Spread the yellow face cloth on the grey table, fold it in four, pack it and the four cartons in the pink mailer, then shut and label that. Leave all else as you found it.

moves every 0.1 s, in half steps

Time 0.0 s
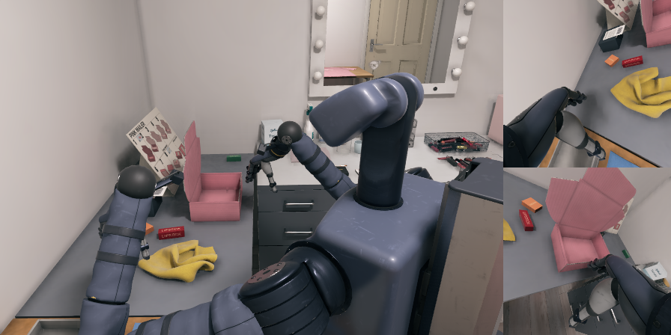C523 R504628519500600500429500570096t515488623i521606624m504606625r487607622l472604602e578636499 L427619425500600500571500430096t515512623i521394624m504394625r487393622l472396602e434629354

hold
R500496500 L500496500
R500488500e500490500 L500488500e500490500
R500478500e502478499 L500478500e502478499
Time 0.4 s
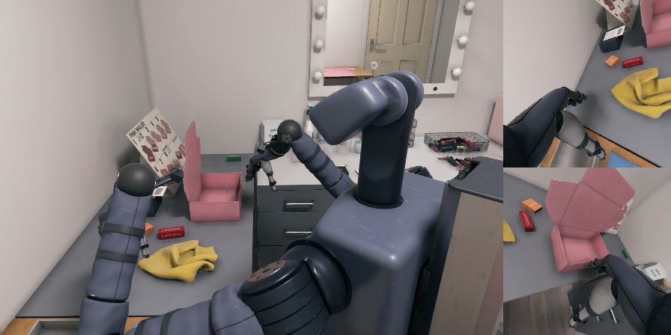C523 R504627519500600500429500570096t515488623i521606624m504606625r487607622l472604602e578636499 L427617425500600500571500430096t515512623i521394624m504394625r487393622l472396602e433628354

R502468499e502466499 L500468500e500468497
R502460499e500460500 L502460499e500460500
R500450500e497454503 L500450500e498454504
R500448500e495452504 L500446500e497452505
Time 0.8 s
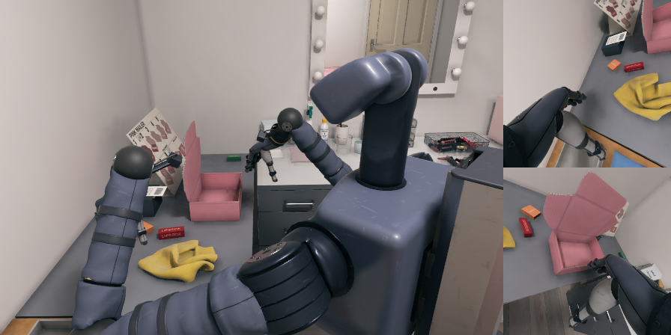C523 R504617519500600500429500570096t515488623i521606624m504606625r487607622l472604602e578627499 L427608425500600500571500430096t515512623i521394624m504394625r487393622l472396602e433619355

R500454500e497456503 L500454500e497456503
R500462500e500462500 L500462500e500462500
R500460500e500462500 L500462500e502462499
R500458500e500460500 L500458500e500460500
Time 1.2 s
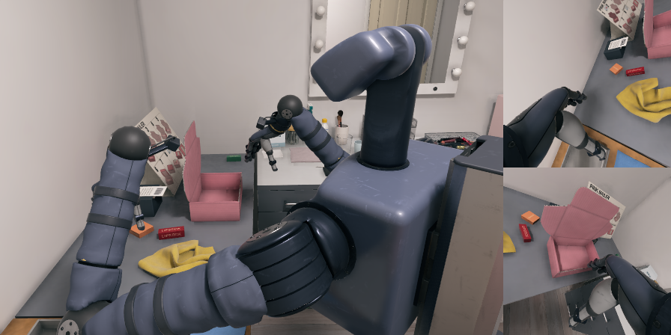C523 R504608519500600500429500570096t515488623i521606624m504606625r487607622l472604602e578618500 L427599425500600500571500430096t515512623i521394624m504394625r487393622l472396602e433610355

R500460500e500460500 L502458499e500460500
R500462500e502462499 L502462499e502462499
R500460500e502460499 L500460500e500460497
R500456500e500458500 L500458500e500456500
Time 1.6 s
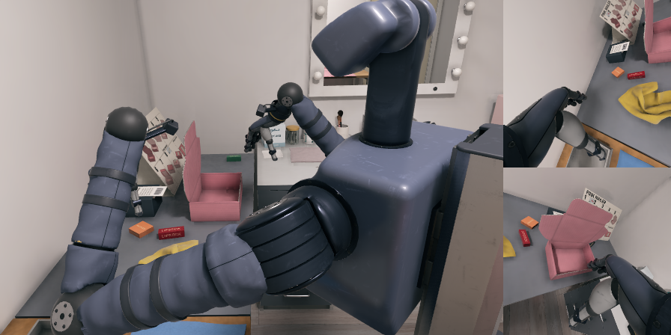C523 R504599519500600500429500570096t515488623i521606624m504606625r487607622l472604602e578609500 L427590425500600500571500430096t515512623i521394624m504394625r487393622l472396602e433602355

R502456499e500458500 L500456500e500458500
R502458499e500458500 L500458500e500458500
R500458500e500458500 L500458500e500458500
R500460500e502458499 L500460500e500460497
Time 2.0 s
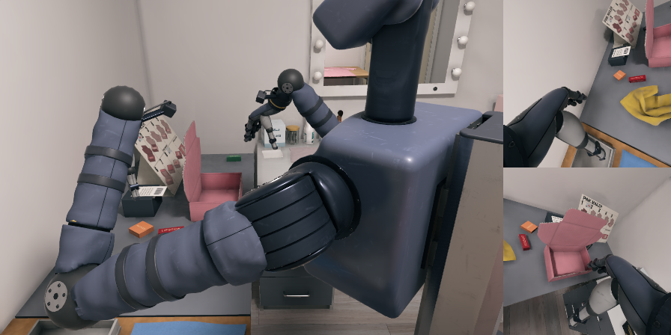C523 R504590519500600500429500570096t515488623i521606624m504606625r487607622l472604602e578600500 L427581425500600500571500430096t515512623i521394624m504394625r487393622l472396602e433592355

R500458500e500456500 L500456500e500456500
R500458500e500458500 L499458498e500458500
R500458500e500458500 L500458500e500460500
R500460500e502458499 L500460500e502460499
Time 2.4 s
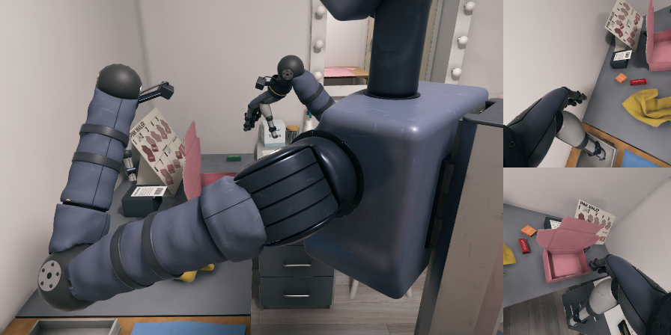C523 R504581519500600500429500570096t515488623i521606624m504606625r487607622l472604602e578591500 L427572425500600500571500430096t515512623i521394624m504394625r487393622l472396602e433583355

R500464500e506460498 L502464499e502460496
R502474499e506470498 L502474499e502470493
R502486499e503484497 L500486500e502484496
hold
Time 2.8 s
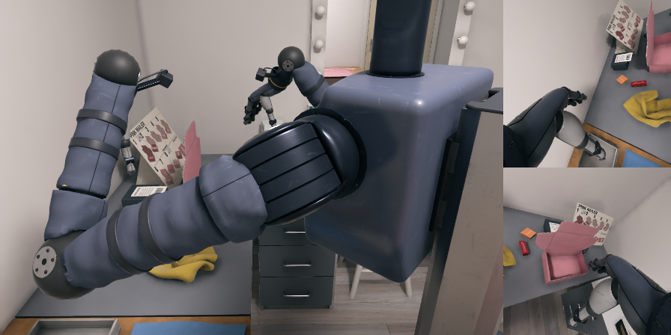C523 R505576519500600500429500570096t515488623i521606624m504606625r487607622l472604602e579585499 L427567425500600500571500430096t515512623i521394624m504394625r487393622l472396602e434577354

hold
hold
hold
L502498499
R502496487501494502500e511496504
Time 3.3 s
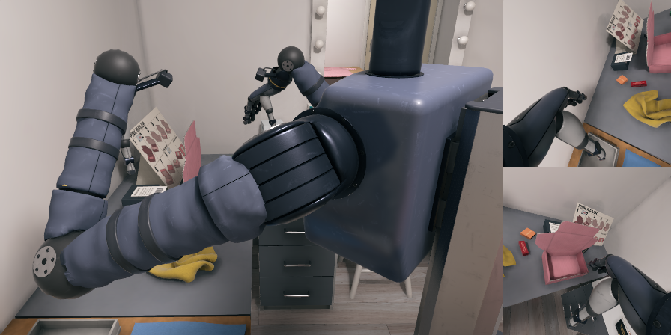C523 R504576519500600500429500570096t515488623i521606624m504606625r487607622l472604602e578585499 L427567425500600500571500430096t515512623i521394624m504394625r487393622l472396602e434577354

R504492462505484506500e535490510
R508488442505474509500e551482514
R512486434505470509500e548488509
R511486433506470510500
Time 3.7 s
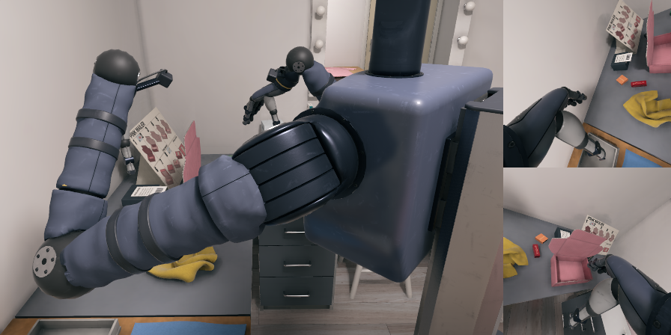C523 R506574509494600504418493557096t515488623i521606624m504606625r487607622l472604602e587582501 L427567425500600500571500430096t515512623i521394624m504394625r487393622l472396602e434577354

R508488433505472512500
R509490434504472510500
R509488434505470509500
R508490448504476507500
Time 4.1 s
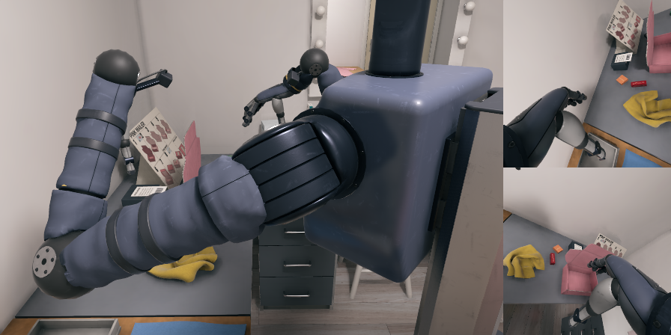C523 R507572494486599506409484538096t515488623i521606624m504606625r487607622l472604602e591584500 L427567425500600500571500430096t515512623i521394624m504394625r487393622l472396602e434577354

R503494473501488504500
hold
R500500500
hold
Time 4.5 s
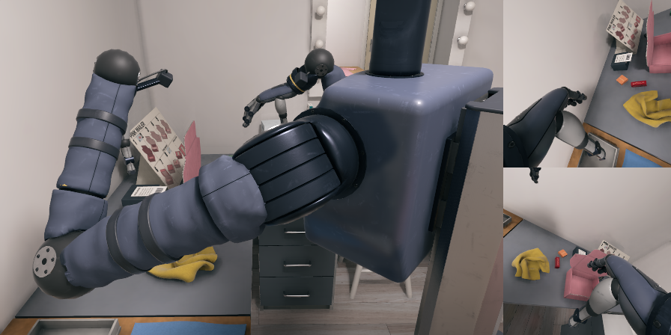C523 R508571491483598506407482533096t515488623i521606624m504606625r487607622l472604602e591585499 L427567425500600500571500430096t515512623i521394624m504394625r487393622l472396602e434577354

B500500498
B500500490
B500500477
B500500463
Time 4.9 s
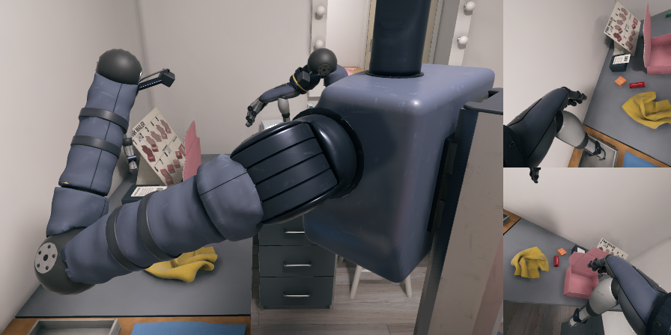C523 R511571492484598506408483536096t515488623i521606624m504606625r487607622l472604602e595585498 L428567429500600500569500428096t515512623i521394624m504394625r487393622l472396602e433577358

R503500503 L504500505 B500500452
B500500443
R504500502 L503498503 B500500435
B500500428
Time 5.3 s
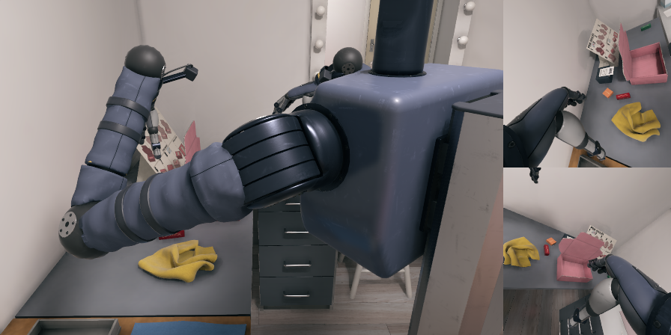C523 R531571499485598509416483551096t515488623i521606624m504606625r487607622l472604602e615585491 L439567450500600500556500417096t515512623i521394624m504394625r487393622l472396602e432577379

B500500424
B500500423
B500500423
B500500425
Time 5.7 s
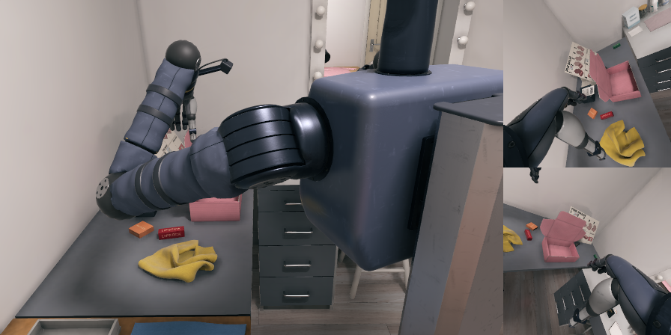C523 R560571502487598512429483569096t515488623i521606624m504606625r487607622l472604602e639585475 L459567476500600500536500407096t515512623i521394624m504394625r487393622l472396602e436577409

B500500430
B500500437
B500500446
B500500456
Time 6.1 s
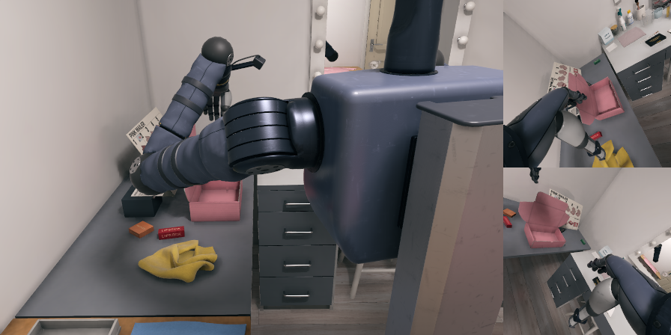C523 R584571500490598514444483581096t515488623i521606624m504606625r487607622l472604602e657585458 L480567494500600500517500402096t515512623i521394624m504394625r487393622l472396602e444577432

B500500467
L496500498 B500500480
R497500500
R494500500 L496500498 B500500499
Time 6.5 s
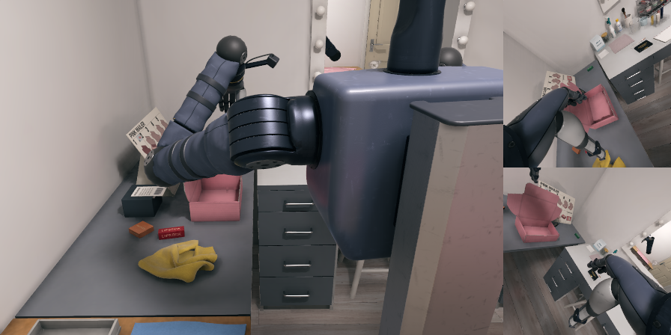C523 R592571498491598515449482584096t515488623i521606624m504606625r487607622l472604602e662585451 L488567499500600500511500401096t515512623i521394624m504394625r487393622l472396602e448577440

B500500499
L499500498 B500500496
B500500494
B500500493
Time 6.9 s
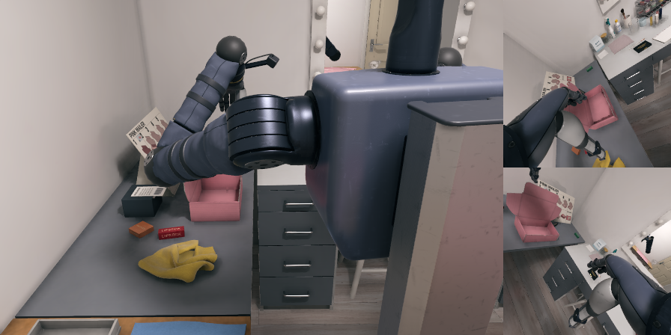C523 R593571498491598515450483585096t515488623i521606624m504606625r487607622l472604602e663585451 L489567499500600500510500400096t515512623i521394624m504394625r487393622l472396602e448577440

B500500492
B500500490
B500500488
B500500488
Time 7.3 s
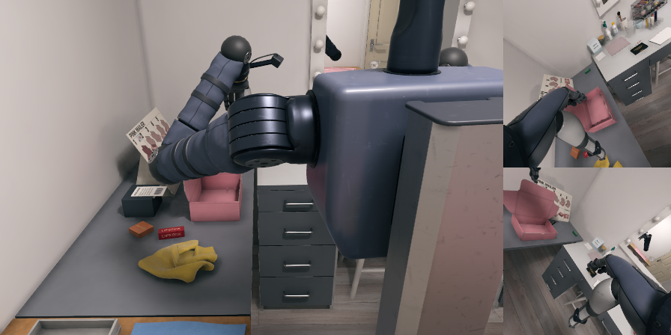C523 R596571497491598515453483586096t515488623i521606624m504606625r487607622l472604602e665585448 L492567501500600500507500400096t515512623i521394624m504394625r487393622l472396602e450577443

B500500487
B500500486
R500498500 B500500484
B500500484
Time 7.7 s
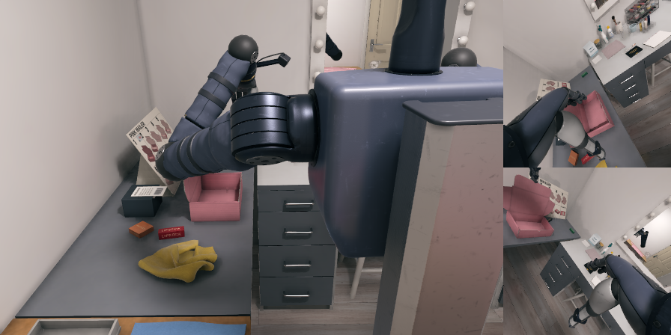C523 R601571495492598515456483588096t515488623i521606624m504606625r487607622l472604602e667585443 L498567504500600500503500400096t515512623i521394624m504394625r487393622l472396602e453577448

B500500483
B500500483
B500500482
B500500482
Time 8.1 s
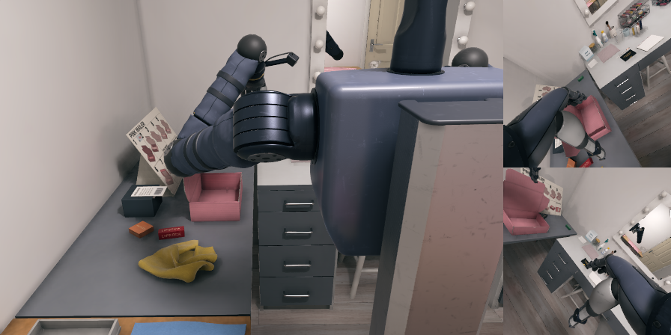C523 R607571493493598516461483590096t515488623i521606624m504606625r487607622l472604602e671585438 L504567507500600500498500400096t515512623i521394624m504394625r487393622l472396602e457577453

B500500482
L500500500 B500500483
B500500483
B500500483
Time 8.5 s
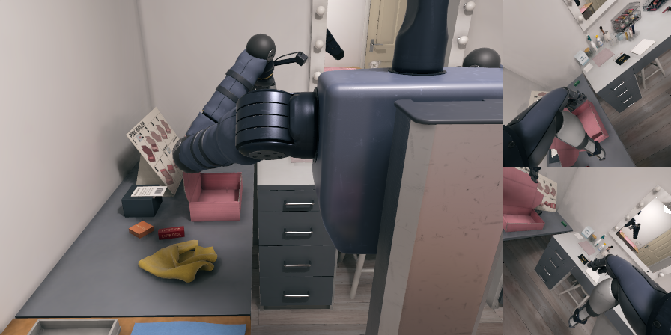C523 R613571490494598516466483592096t515488623i521606624m504606625r487607622l472604602e674585432 L511567510500600500492500400096t515512623i521394624m504394625r487393622l472396602e461577459

B500500483
B500500483
B500500484
B500500485
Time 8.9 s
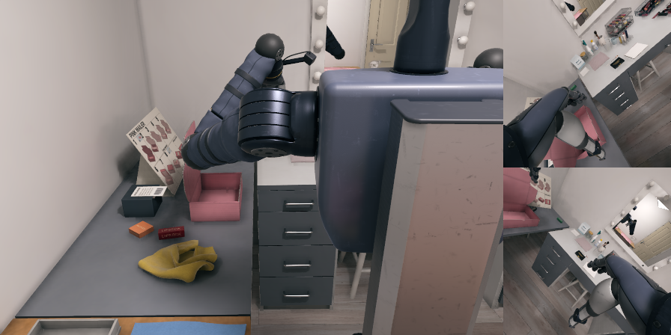C523 R619571487494598517470483594096t515488623i521606624m504606625r487607622l472604602e676585426 L518567512500600500487500401096t515512623i521394624m504394625r487393622l472396602e466577464

B500500486
B500500487
B500500488
B500500490
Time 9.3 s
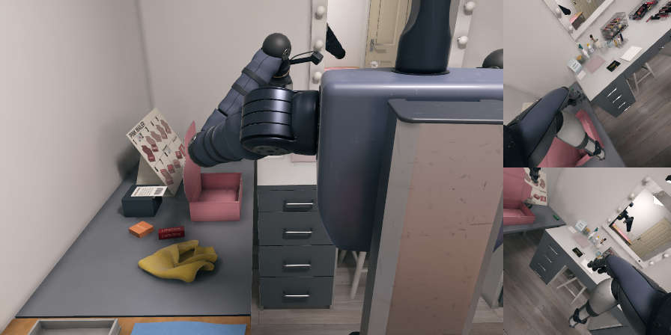C523 R623571485495598517474483595096t515488623i521606624m504606625r487607622l472604602e678585421 L523567513500600500483500401096t515512623i521394624m504394625r487393622l472396602e469577467

B500500491
B500500492
B500500493
B500500495
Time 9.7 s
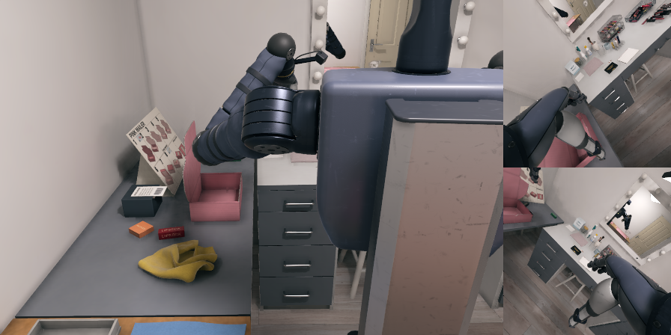C523 R626571483496598517476483596096t515488623i521606624m504606625r487607622l472604602e679585419 L527567514500600500481500402096t515512623i521394624m504394625r487393622l472396602e471577470

B500500497
hold
hold
hold
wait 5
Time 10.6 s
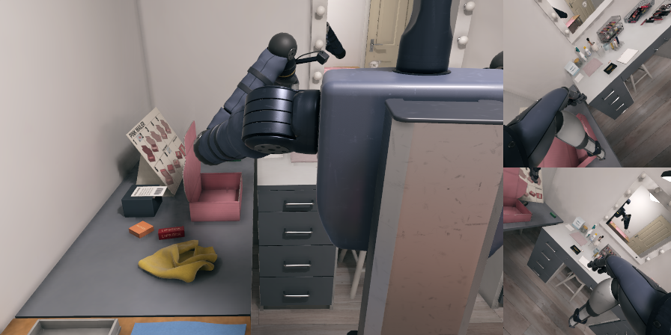C523 R627571483496598517477483596096t515488623i521606624m504606625r487607622l472604602e680585418 L528567514500600500481500402096t515512623i521394624m504394625r487393622l472396602e472577470

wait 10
B501500500
B502500500
B503500500
hold
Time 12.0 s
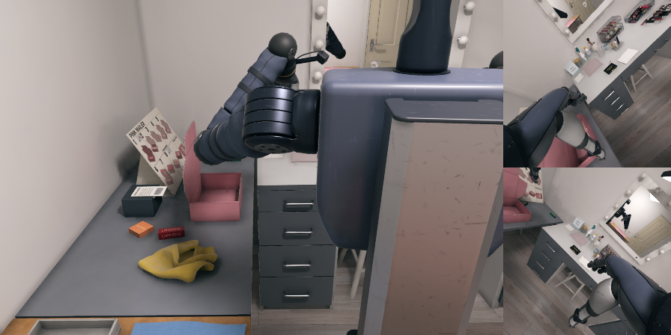C523 R627571484496598517477483596096t515488623i521606624m504606625r487607622l472604602e680585419 L528567515500600500481500402096t515512623i521394624m504394625r487393622l472396602e472577471

hold
hold
hold
hold
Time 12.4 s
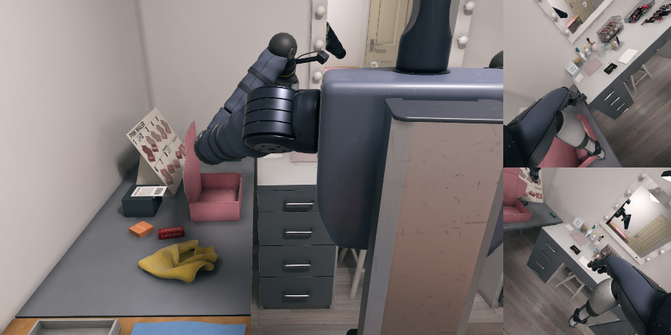C523 R627571484496598517477483596096t515488623i521606624m504606625r487607622l472604602e680585419 L528567515500600500481500402096t515512623i521394624m504394625r487393622l472396602e472577471

hold
hold
hold
hold
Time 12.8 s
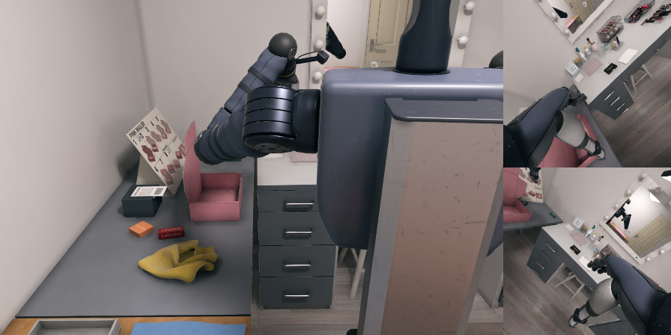C523 R627571484496598517477483596096t515488623i521606624m504606625r487607622l472604602e680585419 L528567515500600500481500402096t515512623i521394624m504394625r487393622l472396602e472577471

hold
hold
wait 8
B501500501
B503500504
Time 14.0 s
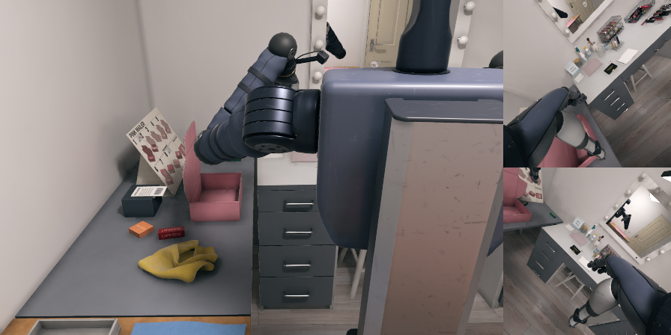C523 R627571484496598517477483596096t515488623i521606624m504606625r487607622l472604602e680585419 L528567515500600500481500402096t515512623i521394624m504394625r487393622l472396602e472577471

B506500508
B508500511
B508500510
B508500508
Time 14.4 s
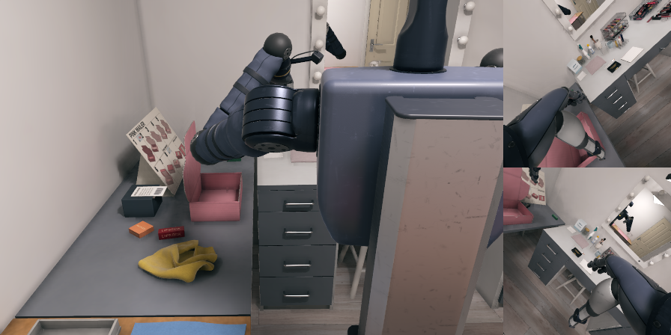C523 R624571489495598517474483595096t515488623i521606624m504606625r487607622l472604602e679585425 L523567517500600500484500401096t515512623i521394624m504394625r487393622l472396602e469577471

B506500504
hold
hold
B500500500
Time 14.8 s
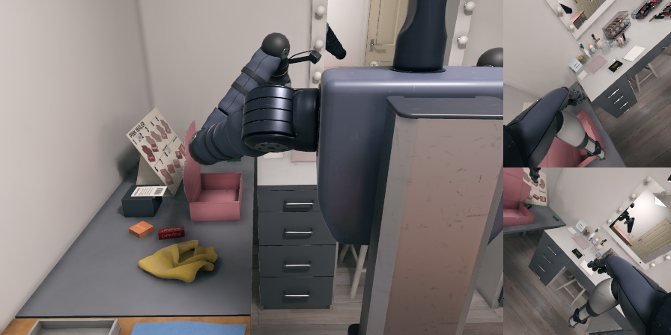C523 R623571490495598517473483595096t515488623i521606624m504606625r487607622l472604602e678585428 L522567517500600500485500401096t515512623i521394624m504394625r487393622l472396602e468577470

hold
hold
hold
hold
hold
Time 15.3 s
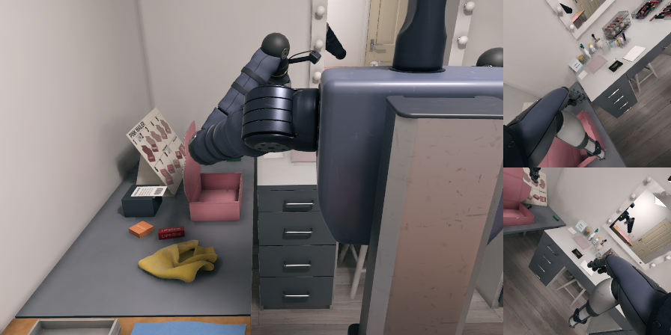C523 R623571491495598517472483595096t515488623i521606624m504606625r487607622l472604602e678585428 L522567517500600500485500401096t515512623i521394624m504394625r487393622l472396602e468577470

hold
hold
hold
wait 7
Lm500503500
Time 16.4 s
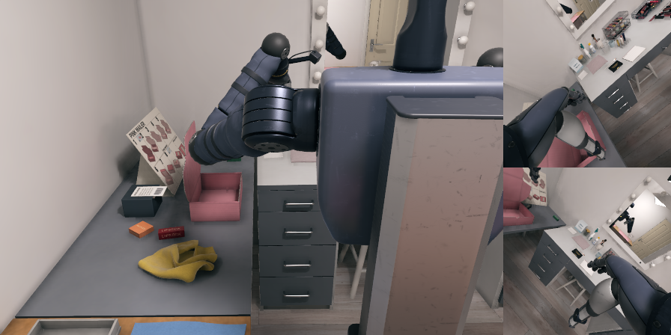C523 R623571490495598517473483595096t515488623i521606624m504606625r487607622l472604602e678585428 L522567517500600500485500401096t515512623i521394624m504394625r487393622l472396602e468577470

Li498500500m500520498r500513502l500503502
Li496500500m500547483r500546492l502524507
Li495500500m502556459r502561468l506556494
Lm502540454r503550450l507561465
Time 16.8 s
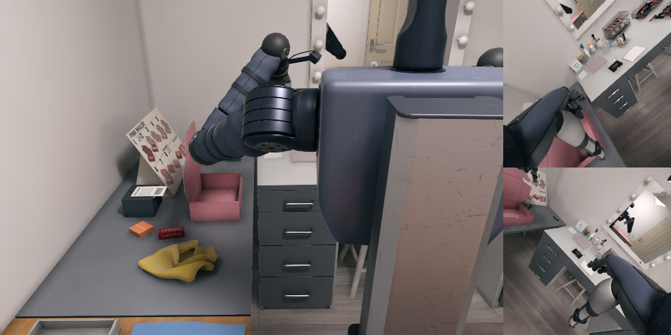C523 R623571490495598517473483595096t515488623i521606624m504606625r487607622l472604602e678585428 L522567517500600500485500401075t515512623i517395624m505449597r488449603l475438605e468577470

Li498500500m502516467r502522454l505537452
Lr501504475l502510464
Lm500500496
Lr500499497l500500496
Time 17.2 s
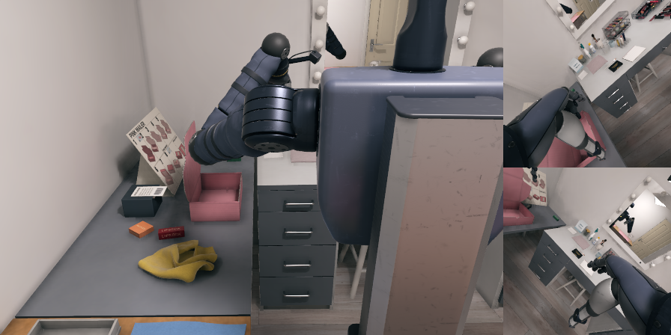C523 R623571490495598517473483595096t515488623i521606624m504606625r487607622l472604602e678585428 L522567517500600500485500401072t515512623i516395624m506456575r490460567l479461561e468577470

Rm500497500
Ri498500500m500480498r500487501l500497502 Lr500500499
Ri496500500m500453483r500460494l502476507
Ri495500500m502444459r502439468l506444494
Rm502460454r503449451l507439465
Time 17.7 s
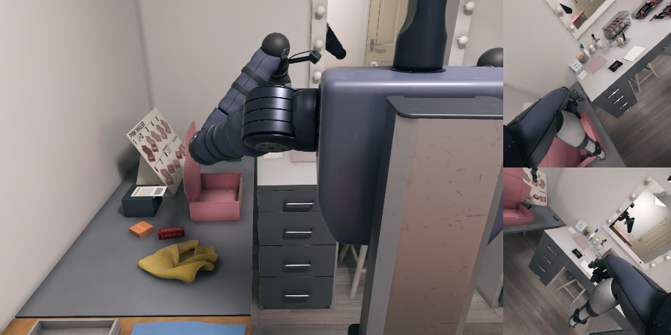C523 R623571490495598517473483595080t515488623i517606624m504559608r487565614l474576609e678585428 L522567517500600500485500401072t515512623i516394624m506456575r490460566l478461560e468577470

Ri498500500m502484467r502475453l504462454
Rr501495474l502490464
Rm500500496l500500488
Rl501500498
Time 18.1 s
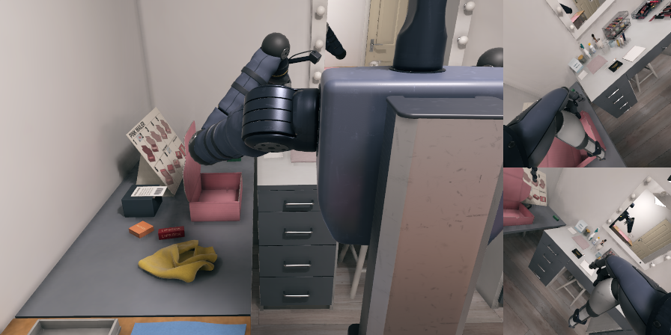C523 R623571490495598517473483595072t515488623i516605624m506543575r490540567l479538562e678585428 L522567517500600500485500401072t515512623i516394624m506456575r490460566l478461560e468577470

Rr500500499l501500498 B499500504
Rl500501497 B497500512
B493500525
R497500500 L497500500 B488500541
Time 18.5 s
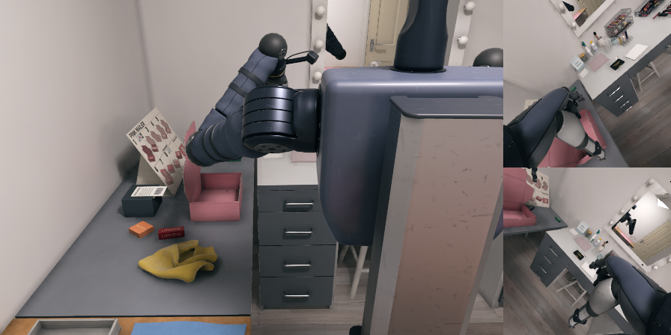C523 R619572492494598516469483593072t515488623i516605624m506544575r490540566l478539560e677585430 L517567515500600500489500401072t515512623i516394624m506456575r490460566l478461560e466577468

B484499551
L491498492 B483499555
R497498497 B481499561
B480499568
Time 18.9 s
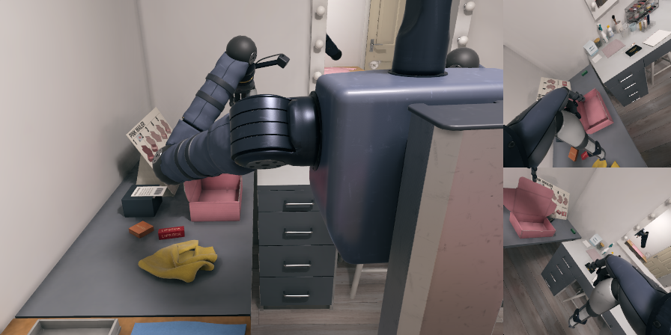C523 R597571492492598515453483587072t515488623i516605624m506544575r490540566l478539560e667585441 L493567497500600500506500400072t515512623i516394624m506456575r490460566l478461560e453577443

B479499574
B478498578
R496498498 L497498497 B476498580
B476498580
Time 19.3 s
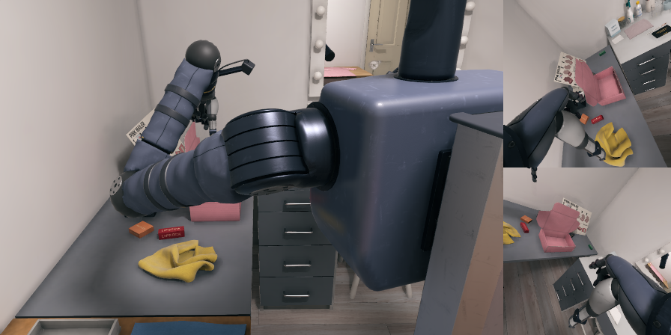C523 R570571488488599513434483573072t515488623i516605624m506544575r490540566l478539560e650585454 L468567468500600500529500404072t515512623i516394624m506456575r490460566l478461560e441577407

B477498579
B477498577
B478498572
B480499566
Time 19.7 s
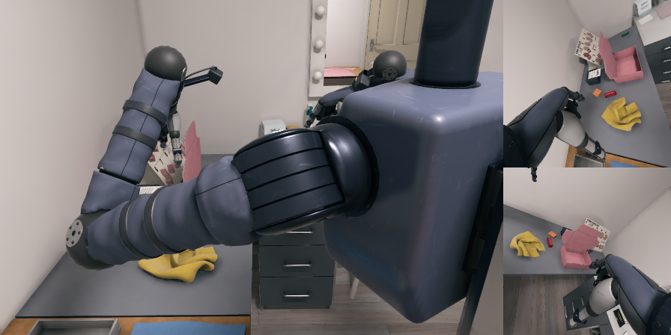C523 R545571477486598510419483557072t515488623i516605624m506544575r490540566l478539560e630585463 L450567435500600500550500413072t515512623i516394624m506456575r490460566l478461560e438577369

B483499559
R504500502 B485499551
B488499542
L503500503 B491499531
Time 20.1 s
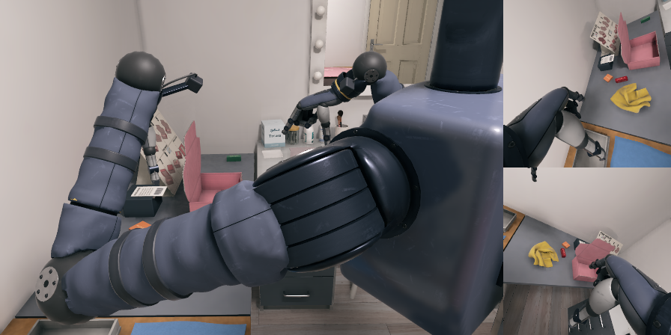C523 R531571468484598508412483544072t515488623i516605624m506544575r490540566l478539560e616585466 L443567412500600500562500422072t515512623i516394624m506456575r490460566l478461560e441577343

B494500520
L501500504 B497500509
R503500503 B499500498
B500500486
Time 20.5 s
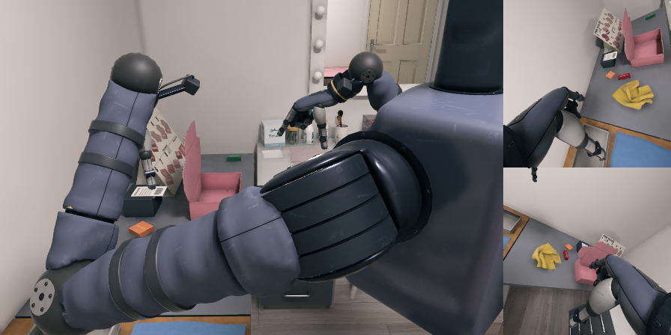C523 R530571466484598507411483543072t515488623i516605624m506544575r490540566l478539560e613585467 L443567410500600500563500423072t515512623i516394624m506456575r490460566l478461560e442577338

B500500474
R503500500 L503500503 B500500462
B500500452
R504500502 B500500443
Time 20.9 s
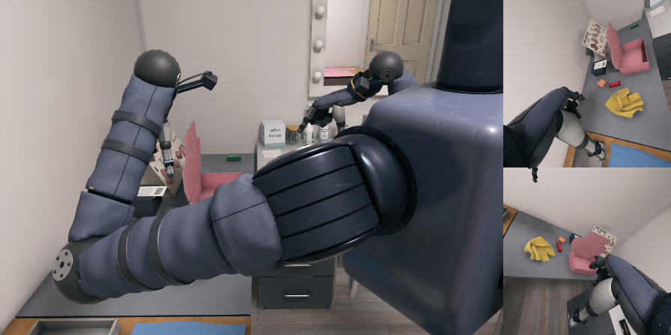C523 R545571470485598509417483553072t515488623i516605624m506544575r490540566l478539560e626585461 L452567425500600500554500416072t515512623i515394624m506456575r490460566l478461560e442577352

B500500436
L501500502 B500500430
R502500499 B500500425
B500500422
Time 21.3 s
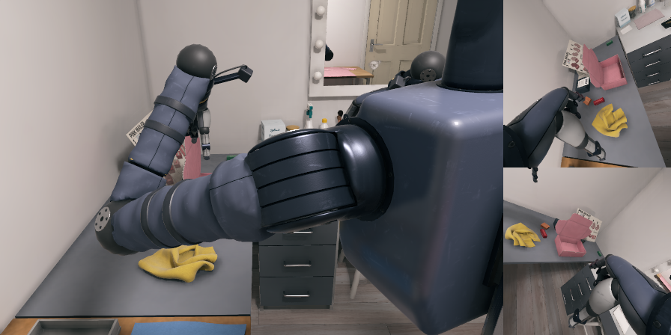C523 R572571473488598512430483570072t515488623i516605624m506544575r490540566l478539560e648585447 L471567449500600500535500406072t515512623i515394624m506456575r490460566l478461560e445577378

B500500421
L502498499 B500500421
B500500423
B500500427
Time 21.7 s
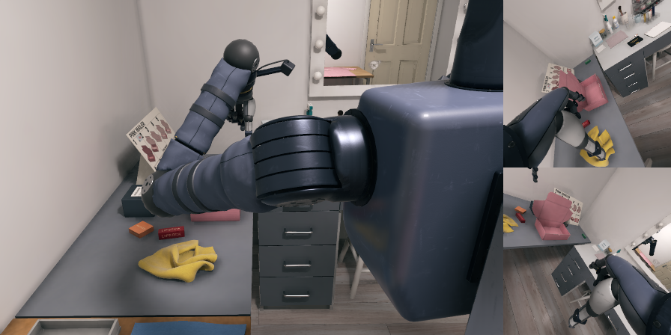C523 R601571469491598515448483584072t515488623i516605624m506544575r490540566l478539560e669585426 L497567469500600500512500401072t515512623i515394624m506456575r490460566l478461560e456577406

B500500433
B500500440
B500500449
B500500459
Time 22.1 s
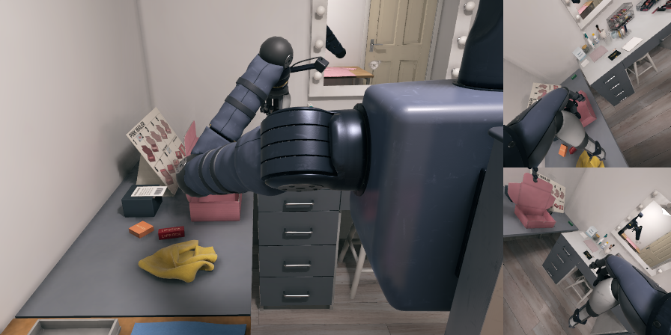C523 R622571462493598516463482591072t515488623i516605624m506544575r490540566l478539560e682585407 L519567480500600500495500400072t515512623i516394624m506456575r490460566l478461560e469577426

R497500500 L496500498 B500500470
B500500481
R496498501
L497500500 B504500499
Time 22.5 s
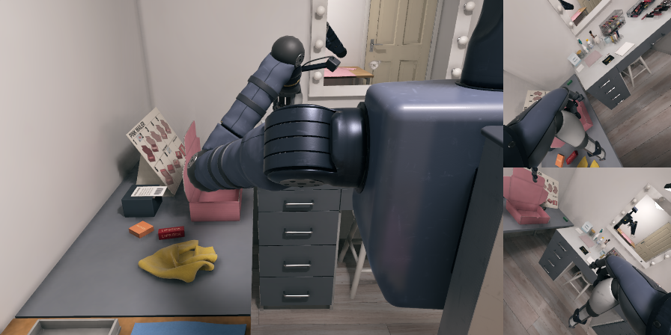C523 R627571460494598516468482593072t515488623i516605624m506544575r490540566l478539560e685585400 L525567482500600500490500401072t515512623i515394624m506456575r490460566l478461560e474577432

B510500501
B518500501
B526500501
B534500501
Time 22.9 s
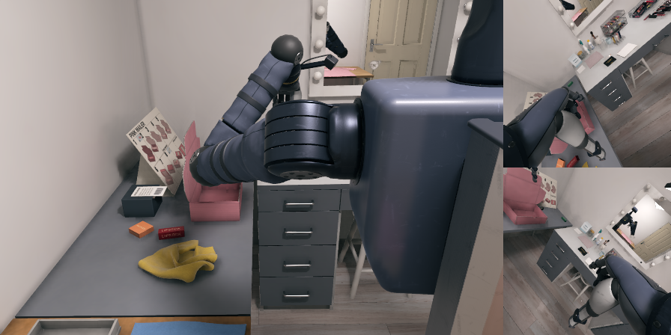C523 R627571468494598517468482593072t515488623i516605624m506544575r490540566l478539560e686585407 L526567490500600500490500401072t515512623i516394624m506456575r490460566l478461560e474577439

B541500500
B547500500
R500502503 B552500500
L500502503 B557500501
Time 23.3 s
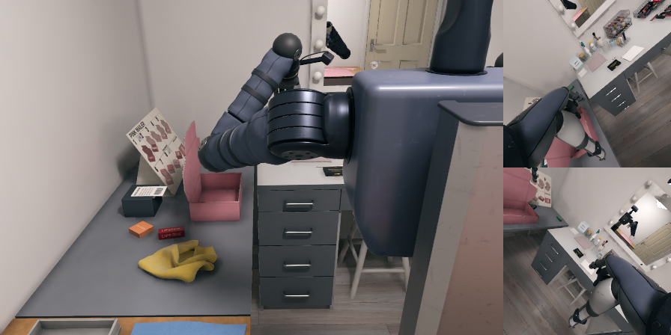C523 R629571489494598517468482593072t515488623i516605624m506544575r490540566l478539560e688585427 L528567511500600500490500401072t515512623i516394624m506456575r490460566l478461560e476577459

B562500500
B566500500
B569500500
B571500500
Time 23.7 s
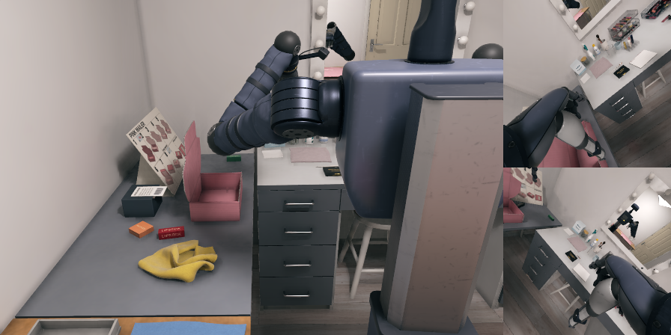C523 R632571518494598516468483593072t515488623i516605624m506544575r490540566l478539560e691585455 L530567540500600500490500400072t515512623i515394624m506456575r490460566l478461560e479577486

B572500500
B572500500
B572500500
B571500500
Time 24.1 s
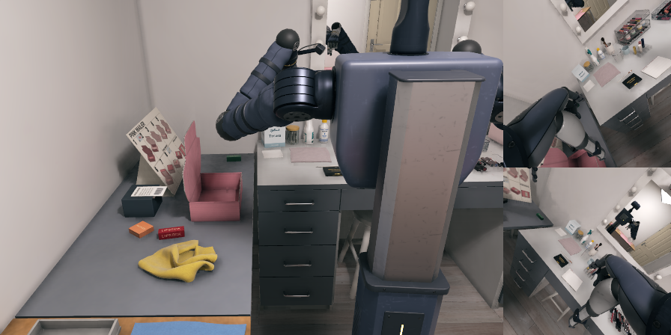C523 R635571549494598516468483593072t515488623i516605624m506544575r490540566l478539560e694585485 L534567571500600500490500400072t515512623i515394624m506456575r490460566l478461560e482577517

B569500500
B565500500
B561500500
B557500500
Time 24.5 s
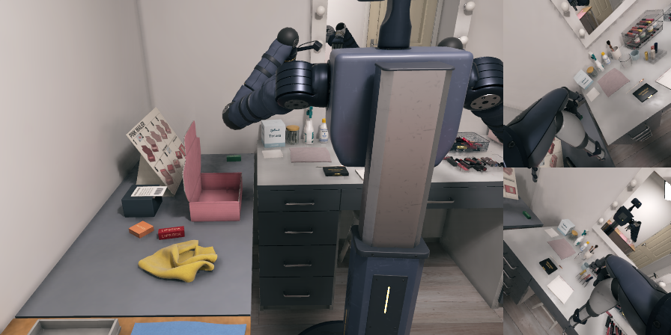C523 R638571577494598516468483593072t515488623i516605624m506544575r490540566l478539560e697585514 L536567599500600500490500400072t515512623i515394624m506456575r490460566l478461560e485577546

B552500500
B547500500
B540500500
B533500500
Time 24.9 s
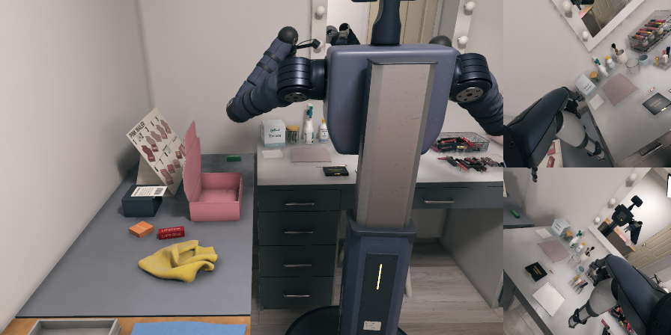C523 R640571596494599516468483593072t515488623i516605624m506544575r490540566l478539560e699585534 L538567618500600500490500401072t515512623i515394624m506456575r490460566l478461560e487577566

B525500500
B518500500
B511500500
hold
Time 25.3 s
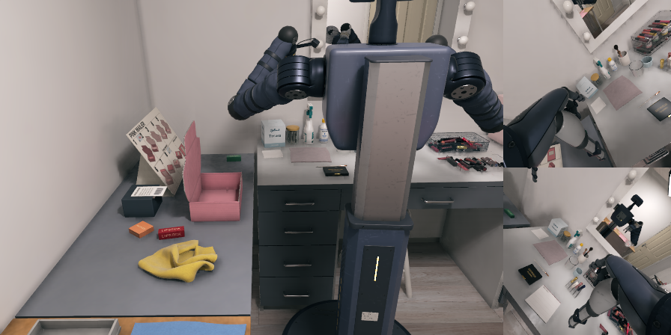C523 R641571603494599516468483593072t515488623i516605624m506544575r490540566l478539560e700585543 L539567625500600500490500400072t515512623i516394624m506456575r490460566l478461560e488577574

hold
hold
hold
hold
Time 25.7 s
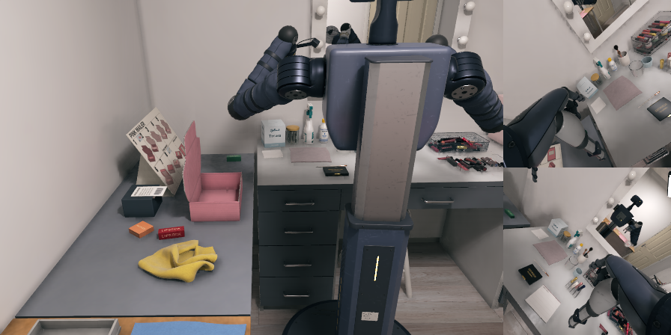C523 R641571602494598516468483593072t515488623i516605624m506544575r490540566l478539560e700585543 L539567624500600500490500400072t515512623i516394624m506456575r490460566l478461560e488577575

hold
hold
hold
hold
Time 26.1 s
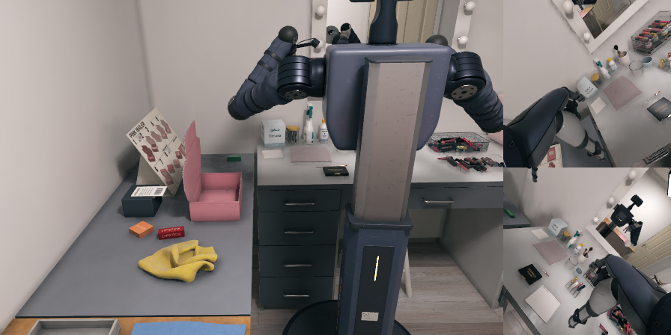C523 R641571602494598516468483593072t515488623i516605624m506544575r490540566l478539560e700585543 L539567624500600500490500400072t515512623i515394624m506456575r490460566l478461560e488577575

B500500502
B501500508
B501500515
B502500522
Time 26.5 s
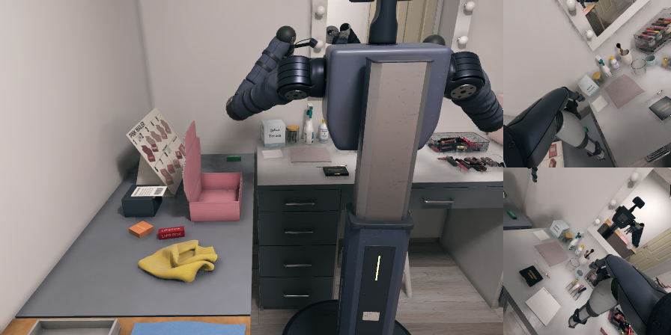C523 R638571604493598516465483592072t515488623i516605624m506544575r490540566l478539560e699585545 L535567623500600500493500400072t515512623i516394624m506456575r490460566l478461560e486577573

R497500500 L497500500 B502500528
B503500534
B503500540
L499500498 B503500546
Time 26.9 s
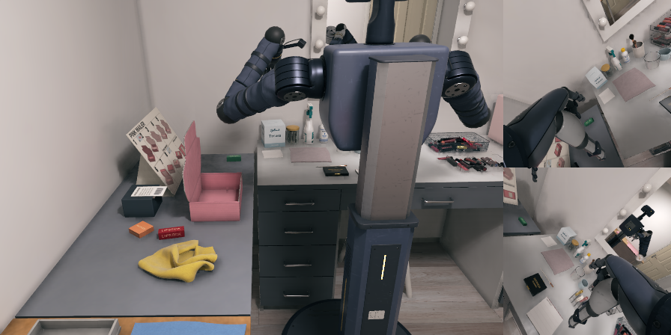C523 R625571611492598515455483588072t515488623i516605624m506544575r490540566l478539560e693585557 L521567618500600500504500400072t515512623i515394624m506456575r490460566l478461560e478577564

R497500500 B504500551
R497498500 B505500556
L497500500 B505500561
B505500566
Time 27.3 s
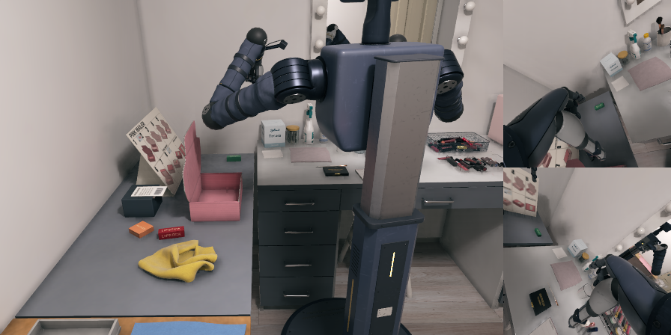C523 R603571618489598514441483579072t515488623i516605624m506544575r490540566l478539560e680585576 L500567607500600500521500402072t515512623i515394624m506456575r490460566l478461560e468577547

R499500498 B505500570
B506500574
B506500577
B506501580
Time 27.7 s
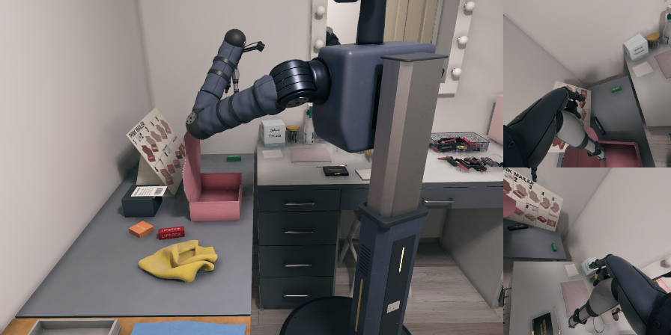C523 R575571621487598511425483564072t515488623i516605624m506544575r490540566l478539560e659585597 L476567588500600500542500409072t515512623i516394624m506456575r490460566l478461560e458577522

B507501582
L500500497 B507501584
B507501585
B507501586
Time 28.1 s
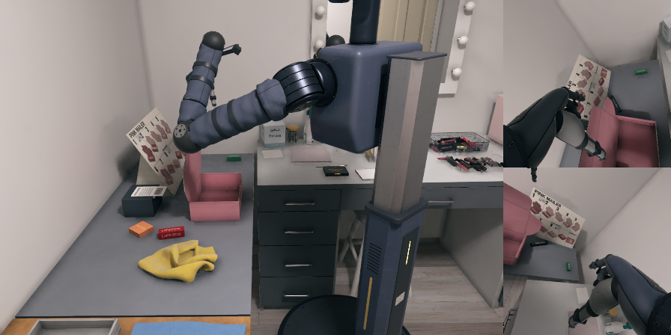C523 R542571617484598507411483543072t515488623i516605624m506544575r490540566l478539560e630585615 L455567560500600500563500423072t515512623i515394624m506456575r490460566l478461560e454577493

B507501586
B506501586
B506501586
B507501584
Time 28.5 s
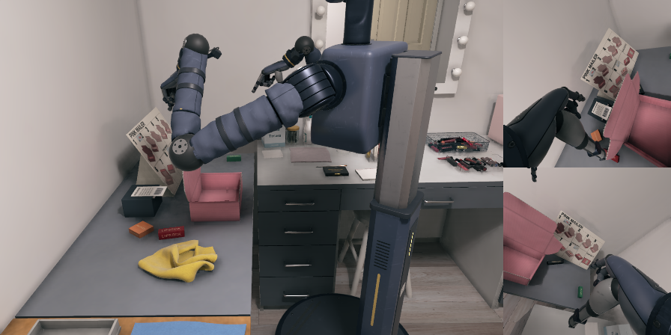C523 R511571605483598503403483519072t515488623i516605624m506544575r490540566l478539560e596585626 L441567528500600500581500441072t515512623i515394624m506456575r490460566l478461560e458577462

B507501582
B506501580
R500500500 B506501577
B506501574
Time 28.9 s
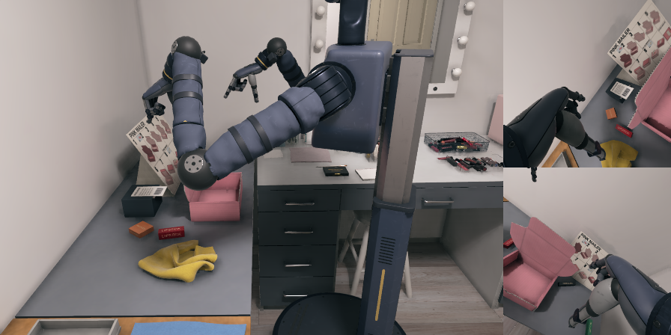C523 R485571587483598499402483496072t515488623i516605624m506544575r490540566l478539560e563585627 L436567496500600500593500462072t515512623i515394624m506456575r490460566l478461560e468577435

B505501570
B505501566
B505501561
B504501557
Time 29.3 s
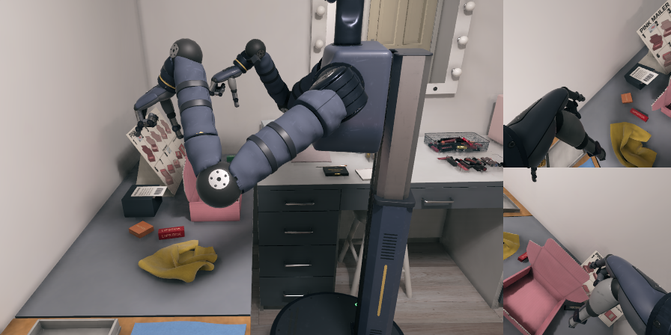C523 R468571568483598496404483477072t515488623i516605624m506544575r490540566l478539560e536585622 L438567469500600500598500481072t515512623i515394624m506456575r490460566l478461560e481577415

R501500502 B503501552
L501498502 B503501546
B503501540
L500500503 B503501534
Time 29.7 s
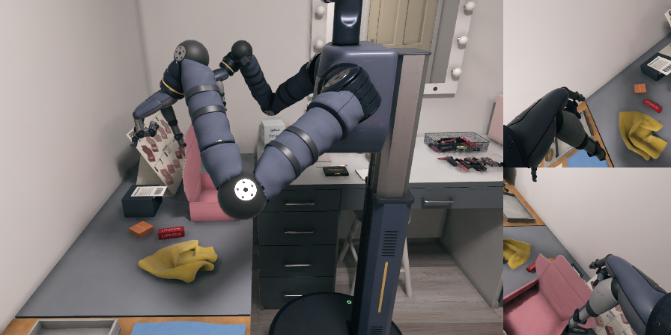C523 R459571554484598493408483464072t515488623i516605624m506544575r490540566l478539560e518585616 L442567451500600500600500494072t515512623i515394624m506456575r490460566l478461560e493577403

B502501528
R501500502 B502501522
B501501516
R503498503 L500498503 B500501509
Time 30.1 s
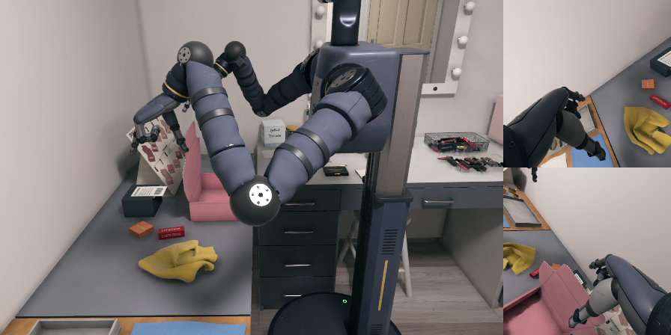C523 R456571547484598493411483459072t515488623i516605624m506544575r490540566l478539560e510585612 L445567443500600500600500500072t515512623i515394624m506456575r490460566l478461560e499577398

hold
hold
hold
hold
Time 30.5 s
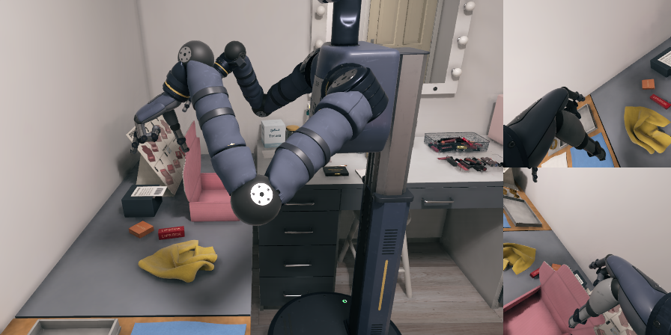C523 R456571547484598492411483458072t515488623i516605624m506544575r490540566l478539560e509585612 L445567444500600500600500500072t515512623i515394624m506456575r490460566l478461560e499577398

R510526496502500496500t500502501i500498501 L510538515500486500500t500498501i500502501e515502484 B500500500
R520552496503502492500t500510501i500490501 L519578531500474500500t500490501i500510501e526502472
R524564498505502490500t500512501i500489501 L526594539500470500500t500488501i500512501e525500473
R521562497505502490500t500513501i500487501 L524592537500470500500t500487501i500512501e514496483
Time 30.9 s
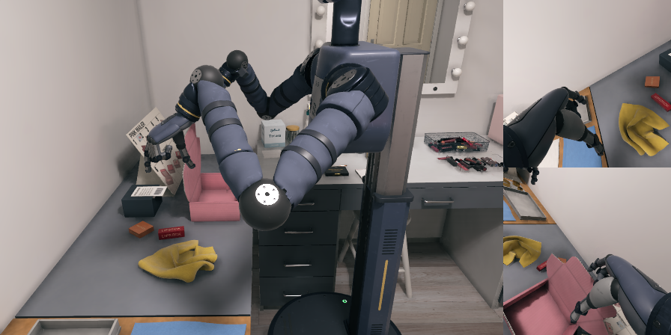C523 R460582546490599495410489459058t515497624i516595625m506544575r490540566l478539560e514588613 L449583450500600500598500518057t515503624i516406625m506456575r490460566l478461560e503577394

R520562496505502490500i500487500 L524592537500468500500i500512500e503494492
R519564497505502490500t500504499i500487500 L523594536500468500500t500496499i500513500e495498504
R518564500502500496500t500503498i500489500 L521592537500468500500t500497498i500511500e491520521
R517566501498500501500t500508499i500495500 L523592539502470499500t500492499i500505500
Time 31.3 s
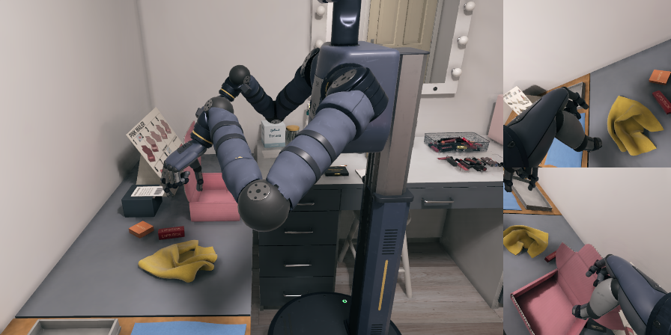C523 R464595546494600497409494459042t515505625i516580625m506544575r490540566l478539560e522593614 L453603458500600500591500541042t515495625i516420625m506456575r490460566l478461560e503578395

R515566503498500504500t500510500i500497500 L524592540502470499500t500490500i500503500
R514566504498500504500t500504500i500495499m500500499 L523592539500468500500t500496500i500506499m500500499e502554548
R513566502498500504500t501515499i501482497m500500497r500501498l501500498 L523592536498468501500t500485499i501518497m500500497r500500498l501499498e494534542
R511566501498500504500t500503500i500501500m501500500r500501500l501500500 L523592536500468500500t500497500i500499500m501500500r500500501l501500500e485516537
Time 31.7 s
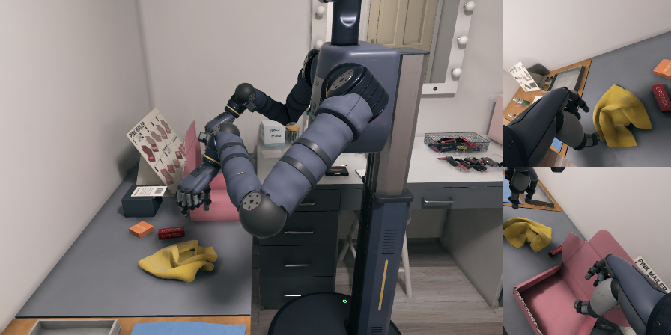C523 R467610546492600496409491460024t516517624i516569624m506544573r490540565l479539559e536597617 L458623466500600500579500561024t515483624i516431624m506456573r490460565l479461559e503588404

R513566502500500506500t500510499i500495500m500500499r500500499l500500499 L523592536500470500500t500491499i500504500m501500500r500500499l500500499e483514541
R513566502498500507500t499496500i499510501m500500502r500500501l500500501 L521592537500470500500t500504500i499490501m500500502r500500501l500500501e486520549
R513566502 L523592539500468500500e495530555
R513562502498500504500 L523586536500470500500e505538554
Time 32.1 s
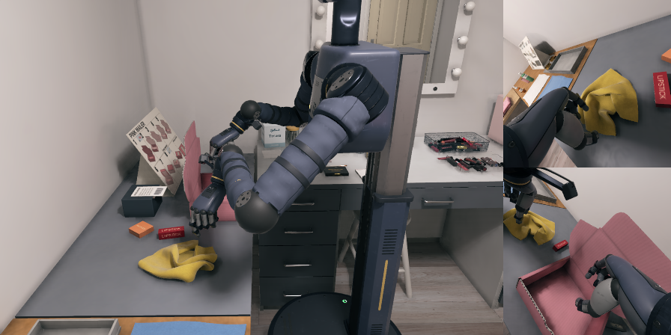C523 R469624547488599495409487460029t515516624i515577625m506544574r490540566l479539560e548599618 L463643474500600500563500578029t515484624i515423625m506456574r490460566l479461560e500593415

R508538501 L515554521500482500500
hold
R499500498
hold
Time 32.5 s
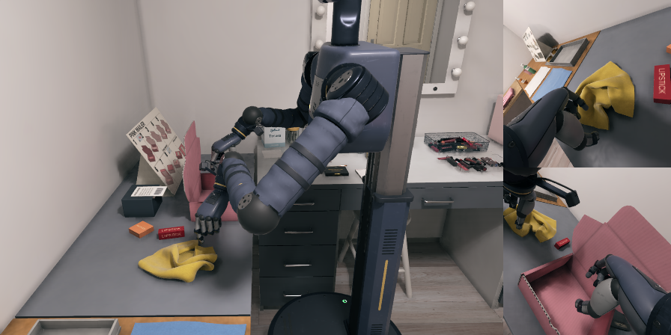C523 R470627547487599495410486460031t515515624i515578625m506544575r490540566l479539560e552599618 L464647475500600500559500581031t515485624i515422625m506456574r490460566l479461560e501597419

R500500500
hold
L500520500
L502554499
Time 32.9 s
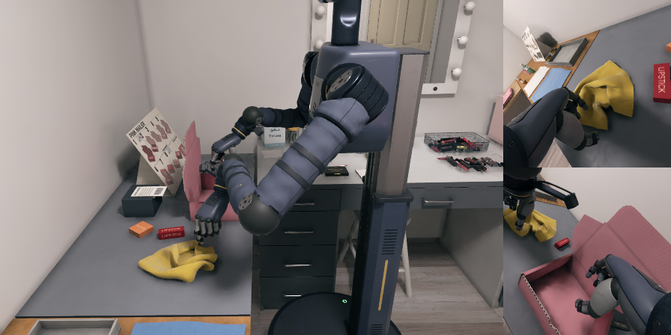C523 R470627547487599495410486460031t515515624i515578625m506544575r490540566l479539560e552599618 L464650476500600500559500581031t515485624i515422625m506456574r490460566l479461560e501597419

L502568499
L502554499
L500532500
hold
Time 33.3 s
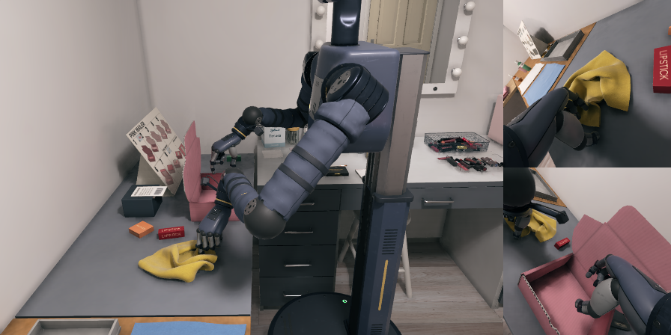C523 R470627547487599495410486460031t515515624i515578625m506544575r490540566l479539560e552599618 L464660475500600499559500581031t515485624i515422625m506456574r490460566l479461560e504600421

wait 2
L500502500
Li500500501
hold
L500506500
L500508500
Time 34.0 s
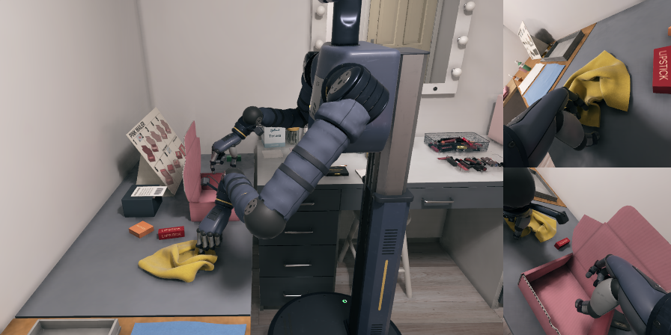C523 R470627547487599495410486460031t515515624i515578625m506544575r490540566l479539560e552599618 L464660475499600499559501581031t515485624i515422626m506456574r490460566l479461560e504601421

hold
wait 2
Lt500496500i501505500
Lt500495500i501506500
hold
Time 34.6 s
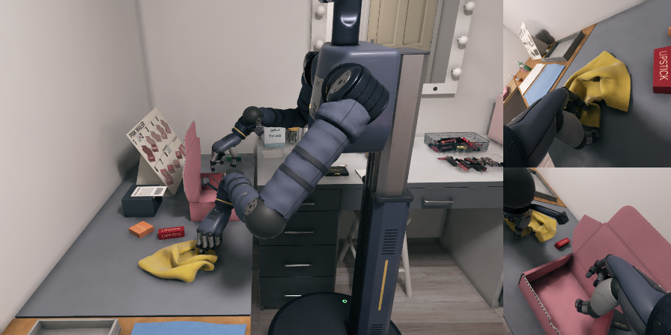C523 R470627547487599495410486460031t515515624i515578625m506544575r490540566l479539560e552599618 L464660475499600499559501581027t515482624i515423626m506456574r490460566l479461560e504601421

Lt500496500
Lt500496500i500506500
hold
Lt500497500i501502499
Lt500497500
Lt500497500i501501500
Lt499497500i500500501
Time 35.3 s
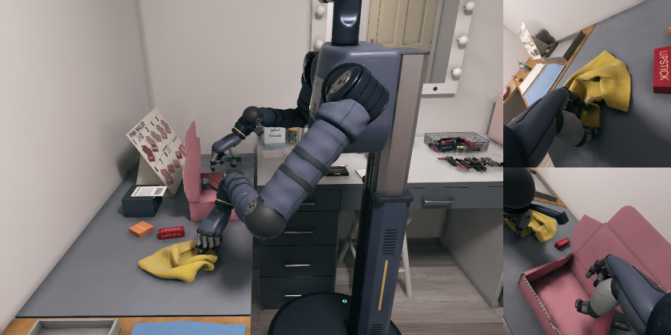C523 R470627547487599495410486460031t515515624i515578625m506544575r490540566l479539560e552599618 L464660475499600499559501581020t515475624i515423625m506456574r490460566l479461560e504601421

Lt499497500i500499500
Lt499497500
Lt500497500
Lt500497500
Lt500497500
Lt500497500
Lt500497500
L502506499t500497500
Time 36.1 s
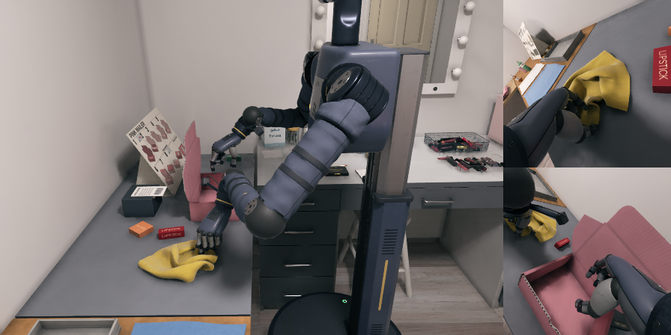C523 R470627547487599495410486460031t515515624i515578625m506544575r490540566l479539560e552599618 L464661475499600499559501581014t515468624i515422625m506456574r490460566l479461560e504601421

hold
Lt500497500
Lt500497500
Lt500497500
Lt500497500
Lt500497500
Lt500497500
Lt500497500
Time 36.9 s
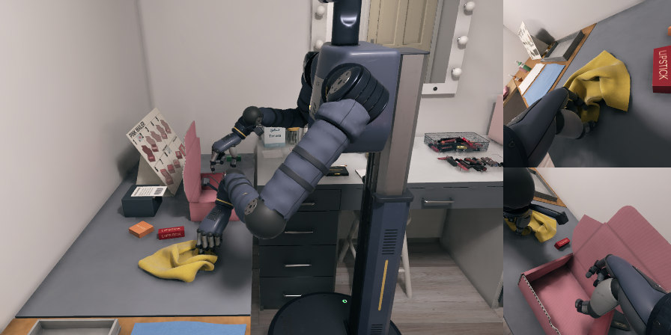C523 R470627547487599495410486460031t515515624i515578625m506544575r490540566l479539560e552599618 L464661475499600499559501581007t515461624i515422625m506456574r490460566l479461560e504601421

Lt500497500
Lt500497500
Lt500496500
Lt500495500
Lt500495500
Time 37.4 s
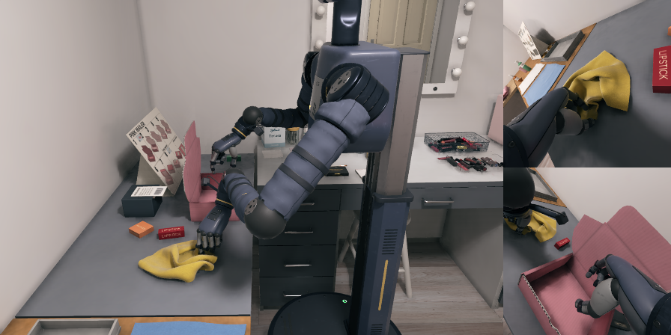C523 R470627547487599495410486460031t515515624i515578625m506544575r490540566l479539560e552599618 L464661475499600499559501581002t515457625i515422625m506456574r490460566l479461560e504601421

hold
Lt500497500
Lt501489495i502514499m500500498r500500499l500500499
Lt503472486i504531493m500500497r500500497l500500497
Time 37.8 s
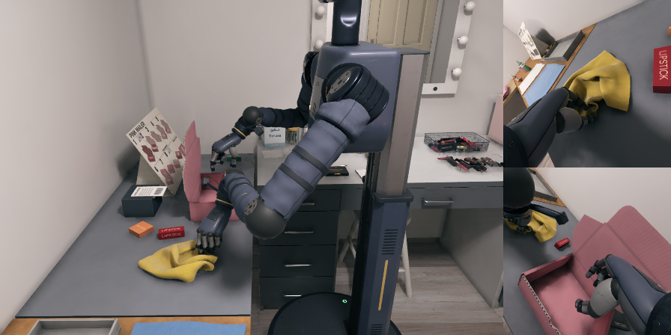C523 R470627547487599495410486460031t515515624i515578625m506544575r490540566l479539560e552599618 L464661475499600499559501581000t516448623i515426625m506456574r490460566l479461559e504601421

Lt505463477i506541485m500500497l501500497
Lt504469481i505535486m500500497r500500497
Lm500500497r500500497l501499498
Lm500500497l501500498
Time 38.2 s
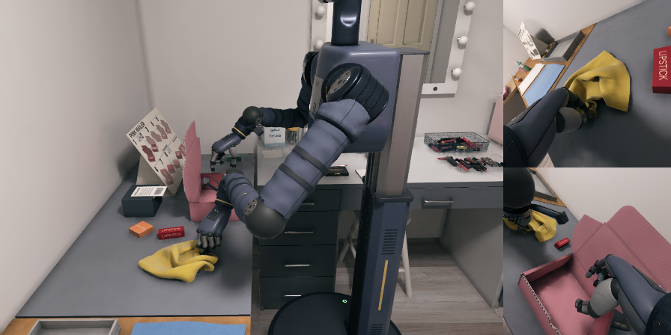C523 R470627547487599495410486460031t515515624i515578625m506544575r490540566l479539560e552599618 L464660475499600499559501581000t516445621i515429624m506455571r490460562l479460556e504601421

Lt505469480i506536485m500500497r500500497l500500498
Lm500500497r500500497l500500498
L502502499502502499500m500500497l500500498
L503486492502514499500m500500497r500499497l500499498e495484476
L507466486501528502500m500500497l500499498e492472457
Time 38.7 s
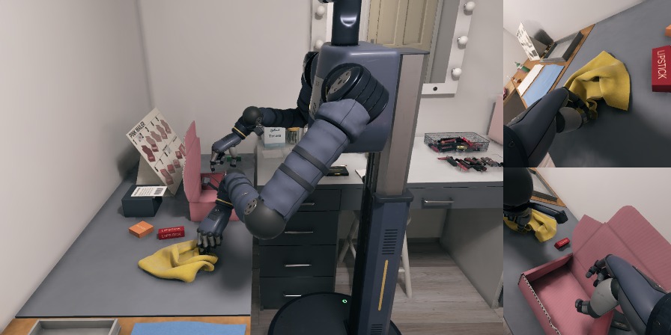C523 R470627547487599495410486460031t515515624i515578625m506544575r490540566l479539560e552600618 L465659475500600500562501578000t516445622i515430625m506455568r490460558l479460553e504599419

L507456481500536503500m500500497e495466446
L509458477500538503500m500500497r499499499l500499499e501464443
L509472479500538503500e505466445
L507484483501536504500m500500498r500499499l500499499e508470451
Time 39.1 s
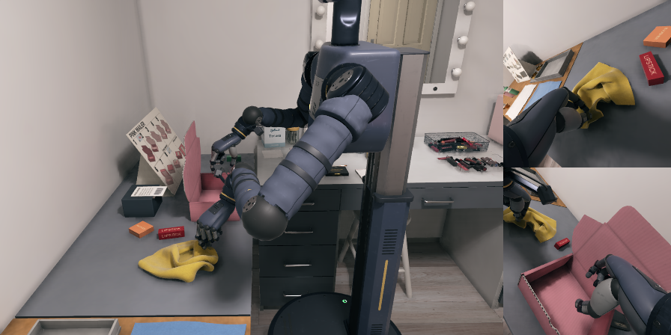C523 R470627547487599495410486460031t515515624i515578625m506544575r490540566l479539560e552599618 L466651471497600500581503558000t517445622i515430625m506454565r490459557l478459551e504592407

L505490485501536504500r500498499e510472454
L507492483498536504500m500501498e512470453
L508494482498538504500
R498500494 L507494481500536503500
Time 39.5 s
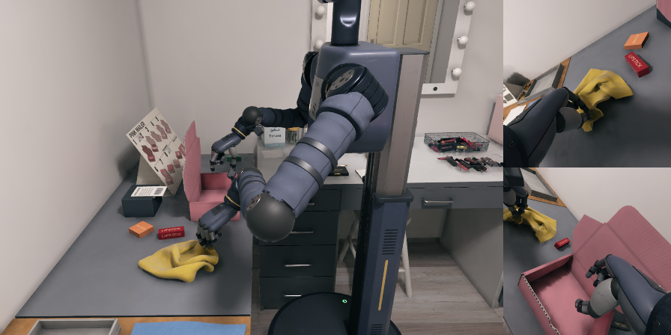C523 R470627547487599495410486460031t515515624i515578625m506544575r490540566l479539560e552599618 L468650467494600500594506534000t517445622i515430625m506454564r490457556l478458551e507586397

R490510467500498497500 L507496481500536503500
R479520436502496496500 L507496481500536503500
R473524420502494496500 L506496479501536504500
R472524419502494496500 L507496478501538504500e526460457
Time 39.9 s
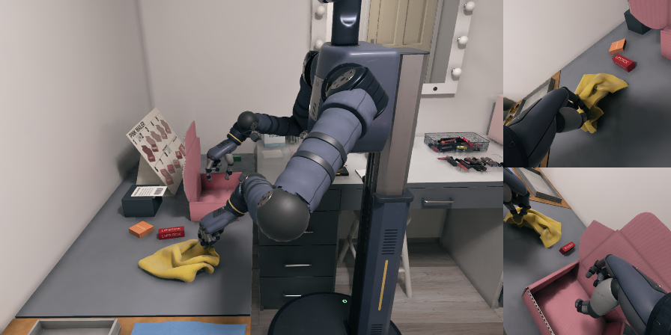C523 R466631536490599495410489457031t515515624i515578625m506544575r490540566l479539560e544607607 L469648463492600502599508508000t517444622i515430625m506455564r490457556l478458551e512579387

R473524420503494495500 L509496479500538503500e524458458
R475522422503494495500 L510494481500536503500e528462462
R473522420502494496500 L507494481501536504500e531464465
R473524420502494496500 L506496479501536504500e529462467
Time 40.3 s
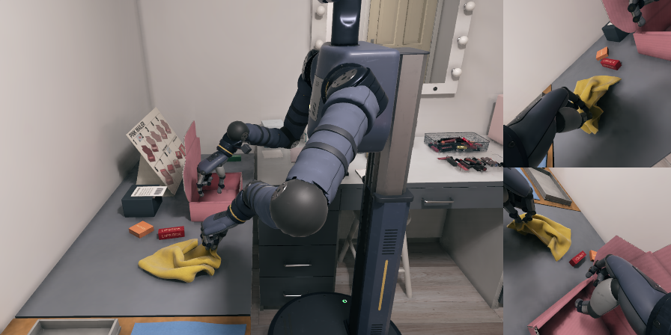C523 R461636519494600497412493453031t515515624i515578625m506544575r490540566l479539560e533614591 L471647459490599504597511480000t518444622i515430625m506455564r490457556l478458551e518571379

R475524419502494496500 L507496478500536503500
R473524420503496497500 L509496479500536503500
R475524422503496497500 L507496481500536503500
R475522422502494496500 L507496481500534503500
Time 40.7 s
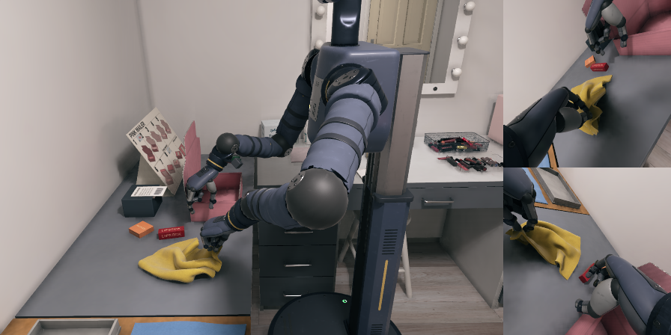C523 R455641501497600499414497450031t515515624i515578625m506544575r490540566l479539560e524616576 L472647455489599506588513454000t518444621i515430625m506455564r490457556l478458551e524563374

R475522422502494496500 L505496488500522503500
R476522426500494497500
R485514455 Lt502470481
R495504485500500500500 L498500501
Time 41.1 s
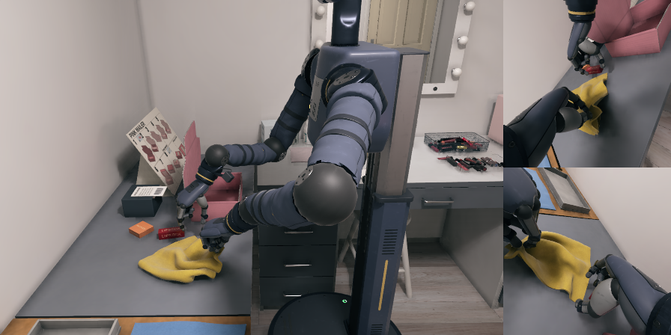C523 R451646487500600500416500446031t515515624i515578625m506544575r490540566l479539560e518615563 L473646453488599507583514446000t518444621i515430625m506455564r490457556l478458551e526561372

R500498500500500500500
hold
hold
hold
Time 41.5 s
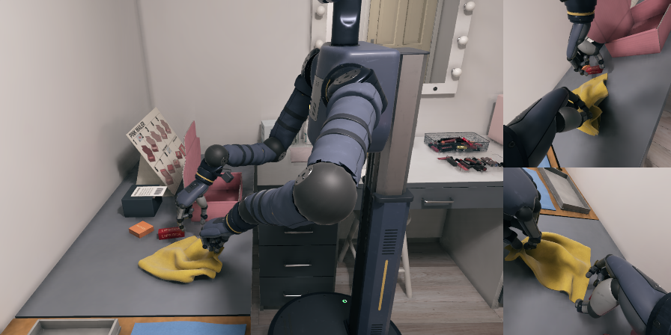C523 R451645487500600500416500446031t515515624i515578625m506544575r490540566l479539560e518615563 L473646453488599507583514446000t518444622i515429625m506455563r490457556l478458551e525561372

hold
R501500502
hold
hold
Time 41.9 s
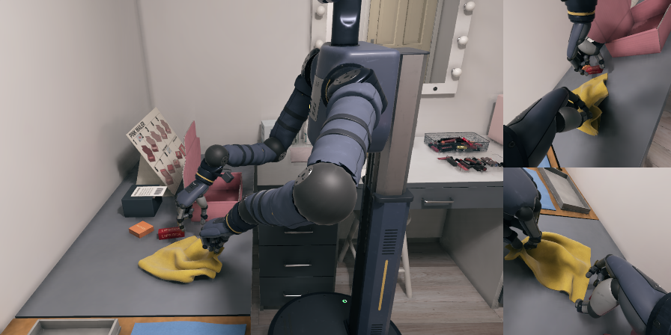C523 R451645487500600500416500446031t515515624i515578625m506544575r490540566l479539560e518615563 L473646453488599507583514446000t518444622i515430625m506455563r490457556l478458551e525561372

hold
hold
hold
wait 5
Lt502470480
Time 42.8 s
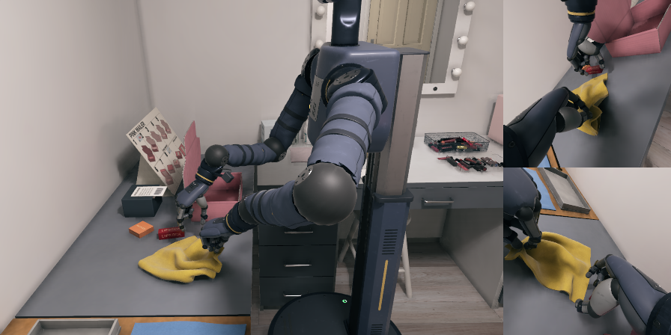C523 R451645487500600500416500446031t515515624i515578625m506544575r490540566l479539560e518615563 L473646453488599507583514446000t519444622i515430625m506455563r490457556l478458551e525561372

hold
hold
hold
hold
hold
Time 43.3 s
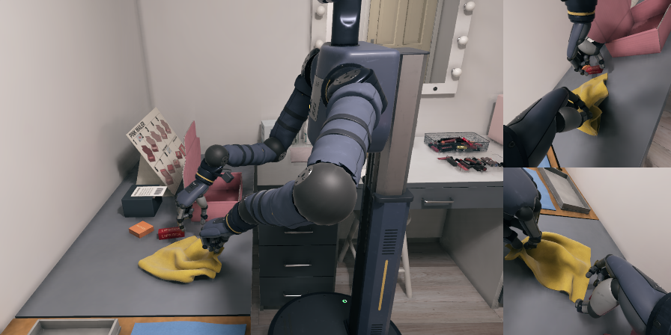C523 R451645487500600500416500446031t515515624i515578625m506544575r490540566l479539560e518615563 L473646453488599507583514446000t519444622i515430625m506455563r490457556l478458551e525561372

hold
hold
hold
hold
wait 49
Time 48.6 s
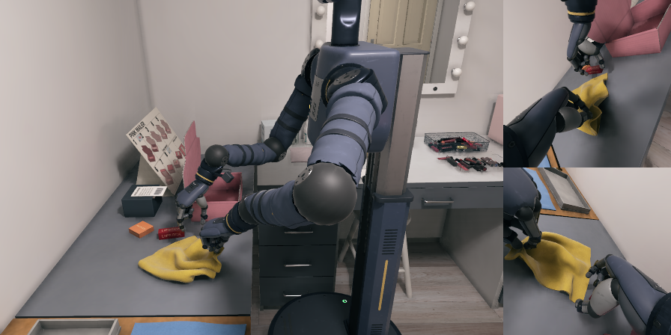C523 R451645487500600500416500446031t515515624i515578625m506544575r490540566l479539560e518615563 L473646453488599507583514446000t519444622i515430625m506455563r490457556l478458551e525561372

hold
hold
hold
hold
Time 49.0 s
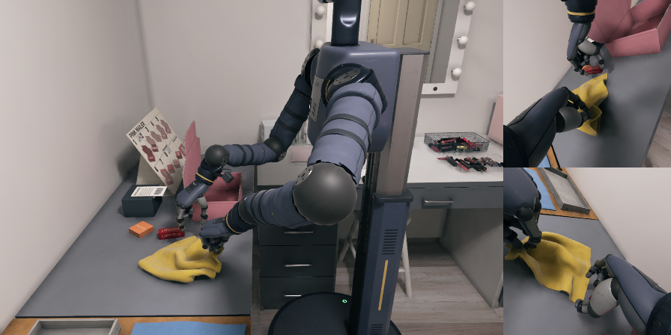C523 R451645487500600500416500446031t515515624i515578625m506544575r490540566l479539560e518615563 L473646453488599507583514446000t519444622i515430625m506455563r490457556l478458551e525561372

R499516508501486502500
R497532518503470503500
R496538522503464503500
R497536521503464503500
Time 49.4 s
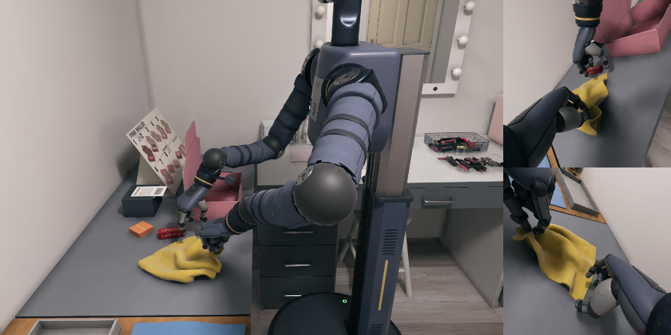C523 R450651490498600502426500432031t515515624i515578625m506544575r490540566l479539560e516614569 L473646453488599507583514446000t519444622i515430625m506455563r490457556l478458551e525561372

R499536520503464503500
R497536518503466503500
R498536513501478502500
R498532507
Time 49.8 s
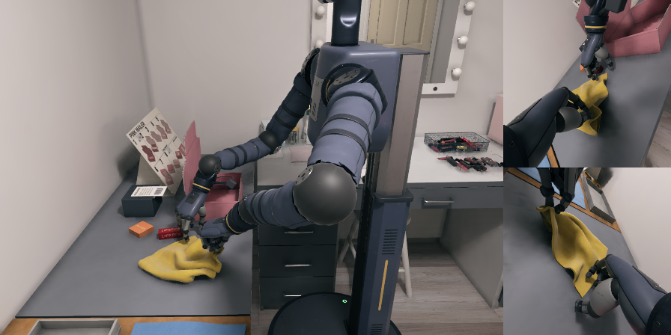C523 R449659493496600503444500417031t515515624i515578625m506544575r490540566l479539560e514611574 L473646453488599507583514446000t519444622i515430625m506455563r490457556l478458551e525561372

R501522502
hold
R501506502i500501501
Rt500505500i500497501
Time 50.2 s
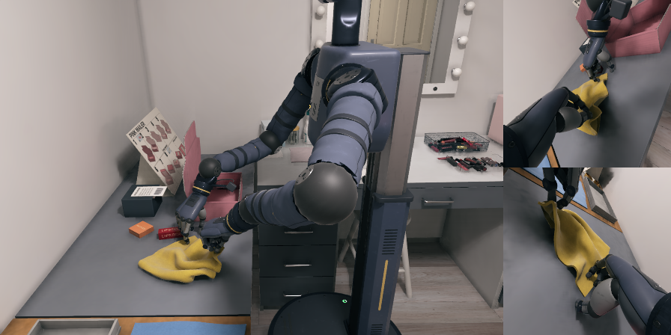C523 R449661493495600502444499417031t515515624i515578625m506544575r490540566l479539560e515612574 L473646453488599507583514446000t519444622i515430625m506455563r490457556l478458551e525561372

Ri500496500
Rt500505500i500495500
Rt500504500i500495500
Rt500504500
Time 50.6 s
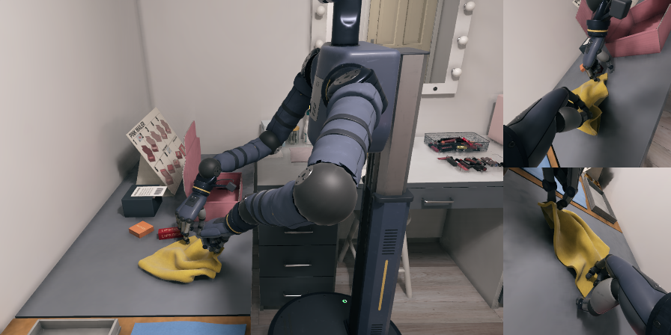C523 R449660493495600502444499417024t515520624i514576625m506544574r490540566l479539560e515612574 L473646453488599507583514446000t519444622i515430625m506455563r490457556l478458551e525561372

Ri500495500
Rt500503500i501494500
Rt500503500i501494500
Rt500503500i501494500
Rt500504500i500493500
hold
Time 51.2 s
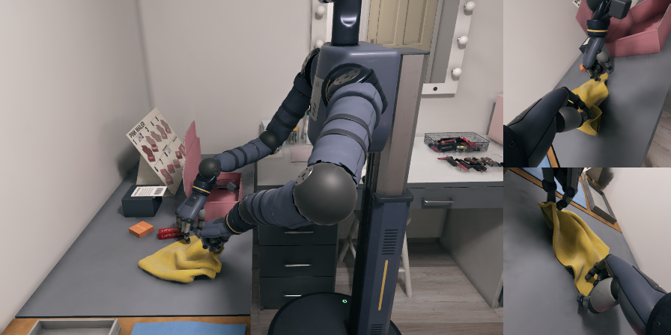C523 R449660493495600502444499417017t515526624i515572626m506544574r490540566l479539560e514612574 L473646453488599507583514446000t519444622i515430625m506455563r490457556l478458551e525561372

Rt500504500i500492499
Rt500504500i501492499
Ri501492499
Rt500503500i501494500
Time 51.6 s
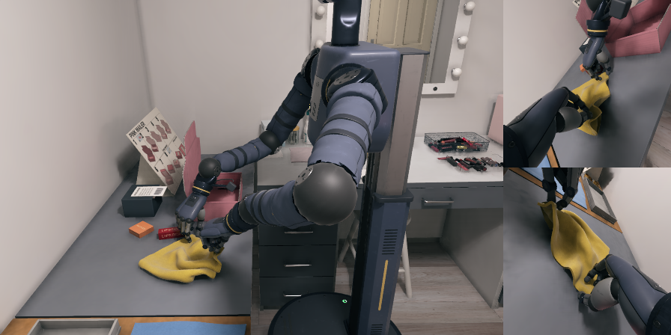C523 R449660493495600502444499417009t515530624i515566625m506544574r490540566l479539560e514612574 L473646453488599507583514446000t519444622i515430625m506455563r490457556l478458551e525561372

Rt500503500i501495500
Rt500504500i501494500
Rt500504500i501493500
Rt500504500i501493499
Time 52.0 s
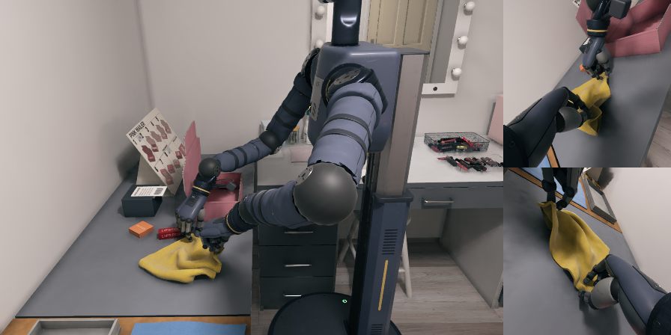C523 R449660493495600502444499417003t515534624i515562626m506544574r490540566l479539560e514611574 L473646453488599507583514446000t519444622i515430625m506455563r490457556l478458551e525561372

Rt500504500i501492499
Rt500504500i501492499
Rt500504500
Rt500505500i500499500
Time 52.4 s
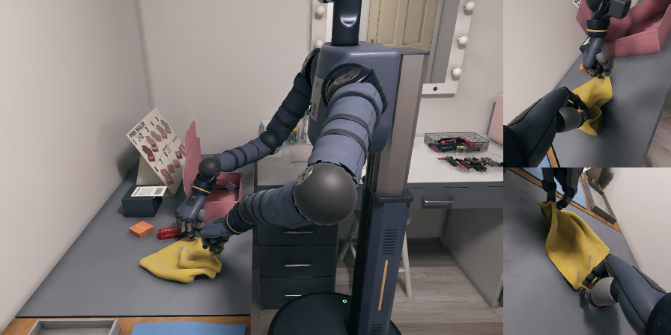C523 R449660493495600502444499417000t515538625i516556626m506544574r490540566l479539560e514611574 L473646453488599507583514446000t519444622i515430625m506455563r490457556l478458551e525561372

Rt500506499
Rt500507499
Rt500507499
Rt500509497i501491497
Rt502523490i504475490m500500497r500500498l500500498
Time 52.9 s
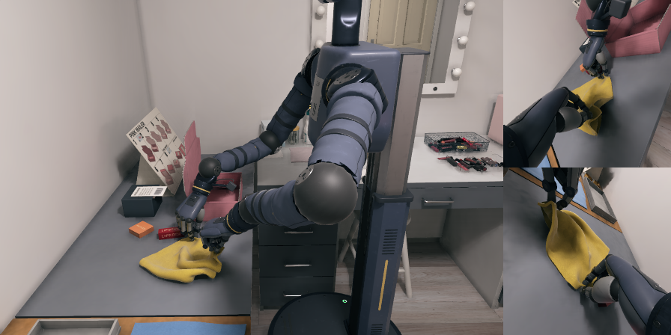C523 R449660493495600502444499417000t515541625i516557626m506544574r490540566l479539560e514611574 L473646453488599507583514446000t519444622i515430625m506455563r490457556l478458551e525561372

Rt505536480i508463479r500500497l501500497
Rt506540476i509459475m500500497
Rm500500497r500500497l501501497
Rm500500497r500500497
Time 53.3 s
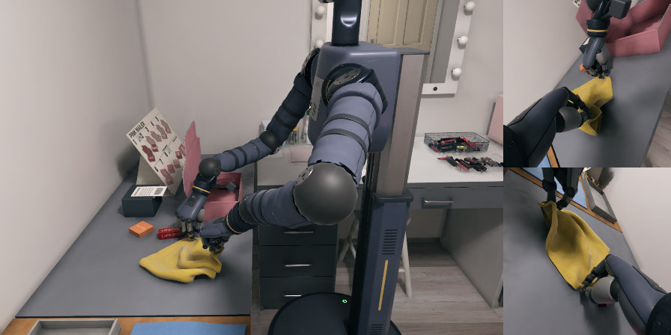C523 R449660493495600502444499417000t515541625i516555626m506544570r490540562l479540556e514611574 L473646453488599507583514446000t519444622i515430625m506455563r490457556l478458551e525561372

Rm500500497l500500498
Rm500500497r500500497l500500498
Rm500500497l500500498
Rm500500497r500501497l500501498
Rm500500497l500501498
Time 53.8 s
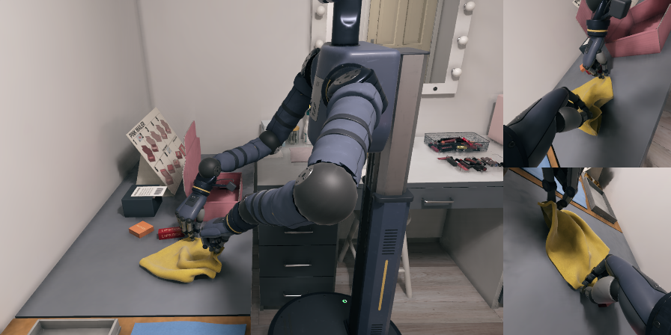C523 R449660493495600502444499417000t515541625i516555626m506544566r490540559l479540553e514611574 L473646453488599507583514446000t519444622i515430625m506455563r490457556l478458551e525561372

Rm500500497r500501498
Rm500501498
Rm500501498r499501499l500501499
hold
Rr500501499
Rr500501499
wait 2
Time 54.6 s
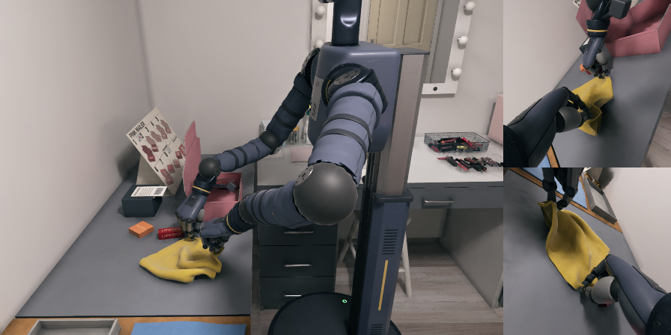C523 R449660493495600502444499417000t515541625i516555626m506545563r490543556l478542551e514611574 L473646453488599507583514446000t519444622i515430625m506455563r490457556l478458551e525561372

hold
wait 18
R498478491498510501500 L478478490
R495448478497520503500 L456452480501500502500
R489428469495524504500 L441440474503500503500
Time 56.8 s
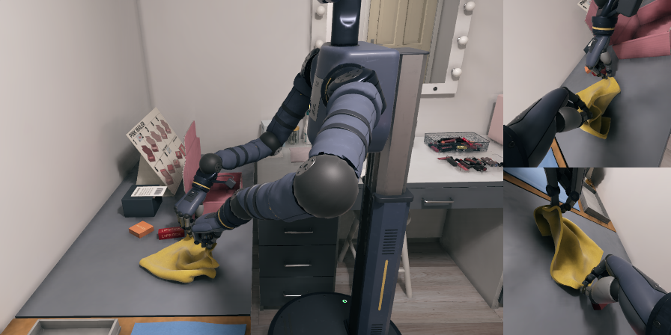C523 R448653490494600501437497423000t515542624i516555626m506545563r490543556l478542551e515612572 L467640450487599508583515446000t519444622i515430625m506455563r490457556l478458551e526557371

R484426469495526504500 L437438473
R471420472495528507500 L431436472501500502500e486450499
R459412477494528508500 L423436472501500502500e479444503
R450410479492528507500 L421436473501500502500
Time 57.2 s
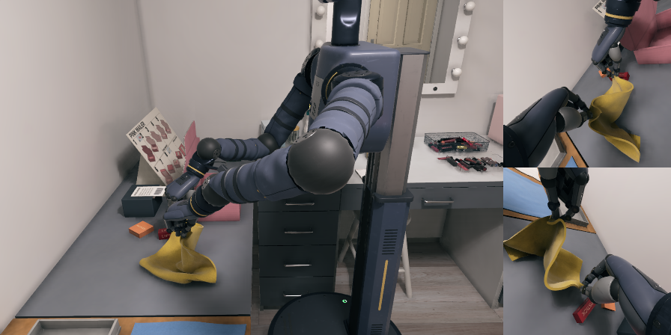C523 R441636484490599498423491437000t515542624i516555626m506545563r490543556l478542551e512611564 L451626444486599509583517446000t519444622i515430625m506455563r490457556l478458551e523547371

R446412480494530505500 L421436473501500502500
R447412482494530505500e478484469 L423434472501500502500e478454511
R449412481494528505500e449460465 L421434470501500504500e482468510
R448412479494528505500e437444473 L423434472e482482510
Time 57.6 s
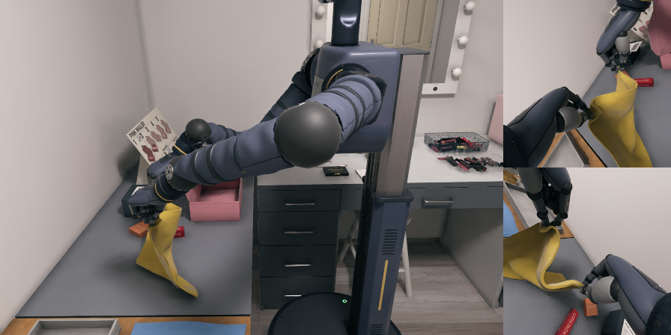C523 R430616480485599496411485456000t515543624i516555626m506545563r490543556l478542551e503605555 L434612438484598510582519446000t519444622i515430625m506455563r490457556l478458551e518537373

R448412479495530507500e432432479 L421434473501500502500e479484513
R447414482495530507500e430422486 L421436473501500502500
R452418484494526505500e436418490 L428440475
R470448489495516504500e461444494 L456460485501500502500
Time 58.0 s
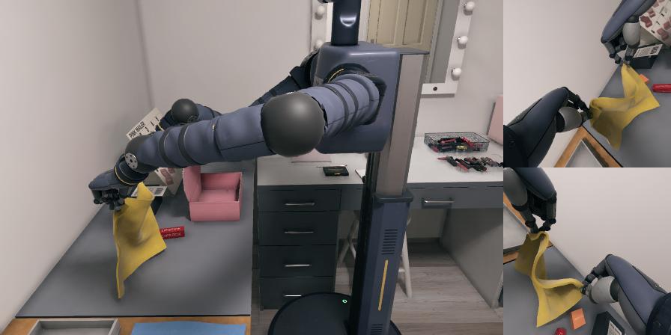C523 R419599476480598495405480475000t515543624i516555626m506545563r490543556l478542551e489589551 L418599432483598511582520447000t519444622i515430625m506455563r490457556l478458551e513534376

hold
R501498502 L502500499
hold
R500500500
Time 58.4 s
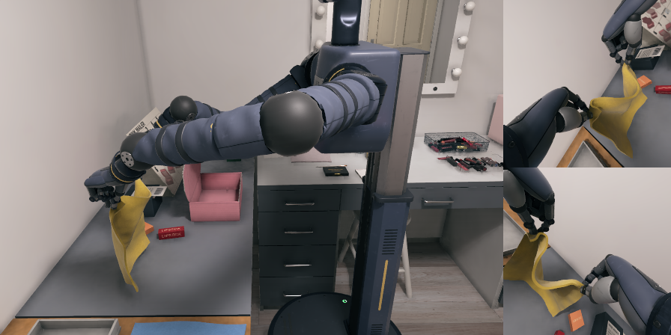C523 R419598476480598495405479476000t515543624i516555626m506545563r490543556l478542551e487586551 L418598432483598511582521447000t519444622i515430625m506455563r490457556l478458551e512534377

hold
hold
hold
hold
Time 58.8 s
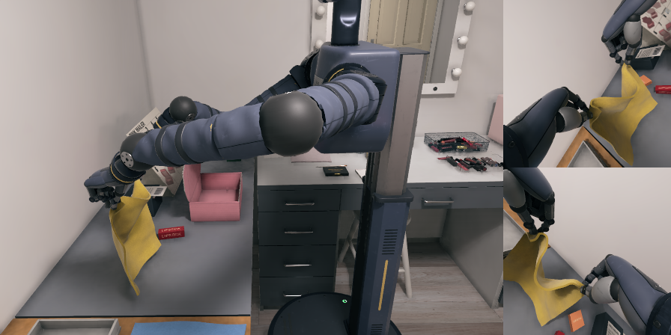C523 R418598476480598495405479476000t515543624i516555626m506545563r490543556l478542551e487586551 L418598432483598511582521447000t519444622i515430625m506455563r490457556l478458551e512534377

hold
hold
hold
hold
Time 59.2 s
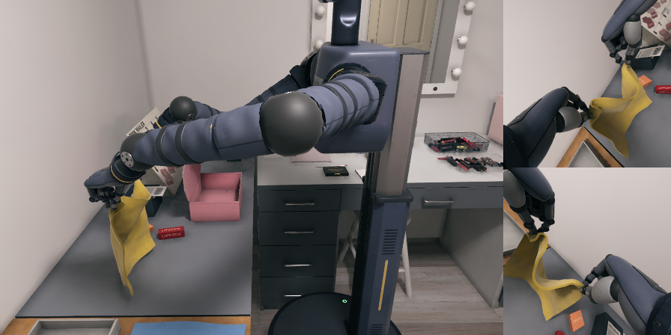C523 R418598476480598495405479476000t515543624i516555626m506545563r490543556l478542551e487586551 L418598432483598511582521447000t519444622i515430625m506455563r490457556l478458551e512534377

hold
hold
Li506536485
hold
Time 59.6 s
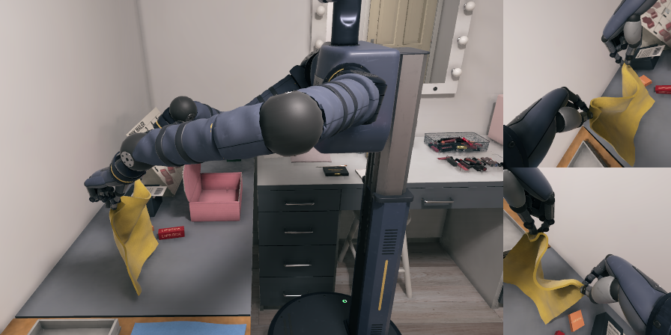C523 R419598476480598495405479476000t515543624i516555626m506545563r490543556l478542551e487586551 L418598432483598511582521447000t520444622i515431625m506455563r490457556l478458551e512534377

hold
Li506536484
hold
hold
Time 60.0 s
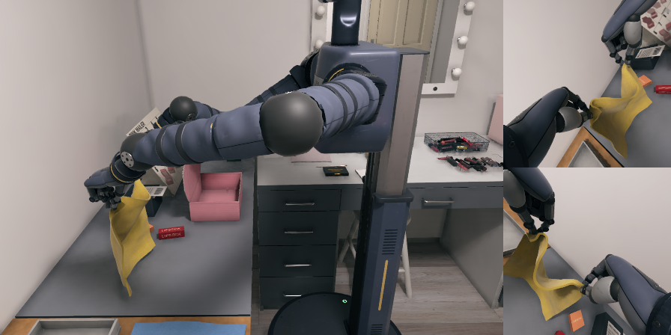C523 R419598476480598495405479476000t515543624i516555626m506545563r490543556l478542551e487586551 L418598432483598511582521447000t519445622i515431625m506455563r490457556l478458551e512534377

hold
hold
hold
hold
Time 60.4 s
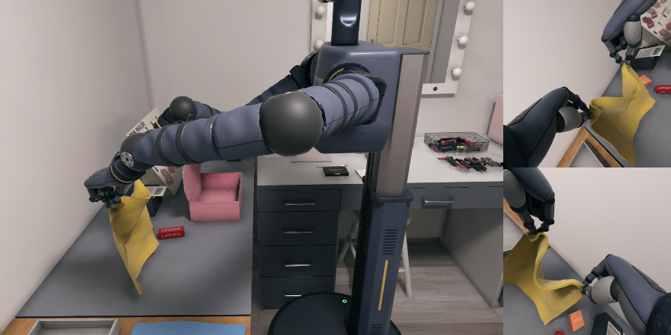C523 R419598476480598495405479476000t515543624i516555626m506545563r490543556l478542551e487586551 L418598432483598511582521447000t519445622i515431625m506455563r490457556l478458551e512534377

hold
hold
R529530506498502510500 L529530494505500509500
R559562510496502520500 L558562487512500516500
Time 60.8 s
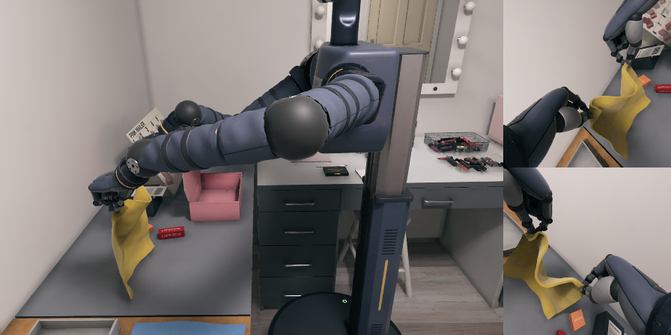C523 R422603477475597494406475477000t515543624i516555626m506545563r490543556l478542551e488589552 L421603431479597513581525447000t519445622i515431625m506455563r490457556l478458551e514535375

R577578510494500524500e535550528 L576578484514500519500e568548462
R575570507494500524500e562566547 L573570487513500521500e565550471
R558558508494498518500 L557558493512500516500e554548480
R539544506495498512500 L540542497509500511500e542546487
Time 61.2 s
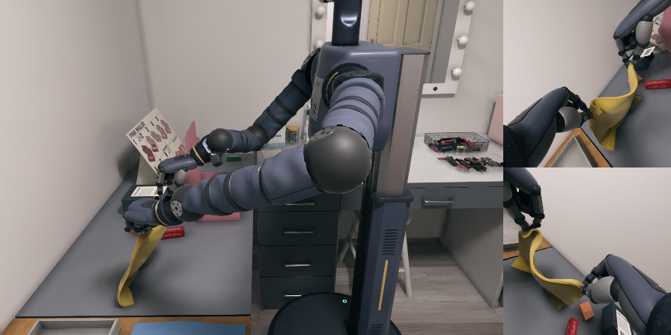C523 R435616478461591490411460478000t515543624i516555626m506545563r490543556l478542551e501603562 L434616429466591522577540450000t519444622i515431625m506455563r490457556l478458551e528546369

R530534504496500511500 L530534498508500509500e540548492
R531534505498500510500 L531534497507500508500e540548494
R535534504498500510500 L536534496505500509500e539542493
R538536501498500510500 L539536496506502510500e536532498
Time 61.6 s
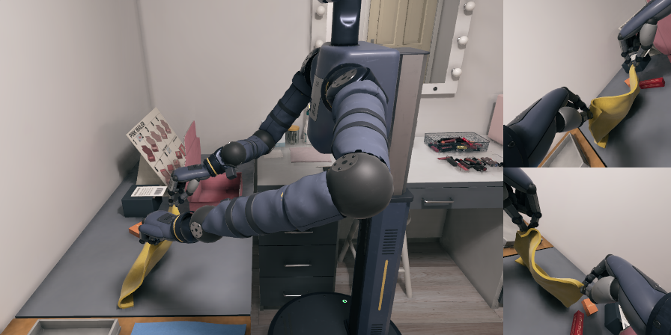C523 R442623479454588488415452479000t515543624i516555626m506545563r490543556l478542551e507608566 L441623429460588526574548452000t519444622i515431625m506455563r490457556l478458551e537555367

R538536501498500513500 L539538496506500510500e530524498
R540538500498500513500 L539538496506498510500e527518498
R550548499496500514500 L550548497508500512500e527516498
R564560500496500517500 L564560498510500515500e520520501
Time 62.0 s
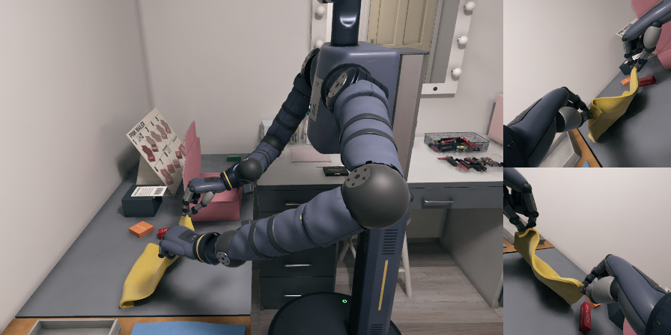C523 R452632479446583486420444480000t515543624i516555626m506545563r490543556l478542551e516613569 L451632428453583531569556455000t520444622i515431625m506455563r490457556l478458551e543560367

R574568500494500521500 L575570498512500516500
R577572500494500521500 L578572499513500518500
R577570500494500521500e556520504 L575570498513500518500
R574566500496500522500e547516499 L572566498512500516500
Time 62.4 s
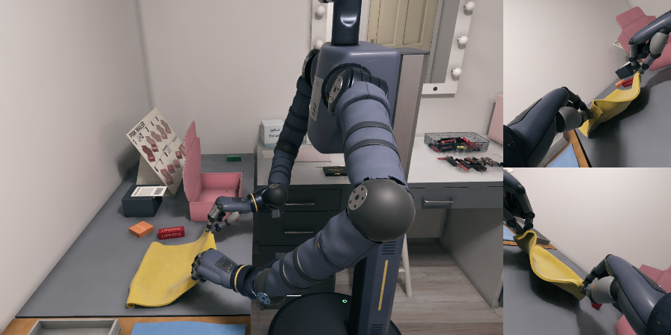C523 R468647479433573483429431482000t515543624i516555626m506545563r490543556l478542551e530619571 L466647428442572538561569461000t521442621i515435624m506455563r490457556l478458551e546566368

R567556498497500518500e540514494 L567556498509500513500
R560542499498500513500e533510493 L560542499506500510500t498475484
R554530498497500508500 L552532500505500509500i506530486
R552530500497500508500 L552530500504500507500t492515505i500501502m500501508r500503507l501502507
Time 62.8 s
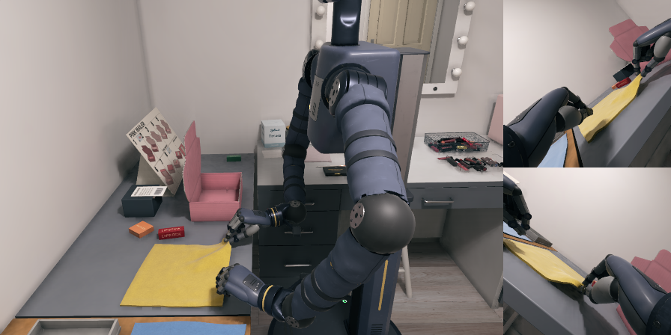C523 R480655478427566481436425484000t515543624i516555626m506545563r490543556l478542551e537621570 L479655427437566541555575464000t523439620i515437624m506455563r490457556l478458551e548573371

R538522499t504533482i507466480m500500501r500500501l500500501 L540522500504500505500t492531505i500496502
R518510500500500503500t502513493i503485492m500500504r500499504l501498503 Lt492533504m500501507r500502506
Rt500491500i499506499m500499506r500498508l501498507 Lt496523501
R498500501t500484500i499513499m500499509r500499505l500499504 Lt499511500m500500502r500500502l500500502
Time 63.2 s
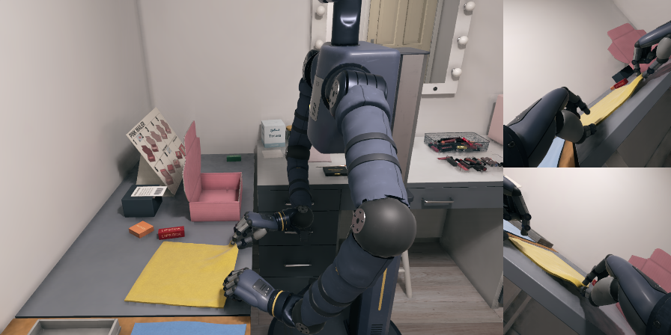C523 R484658478426564481438423484000t515539624i516557625m506544567r490541562l479540556e540622569 L483657427436564542554577465011t515471624i516433626m506456571r490460563l479460558e549576372

Rt500483501i498513500l500499502 Lm500500502r500500502
Rm500500505r500500502l500500502 L500500500t500502500m500500502r500500502
Rt500496500i499503500 Lm500500502r500500502l500501501
Rt500499500r500500502 Lm500500502
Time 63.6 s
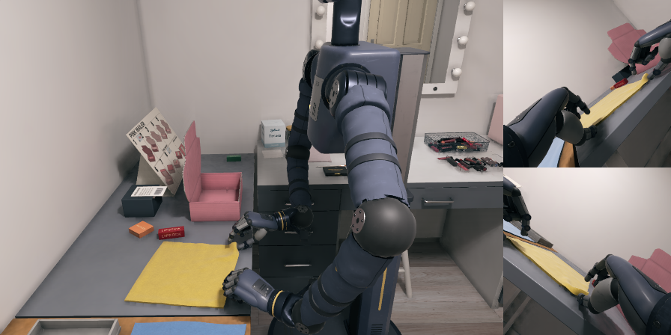C523 R484657478426564481438423484015t515526624i515568625m506544574r490541564l478540558e540622569 L483657427436564542554577465014t515473624i515433626m506457573r490460566l478461559e549576372

Ri500499500r500500502l501500501
Le517506501
Rr500499501 Le528510502
Rl500499501 Le532512504
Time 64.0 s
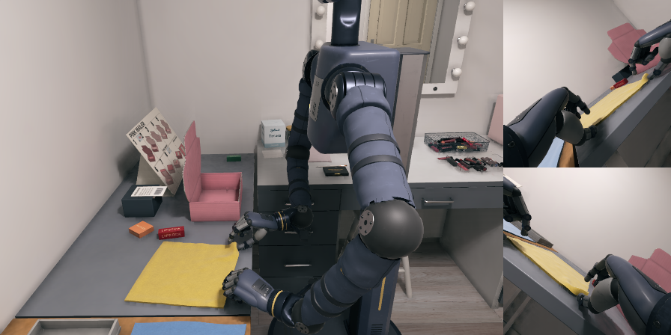C523 R484657478426564481438423484015t515526624i515568625m506544574r490540566l479540559e540622569 L483657427436564542554577465014t515473624i515433626m506457574r490460566l478461560e552577372

Le528512505
Le529512506
Le529512506
Le531514508
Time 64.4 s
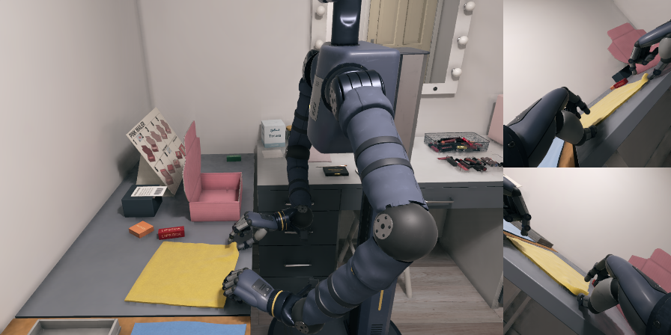C523 R484657478426564481438423484015t515526624i515568625m506544574r490540566l479539560e540622569 L483657427436564542554576465014t515473624i515433626m506457574r490460566l478461560e559579373

Le532514509
Le533516511
Rt500500501 Le532516512
R511488501t500490500i500508500 L511488501t500509500i500492500e536502506
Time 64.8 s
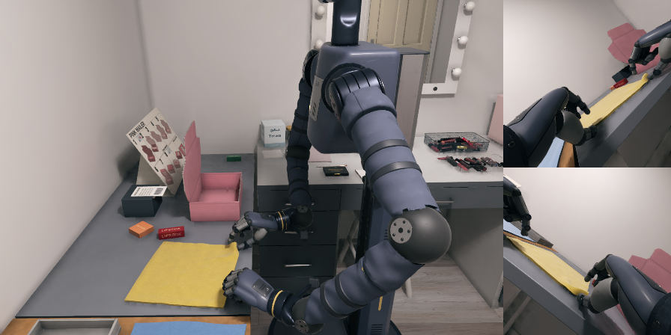C523 R484657478426564481438423484015t515526625i515568625m506544574r490540566l479539560e540622569 L483657427436564542554576465014t515474624i515432626m506457574r490460566l478461560e566582375

R531468499t500488500 L534466500t500511500i500491500e536470490
R528448499502502493500t500492499i500507500 L528446499495500494500t500508500
R496434501506502479500t500498500 L494434500487500482500
R459438501509500468500e477496510 L457438503482500473500
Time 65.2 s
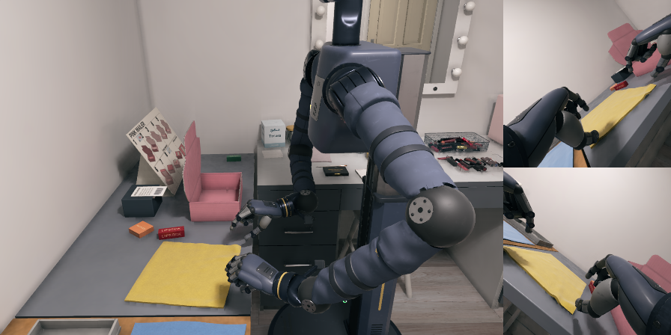C523 R486646478433572484430431483029t515516624i515576625m506544574r490540566l479539560e543622571 L485646427442572537561569461028t515483624i515424626m506457574r490460566l478461560e569571370

R436450502510498465500e459492501 L436452505482498470500
R422468501508496467500e448490495 L423470506482494470500
R413486501508494467500e438484493 L415486505482492470500
R409498502511492467500e428478490 L409498505484492469500
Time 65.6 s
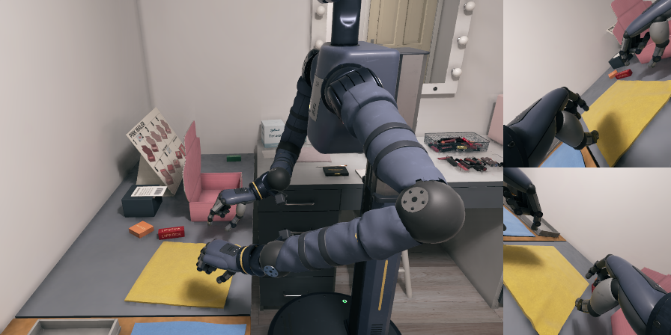C523 R470641479453588488416452476028t515517625i515576625m506544574r490540566l479539560e532620570 L469641428459588525576548456028t515483624i515424626m506457574r490460566l478461560e564568368

R405504503511492467500e423472487 L406504502484490469500e496630559
R402506503508492467500e420468484 L405506500484488469500e461622565
R400506504508494467500e419462480 L403508501484488469500e423592558
R402506506510494465500e420456474 L402506503482490470500
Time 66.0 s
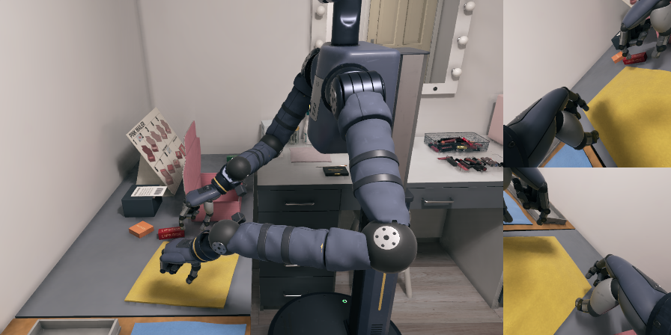C523 R450643480477597493408476468028t515517625i515576625m506544574r490540566l479539560e515613567 L449643428479597512588524458028t515483624i515424626m506457574r490460566l478461560e556591380

R402506503510492465500e420450469 L405508503482490470500
R425504502506494474500e440458473 L426504503485492476500
R466500500 L464500502492496488500
hold
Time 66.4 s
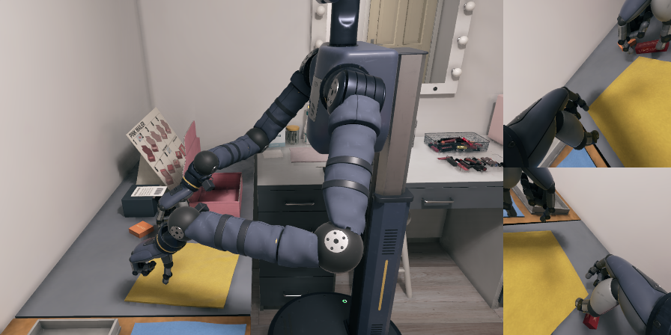C523 R437644480492600497407492465028t515517625i515576625m506544574r490540566l479539560e503605562 L436644428493600504592508461028t515483624i515424626m506457574r490460566l478461560e537597388

hold
hold
hold
hold
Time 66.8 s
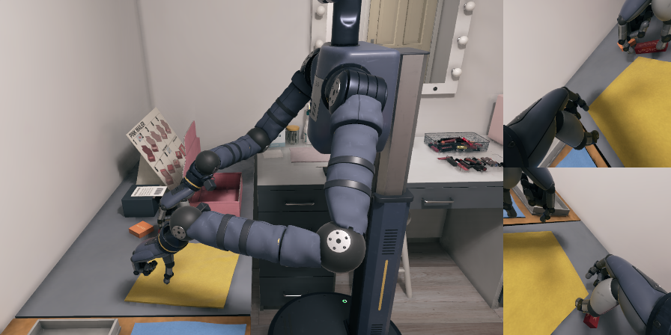C523 R438644480492600497407491465028t515517625i515576625m506544574r490540566l479539560e503605562 L437644427492600503592509461028t515483624i515424626m506457574r490460566l478461560e537597388

R498502501 L497500500
hold
hold
hold
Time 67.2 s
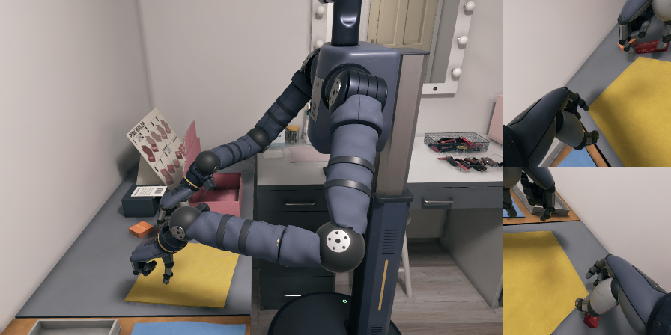C523 R438644480492600497407491465028t515517625i515576625m506544574r490540566l479539560e503605562 L436644427492600503592509461028t515483624i515424626m506457574r490460566l478461560e537597388

R480520507502504496500 L472518508497502497500
R461540516503508492500 L445536513498504494500
R450548519502510490500 L431544518498506491500
R452546518503510492500 L432544516496506493500
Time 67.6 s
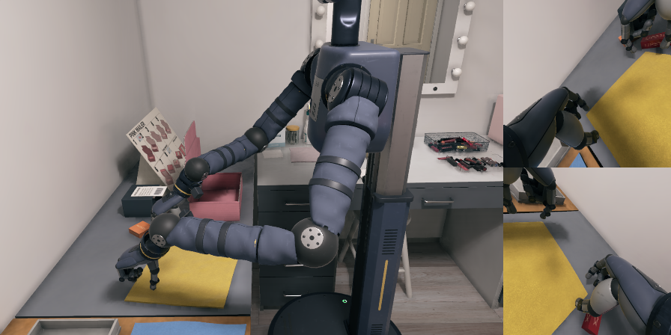C523 R430652483497600499405497470028t515517625i515576625m506544574r490540566l479539560e501604559 L425651430497600502591503458028t515483624i515424626m506457574r490460566l478461560e527599395

R465542514502508493500 L444542514495504494500
R478538511502506496500 L457538511496504495500
R488532505 L474534507
R496526501 L491530502
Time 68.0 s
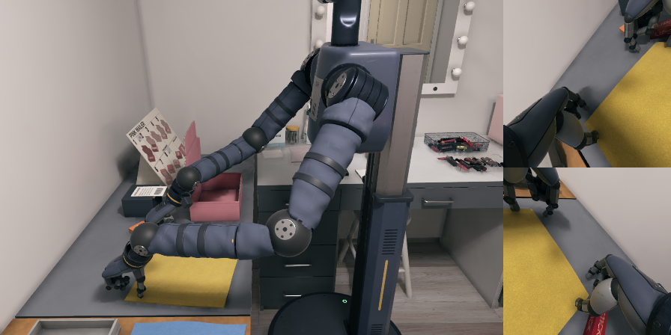C523 R425660485500600500404500473028t515517625i515576625m506544574r490540566l479539560e500602554 L417660432500600500590500455028t515483624i515424626m506457574r490460566l478461560e515600404

R502516499 L500520500
hold
R501508502
Rt501505500i500496500 Lt501496500i500505500
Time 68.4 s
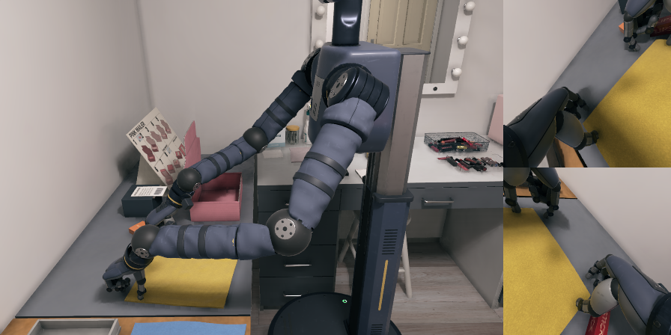C523 R425660485500600500404500473028t514517624i515576625m506544574r490540566l479539560e500602553 L417660432500600500590500456028t515483624i515424626m506457574r490460566l478461560e515600405

Lt500495500
Ri500496500 Li499505500
Rt501505500i500496500 Lt500495500i499505500
Rt501505500i500496500 Li500506500
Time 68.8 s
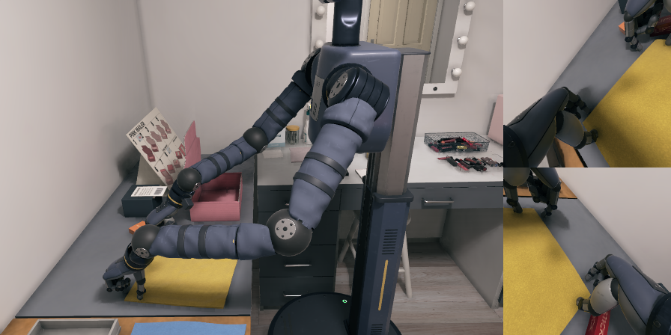C523 R426660485500600500404500473023t514519624i515571625m506544574r490540566l479539560e500602553 L418660432500600500590500456022t514480624i515430626m506457574r490460566l478461560e515600405

Rt501505500i500496500 Lt500496500i500506500
Rt501506500i500496500 Lt500495500i500506500
Rt501506500i500496500 Li500506500
Rt501506500i500496500 Lt501495500i501507500
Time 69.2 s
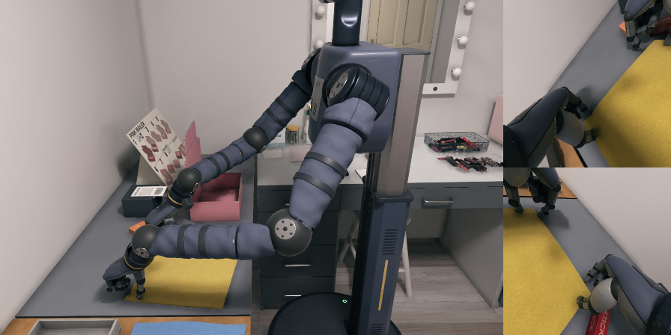C523 R426660485500600500404500473018t514522625i515566625m506544574r490540566l479539560e500602553 L418660432500600500590500456016t514478624i515437626m506457574r490460566l478461560e515600405

Rt501507500i500496500 Lt501494500i501507500
Ri500495500 Li501507500
Rt501508499i500495500 Lt501494500i501507500
Rt501508499i500495500 Lt501493500i501507500
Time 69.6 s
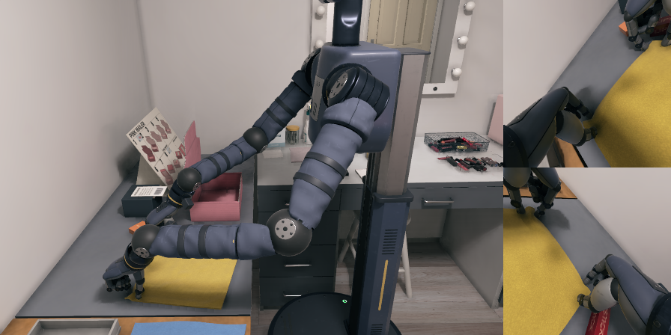C523 R426660485500600500404500473011t514527625i515561625m506544574r490540566l479539560e500602553 L418660432500600500590500456009t515475625i516445626m506457574r490460566l478461560e515600405

Ri501495500 Li501507499
Rt501506500i501495500 Lt500493499i500506498
Rt501505500i501495500 Lt500492500i500504499
Rt501506500i501495500 Li500502499
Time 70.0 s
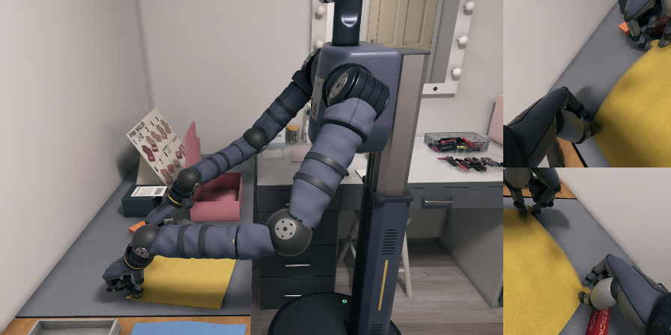C523 R426660485500600500404500473004t514531625i516555626m506544574r490540566l479539560e500602553 L418660432500600500590500456002t515471625i517452625m506457574r490460566l478461560e515600405

Rt501507500i501495500 Lt501489497i502509496m500500499
Rt500507499i500495499 Lt503474490i505524488m500500497r500500497l501499498
Rt500503499i500494498 Lt505462481i508535477
Rt501510497i501492497 Lt505459479i508537474m500500497r500500497l501499497
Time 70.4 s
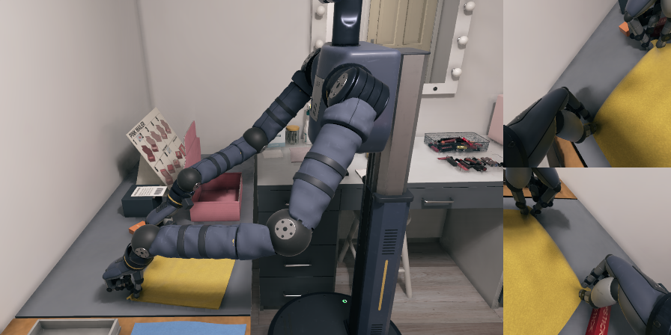C523 R426660484500600500404500473000t515534625i517551625m506544574r490540566l479539560e500602553 L417660432500600500590500456000t515469625i518454624m506456571r490460563l479460558e515600405

Rt503524491i504478490m500499498r500501498l500501498 Lm500500497r500500497
Rt505537482i507466480m500500497r500500497l501500497 Lm500500497r500500497l500500498
Rt505540479i508463476m500500497l501501497 Lt505458479m500500497r500500497l500500498
R503502503m500500497r500500497l501501497 L503502497m500500497r500500497l500500498
R520476499m500500497r500500497 L521476497m500500497l500499498
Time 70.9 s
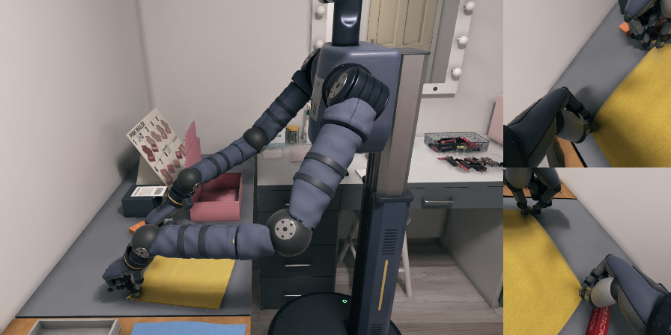C523 R426660485500600500404500473000t515536624i517550625m506544570r490540563l479540556e500603554 L418660432500600500590500456000t515469625i517454624m506456568r490460560l479460555e515600405

R540446494i508463476m500500497l500500498 L543446495m500500497r500499497l500499498
R557428490t506540478m500500497r500500497l500500498e506504529 L559428492m500500497l500499498
R569430488m500500497l500500498 L569428491l500499498
R578442486i509462475m500500497r500501497l500501498 L579440490m500499498r500499499l500499498
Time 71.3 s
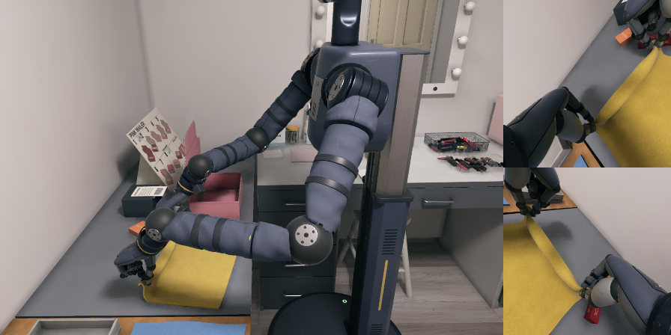C523 R437647483499600500404499473000t515537624i517550625m506544567r490540559l479540554e502604559 L429647430499600500590501456000t515469625i517454624m506456564r490459557l478459552e526598394

R586456486m500500497l500501498 L586456489
R592474487r500501498 L593474486m500499499r499499499
R596494486m500501498l500501499 L598494484r499499499
R595522487r500501499l500501499e538526504 L593520486
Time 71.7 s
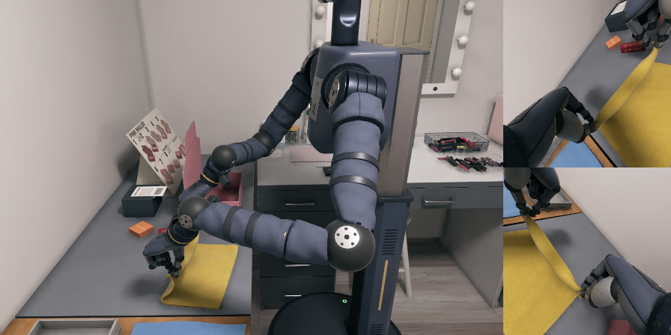C523 R456641480499600500404499473000t515536624i517550625m506544564r490541557l478541552e509609561 L448641428499600500590501456000t515469625i517454624m506455563r490458556l478458551e542592383

R587542488e539526506 L586542486
R570554490r499501499 L572554491r500499500
R557554490r499501499 L557556493
R544554493 L544554493
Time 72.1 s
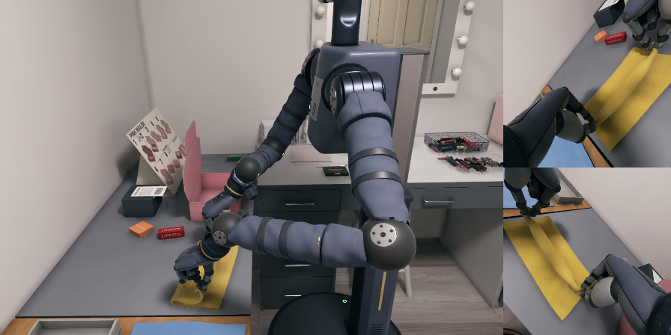C523 R472651478500600500404500473000t515536624i517550625m506545563r490542556l478542551e517615562 L464651425499600500590500456000t515469625i517454624m506455563r490457556l478458551e555589379

R533548495t506540479i508463476r500501500 L533548495t505459480i508535475
R519530497t504529487i505475486m500499502r500500502l500499501 L517530498t504469487i505523486m500500503r500501502l500501501
Rt501506497i500501498m500499506r500498506l501499503 Lt501491496i500497498m500501506r501504504l501501503
R500502500t500489500i498518500m500497509l501498507 Lt500506499i497476502m500501510r500502508l501503506
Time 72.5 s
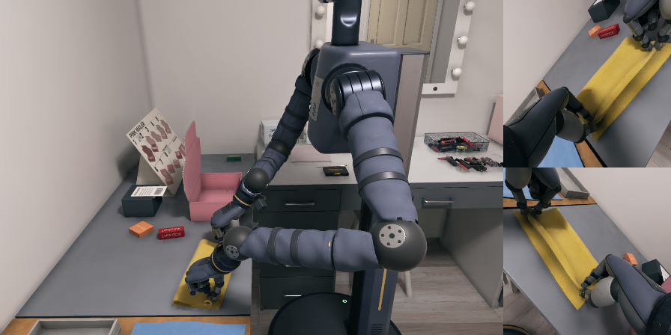C523 R476658477500600500404500473000t515537624i517551625m506544565r490542558l478541552e521616562 L468658425499600500590500456000t515468624i517452624m506456565r490459558l478459552e559590379

Rt500485500i498521500m500499508r500498507l500498504 L500500500t500510500i498476501m500501508r500501507l501502507
Rt501483501i499520500m500500505l500499502 Lt500513501i498477500m500500506
Rt500492500i499508500r500500502l500500502 Lt500506501i499493500m500500502r500500502
Rt500499500i500501500m500501502r500500502 Lt500501500r500500502l500500501
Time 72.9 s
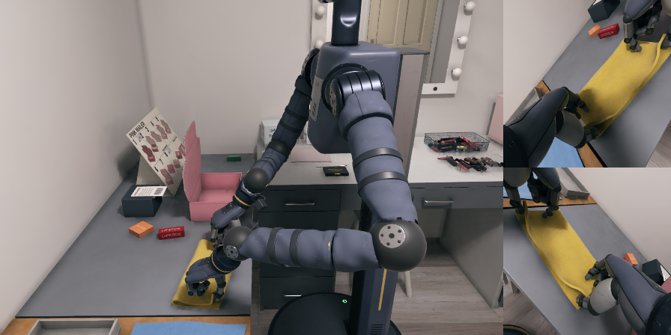C523 R476658477500600500404500473021t515522624i515573625m506543573r490540565l478539557e521617562 L468658425500600500590500456022t515478624i515426625m506456574r490460565l479461559e559590379

R500496500t500497500i500502500 L500496500t500504500i500498500r500500501
R498474501t500495500i500505500r500500501l501500501 L500476500t500505500i500496500
R497452500 L498452501t500505500
R497442500e479490497 L496440501
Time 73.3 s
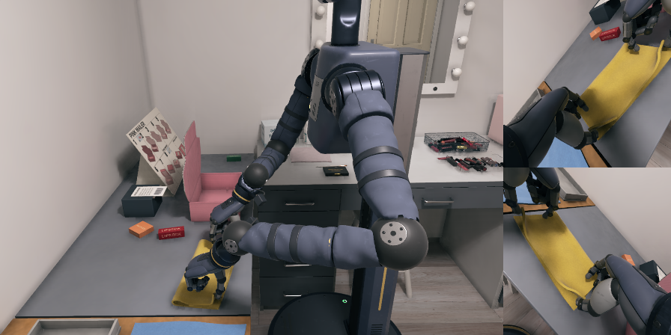C523 R476653477500600500404500473027t515518624i515576625m506544575r490540566l479540559e520616562 L468653425500600500590500456027t515482624i515424625m506456574r490460566l479461559e559587377

R495444504l500499501 L496444501500502500500
R493458522500498503500 L494466500500514500500
R491474539498498504500l500500501 L494490500500528497500
R489484549498498507500 L490500498500534500500
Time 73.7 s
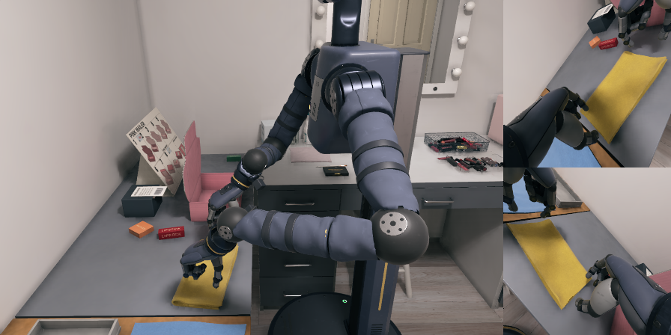C523 R475644481498600499404498472028t515517624i515577625m506544575r490540566l479539560e517614566 L467645425500600500585500447028t515483624i515423625m506456574r490460566l479461559e555581374

R489484549498498507500 L490500498500534500500
R489484549500498506500 L493500498500534500500
R489484549500498506500 L493498498500534500500
R489484549498498507500 L493500498500534500500
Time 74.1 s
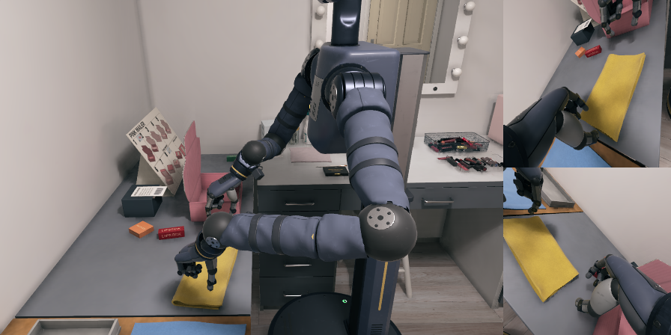C523 R472640492493600498405493471029t515517624i515577625m506544575r490540566l479539560e518613576 L465645424500600499568500427028t515483624i515423625m506456574r490460566l479461559e550579373

R489484549497498505500e502484554 L492500499500536500500
R489484549497498505500 L492500499500536500500
R489484549498498507500 L492500499502534499500
R491484548500498506500 L492500497500534500500
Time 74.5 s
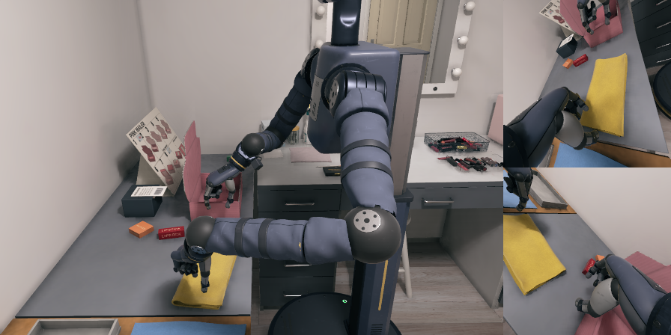C523 R469637502488599496406488470029t515517624i515577625m506544575r490540566l479539560e520610588 L464645424500600500547500412028t515483624i515423625m506456574r490460566l479461559e545582375

R489484549500498506500 L493498498500534500500
R489484549498498507500 L493498498500534500500
R491486545497498505500 L492500499500532500500
R495490528 L494500500500520500500
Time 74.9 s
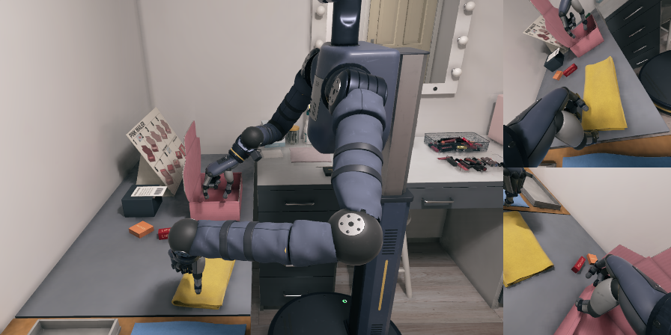C523 R467633512484599495407483468029t515517624i515577625m506544575r490540566l479539560e522606598 L462645423500600500524500403028t515483624i515423625m506456574r490460566l479461559e539585378

hold
R500500500 L502500499500502500500
R499500498501500502500
R500500500
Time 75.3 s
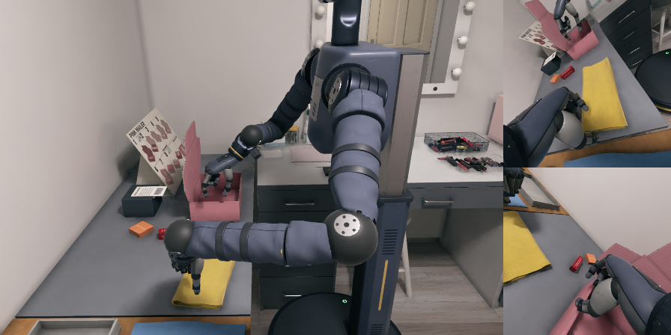C523 R467633513484598495407483468029t515517624i515577625m506544575r490540566l479539560e523605600 L462645423500600500520500402028t515483624i515423625m506456574r490460566l479461559e538585379

hold
hold
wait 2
R502498499 L502498499
hold
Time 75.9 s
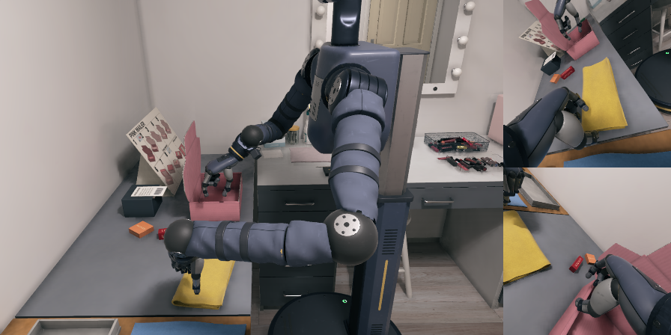C523 R467633513483598495407482468029t515517624i515577625m506544575r490540566l479539560e523605600 L462645423500600500520500402028t515483624i515423625m506456574r490460566l479461559e538585378

hold
hold
R499500545e514476546 L501516510500514500500t500501500
R501498589498502501500e535452586 L499530520500528500500
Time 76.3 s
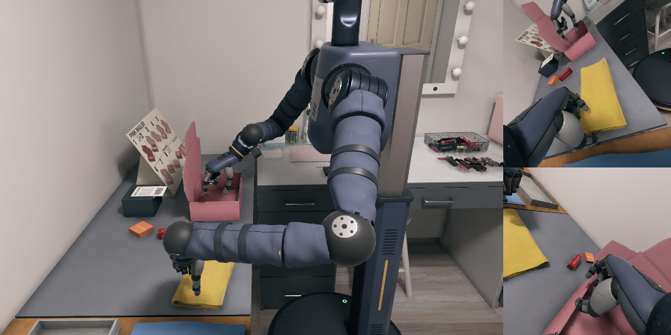C523 R467632519483598495407482468029t515517624i515577625m506544575r490540566l479539560e524604603 L462647424500600500513500401028t515483624i515423625m506456574r490460566l479461559e537586379

R500498611497504503500e548438599 L498534525500534500500
R500496611498504504500 L498534525500534500500
R501496608 L499536517500528500500
R499496603500502503500 L499536508500518500500
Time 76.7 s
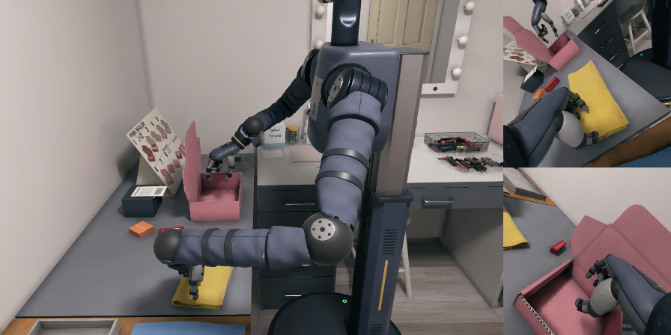C523 R467632543481598494407480471029t515517624i515577625m506544575r490540566l479539560e535589623 L462655429500600500491500400029t515483624i515423625m506456574r490460566l479461559e530591385

R499498603500504503500 L500534503500508500500
R501498599 L501532502
R501498562 L501520502
R500500521
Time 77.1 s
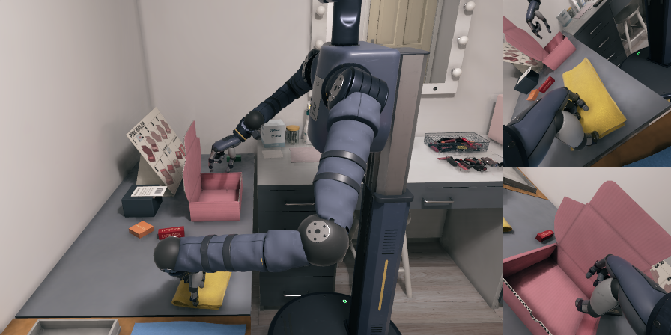C523 R467631559480598494406479472029t515517624i515577625m506544575r490540566l479539560e544573634 L462660429500600500489500401029t515484624i515424625m506456574r490460566l479461559e529593388

hold
R499500498 Lt500496500i500504500
Lt500495500i500505500
hold
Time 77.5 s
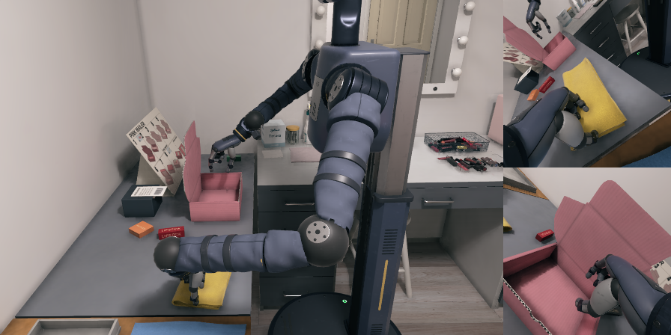C523 R467631559480598494406479472029t515517624i515577625m506544575r490540566l479539560e544572635 L462660429500600500489500401025t515482624i515426625m506456574r490460566l479461559e529593388

Lt500496500i500505500
Lt500496500i500505500
Li500505500
Lt500496500i500506500
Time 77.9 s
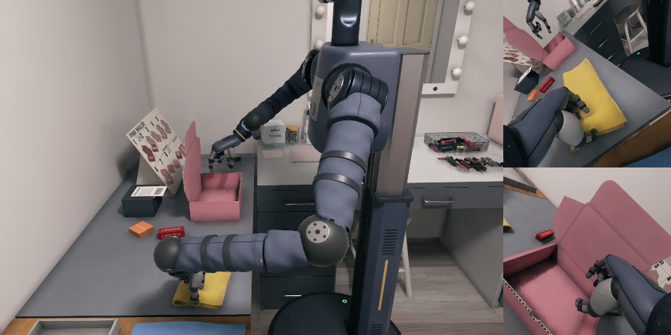C523 R467631559480598494406479472029t515517624i515577625m506544575r490540566l479539560e544572635 L462660429500600501489501401021t514479624i514429626m506457574r490460566l479461559e529593388

Lt501496500i501506500
Lt501496500i501507500
Lt501495500i501507500
Li500507500
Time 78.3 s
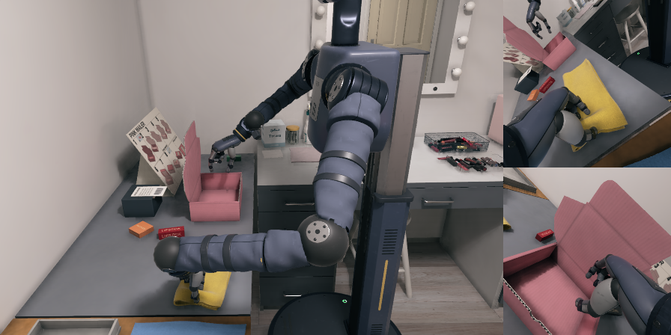C523 R467631559480598494406479472029t515517624i515577625m506544575r490540566l479539560e544572635 L462659430500600501489501401015t515475624i515434626m506457574r490460566l479461559e529593388

Lt500495500i500508499
Lt500495500i501508499
Lt500495500i501508500
Lt500495500i501506500
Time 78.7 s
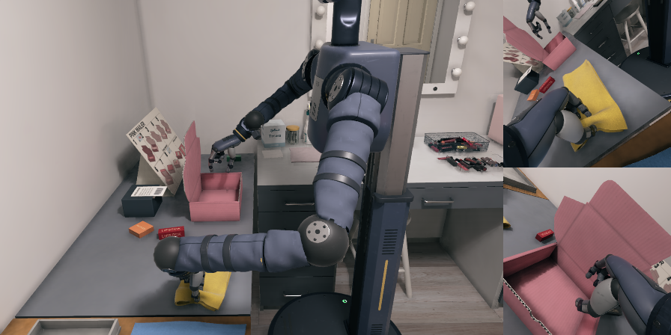C523 R467631559480598494406479472029t515517624i515577625m506544575r490540566l479539560e544572635 L462659430500600501489501401008t515471625i516441626m506456574r490460566l479461559e529593388

Lt500494500i501507500
Lt500494500i501509499
Lt500493499i501510498
Lt500491499i501505499
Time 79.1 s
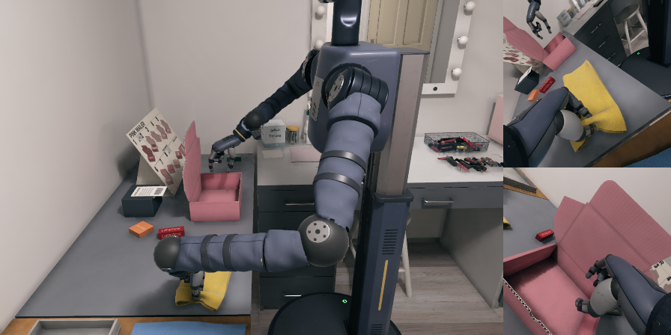C523 R467631559480598494406479472029t515517624i515577625m506544575r490540566l479539560e544572635 L462659430500600501489501401004t515469625i516444627m506456574r490460566l479461559e529593388

Lt502482494i504520493m500500499r500500499l500500499
Lt504467486i507534483m500500497r500500497l501500497
Lt506458477i507544472
R500500506498500501500 Lt505460478i503541473m500500497r500500497
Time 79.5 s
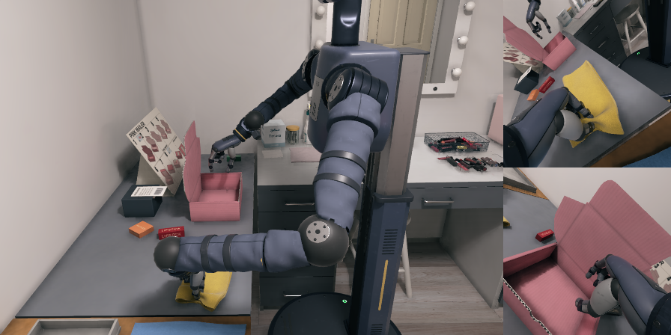C523 R467631559479598494406479472029t515517624i515577625m506544575r490540566l479539560e544572635 L462660429500600500489500401000t513464624i518448626m506456571r490460563l479461557e529593388

R500498543498502501500 Li507540474m500500497r500500497l501499498
R498498584500502503500 Lt508461479m500500497l501499498
R498498605500502503500 Lm500500497r500500497l500500498
R501498608500504503500 Lt508461479i509541473m500500497r500500497l500500498
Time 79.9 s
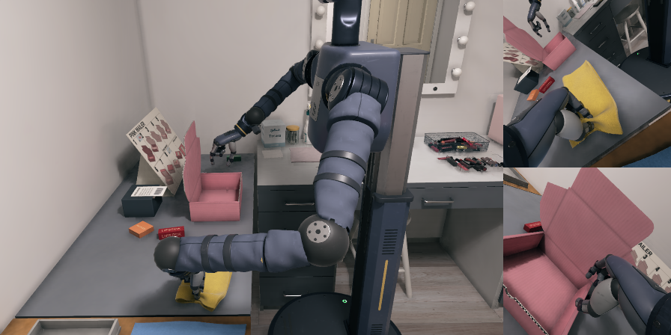C523 R466631577477597494406476474029t515517624i515577625m506544575r490540566l479539560e549559639 L462660429500600500489500401000t512464624i517448626m506456568r490460560l479460554e529593388

R499498606498504501500 Lm500500497l500500498
R498498605498502501500 Lm500500497r500499497l500499498
R498496605498502504500 Lm500500497
R500498598500504503500 Lm500499498l500499499
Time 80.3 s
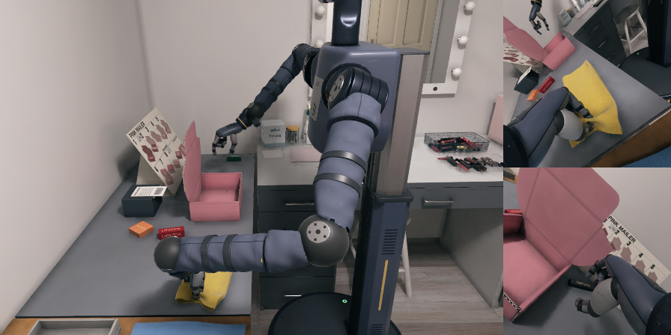C523 R466630599475597494406474476029t515517624i515577625m506544575r490540566l479539560e552540641 L462660429500600500489500401000t512464624i517448626m506456564r490459557l479460552e529593388

R500500561 Lr500499499l500499499
R500500521 Lm500499499
Lr499499499l500499499
Lr499499499
Lr499498499
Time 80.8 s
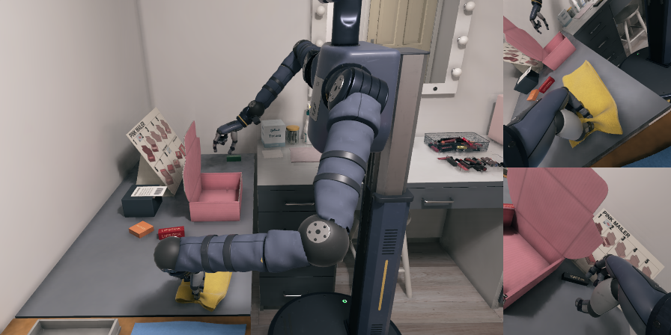C523 R466630605475597494406474477029t515517624i515577625m506544575r490540566l479539560e553536641 L462660429500600500489500401000t512464624i517448626m506455563r490458556l478458551e529593388

hold
Lr500499500
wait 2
R497500500 L502474511
L504442526
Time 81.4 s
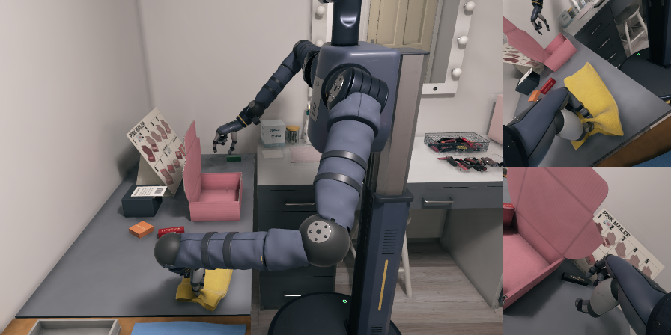C523 R466630605475597494406474477029t515517624i515577625m506544575r490540566l479539560e553537641 L462656431500600500489500401000t512464624i517448626m506455563r490457556l478458551e529593387

L504430541
L509436553
L511446567
L511460577
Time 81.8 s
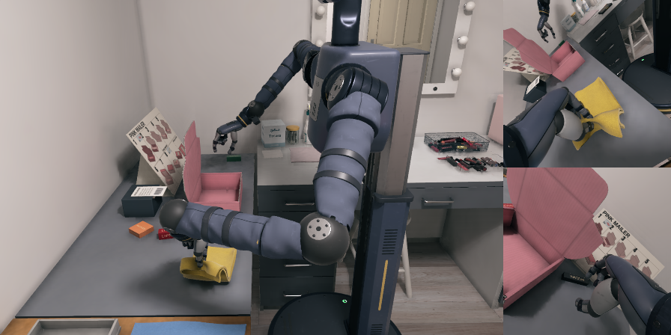C523 R466630605475597494406474477029t515517624i515577625m506544575r490540566l479539560e553537641 L464643443500600500489500401000t512464624i517448626m506455563r490457556l478458551e529591386

L512486582
L511512580
L510534570
L510546557
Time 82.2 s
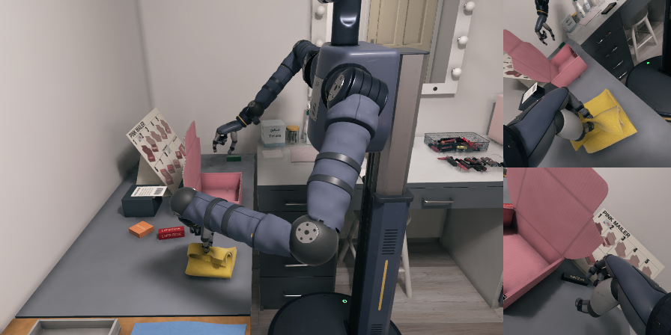C523 R466630605475597494406474477029t515517624i515577625m506544575r490540566l479539560e553537641 L466647460500600500489500401000t512464624i517448626m506455563r490457556l478458551e526596392

L508550543
L506544532t508462480i509540474
L503528516t506473487i506529484m500501503r500501502l500501501
Lt504496498i501502497m500501506r500501504l501502505
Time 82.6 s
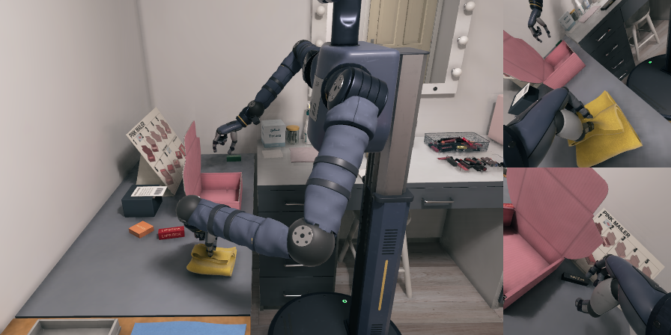C523 R466630605475597494406474477029t515517624i515577625m506544575r490540566l479539560e553537641 L467654465500600500489500401000t512464624i517447626m506456564r490457557l478459551e525600397

Lt503513500i498480500m500501510r500504507l501501506
Lt503515501i498480499m500500509r500502507l501502507
Lt503517501i498480499m500500505r500501505
L500500500t501509500i499493499m500500502r500499503
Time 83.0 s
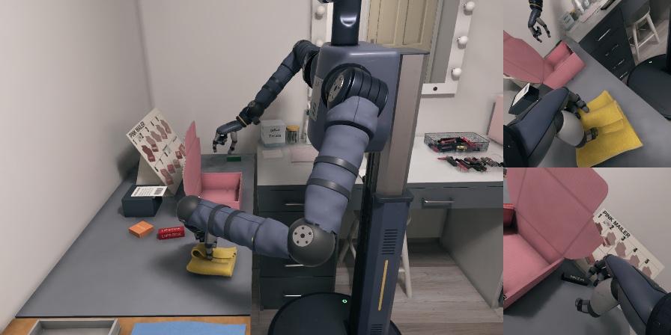C523 R466630605475597494406474477029t515517624i515577625m506544575r490540566l479539560e553537641 L467654465500600500489500401024t515480624i515426625m506456574r490460565l479461559e525600397

Lt500502500i500499500r500500502l500500501
L501500504t499502500i500498501
L505494527
L508486552t500502500
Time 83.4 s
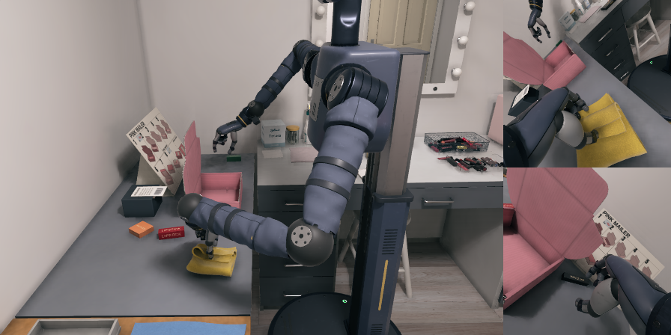C523 R466630605475597494406474477029t515517624i515577625m506544575r490540566l479539560e553537641 L468654469500600500489500401027t515482624i515424626m506457574r490460566l479461559e525601398

L506464550
L505446530
L502446496510500499500
L496460464520500499500
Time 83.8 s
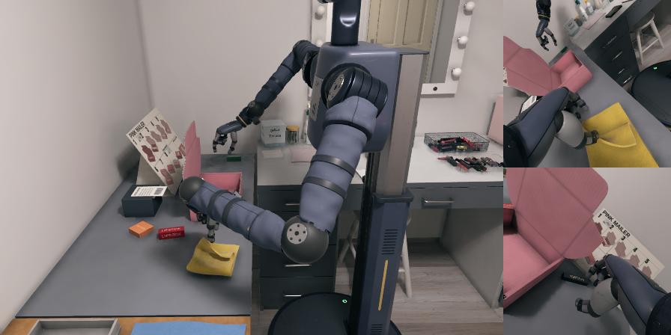C523 R466630605475597494406474477029t515517624i515577625m506544575r490540566l479539560e553537641 L468643473500600505489505401028t515483624i515423626m506456574r490460566l479461559e523600399

L490478443529500496500
R500500497 L491494434533500495500
L489502433536500496500
L489504433536500496500
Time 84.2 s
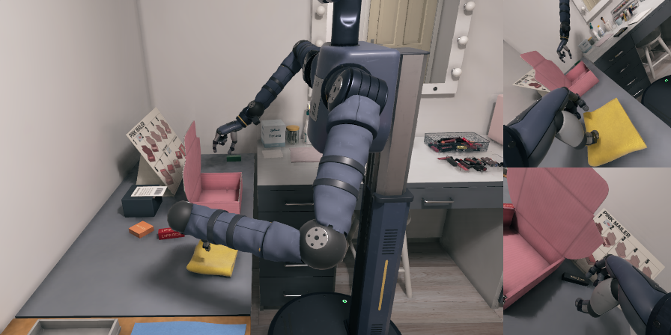C523 R466630604475597494406474477029t515517624i515577625m506544575r490540566l479539560e553537641 L466642460503596529489529405028t515483624i515423626m506456574r490460566l479461559e530598393

L489504433536500496500
L490504437533500495500
L494502460521500497500
hold
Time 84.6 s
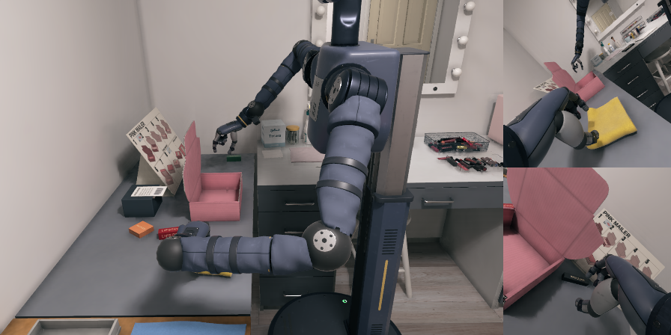C523 R466630604475597494406474477029t515517624i515577625m506544575r490540566l479539560e553537641 L465642450505588548490548413028t515483624i515423626m506457574r490460566l479461559e532599392

hold
hold
hold
hold
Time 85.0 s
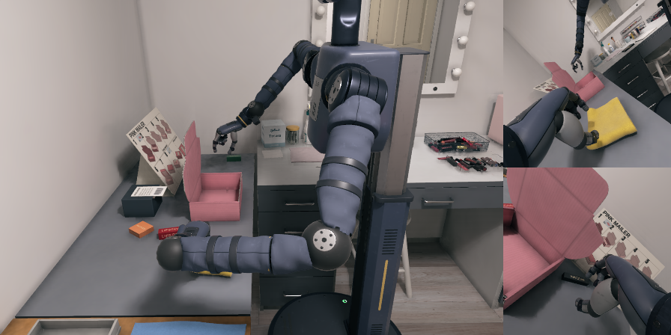C523 R466630605475597494406474477029t515517624i515577625m506544575r490540566l479539560e553537641 L465642450505588547490547413028t515483624i515423626m506456574r490460566l479461559e532599392

L503532503499504498500
L504560507499506498500
L505562509500506500500
L501548504
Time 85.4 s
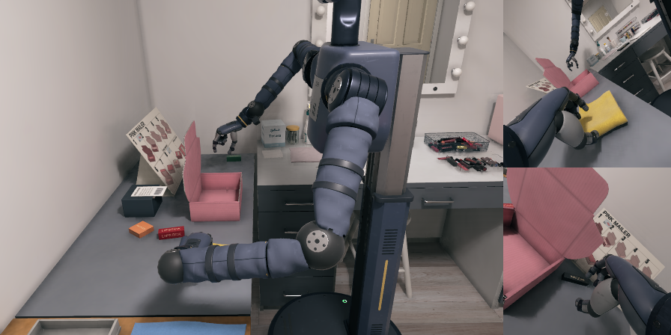C523 R466630605475597494406474477029t515517624i515577625m506544575r490540566l479539560e553537641 L466652451507588547487547413028t515483624i515423626m506456574r490460566l479461559e530602396

L501538502
L500532500t500499500i500502500
L502520499t500494499i501507499r500500499
Lt500498500i500503500r500499500
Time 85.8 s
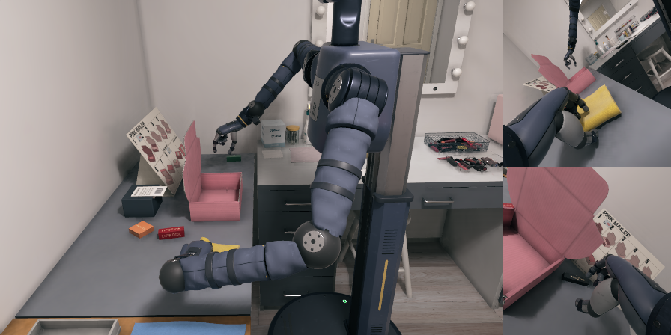C523 R466630604475597494406474477029t515517624i515577625m506544575r490540566l479539560e553537641 L466658451507588547487547413022t515479624i515427625m506457574r490460566l479461559e529604399

L501504502t500494500i501507499m500500499r500500499l500500499
Lt500502501i500498500m499500500r500500501l501500500
Lt500500501i500502500
L500502500t500494499i500508499m500500499r500500499l500500499
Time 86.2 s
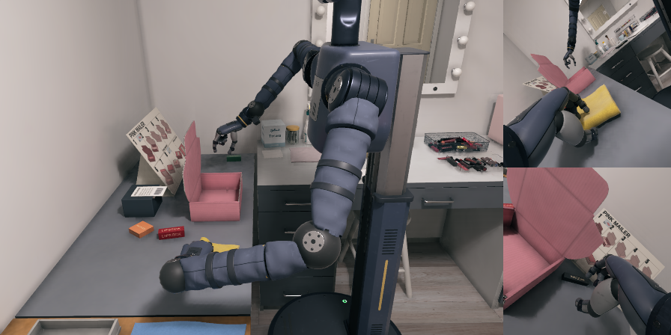C523 R466630604475597494406474477029t515517624i515577625m506544575r490540566l479539560e553537641 L466658451507588547487547413019t515477624i515429625m506457574r490460566l479461559e529604399

Lt501487497i502516497m501500497r500500497l500500497
Lt500501500i500499500m500500501r500499500l500500501
Lt500500501i500499500r500500501l500500501
L500502500t500494499i500505499m500500499r500500499l500499500
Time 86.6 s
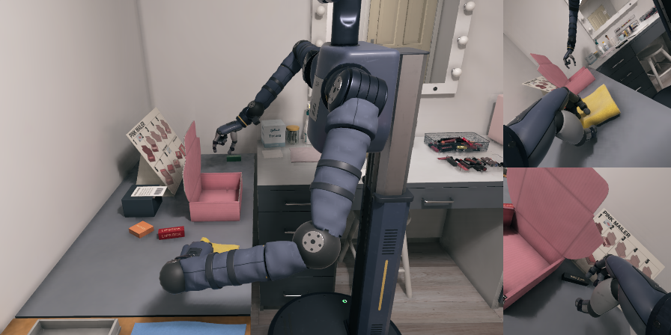C523 R466630604475597494406474477029t515517624i515577625m506544575r490540566l479539560e553537641 L466658451507588547487547413012t515473624i516434624m506457574r490460566l479461559e529604399

Lt501479494i502521494m500500497r500500497l500500497
L500504500t504468486i505531486l501500497
L500504500t504469485i506530484m500500497r500500497l501499498
L500504500t504471486i506527485m500500497r500500497l501499498
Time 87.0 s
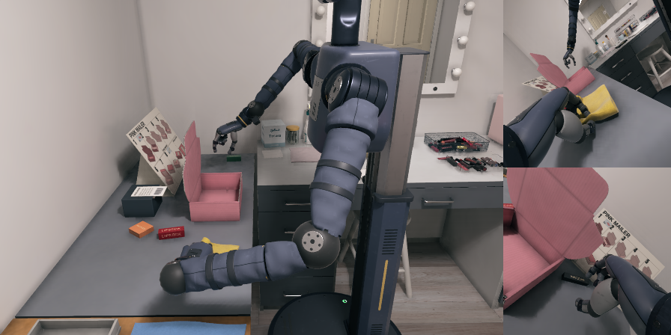C523 R466630605475597494406474477029t515517624i515577625m506544575r490540566l479539560e553537641 L466659451507588547487547413000t516463622i516443623m506457570r490460562l479460556e529604400

Lt503473487i505526487m500500497l500500498
Lt504470485i506529485m500500497r500500497l500500498
L500502500t504469485i506530484m500500497l500500498
Lt504468484i506531483m500500497r500499497l500499498
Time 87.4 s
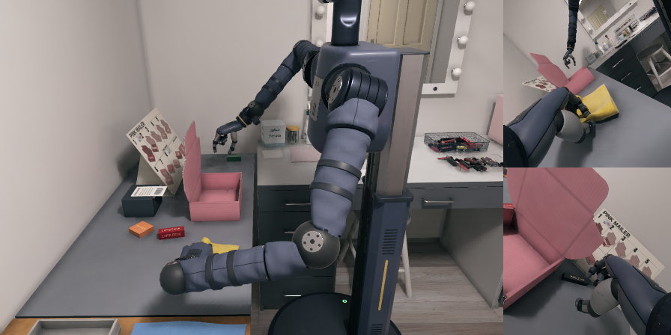C523 R466630604475597494406474477029t515517624i515577625m506544575r490540566l479539560e553537641 L466659451507588547487547413000t516463622i516443623m506456566r490460559l479460553e529604400

Lt504467483i506532482m500500497l500499498
L502486506m500499498
L503454516i506533482m500499498r500499499l500499499
L504430523t504467483m500499499l500499499e509484474
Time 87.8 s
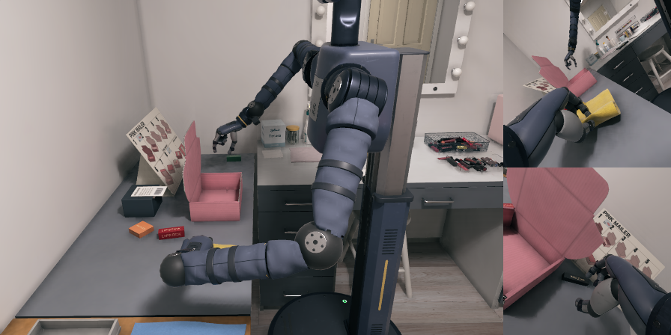C523 R466630604475597494406474477029t515517624i515577625m506544575r490540566l479539560e553537641 L466653454507588547487547413000t516463622i517443624m506456563r490458557l478458551e530603398

L504420526t504466483i506533481r499499499
L505420530t504465482i506534480r499499499
L501422538i507534480
L500424552
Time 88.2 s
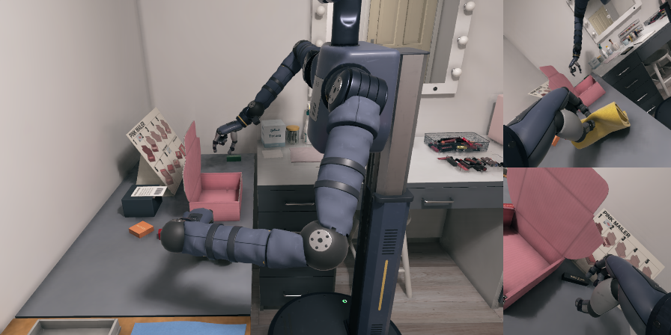C523 R466630604475597494406474477029t515517624i515577625m506544575r490540566l479539560e553537641 L467636461507588546487547412000t516463623i516443624m506455563r490458556l478458551e531600394

L498428571t504465481r500499500
L498432584
L499432588
L499432588
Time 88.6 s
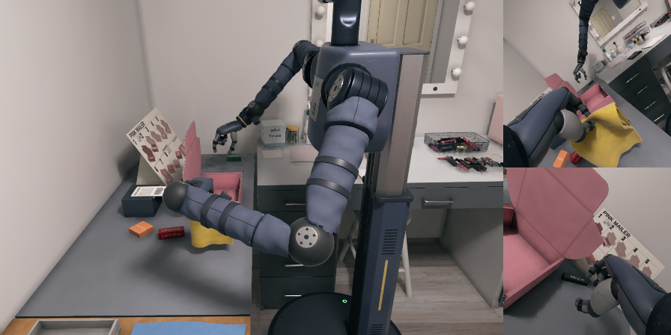C523 R466630605475597494406474477029t515517624i515577625m506544575r490540566l479539560e553537641 L466621479507588546487547413000t516463623i516443624m506455563r490457556l478458551e525600397

L496434588
L496434588
L498436589e446492541
L499448594
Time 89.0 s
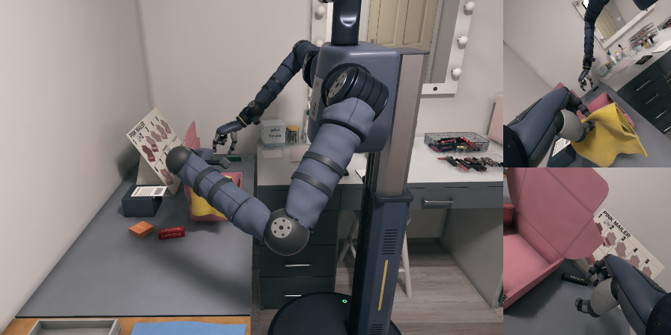C523 R466630605475597494406474477029t515517624i515577625m506544575r490540566l479539560e553537641 L465607498507588546487547412000t516463623i516443624m506455563r490457556l478458551e514600406

L500468601500496500500
L502484607500494500500
L502492609501494502500
L499498609501494502500
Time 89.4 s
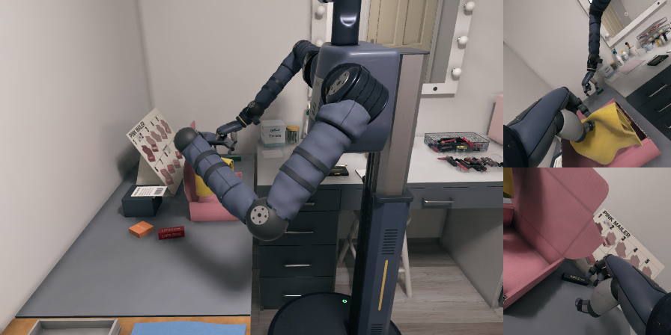C523 R466630605475597494406474477029t515517624i515577625m506544575r490540566l479539560e553537641 L465604521506588546490547412000t515463623i516443624m506455563r490457556l478458551e505601420

L499500609501492502500
L502502609501492502500
L502502609501492502500
L499502585
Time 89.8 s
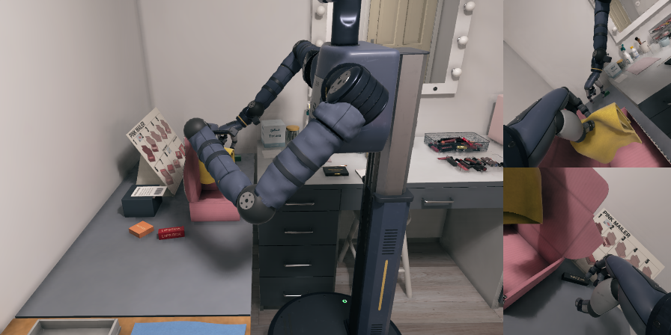C523 R466630605475597494406474477029t515517624i515577625m506544575r490540566l479539560e553537641 L465604545503588547494547412000t515463623i516443624m506455563r490457556l478458551e500601437

L498500541
Re510504502
Rt500502500i500497500 L499500496500498500500
R493500498500498500500t501506500i501494500m500500499l500500499 L501500504
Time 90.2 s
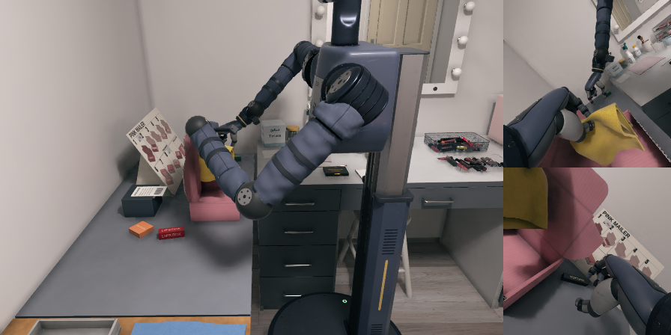C523 R466630604475597494406474477027t515518624i515576625m506544575r490540566l479539560e554538641 L465604547503588547495547412000t515463623i516443624m506455563r490457556l478458551e499601441

R487508500499494498500t500502500i500498500l501500500 L502500517
R481508503500494500500t500507499i500494499r500500499l500500499 L500502524500498500500
R480508501502494499500t500499500i500501500r500501500l501500500 L500502524
R482506497502494499500m500500501 L500500521
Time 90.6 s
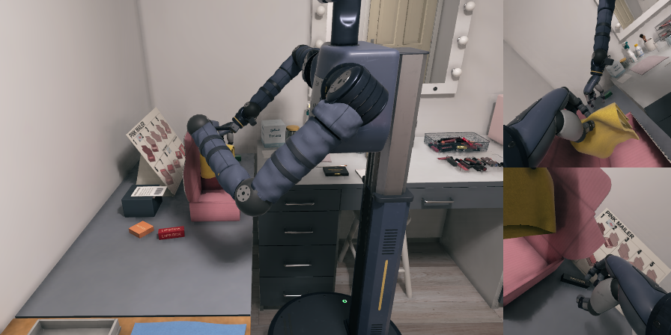C523 R462632605476597493407475472021t515522624i515572625m507544574r490540566l479539559e553541641 L465605552502588547496547412000t515463623i516443624m506455563r490457556l478458551e499601445

R483506499502494499500i500503501r500500501 L501498520501498502500
R482506500500494500500 L501500520
R482506500500494500500 L500500521
R480506501502494499500 L498500523
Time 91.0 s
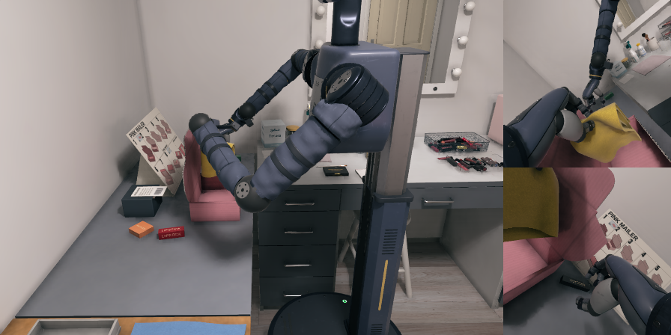C523 R458633605476597492408475469024t515520624i515574626m507544575r490540566l479539559e551546641 L465604557502588547497547412000t515463623i516443624m506455563r490457556l478458551e498600448

R479506500500494497500 L501500523500498500500
R477506498500492497500 L501504523
R477506498502492499500 L501508523
R477508501502492499500 L500510524e496494514
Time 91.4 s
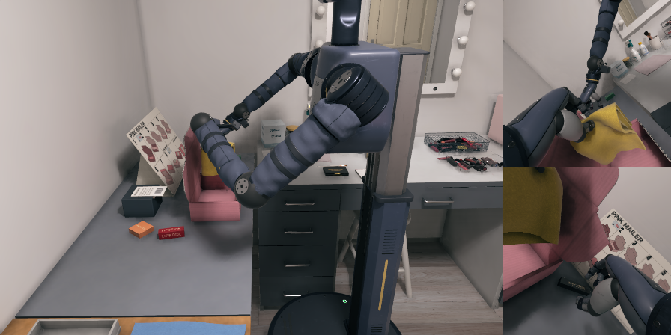C523 R454635604478597492410476464024t515520624i515574626m507544575r490540567l479539559e548549641 L465606562501588547498547412000t515463623i516443624m506455563r490457556l478458551e498600452

R477510501499492498500 L500510524e492490512
R477508501500492500500 L500510524500498500500e491490511
R477508498502492499500 L501512523e492490509
R479508500502492499500e489528494 L501510523e492490512
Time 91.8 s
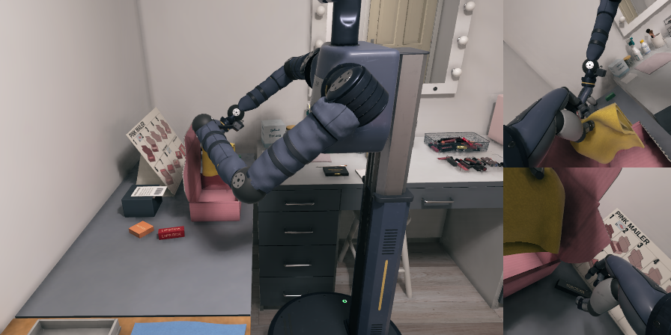C523 R448637604479597491412477459024t515520624i515574626m507544575r490540567l479539559e544553640 L465608567501588547498547412000t515463623i516443624m506455563r490457556l478458551e496598455

R470510499502490499500e487540490 L502516530e492488515
R448522500500482497500 L503542550e487480527
R429526500500478497500 L500558561e486474539
R450518501500484497500 L498542541e492484528
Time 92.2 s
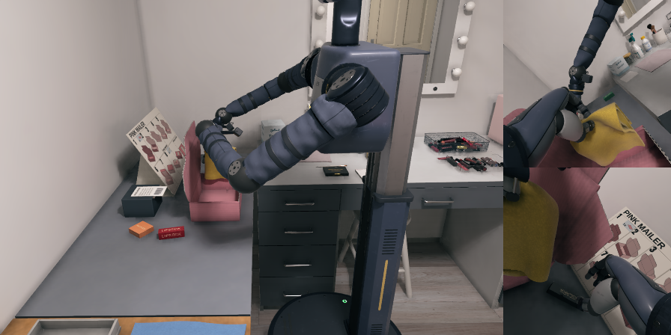C523 R437641604483598488417479448024t515520624i515574626m507544575r490540567l479539559e537566636 L465617578501589547498547412000t515463623i516443624m506455563r490457556l478458551e494593461

R482504500
R502496499501500502500 L503498497
hold
hold
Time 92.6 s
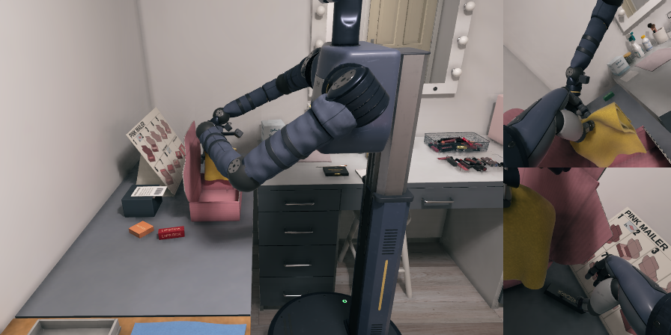C523 R437641604483598489418479447024t515520624i515574626m507544575r490540566l479539559e535567635 L466617578501588547498547412000t515463623i516443624m506455563r490457556l478458551e493593462

hold
hold
R500500500 L498500501
R500500500
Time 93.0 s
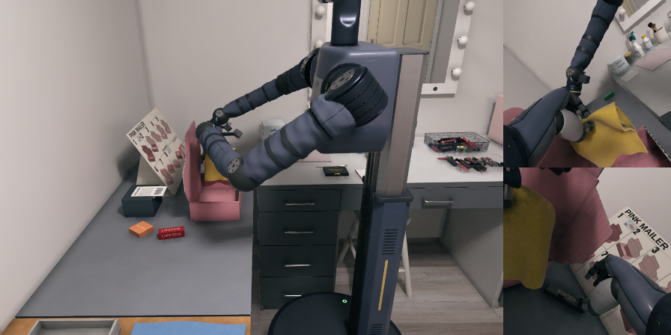C523 R437641604483598489418479447024t515520624i515574626m507544575r490540566l479539559e535567635 L465618578501588547498547412000t515463623i516443624m506455563r490457556l478458551e493593462

hold
hold
L497500500
hold
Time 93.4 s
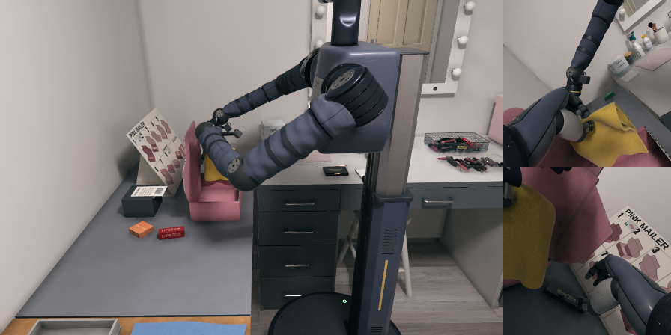C523 R436642605483598489418479447024t515520624i515574626m507544575r490540566l479539559e535568634 L465618578501588547498547412000t515463623i516443624m506455563r490457556l478458551e493593462

hold
hold
hold
L502530493e498500491
L501560483e496500480
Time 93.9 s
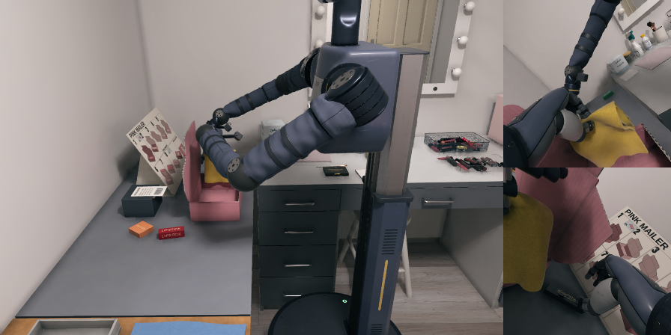C523 R437641605483598489418479447024t515520624i515574626m507544575r490540567l479539559e535568634 L465622578501588547498547412000t515463623i516443624m506455563r490457556l478458551e493593462

L498564464e493500464
L498550452498500501500e488498452
L497544442493500501500e489496451
L500542442489500499500
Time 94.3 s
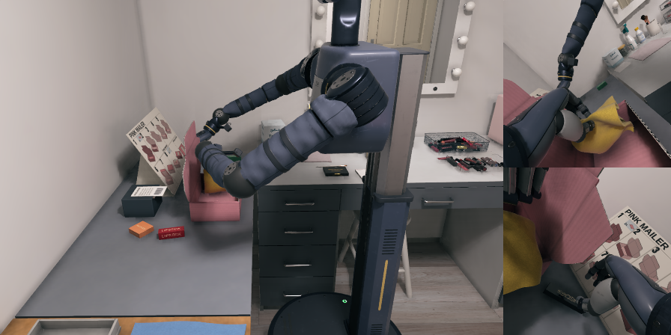C523 R436641605483598489418479447024t515520624i515574626m507544575r490540567l479539559e535568635 L464633567500590544498544410000t515463623i516444624m506455563r490457556l478458551e491592453

L500540445486500499500t505464481
L501542446489500499500
L500542448493500501500i507534480
L499544450
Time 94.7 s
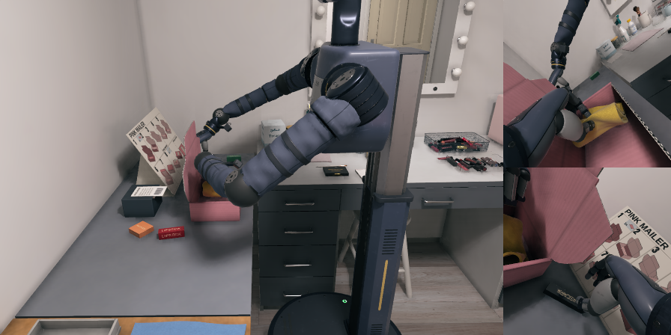C523 R437642605483598489418479447024t515520624i515574626m507544575r490540567l479539559e535568634 L464642555500593538499538407000t515463623i516444624m506455563r490457556l478458551e492594444

L498540454493502498500
L500540460486502499500i507535480
L500538466477500501500
L499534472474500501500t505464481i507534480e479476500
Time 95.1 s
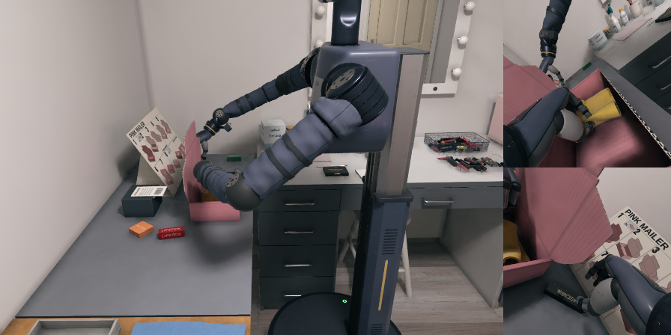C523 R437642605483598489418479447024t515520624i515574626m507544575r490540567l479539559e535568634 L464651547501596526498526404000t515464624i517445624m506455563r490457556l478458551e493595440

L498520483482500500500t503473488i504524487m500500502r500501502l500501501
Lt501494497i501503497m500501504r500503504l501502505
Lt500509500i499488501m500501509r500502508l501503506
Lt499512500i497486501m500501506r500501505l501502506
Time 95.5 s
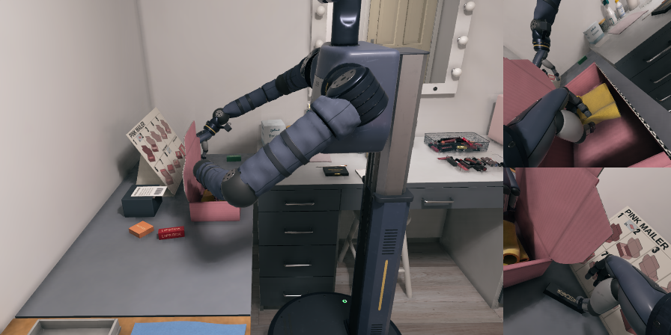C523 R437641605483598489418479447024t515520624i515574626m507544575r490540567l479539559e535568634 L464653545501598521498521402005t515468623i517439624m507457569r490460562l479461556e491592441

Lt499513501i497486501
Lt500507501i499493501m500500502r500500502
Lt500501500i500499500m500500502r500500502l500500502
L500494500t500503500i500497500m500500502r500500502
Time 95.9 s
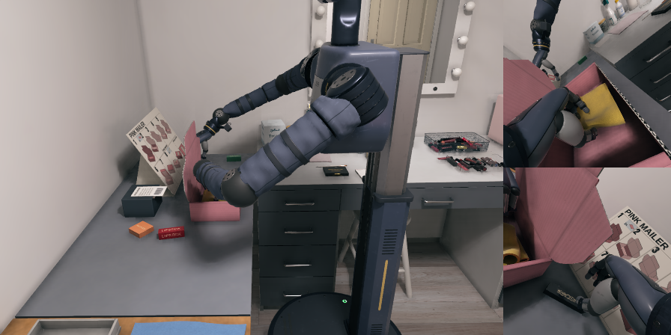C523 R437641605483598489418479447024t515520624i515574626m507544575r490540567l479539559e535568634 L464653545501598521498521402019t515477624i515429625m507457572r490459565l479461559e491592441

L500462500t500505500i500495500m500500502r500500502
L500428497
L501412492
L502416477
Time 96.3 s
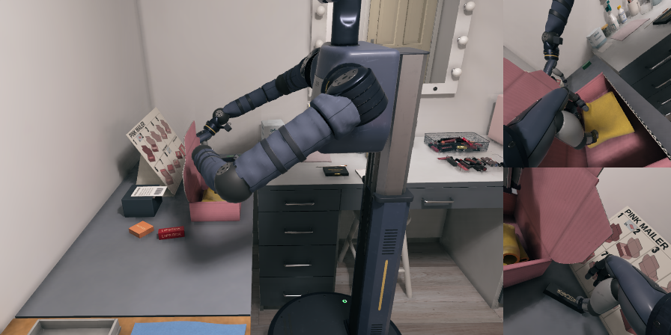C523 R437641605483598489418479447024t515520624i515574626m507544575r490540567l479539559e535568634 L464638544500598521498521402027t515482624i515424626m507457574r490459566l478461560e488587437

L504434449497498500500
L505458420494494500500e499466422
L504480401493494498500
L505494393494494500500
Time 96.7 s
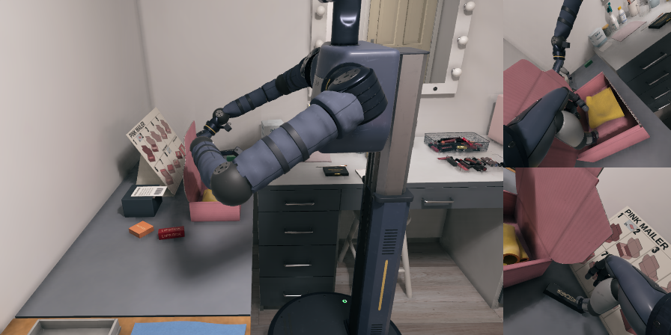C523 R437641605483598489418479447024t515520624i515574626m507544575r490540566l479539559e535567634 L465630526500599517502517401027t515482624i515424626m507457574r490459566l478461560e487580422

L507500391494494500500
L506500394493494498500
L505500395493496498500
L499502395493496498500e540474424
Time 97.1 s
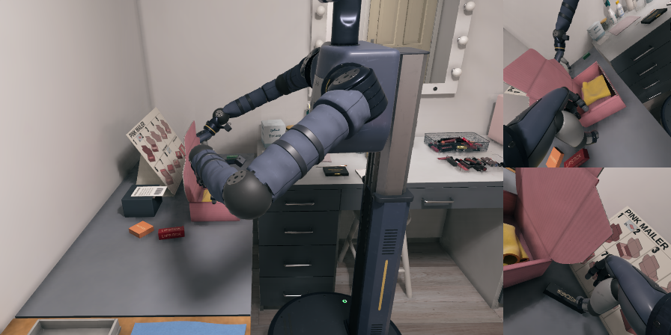C523 R437642605483598489418479447024t515520624i515574626m507544575r490540566l479539559e535568634 L467630503499599513506513401027t515482624i515424626m507457574r490459566l478461560e496577403

L480508404490492498500e531474441
L455514420490492498500e517480467
L428522462490492498500e488494510
L408528503492492499500e462506548
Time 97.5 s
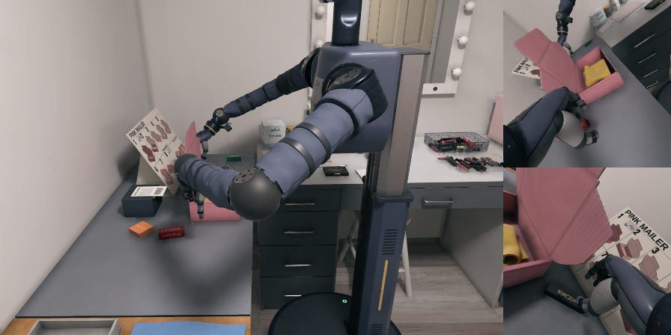C523 R437641604483598489418479447024t515520624i515574626m507544575r490540567l479539559e535568634 L455634490500600506512506401027t515482624i515424626m507457574r490459566l478461560e499573396

L401528532492494499500
L401528541492494499500
L402528542493494501500
L411526540494494502500
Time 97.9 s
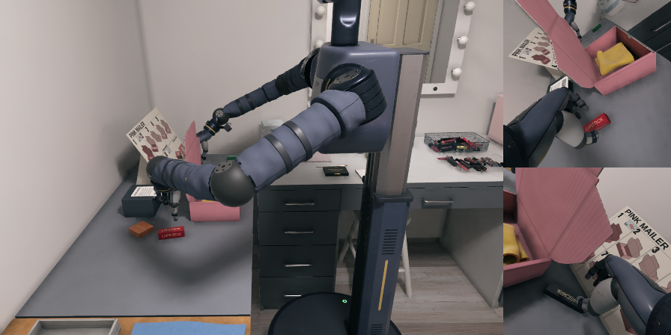C523 R437642605483598489418479447024t515520624i515574626m507544575r490540566l479539559e535568635 L434640497501600501517501401027t515482624i515424626m507457574r490459566l478461560e489576413

L446514526
L479504510498498501500
hold
hold
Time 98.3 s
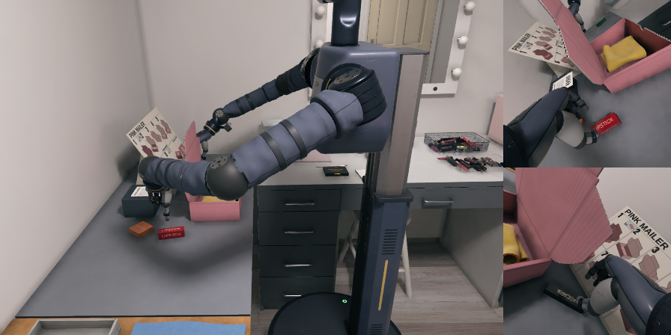C523 R437641605483598489418479447024t515520624i515574626m507544575r490540566l479539559e535568635 L429641499500600500518500402027t515482624i515424626m507457574r490459566l478461560e486577421

hold
hold
hold
L502500499
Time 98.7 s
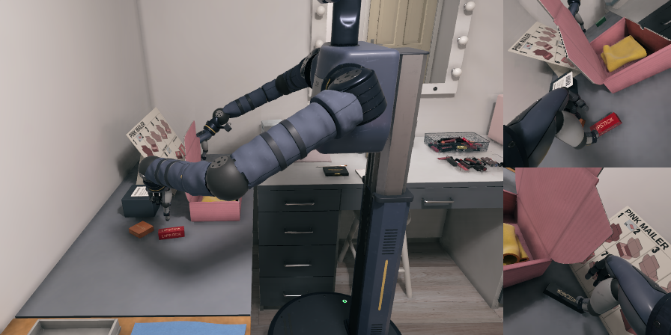C523 R436642605483598489418479447024t515520624i515574626m507544575r490540566l479539559e535568635 L429641500500600500518500402027t515482624i515424626m507457574r490459566l478461560e486577421

hold
L502500499
hold
hold
L500530500
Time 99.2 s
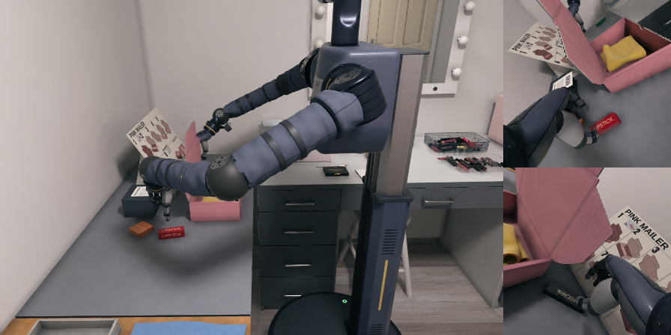C523 R437642605483598489418479447024t515520624i515574626m507544575r490540566l479539559e535568635 L429641499500600500518500402027t515482624i515424626m507457574r490459566l478461560e486577421

L500560500
L502570499500498500500e508528522
L500560500e507522520
L500552500
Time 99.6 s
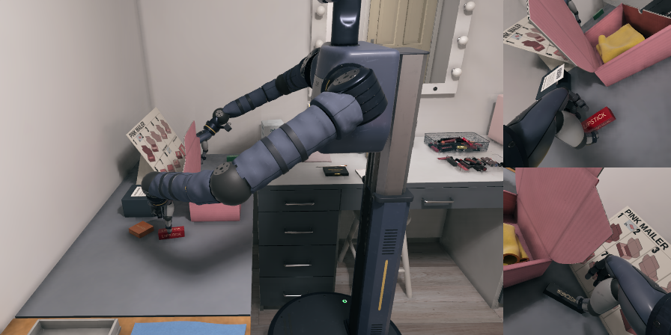C523 R436641605483598489418479447024t515520624i515574626m507544575r490540566l479539559e535568635 L429654499500600500519500402027t515482624i515424626m507457574r490459566l478461560e487582425

L501540502
L500522500
L500508500
hold
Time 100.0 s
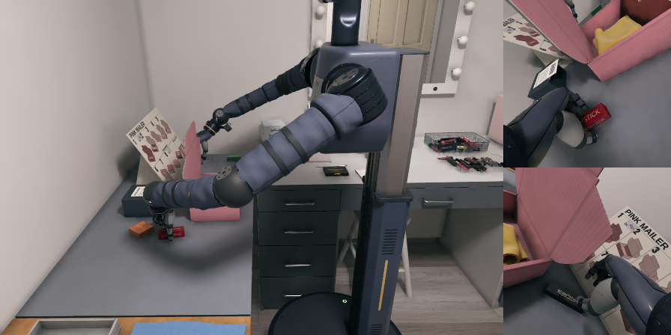C523 R437641605483598489418479447024t515520624i515574626m507544575r490540567l479539559e535568634 L429660499500600500519500402027t515482624i515424626m507457574r490459566l478461560e488585428

Lt500495500i500505500
Lt500487500i500513500
hold
Lt500498500i500504500
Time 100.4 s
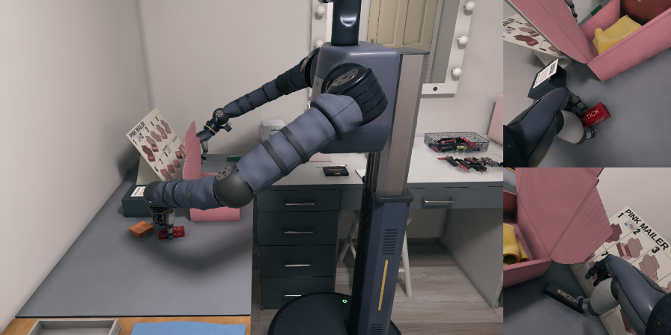C523 R437641605483598489418479447024t515520624i515574626m507544575r490540566l479539559e535568634 L429660499500600500519500402012t515472625i515434626m507457574r490459566l478461560e488585428

Lt501490498i502511497m500500499r500500499l501500499
Lt502476492i504524491m500500497r500500497l501500497
Lt505463484i507535483
Lt505463483i507535482m500500497r500500497l501500497
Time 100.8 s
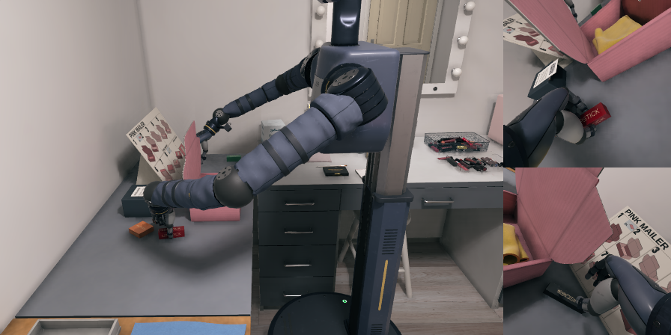C523 R437642605483598489418479447024t515520624i515574626m507544575r490540567l479539559e535568634 L429660499500600500519500402009t515470624i515436625m507457571r490460563l479461557e488585428

Lt505463483i508536482m500500497r500500497l501500497
Lt504465484i507535482m500500497
Lt504467485i507534484m500500497r500500497l500500498
Lt503469487i506531486m500500497r500499497l500500498
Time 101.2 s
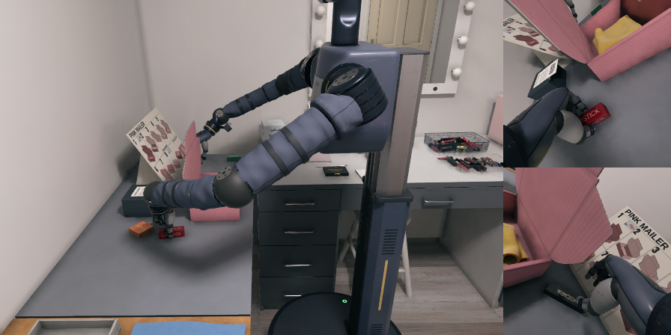C523 R437641605483598489418479447024t515520624i515574626m507544575r490540566l479539559e535568634 L429660499500600500519500402009t515470624i515436625m507457568r490460560l479461554e488585428

Lt503472489i505529488m500500497l500500498
Lt503474490i505527489m500500497r500499497l500499498
Lt503476491i504526490
L502498499i503525490m500499498r500499498
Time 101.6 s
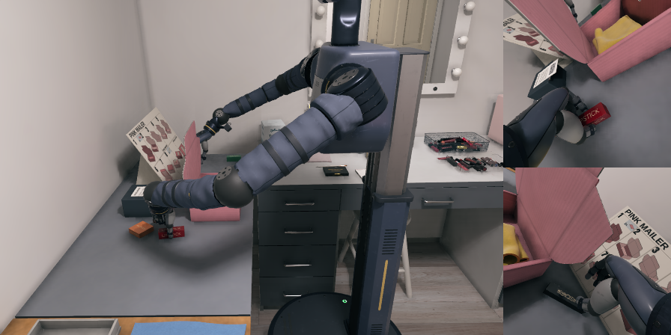C523 R437641605483598489418479447024t515520624i515574626m507544575r490540566l479539559e535568634 L429660499500600500519500402009t515470624i515436625m507456564r490459557l479460552e488585428

Lt502477492l500499499
Lt502478492i504524491r499499499
Lr499499499l500499499
hold
Lt503476491i505525490l500499500
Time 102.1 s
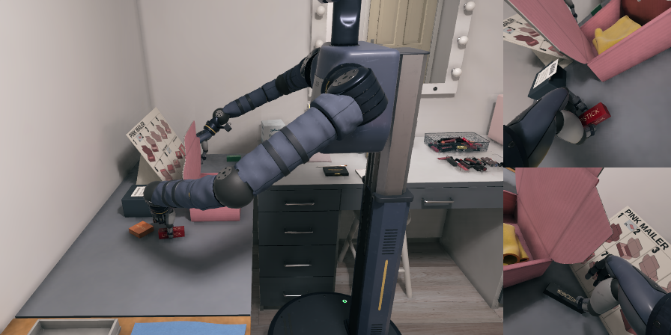C523 R437641605483598489418479447024t515520624i515574626m507544575r490540566l479539559e535568634 L430660499500600500519500402010t515470624i515436625m507456563r490457556l478459551e488585428

L500476500t503475491i505527490
L500434500i504527489
L499404498t504472489i501530487
L500398494t505472489e484448461
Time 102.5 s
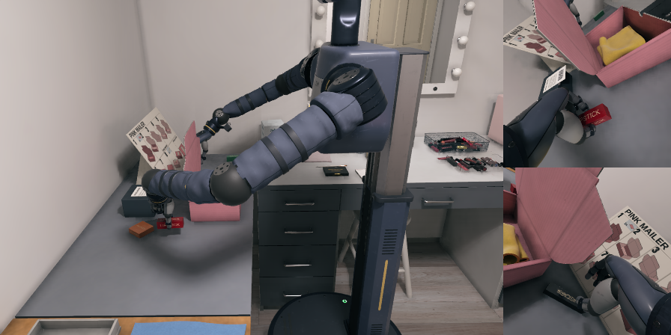C523 R436642605483598489418479447024t515520624i515574626m507544575r490540566l479539559e535568634 L429648499499600500519500402009t514470624i518436626m507456563r490457556l478458551e487580423

L506416476t505473489i502529487e493454456
L514446446500504500500e510470441
L538474440502508499500
L570490468502508499500
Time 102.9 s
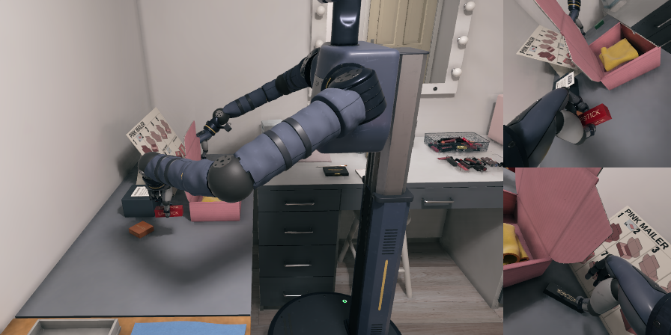C523 R436642605483598489418479447024t515520624i515574626m507544575r490540567l479539559e535568634 L433635491499600500516500401009t514470624i518436626m507456563r490457556l478458551e489573410

L595498497499508498500t506473490i503528488
L603500509499508498500
L601500519500508497500t505474490i504527489e521498469
L594500532502508499500t503475491i505525490e510500487
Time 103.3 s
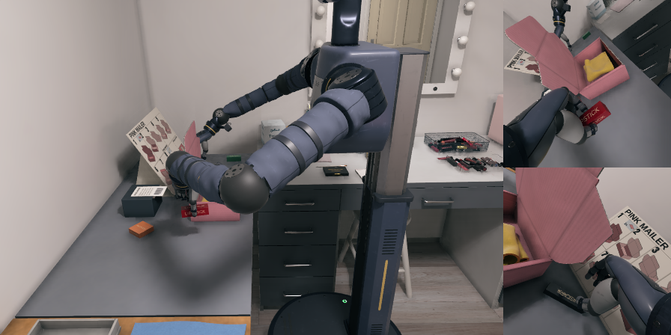C523 R437641605483598489418479447024t515520624i515574626m507544575r490540566l479539559e535568634 L454635492500600500511500401010t518470624i515436625m507456563r490457556l478458551e495573401

L575500554500508500500t501476492i504524491
L551502577500510500500t501477492
L524502595500510500500t502474490i501527488
L504502602499508498500t503475491i505525490
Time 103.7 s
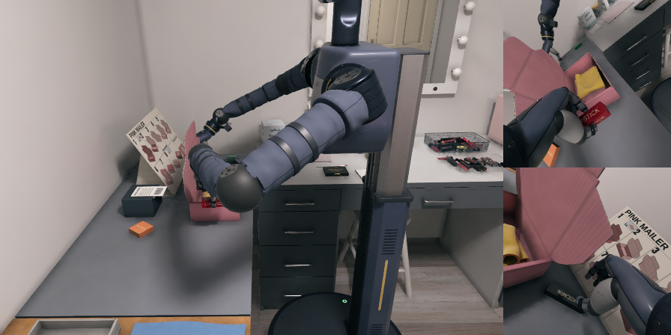C523 R437641604483598489418479447024t515520624i515574626m507544575r490540567l479539559e535568635 L466635507499600500504500400010t517471624i515436625m507456563r490457556l478458551e491576409

L493504602499506498500t502476491i504524490
L491506600502506499500t503473490i500527488
L492524583501506502500t505470488i501531486e481512582
L494550558501504502500i504530487
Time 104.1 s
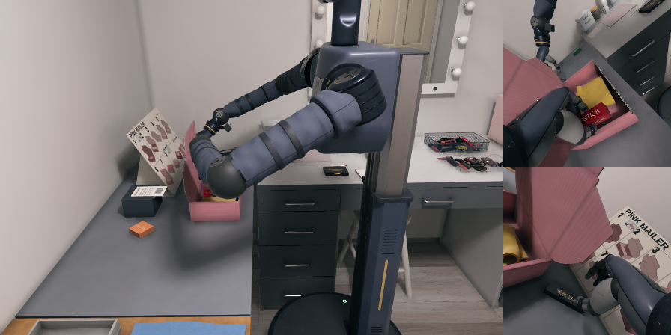C523 R437642605483598489418479447024t515520624i515574626m507544575r490540567l479539559e535568635 L464638528501600500499500400010t516470624i517436625m507456563r490457556l478458551e484579429

L496572530t504471488i504529487
L501580510t502472489i505527488
L500574500t502473490i505526489
L500560497
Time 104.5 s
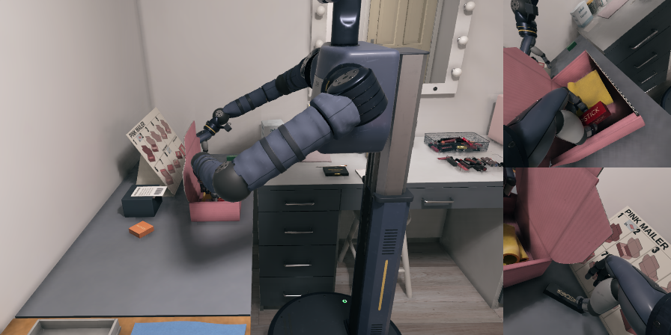C523 R437641605483598489418479447024t515520624i515574626m507544575r490540567l479539559e535568635 L464654532500600500498500400010t518470624i515436625m507456563r490457556l478458551e487586436

L502540499t501486496i502514496
Lt500499500i501500500
L499504498t500501500i501498500
L499500498t500502500i500497500
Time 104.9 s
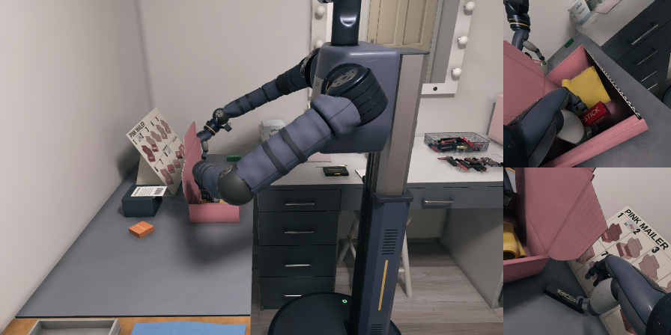C523 R437641605483598489418479447024t515520624i515574626m507544575r490540567l479539559e535568635 L464659532500600500498500400012t518472625i516434626m507456563r490457556l478458551e489589437

Lt500503500i500497500
Lt499505500i500496500m500501503r500501502l500501501
Lt498505500i500495500m500500506r501503503l500500503
Lt497505500m500501507r500502506l500501503
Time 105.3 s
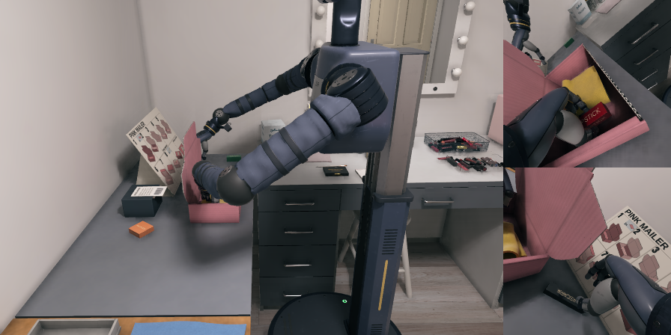C523 R437642605483598489418479447024t515520624i515574626m507544575r490540567l479539559e535568635 L464659532500600500498500400018t517476624i516430625m507456566r490459557l478459552e489589437

Li499497500m499500506r500501504l501502506
Lm499500505r500500503
L500478500t498501500r500500502l501500503
L500440500t499501500m500500502r500500502l501500502e481468484
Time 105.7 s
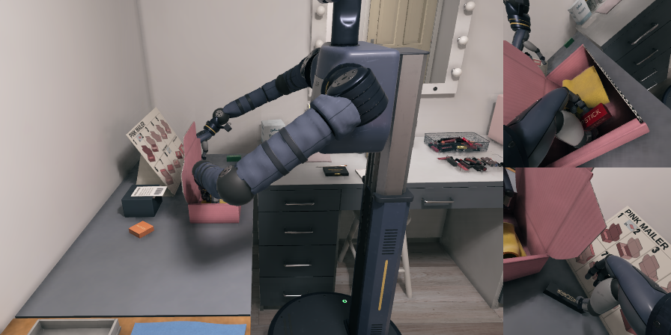C523 R437642605483598489418479447024t515520624i515574626m507544575r490540567l479539559e535568635 L464657532500600500499500400022t515479624i515428625m506457573r490460562l478461558e489588437

L500412494t500509500i500492500r500500502
L503408485t501516500i500484500m500500501r500500502
L504424462500494500500t501518500i500482500r500500502l500500501
L508452430500484500500r500500502
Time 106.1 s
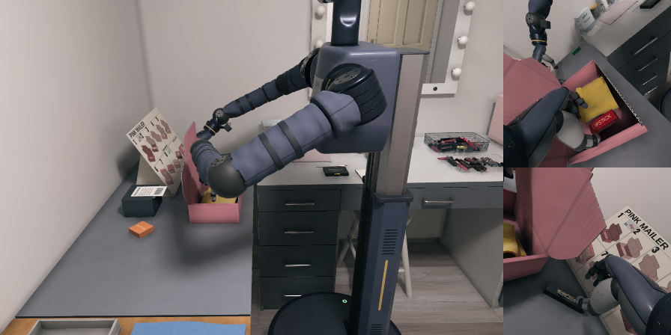C523 R437642605483598489418479447024t515520624i515574626m507544575r490540567l479539559e535568635 L464639528499600500500500400043t515492625i515413626m506457574r490460565l479461559e485579429

L508476406499478498500
L511488396499478498500
L503494397500476500500e540484405
L490496400502474499500
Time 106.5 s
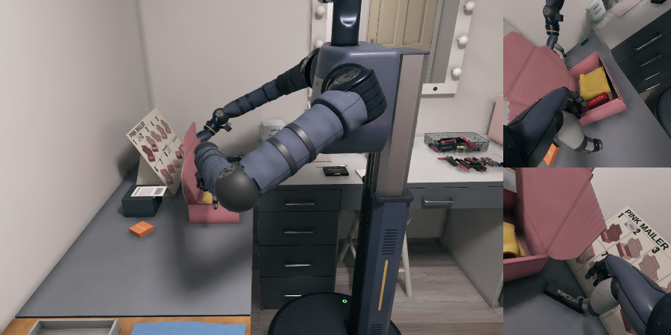C523 R437641604483598489418479447024t515520624i515574626m507544575r490540567l479539559e535568634 L466635507499600500517500402051t515499624i515408626m506457574r490460566l479461560e492576408

L465496414500474497500
L437498433499472498500
L412498457498472501500
L399500478500474500500
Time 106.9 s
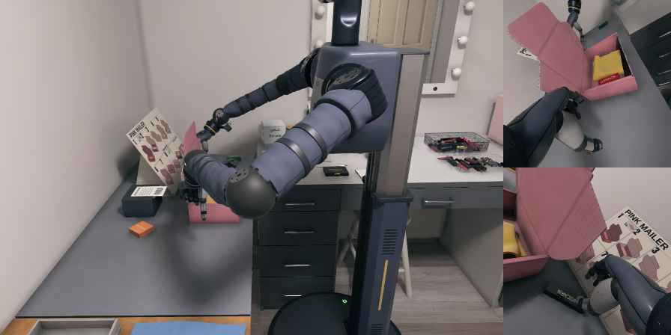C523 R437641604483598489418479447024t515520624i515574626m507544575r490540567l479539559e535568634 L454635492500600500537500407051t515499624i515408625m506457574r490460566l479461560e497574399

L394500494500478500500
L395500498500478500500e469492540
L397498497498478501500
L397498497498478501500
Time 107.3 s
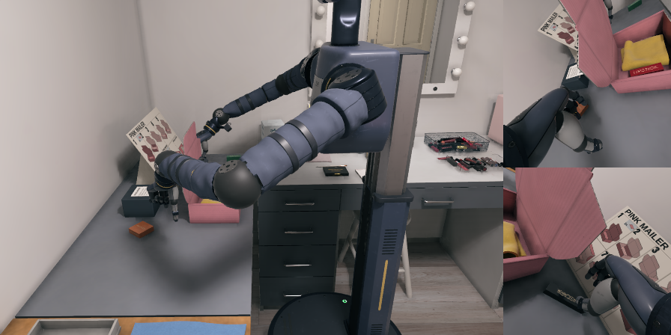C523 R437641605483598489418479447024t515520624i515574626m507544575r490540567l479539559e535568635 L431635491501600500552500415051t515499624i515408625m506457574r490460566l479461560e490573407

L397500497498478501500
L397500497501476502500
L405506513500476503500
L421516540498474501500
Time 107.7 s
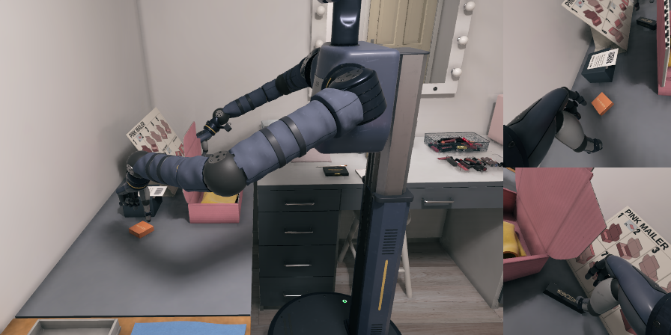C523 R437641604483598489418479447024t515520624i515574626m507544575r490540567l479539559e535568635 L409635491501600500566500425051t515499624i515408625m506457574r490460566l479461560e484573421

L447526567498474501500
L478532588500474503500e484504595
L497528576500482503500
L501512538500492503500
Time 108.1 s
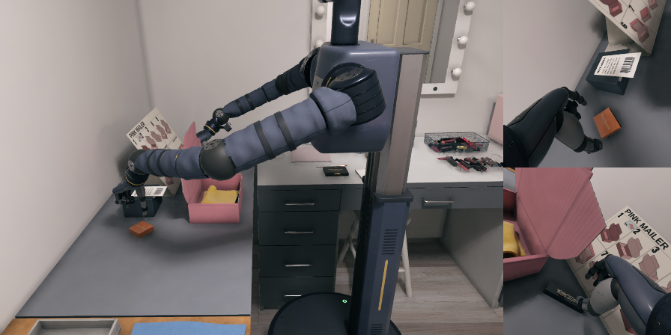C523 R436642605483598489418479447024t515520624i515574626m507544575r490540567l479539559e535567634 L402641506501600500578500437051t515499624i515408625m506457574r490460566l479461560e480574441

R502498499
hold
L500502500
hold
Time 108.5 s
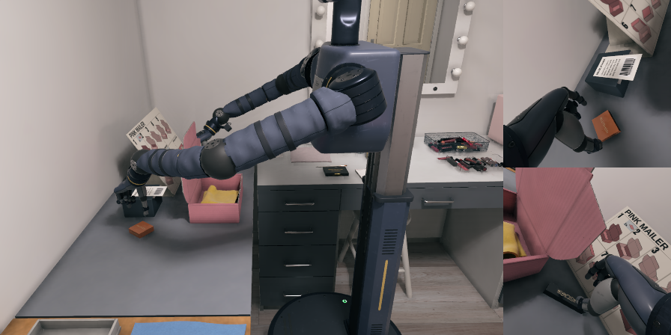C523 R437641604483598489418479447024t515520624i515574626m507544575r490540567l479539559e535567634 L402642507500600500579500438051t515499624i515408625m506457574r490460566l479461560e480574442

hold
hold
R500530497
R500560497
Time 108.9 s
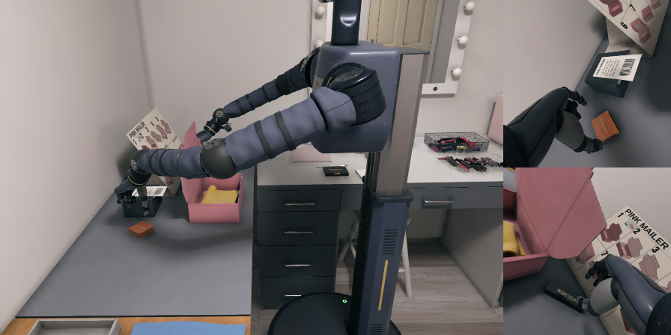C523 R437643605482598489418479447024t515520624i515574626m507544575r490540567l479539559e535569634 L402642507500600500578500438051t515499624i515408625m506457574r490460566l479461560e480574442

R500570497
R498562501
R500552500
R502540499
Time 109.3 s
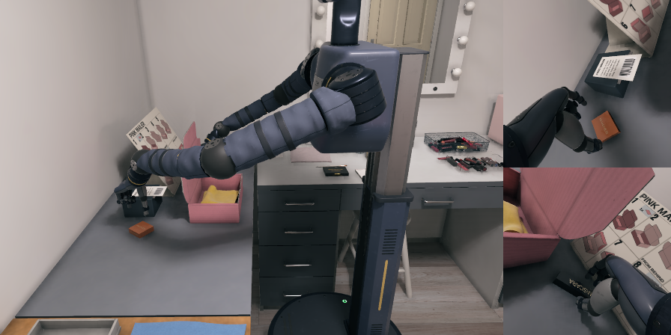C523 R436657605483598489418479447024t515520624i515574626m507544575r490540567l479539559e533578629 L402642507500600500578500438051t515499624i515408625m506457574r490460566l479461560e480574442

R500522497
R500508500
R502506499500498500500t500508501i500491500 L500500500
Rt500511501i500488500
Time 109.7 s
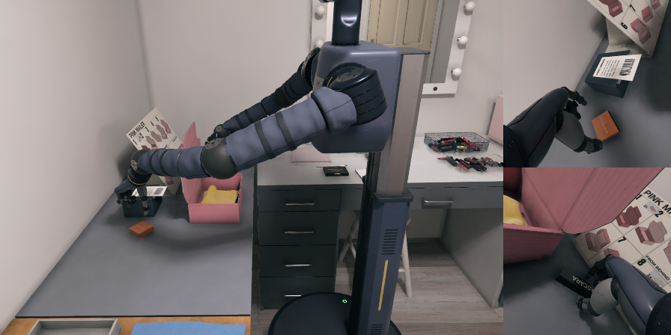C523 R437659604483598489418479447022t515521624i515573626m507544575r490540567l479539559e533580628 L403642507500600500578500438051t515499624i515408625m506457574r490460566l479461560e480574442

Rt499512500i500487500
R499506498t500505499i500494499r500500499
Rt501516495i503483494m500500498r500500498l500500498
Rt503530487i506470486m500500497r500500497
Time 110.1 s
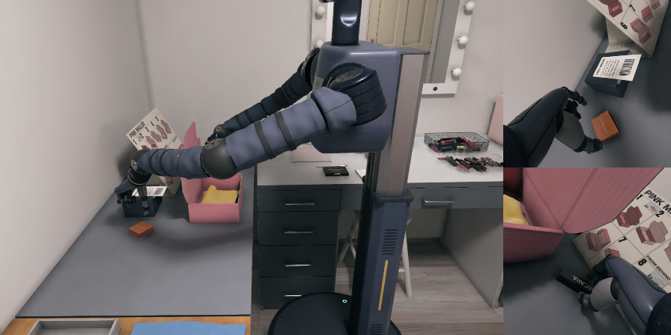C523 R437660604483598489418479447009t515529624i515562625m507544574r490540566l479539559e533580628 L403642507500600500578500438051t515499624i515408625m506457574r490460566l479461560e480574442

Rt504538482i507465481r500500497l500500497
Ri507465481m500500497r500500497
Rt504537482i507464480m500500497r500500497l501500498
Ri507464481m500500497r500500497l501501498
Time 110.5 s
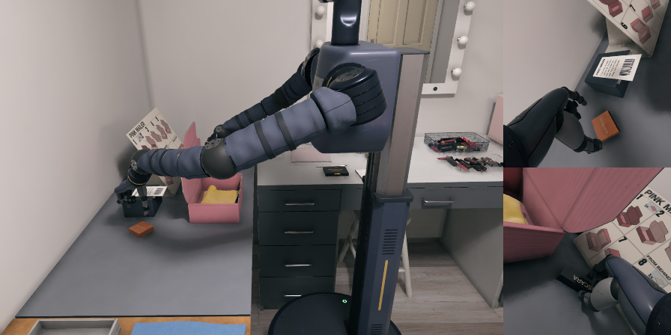C523 R437660604483598489418479447006t515532624i516562625m507544570r490540562l479539556e533581628 L403642507500600500578500438051t515499624i515408625m506457574r490460566l479461560e480574442

Rt504534484i507466482m500500497r500500497l501501498
R499502498t504531486i506468484m500500497l500500498
Rt503530487i505470486m500500497r500501497l500500498e508516493
Rt503528488i505471487m500500497l500500498e515530487
Rt503527489i505472488m500500497e518534484
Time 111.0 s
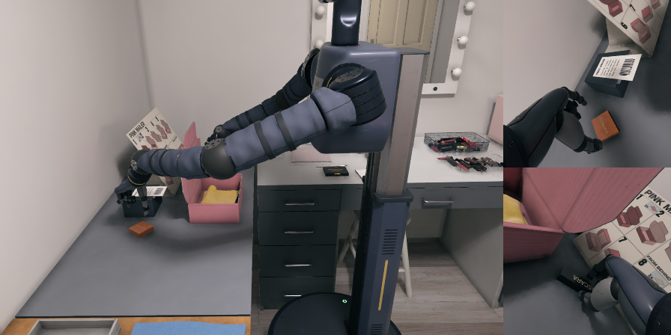C523 R436660604483598488418479447006t515532624i517562625m507544566r490540558l479540553e534584626 L403642507500600500578500438051t515499624i515408625m506457574r490460566l479461560e480574442

Ri504472488m500500497r500501499l500501499e516534481
Rt503526490i504473488m500501498l500501499e514536480
Rt503525490r499501499e513538475
Rt503524491i505474489r499501499l500501499e513538473
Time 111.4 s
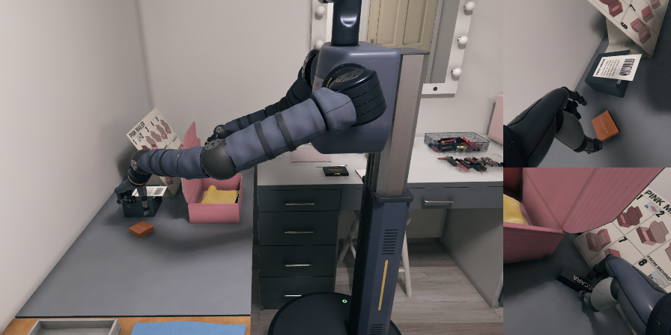C523 R436660604483598488418479446007t515532624i515562625m507545563r490541557l478541551e537591622 L403642507500600500578500438051t515499624i515408625m506457574r490460566l479461560e480574442

Re511540470
Rr500502499e508540467
R500482500e511530472
R500438500e515500503
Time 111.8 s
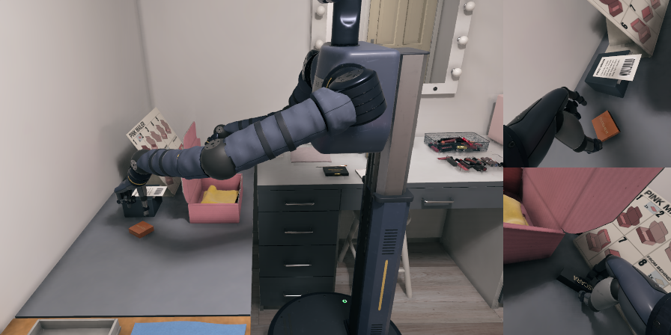C523 R437659604483598488418479446007t515531624i515562625m507545563r490543556l478542551e539599616 L402642507500600500578500438051t515499624i515408625m506457574r490460566l479461560e480574442

R506402500t503526490i505473488e525472532
R523392502501502502500e536458545
R548414504500508500500
R579448506500516500500
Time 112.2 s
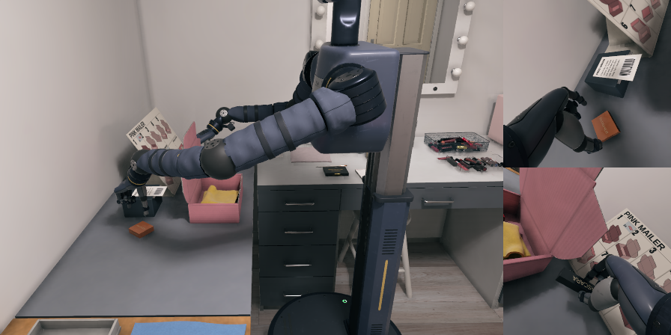C523 R442639605482598490417479449007t515531624i517562625m507545563r490543556l478542551e548591624 L402642507500600500578500438051t515499624i515408625m506457574r490460566l479461560e480574442

R601476500499522498500
R608490491499524498500e618464514
R599498470499526498500e606492488
R574502436500528500500e585534458
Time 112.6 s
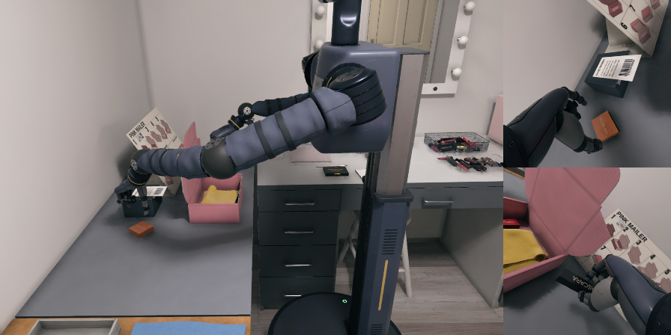C523 R463635603481598493409479464007t515531624i517562625m507545563r490543556l478542551e571585628 L403642507500600500578500438051t515499624i515408625m506457574r490460566l479461560e480574442

R541502409500528500500e552574431
R509502397500526500500t504527490e511588421
R487500393500524500500e482590415
R480502391500522500500
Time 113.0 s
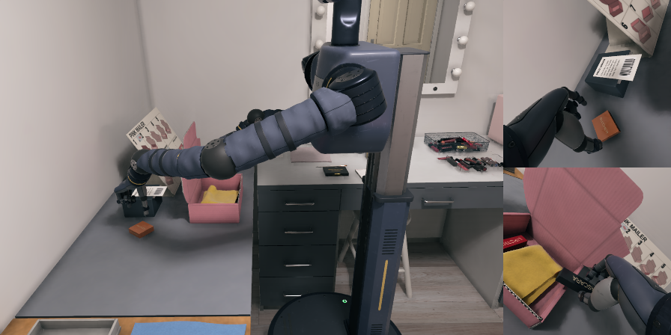C523 R467636582479598496404479482007t515531624i517562625m507545563r490543556l478542551e576602612 L402642507500600500578500438051t515499624i515408625m506457574r490460566l479461560e480574442

R480502391500522500500
R481500389500520500500
R478506395500520500500t504526490i503474489
R470524410500518500500
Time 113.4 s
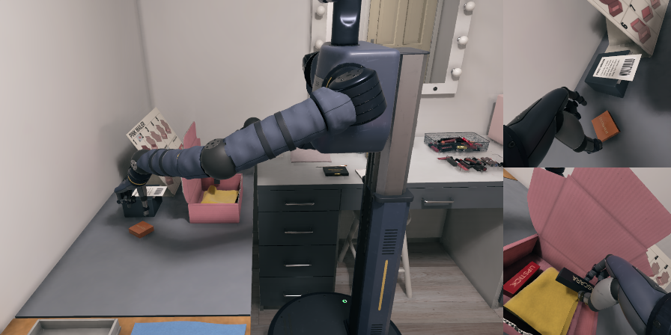C523 R463636559479598499402479498007t516531624i518562625m507545563r490543556l478542551e569618587 L403642507500600500578500438051t515499624i515408625m506457574r490460566l479461560e480574442

R462544435500512500500
R457562468
R465570493t506525490
R480564501500500500500
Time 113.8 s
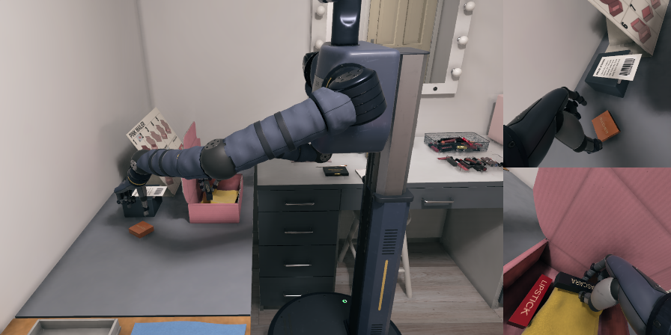C523 R454648550479598500402479503007t514531624i521561626m507545563r490543556l478542551e563622575 L402642507500600500578500438051t515499624i515408625m506457574r490460566l479461560e480574442

R494546502t504514496i498484494
Rt500501500i500499500
R501506502t499499500i500501500
Rt499498500i501503500
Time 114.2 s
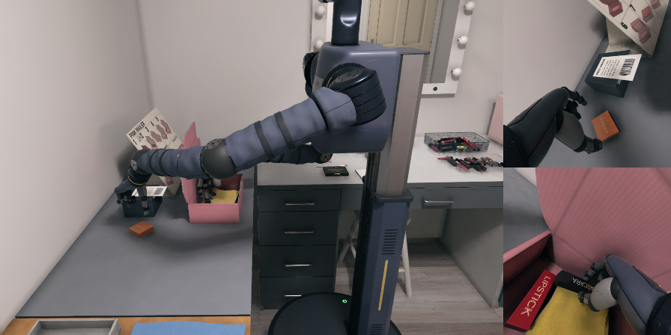C523 R454654550479598500402479503010t514530624i521563626m507545563r490543556l478542551e563622574 L403642507500600500578500438051t515499624i515408625m506457574r490460566l479461560e480574442

Rt500497500i501503500
Rt500494500i500505500m500499502r500499502l500499501
Rt501495500i497505500m500499506r500498504l500498504
Rt501497500i496503500r500496505l501497504
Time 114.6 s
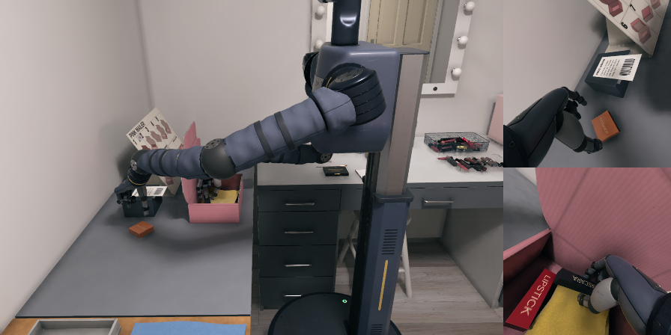C523 R454654550479598500402479503016t514525624i521568626m507544565r490542558l478541552e563622574 L402642507500600500578500438051t515499624i515408625m506457574r490460566l479461560e480574442

R507480499i496501500m499500506r500498506l501499505
R521444500i497500500m499500506r500500504
R532422509501504502500t500494500i498506499r500501503l500500503
R535426525500510500500m500500502r500500502
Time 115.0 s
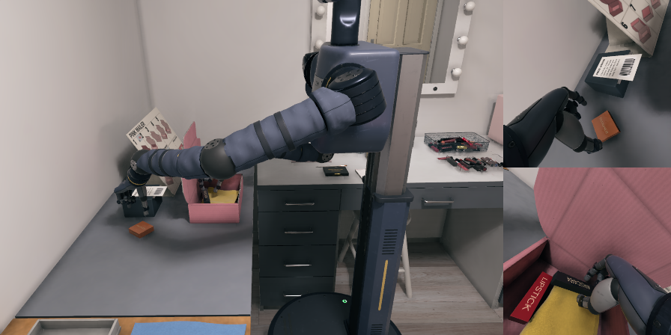C523 R457645551479598501402479504019t515523624i516570626m506544573r490541563l479540557e565622575 L402642507500600500578500438051t515499624i515408625m506457574r490460566l479461560e480574442

R529448549500520500500i499505500m500500501r500500502l500500502
R520476572500530500500i499502500r500500502
R514494586500536500500
R512502593502538499500e512496514
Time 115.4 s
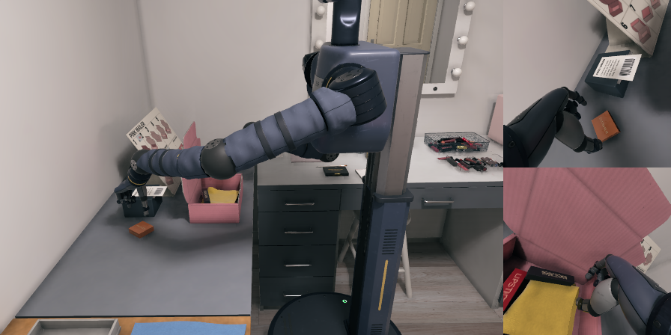C523 R462638565479598505405479524026t515519624i515575625m506544574r490541566l478539559e570621575 L402642507500600500578500438051t515499624i515408625m506457574r490460566l479461560e480574442

R511502596502538499500e507496520
R513504597500538500500e505494522
R513504595500538500500e503496513
R512502593502538499500e497500505
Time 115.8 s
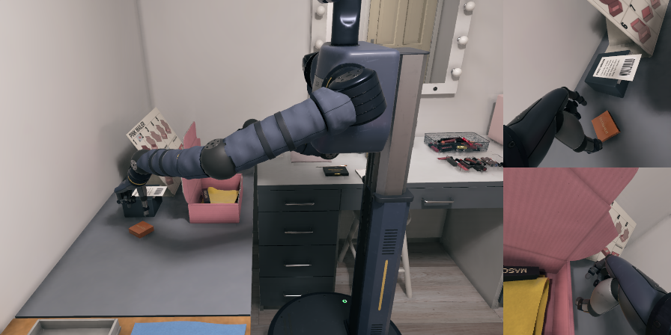C523 R465639586482598510416479549026t515519624i515575625m506544574r490541566l478540559e571620579 L402642507500600500578500438051t515499624i515408625m506457574r490460566l479461560e480574442

R512502593502538499500
R513504595500538500500
R513504595500538500500
R511502596503538500500
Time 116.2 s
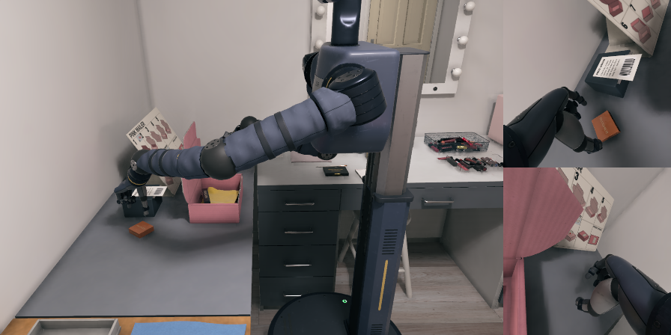C523 R468639607486598514433480571026t515519624i515575625m506544574r490541566l478540559e569621578 L402642507500600500578500438051t515499624i515408625m506457574r490460566l479461560e480574442

R510502594503538500500e472502508
R513504595502538499500
R511502596500538500500
R511502596500538500500
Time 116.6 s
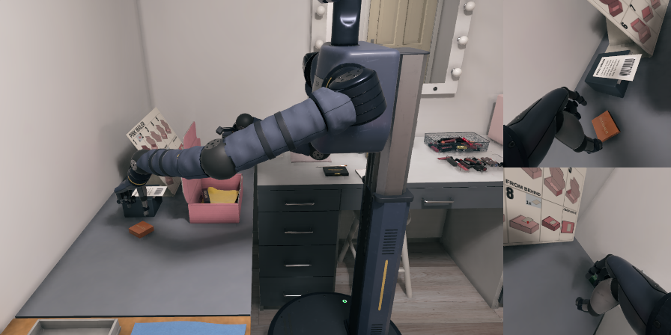C523 R470640628490598518455480587026t515519624i515575625m506544574r490541566l478540559e562621580 L402642507500600500578500438051t515499624i515408625m506457574r490460566l479461560e480574442

R510504594502538499500
R512504593502538499500e454494524
R513502595501538502500e454490529
R511502596501538502500e450488530
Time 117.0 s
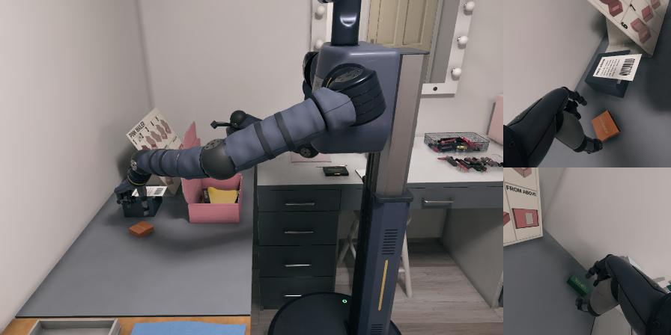C523 R473641648496598520482479596026t515519624i515575625m506544574r490541566l478540559e552620585 L402642507500600500578500438051t515499624i515408625m506457574r490460566l479461560e480574442

R508502577502530499500
R506500540502516499500
hold
hold
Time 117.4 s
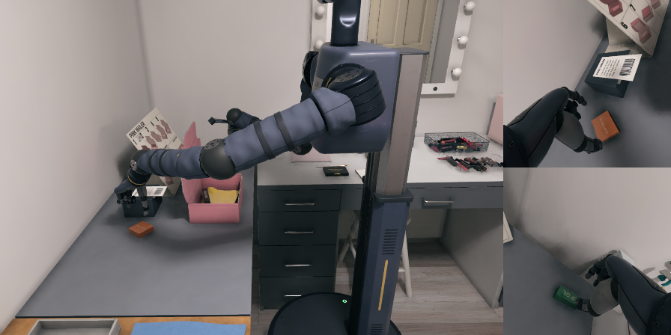C523 R474641659499598520495480598026t515519624i515575625m506544574r490541566l478540559e546618588 L402642507500600500578500438051t515499624i515408625m506457574r490460566l479461560e480574442

hold
hold
hold
hold
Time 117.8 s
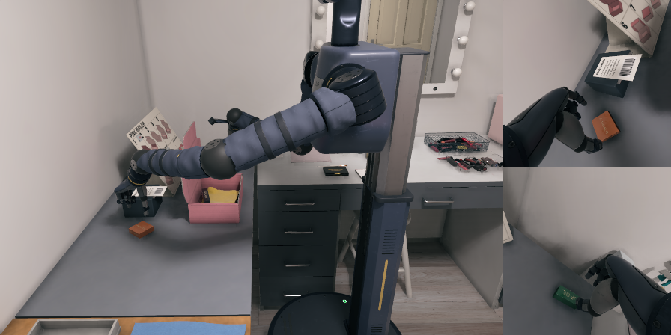C523 R474641659499598521495479598026t515519624i515575625m506544574r490541566l478540559e546618588 L402642507500600500578500438051t515499624i515408625m506457574r490460566l479461560e480574442

R502498499
hold
hold
hold
L499530498
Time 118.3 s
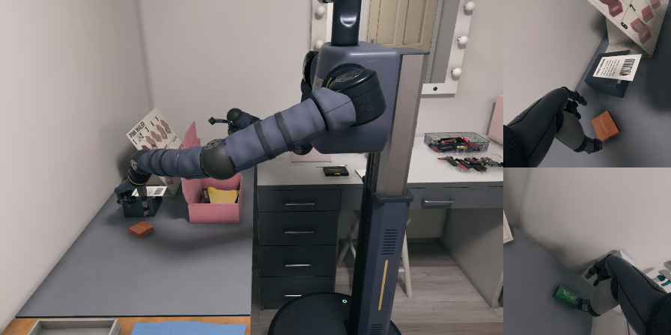C523 R474641659499598521495479598026t515519624i515575625m506544574r490541566l478540559e547618588 L402642507500600500578500438051t515499624i515408625m506457574r490460566l479461560e480574442

L499560498
L502570499500498500500
L500562500
L500552500
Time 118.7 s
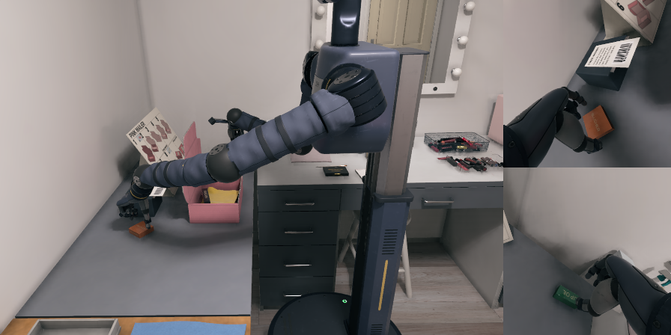C523 R474641659499598521495479598026t515519624i515575625m506544574r490541566l478540559e547618588 L402655507500600500579500439051t515499624i515408625m506457574r490460566l479461560e483580450

L500542500
L500524500
hold
hold
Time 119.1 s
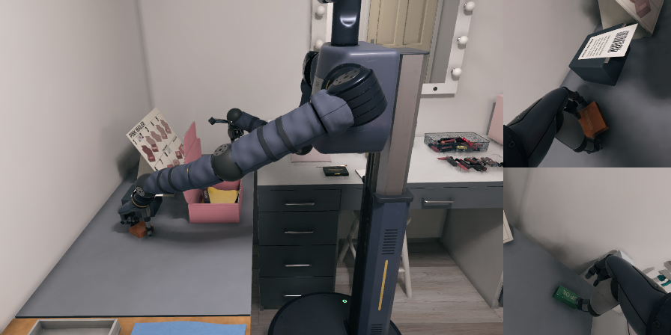C523 R474641659499598521495479598026t515519624i515575625m506544574r490541566l478540559e547618588 L402661507500600500579500439051t515499624i515408625m506457574r490460566l479461560e484582455

Lt500496500i500504500
Lt500488500i500511500
Li500511500
Lt500489500i500511500
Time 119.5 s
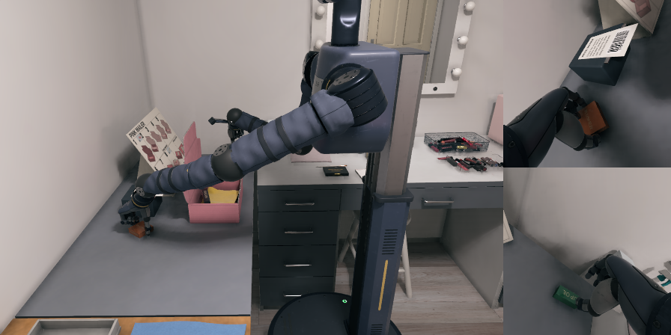C523 R474641659499598521495479598026t515519624i515575625m506544574r490541566l478540559e547618588 L402661507500600500579500439037t515489625i515418626m506457574r490460566l479461560e484582455

Lt500497500i500504500
Lt501483498i502518498m500500498r500500498l500500498
Lt503467493i504532492m500500497r500500497
Lt504460489i505539488m500500497l501500497
Lm500500497r500500497
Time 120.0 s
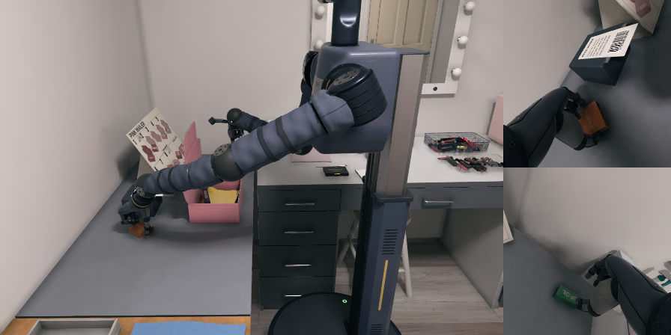C523 R474641659499598521495479598026t515519624i515575625m506544574r490541566l478540559e547618588 L402661507500600500579500439033t515487625i517420626m506456571r490460563l479460558e484582455

Lt504458487i504541486m500500497r500500497l501499498
Lt504459487m500500497l500500498
Lt504461489i505538489m500500497r500500497l500500498
Lt502468492i506532492m500500497l500500498
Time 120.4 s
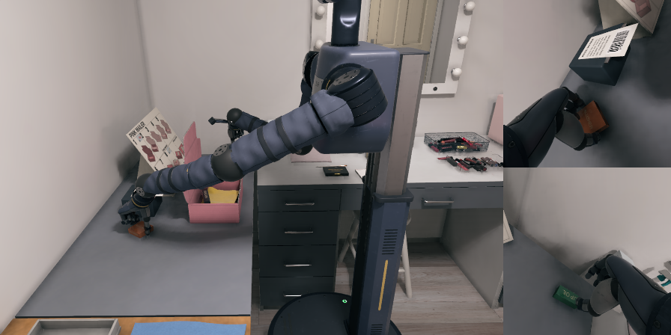C523 R474641659499598521495479598026t515519624i515575625m506544574r490541566l478540559e547618588 L402661507500600500579500439033t516486625i513420625m506456568r490460560l479460555e484582455

L500492500t501475495i505525495m500500497r500499497l500499498
L500456500t500480497i503520497m500500497l500499498
L502416499t500482497i502518497r500499498l500499498e478464429
L510398494t500483497i501518497m500499498r500499498l500499498e476452417
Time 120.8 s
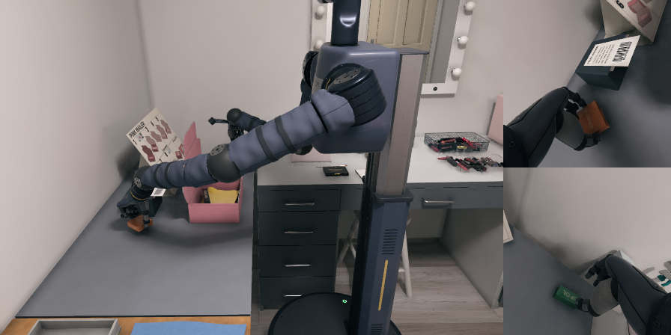C523 R474641659499598521495479598026t515519624i515575625m506544574r490541566l478540559e547618588 L402652507500600500579500439034t515487625i515420625m506456564r490459558l478459552e482578447

L525404489500502500500t501479496i502521496
L553430478499510498500t502471494i503529494r499499499
L578458467500520497500t502464491i504534490r499498500
L592482460500524497500t503462490i504536489
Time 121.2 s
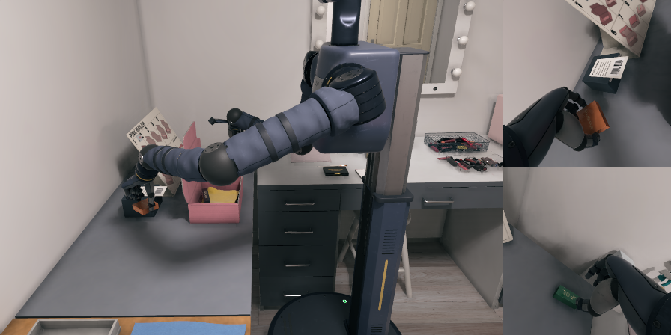C523 R474641659499598521495479598026t515519624i515575625m506544574r490541566l478540559e547618588 L412636503499600500574500433034t515487624i516420625m506455563r490458556l478458551e482572427

L597492459502524499500r500499500
L599500459502522499500t503463491i503535490e533494413
L598500460500522497500t503465491i503533491e537494420
L598500460500522497500t503468493i503531493e539494426
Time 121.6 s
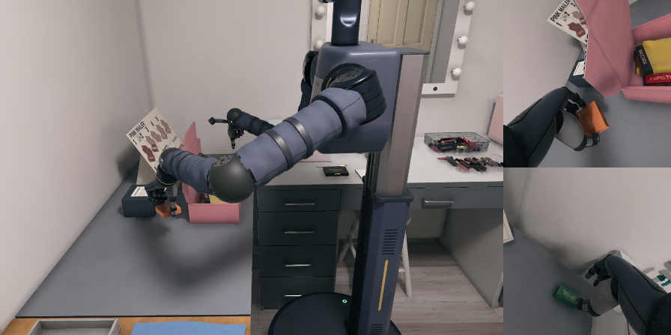C523 R474641658499598521495479598026t515519624i515575625m506544574r490541566l478540559e547618588 L433635494499600500563500422034t515487624i514421625m506455563r490457556l478458551e489572408

L598500460500522497500t502471494i504527494
L599500462499524498500t502474495i503525495
L597500469500526500500t502475496i503524496
L594500496502528499500t502476496i503523496
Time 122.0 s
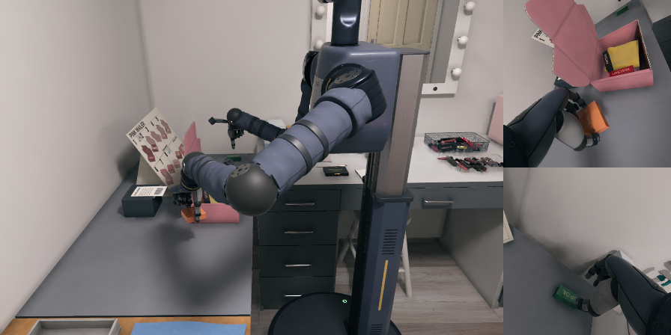C523 R474641658499598521495479598026t515519624i515575625m506544574r490541566l478540559e547618588 L454635486499600500548500413034t515487624i515420625m506455563r490457556l478458551e499570394

L584500530500532497500
L556500568499532498500t502474495i502525495
L529502594499528498500t503470494i502530493e450510567
L511502604499524498500t503467492i503533491
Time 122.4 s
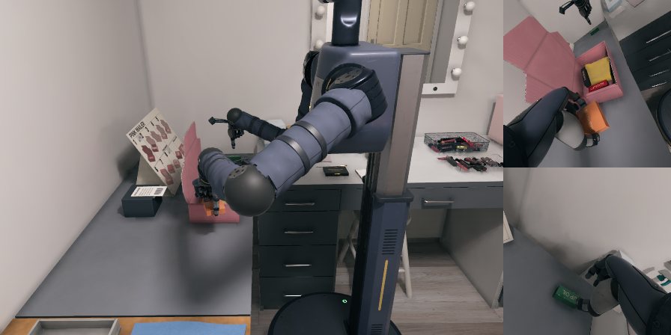C523 R474641658499598521495479598026t515519624i515575625m506544574r490541566l478540559e547618588 L467635499500600500528500404034t515487624i516420625m506455563r490457556l478458551e495572400

L504500605500522500500t503466492
L502500604502520499500
L502500604502520499500
L502500604501520502500
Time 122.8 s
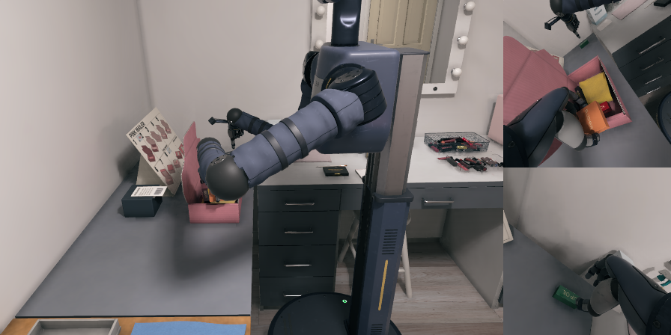C523 R474641658499598521495479598026t515519624i515575625m506544574r490541566l478540559e547618588 L467636521501600500512500401034t515487624i517420626m506455563r490457556l478458551e485575421

L502502604501520502500t503468493i501531492e474502602
L503516595500520500500
L501532581500518500500t504469493i502530493
L502556548501510502500t503470494i503528494
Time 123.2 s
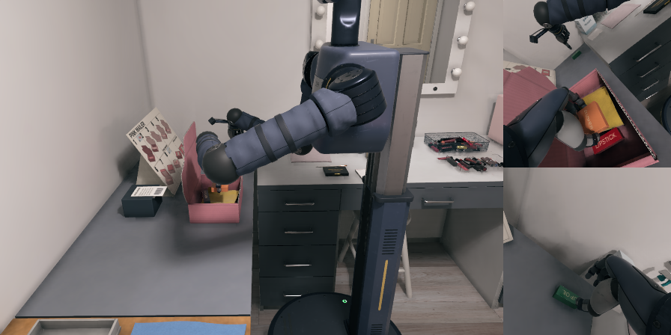C523 R474641659499598521495479598026t515519624i515575625m506544574r490541566l478540559e547618588 L468639542501600499498499400034t516487624i514421625m506455563r490457556l478458551e481577442

L502572517t502472494i504527494
L502568499t501473495i503526495
L500552497t501479497i503520497
L499528498t500493500i500507500
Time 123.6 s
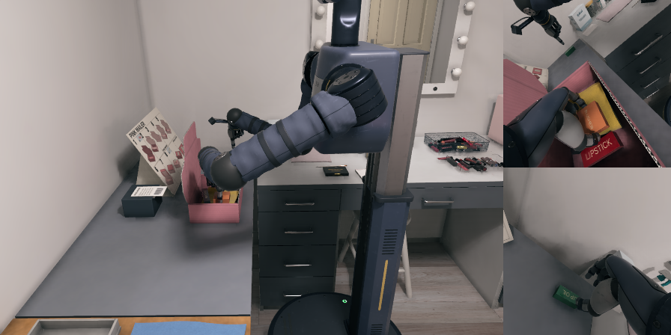C523 R474641658499598521495479598026t515519624i515575625m506544574r490541566l478540559e547618588 L468653544500600500496500400034t516487624i515420625m506455563r490457556l478458551e485584446

R500500500 Lt500501500i499499500
Lt500502500i499498500
Lt500503500i500497500
Lt500504500i500497500
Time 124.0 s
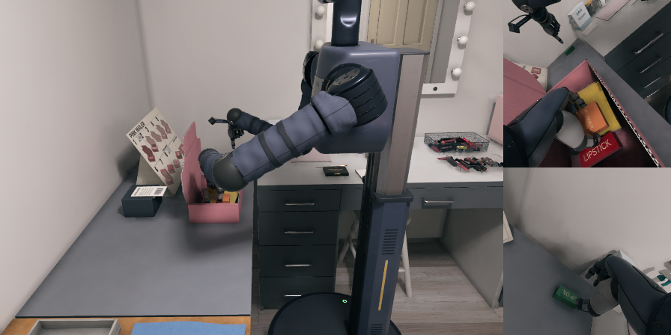C523 R474641658499598521495479598026t515519624i515575625m506544574r490541566l478540559e546618588 L468654544500600500496500400038t516489624i514417625m506455563r490457556l478458551e485585447

L500502497t500510500i501492500m500501505r500501502l501502502
Lt499510500i501494500m500502507r500502506l501502505
Li501497500m500502507r500501505l500501504
Lt498505499m500500506r500501503l500501503
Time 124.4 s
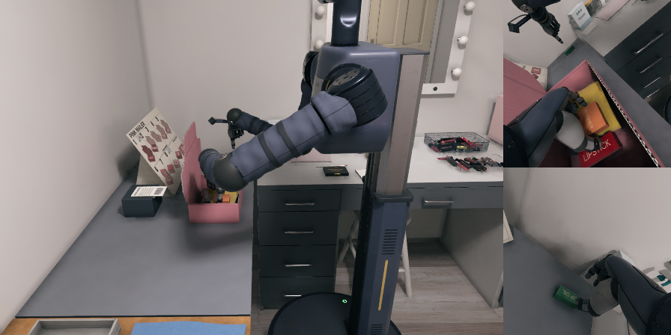C523 R474641658499598521495479598026t515519624i515575625m506544574r490541566l478540559e546618588 L468654544500600500496500400048t516497625i515411626m506457569r490459561l479460555e485585447

Lt499502499m500499504r500500502l500500502
Lm500499503r500500502
L500494500t500499500r500500502l500500502
L500458500r500500502e487476490
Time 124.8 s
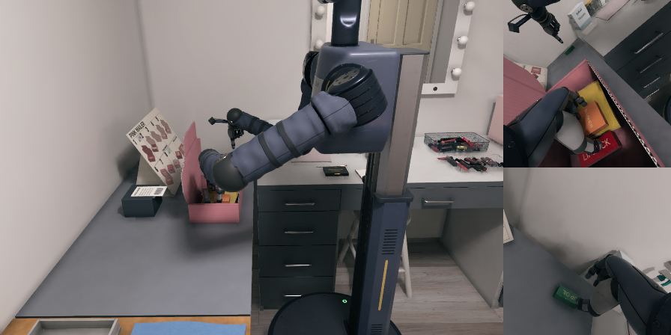C523 R474641658499598521495479598026t515519624i515575625m506544574r490541566l478540559e546618588 L468654544500600500497500400050t515499624i515411626m506457574r490459563l478460557e485585446

L499422496t500497501r500500502l500500502e477458480
L500420484501492502500e481460466
L499440472503482500500t500497500r500501501l501500501e489472454
L497462463504474502500r500501501
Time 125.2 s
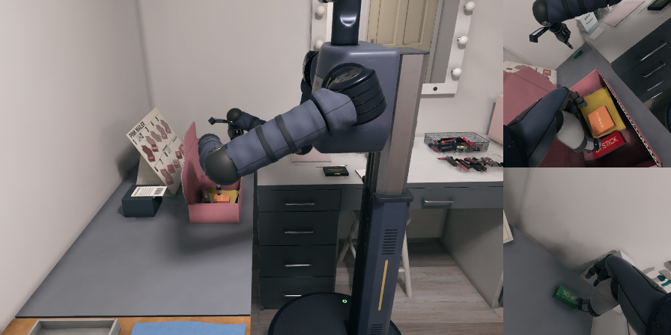C523 R474641659499598521495479598026t515519624i515575625m506544574r490541566l478540559e546618588 L468639541499600501503501400047t515496625i515411626m506457574r490459565l478461559e482577439

L496478459505468503500
L499488456507464505500
L499492453507464505500
L496494453507464505500
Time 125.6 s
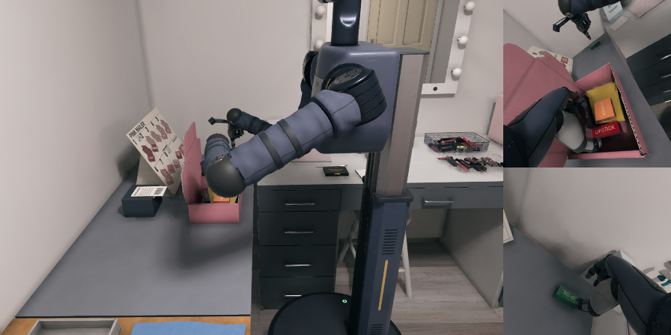C523 R474641658499598521495479598026t515519624i515575625m506544574r490541566l478540559e546618588 L467635532495600505528506404046t515495624i515411626m506457574r490460566l479461559e485579427

L496494453505464503500
L498494452505464503500
L498494452507464505500
L498494452507464505500
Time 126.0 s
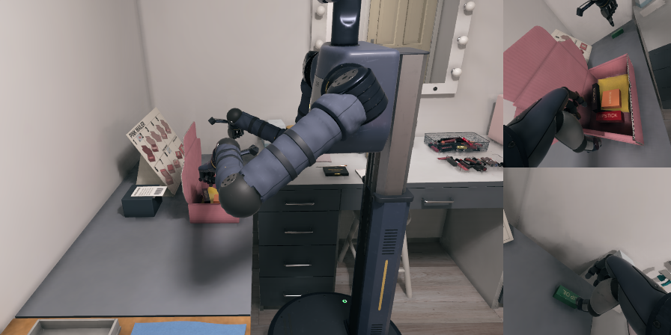C523 R474641658499598521495479598026t515519624i515575625m506544574r490541566l478540559e546618588 L466634521490599508552512416046t515495624i515411626m506457574r490460566l479461559e493586417

L498494452507464505500
L496494453505464506500
L496494453504464505500e532518473
L498494452505464503500e532516475
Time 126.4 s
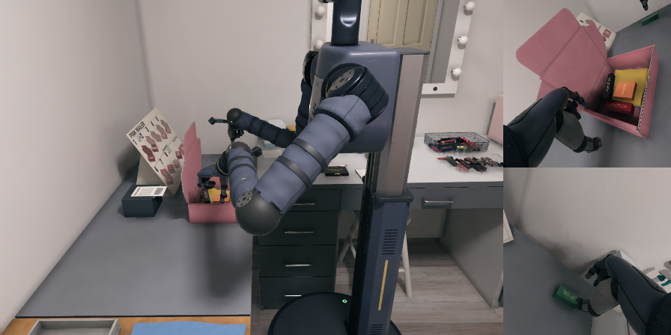C523 R474641658499598521495479598026t515519624i515575625m506544574r490541566l478540559e546618588 L465632511484598509572518433046t515495624i515411626m506457574r490460566l479461559e501591410

L498494452507464505500e534518476
L498494452507464505500
L496494453505462506500
L496494453504462505500
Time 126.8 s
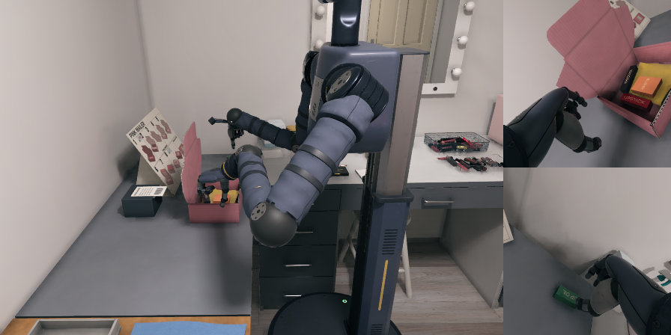C523 R474641658499598521495479598026t515519624i515575625m506544574r490541566l478540559e546618588 L464631500478597509587524457046t515495624i515411626m506457574r490460566l479461559e509595405

L496494456505466503500
L498498473503480503500
L499500490
L500500500
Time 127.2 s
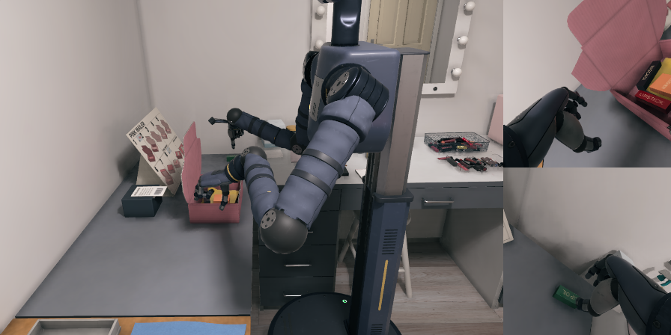C523 R474641658499598521495479598026t515519624i515575625m506544574r490541566l478540559e546618588 L464630494475597508592526472046t515495624i515411626m506457574r490460566l479461559e513597403

L501500502500500500500
hold
R500504500 L500500500
R497530503
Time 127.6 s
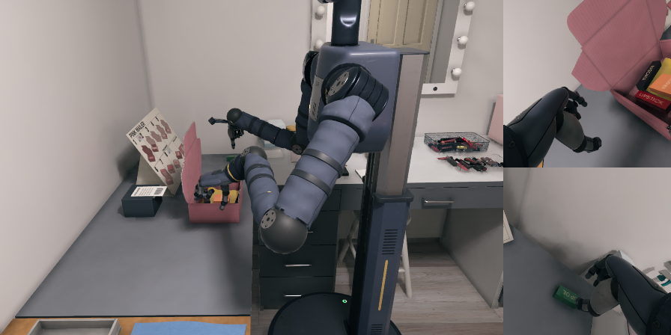C523 R474641658499598521495479598026t515519624i515575625m506544574r490541566l478540559e546618588 L464630494475597508592526472046t515495624i515411626m506457574r490460566l479461559e513597403

R497558505
R497568505
R498562504
R498552501
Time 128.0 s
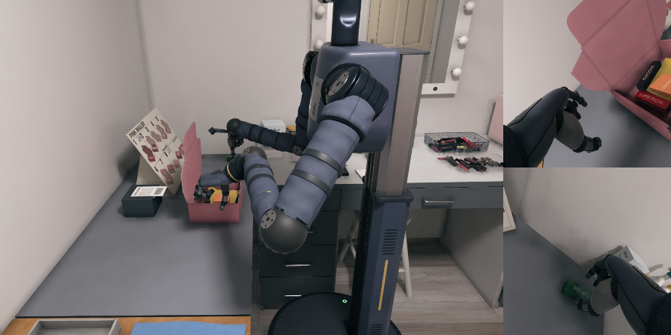C523 R474654660499598521495479598026t515519624i515575625m506544574r490541566l478540559e546619586 L464630494475597508592526472046t515495624i515411626m506457574r490460566l479461559e513597403

R500540500
R500522500
R500508500
R500504500
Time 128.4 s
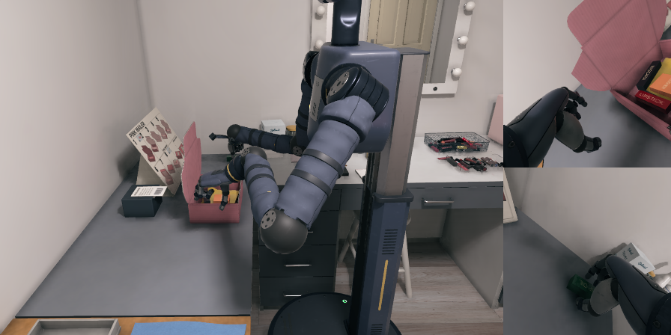C523 R473659660499598521495479598026t515519624i515575625m506544574r490541566l478540559e546619585 L464630494475597508592526472046t515495624i515411626m506457574r490460566l479461559e513597403

Rt501504500i500496500
Rt501512500i500489500
Rt501512500i500489500
Rt500511500i500489500
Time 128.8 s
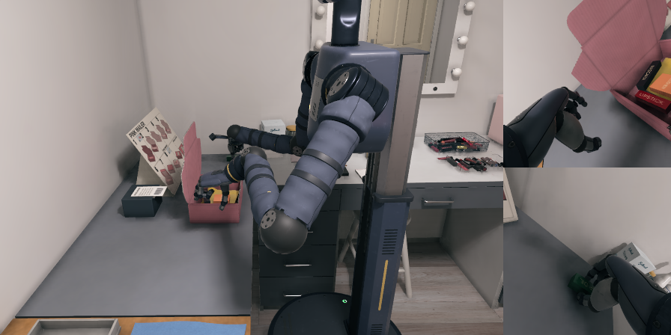C523 R473660660499598521495479598011t515529624i515566626m506544574r490541566l478540559e546619585 L464630494475597508592526472046t515495624i515411626m506457574r490460566l479461559e513597403

Rt500507498i501491498r500500499
Rt502521492i504478491m500500497r500500497l501500498
Rt504534484i507466483
Rt504536482i506466482m500500497r500500497l501500497
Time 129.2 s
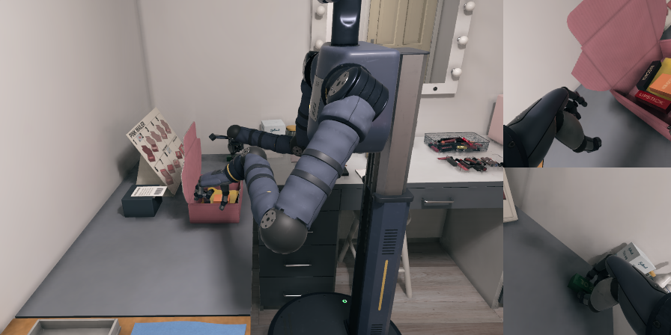C523 R473660660499598521495479598008t515530624i516563624m506544571r490541563l479540557e546619585 L464630494475597508592526472046t515495624i515411626m506457574r490460566l479461559e513597403

Rt504537482i506466482m500500497r500500497
Rm500500497l500500498
Rt505536483m500500497r500500497l500500498
Rm500500497l500501498
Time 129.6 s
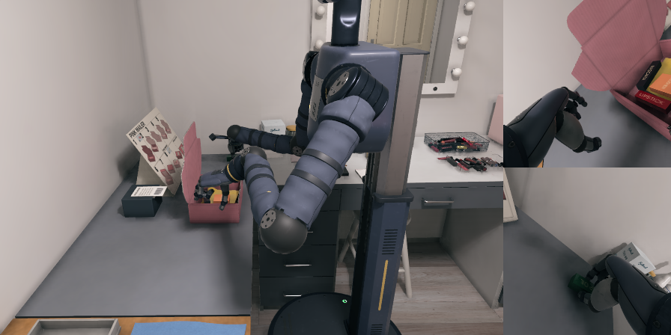C523 R473660660499598521495479598008t515531624i516563625m506544568r490540560l479540555e546619585 L464630494475597508592526472046t515495624i515411626m506457574r490460566l479461559e513597403

hold
R500492500t505534484i506467484m500500497r500501497l500501498
R500456500
R500416497t505533485i506468485m500500497l500501498e502494514
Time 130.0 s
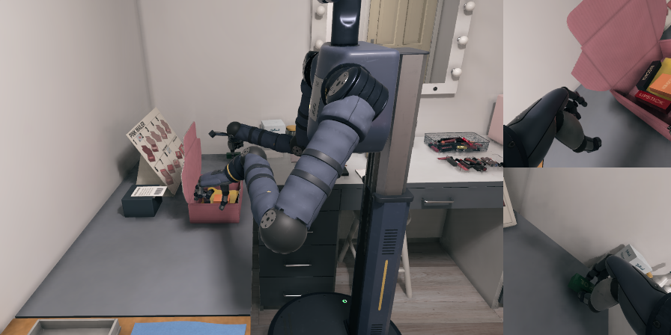C523 R473653660499598521495479598008t515531624i515563625m506544565r490541557l478541552e546619586 L464630494475597508592526472046t515495624i515411626m506457574r490460566l479461559e513597403

R500400487500498500500
R499408474500494500500t504532486i506469486m500501498r499501499l500501499
R496436459500482500500t504531486i506470486
R494464441499470498500t504531487i506471487
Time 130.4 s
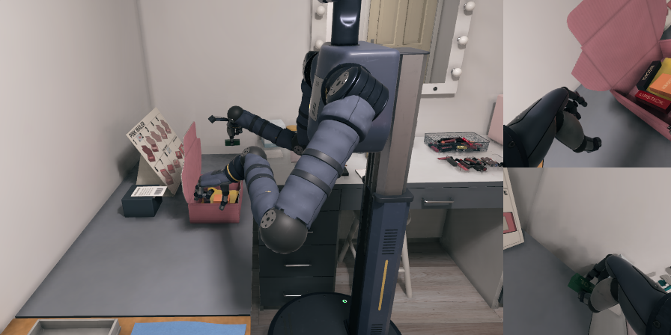C523 R473637653497598521486479597008t516531624i515563625m506545562r490542556l478542551e548619587 L464630494475597508592526472046t515495624i515411626m506457574r490460566l479461559e513597403

R494486429499464498500t503530487r500501499
R495496420500464500500e549508487
R493500416500464500500i505472488e549506487
R492500417500464500500e546502486
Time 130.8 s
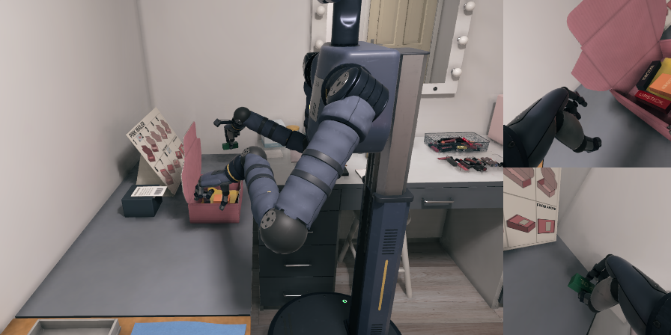C523 R471635635492598520460479589008t515531624i516563625m506545562r490543556l478542551e558620584 L464630494475597508592526472046t515495624i515411626m506457574r490460566l479461559e513597403

R492500417498464501500e542500487
R492502417498464501500i504471487
R493502416500464500500t505531487i504470486
R493500416499462498500
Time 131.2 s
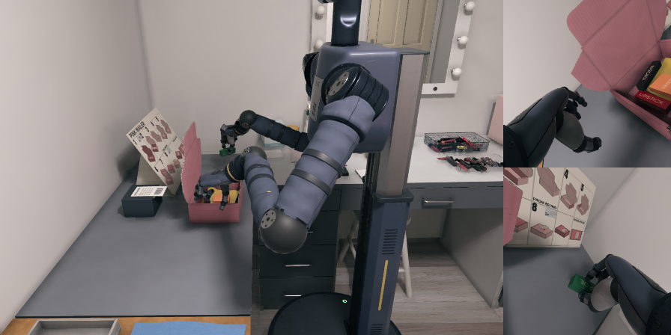C523 R470636617487598517438479576008t515531624i515563625m506545562r490543556l478542551e566620581 L464630494475597508592526472046t515495624i515411626m506457574r490460566l479461559e513597403

R492500417497462500500
R490500418498464501500
R492500417500464500500t504530487i506471487e523492509
R493500416500464500500e520492514
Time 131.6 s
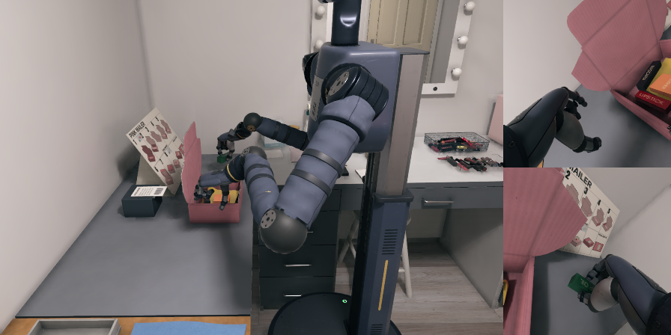C523 R468636599483598513420479556008t516531624i515563625m506545562r490543556l478542551e572619582 L464630494475597508592526472046t515495624i515411626m506457574r490460566l479461559e513597403

R492500417500464500500
R492502417497464500500
R492500417497462500500
R493500419500462500500
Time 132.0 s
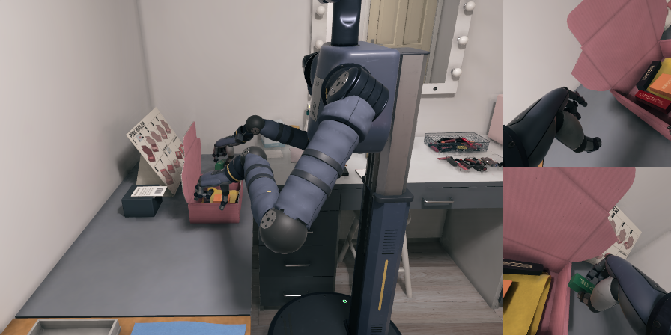C523 R466636581481598507408479532008t516531624i515563625m506545562r490543556l478542551e574618584 L464630494475597508592526472046t515495624i515411626m506457574r490460566l479461559e513597403

R493498419500464500500
R490500418498464501500
R493514427498466501500
R494530441500472500500
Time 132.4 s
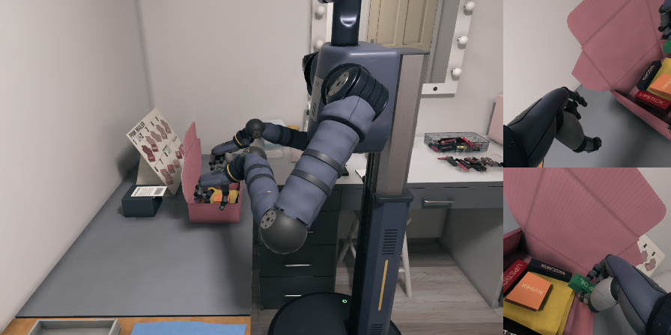C523 R464638564479598502403479508008t516531624i515563625m506545562r490543556l478542551e572618586 L464630494475597508592526472046t515495624i515411626m506457574r490460566l479461559e513597403

R496554464499484498500
R498574486
R502570496
R503554500t502523492i504478492
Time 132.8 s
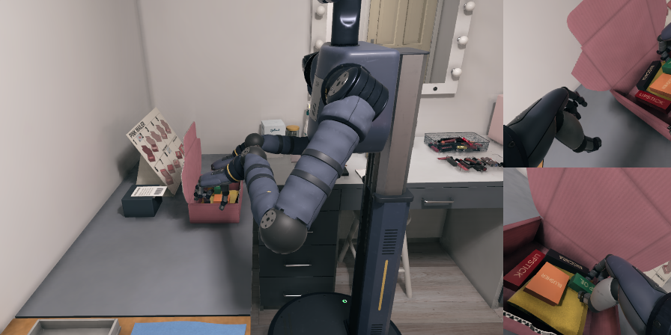C523 R464651561480598501402480503008t516531624i515563625m506545562r490543556l478542551e574618585 L464630494475597508592526472046t515495624i515411626m506457574r490460566l479461559e513597403

R501528502t500508498i501492498
Rt500499500i500501500
R500500500t500498500i500502500
Rt500497500i500503500
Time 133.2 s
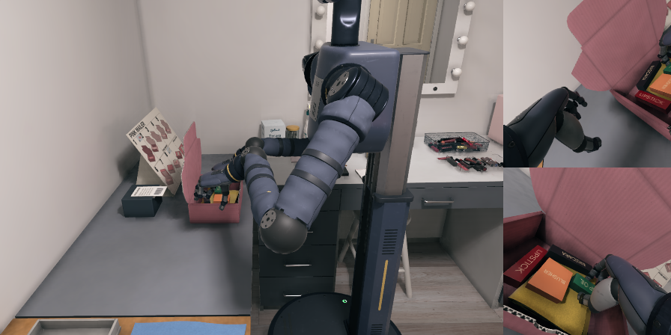C523 R464654561479598501402479504012t515528624i515566625m506545562r490543556l478542551e575618584 L464630494475597508592526472046t515495624i515411626m506457574r490460566l479461559e513597403

Rt500497500i500503500
Rt500495500i500504500m500499505r500500503l501498503
Rt500497500m500498507r500499504l500499503
R500492500i500501500m500498508r500498507l501498505 L500498500500502500500t500495500i500503500
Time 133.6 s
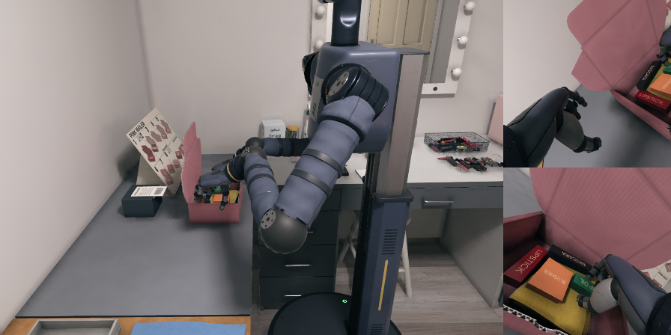C523 R464654561480598501402480504018t515524624i515570625m506543568r490542559l478541554e575618584 L464630494475597508592526472046t515495624i515411626m506457574r490460566l479461559e513597403

R498458501m500500506r500499504l500499503 L497488500500512503500t500488500i500511500
R500422500t500495500i500505500m500501505r500501504 L494476500501522504500i500511500
R506412500500494503500t500493500i500506500m500500502r500500502l500500502e485490537 L493470498502528506500t500497500i500503500e490460464
R513420502500486503500m500500502r500500502e489480554 L495470497502528506500t501484498i501515498m500500498r500500498l500500499
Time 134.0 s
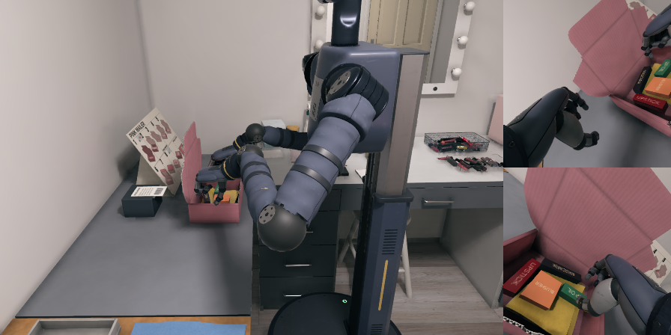C523 R465639561478598500402478501025t515519624i515574625m506543573r490541564l478540557e572617588 L462625494473596513585530457032t515485624i515420626m506457574r490460566l479461559e512592399

R515434505498476504500e498470568 L493470498502528506500t500502500i500502500m500500501r500500501l500500501
R518444506498466507500i500501500r500500502l500500502 L494470500502528506500t501486498i501517497m500500499r500500499l500500499
R521450506498464507500r500499501 L494470500502528506500t500505501i499496501m500500501r500500501l500500501
R521452509498464507500r500499501l501500501 L493470498502528506500
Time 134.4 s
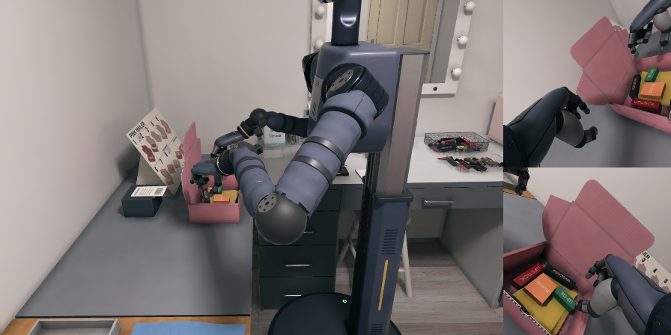C523 R469626562474596494406474478028t515517624i515576625m506543574r490541566l478540559e573609604 L461618494472594520573534441019t515478624i515430625m506457573r490460566l479461559e511584392

R518456511498464507500 L493472498502530506500m500500501
R516458515498464507500 L492472499502530506500
R510460521497462508500l500499500 L492472499502528506500
R504464526497462508500 L493472498502528506500
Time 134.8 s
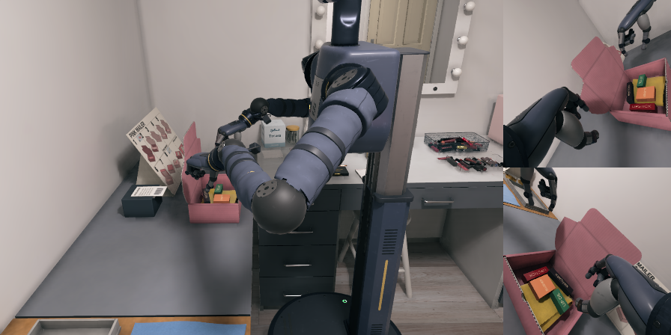C523 R472617566472595485418468453028t515517624i515576625m506543574r490540566l479539559e573590623 L460612494473593527557538427027t515483625i515425626m506457574r490460566l478461560e509574387

R499468533498464507500 L493470498502528506500
R494472536498464507500e475378563 L492470499501528504500
R490476540498466507500e480414538 L492474499501526504500
R486478541498470507500e491474511 L492476499502526506500
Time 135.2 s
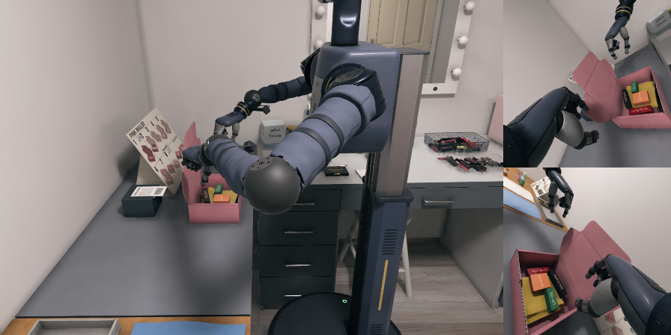C523 R470612574471593477434464435028t515517624i515576625m506543574r490540566l478539559e569567637 L458606494475591533540540418027t515483625i515425626m506457574r490460566l478461560e506563384

R484478543498468507500 L491478502504526505500
R485476544497464508500 L492478507503528503500e461396516
R489480539497470505500e487518498 L501484520504526502500e446370536
R491488526498478504500 L500492518504520502500e445352558
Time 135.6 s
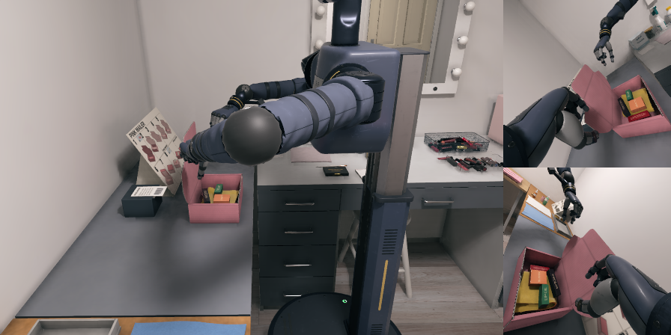C523 R467607582473591469451460422028t515517624i515576625m506543574r490540566l478539559e566570636 L457602497480589540522544413027t515483625i515425626m506457574r490460566l478461560e498542387

R493492519500484503500 L489496496498510504500e458352571
R494492518500486503500 L483494486497504505500e476386561
R496490517500486503500 L487494490498506504500e485438544
R493488522498482504500 L494494500501514502500e487458537
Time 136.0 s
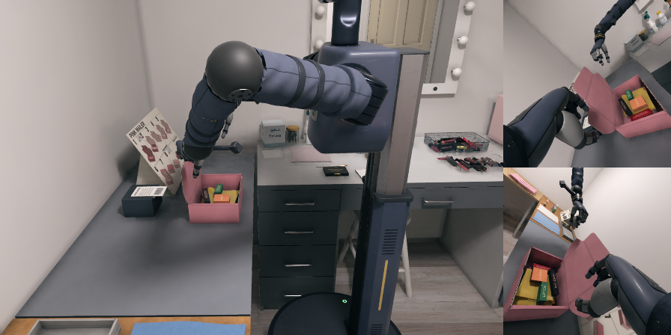C523 R466605586474590466462458418028t515517624i515576625m506543574r490540566l478539559e562571636 L455601496479589541515544412027t515483625i515425626m506457574r490460566l478461560e492519399

R488484535498474504500 L490494506500522503500e482464547
R483482544498468507500 L485494513501528504500e480476547
R480482544498464507500 L482498516501528504500e478492542
R478484535498464507500 L482502516501528504500e479502537
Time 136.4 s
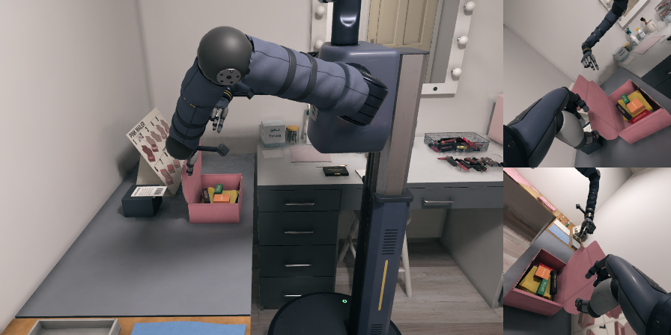C523 R462601594479589459485455412028t515517624i515576625m506543574r490540566l478539559e552570636 L451600499485588545496545411027t515483625i515425626m506457574r490460566l478461560e488514408

R474486525499464508500 L482502516502528506500e477508538
R471492512499464508500 L479504515502528506500e477512541
R464498502499464508500 L479506518501528507500e477518538
R458504491499464508500 L477506522501528507500e476530534
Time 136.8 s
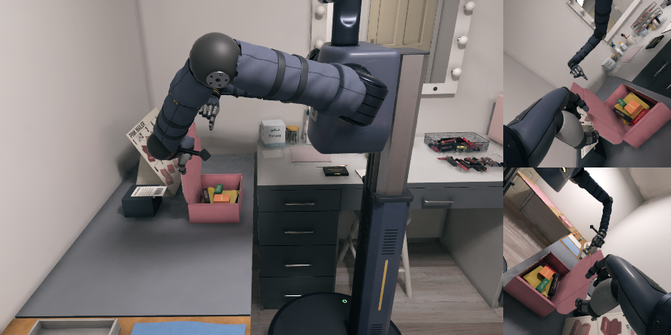C523 R456600596485587453512454412028t515517624i515576625m506543574r490540566l478539559e535576631 L447601503490587549475545414027t515483625i515425626m506457574r490460566l478461560e483516417

R455508481499464508500e402510457 L477506522502528506500e478534532
R454510474501464507500e401502453 L479508518502528506500e478538532
R453510470501464507500e403494449 L477506517502528506500e479540534
R462508475500470506500e421488457 L482506516501522504500e482534528
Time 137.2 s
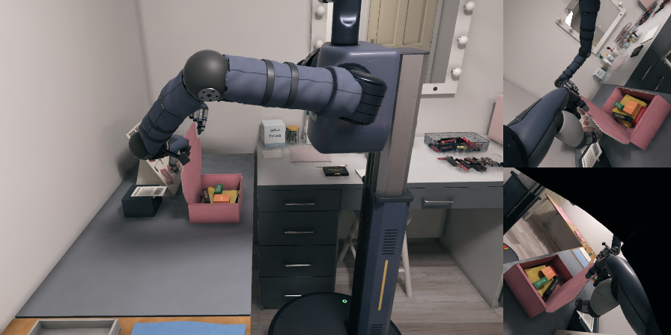C523 R446602590494586449537455419028t515517624i515576625m506543574r490540566l478539559e514577621 L443602507497586551456545422027t515483625i515425626m506457574r490460566l478461560e479524424

R480502489
L500500503
hold
hold
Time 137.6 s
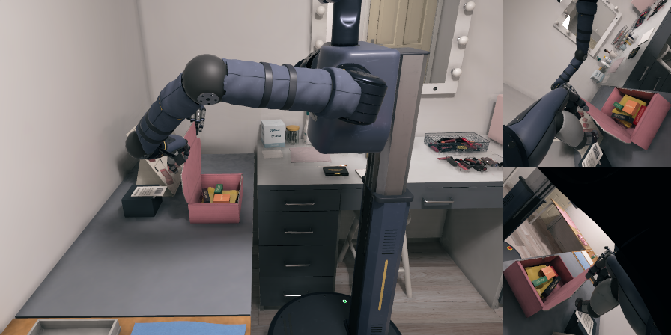C523 R445602590495586449540455420028t515517624i515576625m506543574r490540566l478539559e509576618 L442603508498586551454545423027t515483625i515425626m506457574r490460566l478461560e478526426

R500500500500500500500 L499500498500502500500
R499504498 L497502500
R499516490 L499516511e496522501
R501532480 L503532521e494538502
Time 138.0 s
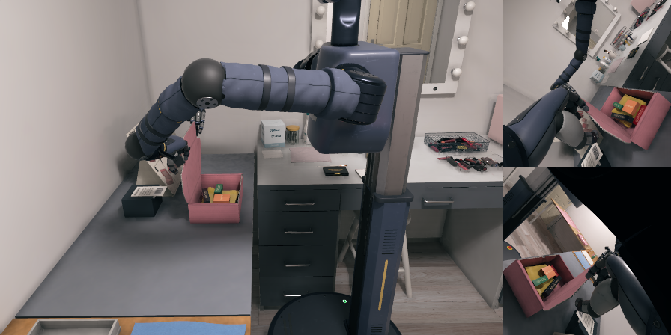C523 R445605589495586449540455420028t515517624i515576625m506543574r490540566l478539559e509576618 L442605509499586551454545424027t515483625i515425626m506457574r490460566l478461560e477528426

R503540476 L504542523e492546507
R503540476500502500500t500503500i500497500 L501540523t500498500i500502500e495546504
R505528485500514500500 L506526516500486500500t501494499i501507499m500500499r500500499l500500499e501532480
R510510494500528500500t500502500i500498500 L511510504500472500500t500496500i500504500m500500501r500499500l501500500e512516450
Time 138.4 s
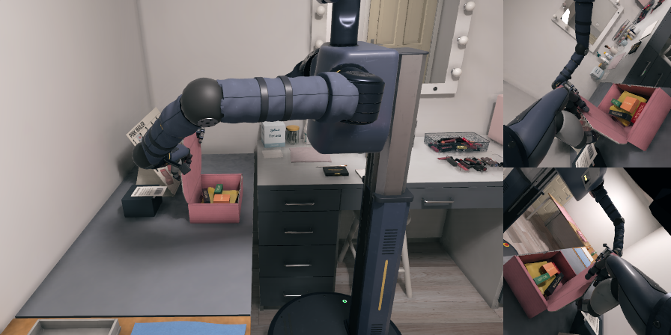C523 R445612585492586449535455418024t515519624i515574625m506543574r490540566l478539559e512581618 L442612513496586551459545421022t515479624i515428625m506457574r490460566l478461559e476537425

R517498498498536501500t500504500i500496500 L517500498501466502500t500497500i500504500m500499500r500499500e519506439
R520496499498536501500i500496500 L519496497503464500500t500494499i500506499m500500499r500500499l500500499e520504443
R516498500497536500500i500496500 L516498500503462500500t501489498i501512497m500500497r500500497l500500497
R513500500497536500500t501504500i500495500 L514500501503464500500t501488498i501512497m500500497
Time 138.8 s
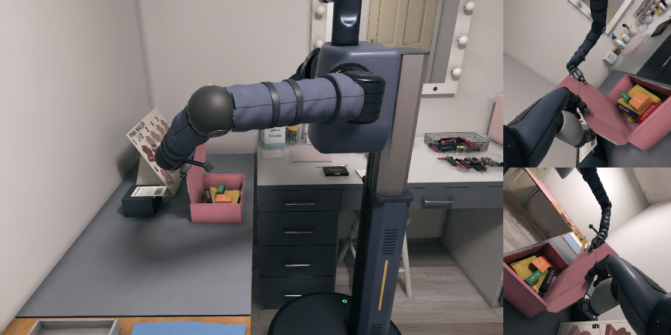C523 R448612584478585453512454412021t514521624i515571625m506543574r490540566l478539559e528582625 L445612513482585549481546413014t514474623i516435624m506457572r490459564l479461558e480539413

R516502497498536504500t501499500 L517502501503464503500t502490498m500500497r500500497l501499497
R520502496499536508500i500495500 L520502501501464507500t502492499i500507499m500500497r500500497
R523502493501534510500i499494499 L522502504498466510500t503493499m500500497l501499498
R522502492502534511500i500494499e578472526 L522502507498466513500t503493499i501507499m500500497r500500497l500500498
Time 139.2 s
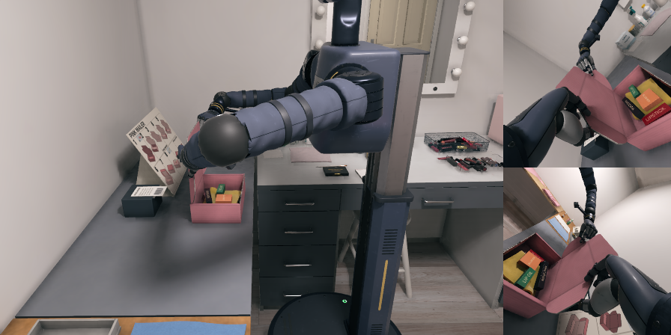C523 R452612584462584460492454411022t513519624i515568626m506543574r490540566l478539559e544580631 L449612514466584542501546411008t513470623i516438624m506457568r490459561l479460555e486549403

R521504490503534513500i500494499 L521502509498466513500t503492499i501508498m500500497l500500498
R519506489506534513500 L521504509496466514500t503492498i501507498m500500497r500499497l500500498
R519506486507532515500t502501500i500495500 L520504511493468517500t503492498i500507498m500500497l500499498
R520506483510530515500i500496500 L520504514492468518500t503492498m500499498r500499498
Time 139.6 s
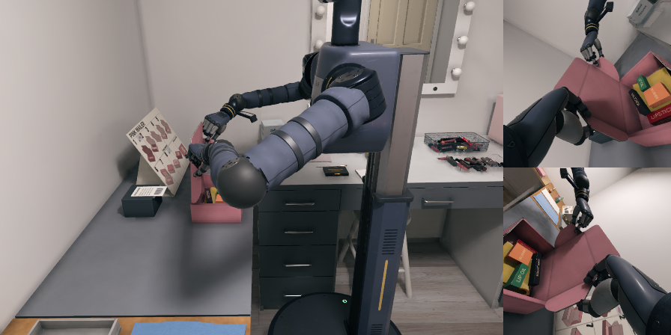C523 R455613582446581476475457413020t513518624i515564625m506543574r490540566l478539559e559574635 L453613515448581529518543411003t513468623i517442624m506456564r490459558l479459552e493570401

R519506479514526517500t502501500i500496500e539458514 L520504520487472519500m500499498l500499498
R517506477520522517500i500495500e514434522 L520504523482478519500i501505499r499499499
R514506480523514514500t502501500i500495500 L515504524479488515500t503493499m500499499r499499499
R511500482520504511500t502502500i500498500e463402524 L513504521479496513500t503492499i501503500
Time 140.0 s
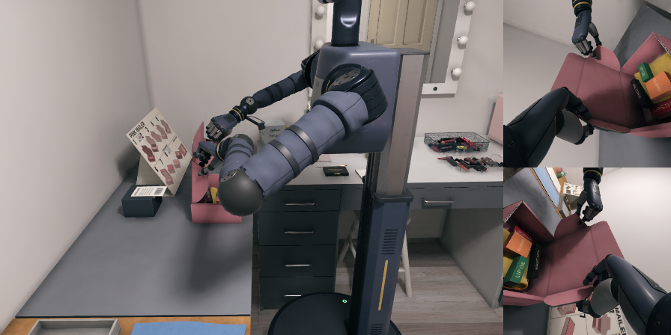C523 R458613578435576495468467411019t514516624i516558626m506543574r490540566l478539559e562560639 L456613518436576510525534409000t513466623i517447623m507455563r490458556l478458551e492579409

R507498483519500510500t502507500i501497499e440396520 L511502519479500510500i500502499r500499499
R503502485519498507500t502512499i501494497m500500497r500500497l501501498e441418508 L510502518480502507500t503493498i500503499
R502506487520496501500t501514498i501492496e456454501 L507504515481506506500t502493498i500504499
R502504490518496500500m500500497r500500497l501501497e470472499 L505502512483506504500i500503500
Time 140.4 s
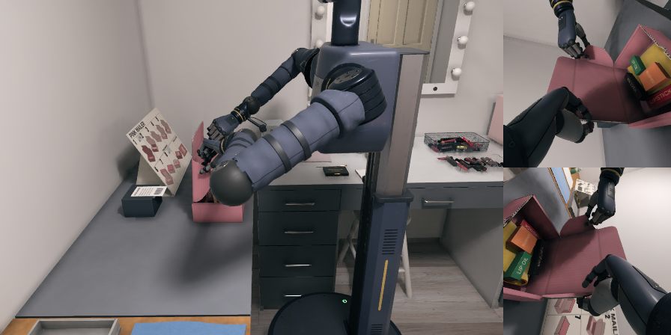C523 R459614576432574504470478407009t515523624i517551622m506543571r490540563l479540557e551544641 L457614520432573501522522405000t513463623i517448623m507455562r490457556l478458551e488577416

R503502492518494500500t501511498i500496499m500500497r500500497l501500498e469470498 L506502513483506502500
R503502495514496501500i500498500m500500497r500500497l500500498e473472497 L504502510487506500500t503492498i501503499
Rt501508499i500498500m500500497r500500497l500500498e482476497 L501502507
Rt501508499i500497500m500500497r500500497l500500498 Li500503499
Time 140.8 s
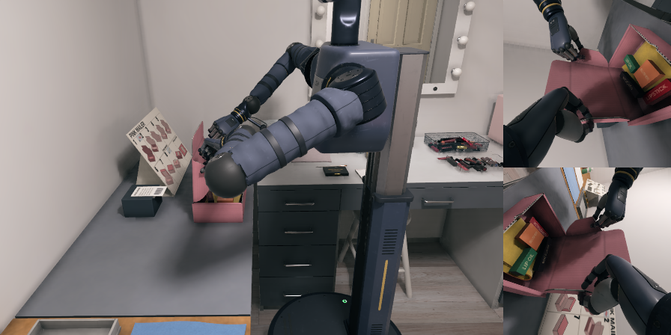C523 R460614575432573508472485405003t515528623i518548622m506543568r490540560l479540555e546539641 L457614521432573497520515403000t514463623i518449623m507455562r490457556l478458551e485574419

Rm500500497l500501498e483478496
Rt501508499i500497500m500500497r500501497l500501498e478470496 Lt502493498i500504499
R497498500t501508498i501496499m500500497l500501498e472468492
Rt501508498m500501498l500501498e472464492 Lt502492498
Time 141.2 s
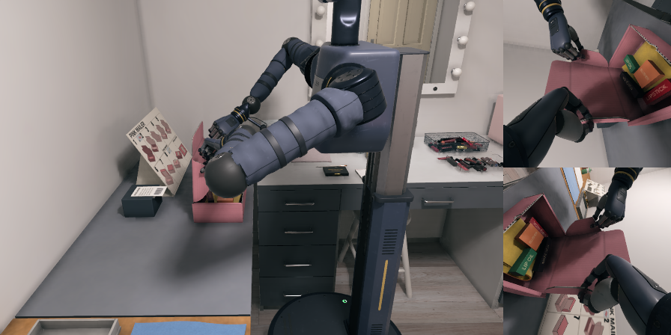C523 R460614575432573508472485405000t515530623i518545622m507544564r490541557l478541552e542534640 L457614521432573497520515403000t513463623i517449623m507455562r490457556l478458551e485574419

Rt501508498i501496499r499501499e467460489 Li501504498
Rm500501499e460454484
R503502500500500503500t500509498r500502499e457456481 L504506505500500503500i501505498
R516510497499504514500i500496499e474490491 L518514506502496514500
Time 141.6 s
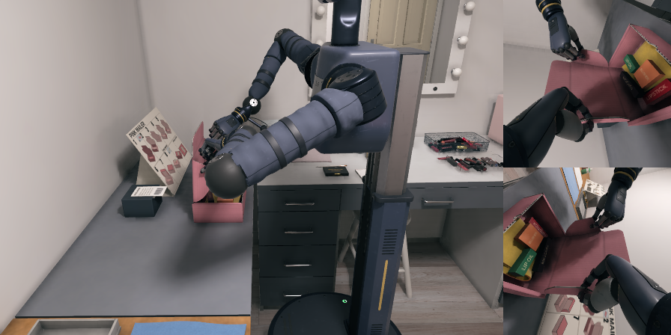C523 R460614574430571508473484405000t515531623i518544622m507545563r490542556l478542551e534525637 L458614521430571497520515403000t513462623i517449623m507455563r490457556l478458551e485574420

R530520495498508525500t501510498 L534524505505492524500
R540528497499508530500i500495499 L542530506505492530500
R535528501499506530500i501494498 L538532507505496530500t504492498e526554517
R522522504500504521500t503509498e504540505 L525526505503498521500
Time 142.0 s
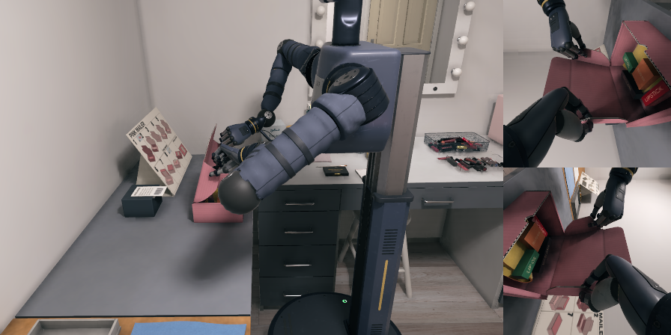C523 R468619574418556511471477407000t514532624i518545623m507545563r490543556l478542551e537535639 L465618522417556495521523405000t512462623i517449623m507455563r490457556l478458551e491586422

R510516505500500513500e478508496 L513520502500500513500t505492498
R505510503502498509500t504509498e465494490 L507516502501502510500
R507506518504500507500e510504502 L507516502501502510500
R510504539505504509500e605540523 L508516503501502507500
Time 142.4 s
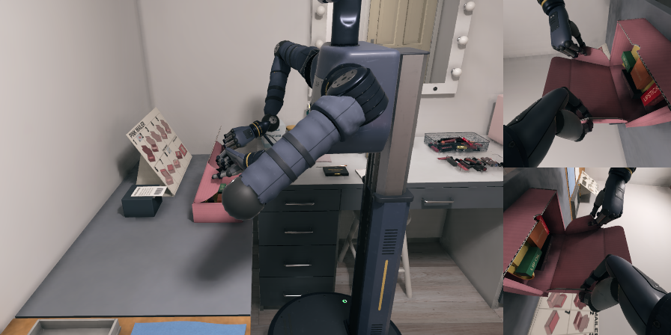C523 R469620576414550512473476407000t514531624i518544623m507545563r490543556l478542551e534537639 L467620521413549496519526405000t512462623i517449623m507455563r490457556l478458551e493589423

R513508531504504510500e673592520 L510516505501502507500
R514518488498498510500i501496498e672644491 L512514505499502508500t505492498
R511530464495496515500i501495498 L518524500500502516500
R516538470497496524500t506510497 L523536499501502526500
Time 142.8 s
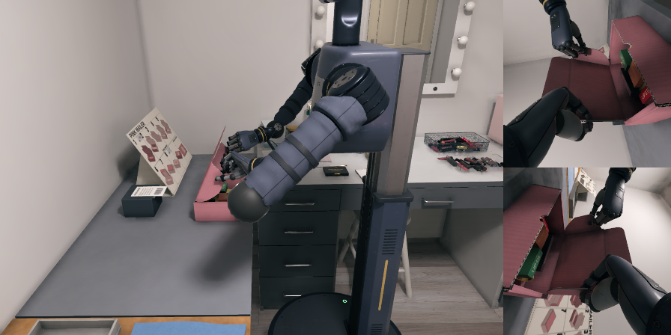C523 R472623575409540512476472407000t512531624i518543623m507545563r490543556l478542551e566561638 L470623522409540496516528405000t511462623i517449623m507455563r490457556l478458551e495592424

R523548490502494527500t507510497 L526548499499504530500t506492497
R526548499506490529500 L527550501496508530500
R525548505509488529500 L528548499492512531500
R524548506509488529500 L526548499491512532500t507492498e511514509
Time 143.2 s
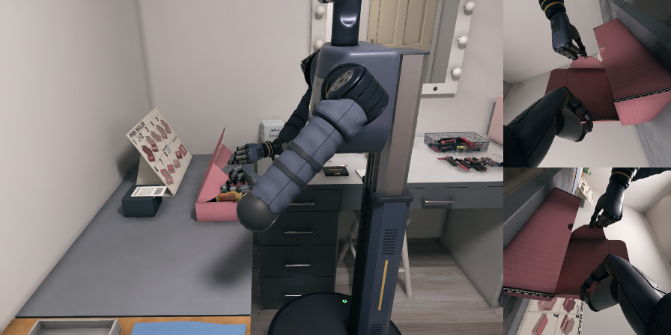C523 R477632574402519507488473404000t516535623i518543623m507545563r490543556l478542551e571573634 L474631521402519500505527404000t512461623i517449623m507455563r490457556l478458551e500599425

R518546506511490531500t500509498r499500500 L519550497491512532500e507512515
R514546504512492529500 L515550495491512529500t502495499e510512515
R510534502510494521500 L509534495493508522500t501494498e508510509
Rt501510498 L504514499t500500502i499497503m500502512r500503510l501503509e502504506
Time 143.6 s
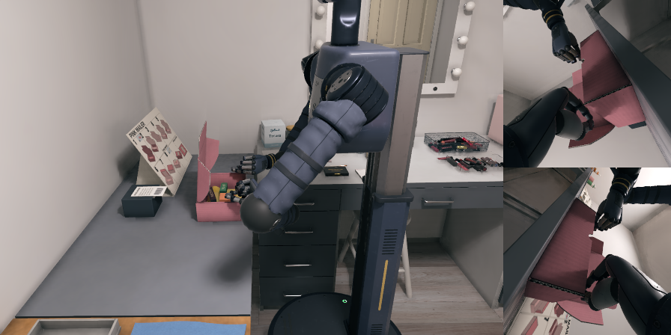C523 R479639575400500502498478402000t514535623i518545623m507545563r490543556l478542551e571582629 L477639520400500506494522403000t515460623i517449623m507455563r490457556l478458551e502601427

hold
Lt501499501i500501501
Rt502505499i500499500m500501499r500501499l500501499
Rt501502499i500501500m500500501r500500501l500500501 Lt501493498i501508498m500499499r500499500l500499500
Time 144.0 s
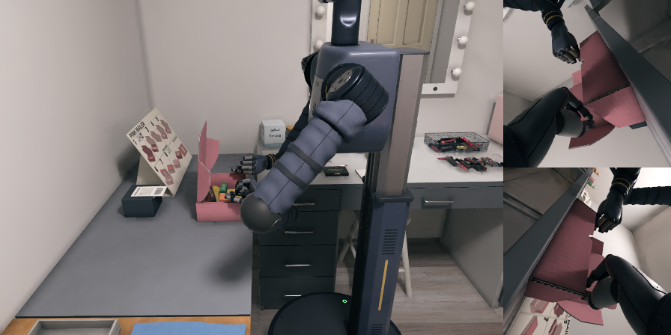C523 R479639575400501502497478402000t514535624i518546624m506545562r490543556l478542551e571583629 L477639520400500506494522403000t515460625i517448626m507457574r490460566l479461559e502601428

Ri500501500m500499503r500499502l501499502 Lt501489496i502511496m500500497r500500497l500500498
R518498500499500496500i500501500m500499504r500499503l501498503 L518498506499500496500t501488495i502512495m500500497r500500497l501500497
R548494501500498487500m500499503r500499503 L549494514501498489500t501496499i501505499m500500497r500500497l501500497
R571494502500498482500m500500502l501500502 L574492521501498483500t500497499i500504499m500500497r500500497l501500497
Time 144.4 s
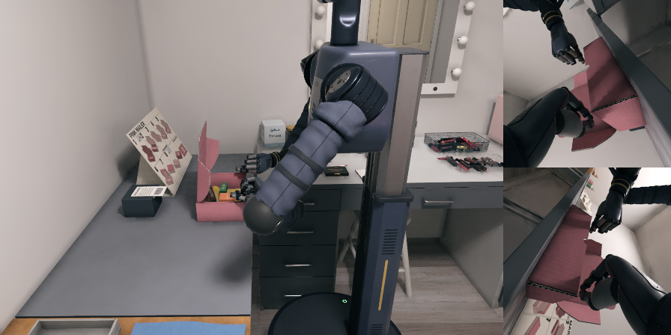C523 R486638575400507502497478402000t514534624i518545624m506544566r490542559l478540554e572579631 L483638522400506505496522403000t515459624i517448626m507456571r490460562l479461556e504603428

R575500501500498479500m500500502 L581494523500498482500i501503499m500500497l500499498e527526519
R557518496499498477500r500500501 L565510523499498480500m500500497r500499498
R528540489498496476500t501503499 L540536521498498476500i501504499m500500499e539530514
R505548488500496479500 L513550518498496476500t501496499i499500500m500500501r500499501l500500501e541530504
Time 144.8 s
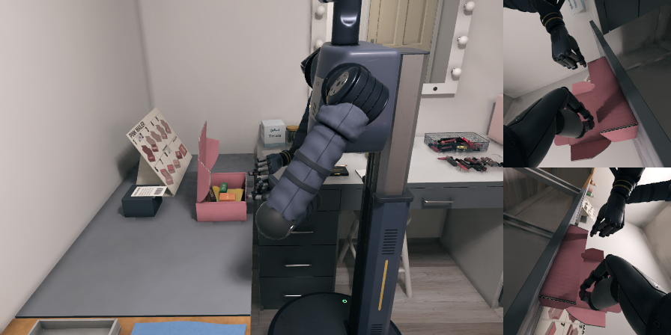C523 R496645574403524499495478403000t514534624i518545624m506544568r490542560l479541555e574571634 L495644527403522503502521402000t514461625i518450625m507456568r490459560l479460555e511609432

R491542489500498484500 L496548514500498479500i500499500m500500503r500500502l500500502
R483526493499500490500 L487534509501500486500t501493498i501503499m500500502
R476512497 L477516504i501504499l501500500
R473502499 L472504501t500496499i500501500l501500500
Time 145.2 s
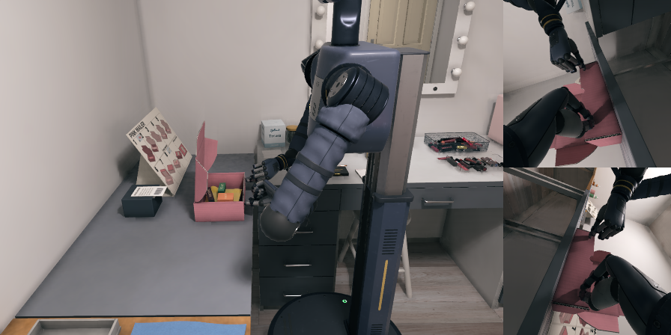C523 R492650573404530499494479403000t514534624i518545624m506544568r490542560l479541555e573576632 L492650529405530503504521402000t515460624i518450625m507457570r490459562l479460556e513611433

R473500499 L469500501
R485486505502498499500t501502500i500504501r500500501l501500501 L483488496t500498499i500499500m500500501r500500501l500500501
R506464510503496497500t500498500i498512502m500500503r500500502l500500502 L506466489499504498500t500505500i499493501m500500502r500500502l500500502
R514444517505488493500t500493501i497519503m500500505l499500503 L513446484495510494500t501512500i498483502m500500504e474474467
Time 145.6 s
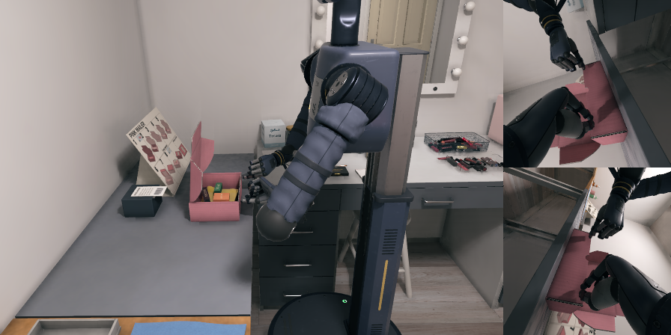C523 R491645574405531497496480402000t514533624i518549625m506544570r490542562l479541556e571572634 L490645527405531504502520402000t514463624i517448626m507457571r490459564l479460557e511609430

R501434520511480488500t500492501i497521502m500500505r500500502l500499502 L500434479490518488500t500514500i497481501r500500502l500500502e454452453
R486430523514474485500i498515500m500500504r500500502l500500502 L486430475486524483500t500510500i498484500r500500502e442432445
R480432523514472483500t500497500i499507499m500500502r500500502l500500501 L479430476486526483500e440420443
R477432522514472483500r500500502l500500501 L476430476486526483500i500499499l500501501e440410449
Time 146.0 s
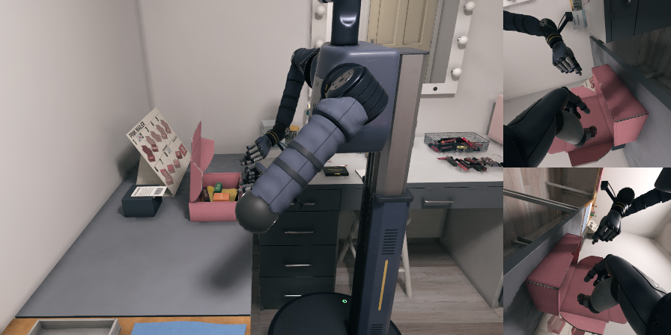C523 R488631578411543483513489402015t514526625i515567626m507544574r490542564l478540558e552544641 L488631523411543517487511402016t515474624i515430626m507457574r490459566l479460559e500596419

R473430524515472484500 L472430474486526483500i500501499e441396450
R465430527515472484500r500499501 L467430473486526483500e445380452
R460430530515472484500t501500500r500499501l501499501 L459432474486526483500t501499500e451364455
R455432528515472484500 L454434474486526483500
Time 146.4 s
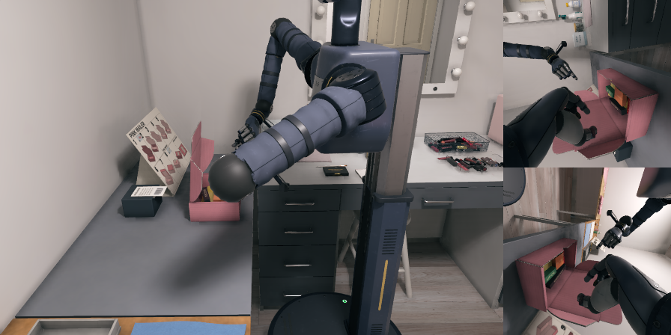C523 R481616584422556471533497406015t515526624i515567626m507544574r490541565l479539559e530515633 L481616518421555528468503405015t515474624i515432626m507457574r490459566l479461560e488571409

R454434526515472484500t500501500 L454434474484528482500t500499500
R450442525515472484500 L452440475484526482500
R445454521515472484500e453456445 L445454479484526482500
R435474519514472483500e460486466 L436474487484526482500
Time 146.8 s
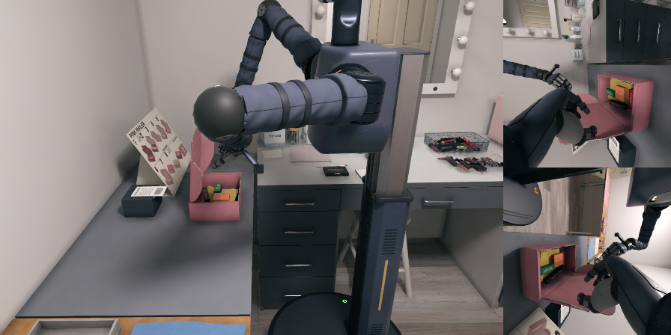C523 R470605588437568463553503415014t515527624i515567626m507544574r490541566l479539560e517498618 L470605513436568536450498413014t515473624i515432626m507457574r490459566l479461560e485537405

R426492519514474483500e452512475 L427490492484526482500
R441502514511480488500e457518481 L439498497488520486500
R470502505506490495500e479510491 L467500499
hold
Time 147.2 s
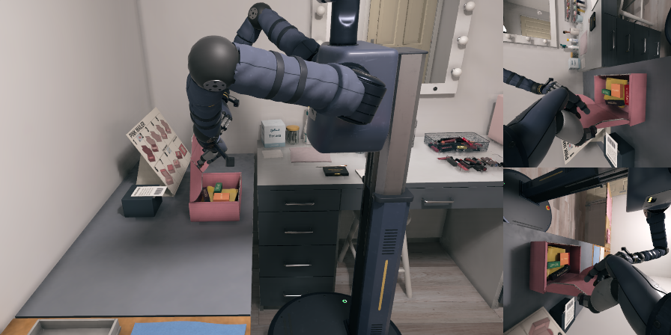C523 R460606590448576461563503422014t515527624i515567626m507544574r490541566l479539560e509501614 L460605513446575538440497420014t515473624i515432626m507457574r490459566l479461560e483518415

hold
hold
L500500500
hold
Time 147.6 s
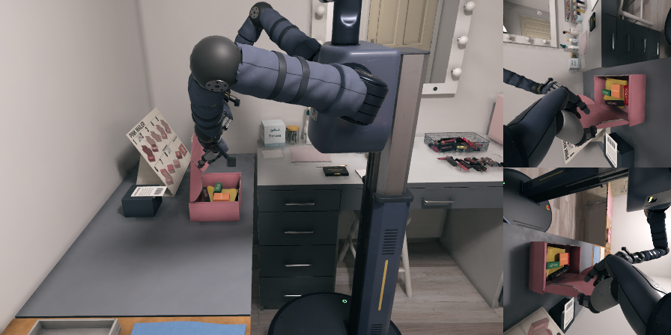C523 R461605590447575461563504422014t515527624i515567626m507544574r490541566l479539560e510501614 L461605512445575538440497420014t515473624i515432626m507457574r490459566l479461560e483518415

R498502504 L498502501
hold
hold
L500500500
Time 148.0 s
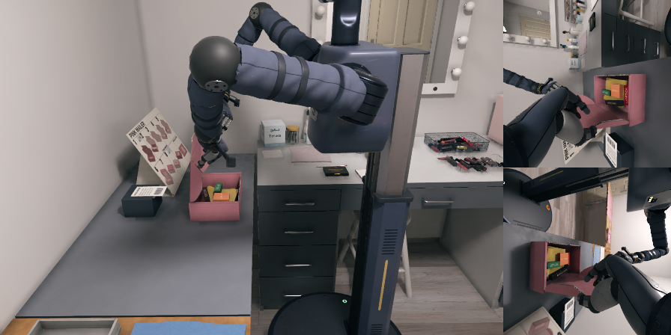C523 R461605590447575461563504422014t515527624i515567626m507544574r490541566l479539560e509501614 L461605512445575538440497420014t515473624i515432626m507457574r490459566l479461560e483518415

hold
R499504498 L496502501
R489516491500502500500e498518510 L487516506499504498500
R480532483e496536520 L476532512497508500500
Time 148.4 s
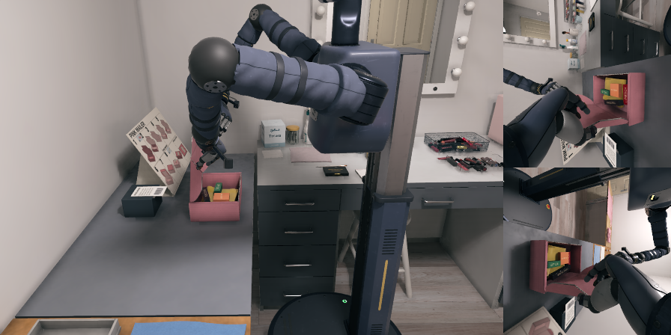C523 R459608589447575462562504422014t515527624i515567626m507544574r490541566l479539560e509502615 L459608513446575538439497421014t515473624i515432626m507457574r490459566l479461560e483518417

R475540480498504501500e494542521 L470538518498512501500
R476538481498506501500t500504500i500496500e496540520 L470536520t500496500i500504500
R488522486494516500500t500505500i500495500 L486524515504492499500t500495500
R502506490490526498500i500495500 L502508509510478496500i500505500
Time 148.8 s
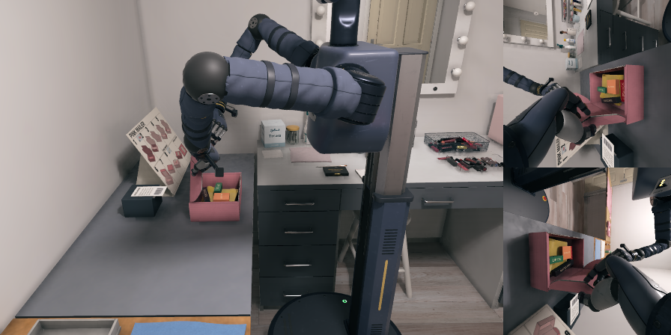C523 R455614586444574464555501416008t515530624i515563626m507544574r490541566l479539560e509510619 L454614517446575539439498420009t515470624i515435626m507457574r490459566l479461560e479525421

R509498489489530496500t500504500i500495500 L510500505513470497500t500496500i500505500
R511500488489530496500t500504500i501495500 L511500506511466498500t500496500i500505500
R509502489490532498500t500504500i501494500 L509502511509466498500t500496500i501505500
R506502489493532501500t500499500i501494500 L509502513507466499500t500501500i501505500
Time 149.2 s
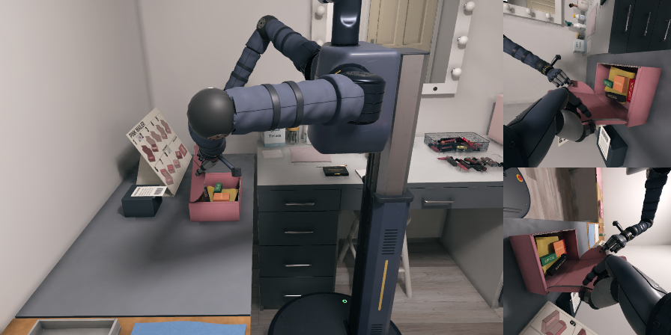C523 R457614584438573473534494406002t515534625i516557626m507544574r490541566l479539560e516512625 L456614518439573531461506408003t515467625i516441626m507457574r490459566l479461560e481540413

R506502489494532502500t500499500i500494500 L509500513507466502500i501505500
R508500488494532502500t500502500 L509500513505466503500i500505500
R508500485494532502500t501508498i501494497m500500499l500500499 L507500515505466503500i500505500
R505500485496532501500t501515496i502490495m500500497r500500497l500500498 L507500515507466502500t501493498i501504498e504562520
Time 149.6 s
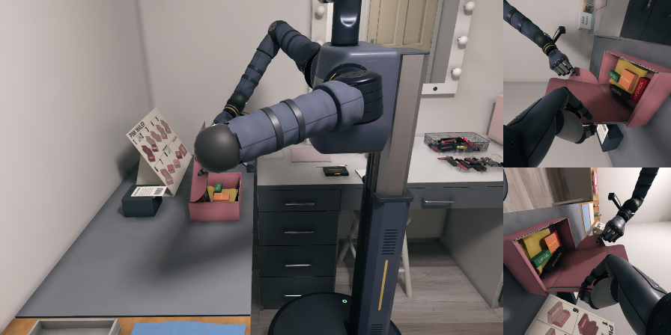C523 R458615582431571486511490401000t515534624i517550625m507544574r490541566l479539559e528517633 L457615520432572517485509402004t515471625i516447626m507457574r490459566l479461560e482556412

R504500486496532501500t502520493i503486492l501500497 L506502516507466502500t501486496i502510495m500500497r500500498l500499498
R504500486494532502500t501512496i501492497m500500497r500500497 L506500519507466502500t502480494i503514493r500500497l501500497
R504500486494534502500t501513496i501491496m500500497r500500497l501501497 L504500517507466502500t502481494i502512494m500500497l501500497
R503500482494532502500t501514495i501489495m500500497 L504500517505466503500t502483495m500500497r500500497l501499497
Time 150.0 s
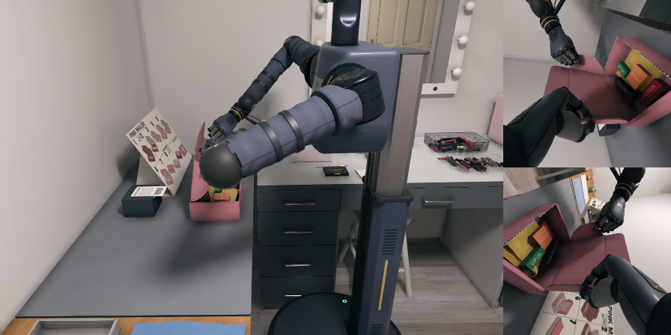C523 R458615580429571500486486402000t515537624i517550624m507544570r490540562l479540556e543532640 L457615523429571502511514402000t515464624i518452623m507456571r490459563l479461557e483568418

R503500479493530501500t502516494i502487494m500500497r500500497l500500498 L503500519504468502500m500500497r500500497l501500497
R500500484493528501500m500500497r500500497l500500498 L503498519504470502500m500500497l500500498
R500500494498520501500m500500497l500500498 L502498511504480502500m500500497r500500497l500500498
Rt503516494m500500497r500501497l500501498 Lm500500497l500500498
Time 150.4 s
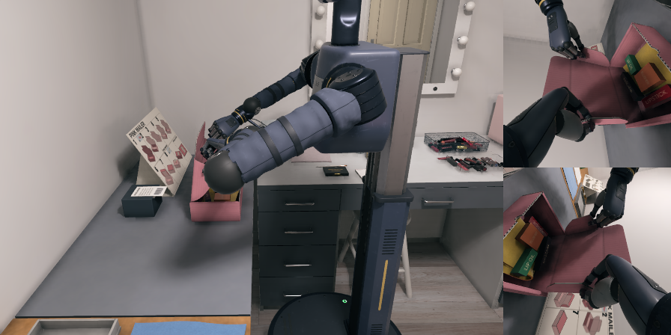C523 R459615577430570510470483406000t515537624i517550624m507544566r490540559l479540553e559558640 L458615525430570491529517406000t515464624i517452623m507456567r491460560l479460554e484576427

Rm500500497l500501498 L500500503
Lm500500497r499499498l500499498e495494507
R500500500498500501500
Rm500501499r499501499l500501499
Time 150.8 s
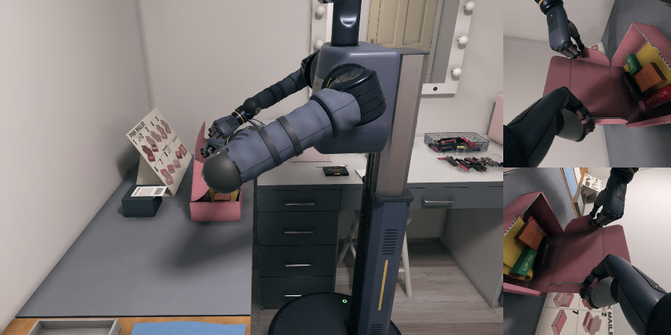C523 R459615577429570510470483406000t515537624i517550624m507544564r490541557l478541551e560559640 L458615525429570491529517406000t515464624i517452623m507456564r490459557l479460552e483575427

R500500500500500500500 Lt503484494m500499499r500499499l500499499
hold
hold
R513510497498504510500 L512508505504494510500r500499499
R526518493494510521500t503519492i503485492r500501500 L523516509506488519500t503481493i503514493
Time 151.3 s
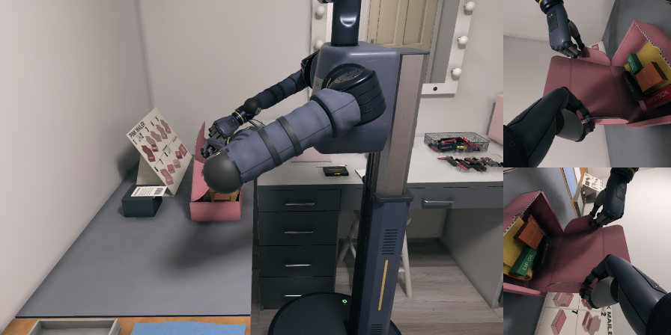C523 R459615577428568510469482407000t515537624i517550624m507545563r490542556l478542551e563563638 L458615525428568491530519406000t515464624i517452623m507455563r490458556l478459551e484577428

R533524495495512525500i503484492 L532522509505486524500i503515492
R531526497497508527500t503519492 L529522509505488524500t504481492
R530530498498504525500 L529526506504494526500i503515493e519536528
R530532498499500527500 L530530504502498527500t504480492e518530521
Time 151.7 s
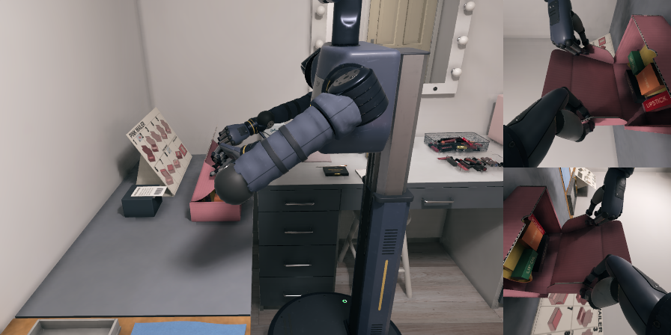C523 R466619576417554513468472409000t514538623i518549624m507545563r490543556l478542551e581579628 L464619526418555486534528410000t515464623i517452623m507455563r490457556l478459551e488587434

R528536499499500527500 L530534501502502530500e520532517
R527540501499498527500 L528536502502502530500
R524540500499498527500 L525538502501504528500e529540509
R521540500501496526500 L523538502499504527500e540544500
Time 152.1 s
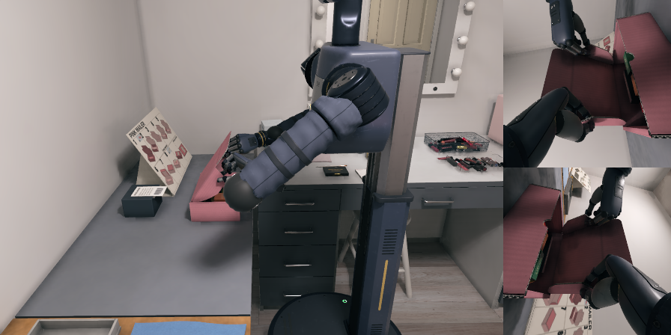C523 R471625576407536512475466409000t514538623i518550624m507545563r490543556l478542551e589585621 L470625526408537488526536410000t515464623i517452624m507455563r490457556l478459551e493594437

R520542501504494526500 L521540500497506527500e543544495
R518542503507492526500 L520540499495508528500e540540492
R517542504508492525500 L517540496492510528500e536534490
R514542504508492525500t505519493 L515540495491510526500e535528488
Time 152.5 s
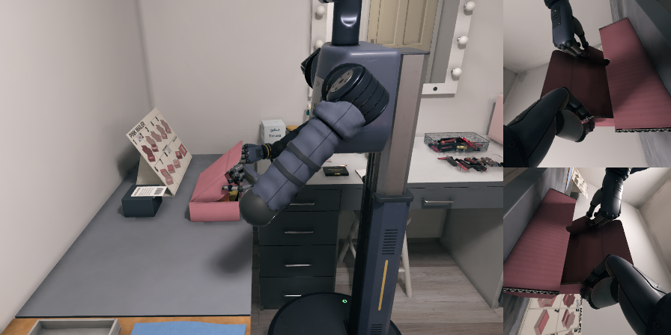C523 R475632577402517509486466407000t514538623i518550624m507545563r490543556l478542551e590590617 L474632526402517492514537408000t515464623i517452624m507455563r490457556l478459551e502603435

R512542505511490525500 L512540495490510525500e533526490
R510538505511490522500 L510536496490510522500e529522491
R505526503506494513500 L506524498493506514500t503484494i502512494m500500499e517512496
Lt503491497i501506497l500499500e507504499
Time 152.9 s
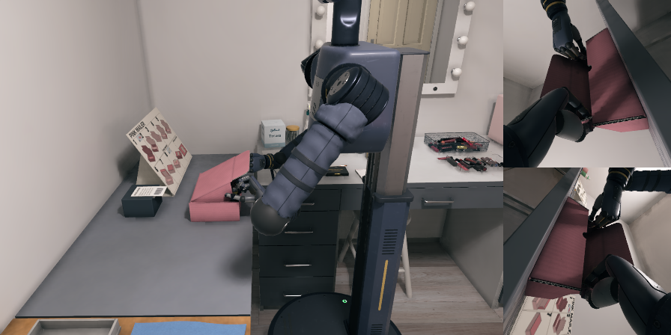C523 R477639578400501504496470405000t515538623i518550624m507545563r490543556l478542551e587595614 L476639525400501497503532405000t515464623i517451624m507455563r490457556l478459551e508607434

Lt503492498i501505498
Lt503489497i501507497
Rt504515495i502488494 Lt503486495i502511495
Rt501505498i500496498 Lt503483494i502513494
Rt500499500i500501500 Lt503481493i503515493
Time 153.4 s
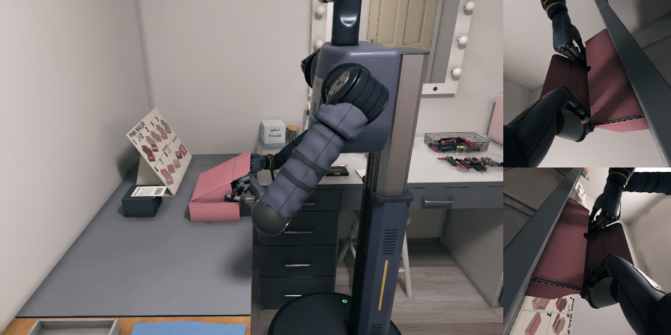C523 R477639578400501504496470405000t515537624i518550624m507545563r490543556l478542551e586595614 L476639525400501497503532405000t515464624i519451624m507455562r490457556l478458551e508607434

Rt500498500i499502500 Lt503481492i501516491
Rt501497500i500503500 Lt504479492i499516492
Rt501497500i499505500
Rt502497500i499508501m500498503r500499502l500498504
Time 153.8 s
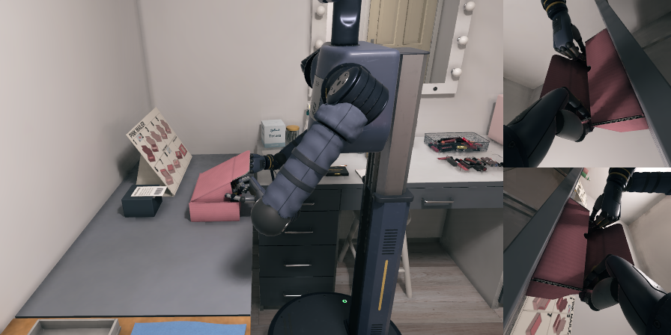C523 R477639578400501503496470405002t514532624i517553624m507545563r490543556l478542551e586595614 L476639525400501497503532405000t513464624i517452624m507455562r490457556l478458551e508607434

Rt501497500i498508501m500499503r500498506l500499503 Lt506482494i502513494
R506500500t501498500m500499507r500499504l501498506 Lt506489497i501506498
R534500500i499503501m500500504r500499503l501500503 Lt505490497
R565500505r500500502l500500503 Lt505488496i499509496
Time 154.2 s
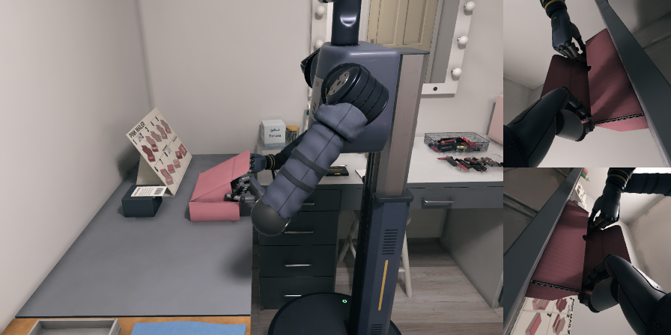C523 R480639578400501503496470405008t515529624i516561625m507544569r490541561l478540556e588594614 L476639525400501497503532405000t514464624i518451624m507455562r490457556l478458551e508607434

R579498530i500501500m500500502l500500502 Lt505486495i501511494
R573496554t500502500r500500502 Lt506488496i502509496
R544492560496504493500m500500502r500500502l501500502 Lt506490497i501506498
R514484554493510485500m499500502r500500502 Lt506488496i501508497
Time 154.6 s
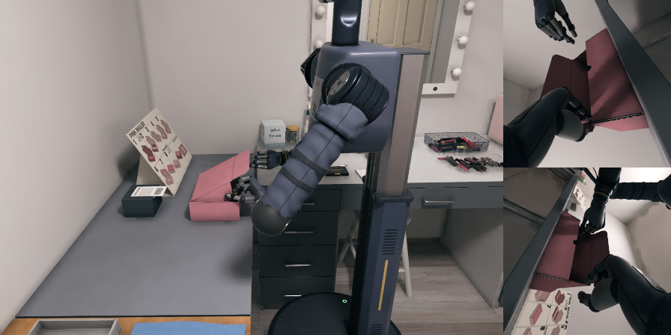C523 R494638587400504504495469405007t515531624i516562625m507543571r490541563l478540558e597584617 L476639525400501497503532405000t514464624i518451624m507455562r490457556l478458551e508607434

R491478542489514478500m499500502r500500502l500500501 Lt506485495i501511495
R481476530485518473500m500500502l500499501 Lt507483494i503513494
R474474522484518472500m500500502 Lt507481493i503515493
R471474522485518471500r500499501 Lt507479491i503516491
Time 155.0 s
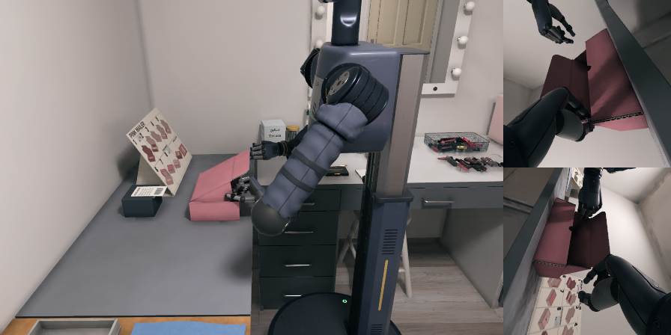C523 R491634594404523514478463410007t515531624i516562625m506543573r490541565l478539560e599576620 L476639525400501497503532405000t514464624i517452624m507455562r490457556l478458551e508607434

R467474520485518471500 Lt507482493i503513493
R466474516485520471500 Lt507484495i502511495
R467476510484520472500 Lt507483494i502513494
R467476507484518472500 Lt507480492i503515492
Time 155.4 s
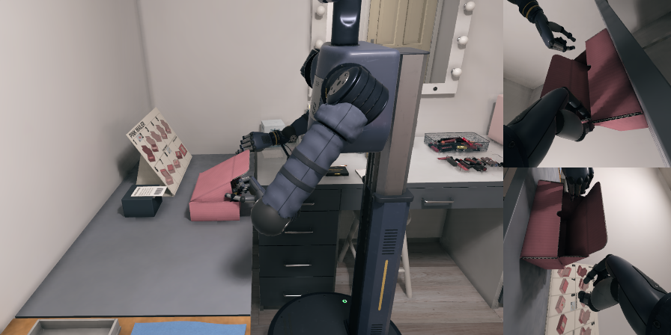C523 R484630598414546523457460419007t515531624i516562625m506543574r490540566l478539560e600573621 L476639525400501497503532405000t514463624i518451624m507455562r490457556l478458551e508607434

R464478504485518471500 Lt507480492i502517491
R463478500485518471500 Li501518491
R464480494484518472500 Lt507483493i502514493
R462482490484518472500 Lt507481492i502516492
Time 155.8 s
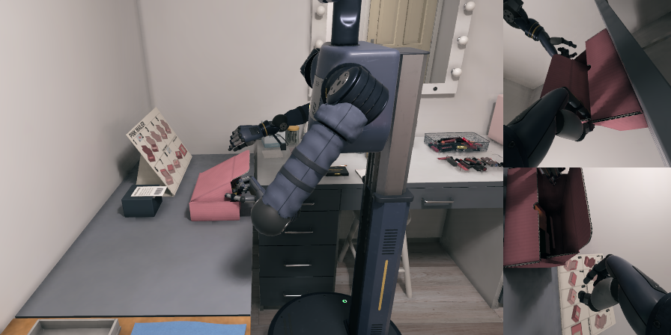C523 R477626598430566527439463431007t515531624i516562625m506543574r490540566l478539560e599579619 L476639525400501497503532405000t514463624i517452624m507455562r490457556l478458551e508607434

R460484484485518471500 Lt508487496i502509496
R460484481485518471500e450584467 Lt507491497i501504498
R460486479485518471500e432574477
R460488479484516469500e418558491 Lt507489497i501508497
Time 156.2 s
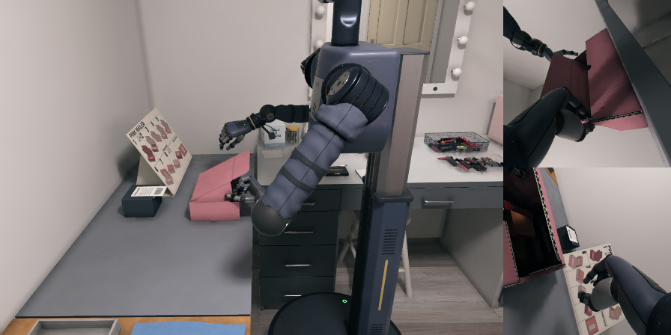C523 R469623594449582527423470444007t515531624i516562625m506543574r490540566l478539560e589595612 L476639525400501497503532405000t515464624i518451624m507455562r490457556l478458551e508607434

R460490479484518469500e409544499 Lt506492498i501506498
R463492476485518471500e405534503
R465492475485518471500 Lt506489496i500508496
R468494475485518471500 Lt507486495i501510495
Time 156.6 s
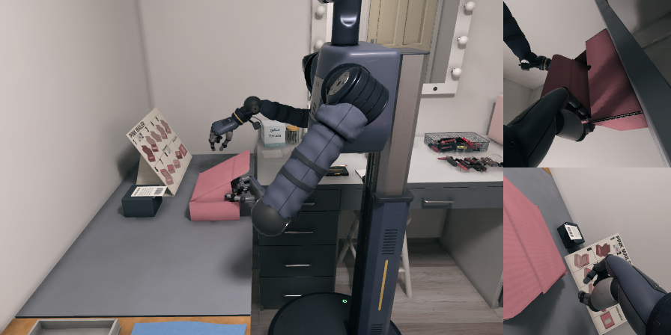C523 R462621589472594522411483458007t515531624i516562625m506543574r490540566l478539560e568603612 L476639525400501497503532405000t515464624i518451624m507455562r490457556l478458551e508608434

R468496472485518471500 Lt507489497i501508497
R470500471485518471500 Lt506491497i501505498
R474502470482516470500 Lt506489497i501507497
R475504468482516470500 Lt506491497i501506497
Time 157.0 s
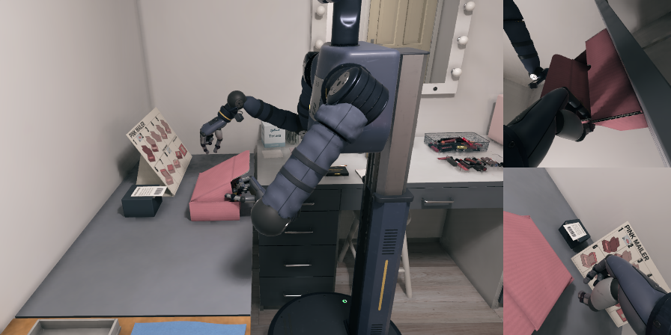C523 R456621582496599512404500471007t515531624i516562625m506543574r490540566l478539560e549606610 L476639525400501497503532405000t515464624i517451624m507455562r490457556l478458551e508608434

R475506468485518471500 Li501506498
R478508466485518471500
R480510464485518471500
R483512465485518471500 L500500500
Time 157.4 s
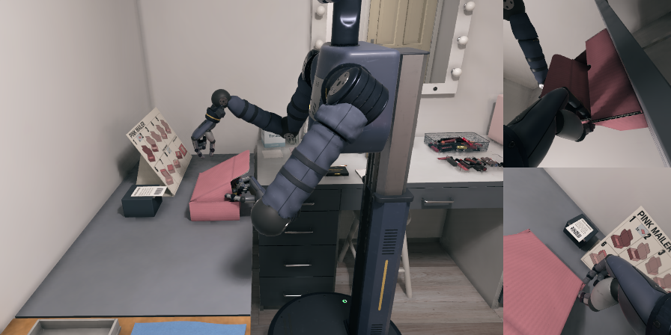C523 R453623575519598500403519483007t515531624i516562625m506543574r490540566l478539560e533607604 L476639525400501497503532405000t515464624i518451624m507455562r490457556l478458551e508608434

R484514463484518472500
R486516462484518472500
R486516462484518472500
R484516463485518471500e458494470
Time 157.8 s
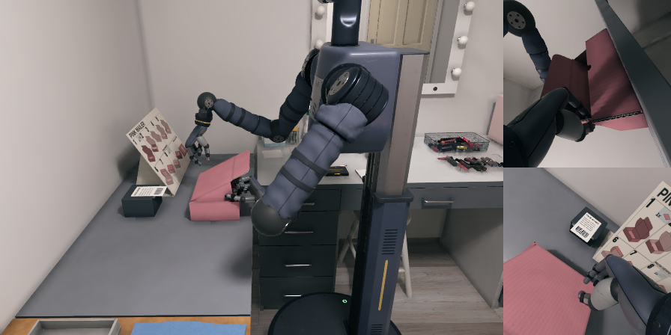C523 R450626566539591485408538492007t515531624i516562625m506543574r490540566l478539560e523608596 L476639525400501497503532405000t515464624i518451624m507455562r490457556l478458551e508608434

R484518463485516471500e461484489
R486518462484516472500e464478502
R487518464485518473500e467476505
R487518466486520472500e466482495
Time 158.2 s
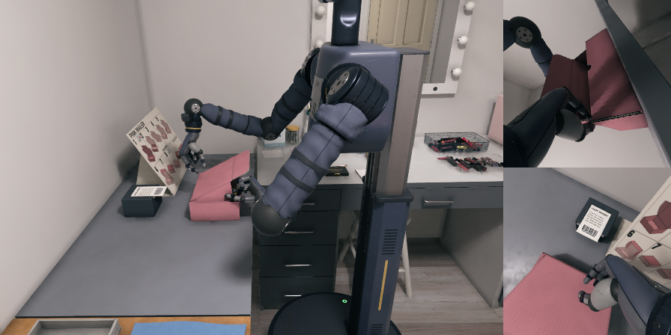C523 R448630557554578469418557498007t515531624i516562625m506543574r490540566l478539560e514603594 L476639525400501497503532405000t515464624i518451624m507455562r490457556l478458551e508607434

R487518464485518471500e468484491
R489518462484518472500e470488484
R487518464484518472500
R488518465485516473500
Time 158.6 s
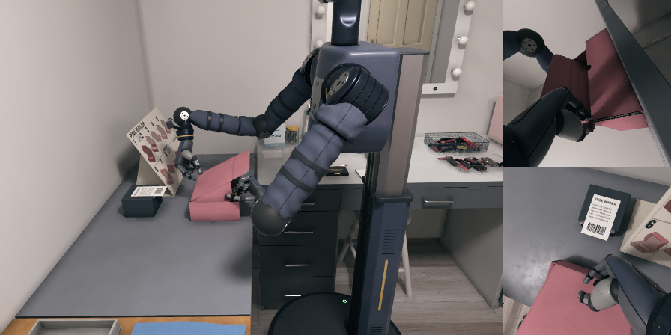C523 R445633549565560453432573501007t515531624i516562625m506543574r490540566l478539560e508601590 L476639525400501497503532405000t515464624i518451624m507455562r490457556l478458551e508607434

R493510480491510484500
hold
R500500500500502500500
hold
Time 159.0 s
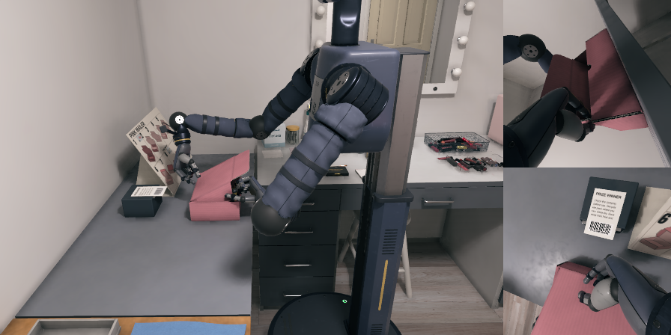C523 R445634546566553448438578501007t515531624i516562625m506543574r490540566l478539560e506601587 L476639525400501497503532405000t515464624i518451624m507455562r490457556l478458551e508607434

hold
hold
hold
R502498499
hold
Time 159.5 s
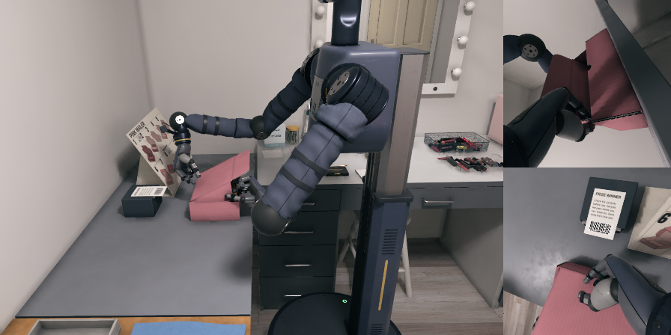C523 R445634546566553447438578501007t515531624i516562625m506543574r490540566l478539560e506601587 L476639525400501497503532405000t515464624i518451624m507455562r490457556l478458551e508607434

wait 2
Rt500499501i500502501m500500501
Rt499490502i500513503m499501511
Rt499475502i500527502m499512532
Rt500464500i503532500m498542547
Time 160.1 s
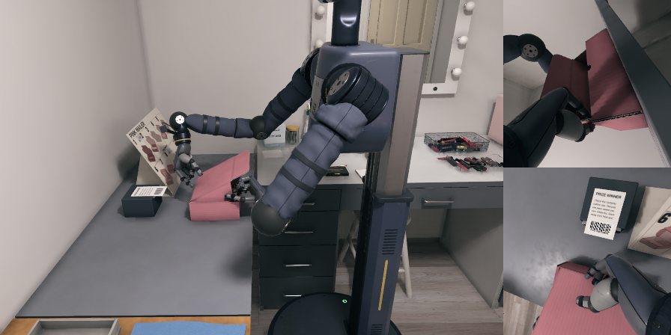C523 R445634546566553447438578501034t514515627i516582628m505548597r490540566l478539560e506601587 L476639525400501497503532405000t515464624i518451624m507455562r490457556l478458551e508607434

Rt501467497i507530497m500555539
Rt501479496m501545518
Ri505508497m502527502
Rm501512499
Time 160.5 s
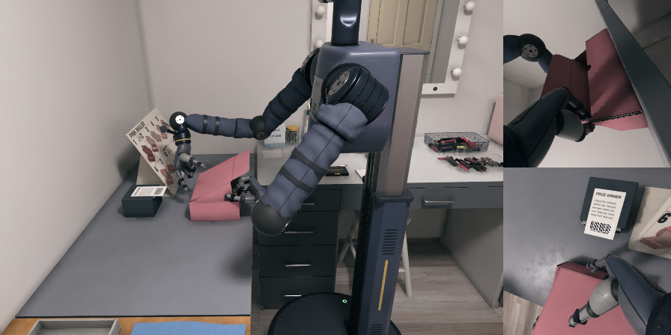C523 R445634546566553447438578501096t515488623i523603625m506602625r490540566l478539560e506601587 L476639525400501497503532405000t515464624i518451624m507455562r490457556l478458551e508607434

hold
hold
Rm500501500
hold
hold
hold
hold
hold
Lt505492498i500507497
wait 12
R510514502500500497500t500505502i501500500m500496500 Lt506489496i502508496m500500501
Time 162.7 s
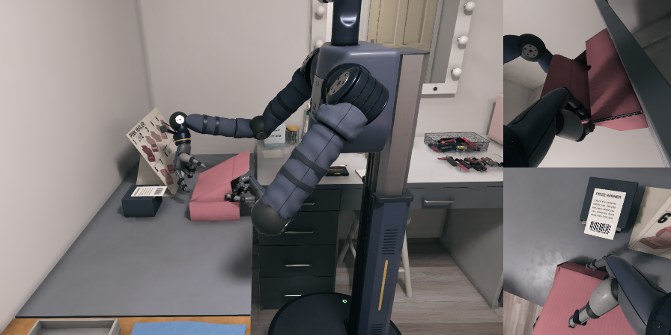C523 R445634546566553447438578501096t515488623i523601626m506606625r490540566l478539560e506601587 L476639525400501497503532405000t515465624i517451624m507455562r490457556l478458551e508607434

R517524504500500494500t500508502i500501500m500498500 Lt505490497
R513518502t500513503i500498500m500496500r500501498l501501498 Lt501497499i500503499m500499500
Rt500502500i500503499m500499500r500501500l501500500 Lt500501500i499499500m500500499
R500500500t500505501i500499500m500495500r500500499l500500499 Lt500503500i499498500
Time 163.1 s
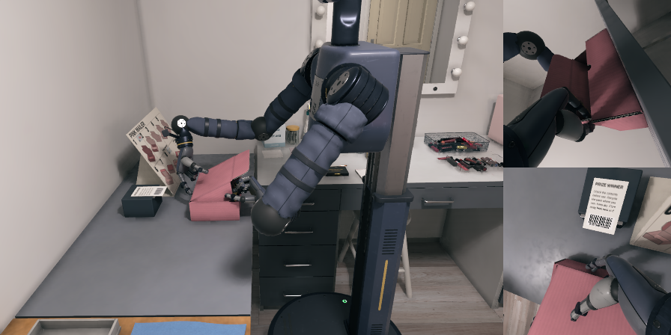C523 R447637546568552447440580501089t515497625i523600626m506602625r490541565l479539559e507602588 L476639525400501497503532405000t514465624i517451624m507455563r490457556l478458551e508607434

Rt500495499i500501500m500499500r500500501l500500501 Lt501504500i500497500
Lt501505500i500496500
Rr500500501 Li499490500m500500504r500500503l501502503
Lt500500501i498491501m500501504r500501504l501503504
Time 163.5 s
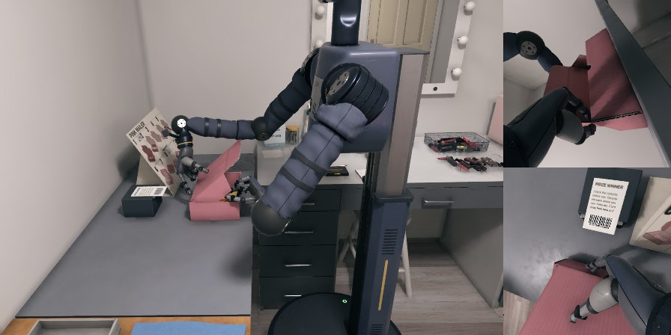C523 R447637546568552448440580501093t515493625i524601626m506601625r490540566l479539560e508602588 L476639525400501497503532405005t515470624i517446624m507455563r490457557l478458551e508607434

Lt500499500i498493501m500501508r500502507l500501504
Li499497501m500501504r500501504l500501502
L506500500r500499503l500500502
L534500500i500499500m499500502r500500502e529518491
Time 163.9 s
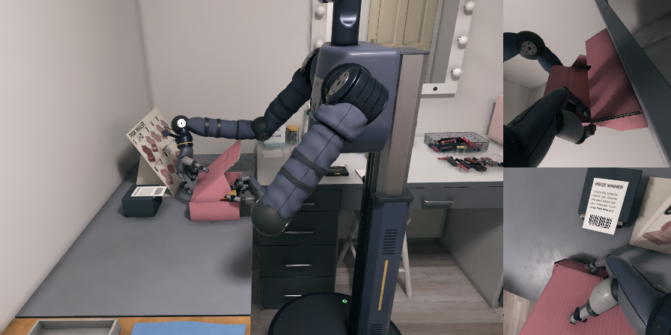C523 R447637546568552448440580501094t515492624i524601626m506601625r490540566l479539560e508602588 L477639525400501497503532405006t515469624i515438625m507457569r490459563l478460555e508608434

L564498495l500500502e545528485
L577498470m500500502
L571496447t500497500i500503500m500500504r500501502l501501503
L544486441508500493500t500496500i500504500
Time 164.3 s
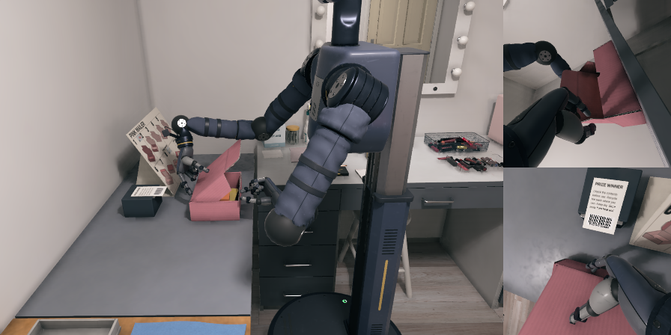C523 R447637546568552447440580501094t515492624i524601626m506601625r490540566l479539560e508602588 L491639519400502497503532405006t515468624i516438625m506457572r490459565l478461558e517612427

L518472450515498487500i500504500
L495464467521498482500t500497500i500504500
L483460480526496478500t500497500i501504500
L475456487526496475500t500497500i501504500e486482478
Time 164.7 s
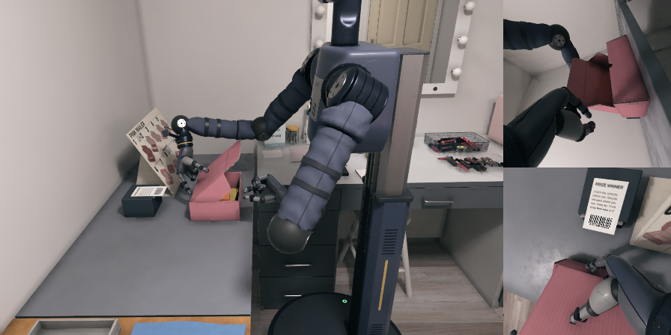C523 R447637546568552447440580501094t515492624i524601626m506601625r490540566l479539560e507602588 L492632511401515497510545411000t515464624i516443625m506457574r490460566l479461559e517609418

L474454488526496475500t500497500i501505500e483480477
L471454488526496475500t500497500i500504500e486480478
L471456488526498475500t500497501i500504500
R502500499 L474454491529498475500t500497501
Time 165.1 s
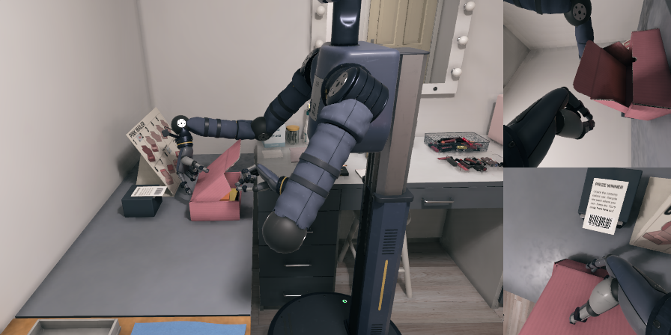C523 R447637546568552448440580501094t515492624i524601626m506601625r490540566l479539560e508602588 L486623509406534500522558421000t515461624i516447626m506457574r490460566l479461559e514604413

L475454492529496475500t500497500
L476454497526496475500t501489496i502512496m500500499r500500499l500499499
L479456500526498475500t502478490i504523490m500500497r500500497l500500498e486486493
L484456506526498475500t501484493i503517493l501500497e486488499
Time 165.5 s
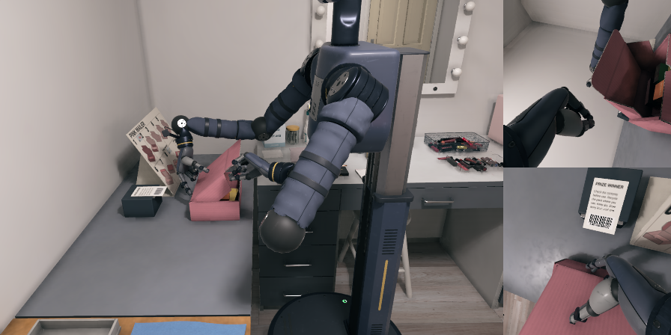C523 R447637546568552448440580501094t515492624i524601626m506601625r490540566l479539560e508602588 L481614508414551506535567435000t515459624i517450625m506457573r490460565l479461558e512601410

L485456510526496475500t501494498i501505498m500500497r500500497l501499497e488494505
L489458515526496475500t501497499i500502499m500500497r500500497l501499497e489500512
L493460519526498475500i500503499m500500497r500500497l500500498
L494458524526498475500m500500497r500499498l499499498
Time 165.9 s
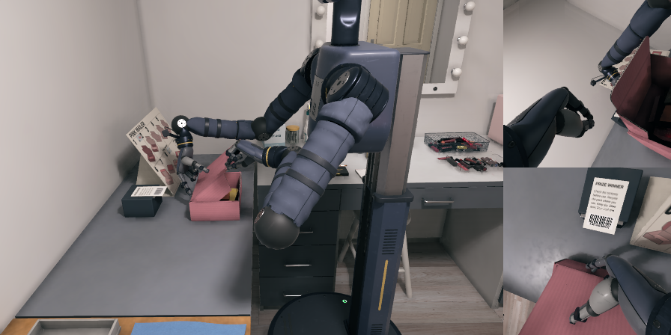C523 R447637546568552448440580501094t515492624i524601626m506601625r490540566l479539560e508602588 L479606511425564516550571450000t515459624i517448626m506457569r490460561l479460555e510601412

L495460528526496475500t500497498l500499499
L498462531527496474500l500499500
L499466533526496475500l500500501
L500472534526498475500e493510541
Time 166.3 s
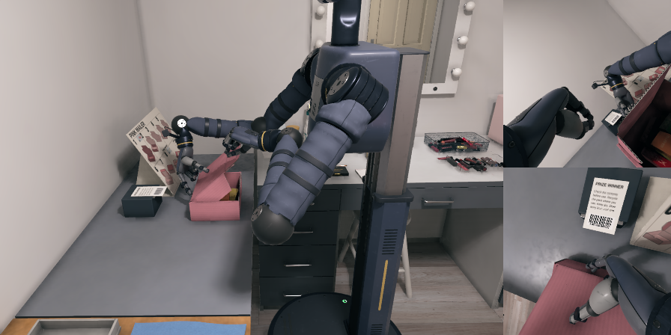C523 R447637546568552448440580501094t515492624i524601626m506601625r490540566l479539560e508602588 L479598518438573528564568465000t515460624i517449626m506457567r490459560l479459554e508604420

L503478537526498475500m500500501e494512542
L501482538527496476500e501516544
L503488540527496476500e508518543
L505494543527496474500i500503499e513520542
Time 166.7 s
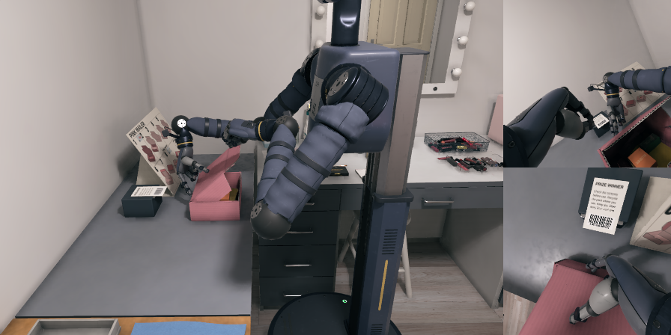C523 R447637546568552448440580501094t515492624i524601626m506601625r490540566l479539560e508602588 L480594527451576542577560480000t515460624i517449626m506457568r490459560l478460555e508607429

L508500543527498474500
L507504544526498475500
L507506544526496475500
L508508546526496475500i501503499
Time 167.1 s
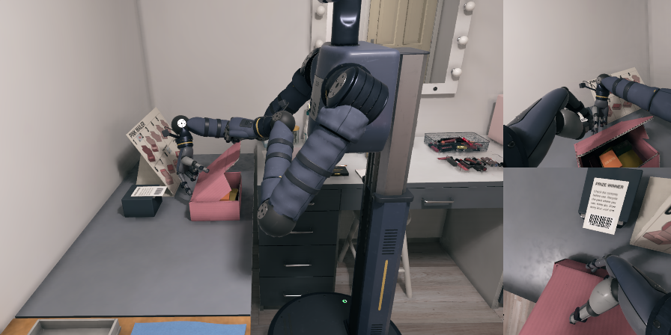C523 R447637546568552448440580501094t515492624i524601626m506601625r490540566l479539560e508602588 L482595537465575556588547492000t515460624i517449626m506457568r490459560l478460555e513611438

L508508543524498476500e520516533
L504504526517498486500e510508518
L502500509
hold
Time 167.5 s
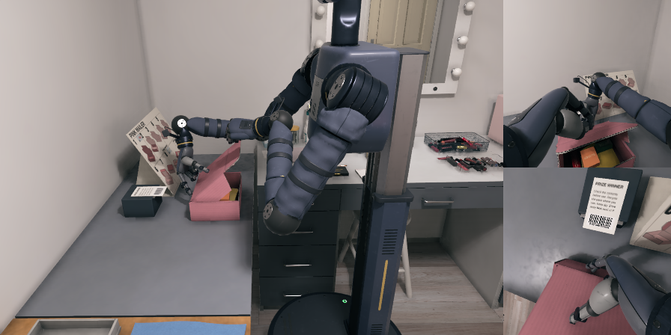C523 R447637546568552448440580501094t515492624i524601626m506601625r490540566l479539560e508602588 L483596544472571565593537499000t515460624i518449626m506457568r490459560l478460555e516614443

hold
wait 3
R500500500 L502500499
hold
hold
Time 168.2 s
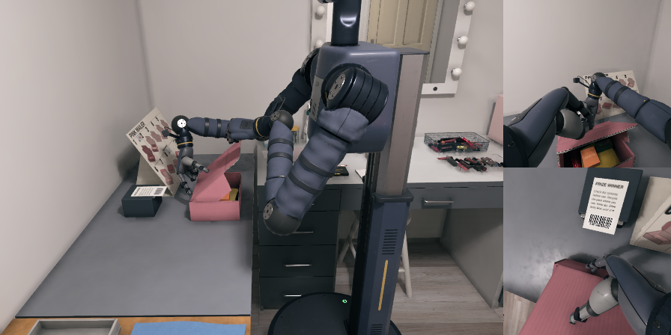C523 R447637546568552448440580501094t515492624i524601626m506601625r490540566l479539560e508602588 L483595544472571565593538499000t515460624i518449626m506457568r490459560l478460555e516614443

hold
R500500500500500497500 L504512499507504499500
R498500501499500496500 L510526499514506498500
R497498500499498496500 L510532499518506500500
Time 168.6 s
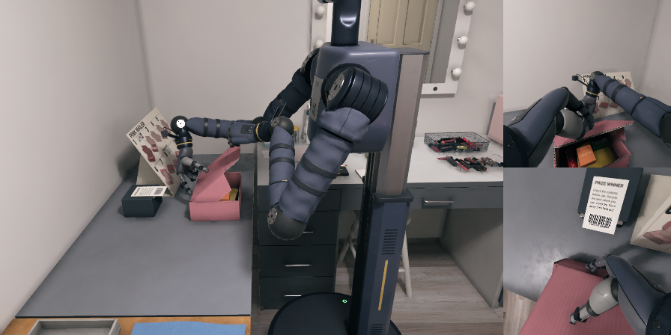C523 R447637547569550447441581501094t515492624i524601626m506601625r490540566l479539560e507602587 L484599544474567570593537499000t515460624i518449626m506457568r490459560l478460555e518615439

R498498501500498497500 L510530499517504501500
L516530500510504499500
L518528500503502500500
L518526500500500503500e518504487
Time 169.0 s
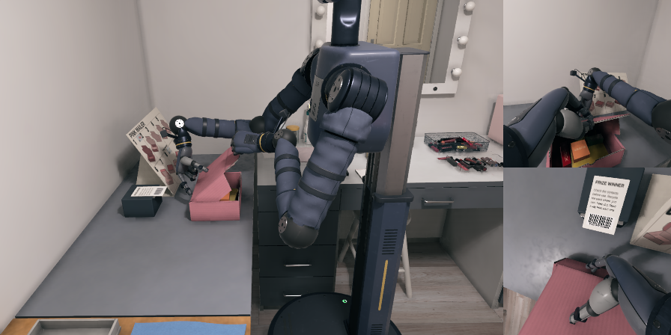C523 R447637547569550448442581500094t515492624i524601626m506601625r490540566l479539560e506601587 L488605544476562574593538499000t515460624i518449626m506457568r490459560l478460555e525617434

L518528500500500506500e518504487
L517528498502500511500e522506486
L516528500500500518500
L513526500499500527500t500497499
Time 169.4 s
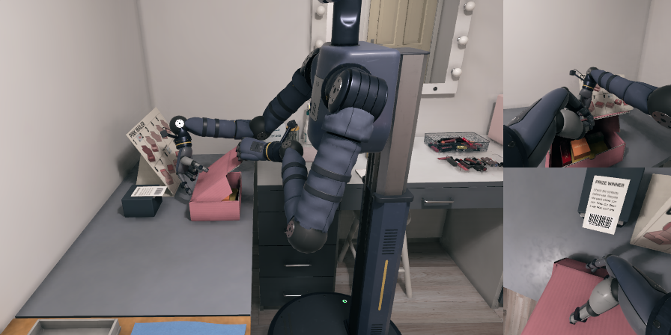C523 R447637547569550448442581500094t515492624i524601626m506602625r490540566l479539560e506601587 L491610544469559575588548499000t515460624i518449625m506457568r490459560l478460555e529618431

L507522499500500534500
L503516500500500537500i500503499e515502487
L500512500501498538500t501494498i501506498r500500501e506500492
L497518500501498538500t501493498
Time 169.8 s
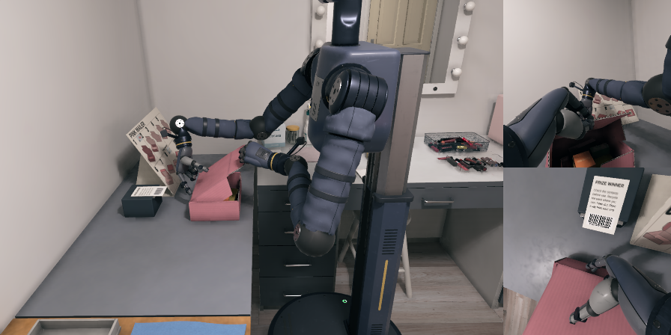C523 R447637547569550448442581500095t515492624i524601626m506603625r490540566l479539560e506601587 L492612544454548575572570500000t515460623i518451625m506457568r490459561l478460555e533619428

L497528500500500537500
R502502499500500497500 L497532500499500530500i500506497
R502502499m499496501 L494530500498498523500t501492498i500507497
L492528499499498514500t501490498i500509497m500499499r499500499
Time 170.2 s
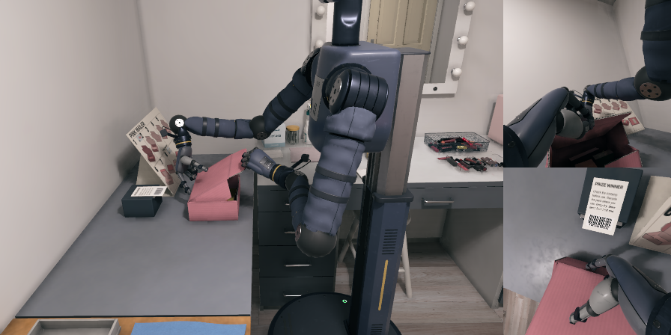C523 R446636547569550448441581501096t515492624i524601626m508606624r490540566l479539560e506601587 L493617544446538575556583499000t515460624i519452624m506457568r490459561l478460555e534619427

Rm499493502 L486528499499498508500t501489497i500508497m500499498r499499498l501500499
Rm498491502 L482528500500498506500t501487496i500510496l500500498
Rm497490502 L479528500498498504500t502485495i501511495m500500498r500499498
Rm496488502 L477532498500498506500t503484494i502511495m500500498r500499498l500499498
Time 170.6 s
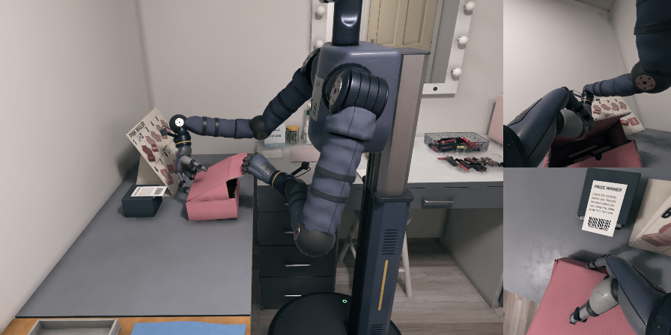C523 R446636547568551448440580501096t515492624i524603625m509609624r490540566l479539560e506601587 L493622544445535576553585499000t513462625i518454624m506456566r490458559l478459553e533619428

Ri500499500m496486502 L475540498499496508500t504482494i502512495m500500497r500499498
Ri500498500m496484502 L473544499499496508500r500499498l500499498
Ri500496500m496482502 L473544499499496508500m500499498
Rm495480502 L470540499499498508500t503481494
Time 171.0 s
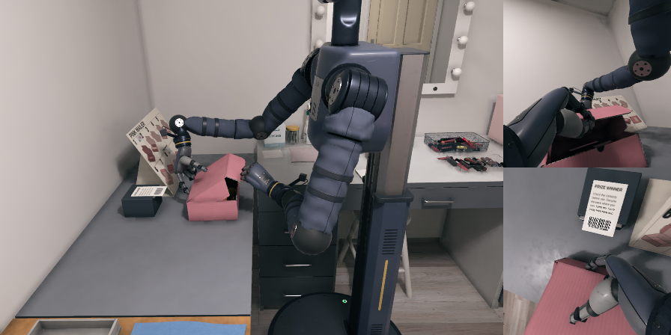C523 R446637547569551448441581501095t515492624i524600625m507604624r490540566l479539560e506601587 L491630544442532575547588499000t513461625i520454624m506455563r490457557l478458551e532619430

R509504498499500496500m496482502 L473534499500498506500t503483495i499509496r500500499
R511502498500500503500i500501500m497485501 L479526500500498497500t503486496i499507497m500500501r500501500l501500501
R513502500499500508500m499487501 L483520499500498487500t503486496i500508497
R513502500499500511500 L483514499499498474500t505485495i501509496m500501501r500500501
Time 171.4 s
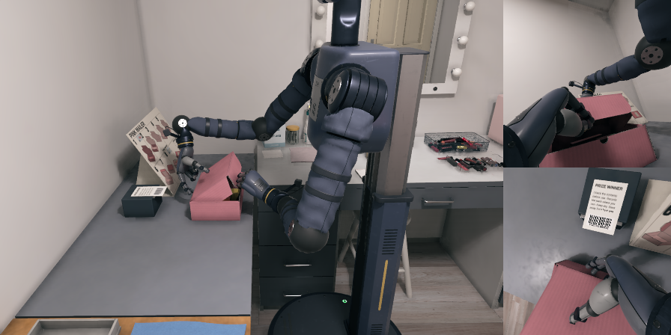C523 R447637547566554448437578500091t515492624i524601625m504595626r490540566l479539560e508602588 L487636544443535575552586499000t510459624i519455624m506455564r490458557l479458552e530619432

R511502498500500513500m500493500 L484512500500500466500t506484495i501510496
R513502497500500513500m501495500 L482512500501500465500t506483494i500512494r500499500
R513502497499500511500m501497500 L479512500501500470500t505499500i497494502m500501503r500501502l500501502
R509502498498500507500m501498500 L484508500500500482500m500501506r500502505l500502504
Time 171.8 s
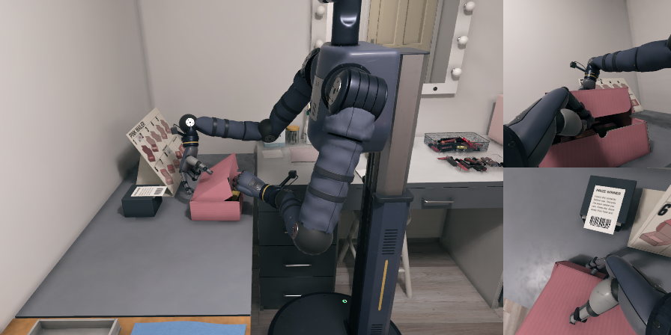C523 R449638547560560448430571501091t515492624i524601625m504596626r490540566l479539560e514605591 L484639544452547574570572499000t509458624i518452625m506456566r490458558l478459553e532619430

Rm502499500 Lm500501507r500502506l500502505
Rm502500500 Lt506493498i500504498m500500505r500501505l501501504
Rm502500500 Lt506492498i501505498m500499500r500499500l501500500
Rm501501501 Lt506494499i500503499m500499498
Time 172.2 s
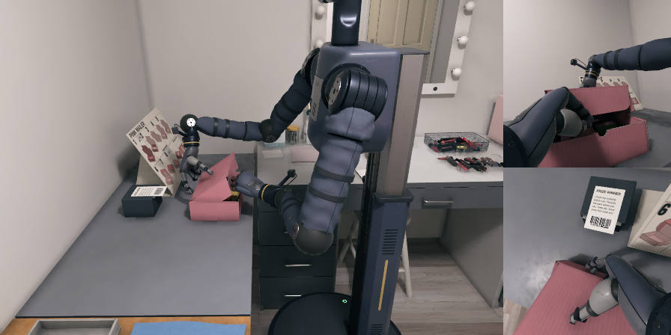C523 R449638547560560448429571501092t515492624i524601625m507597625r490540566l479539560e515606591 L484639544453548574571571499000t509458624i517452624m506456570r490460562l479460556e532619430

Rm500501501 Lt506495499i501501500m500500497
Rm500502500
Rm500501500 Lt505498499i500499500
Rm500501500 Lt505499500i500498501m500500502r500500502l500500501
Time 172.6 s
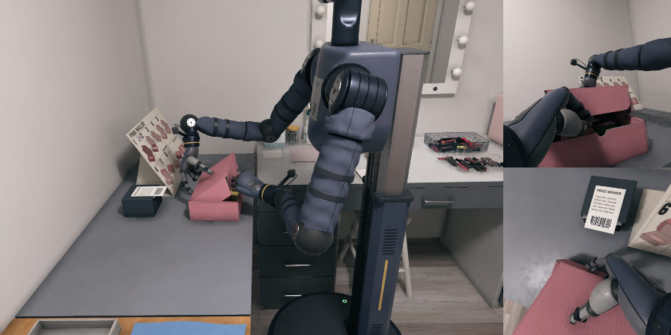C523 R449638547560560448430571500094t515492624i524601625m507600626r490540566l479539560e515606591 L484639544453548574571571499000t509459624i518452625m506456568r490459561l479460555e532619430

Lt505500500i500497501m500500504r500500503l500500502
Rm499500500 Li500496501m500500504r500500504l500501503
Rm499500500 Lm500500503r500500503
Lt503497499i500501500m500500501
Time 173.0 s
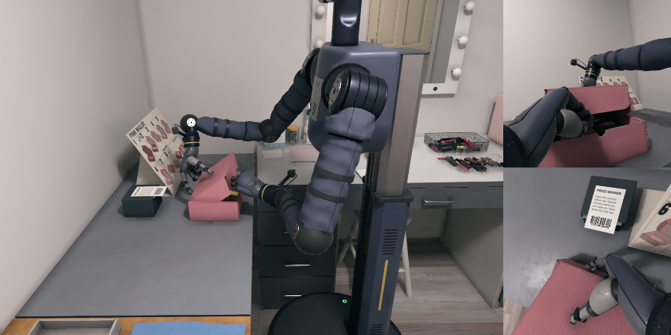C523 R449638547560560448429571500094t515492624i524601625m507602625r490540566l479539560e515606591 L484639544453548574571571499000t511460624i518451625m506457573r490460564l479461558e532619430

Lt503499500i500497501m500500501
Lt503498500r500500501
Lt503495498i500502499m500500499r500500499l500499499
R504504499502498509500 L497498500m500500497r500499498l500499498
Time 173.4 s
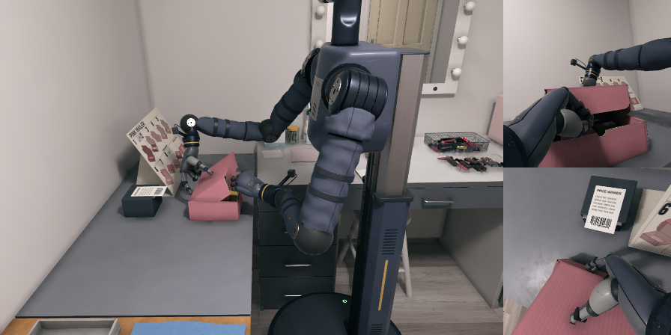C523 R449638546560561448429570500094t515492624i524601625m506602625r490540566l479539560e515606591 L484639544453548574571571499000t512458624i518449626m506457573r490460564l478461558e532619430

R507506499505496524500 L500494500t502493497i501506497r500500497l501499497
R513508500509494532500 L503496500t502496499i500503499m500500497r500500497
R514510498510492533500 L506500500i500503499m500500497r500499498l500500498
R513510497509494529500 L506502500i500503499
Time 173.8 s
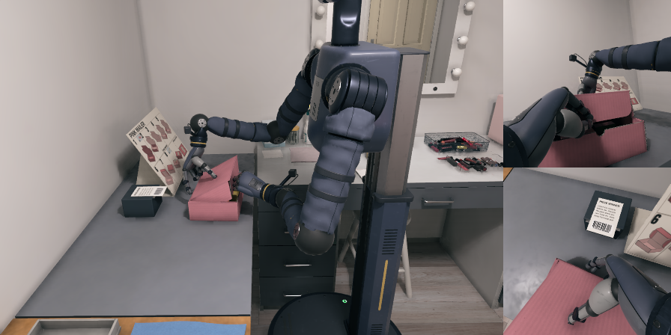C523 R451640547547576455415553501095t518491624i524601625m506601626r490540566l479539560e522608594 L485639544453547574571571500000t512458623i518448626m506457568r490460560l479460555e533619430

R510510496507496520500t496502500 L504500499
R507510496506496516500 L503498500e493498498
R506510498506496513500t495502500 L503498500t502497499
R506512498507496518500t495503501 L508494501
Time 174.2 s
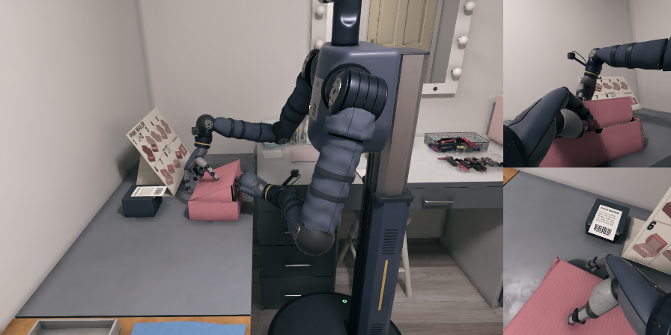C523 R451641546540582459410544500096t517490624i524601625m506601626r490540566l479539560e526609596 L487639544453547574571571500000t512458623i518449625m506457568r490459559l478460555e533619430

R507516499511496525500t494504501 L517490501i501503499
R507516499512496529500 L524488500
R506514498509498529500t494507501 L528490499
R504510499509498526500 L521492500
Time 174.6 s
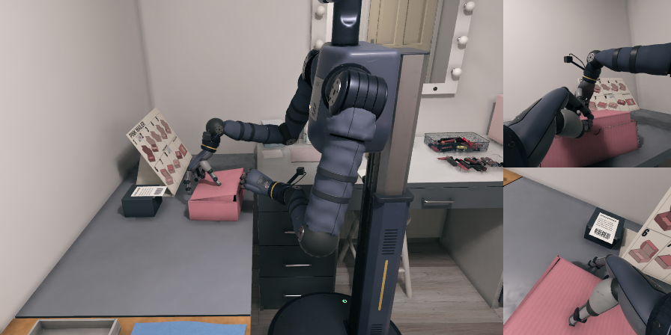C523 R452644546524591466403526501096t515490624i524601625m506601626r490540566l479539560e533611598 L492637544453547574571571499000t512458623i519449625m506457568r490459560l478460555e536620429

R503510500507498523500t495507501 Li500502499
R500512500505498522500
R498512501505500522500
R500508500503500516500t498506502 L500500500
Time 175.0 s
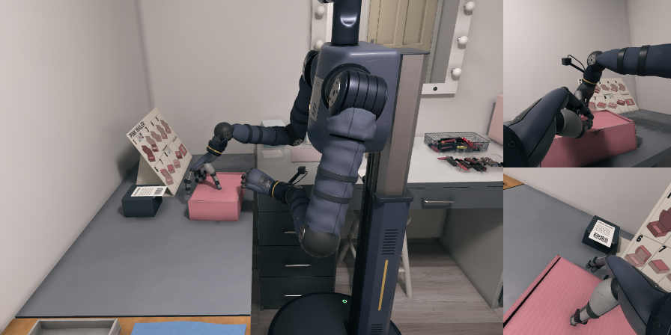C523 R452645546511595470401512501095t513491624i524601625m506601626r490540566l479539560e540612598 L493636544453547575571571499000t512458623i519448625m506457568r490459560l478460555e536620429

R501506502
Re500488518
Re487472540
Rt499507502e481462551
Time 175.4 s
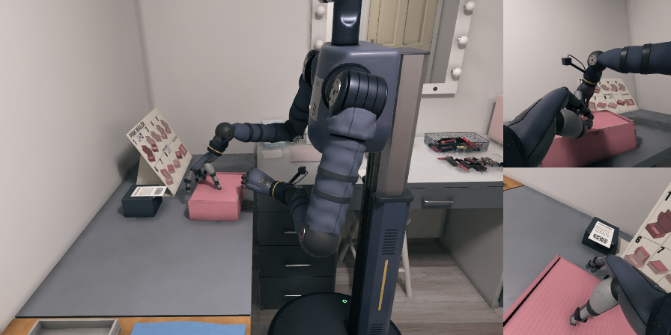C523 R452645546510595471401511501095t514491624i524601625m506601626r490540566l479539560e539609603 L493636544453547575571571499000t512458623i519448625m506457568r490459560l478460555e536620429

Re478458551
Re477456547
Re476454542
Rt499507502e475454538
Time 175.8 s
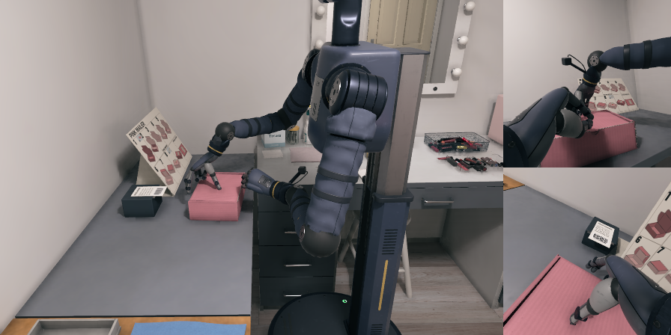C523 R452645546510595471401511501094t514492624i524601625m506601626r490540566l479539560e533600613 L493636544453547575571571499000t512458623i519448625m506457568r490459560l478460555e536620429

R500500503t500508501i500493501m500495500e478458532 L497500497497502500500t502498499m500500501
R501476507501500504500t501512500i500487500m500489499e489466528 L494496490490504498500t501506500i499495501m500500502r500500502l501500502
R505454522502502509500i500488500m500489500e509468532 L489490481483506499500t501517501i498483502m500500505r500501504l500500503
R519454555504504520500i500490500m500488500 L489486478482506500500t501522501i497478501m500500506r500501505l500500503
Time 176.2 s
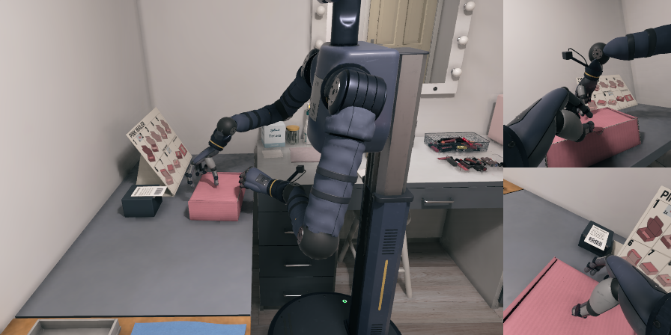C523 R453639550506596472400507502070t515504625i524588625m506590625r490540566l479539560e531592619 L491635541456554572571570491005t513468624i518438627m506457571r490460563l478460557e535619425

R532466586508504530500t500505499i500488500m500488500 L489488478480506501500r500501503
R539472601507504533500t500510500i500488500m500488500 L490488479479508500500i498492499r500500502l500500502
R535476599507504533500t500512500i500489500m500488500 L490488479480508499500t501503500
R527482583509504535500t500510500i500488500m500488500 L489490478480508499500t501500500
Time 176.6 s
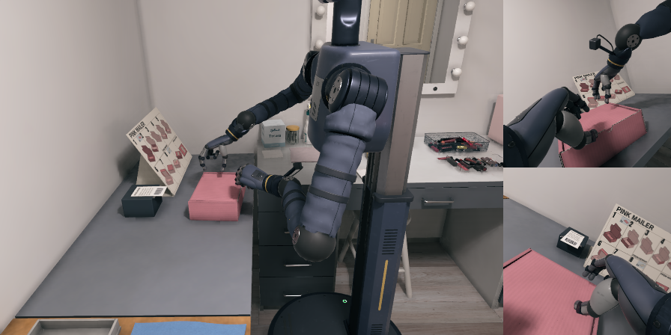C523 R460633571481596478402482504046t515514625i524574626m506575625r490540566l479539560e548577633 L489633536460564565570567477024t514481624i516426626m506457574r490460566l478460559e531615419

R516486558510504536500t500510500i500494500m500495500 L488490476480508499500l501501501
R500494524509504538500t500510500i500495500m500495500 L488488476479506500500i500501499
R482502492509506538500t500501500i500497500e538570467 L489488478479506500500e459472480
R463510458509506535500t501511497i499492498m500491498r500500498l500500498e522616436 L489490481480508499500t500499500e455470481
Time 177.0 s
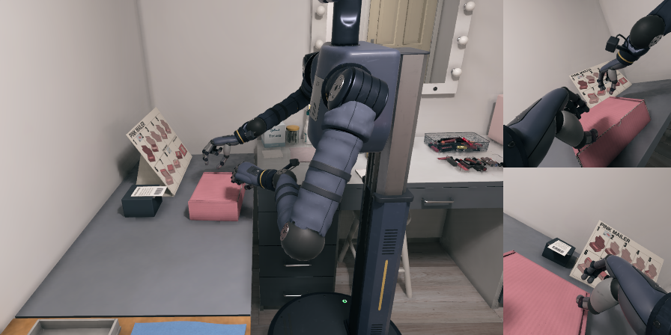C523 R457632574456588485410456505031t515522625i524567626m506569625r490540566l479539560e559578633 L487631531463574556569562463023t514480624i516427625m506457574r490460566l479461560e524611414

R448514431509506535500t500504500i500499500m500498500r500499500l500499500e507638410 L486490478480508499500i499500500
R442516415509506535500t501512498i499496499m500496499r500500499l500500499e496638388 L488490476480506499500
R442516408509506535500t499497501i500504501m500503501e491622376 L488490476480506499500
R442518408509504535500t499498500r500501501l500500501e487604366 L489490478479508500500
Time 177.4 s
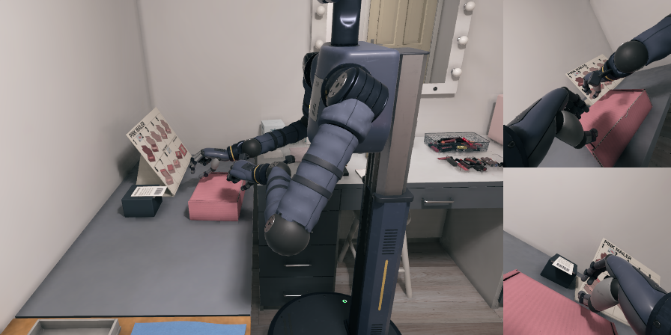C523 R444635556434575492425435505022t516529624i523565625m506566625r490540565l478539559e559606611 L484629526467582547568555451022t514479624i515427625m506457574r490460566l479461560e515604411

R441518411509504535500t499496501r500500501e485586360 L489488481479508500500
R441522416509506535500e477566366 L489488481480508499500
R441530438507506533500e461540399 L487490479480506499500
R442544484509504535500e439512460 L489490478480506499500
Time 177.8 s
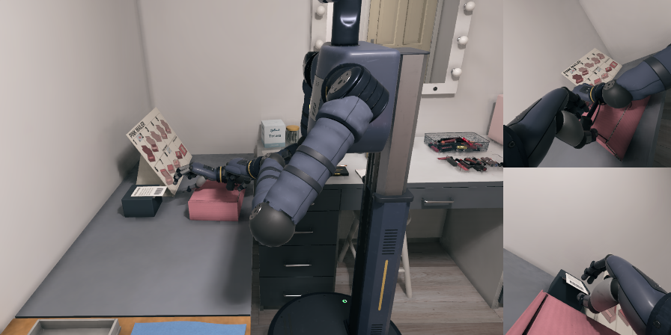C523 R431640541418557500443418503026t515526624i523567626m506567625r490540566l478539560e553620584 L482627521469588535565547440022t514479624i515427625m506457574r490460566l479461560e508596408

R450548522509502532500 L490492482482506500500
R473528526506500519500 L493494492489504499500
R497498500498500501500 L498502507503498500500
hold
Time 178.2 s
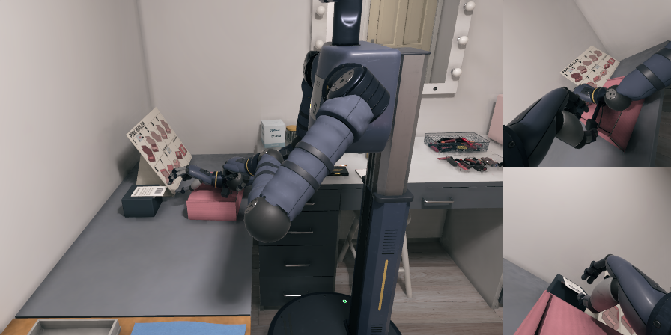C523 R427639542413550501450413503026t515527624i523568626m506568625r490540566l478539560e547620583 L482627520470590532564544437022t514479624i515427625m506457574r490460566l479461560e505593407

L500502506
R500506500
hold
R497498500500500500500
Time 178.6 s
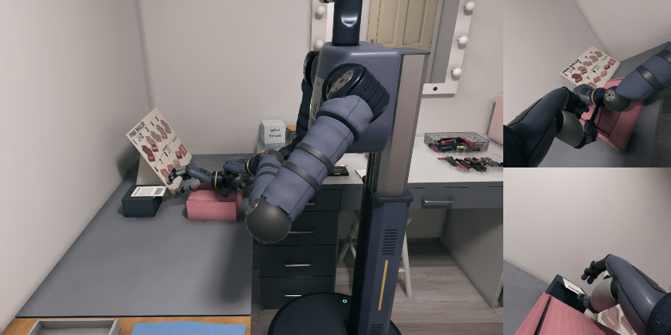C523 R427639542413550501450413503026t515527624i523568626m506568625r490540566l478539560e547620583 L482626520469589533564545438022t514479624i515427625m506457574r490460566l479461560e505594408

R497490500
R497484500
R498482501
hold
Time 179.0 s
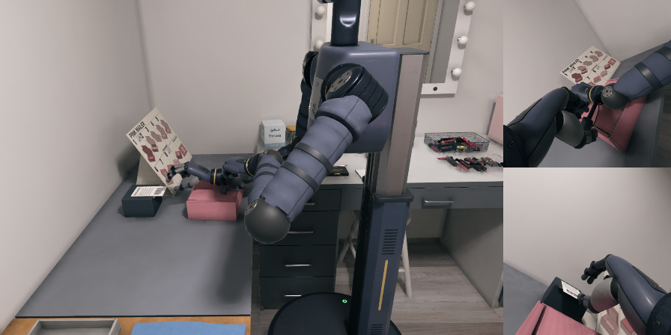C523 R426636542413550500450413503026t515527624i523568626m506568625r490540566l478539560e547620583 L481627520469589533564545438022t514479624i515427625m506457574r490460566l479461560e505594408

hold
R500502500
hold
R498500501500500497500 L500500494499502498500
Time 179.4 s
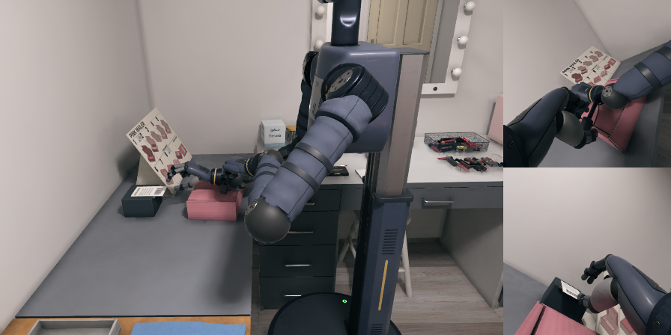C523 R426636542413550501450413503026t515527624i523568626m506568625r490540566l478539560e547620583 L482627520470589533564545438022t514479624i515427625m506457574r490460566l479461560e505594408

R498508507501500486500 L499496474496510498500
R494516511502500475500 L496490456493518495500
R488522510503500476500 L495490449492520494500
R482526507501500483500 L490492448490520495500
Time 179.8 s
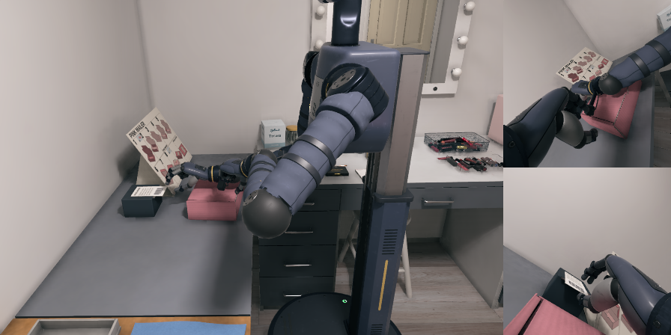C523 R425640544422562501438422502026t515527624i523568626m506568625r490540566l478539560e548621581 L481625511476592531557539428022t514479624i515427625m506457574r490460566l479461560e504585399

R477528510501500489500 L480496449490518495500
R472522508502500493500 L468498451491516492500e489424462
R470514505 L459504453491512492500e484424472
R469506501 L452506457489512494500
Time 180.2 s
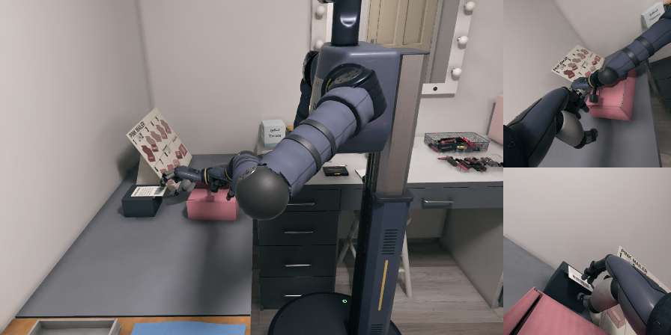C523 R419644545425566502434425501026t515527624i523568626m506568625r490540566l478539560e543621580 L474625500483595527551531420022t514479624i515427625m506457574r490460566l479461560e502569390

R469502501 L451508458489512494500
R472502501 L453506461492510494500
R484502500 L473504475
hold
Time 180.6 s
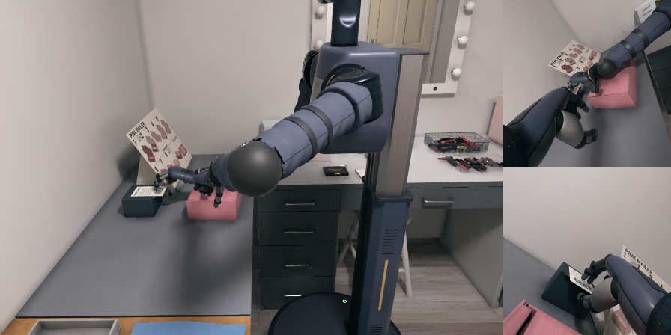C523 R414645545425566502434425501026t515527624i523568626m506568625r490540566l478539560e538620578 L467627493488597523547526415022t514479624i515427625m506457574r490460566l479461560e499557389

hold
Rt500506500i500494500m500495500 L501498502
hold
Ri500494500m500495500
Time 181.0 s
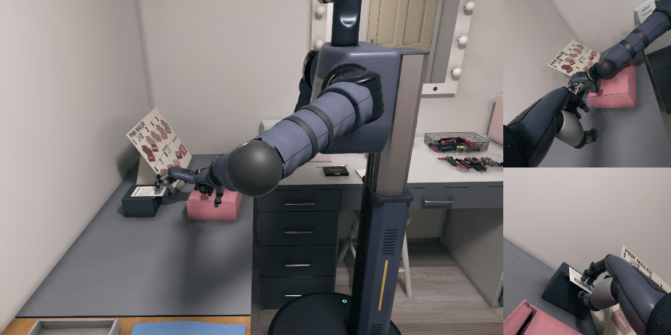C523 R414645545425566502434425501017t515531624i524563626m506563625r490540566l478539560e538620578 L467626493488597523547526415022t514479624i515427625m506457574r490460566l479461560e499557389

Rt500505500i500494500m500495500
R500500500t500504500i500494500m500495500
Rt500504500i500494500m500495500
Rt500504500i500493500m500495500
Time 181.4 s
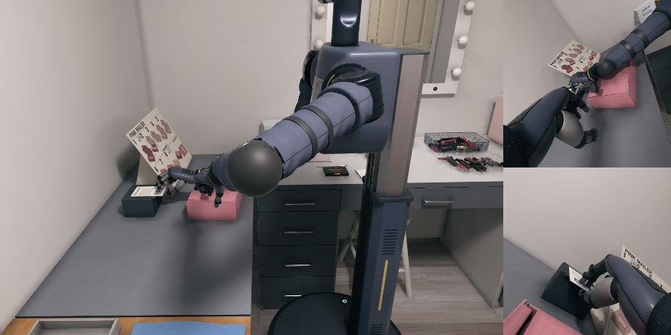C523 R414645545424566502434424501008t515534625i524557626m506558626r490540566l478539560e538620578 L467626494488597523547526415022t514479624i515427625m506457574r490460566l479461560e499557389

Rt500505500i500499499m500499500
Rt500503499i499496499m500498499
Rt501509497i499494498m500496498r500500499l501500498
Rt501509497i499492498m500494498r500500498l501501498
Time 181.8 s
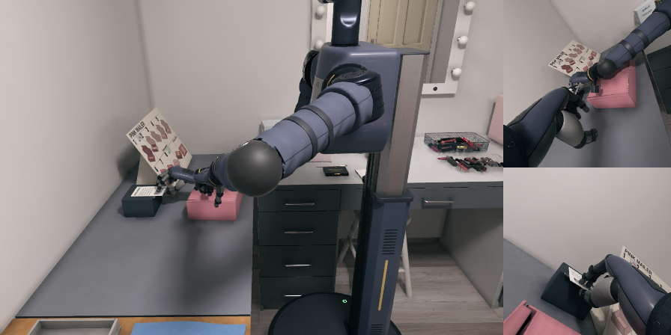C523 R414644545424565502435424501005t515536624i524556626m506557626r490540566l479539559e538620578 L467626494488597523547526415022t514479624i515427625m506457574r490460566l479461560e499557389

Rm500494498
Rr500501498l500501499
Rl500500499
Rt501508498i498492497m500494497l500500499
R500504500t501509497r500500499l500500499
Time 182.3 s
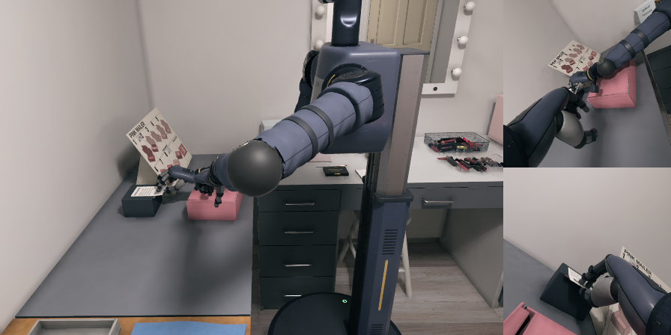C523 R414644545424565502435424501003t515538624i525555626m506557626r490541563l479540557e538620578 L467626494488597523547526415022t514479624i515427625m506457574r490460566l479461560e499557389

R497502500t501510497i498491497m499493497r500500499l500500499
R497498500
R497496500t501510497i497490497m499493497r500500499l500500499
R500496500t501510497i497490496r500500499
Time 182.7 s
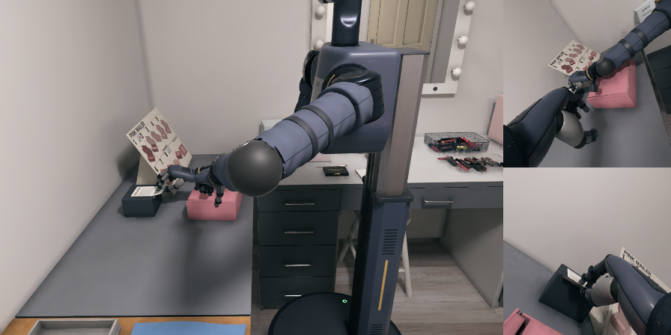C523 R414643545424565502435424501000t515541623i525554626m506554625r490541562l478540556e538620578 L467626494488597523547526415022t514479624i515427625m506457574r490460566l479461560e499557389

R503494500t502511496i497490496m500494497
R508490501t502513495i497489495m500493497r500501499l501500499
R518480500t502514495i497489496
R527470498t502515494i497489496
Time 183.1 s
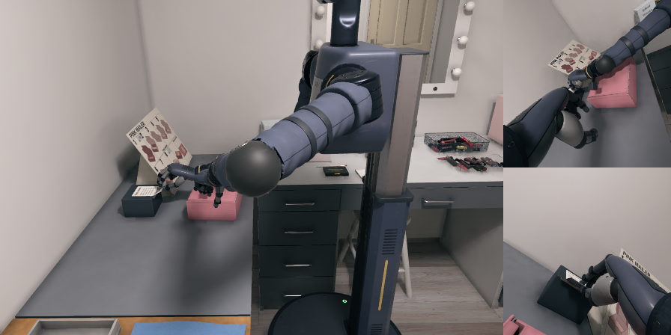C523 R415641545425566502434425501000t515541623i523552625m506552624r490541561l479540555e540620580 L467627493488597523547526415022t514479624i515427625m506457574r490460566l479461560e499557389

R527456498500500506500t502516494i498490496m499493497r500500499
R524448500499500514500t502518493i498489495m499492496l500501499
R527444503500500521500e531500508
R537446503501500523500t502520491i497489495m499491495r499500499 L497502508500502500500
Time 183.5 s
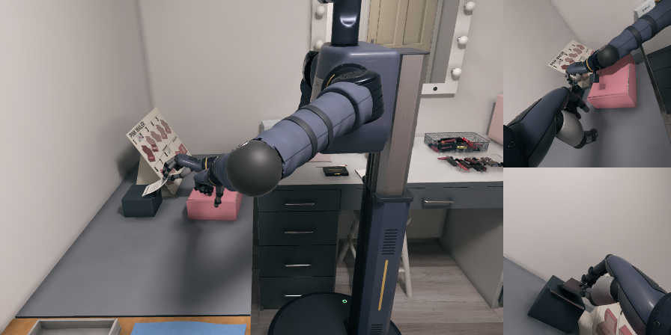C523 R421630545419559502441419501000t515541624i524550625m506552625r490541560l479541554e545620582 L467626493488597523547526415022t514479624i515427625m506457574r490460566l479461560e499557389

R555456508502502517500t503521491m499490495l500500499 L486504536497506500500
R571470515501504510500t503522490i497488495 L474506565493510498500
R579482521500506506500t503523489m500490494r500501499 L467508578493512498500
R582490522500506506500t503524489i496487494m500489494 L466508580495512497500
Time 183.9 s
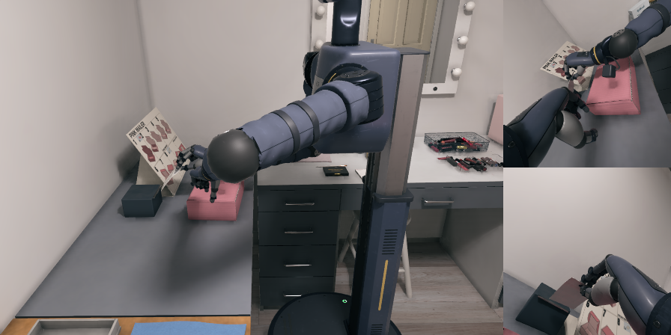C523 R435622548414551504449414502000t515541624i525550625m506552625r490541559l478541554e559620586 L462628505491597521541523412022t514479624i515427625m506457574r490460566l479461560e488555401

R582490519500506506500t503525488i495487494r500501499 L467508576496512498500
R584490518500506506500t503526487m497488493l500500499 L467506576496510498500e450466598
R584490518501506504500t504527487i497485493r500500499 L470508576496510498500e455454607
R575492517501506504500t504528486m498487493r500500499 L471506570494510500500e467454603
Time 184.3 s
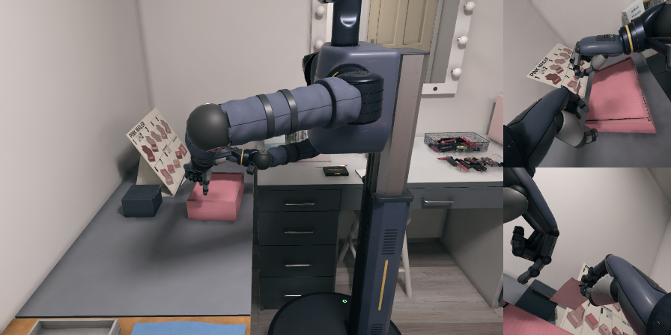C523 R453620552413548508452412504000t515541623i525550625m503552624r490542559l478541553e575616590 L455630521494598518534519408022t514479624i515427625m506457574r490460566l479461560e477547422

R545496512 L481504543
Rt502529485i492485493m504486492l501501499 L493500514500502500500
Rt503523488i491482491m502492495r500501499
Rt503520489i490481490r500501498l500501499
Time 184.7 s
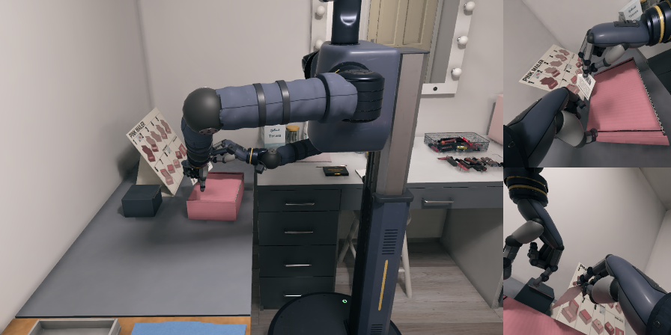C523 R459620554412547509453412505000t516550621i528550625m505546622r490542558l479541552e580612592 L453630527495598517532517407022t514479624i515427625m506457574r490460566l479461560e475543431

R500500500i490479489
Rt500521488i491476488m499494497l500500499
R503500503t500522487i491475486m499495497 L501500502
R501500502t500523487
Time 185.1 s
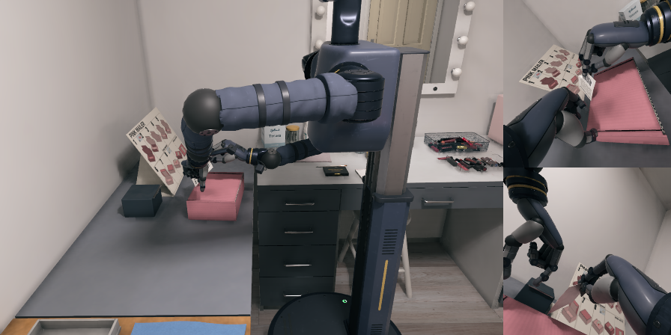C523 R459620554412547509453412505000t518549621i526552626m507545621r490543556l478542551e580612592 L453630527495598517532517407022t514479624i515427625m506457574r490460566l479461560e475543430

Rt500524486
Ri491474485 L500500500
Rt500525485
hold
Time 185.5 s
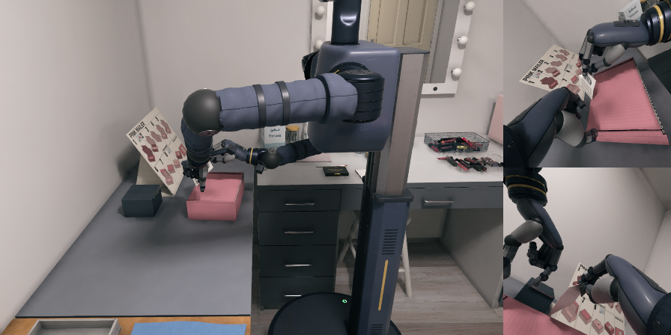C523 R459620554412547509453412505000t518549621i525552626m507545621r490543556l478542551e580612593 L453630527495598517532518407022t514479624i515427625m506457574r490460566l479461560e475544430

R503498500493506504500
R509494498482514507500t500524485i491473485m499496498
R513494497475520511500
R513494497474522512500
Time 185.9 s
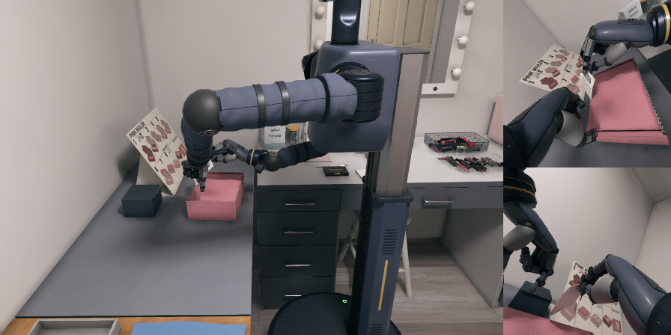C523 R460619554411544512458411519000t518549621i525552626m506544621r490543556l478542551e581614587 L453630527495598517532518407022t514479624i515427625m506457574r490460566l479461560e475544430

R513498497474522509500t499524486m499497499
R514502498474522509500
R517508498472520511500
R519514497474520512500
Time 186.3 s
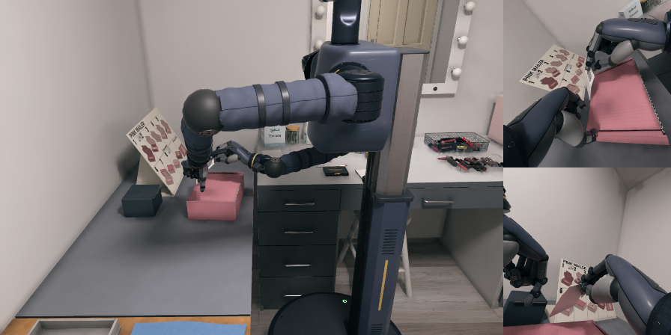C523 R464619554410540517470415542000t517549621i525552626m506544621r490543556l478542551e583617577 L453630527495598517532518407022t514479624i515427625m506457574r490460566l479461560e475544430

R519518497475522511500i491472484m500499499e497514466
R519518497474522509500e488514476
R519516497472520511500e483512483
R519516497472520511500e481508484
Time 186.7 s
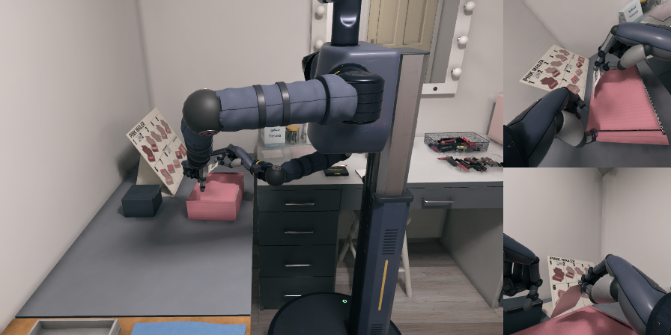C523 R468622553410537524485423562000t517549621i525552626m506544621r490543556l478542551e581619572 L453630527495598517532518407022t514479624i515427625m506457574r490460566l479461560e475544430

R513512497480516507500e484506487
R504506499t499523486i490472483m500499500
hold
hold
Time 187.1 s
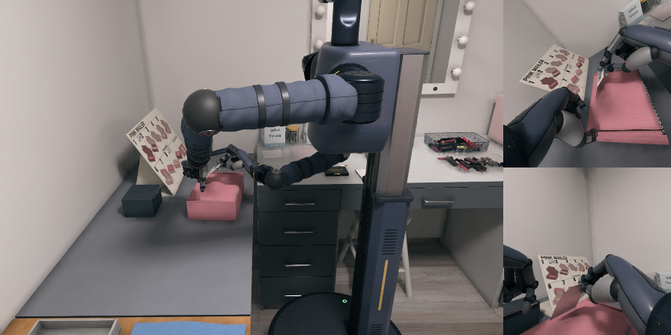C523 R469624553411536527492429570000t517549621i525551626m506544621r490543556l478542551e579620570 L453630527495598517532518407022t514479624i515427625m506457574r490460566l479461560e475544430

Ri490472483m500500501
hold
hold
R500500497
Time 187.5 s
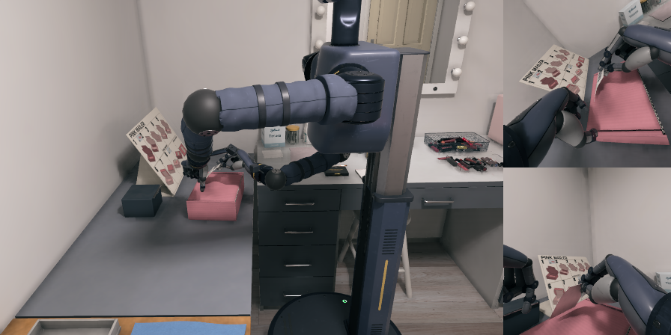C523 R469624553411537527492429570000t517549621i525551626m506544621r490543556l478542551e579620570 L453630527495598517532518407022t514479624i515427625m506457574r490460566l479461560e475544430

hold
Rt498523487i490471483m500502502
hold
hold
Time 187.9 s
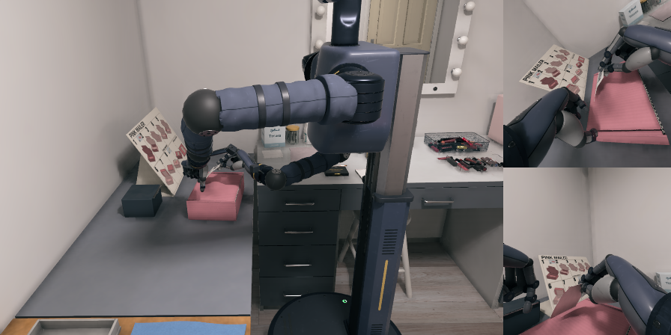C523 R469624553411537527492429570000t516549621i525551626m505544621r490543556l478542551e579620570 L453630527495598517532518407022t514479624i515427625m506457574r490460566l479461560e475544430

hold
Ri490470482 Le502514493
Le506532479
Le509544474
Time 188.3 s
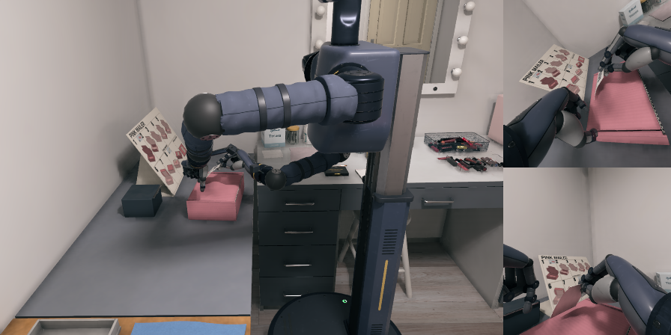C523 R469624553411537527492429570000t516549621i525551626m505544621r490543556l478542551e579620570 L453630527495598517532517407022t514479624i515427625m506457574r490460566l479461560e476547429

Le512552474
Le515556474
R500500500 Le517562477
L501500502e521566479
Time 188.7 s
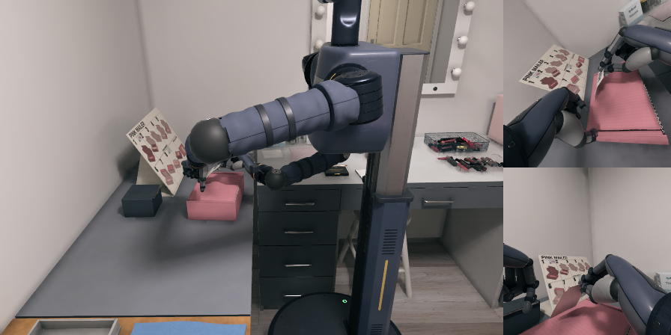C523 R469624553411537527492429570000t516549621i525551626m505544621r490543556l478542551e579620570 L453630527495598517532517407022t514479624i515427625m506457574r490460566l479461560e479558423

Le524568485
Le526570491
Le529570494
R500502500 L500500506497500500500e526564506
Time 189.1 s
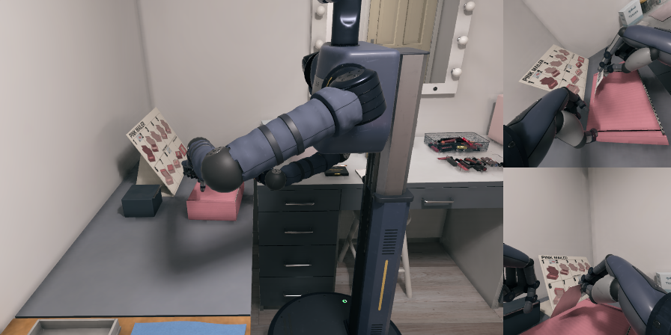C523 R469624553411537527492429570000t516549621i525551626m505544621r490543556l478542551e579620570 L453630527495598517532517407022t514479624i515427625m506457574r490460566l479461560e484573421

R497514500500500503500e485502510 L494504536492506499500e501534547
R497528500500500506500t497523487m500503503e473504521 L490510572485512497500
R504536502500500513500e476504518 L488512593480514496500
R514538501501500520500e485502507 L492514594482514494500
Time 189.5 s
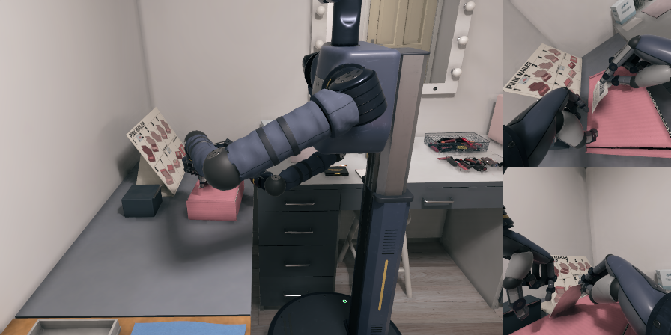C523 R469629553409532527495428570000t516549621i525551626m505544622r490543556l478542551e575621573 L451632539498600507525507403022t514479624i515427625m506457574r490460566l479461560e481576437

R521536497504500523500m501502502e486502502 L502524585486516496500
R520532496504500520500e480504504 L510532570492516499500
R510520496500500513500e484502503 L509536545
R502506499e493502501 L504536520
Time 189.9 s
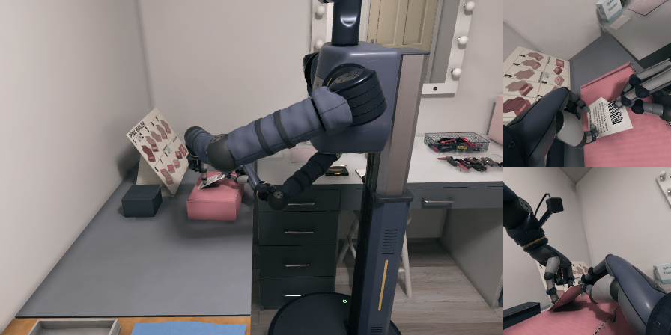C523 R473635552405518527506427568000t517549621i525552626m506544622r490543556l478542551e572621574 L452639554501600500515500401022t514479624i515427625m506457574r490460566l479461560e482576457

Rt496523487i490471482m500503502 L502528506
L503520500
R500500500 L510514496500502500500t501496500i500503500m500500499
R498502501e488500508 L522514495t501491499i501508499m500500497r500500498l500499498e506518489
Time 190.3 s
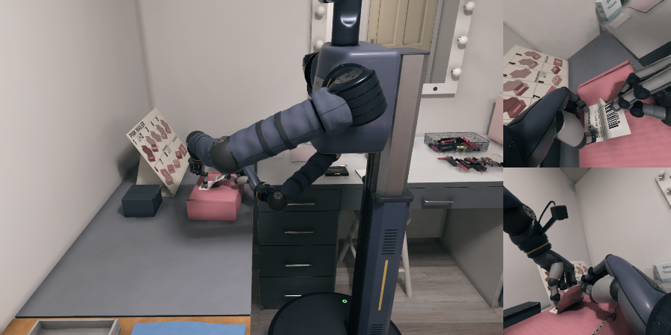C523 R473635552406518527506427568000t516549621i525551626m505544622r490543556l478542551e571621574 L453642555500600500515500401023t514480624i515427625m506457574r490460566l479461560e483578458

R496502501500500500500 L527512495t502485497i502514497r500500497l501500497e508518485
R494502500 L526510493m500500497
L517512496t502495499i500504499m500500497r500500497l501500497
R498502501t496517491i492478488m500501501 L507512499t501511503i499488503m500500502r500500502l500500502
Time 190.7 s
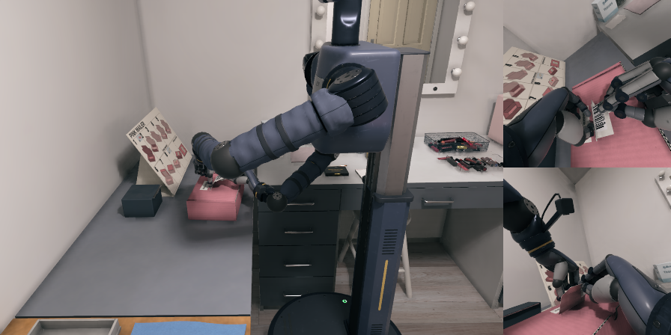C523 R472635552406518528506427568000t516549621i525551626m505544622r490543556l478542551e569621575 L457643554500600500515500401004t513468622i517440622m506457570r491460563l480461557e484580456

R498498504t498506497i497492497m500500501 Lt502514503i498485503m500500502l500500502
R499496508t500499500i500501500m500501500 Lt503516503i498483503r500500502
R499492511t500498500i500502500m500503500 L503514497t504516503i498484503m500500502r499500502l500500501
R499492508t499497500i500504500m500504500 Lt504515503i498486502
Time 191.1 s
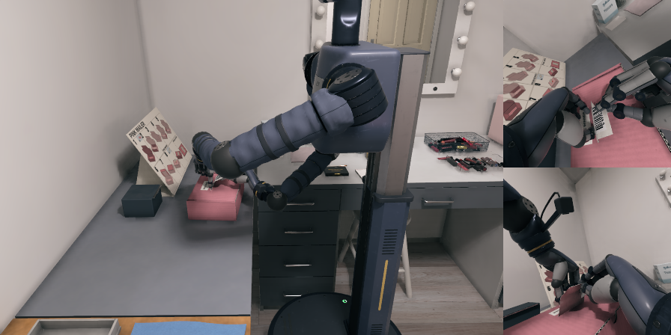C523 R472635553406518527506427568000t517547622i526554626m505544621r490543556l478542551e570621576 L458642555500600501514501401017t513476624i516431625m506457573r490460565l479461559e484580456

R500494506t499496500i500504500m500506501 Lt504513502i498487502l500500501
Rt498484502i500511499m500518503r500499502l500499504 Lt505511501i498489501
R498500501t497476501i499514499m501521502r500498506l500499503 Lt506510501i499492500
Rt497474501i499510499m501524502r500499504l501498506 Li499493500
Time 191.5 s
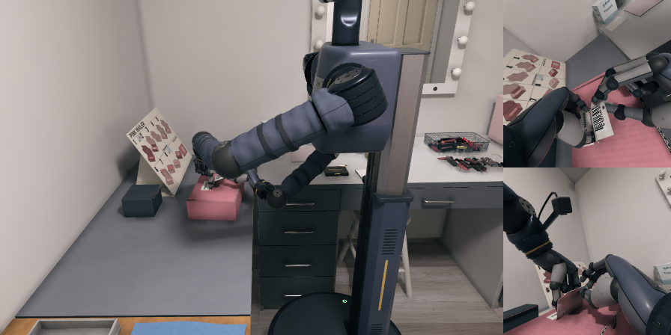C523 R472634554406518528506427568011t514536623i525564625m505560624r490542559l478541553e570621577 L458642555500600501514501401026t513481625i515425626m506457574r490460566l479461560e484580456

Rt500476501i498505500m501510502l500499503 Lt507507500i499494500
R500500497t501493501m500501501r500498503l500500503 Lt506504500i500500499
R509502498t501505501i499500500r500498504l500500502 Lt506503500i501504500
R520506499t501509501 Lt506502500i501505499
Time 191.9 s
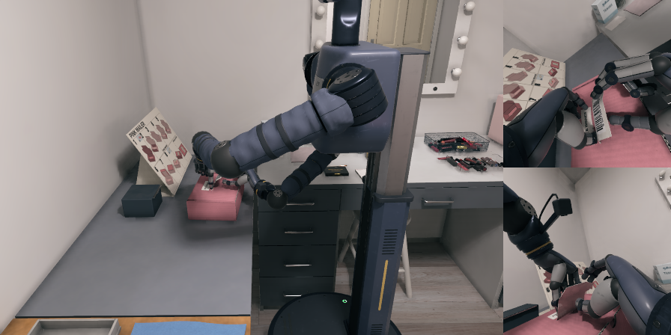C523 R473634554406518528506427568036t515518624i524569625m506569625r490540563l478540557e571621576 L458642555500600500514500401031t515484625i514419626m506457574r490460566l479461560e484580456

R527506498t500507500r500500502 Lt505501501i501507500
R529506496l501500501 Lt505499501i501508500
R533504495r500501501 Lt505498501i501508500
R536504496 Lt505497500i501509499
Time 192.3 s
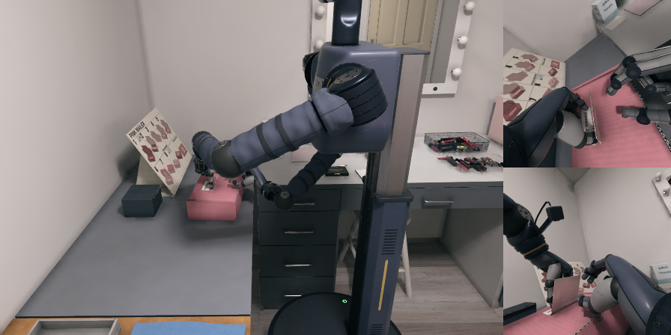C523 R479635553406518527506427568028t515525624i523568625m506568625r490540565l479540559e575620577 L458642555500600500514500401030t515484625i515422626m506457574r490460566l479461560e484580457

R540504497 Lt505496500i501510499
R537502497l500499501 Lt504495500i501511499
R524500498 Li501511499
R507500499 Lt504493499i501512499
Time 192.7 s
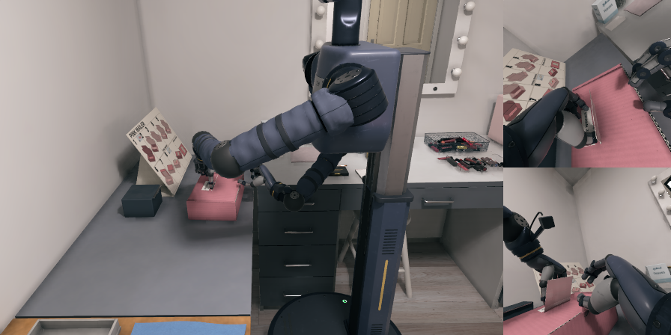C523 R487635552406518527506427568028t515525624i523568625m506568625r490540566l479539560e580618578 L458642555500600501514501401028t515484625i515425626m506457574r490460566l479461560e484580456

Lt504492499i501511499
Lt504493499
Lt504492499i500504499
Li500503499
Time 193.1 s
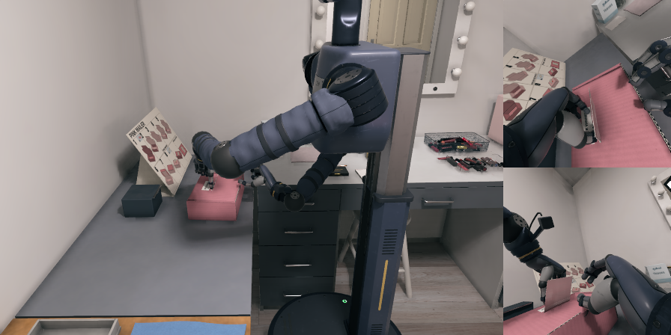C523 R487635552406518527506427568028t515525624i523568625m506568625r490540566l479539560e580618578 L458642554500600500514500401022t516481625i515432625m506457574r490460566l479461560e484580456

Lt503492499i500502499
R496502501 Lt503492499i500499500
hold
Li500498501
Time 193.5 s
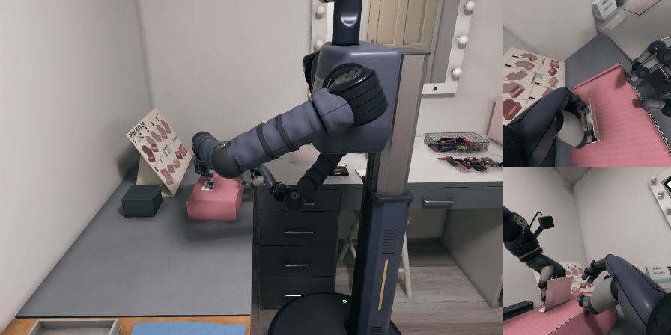C523 R487636552406518527506427568028t515525624i523568625m506568625r490540566l479539560e579618578 L458642554500600500515500401020t516480624i515433624m506457574r490460566l479461560e484580456

Li500497501
Li500496501
R505498506505496496500t500490500i500509500m500509500 L504512499t502493499i499495501
R515492514511490491500t500484500i500516500m500516500 L504504499i499494501
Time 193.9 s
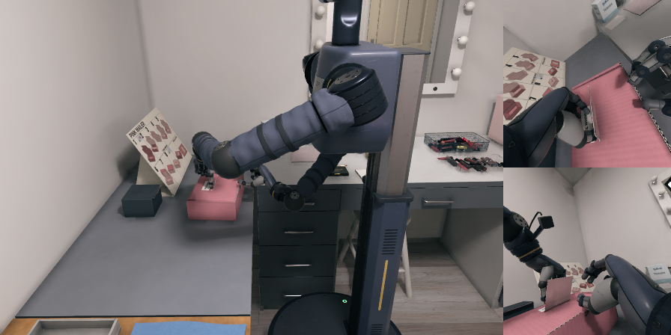C523 R487635553405519527504426567031t515524624i523570625m506570625r490540566l479539560e580618579 L458642554500600500515500401018t516477624i516432625m506457574r490460566l479461560e484580456

R521488521517486486500 L510498499t502495500i499493501
R525488523518484484500 L517494498
R527486522519484486500 L521496497t501502501
R525486520519484486500 L520502496500504500500t498505501i500501500
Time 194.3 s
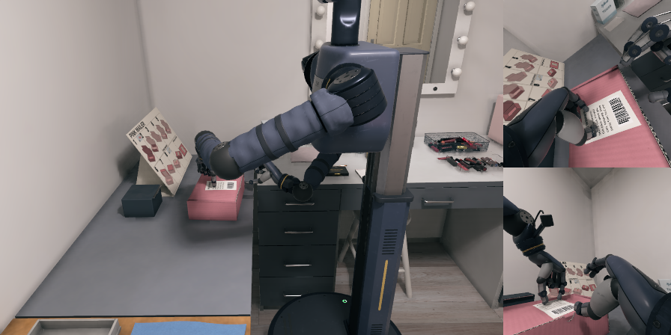C523 R492633557405526519489418557060t515510624i523584625m506584625r490540566l479539560e585611592 L461641554501600500515500401017t518473624i515425626m506457574r490460566l479461560e484580454

R523486520518484484500 L520508496500506500500t497505501i500502500
R521486521518484484500 L520510499500506500500t498504500
R519486528519482486500 L521508497500506500500i500502500
R514486538521480485500 L526508496500506500500
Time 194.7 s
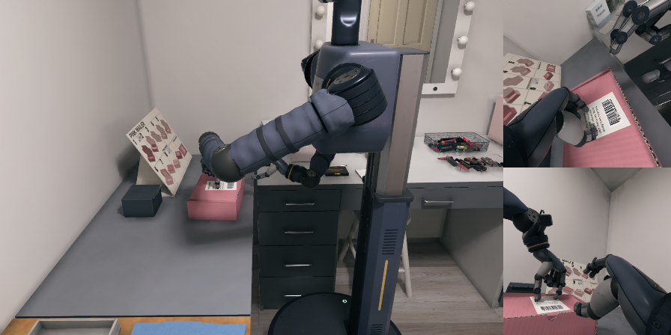C523 R497630562407535512473414542060t515509624i523584625m506584625r490540566l479539560e588601606 L465642553500600501510501401021t515478624i514427625m506457574r490460566l479461560e484581453

R508484543521480482500 L526506496499506498500t500501500i501502500
R507484544523482480500 L524506495499508498500t500501500
R505484543524482482500 L524506495497508500500
R505484543524480482500 L524506495497508500500
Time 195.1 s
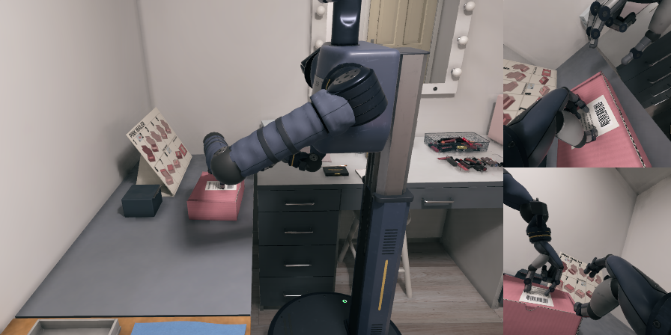C523 R499627571412546505456413522060t515509624i523584625m506584625r490540566l479539560e585585623 L470642553500600501505501400021t515479624i515428625m506457574r490460566l479461560e484582451

R507482544521480482500 L526506496499508498500
R507482544521480482500 L526506496499506498500
R503486537517484486500t500495500i500505500m500505500 L519488491499506498500
R498490528510494494500 L508456485e484474482
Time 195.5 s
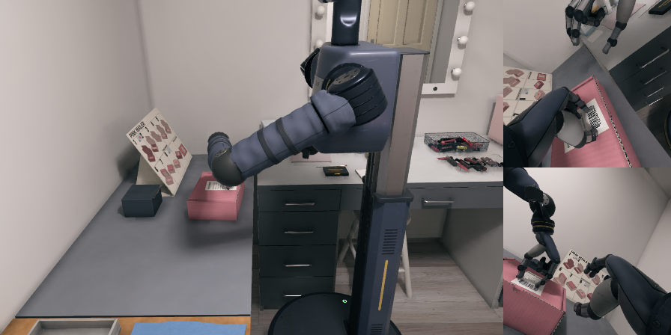C523 R500624580418557500443418502062t515509624i523585625m506585625r490540566l479539560e574565636 L475642552501600500500500400021t515479624i515428625m506457574r490460566l479461560e485583450

R497492524 L496438471504492502500
R498492523 L491452453510478505500
R498494523 L488468437512470505500i499500500
R498494523500500500500 L487476432514466504500
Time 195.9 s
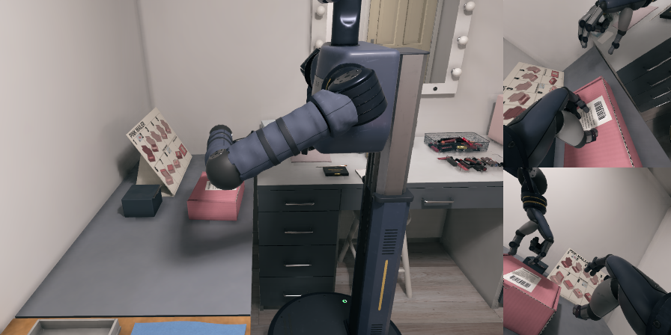C523 R500623585418557501443418501070t515505624i523589625m506589625r490540566l479539560e569559639 L473631543497600506513506401021t515479624i515428625m506457574r490460566l479461560e483580437

R498492523 L485480431515466505500
R497494524 L485482431515466505500
R497494524 L487480430514466507500
R498492523 L487480430514466507500
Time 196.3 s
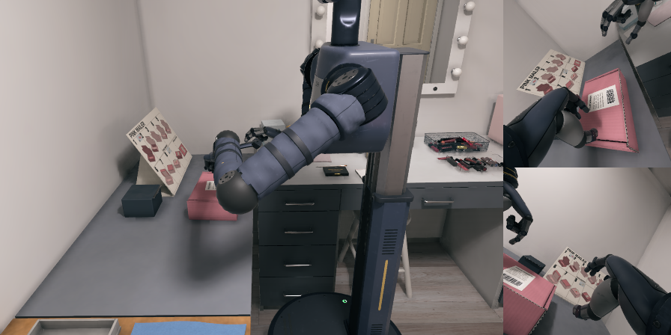C523 R499621590418558501442418501070t515505624i523589625m506589625r490540566l479539560e564554640 L470627528490598515537518409021t515479624i515428625m506457574r490460566l479461560e492585419

R498492523 L485480431515468505500
R497494524 L485482431514468504500
R497494524 L485482431512466505500
R498494523 L485480431514466507500e556514446
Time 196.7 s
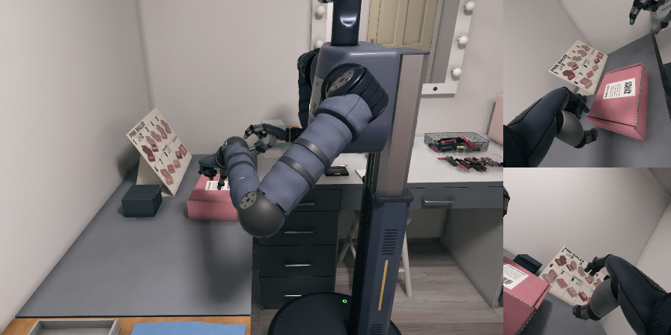C523 R498620595418557501443418501070t515505624i523589625m506589625r490540566l479539560e558548641 L466622513482596522558529424021t515479624i515428625m506457574r490460566l479461560e504590405

R499496517 L491484447511474506500e543506458
R499498508 L496494474e521502482
L499500496500496500500e505502496
Le498502501
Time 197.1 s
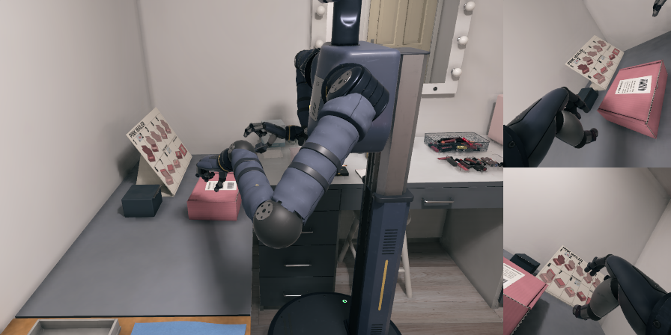C523 R498619597418558501443418501070t515505624i523589625m506589625r490540566l479539560e555546641 L465620506476594525566534433021t515479624i515428625m506457574r490460566l479461560e509591399

hold
hold
hold
hold
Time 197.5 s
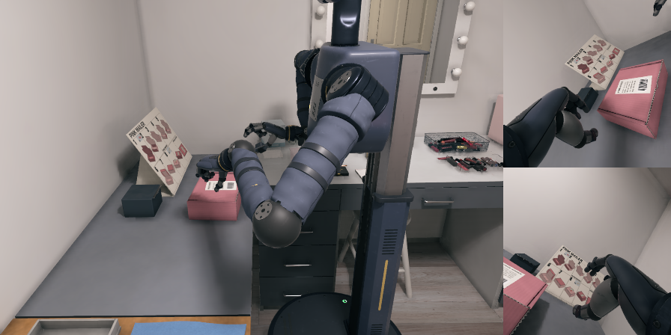C523 R498619597418557501443418501070t515505624i523589625m506589625r490540566l479539560e555547641 L465620506477594524566534433021t515479624i515428625m506457574r490460566l479461560e509591399

R502500499 L499500498
hold
hold
R502498499
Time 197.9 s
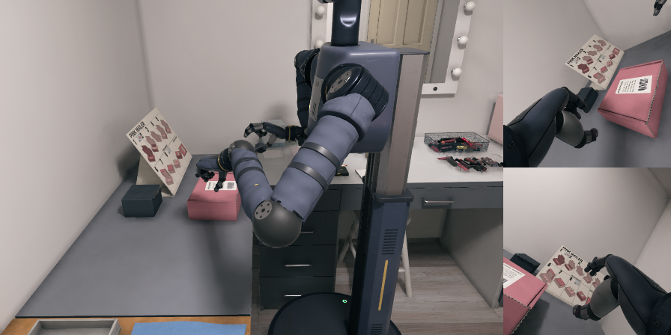C523 R498619597418557501443418501070t515505624i523589625m506589625r490540566l479539560e555547641 L465620506477594524566534433021t515479624i515428625m506457574r490460566l479461560e509591399

hold
L498502504500502500500
L494508529495514497500
L487516556488526495500
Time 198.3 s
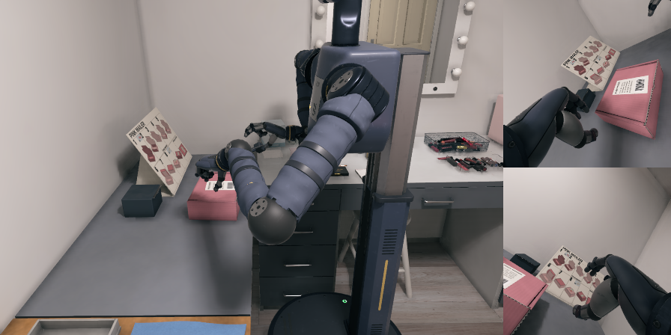C523 R499619597418557501443418500070t515505624i523589625m506589625r490540566l479539560e555546641 L464621510479595523561531427021t515479624i515428625m506457574r490460566l479461560e507590401

L482520571483532493500
L482520574483534493500
L483518573485534492500
L485518571485534492500
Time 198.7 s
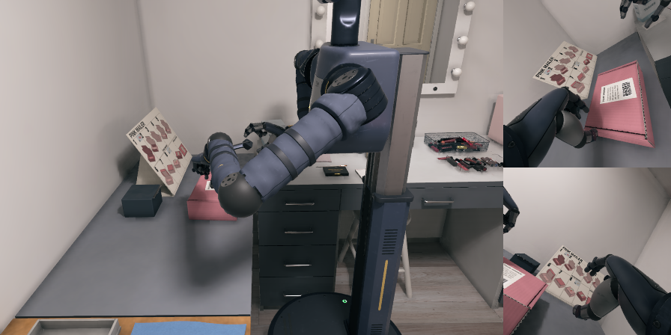C523 R498619597418558501442418501070t515505624i523589625m506589625r490540566l479539560e555547641 L461626526490598515542518411021t515479624i515428625m506457574r490460566l479461560e492583416

L484520570485532492500
L484520570486532493500
L483520573486532493500
L485520571486532493500
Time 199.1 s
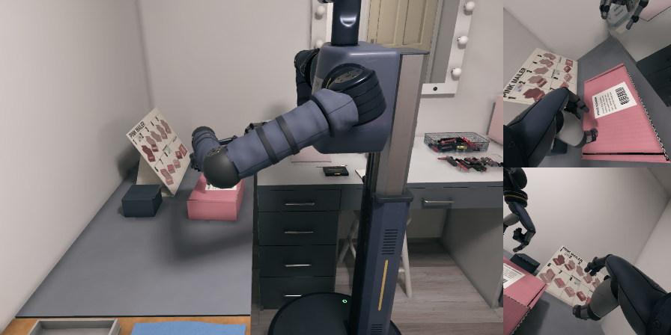C523 R498619597418558501442418501070t515505624i523589625m506589625r490540566l479539560e555547641 L457631541498600505520506402021t515479624i515428625m506457574r490460566l479461560e482576435

L492528567488526495500
L500536561492518497500e501500587
L505542549496510498500
L509544535
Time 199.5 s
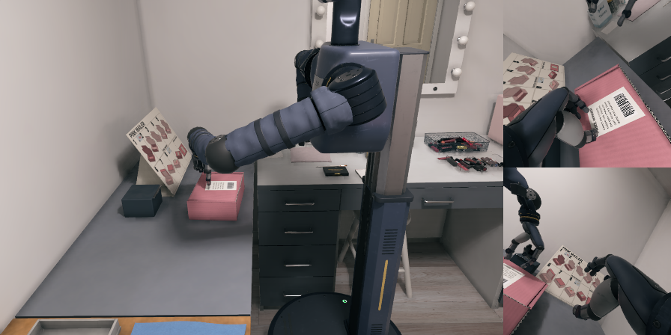C523 R498619597418558501442418501070t515505624i523589625m506589625r490540566l479539560e556546641 L457639553501600500508499400021t515479624i515428625m506457574r490460566l479461560e481576454

L519536518
L524520506
L534508500i500499500
L544508496i501499500
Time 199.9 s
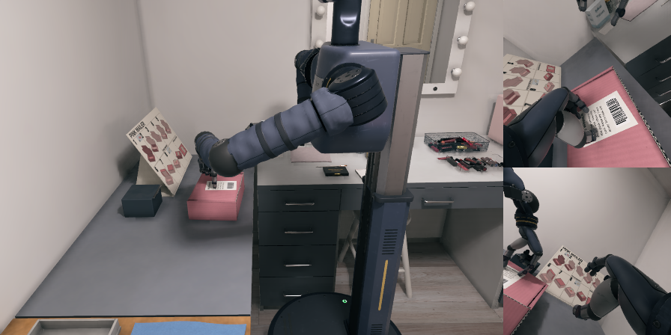C523 R498619597418557501443418500070t515505624i523589625m506589625r490540566l479539560e556546641 L463642555500600501508501400021t515479624i514428625m506457574r490460566l479461560e483579455

L548508498e507518486
L548506498e512526487
L548506498t501500500e512524490
R500500500 L547506499
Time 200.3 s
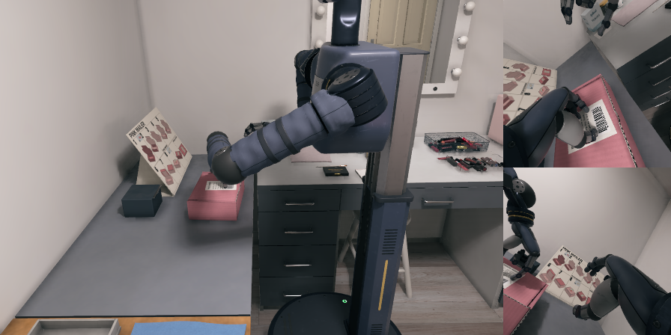C523 R498619597418557501443418501070t515505624i523589625m506589625r490540566l479539560e555546641 L473642555500600501508500400021t514479624i515428625m506457574r490460566l479461560e485583453

L547504499
L546498498
L529472496
L508444491501498502500t500505500i500495500
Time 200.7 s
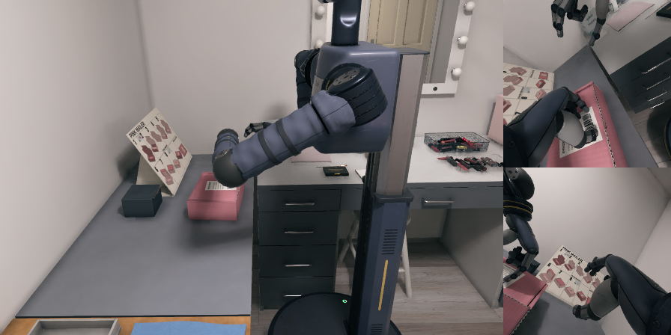C523 R498619597418557501443418501070t515505624i523589625m506589625r490540566l479539560e555547641 L480639555500600500509500400022t515479624i515427625m506457574r490460566l479461560e485584451

L490438467507490502500t500512500i500488500
L483454438511482504500
L477466415515476505500
L474474406518472506500
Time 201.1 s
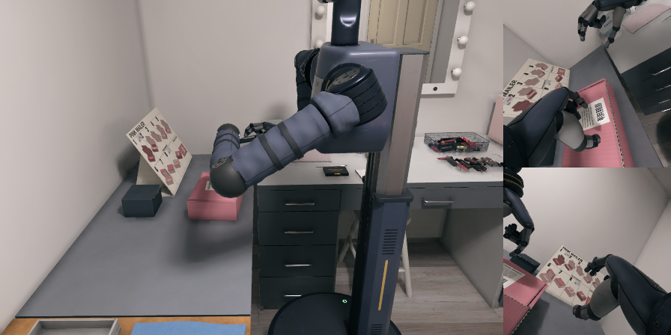C523 R498619597418557501443418501070t515505624i523589625m506589625r490540566l479539560e555547641 L476629541496599509523510403039t515490624i515416625m506457574r490460566l479461560e485583436

L473476404518472506500
L474476406518472506500
L474478406518472506500e552506395
L475480403518472506500e558502399
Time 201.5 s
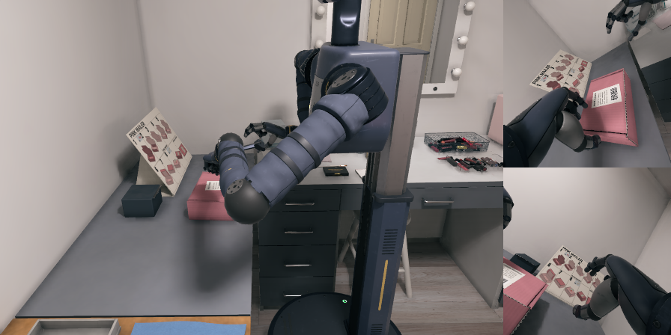C523 R498619597418557501443418501070t515505624i523589625m506589625r490540566l479539560e555547641 L470624521488597521541524412039t515491624i515416625m506457574r490460566l479461560e495586412

L475478403518472506500e567502406
L477480412517472507500e567500418
L486488446510482505500e542498453
L494496481e515498484
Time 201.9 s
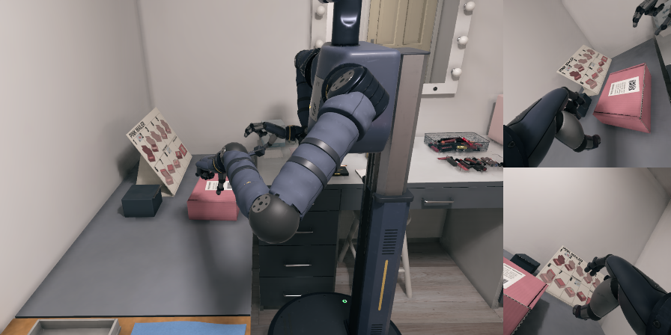C523 R499619597418557501443418500070t515505624i523589625m506589625r490540566l479539560e555546641 L466620506481594528553534423040t515491624i515416625m506457574r490460566l479461560e508585396

hold
hold
hold
hold
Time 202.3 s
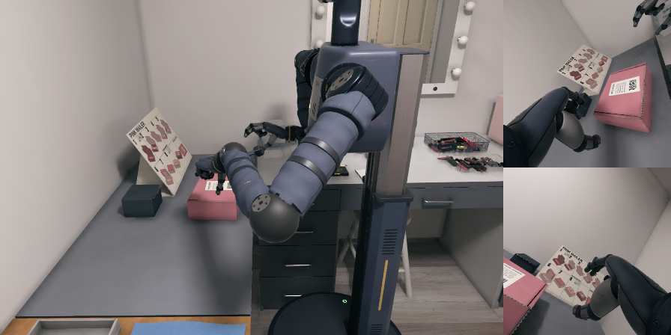C523 R498619597418557501443418501070t515505624i523589625m506589625r490540566l479539560e556547641 L466620506481594528553534423040t515491624i515416625m506457574r490460566l479461560e508585396

hold
hold
hold
hold
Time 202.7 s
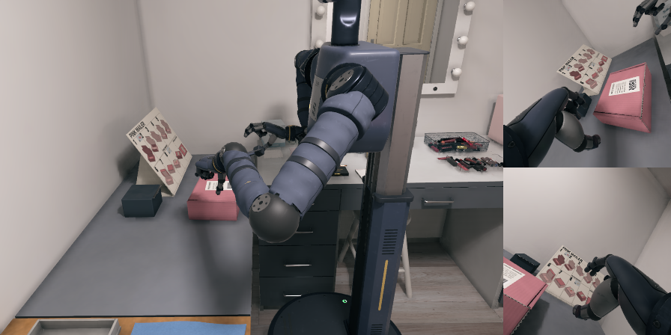C523 R498619597418558501442418501070t515505624i523589625m506589625r490540566l479539560e556547641 L466620506481594528553534423040t515491624i515416625m506457574r490460566l479461560e508585396

hold
hold
hold
hold
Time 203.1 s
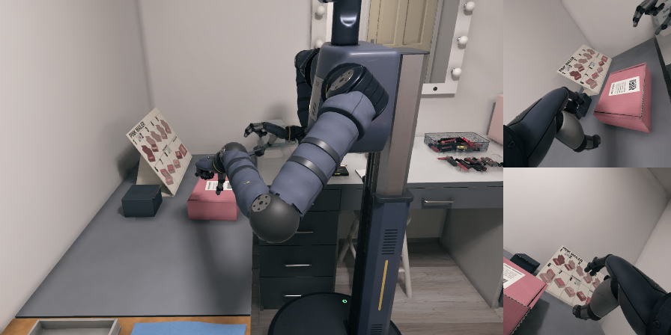C523 R498619597418557501443418501070t515505624i523589625m506589625r490540566l479539560e556547641 L466620506481594528553534423040t515491624i515416625m506457574r490460566l479461560e508585396

hold
hold
hold
hold
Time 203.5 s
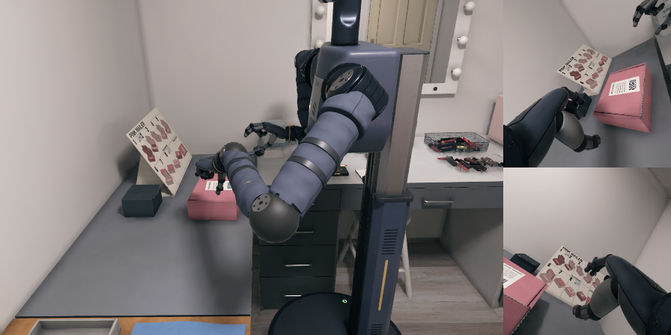C523 R498619597418557501443418501070t515505624i523589625m506589625r490540566l479539560e556547641 L466620506481594528553534423040t515491624i515416625m506457574r490460566l479461560e508585396

done
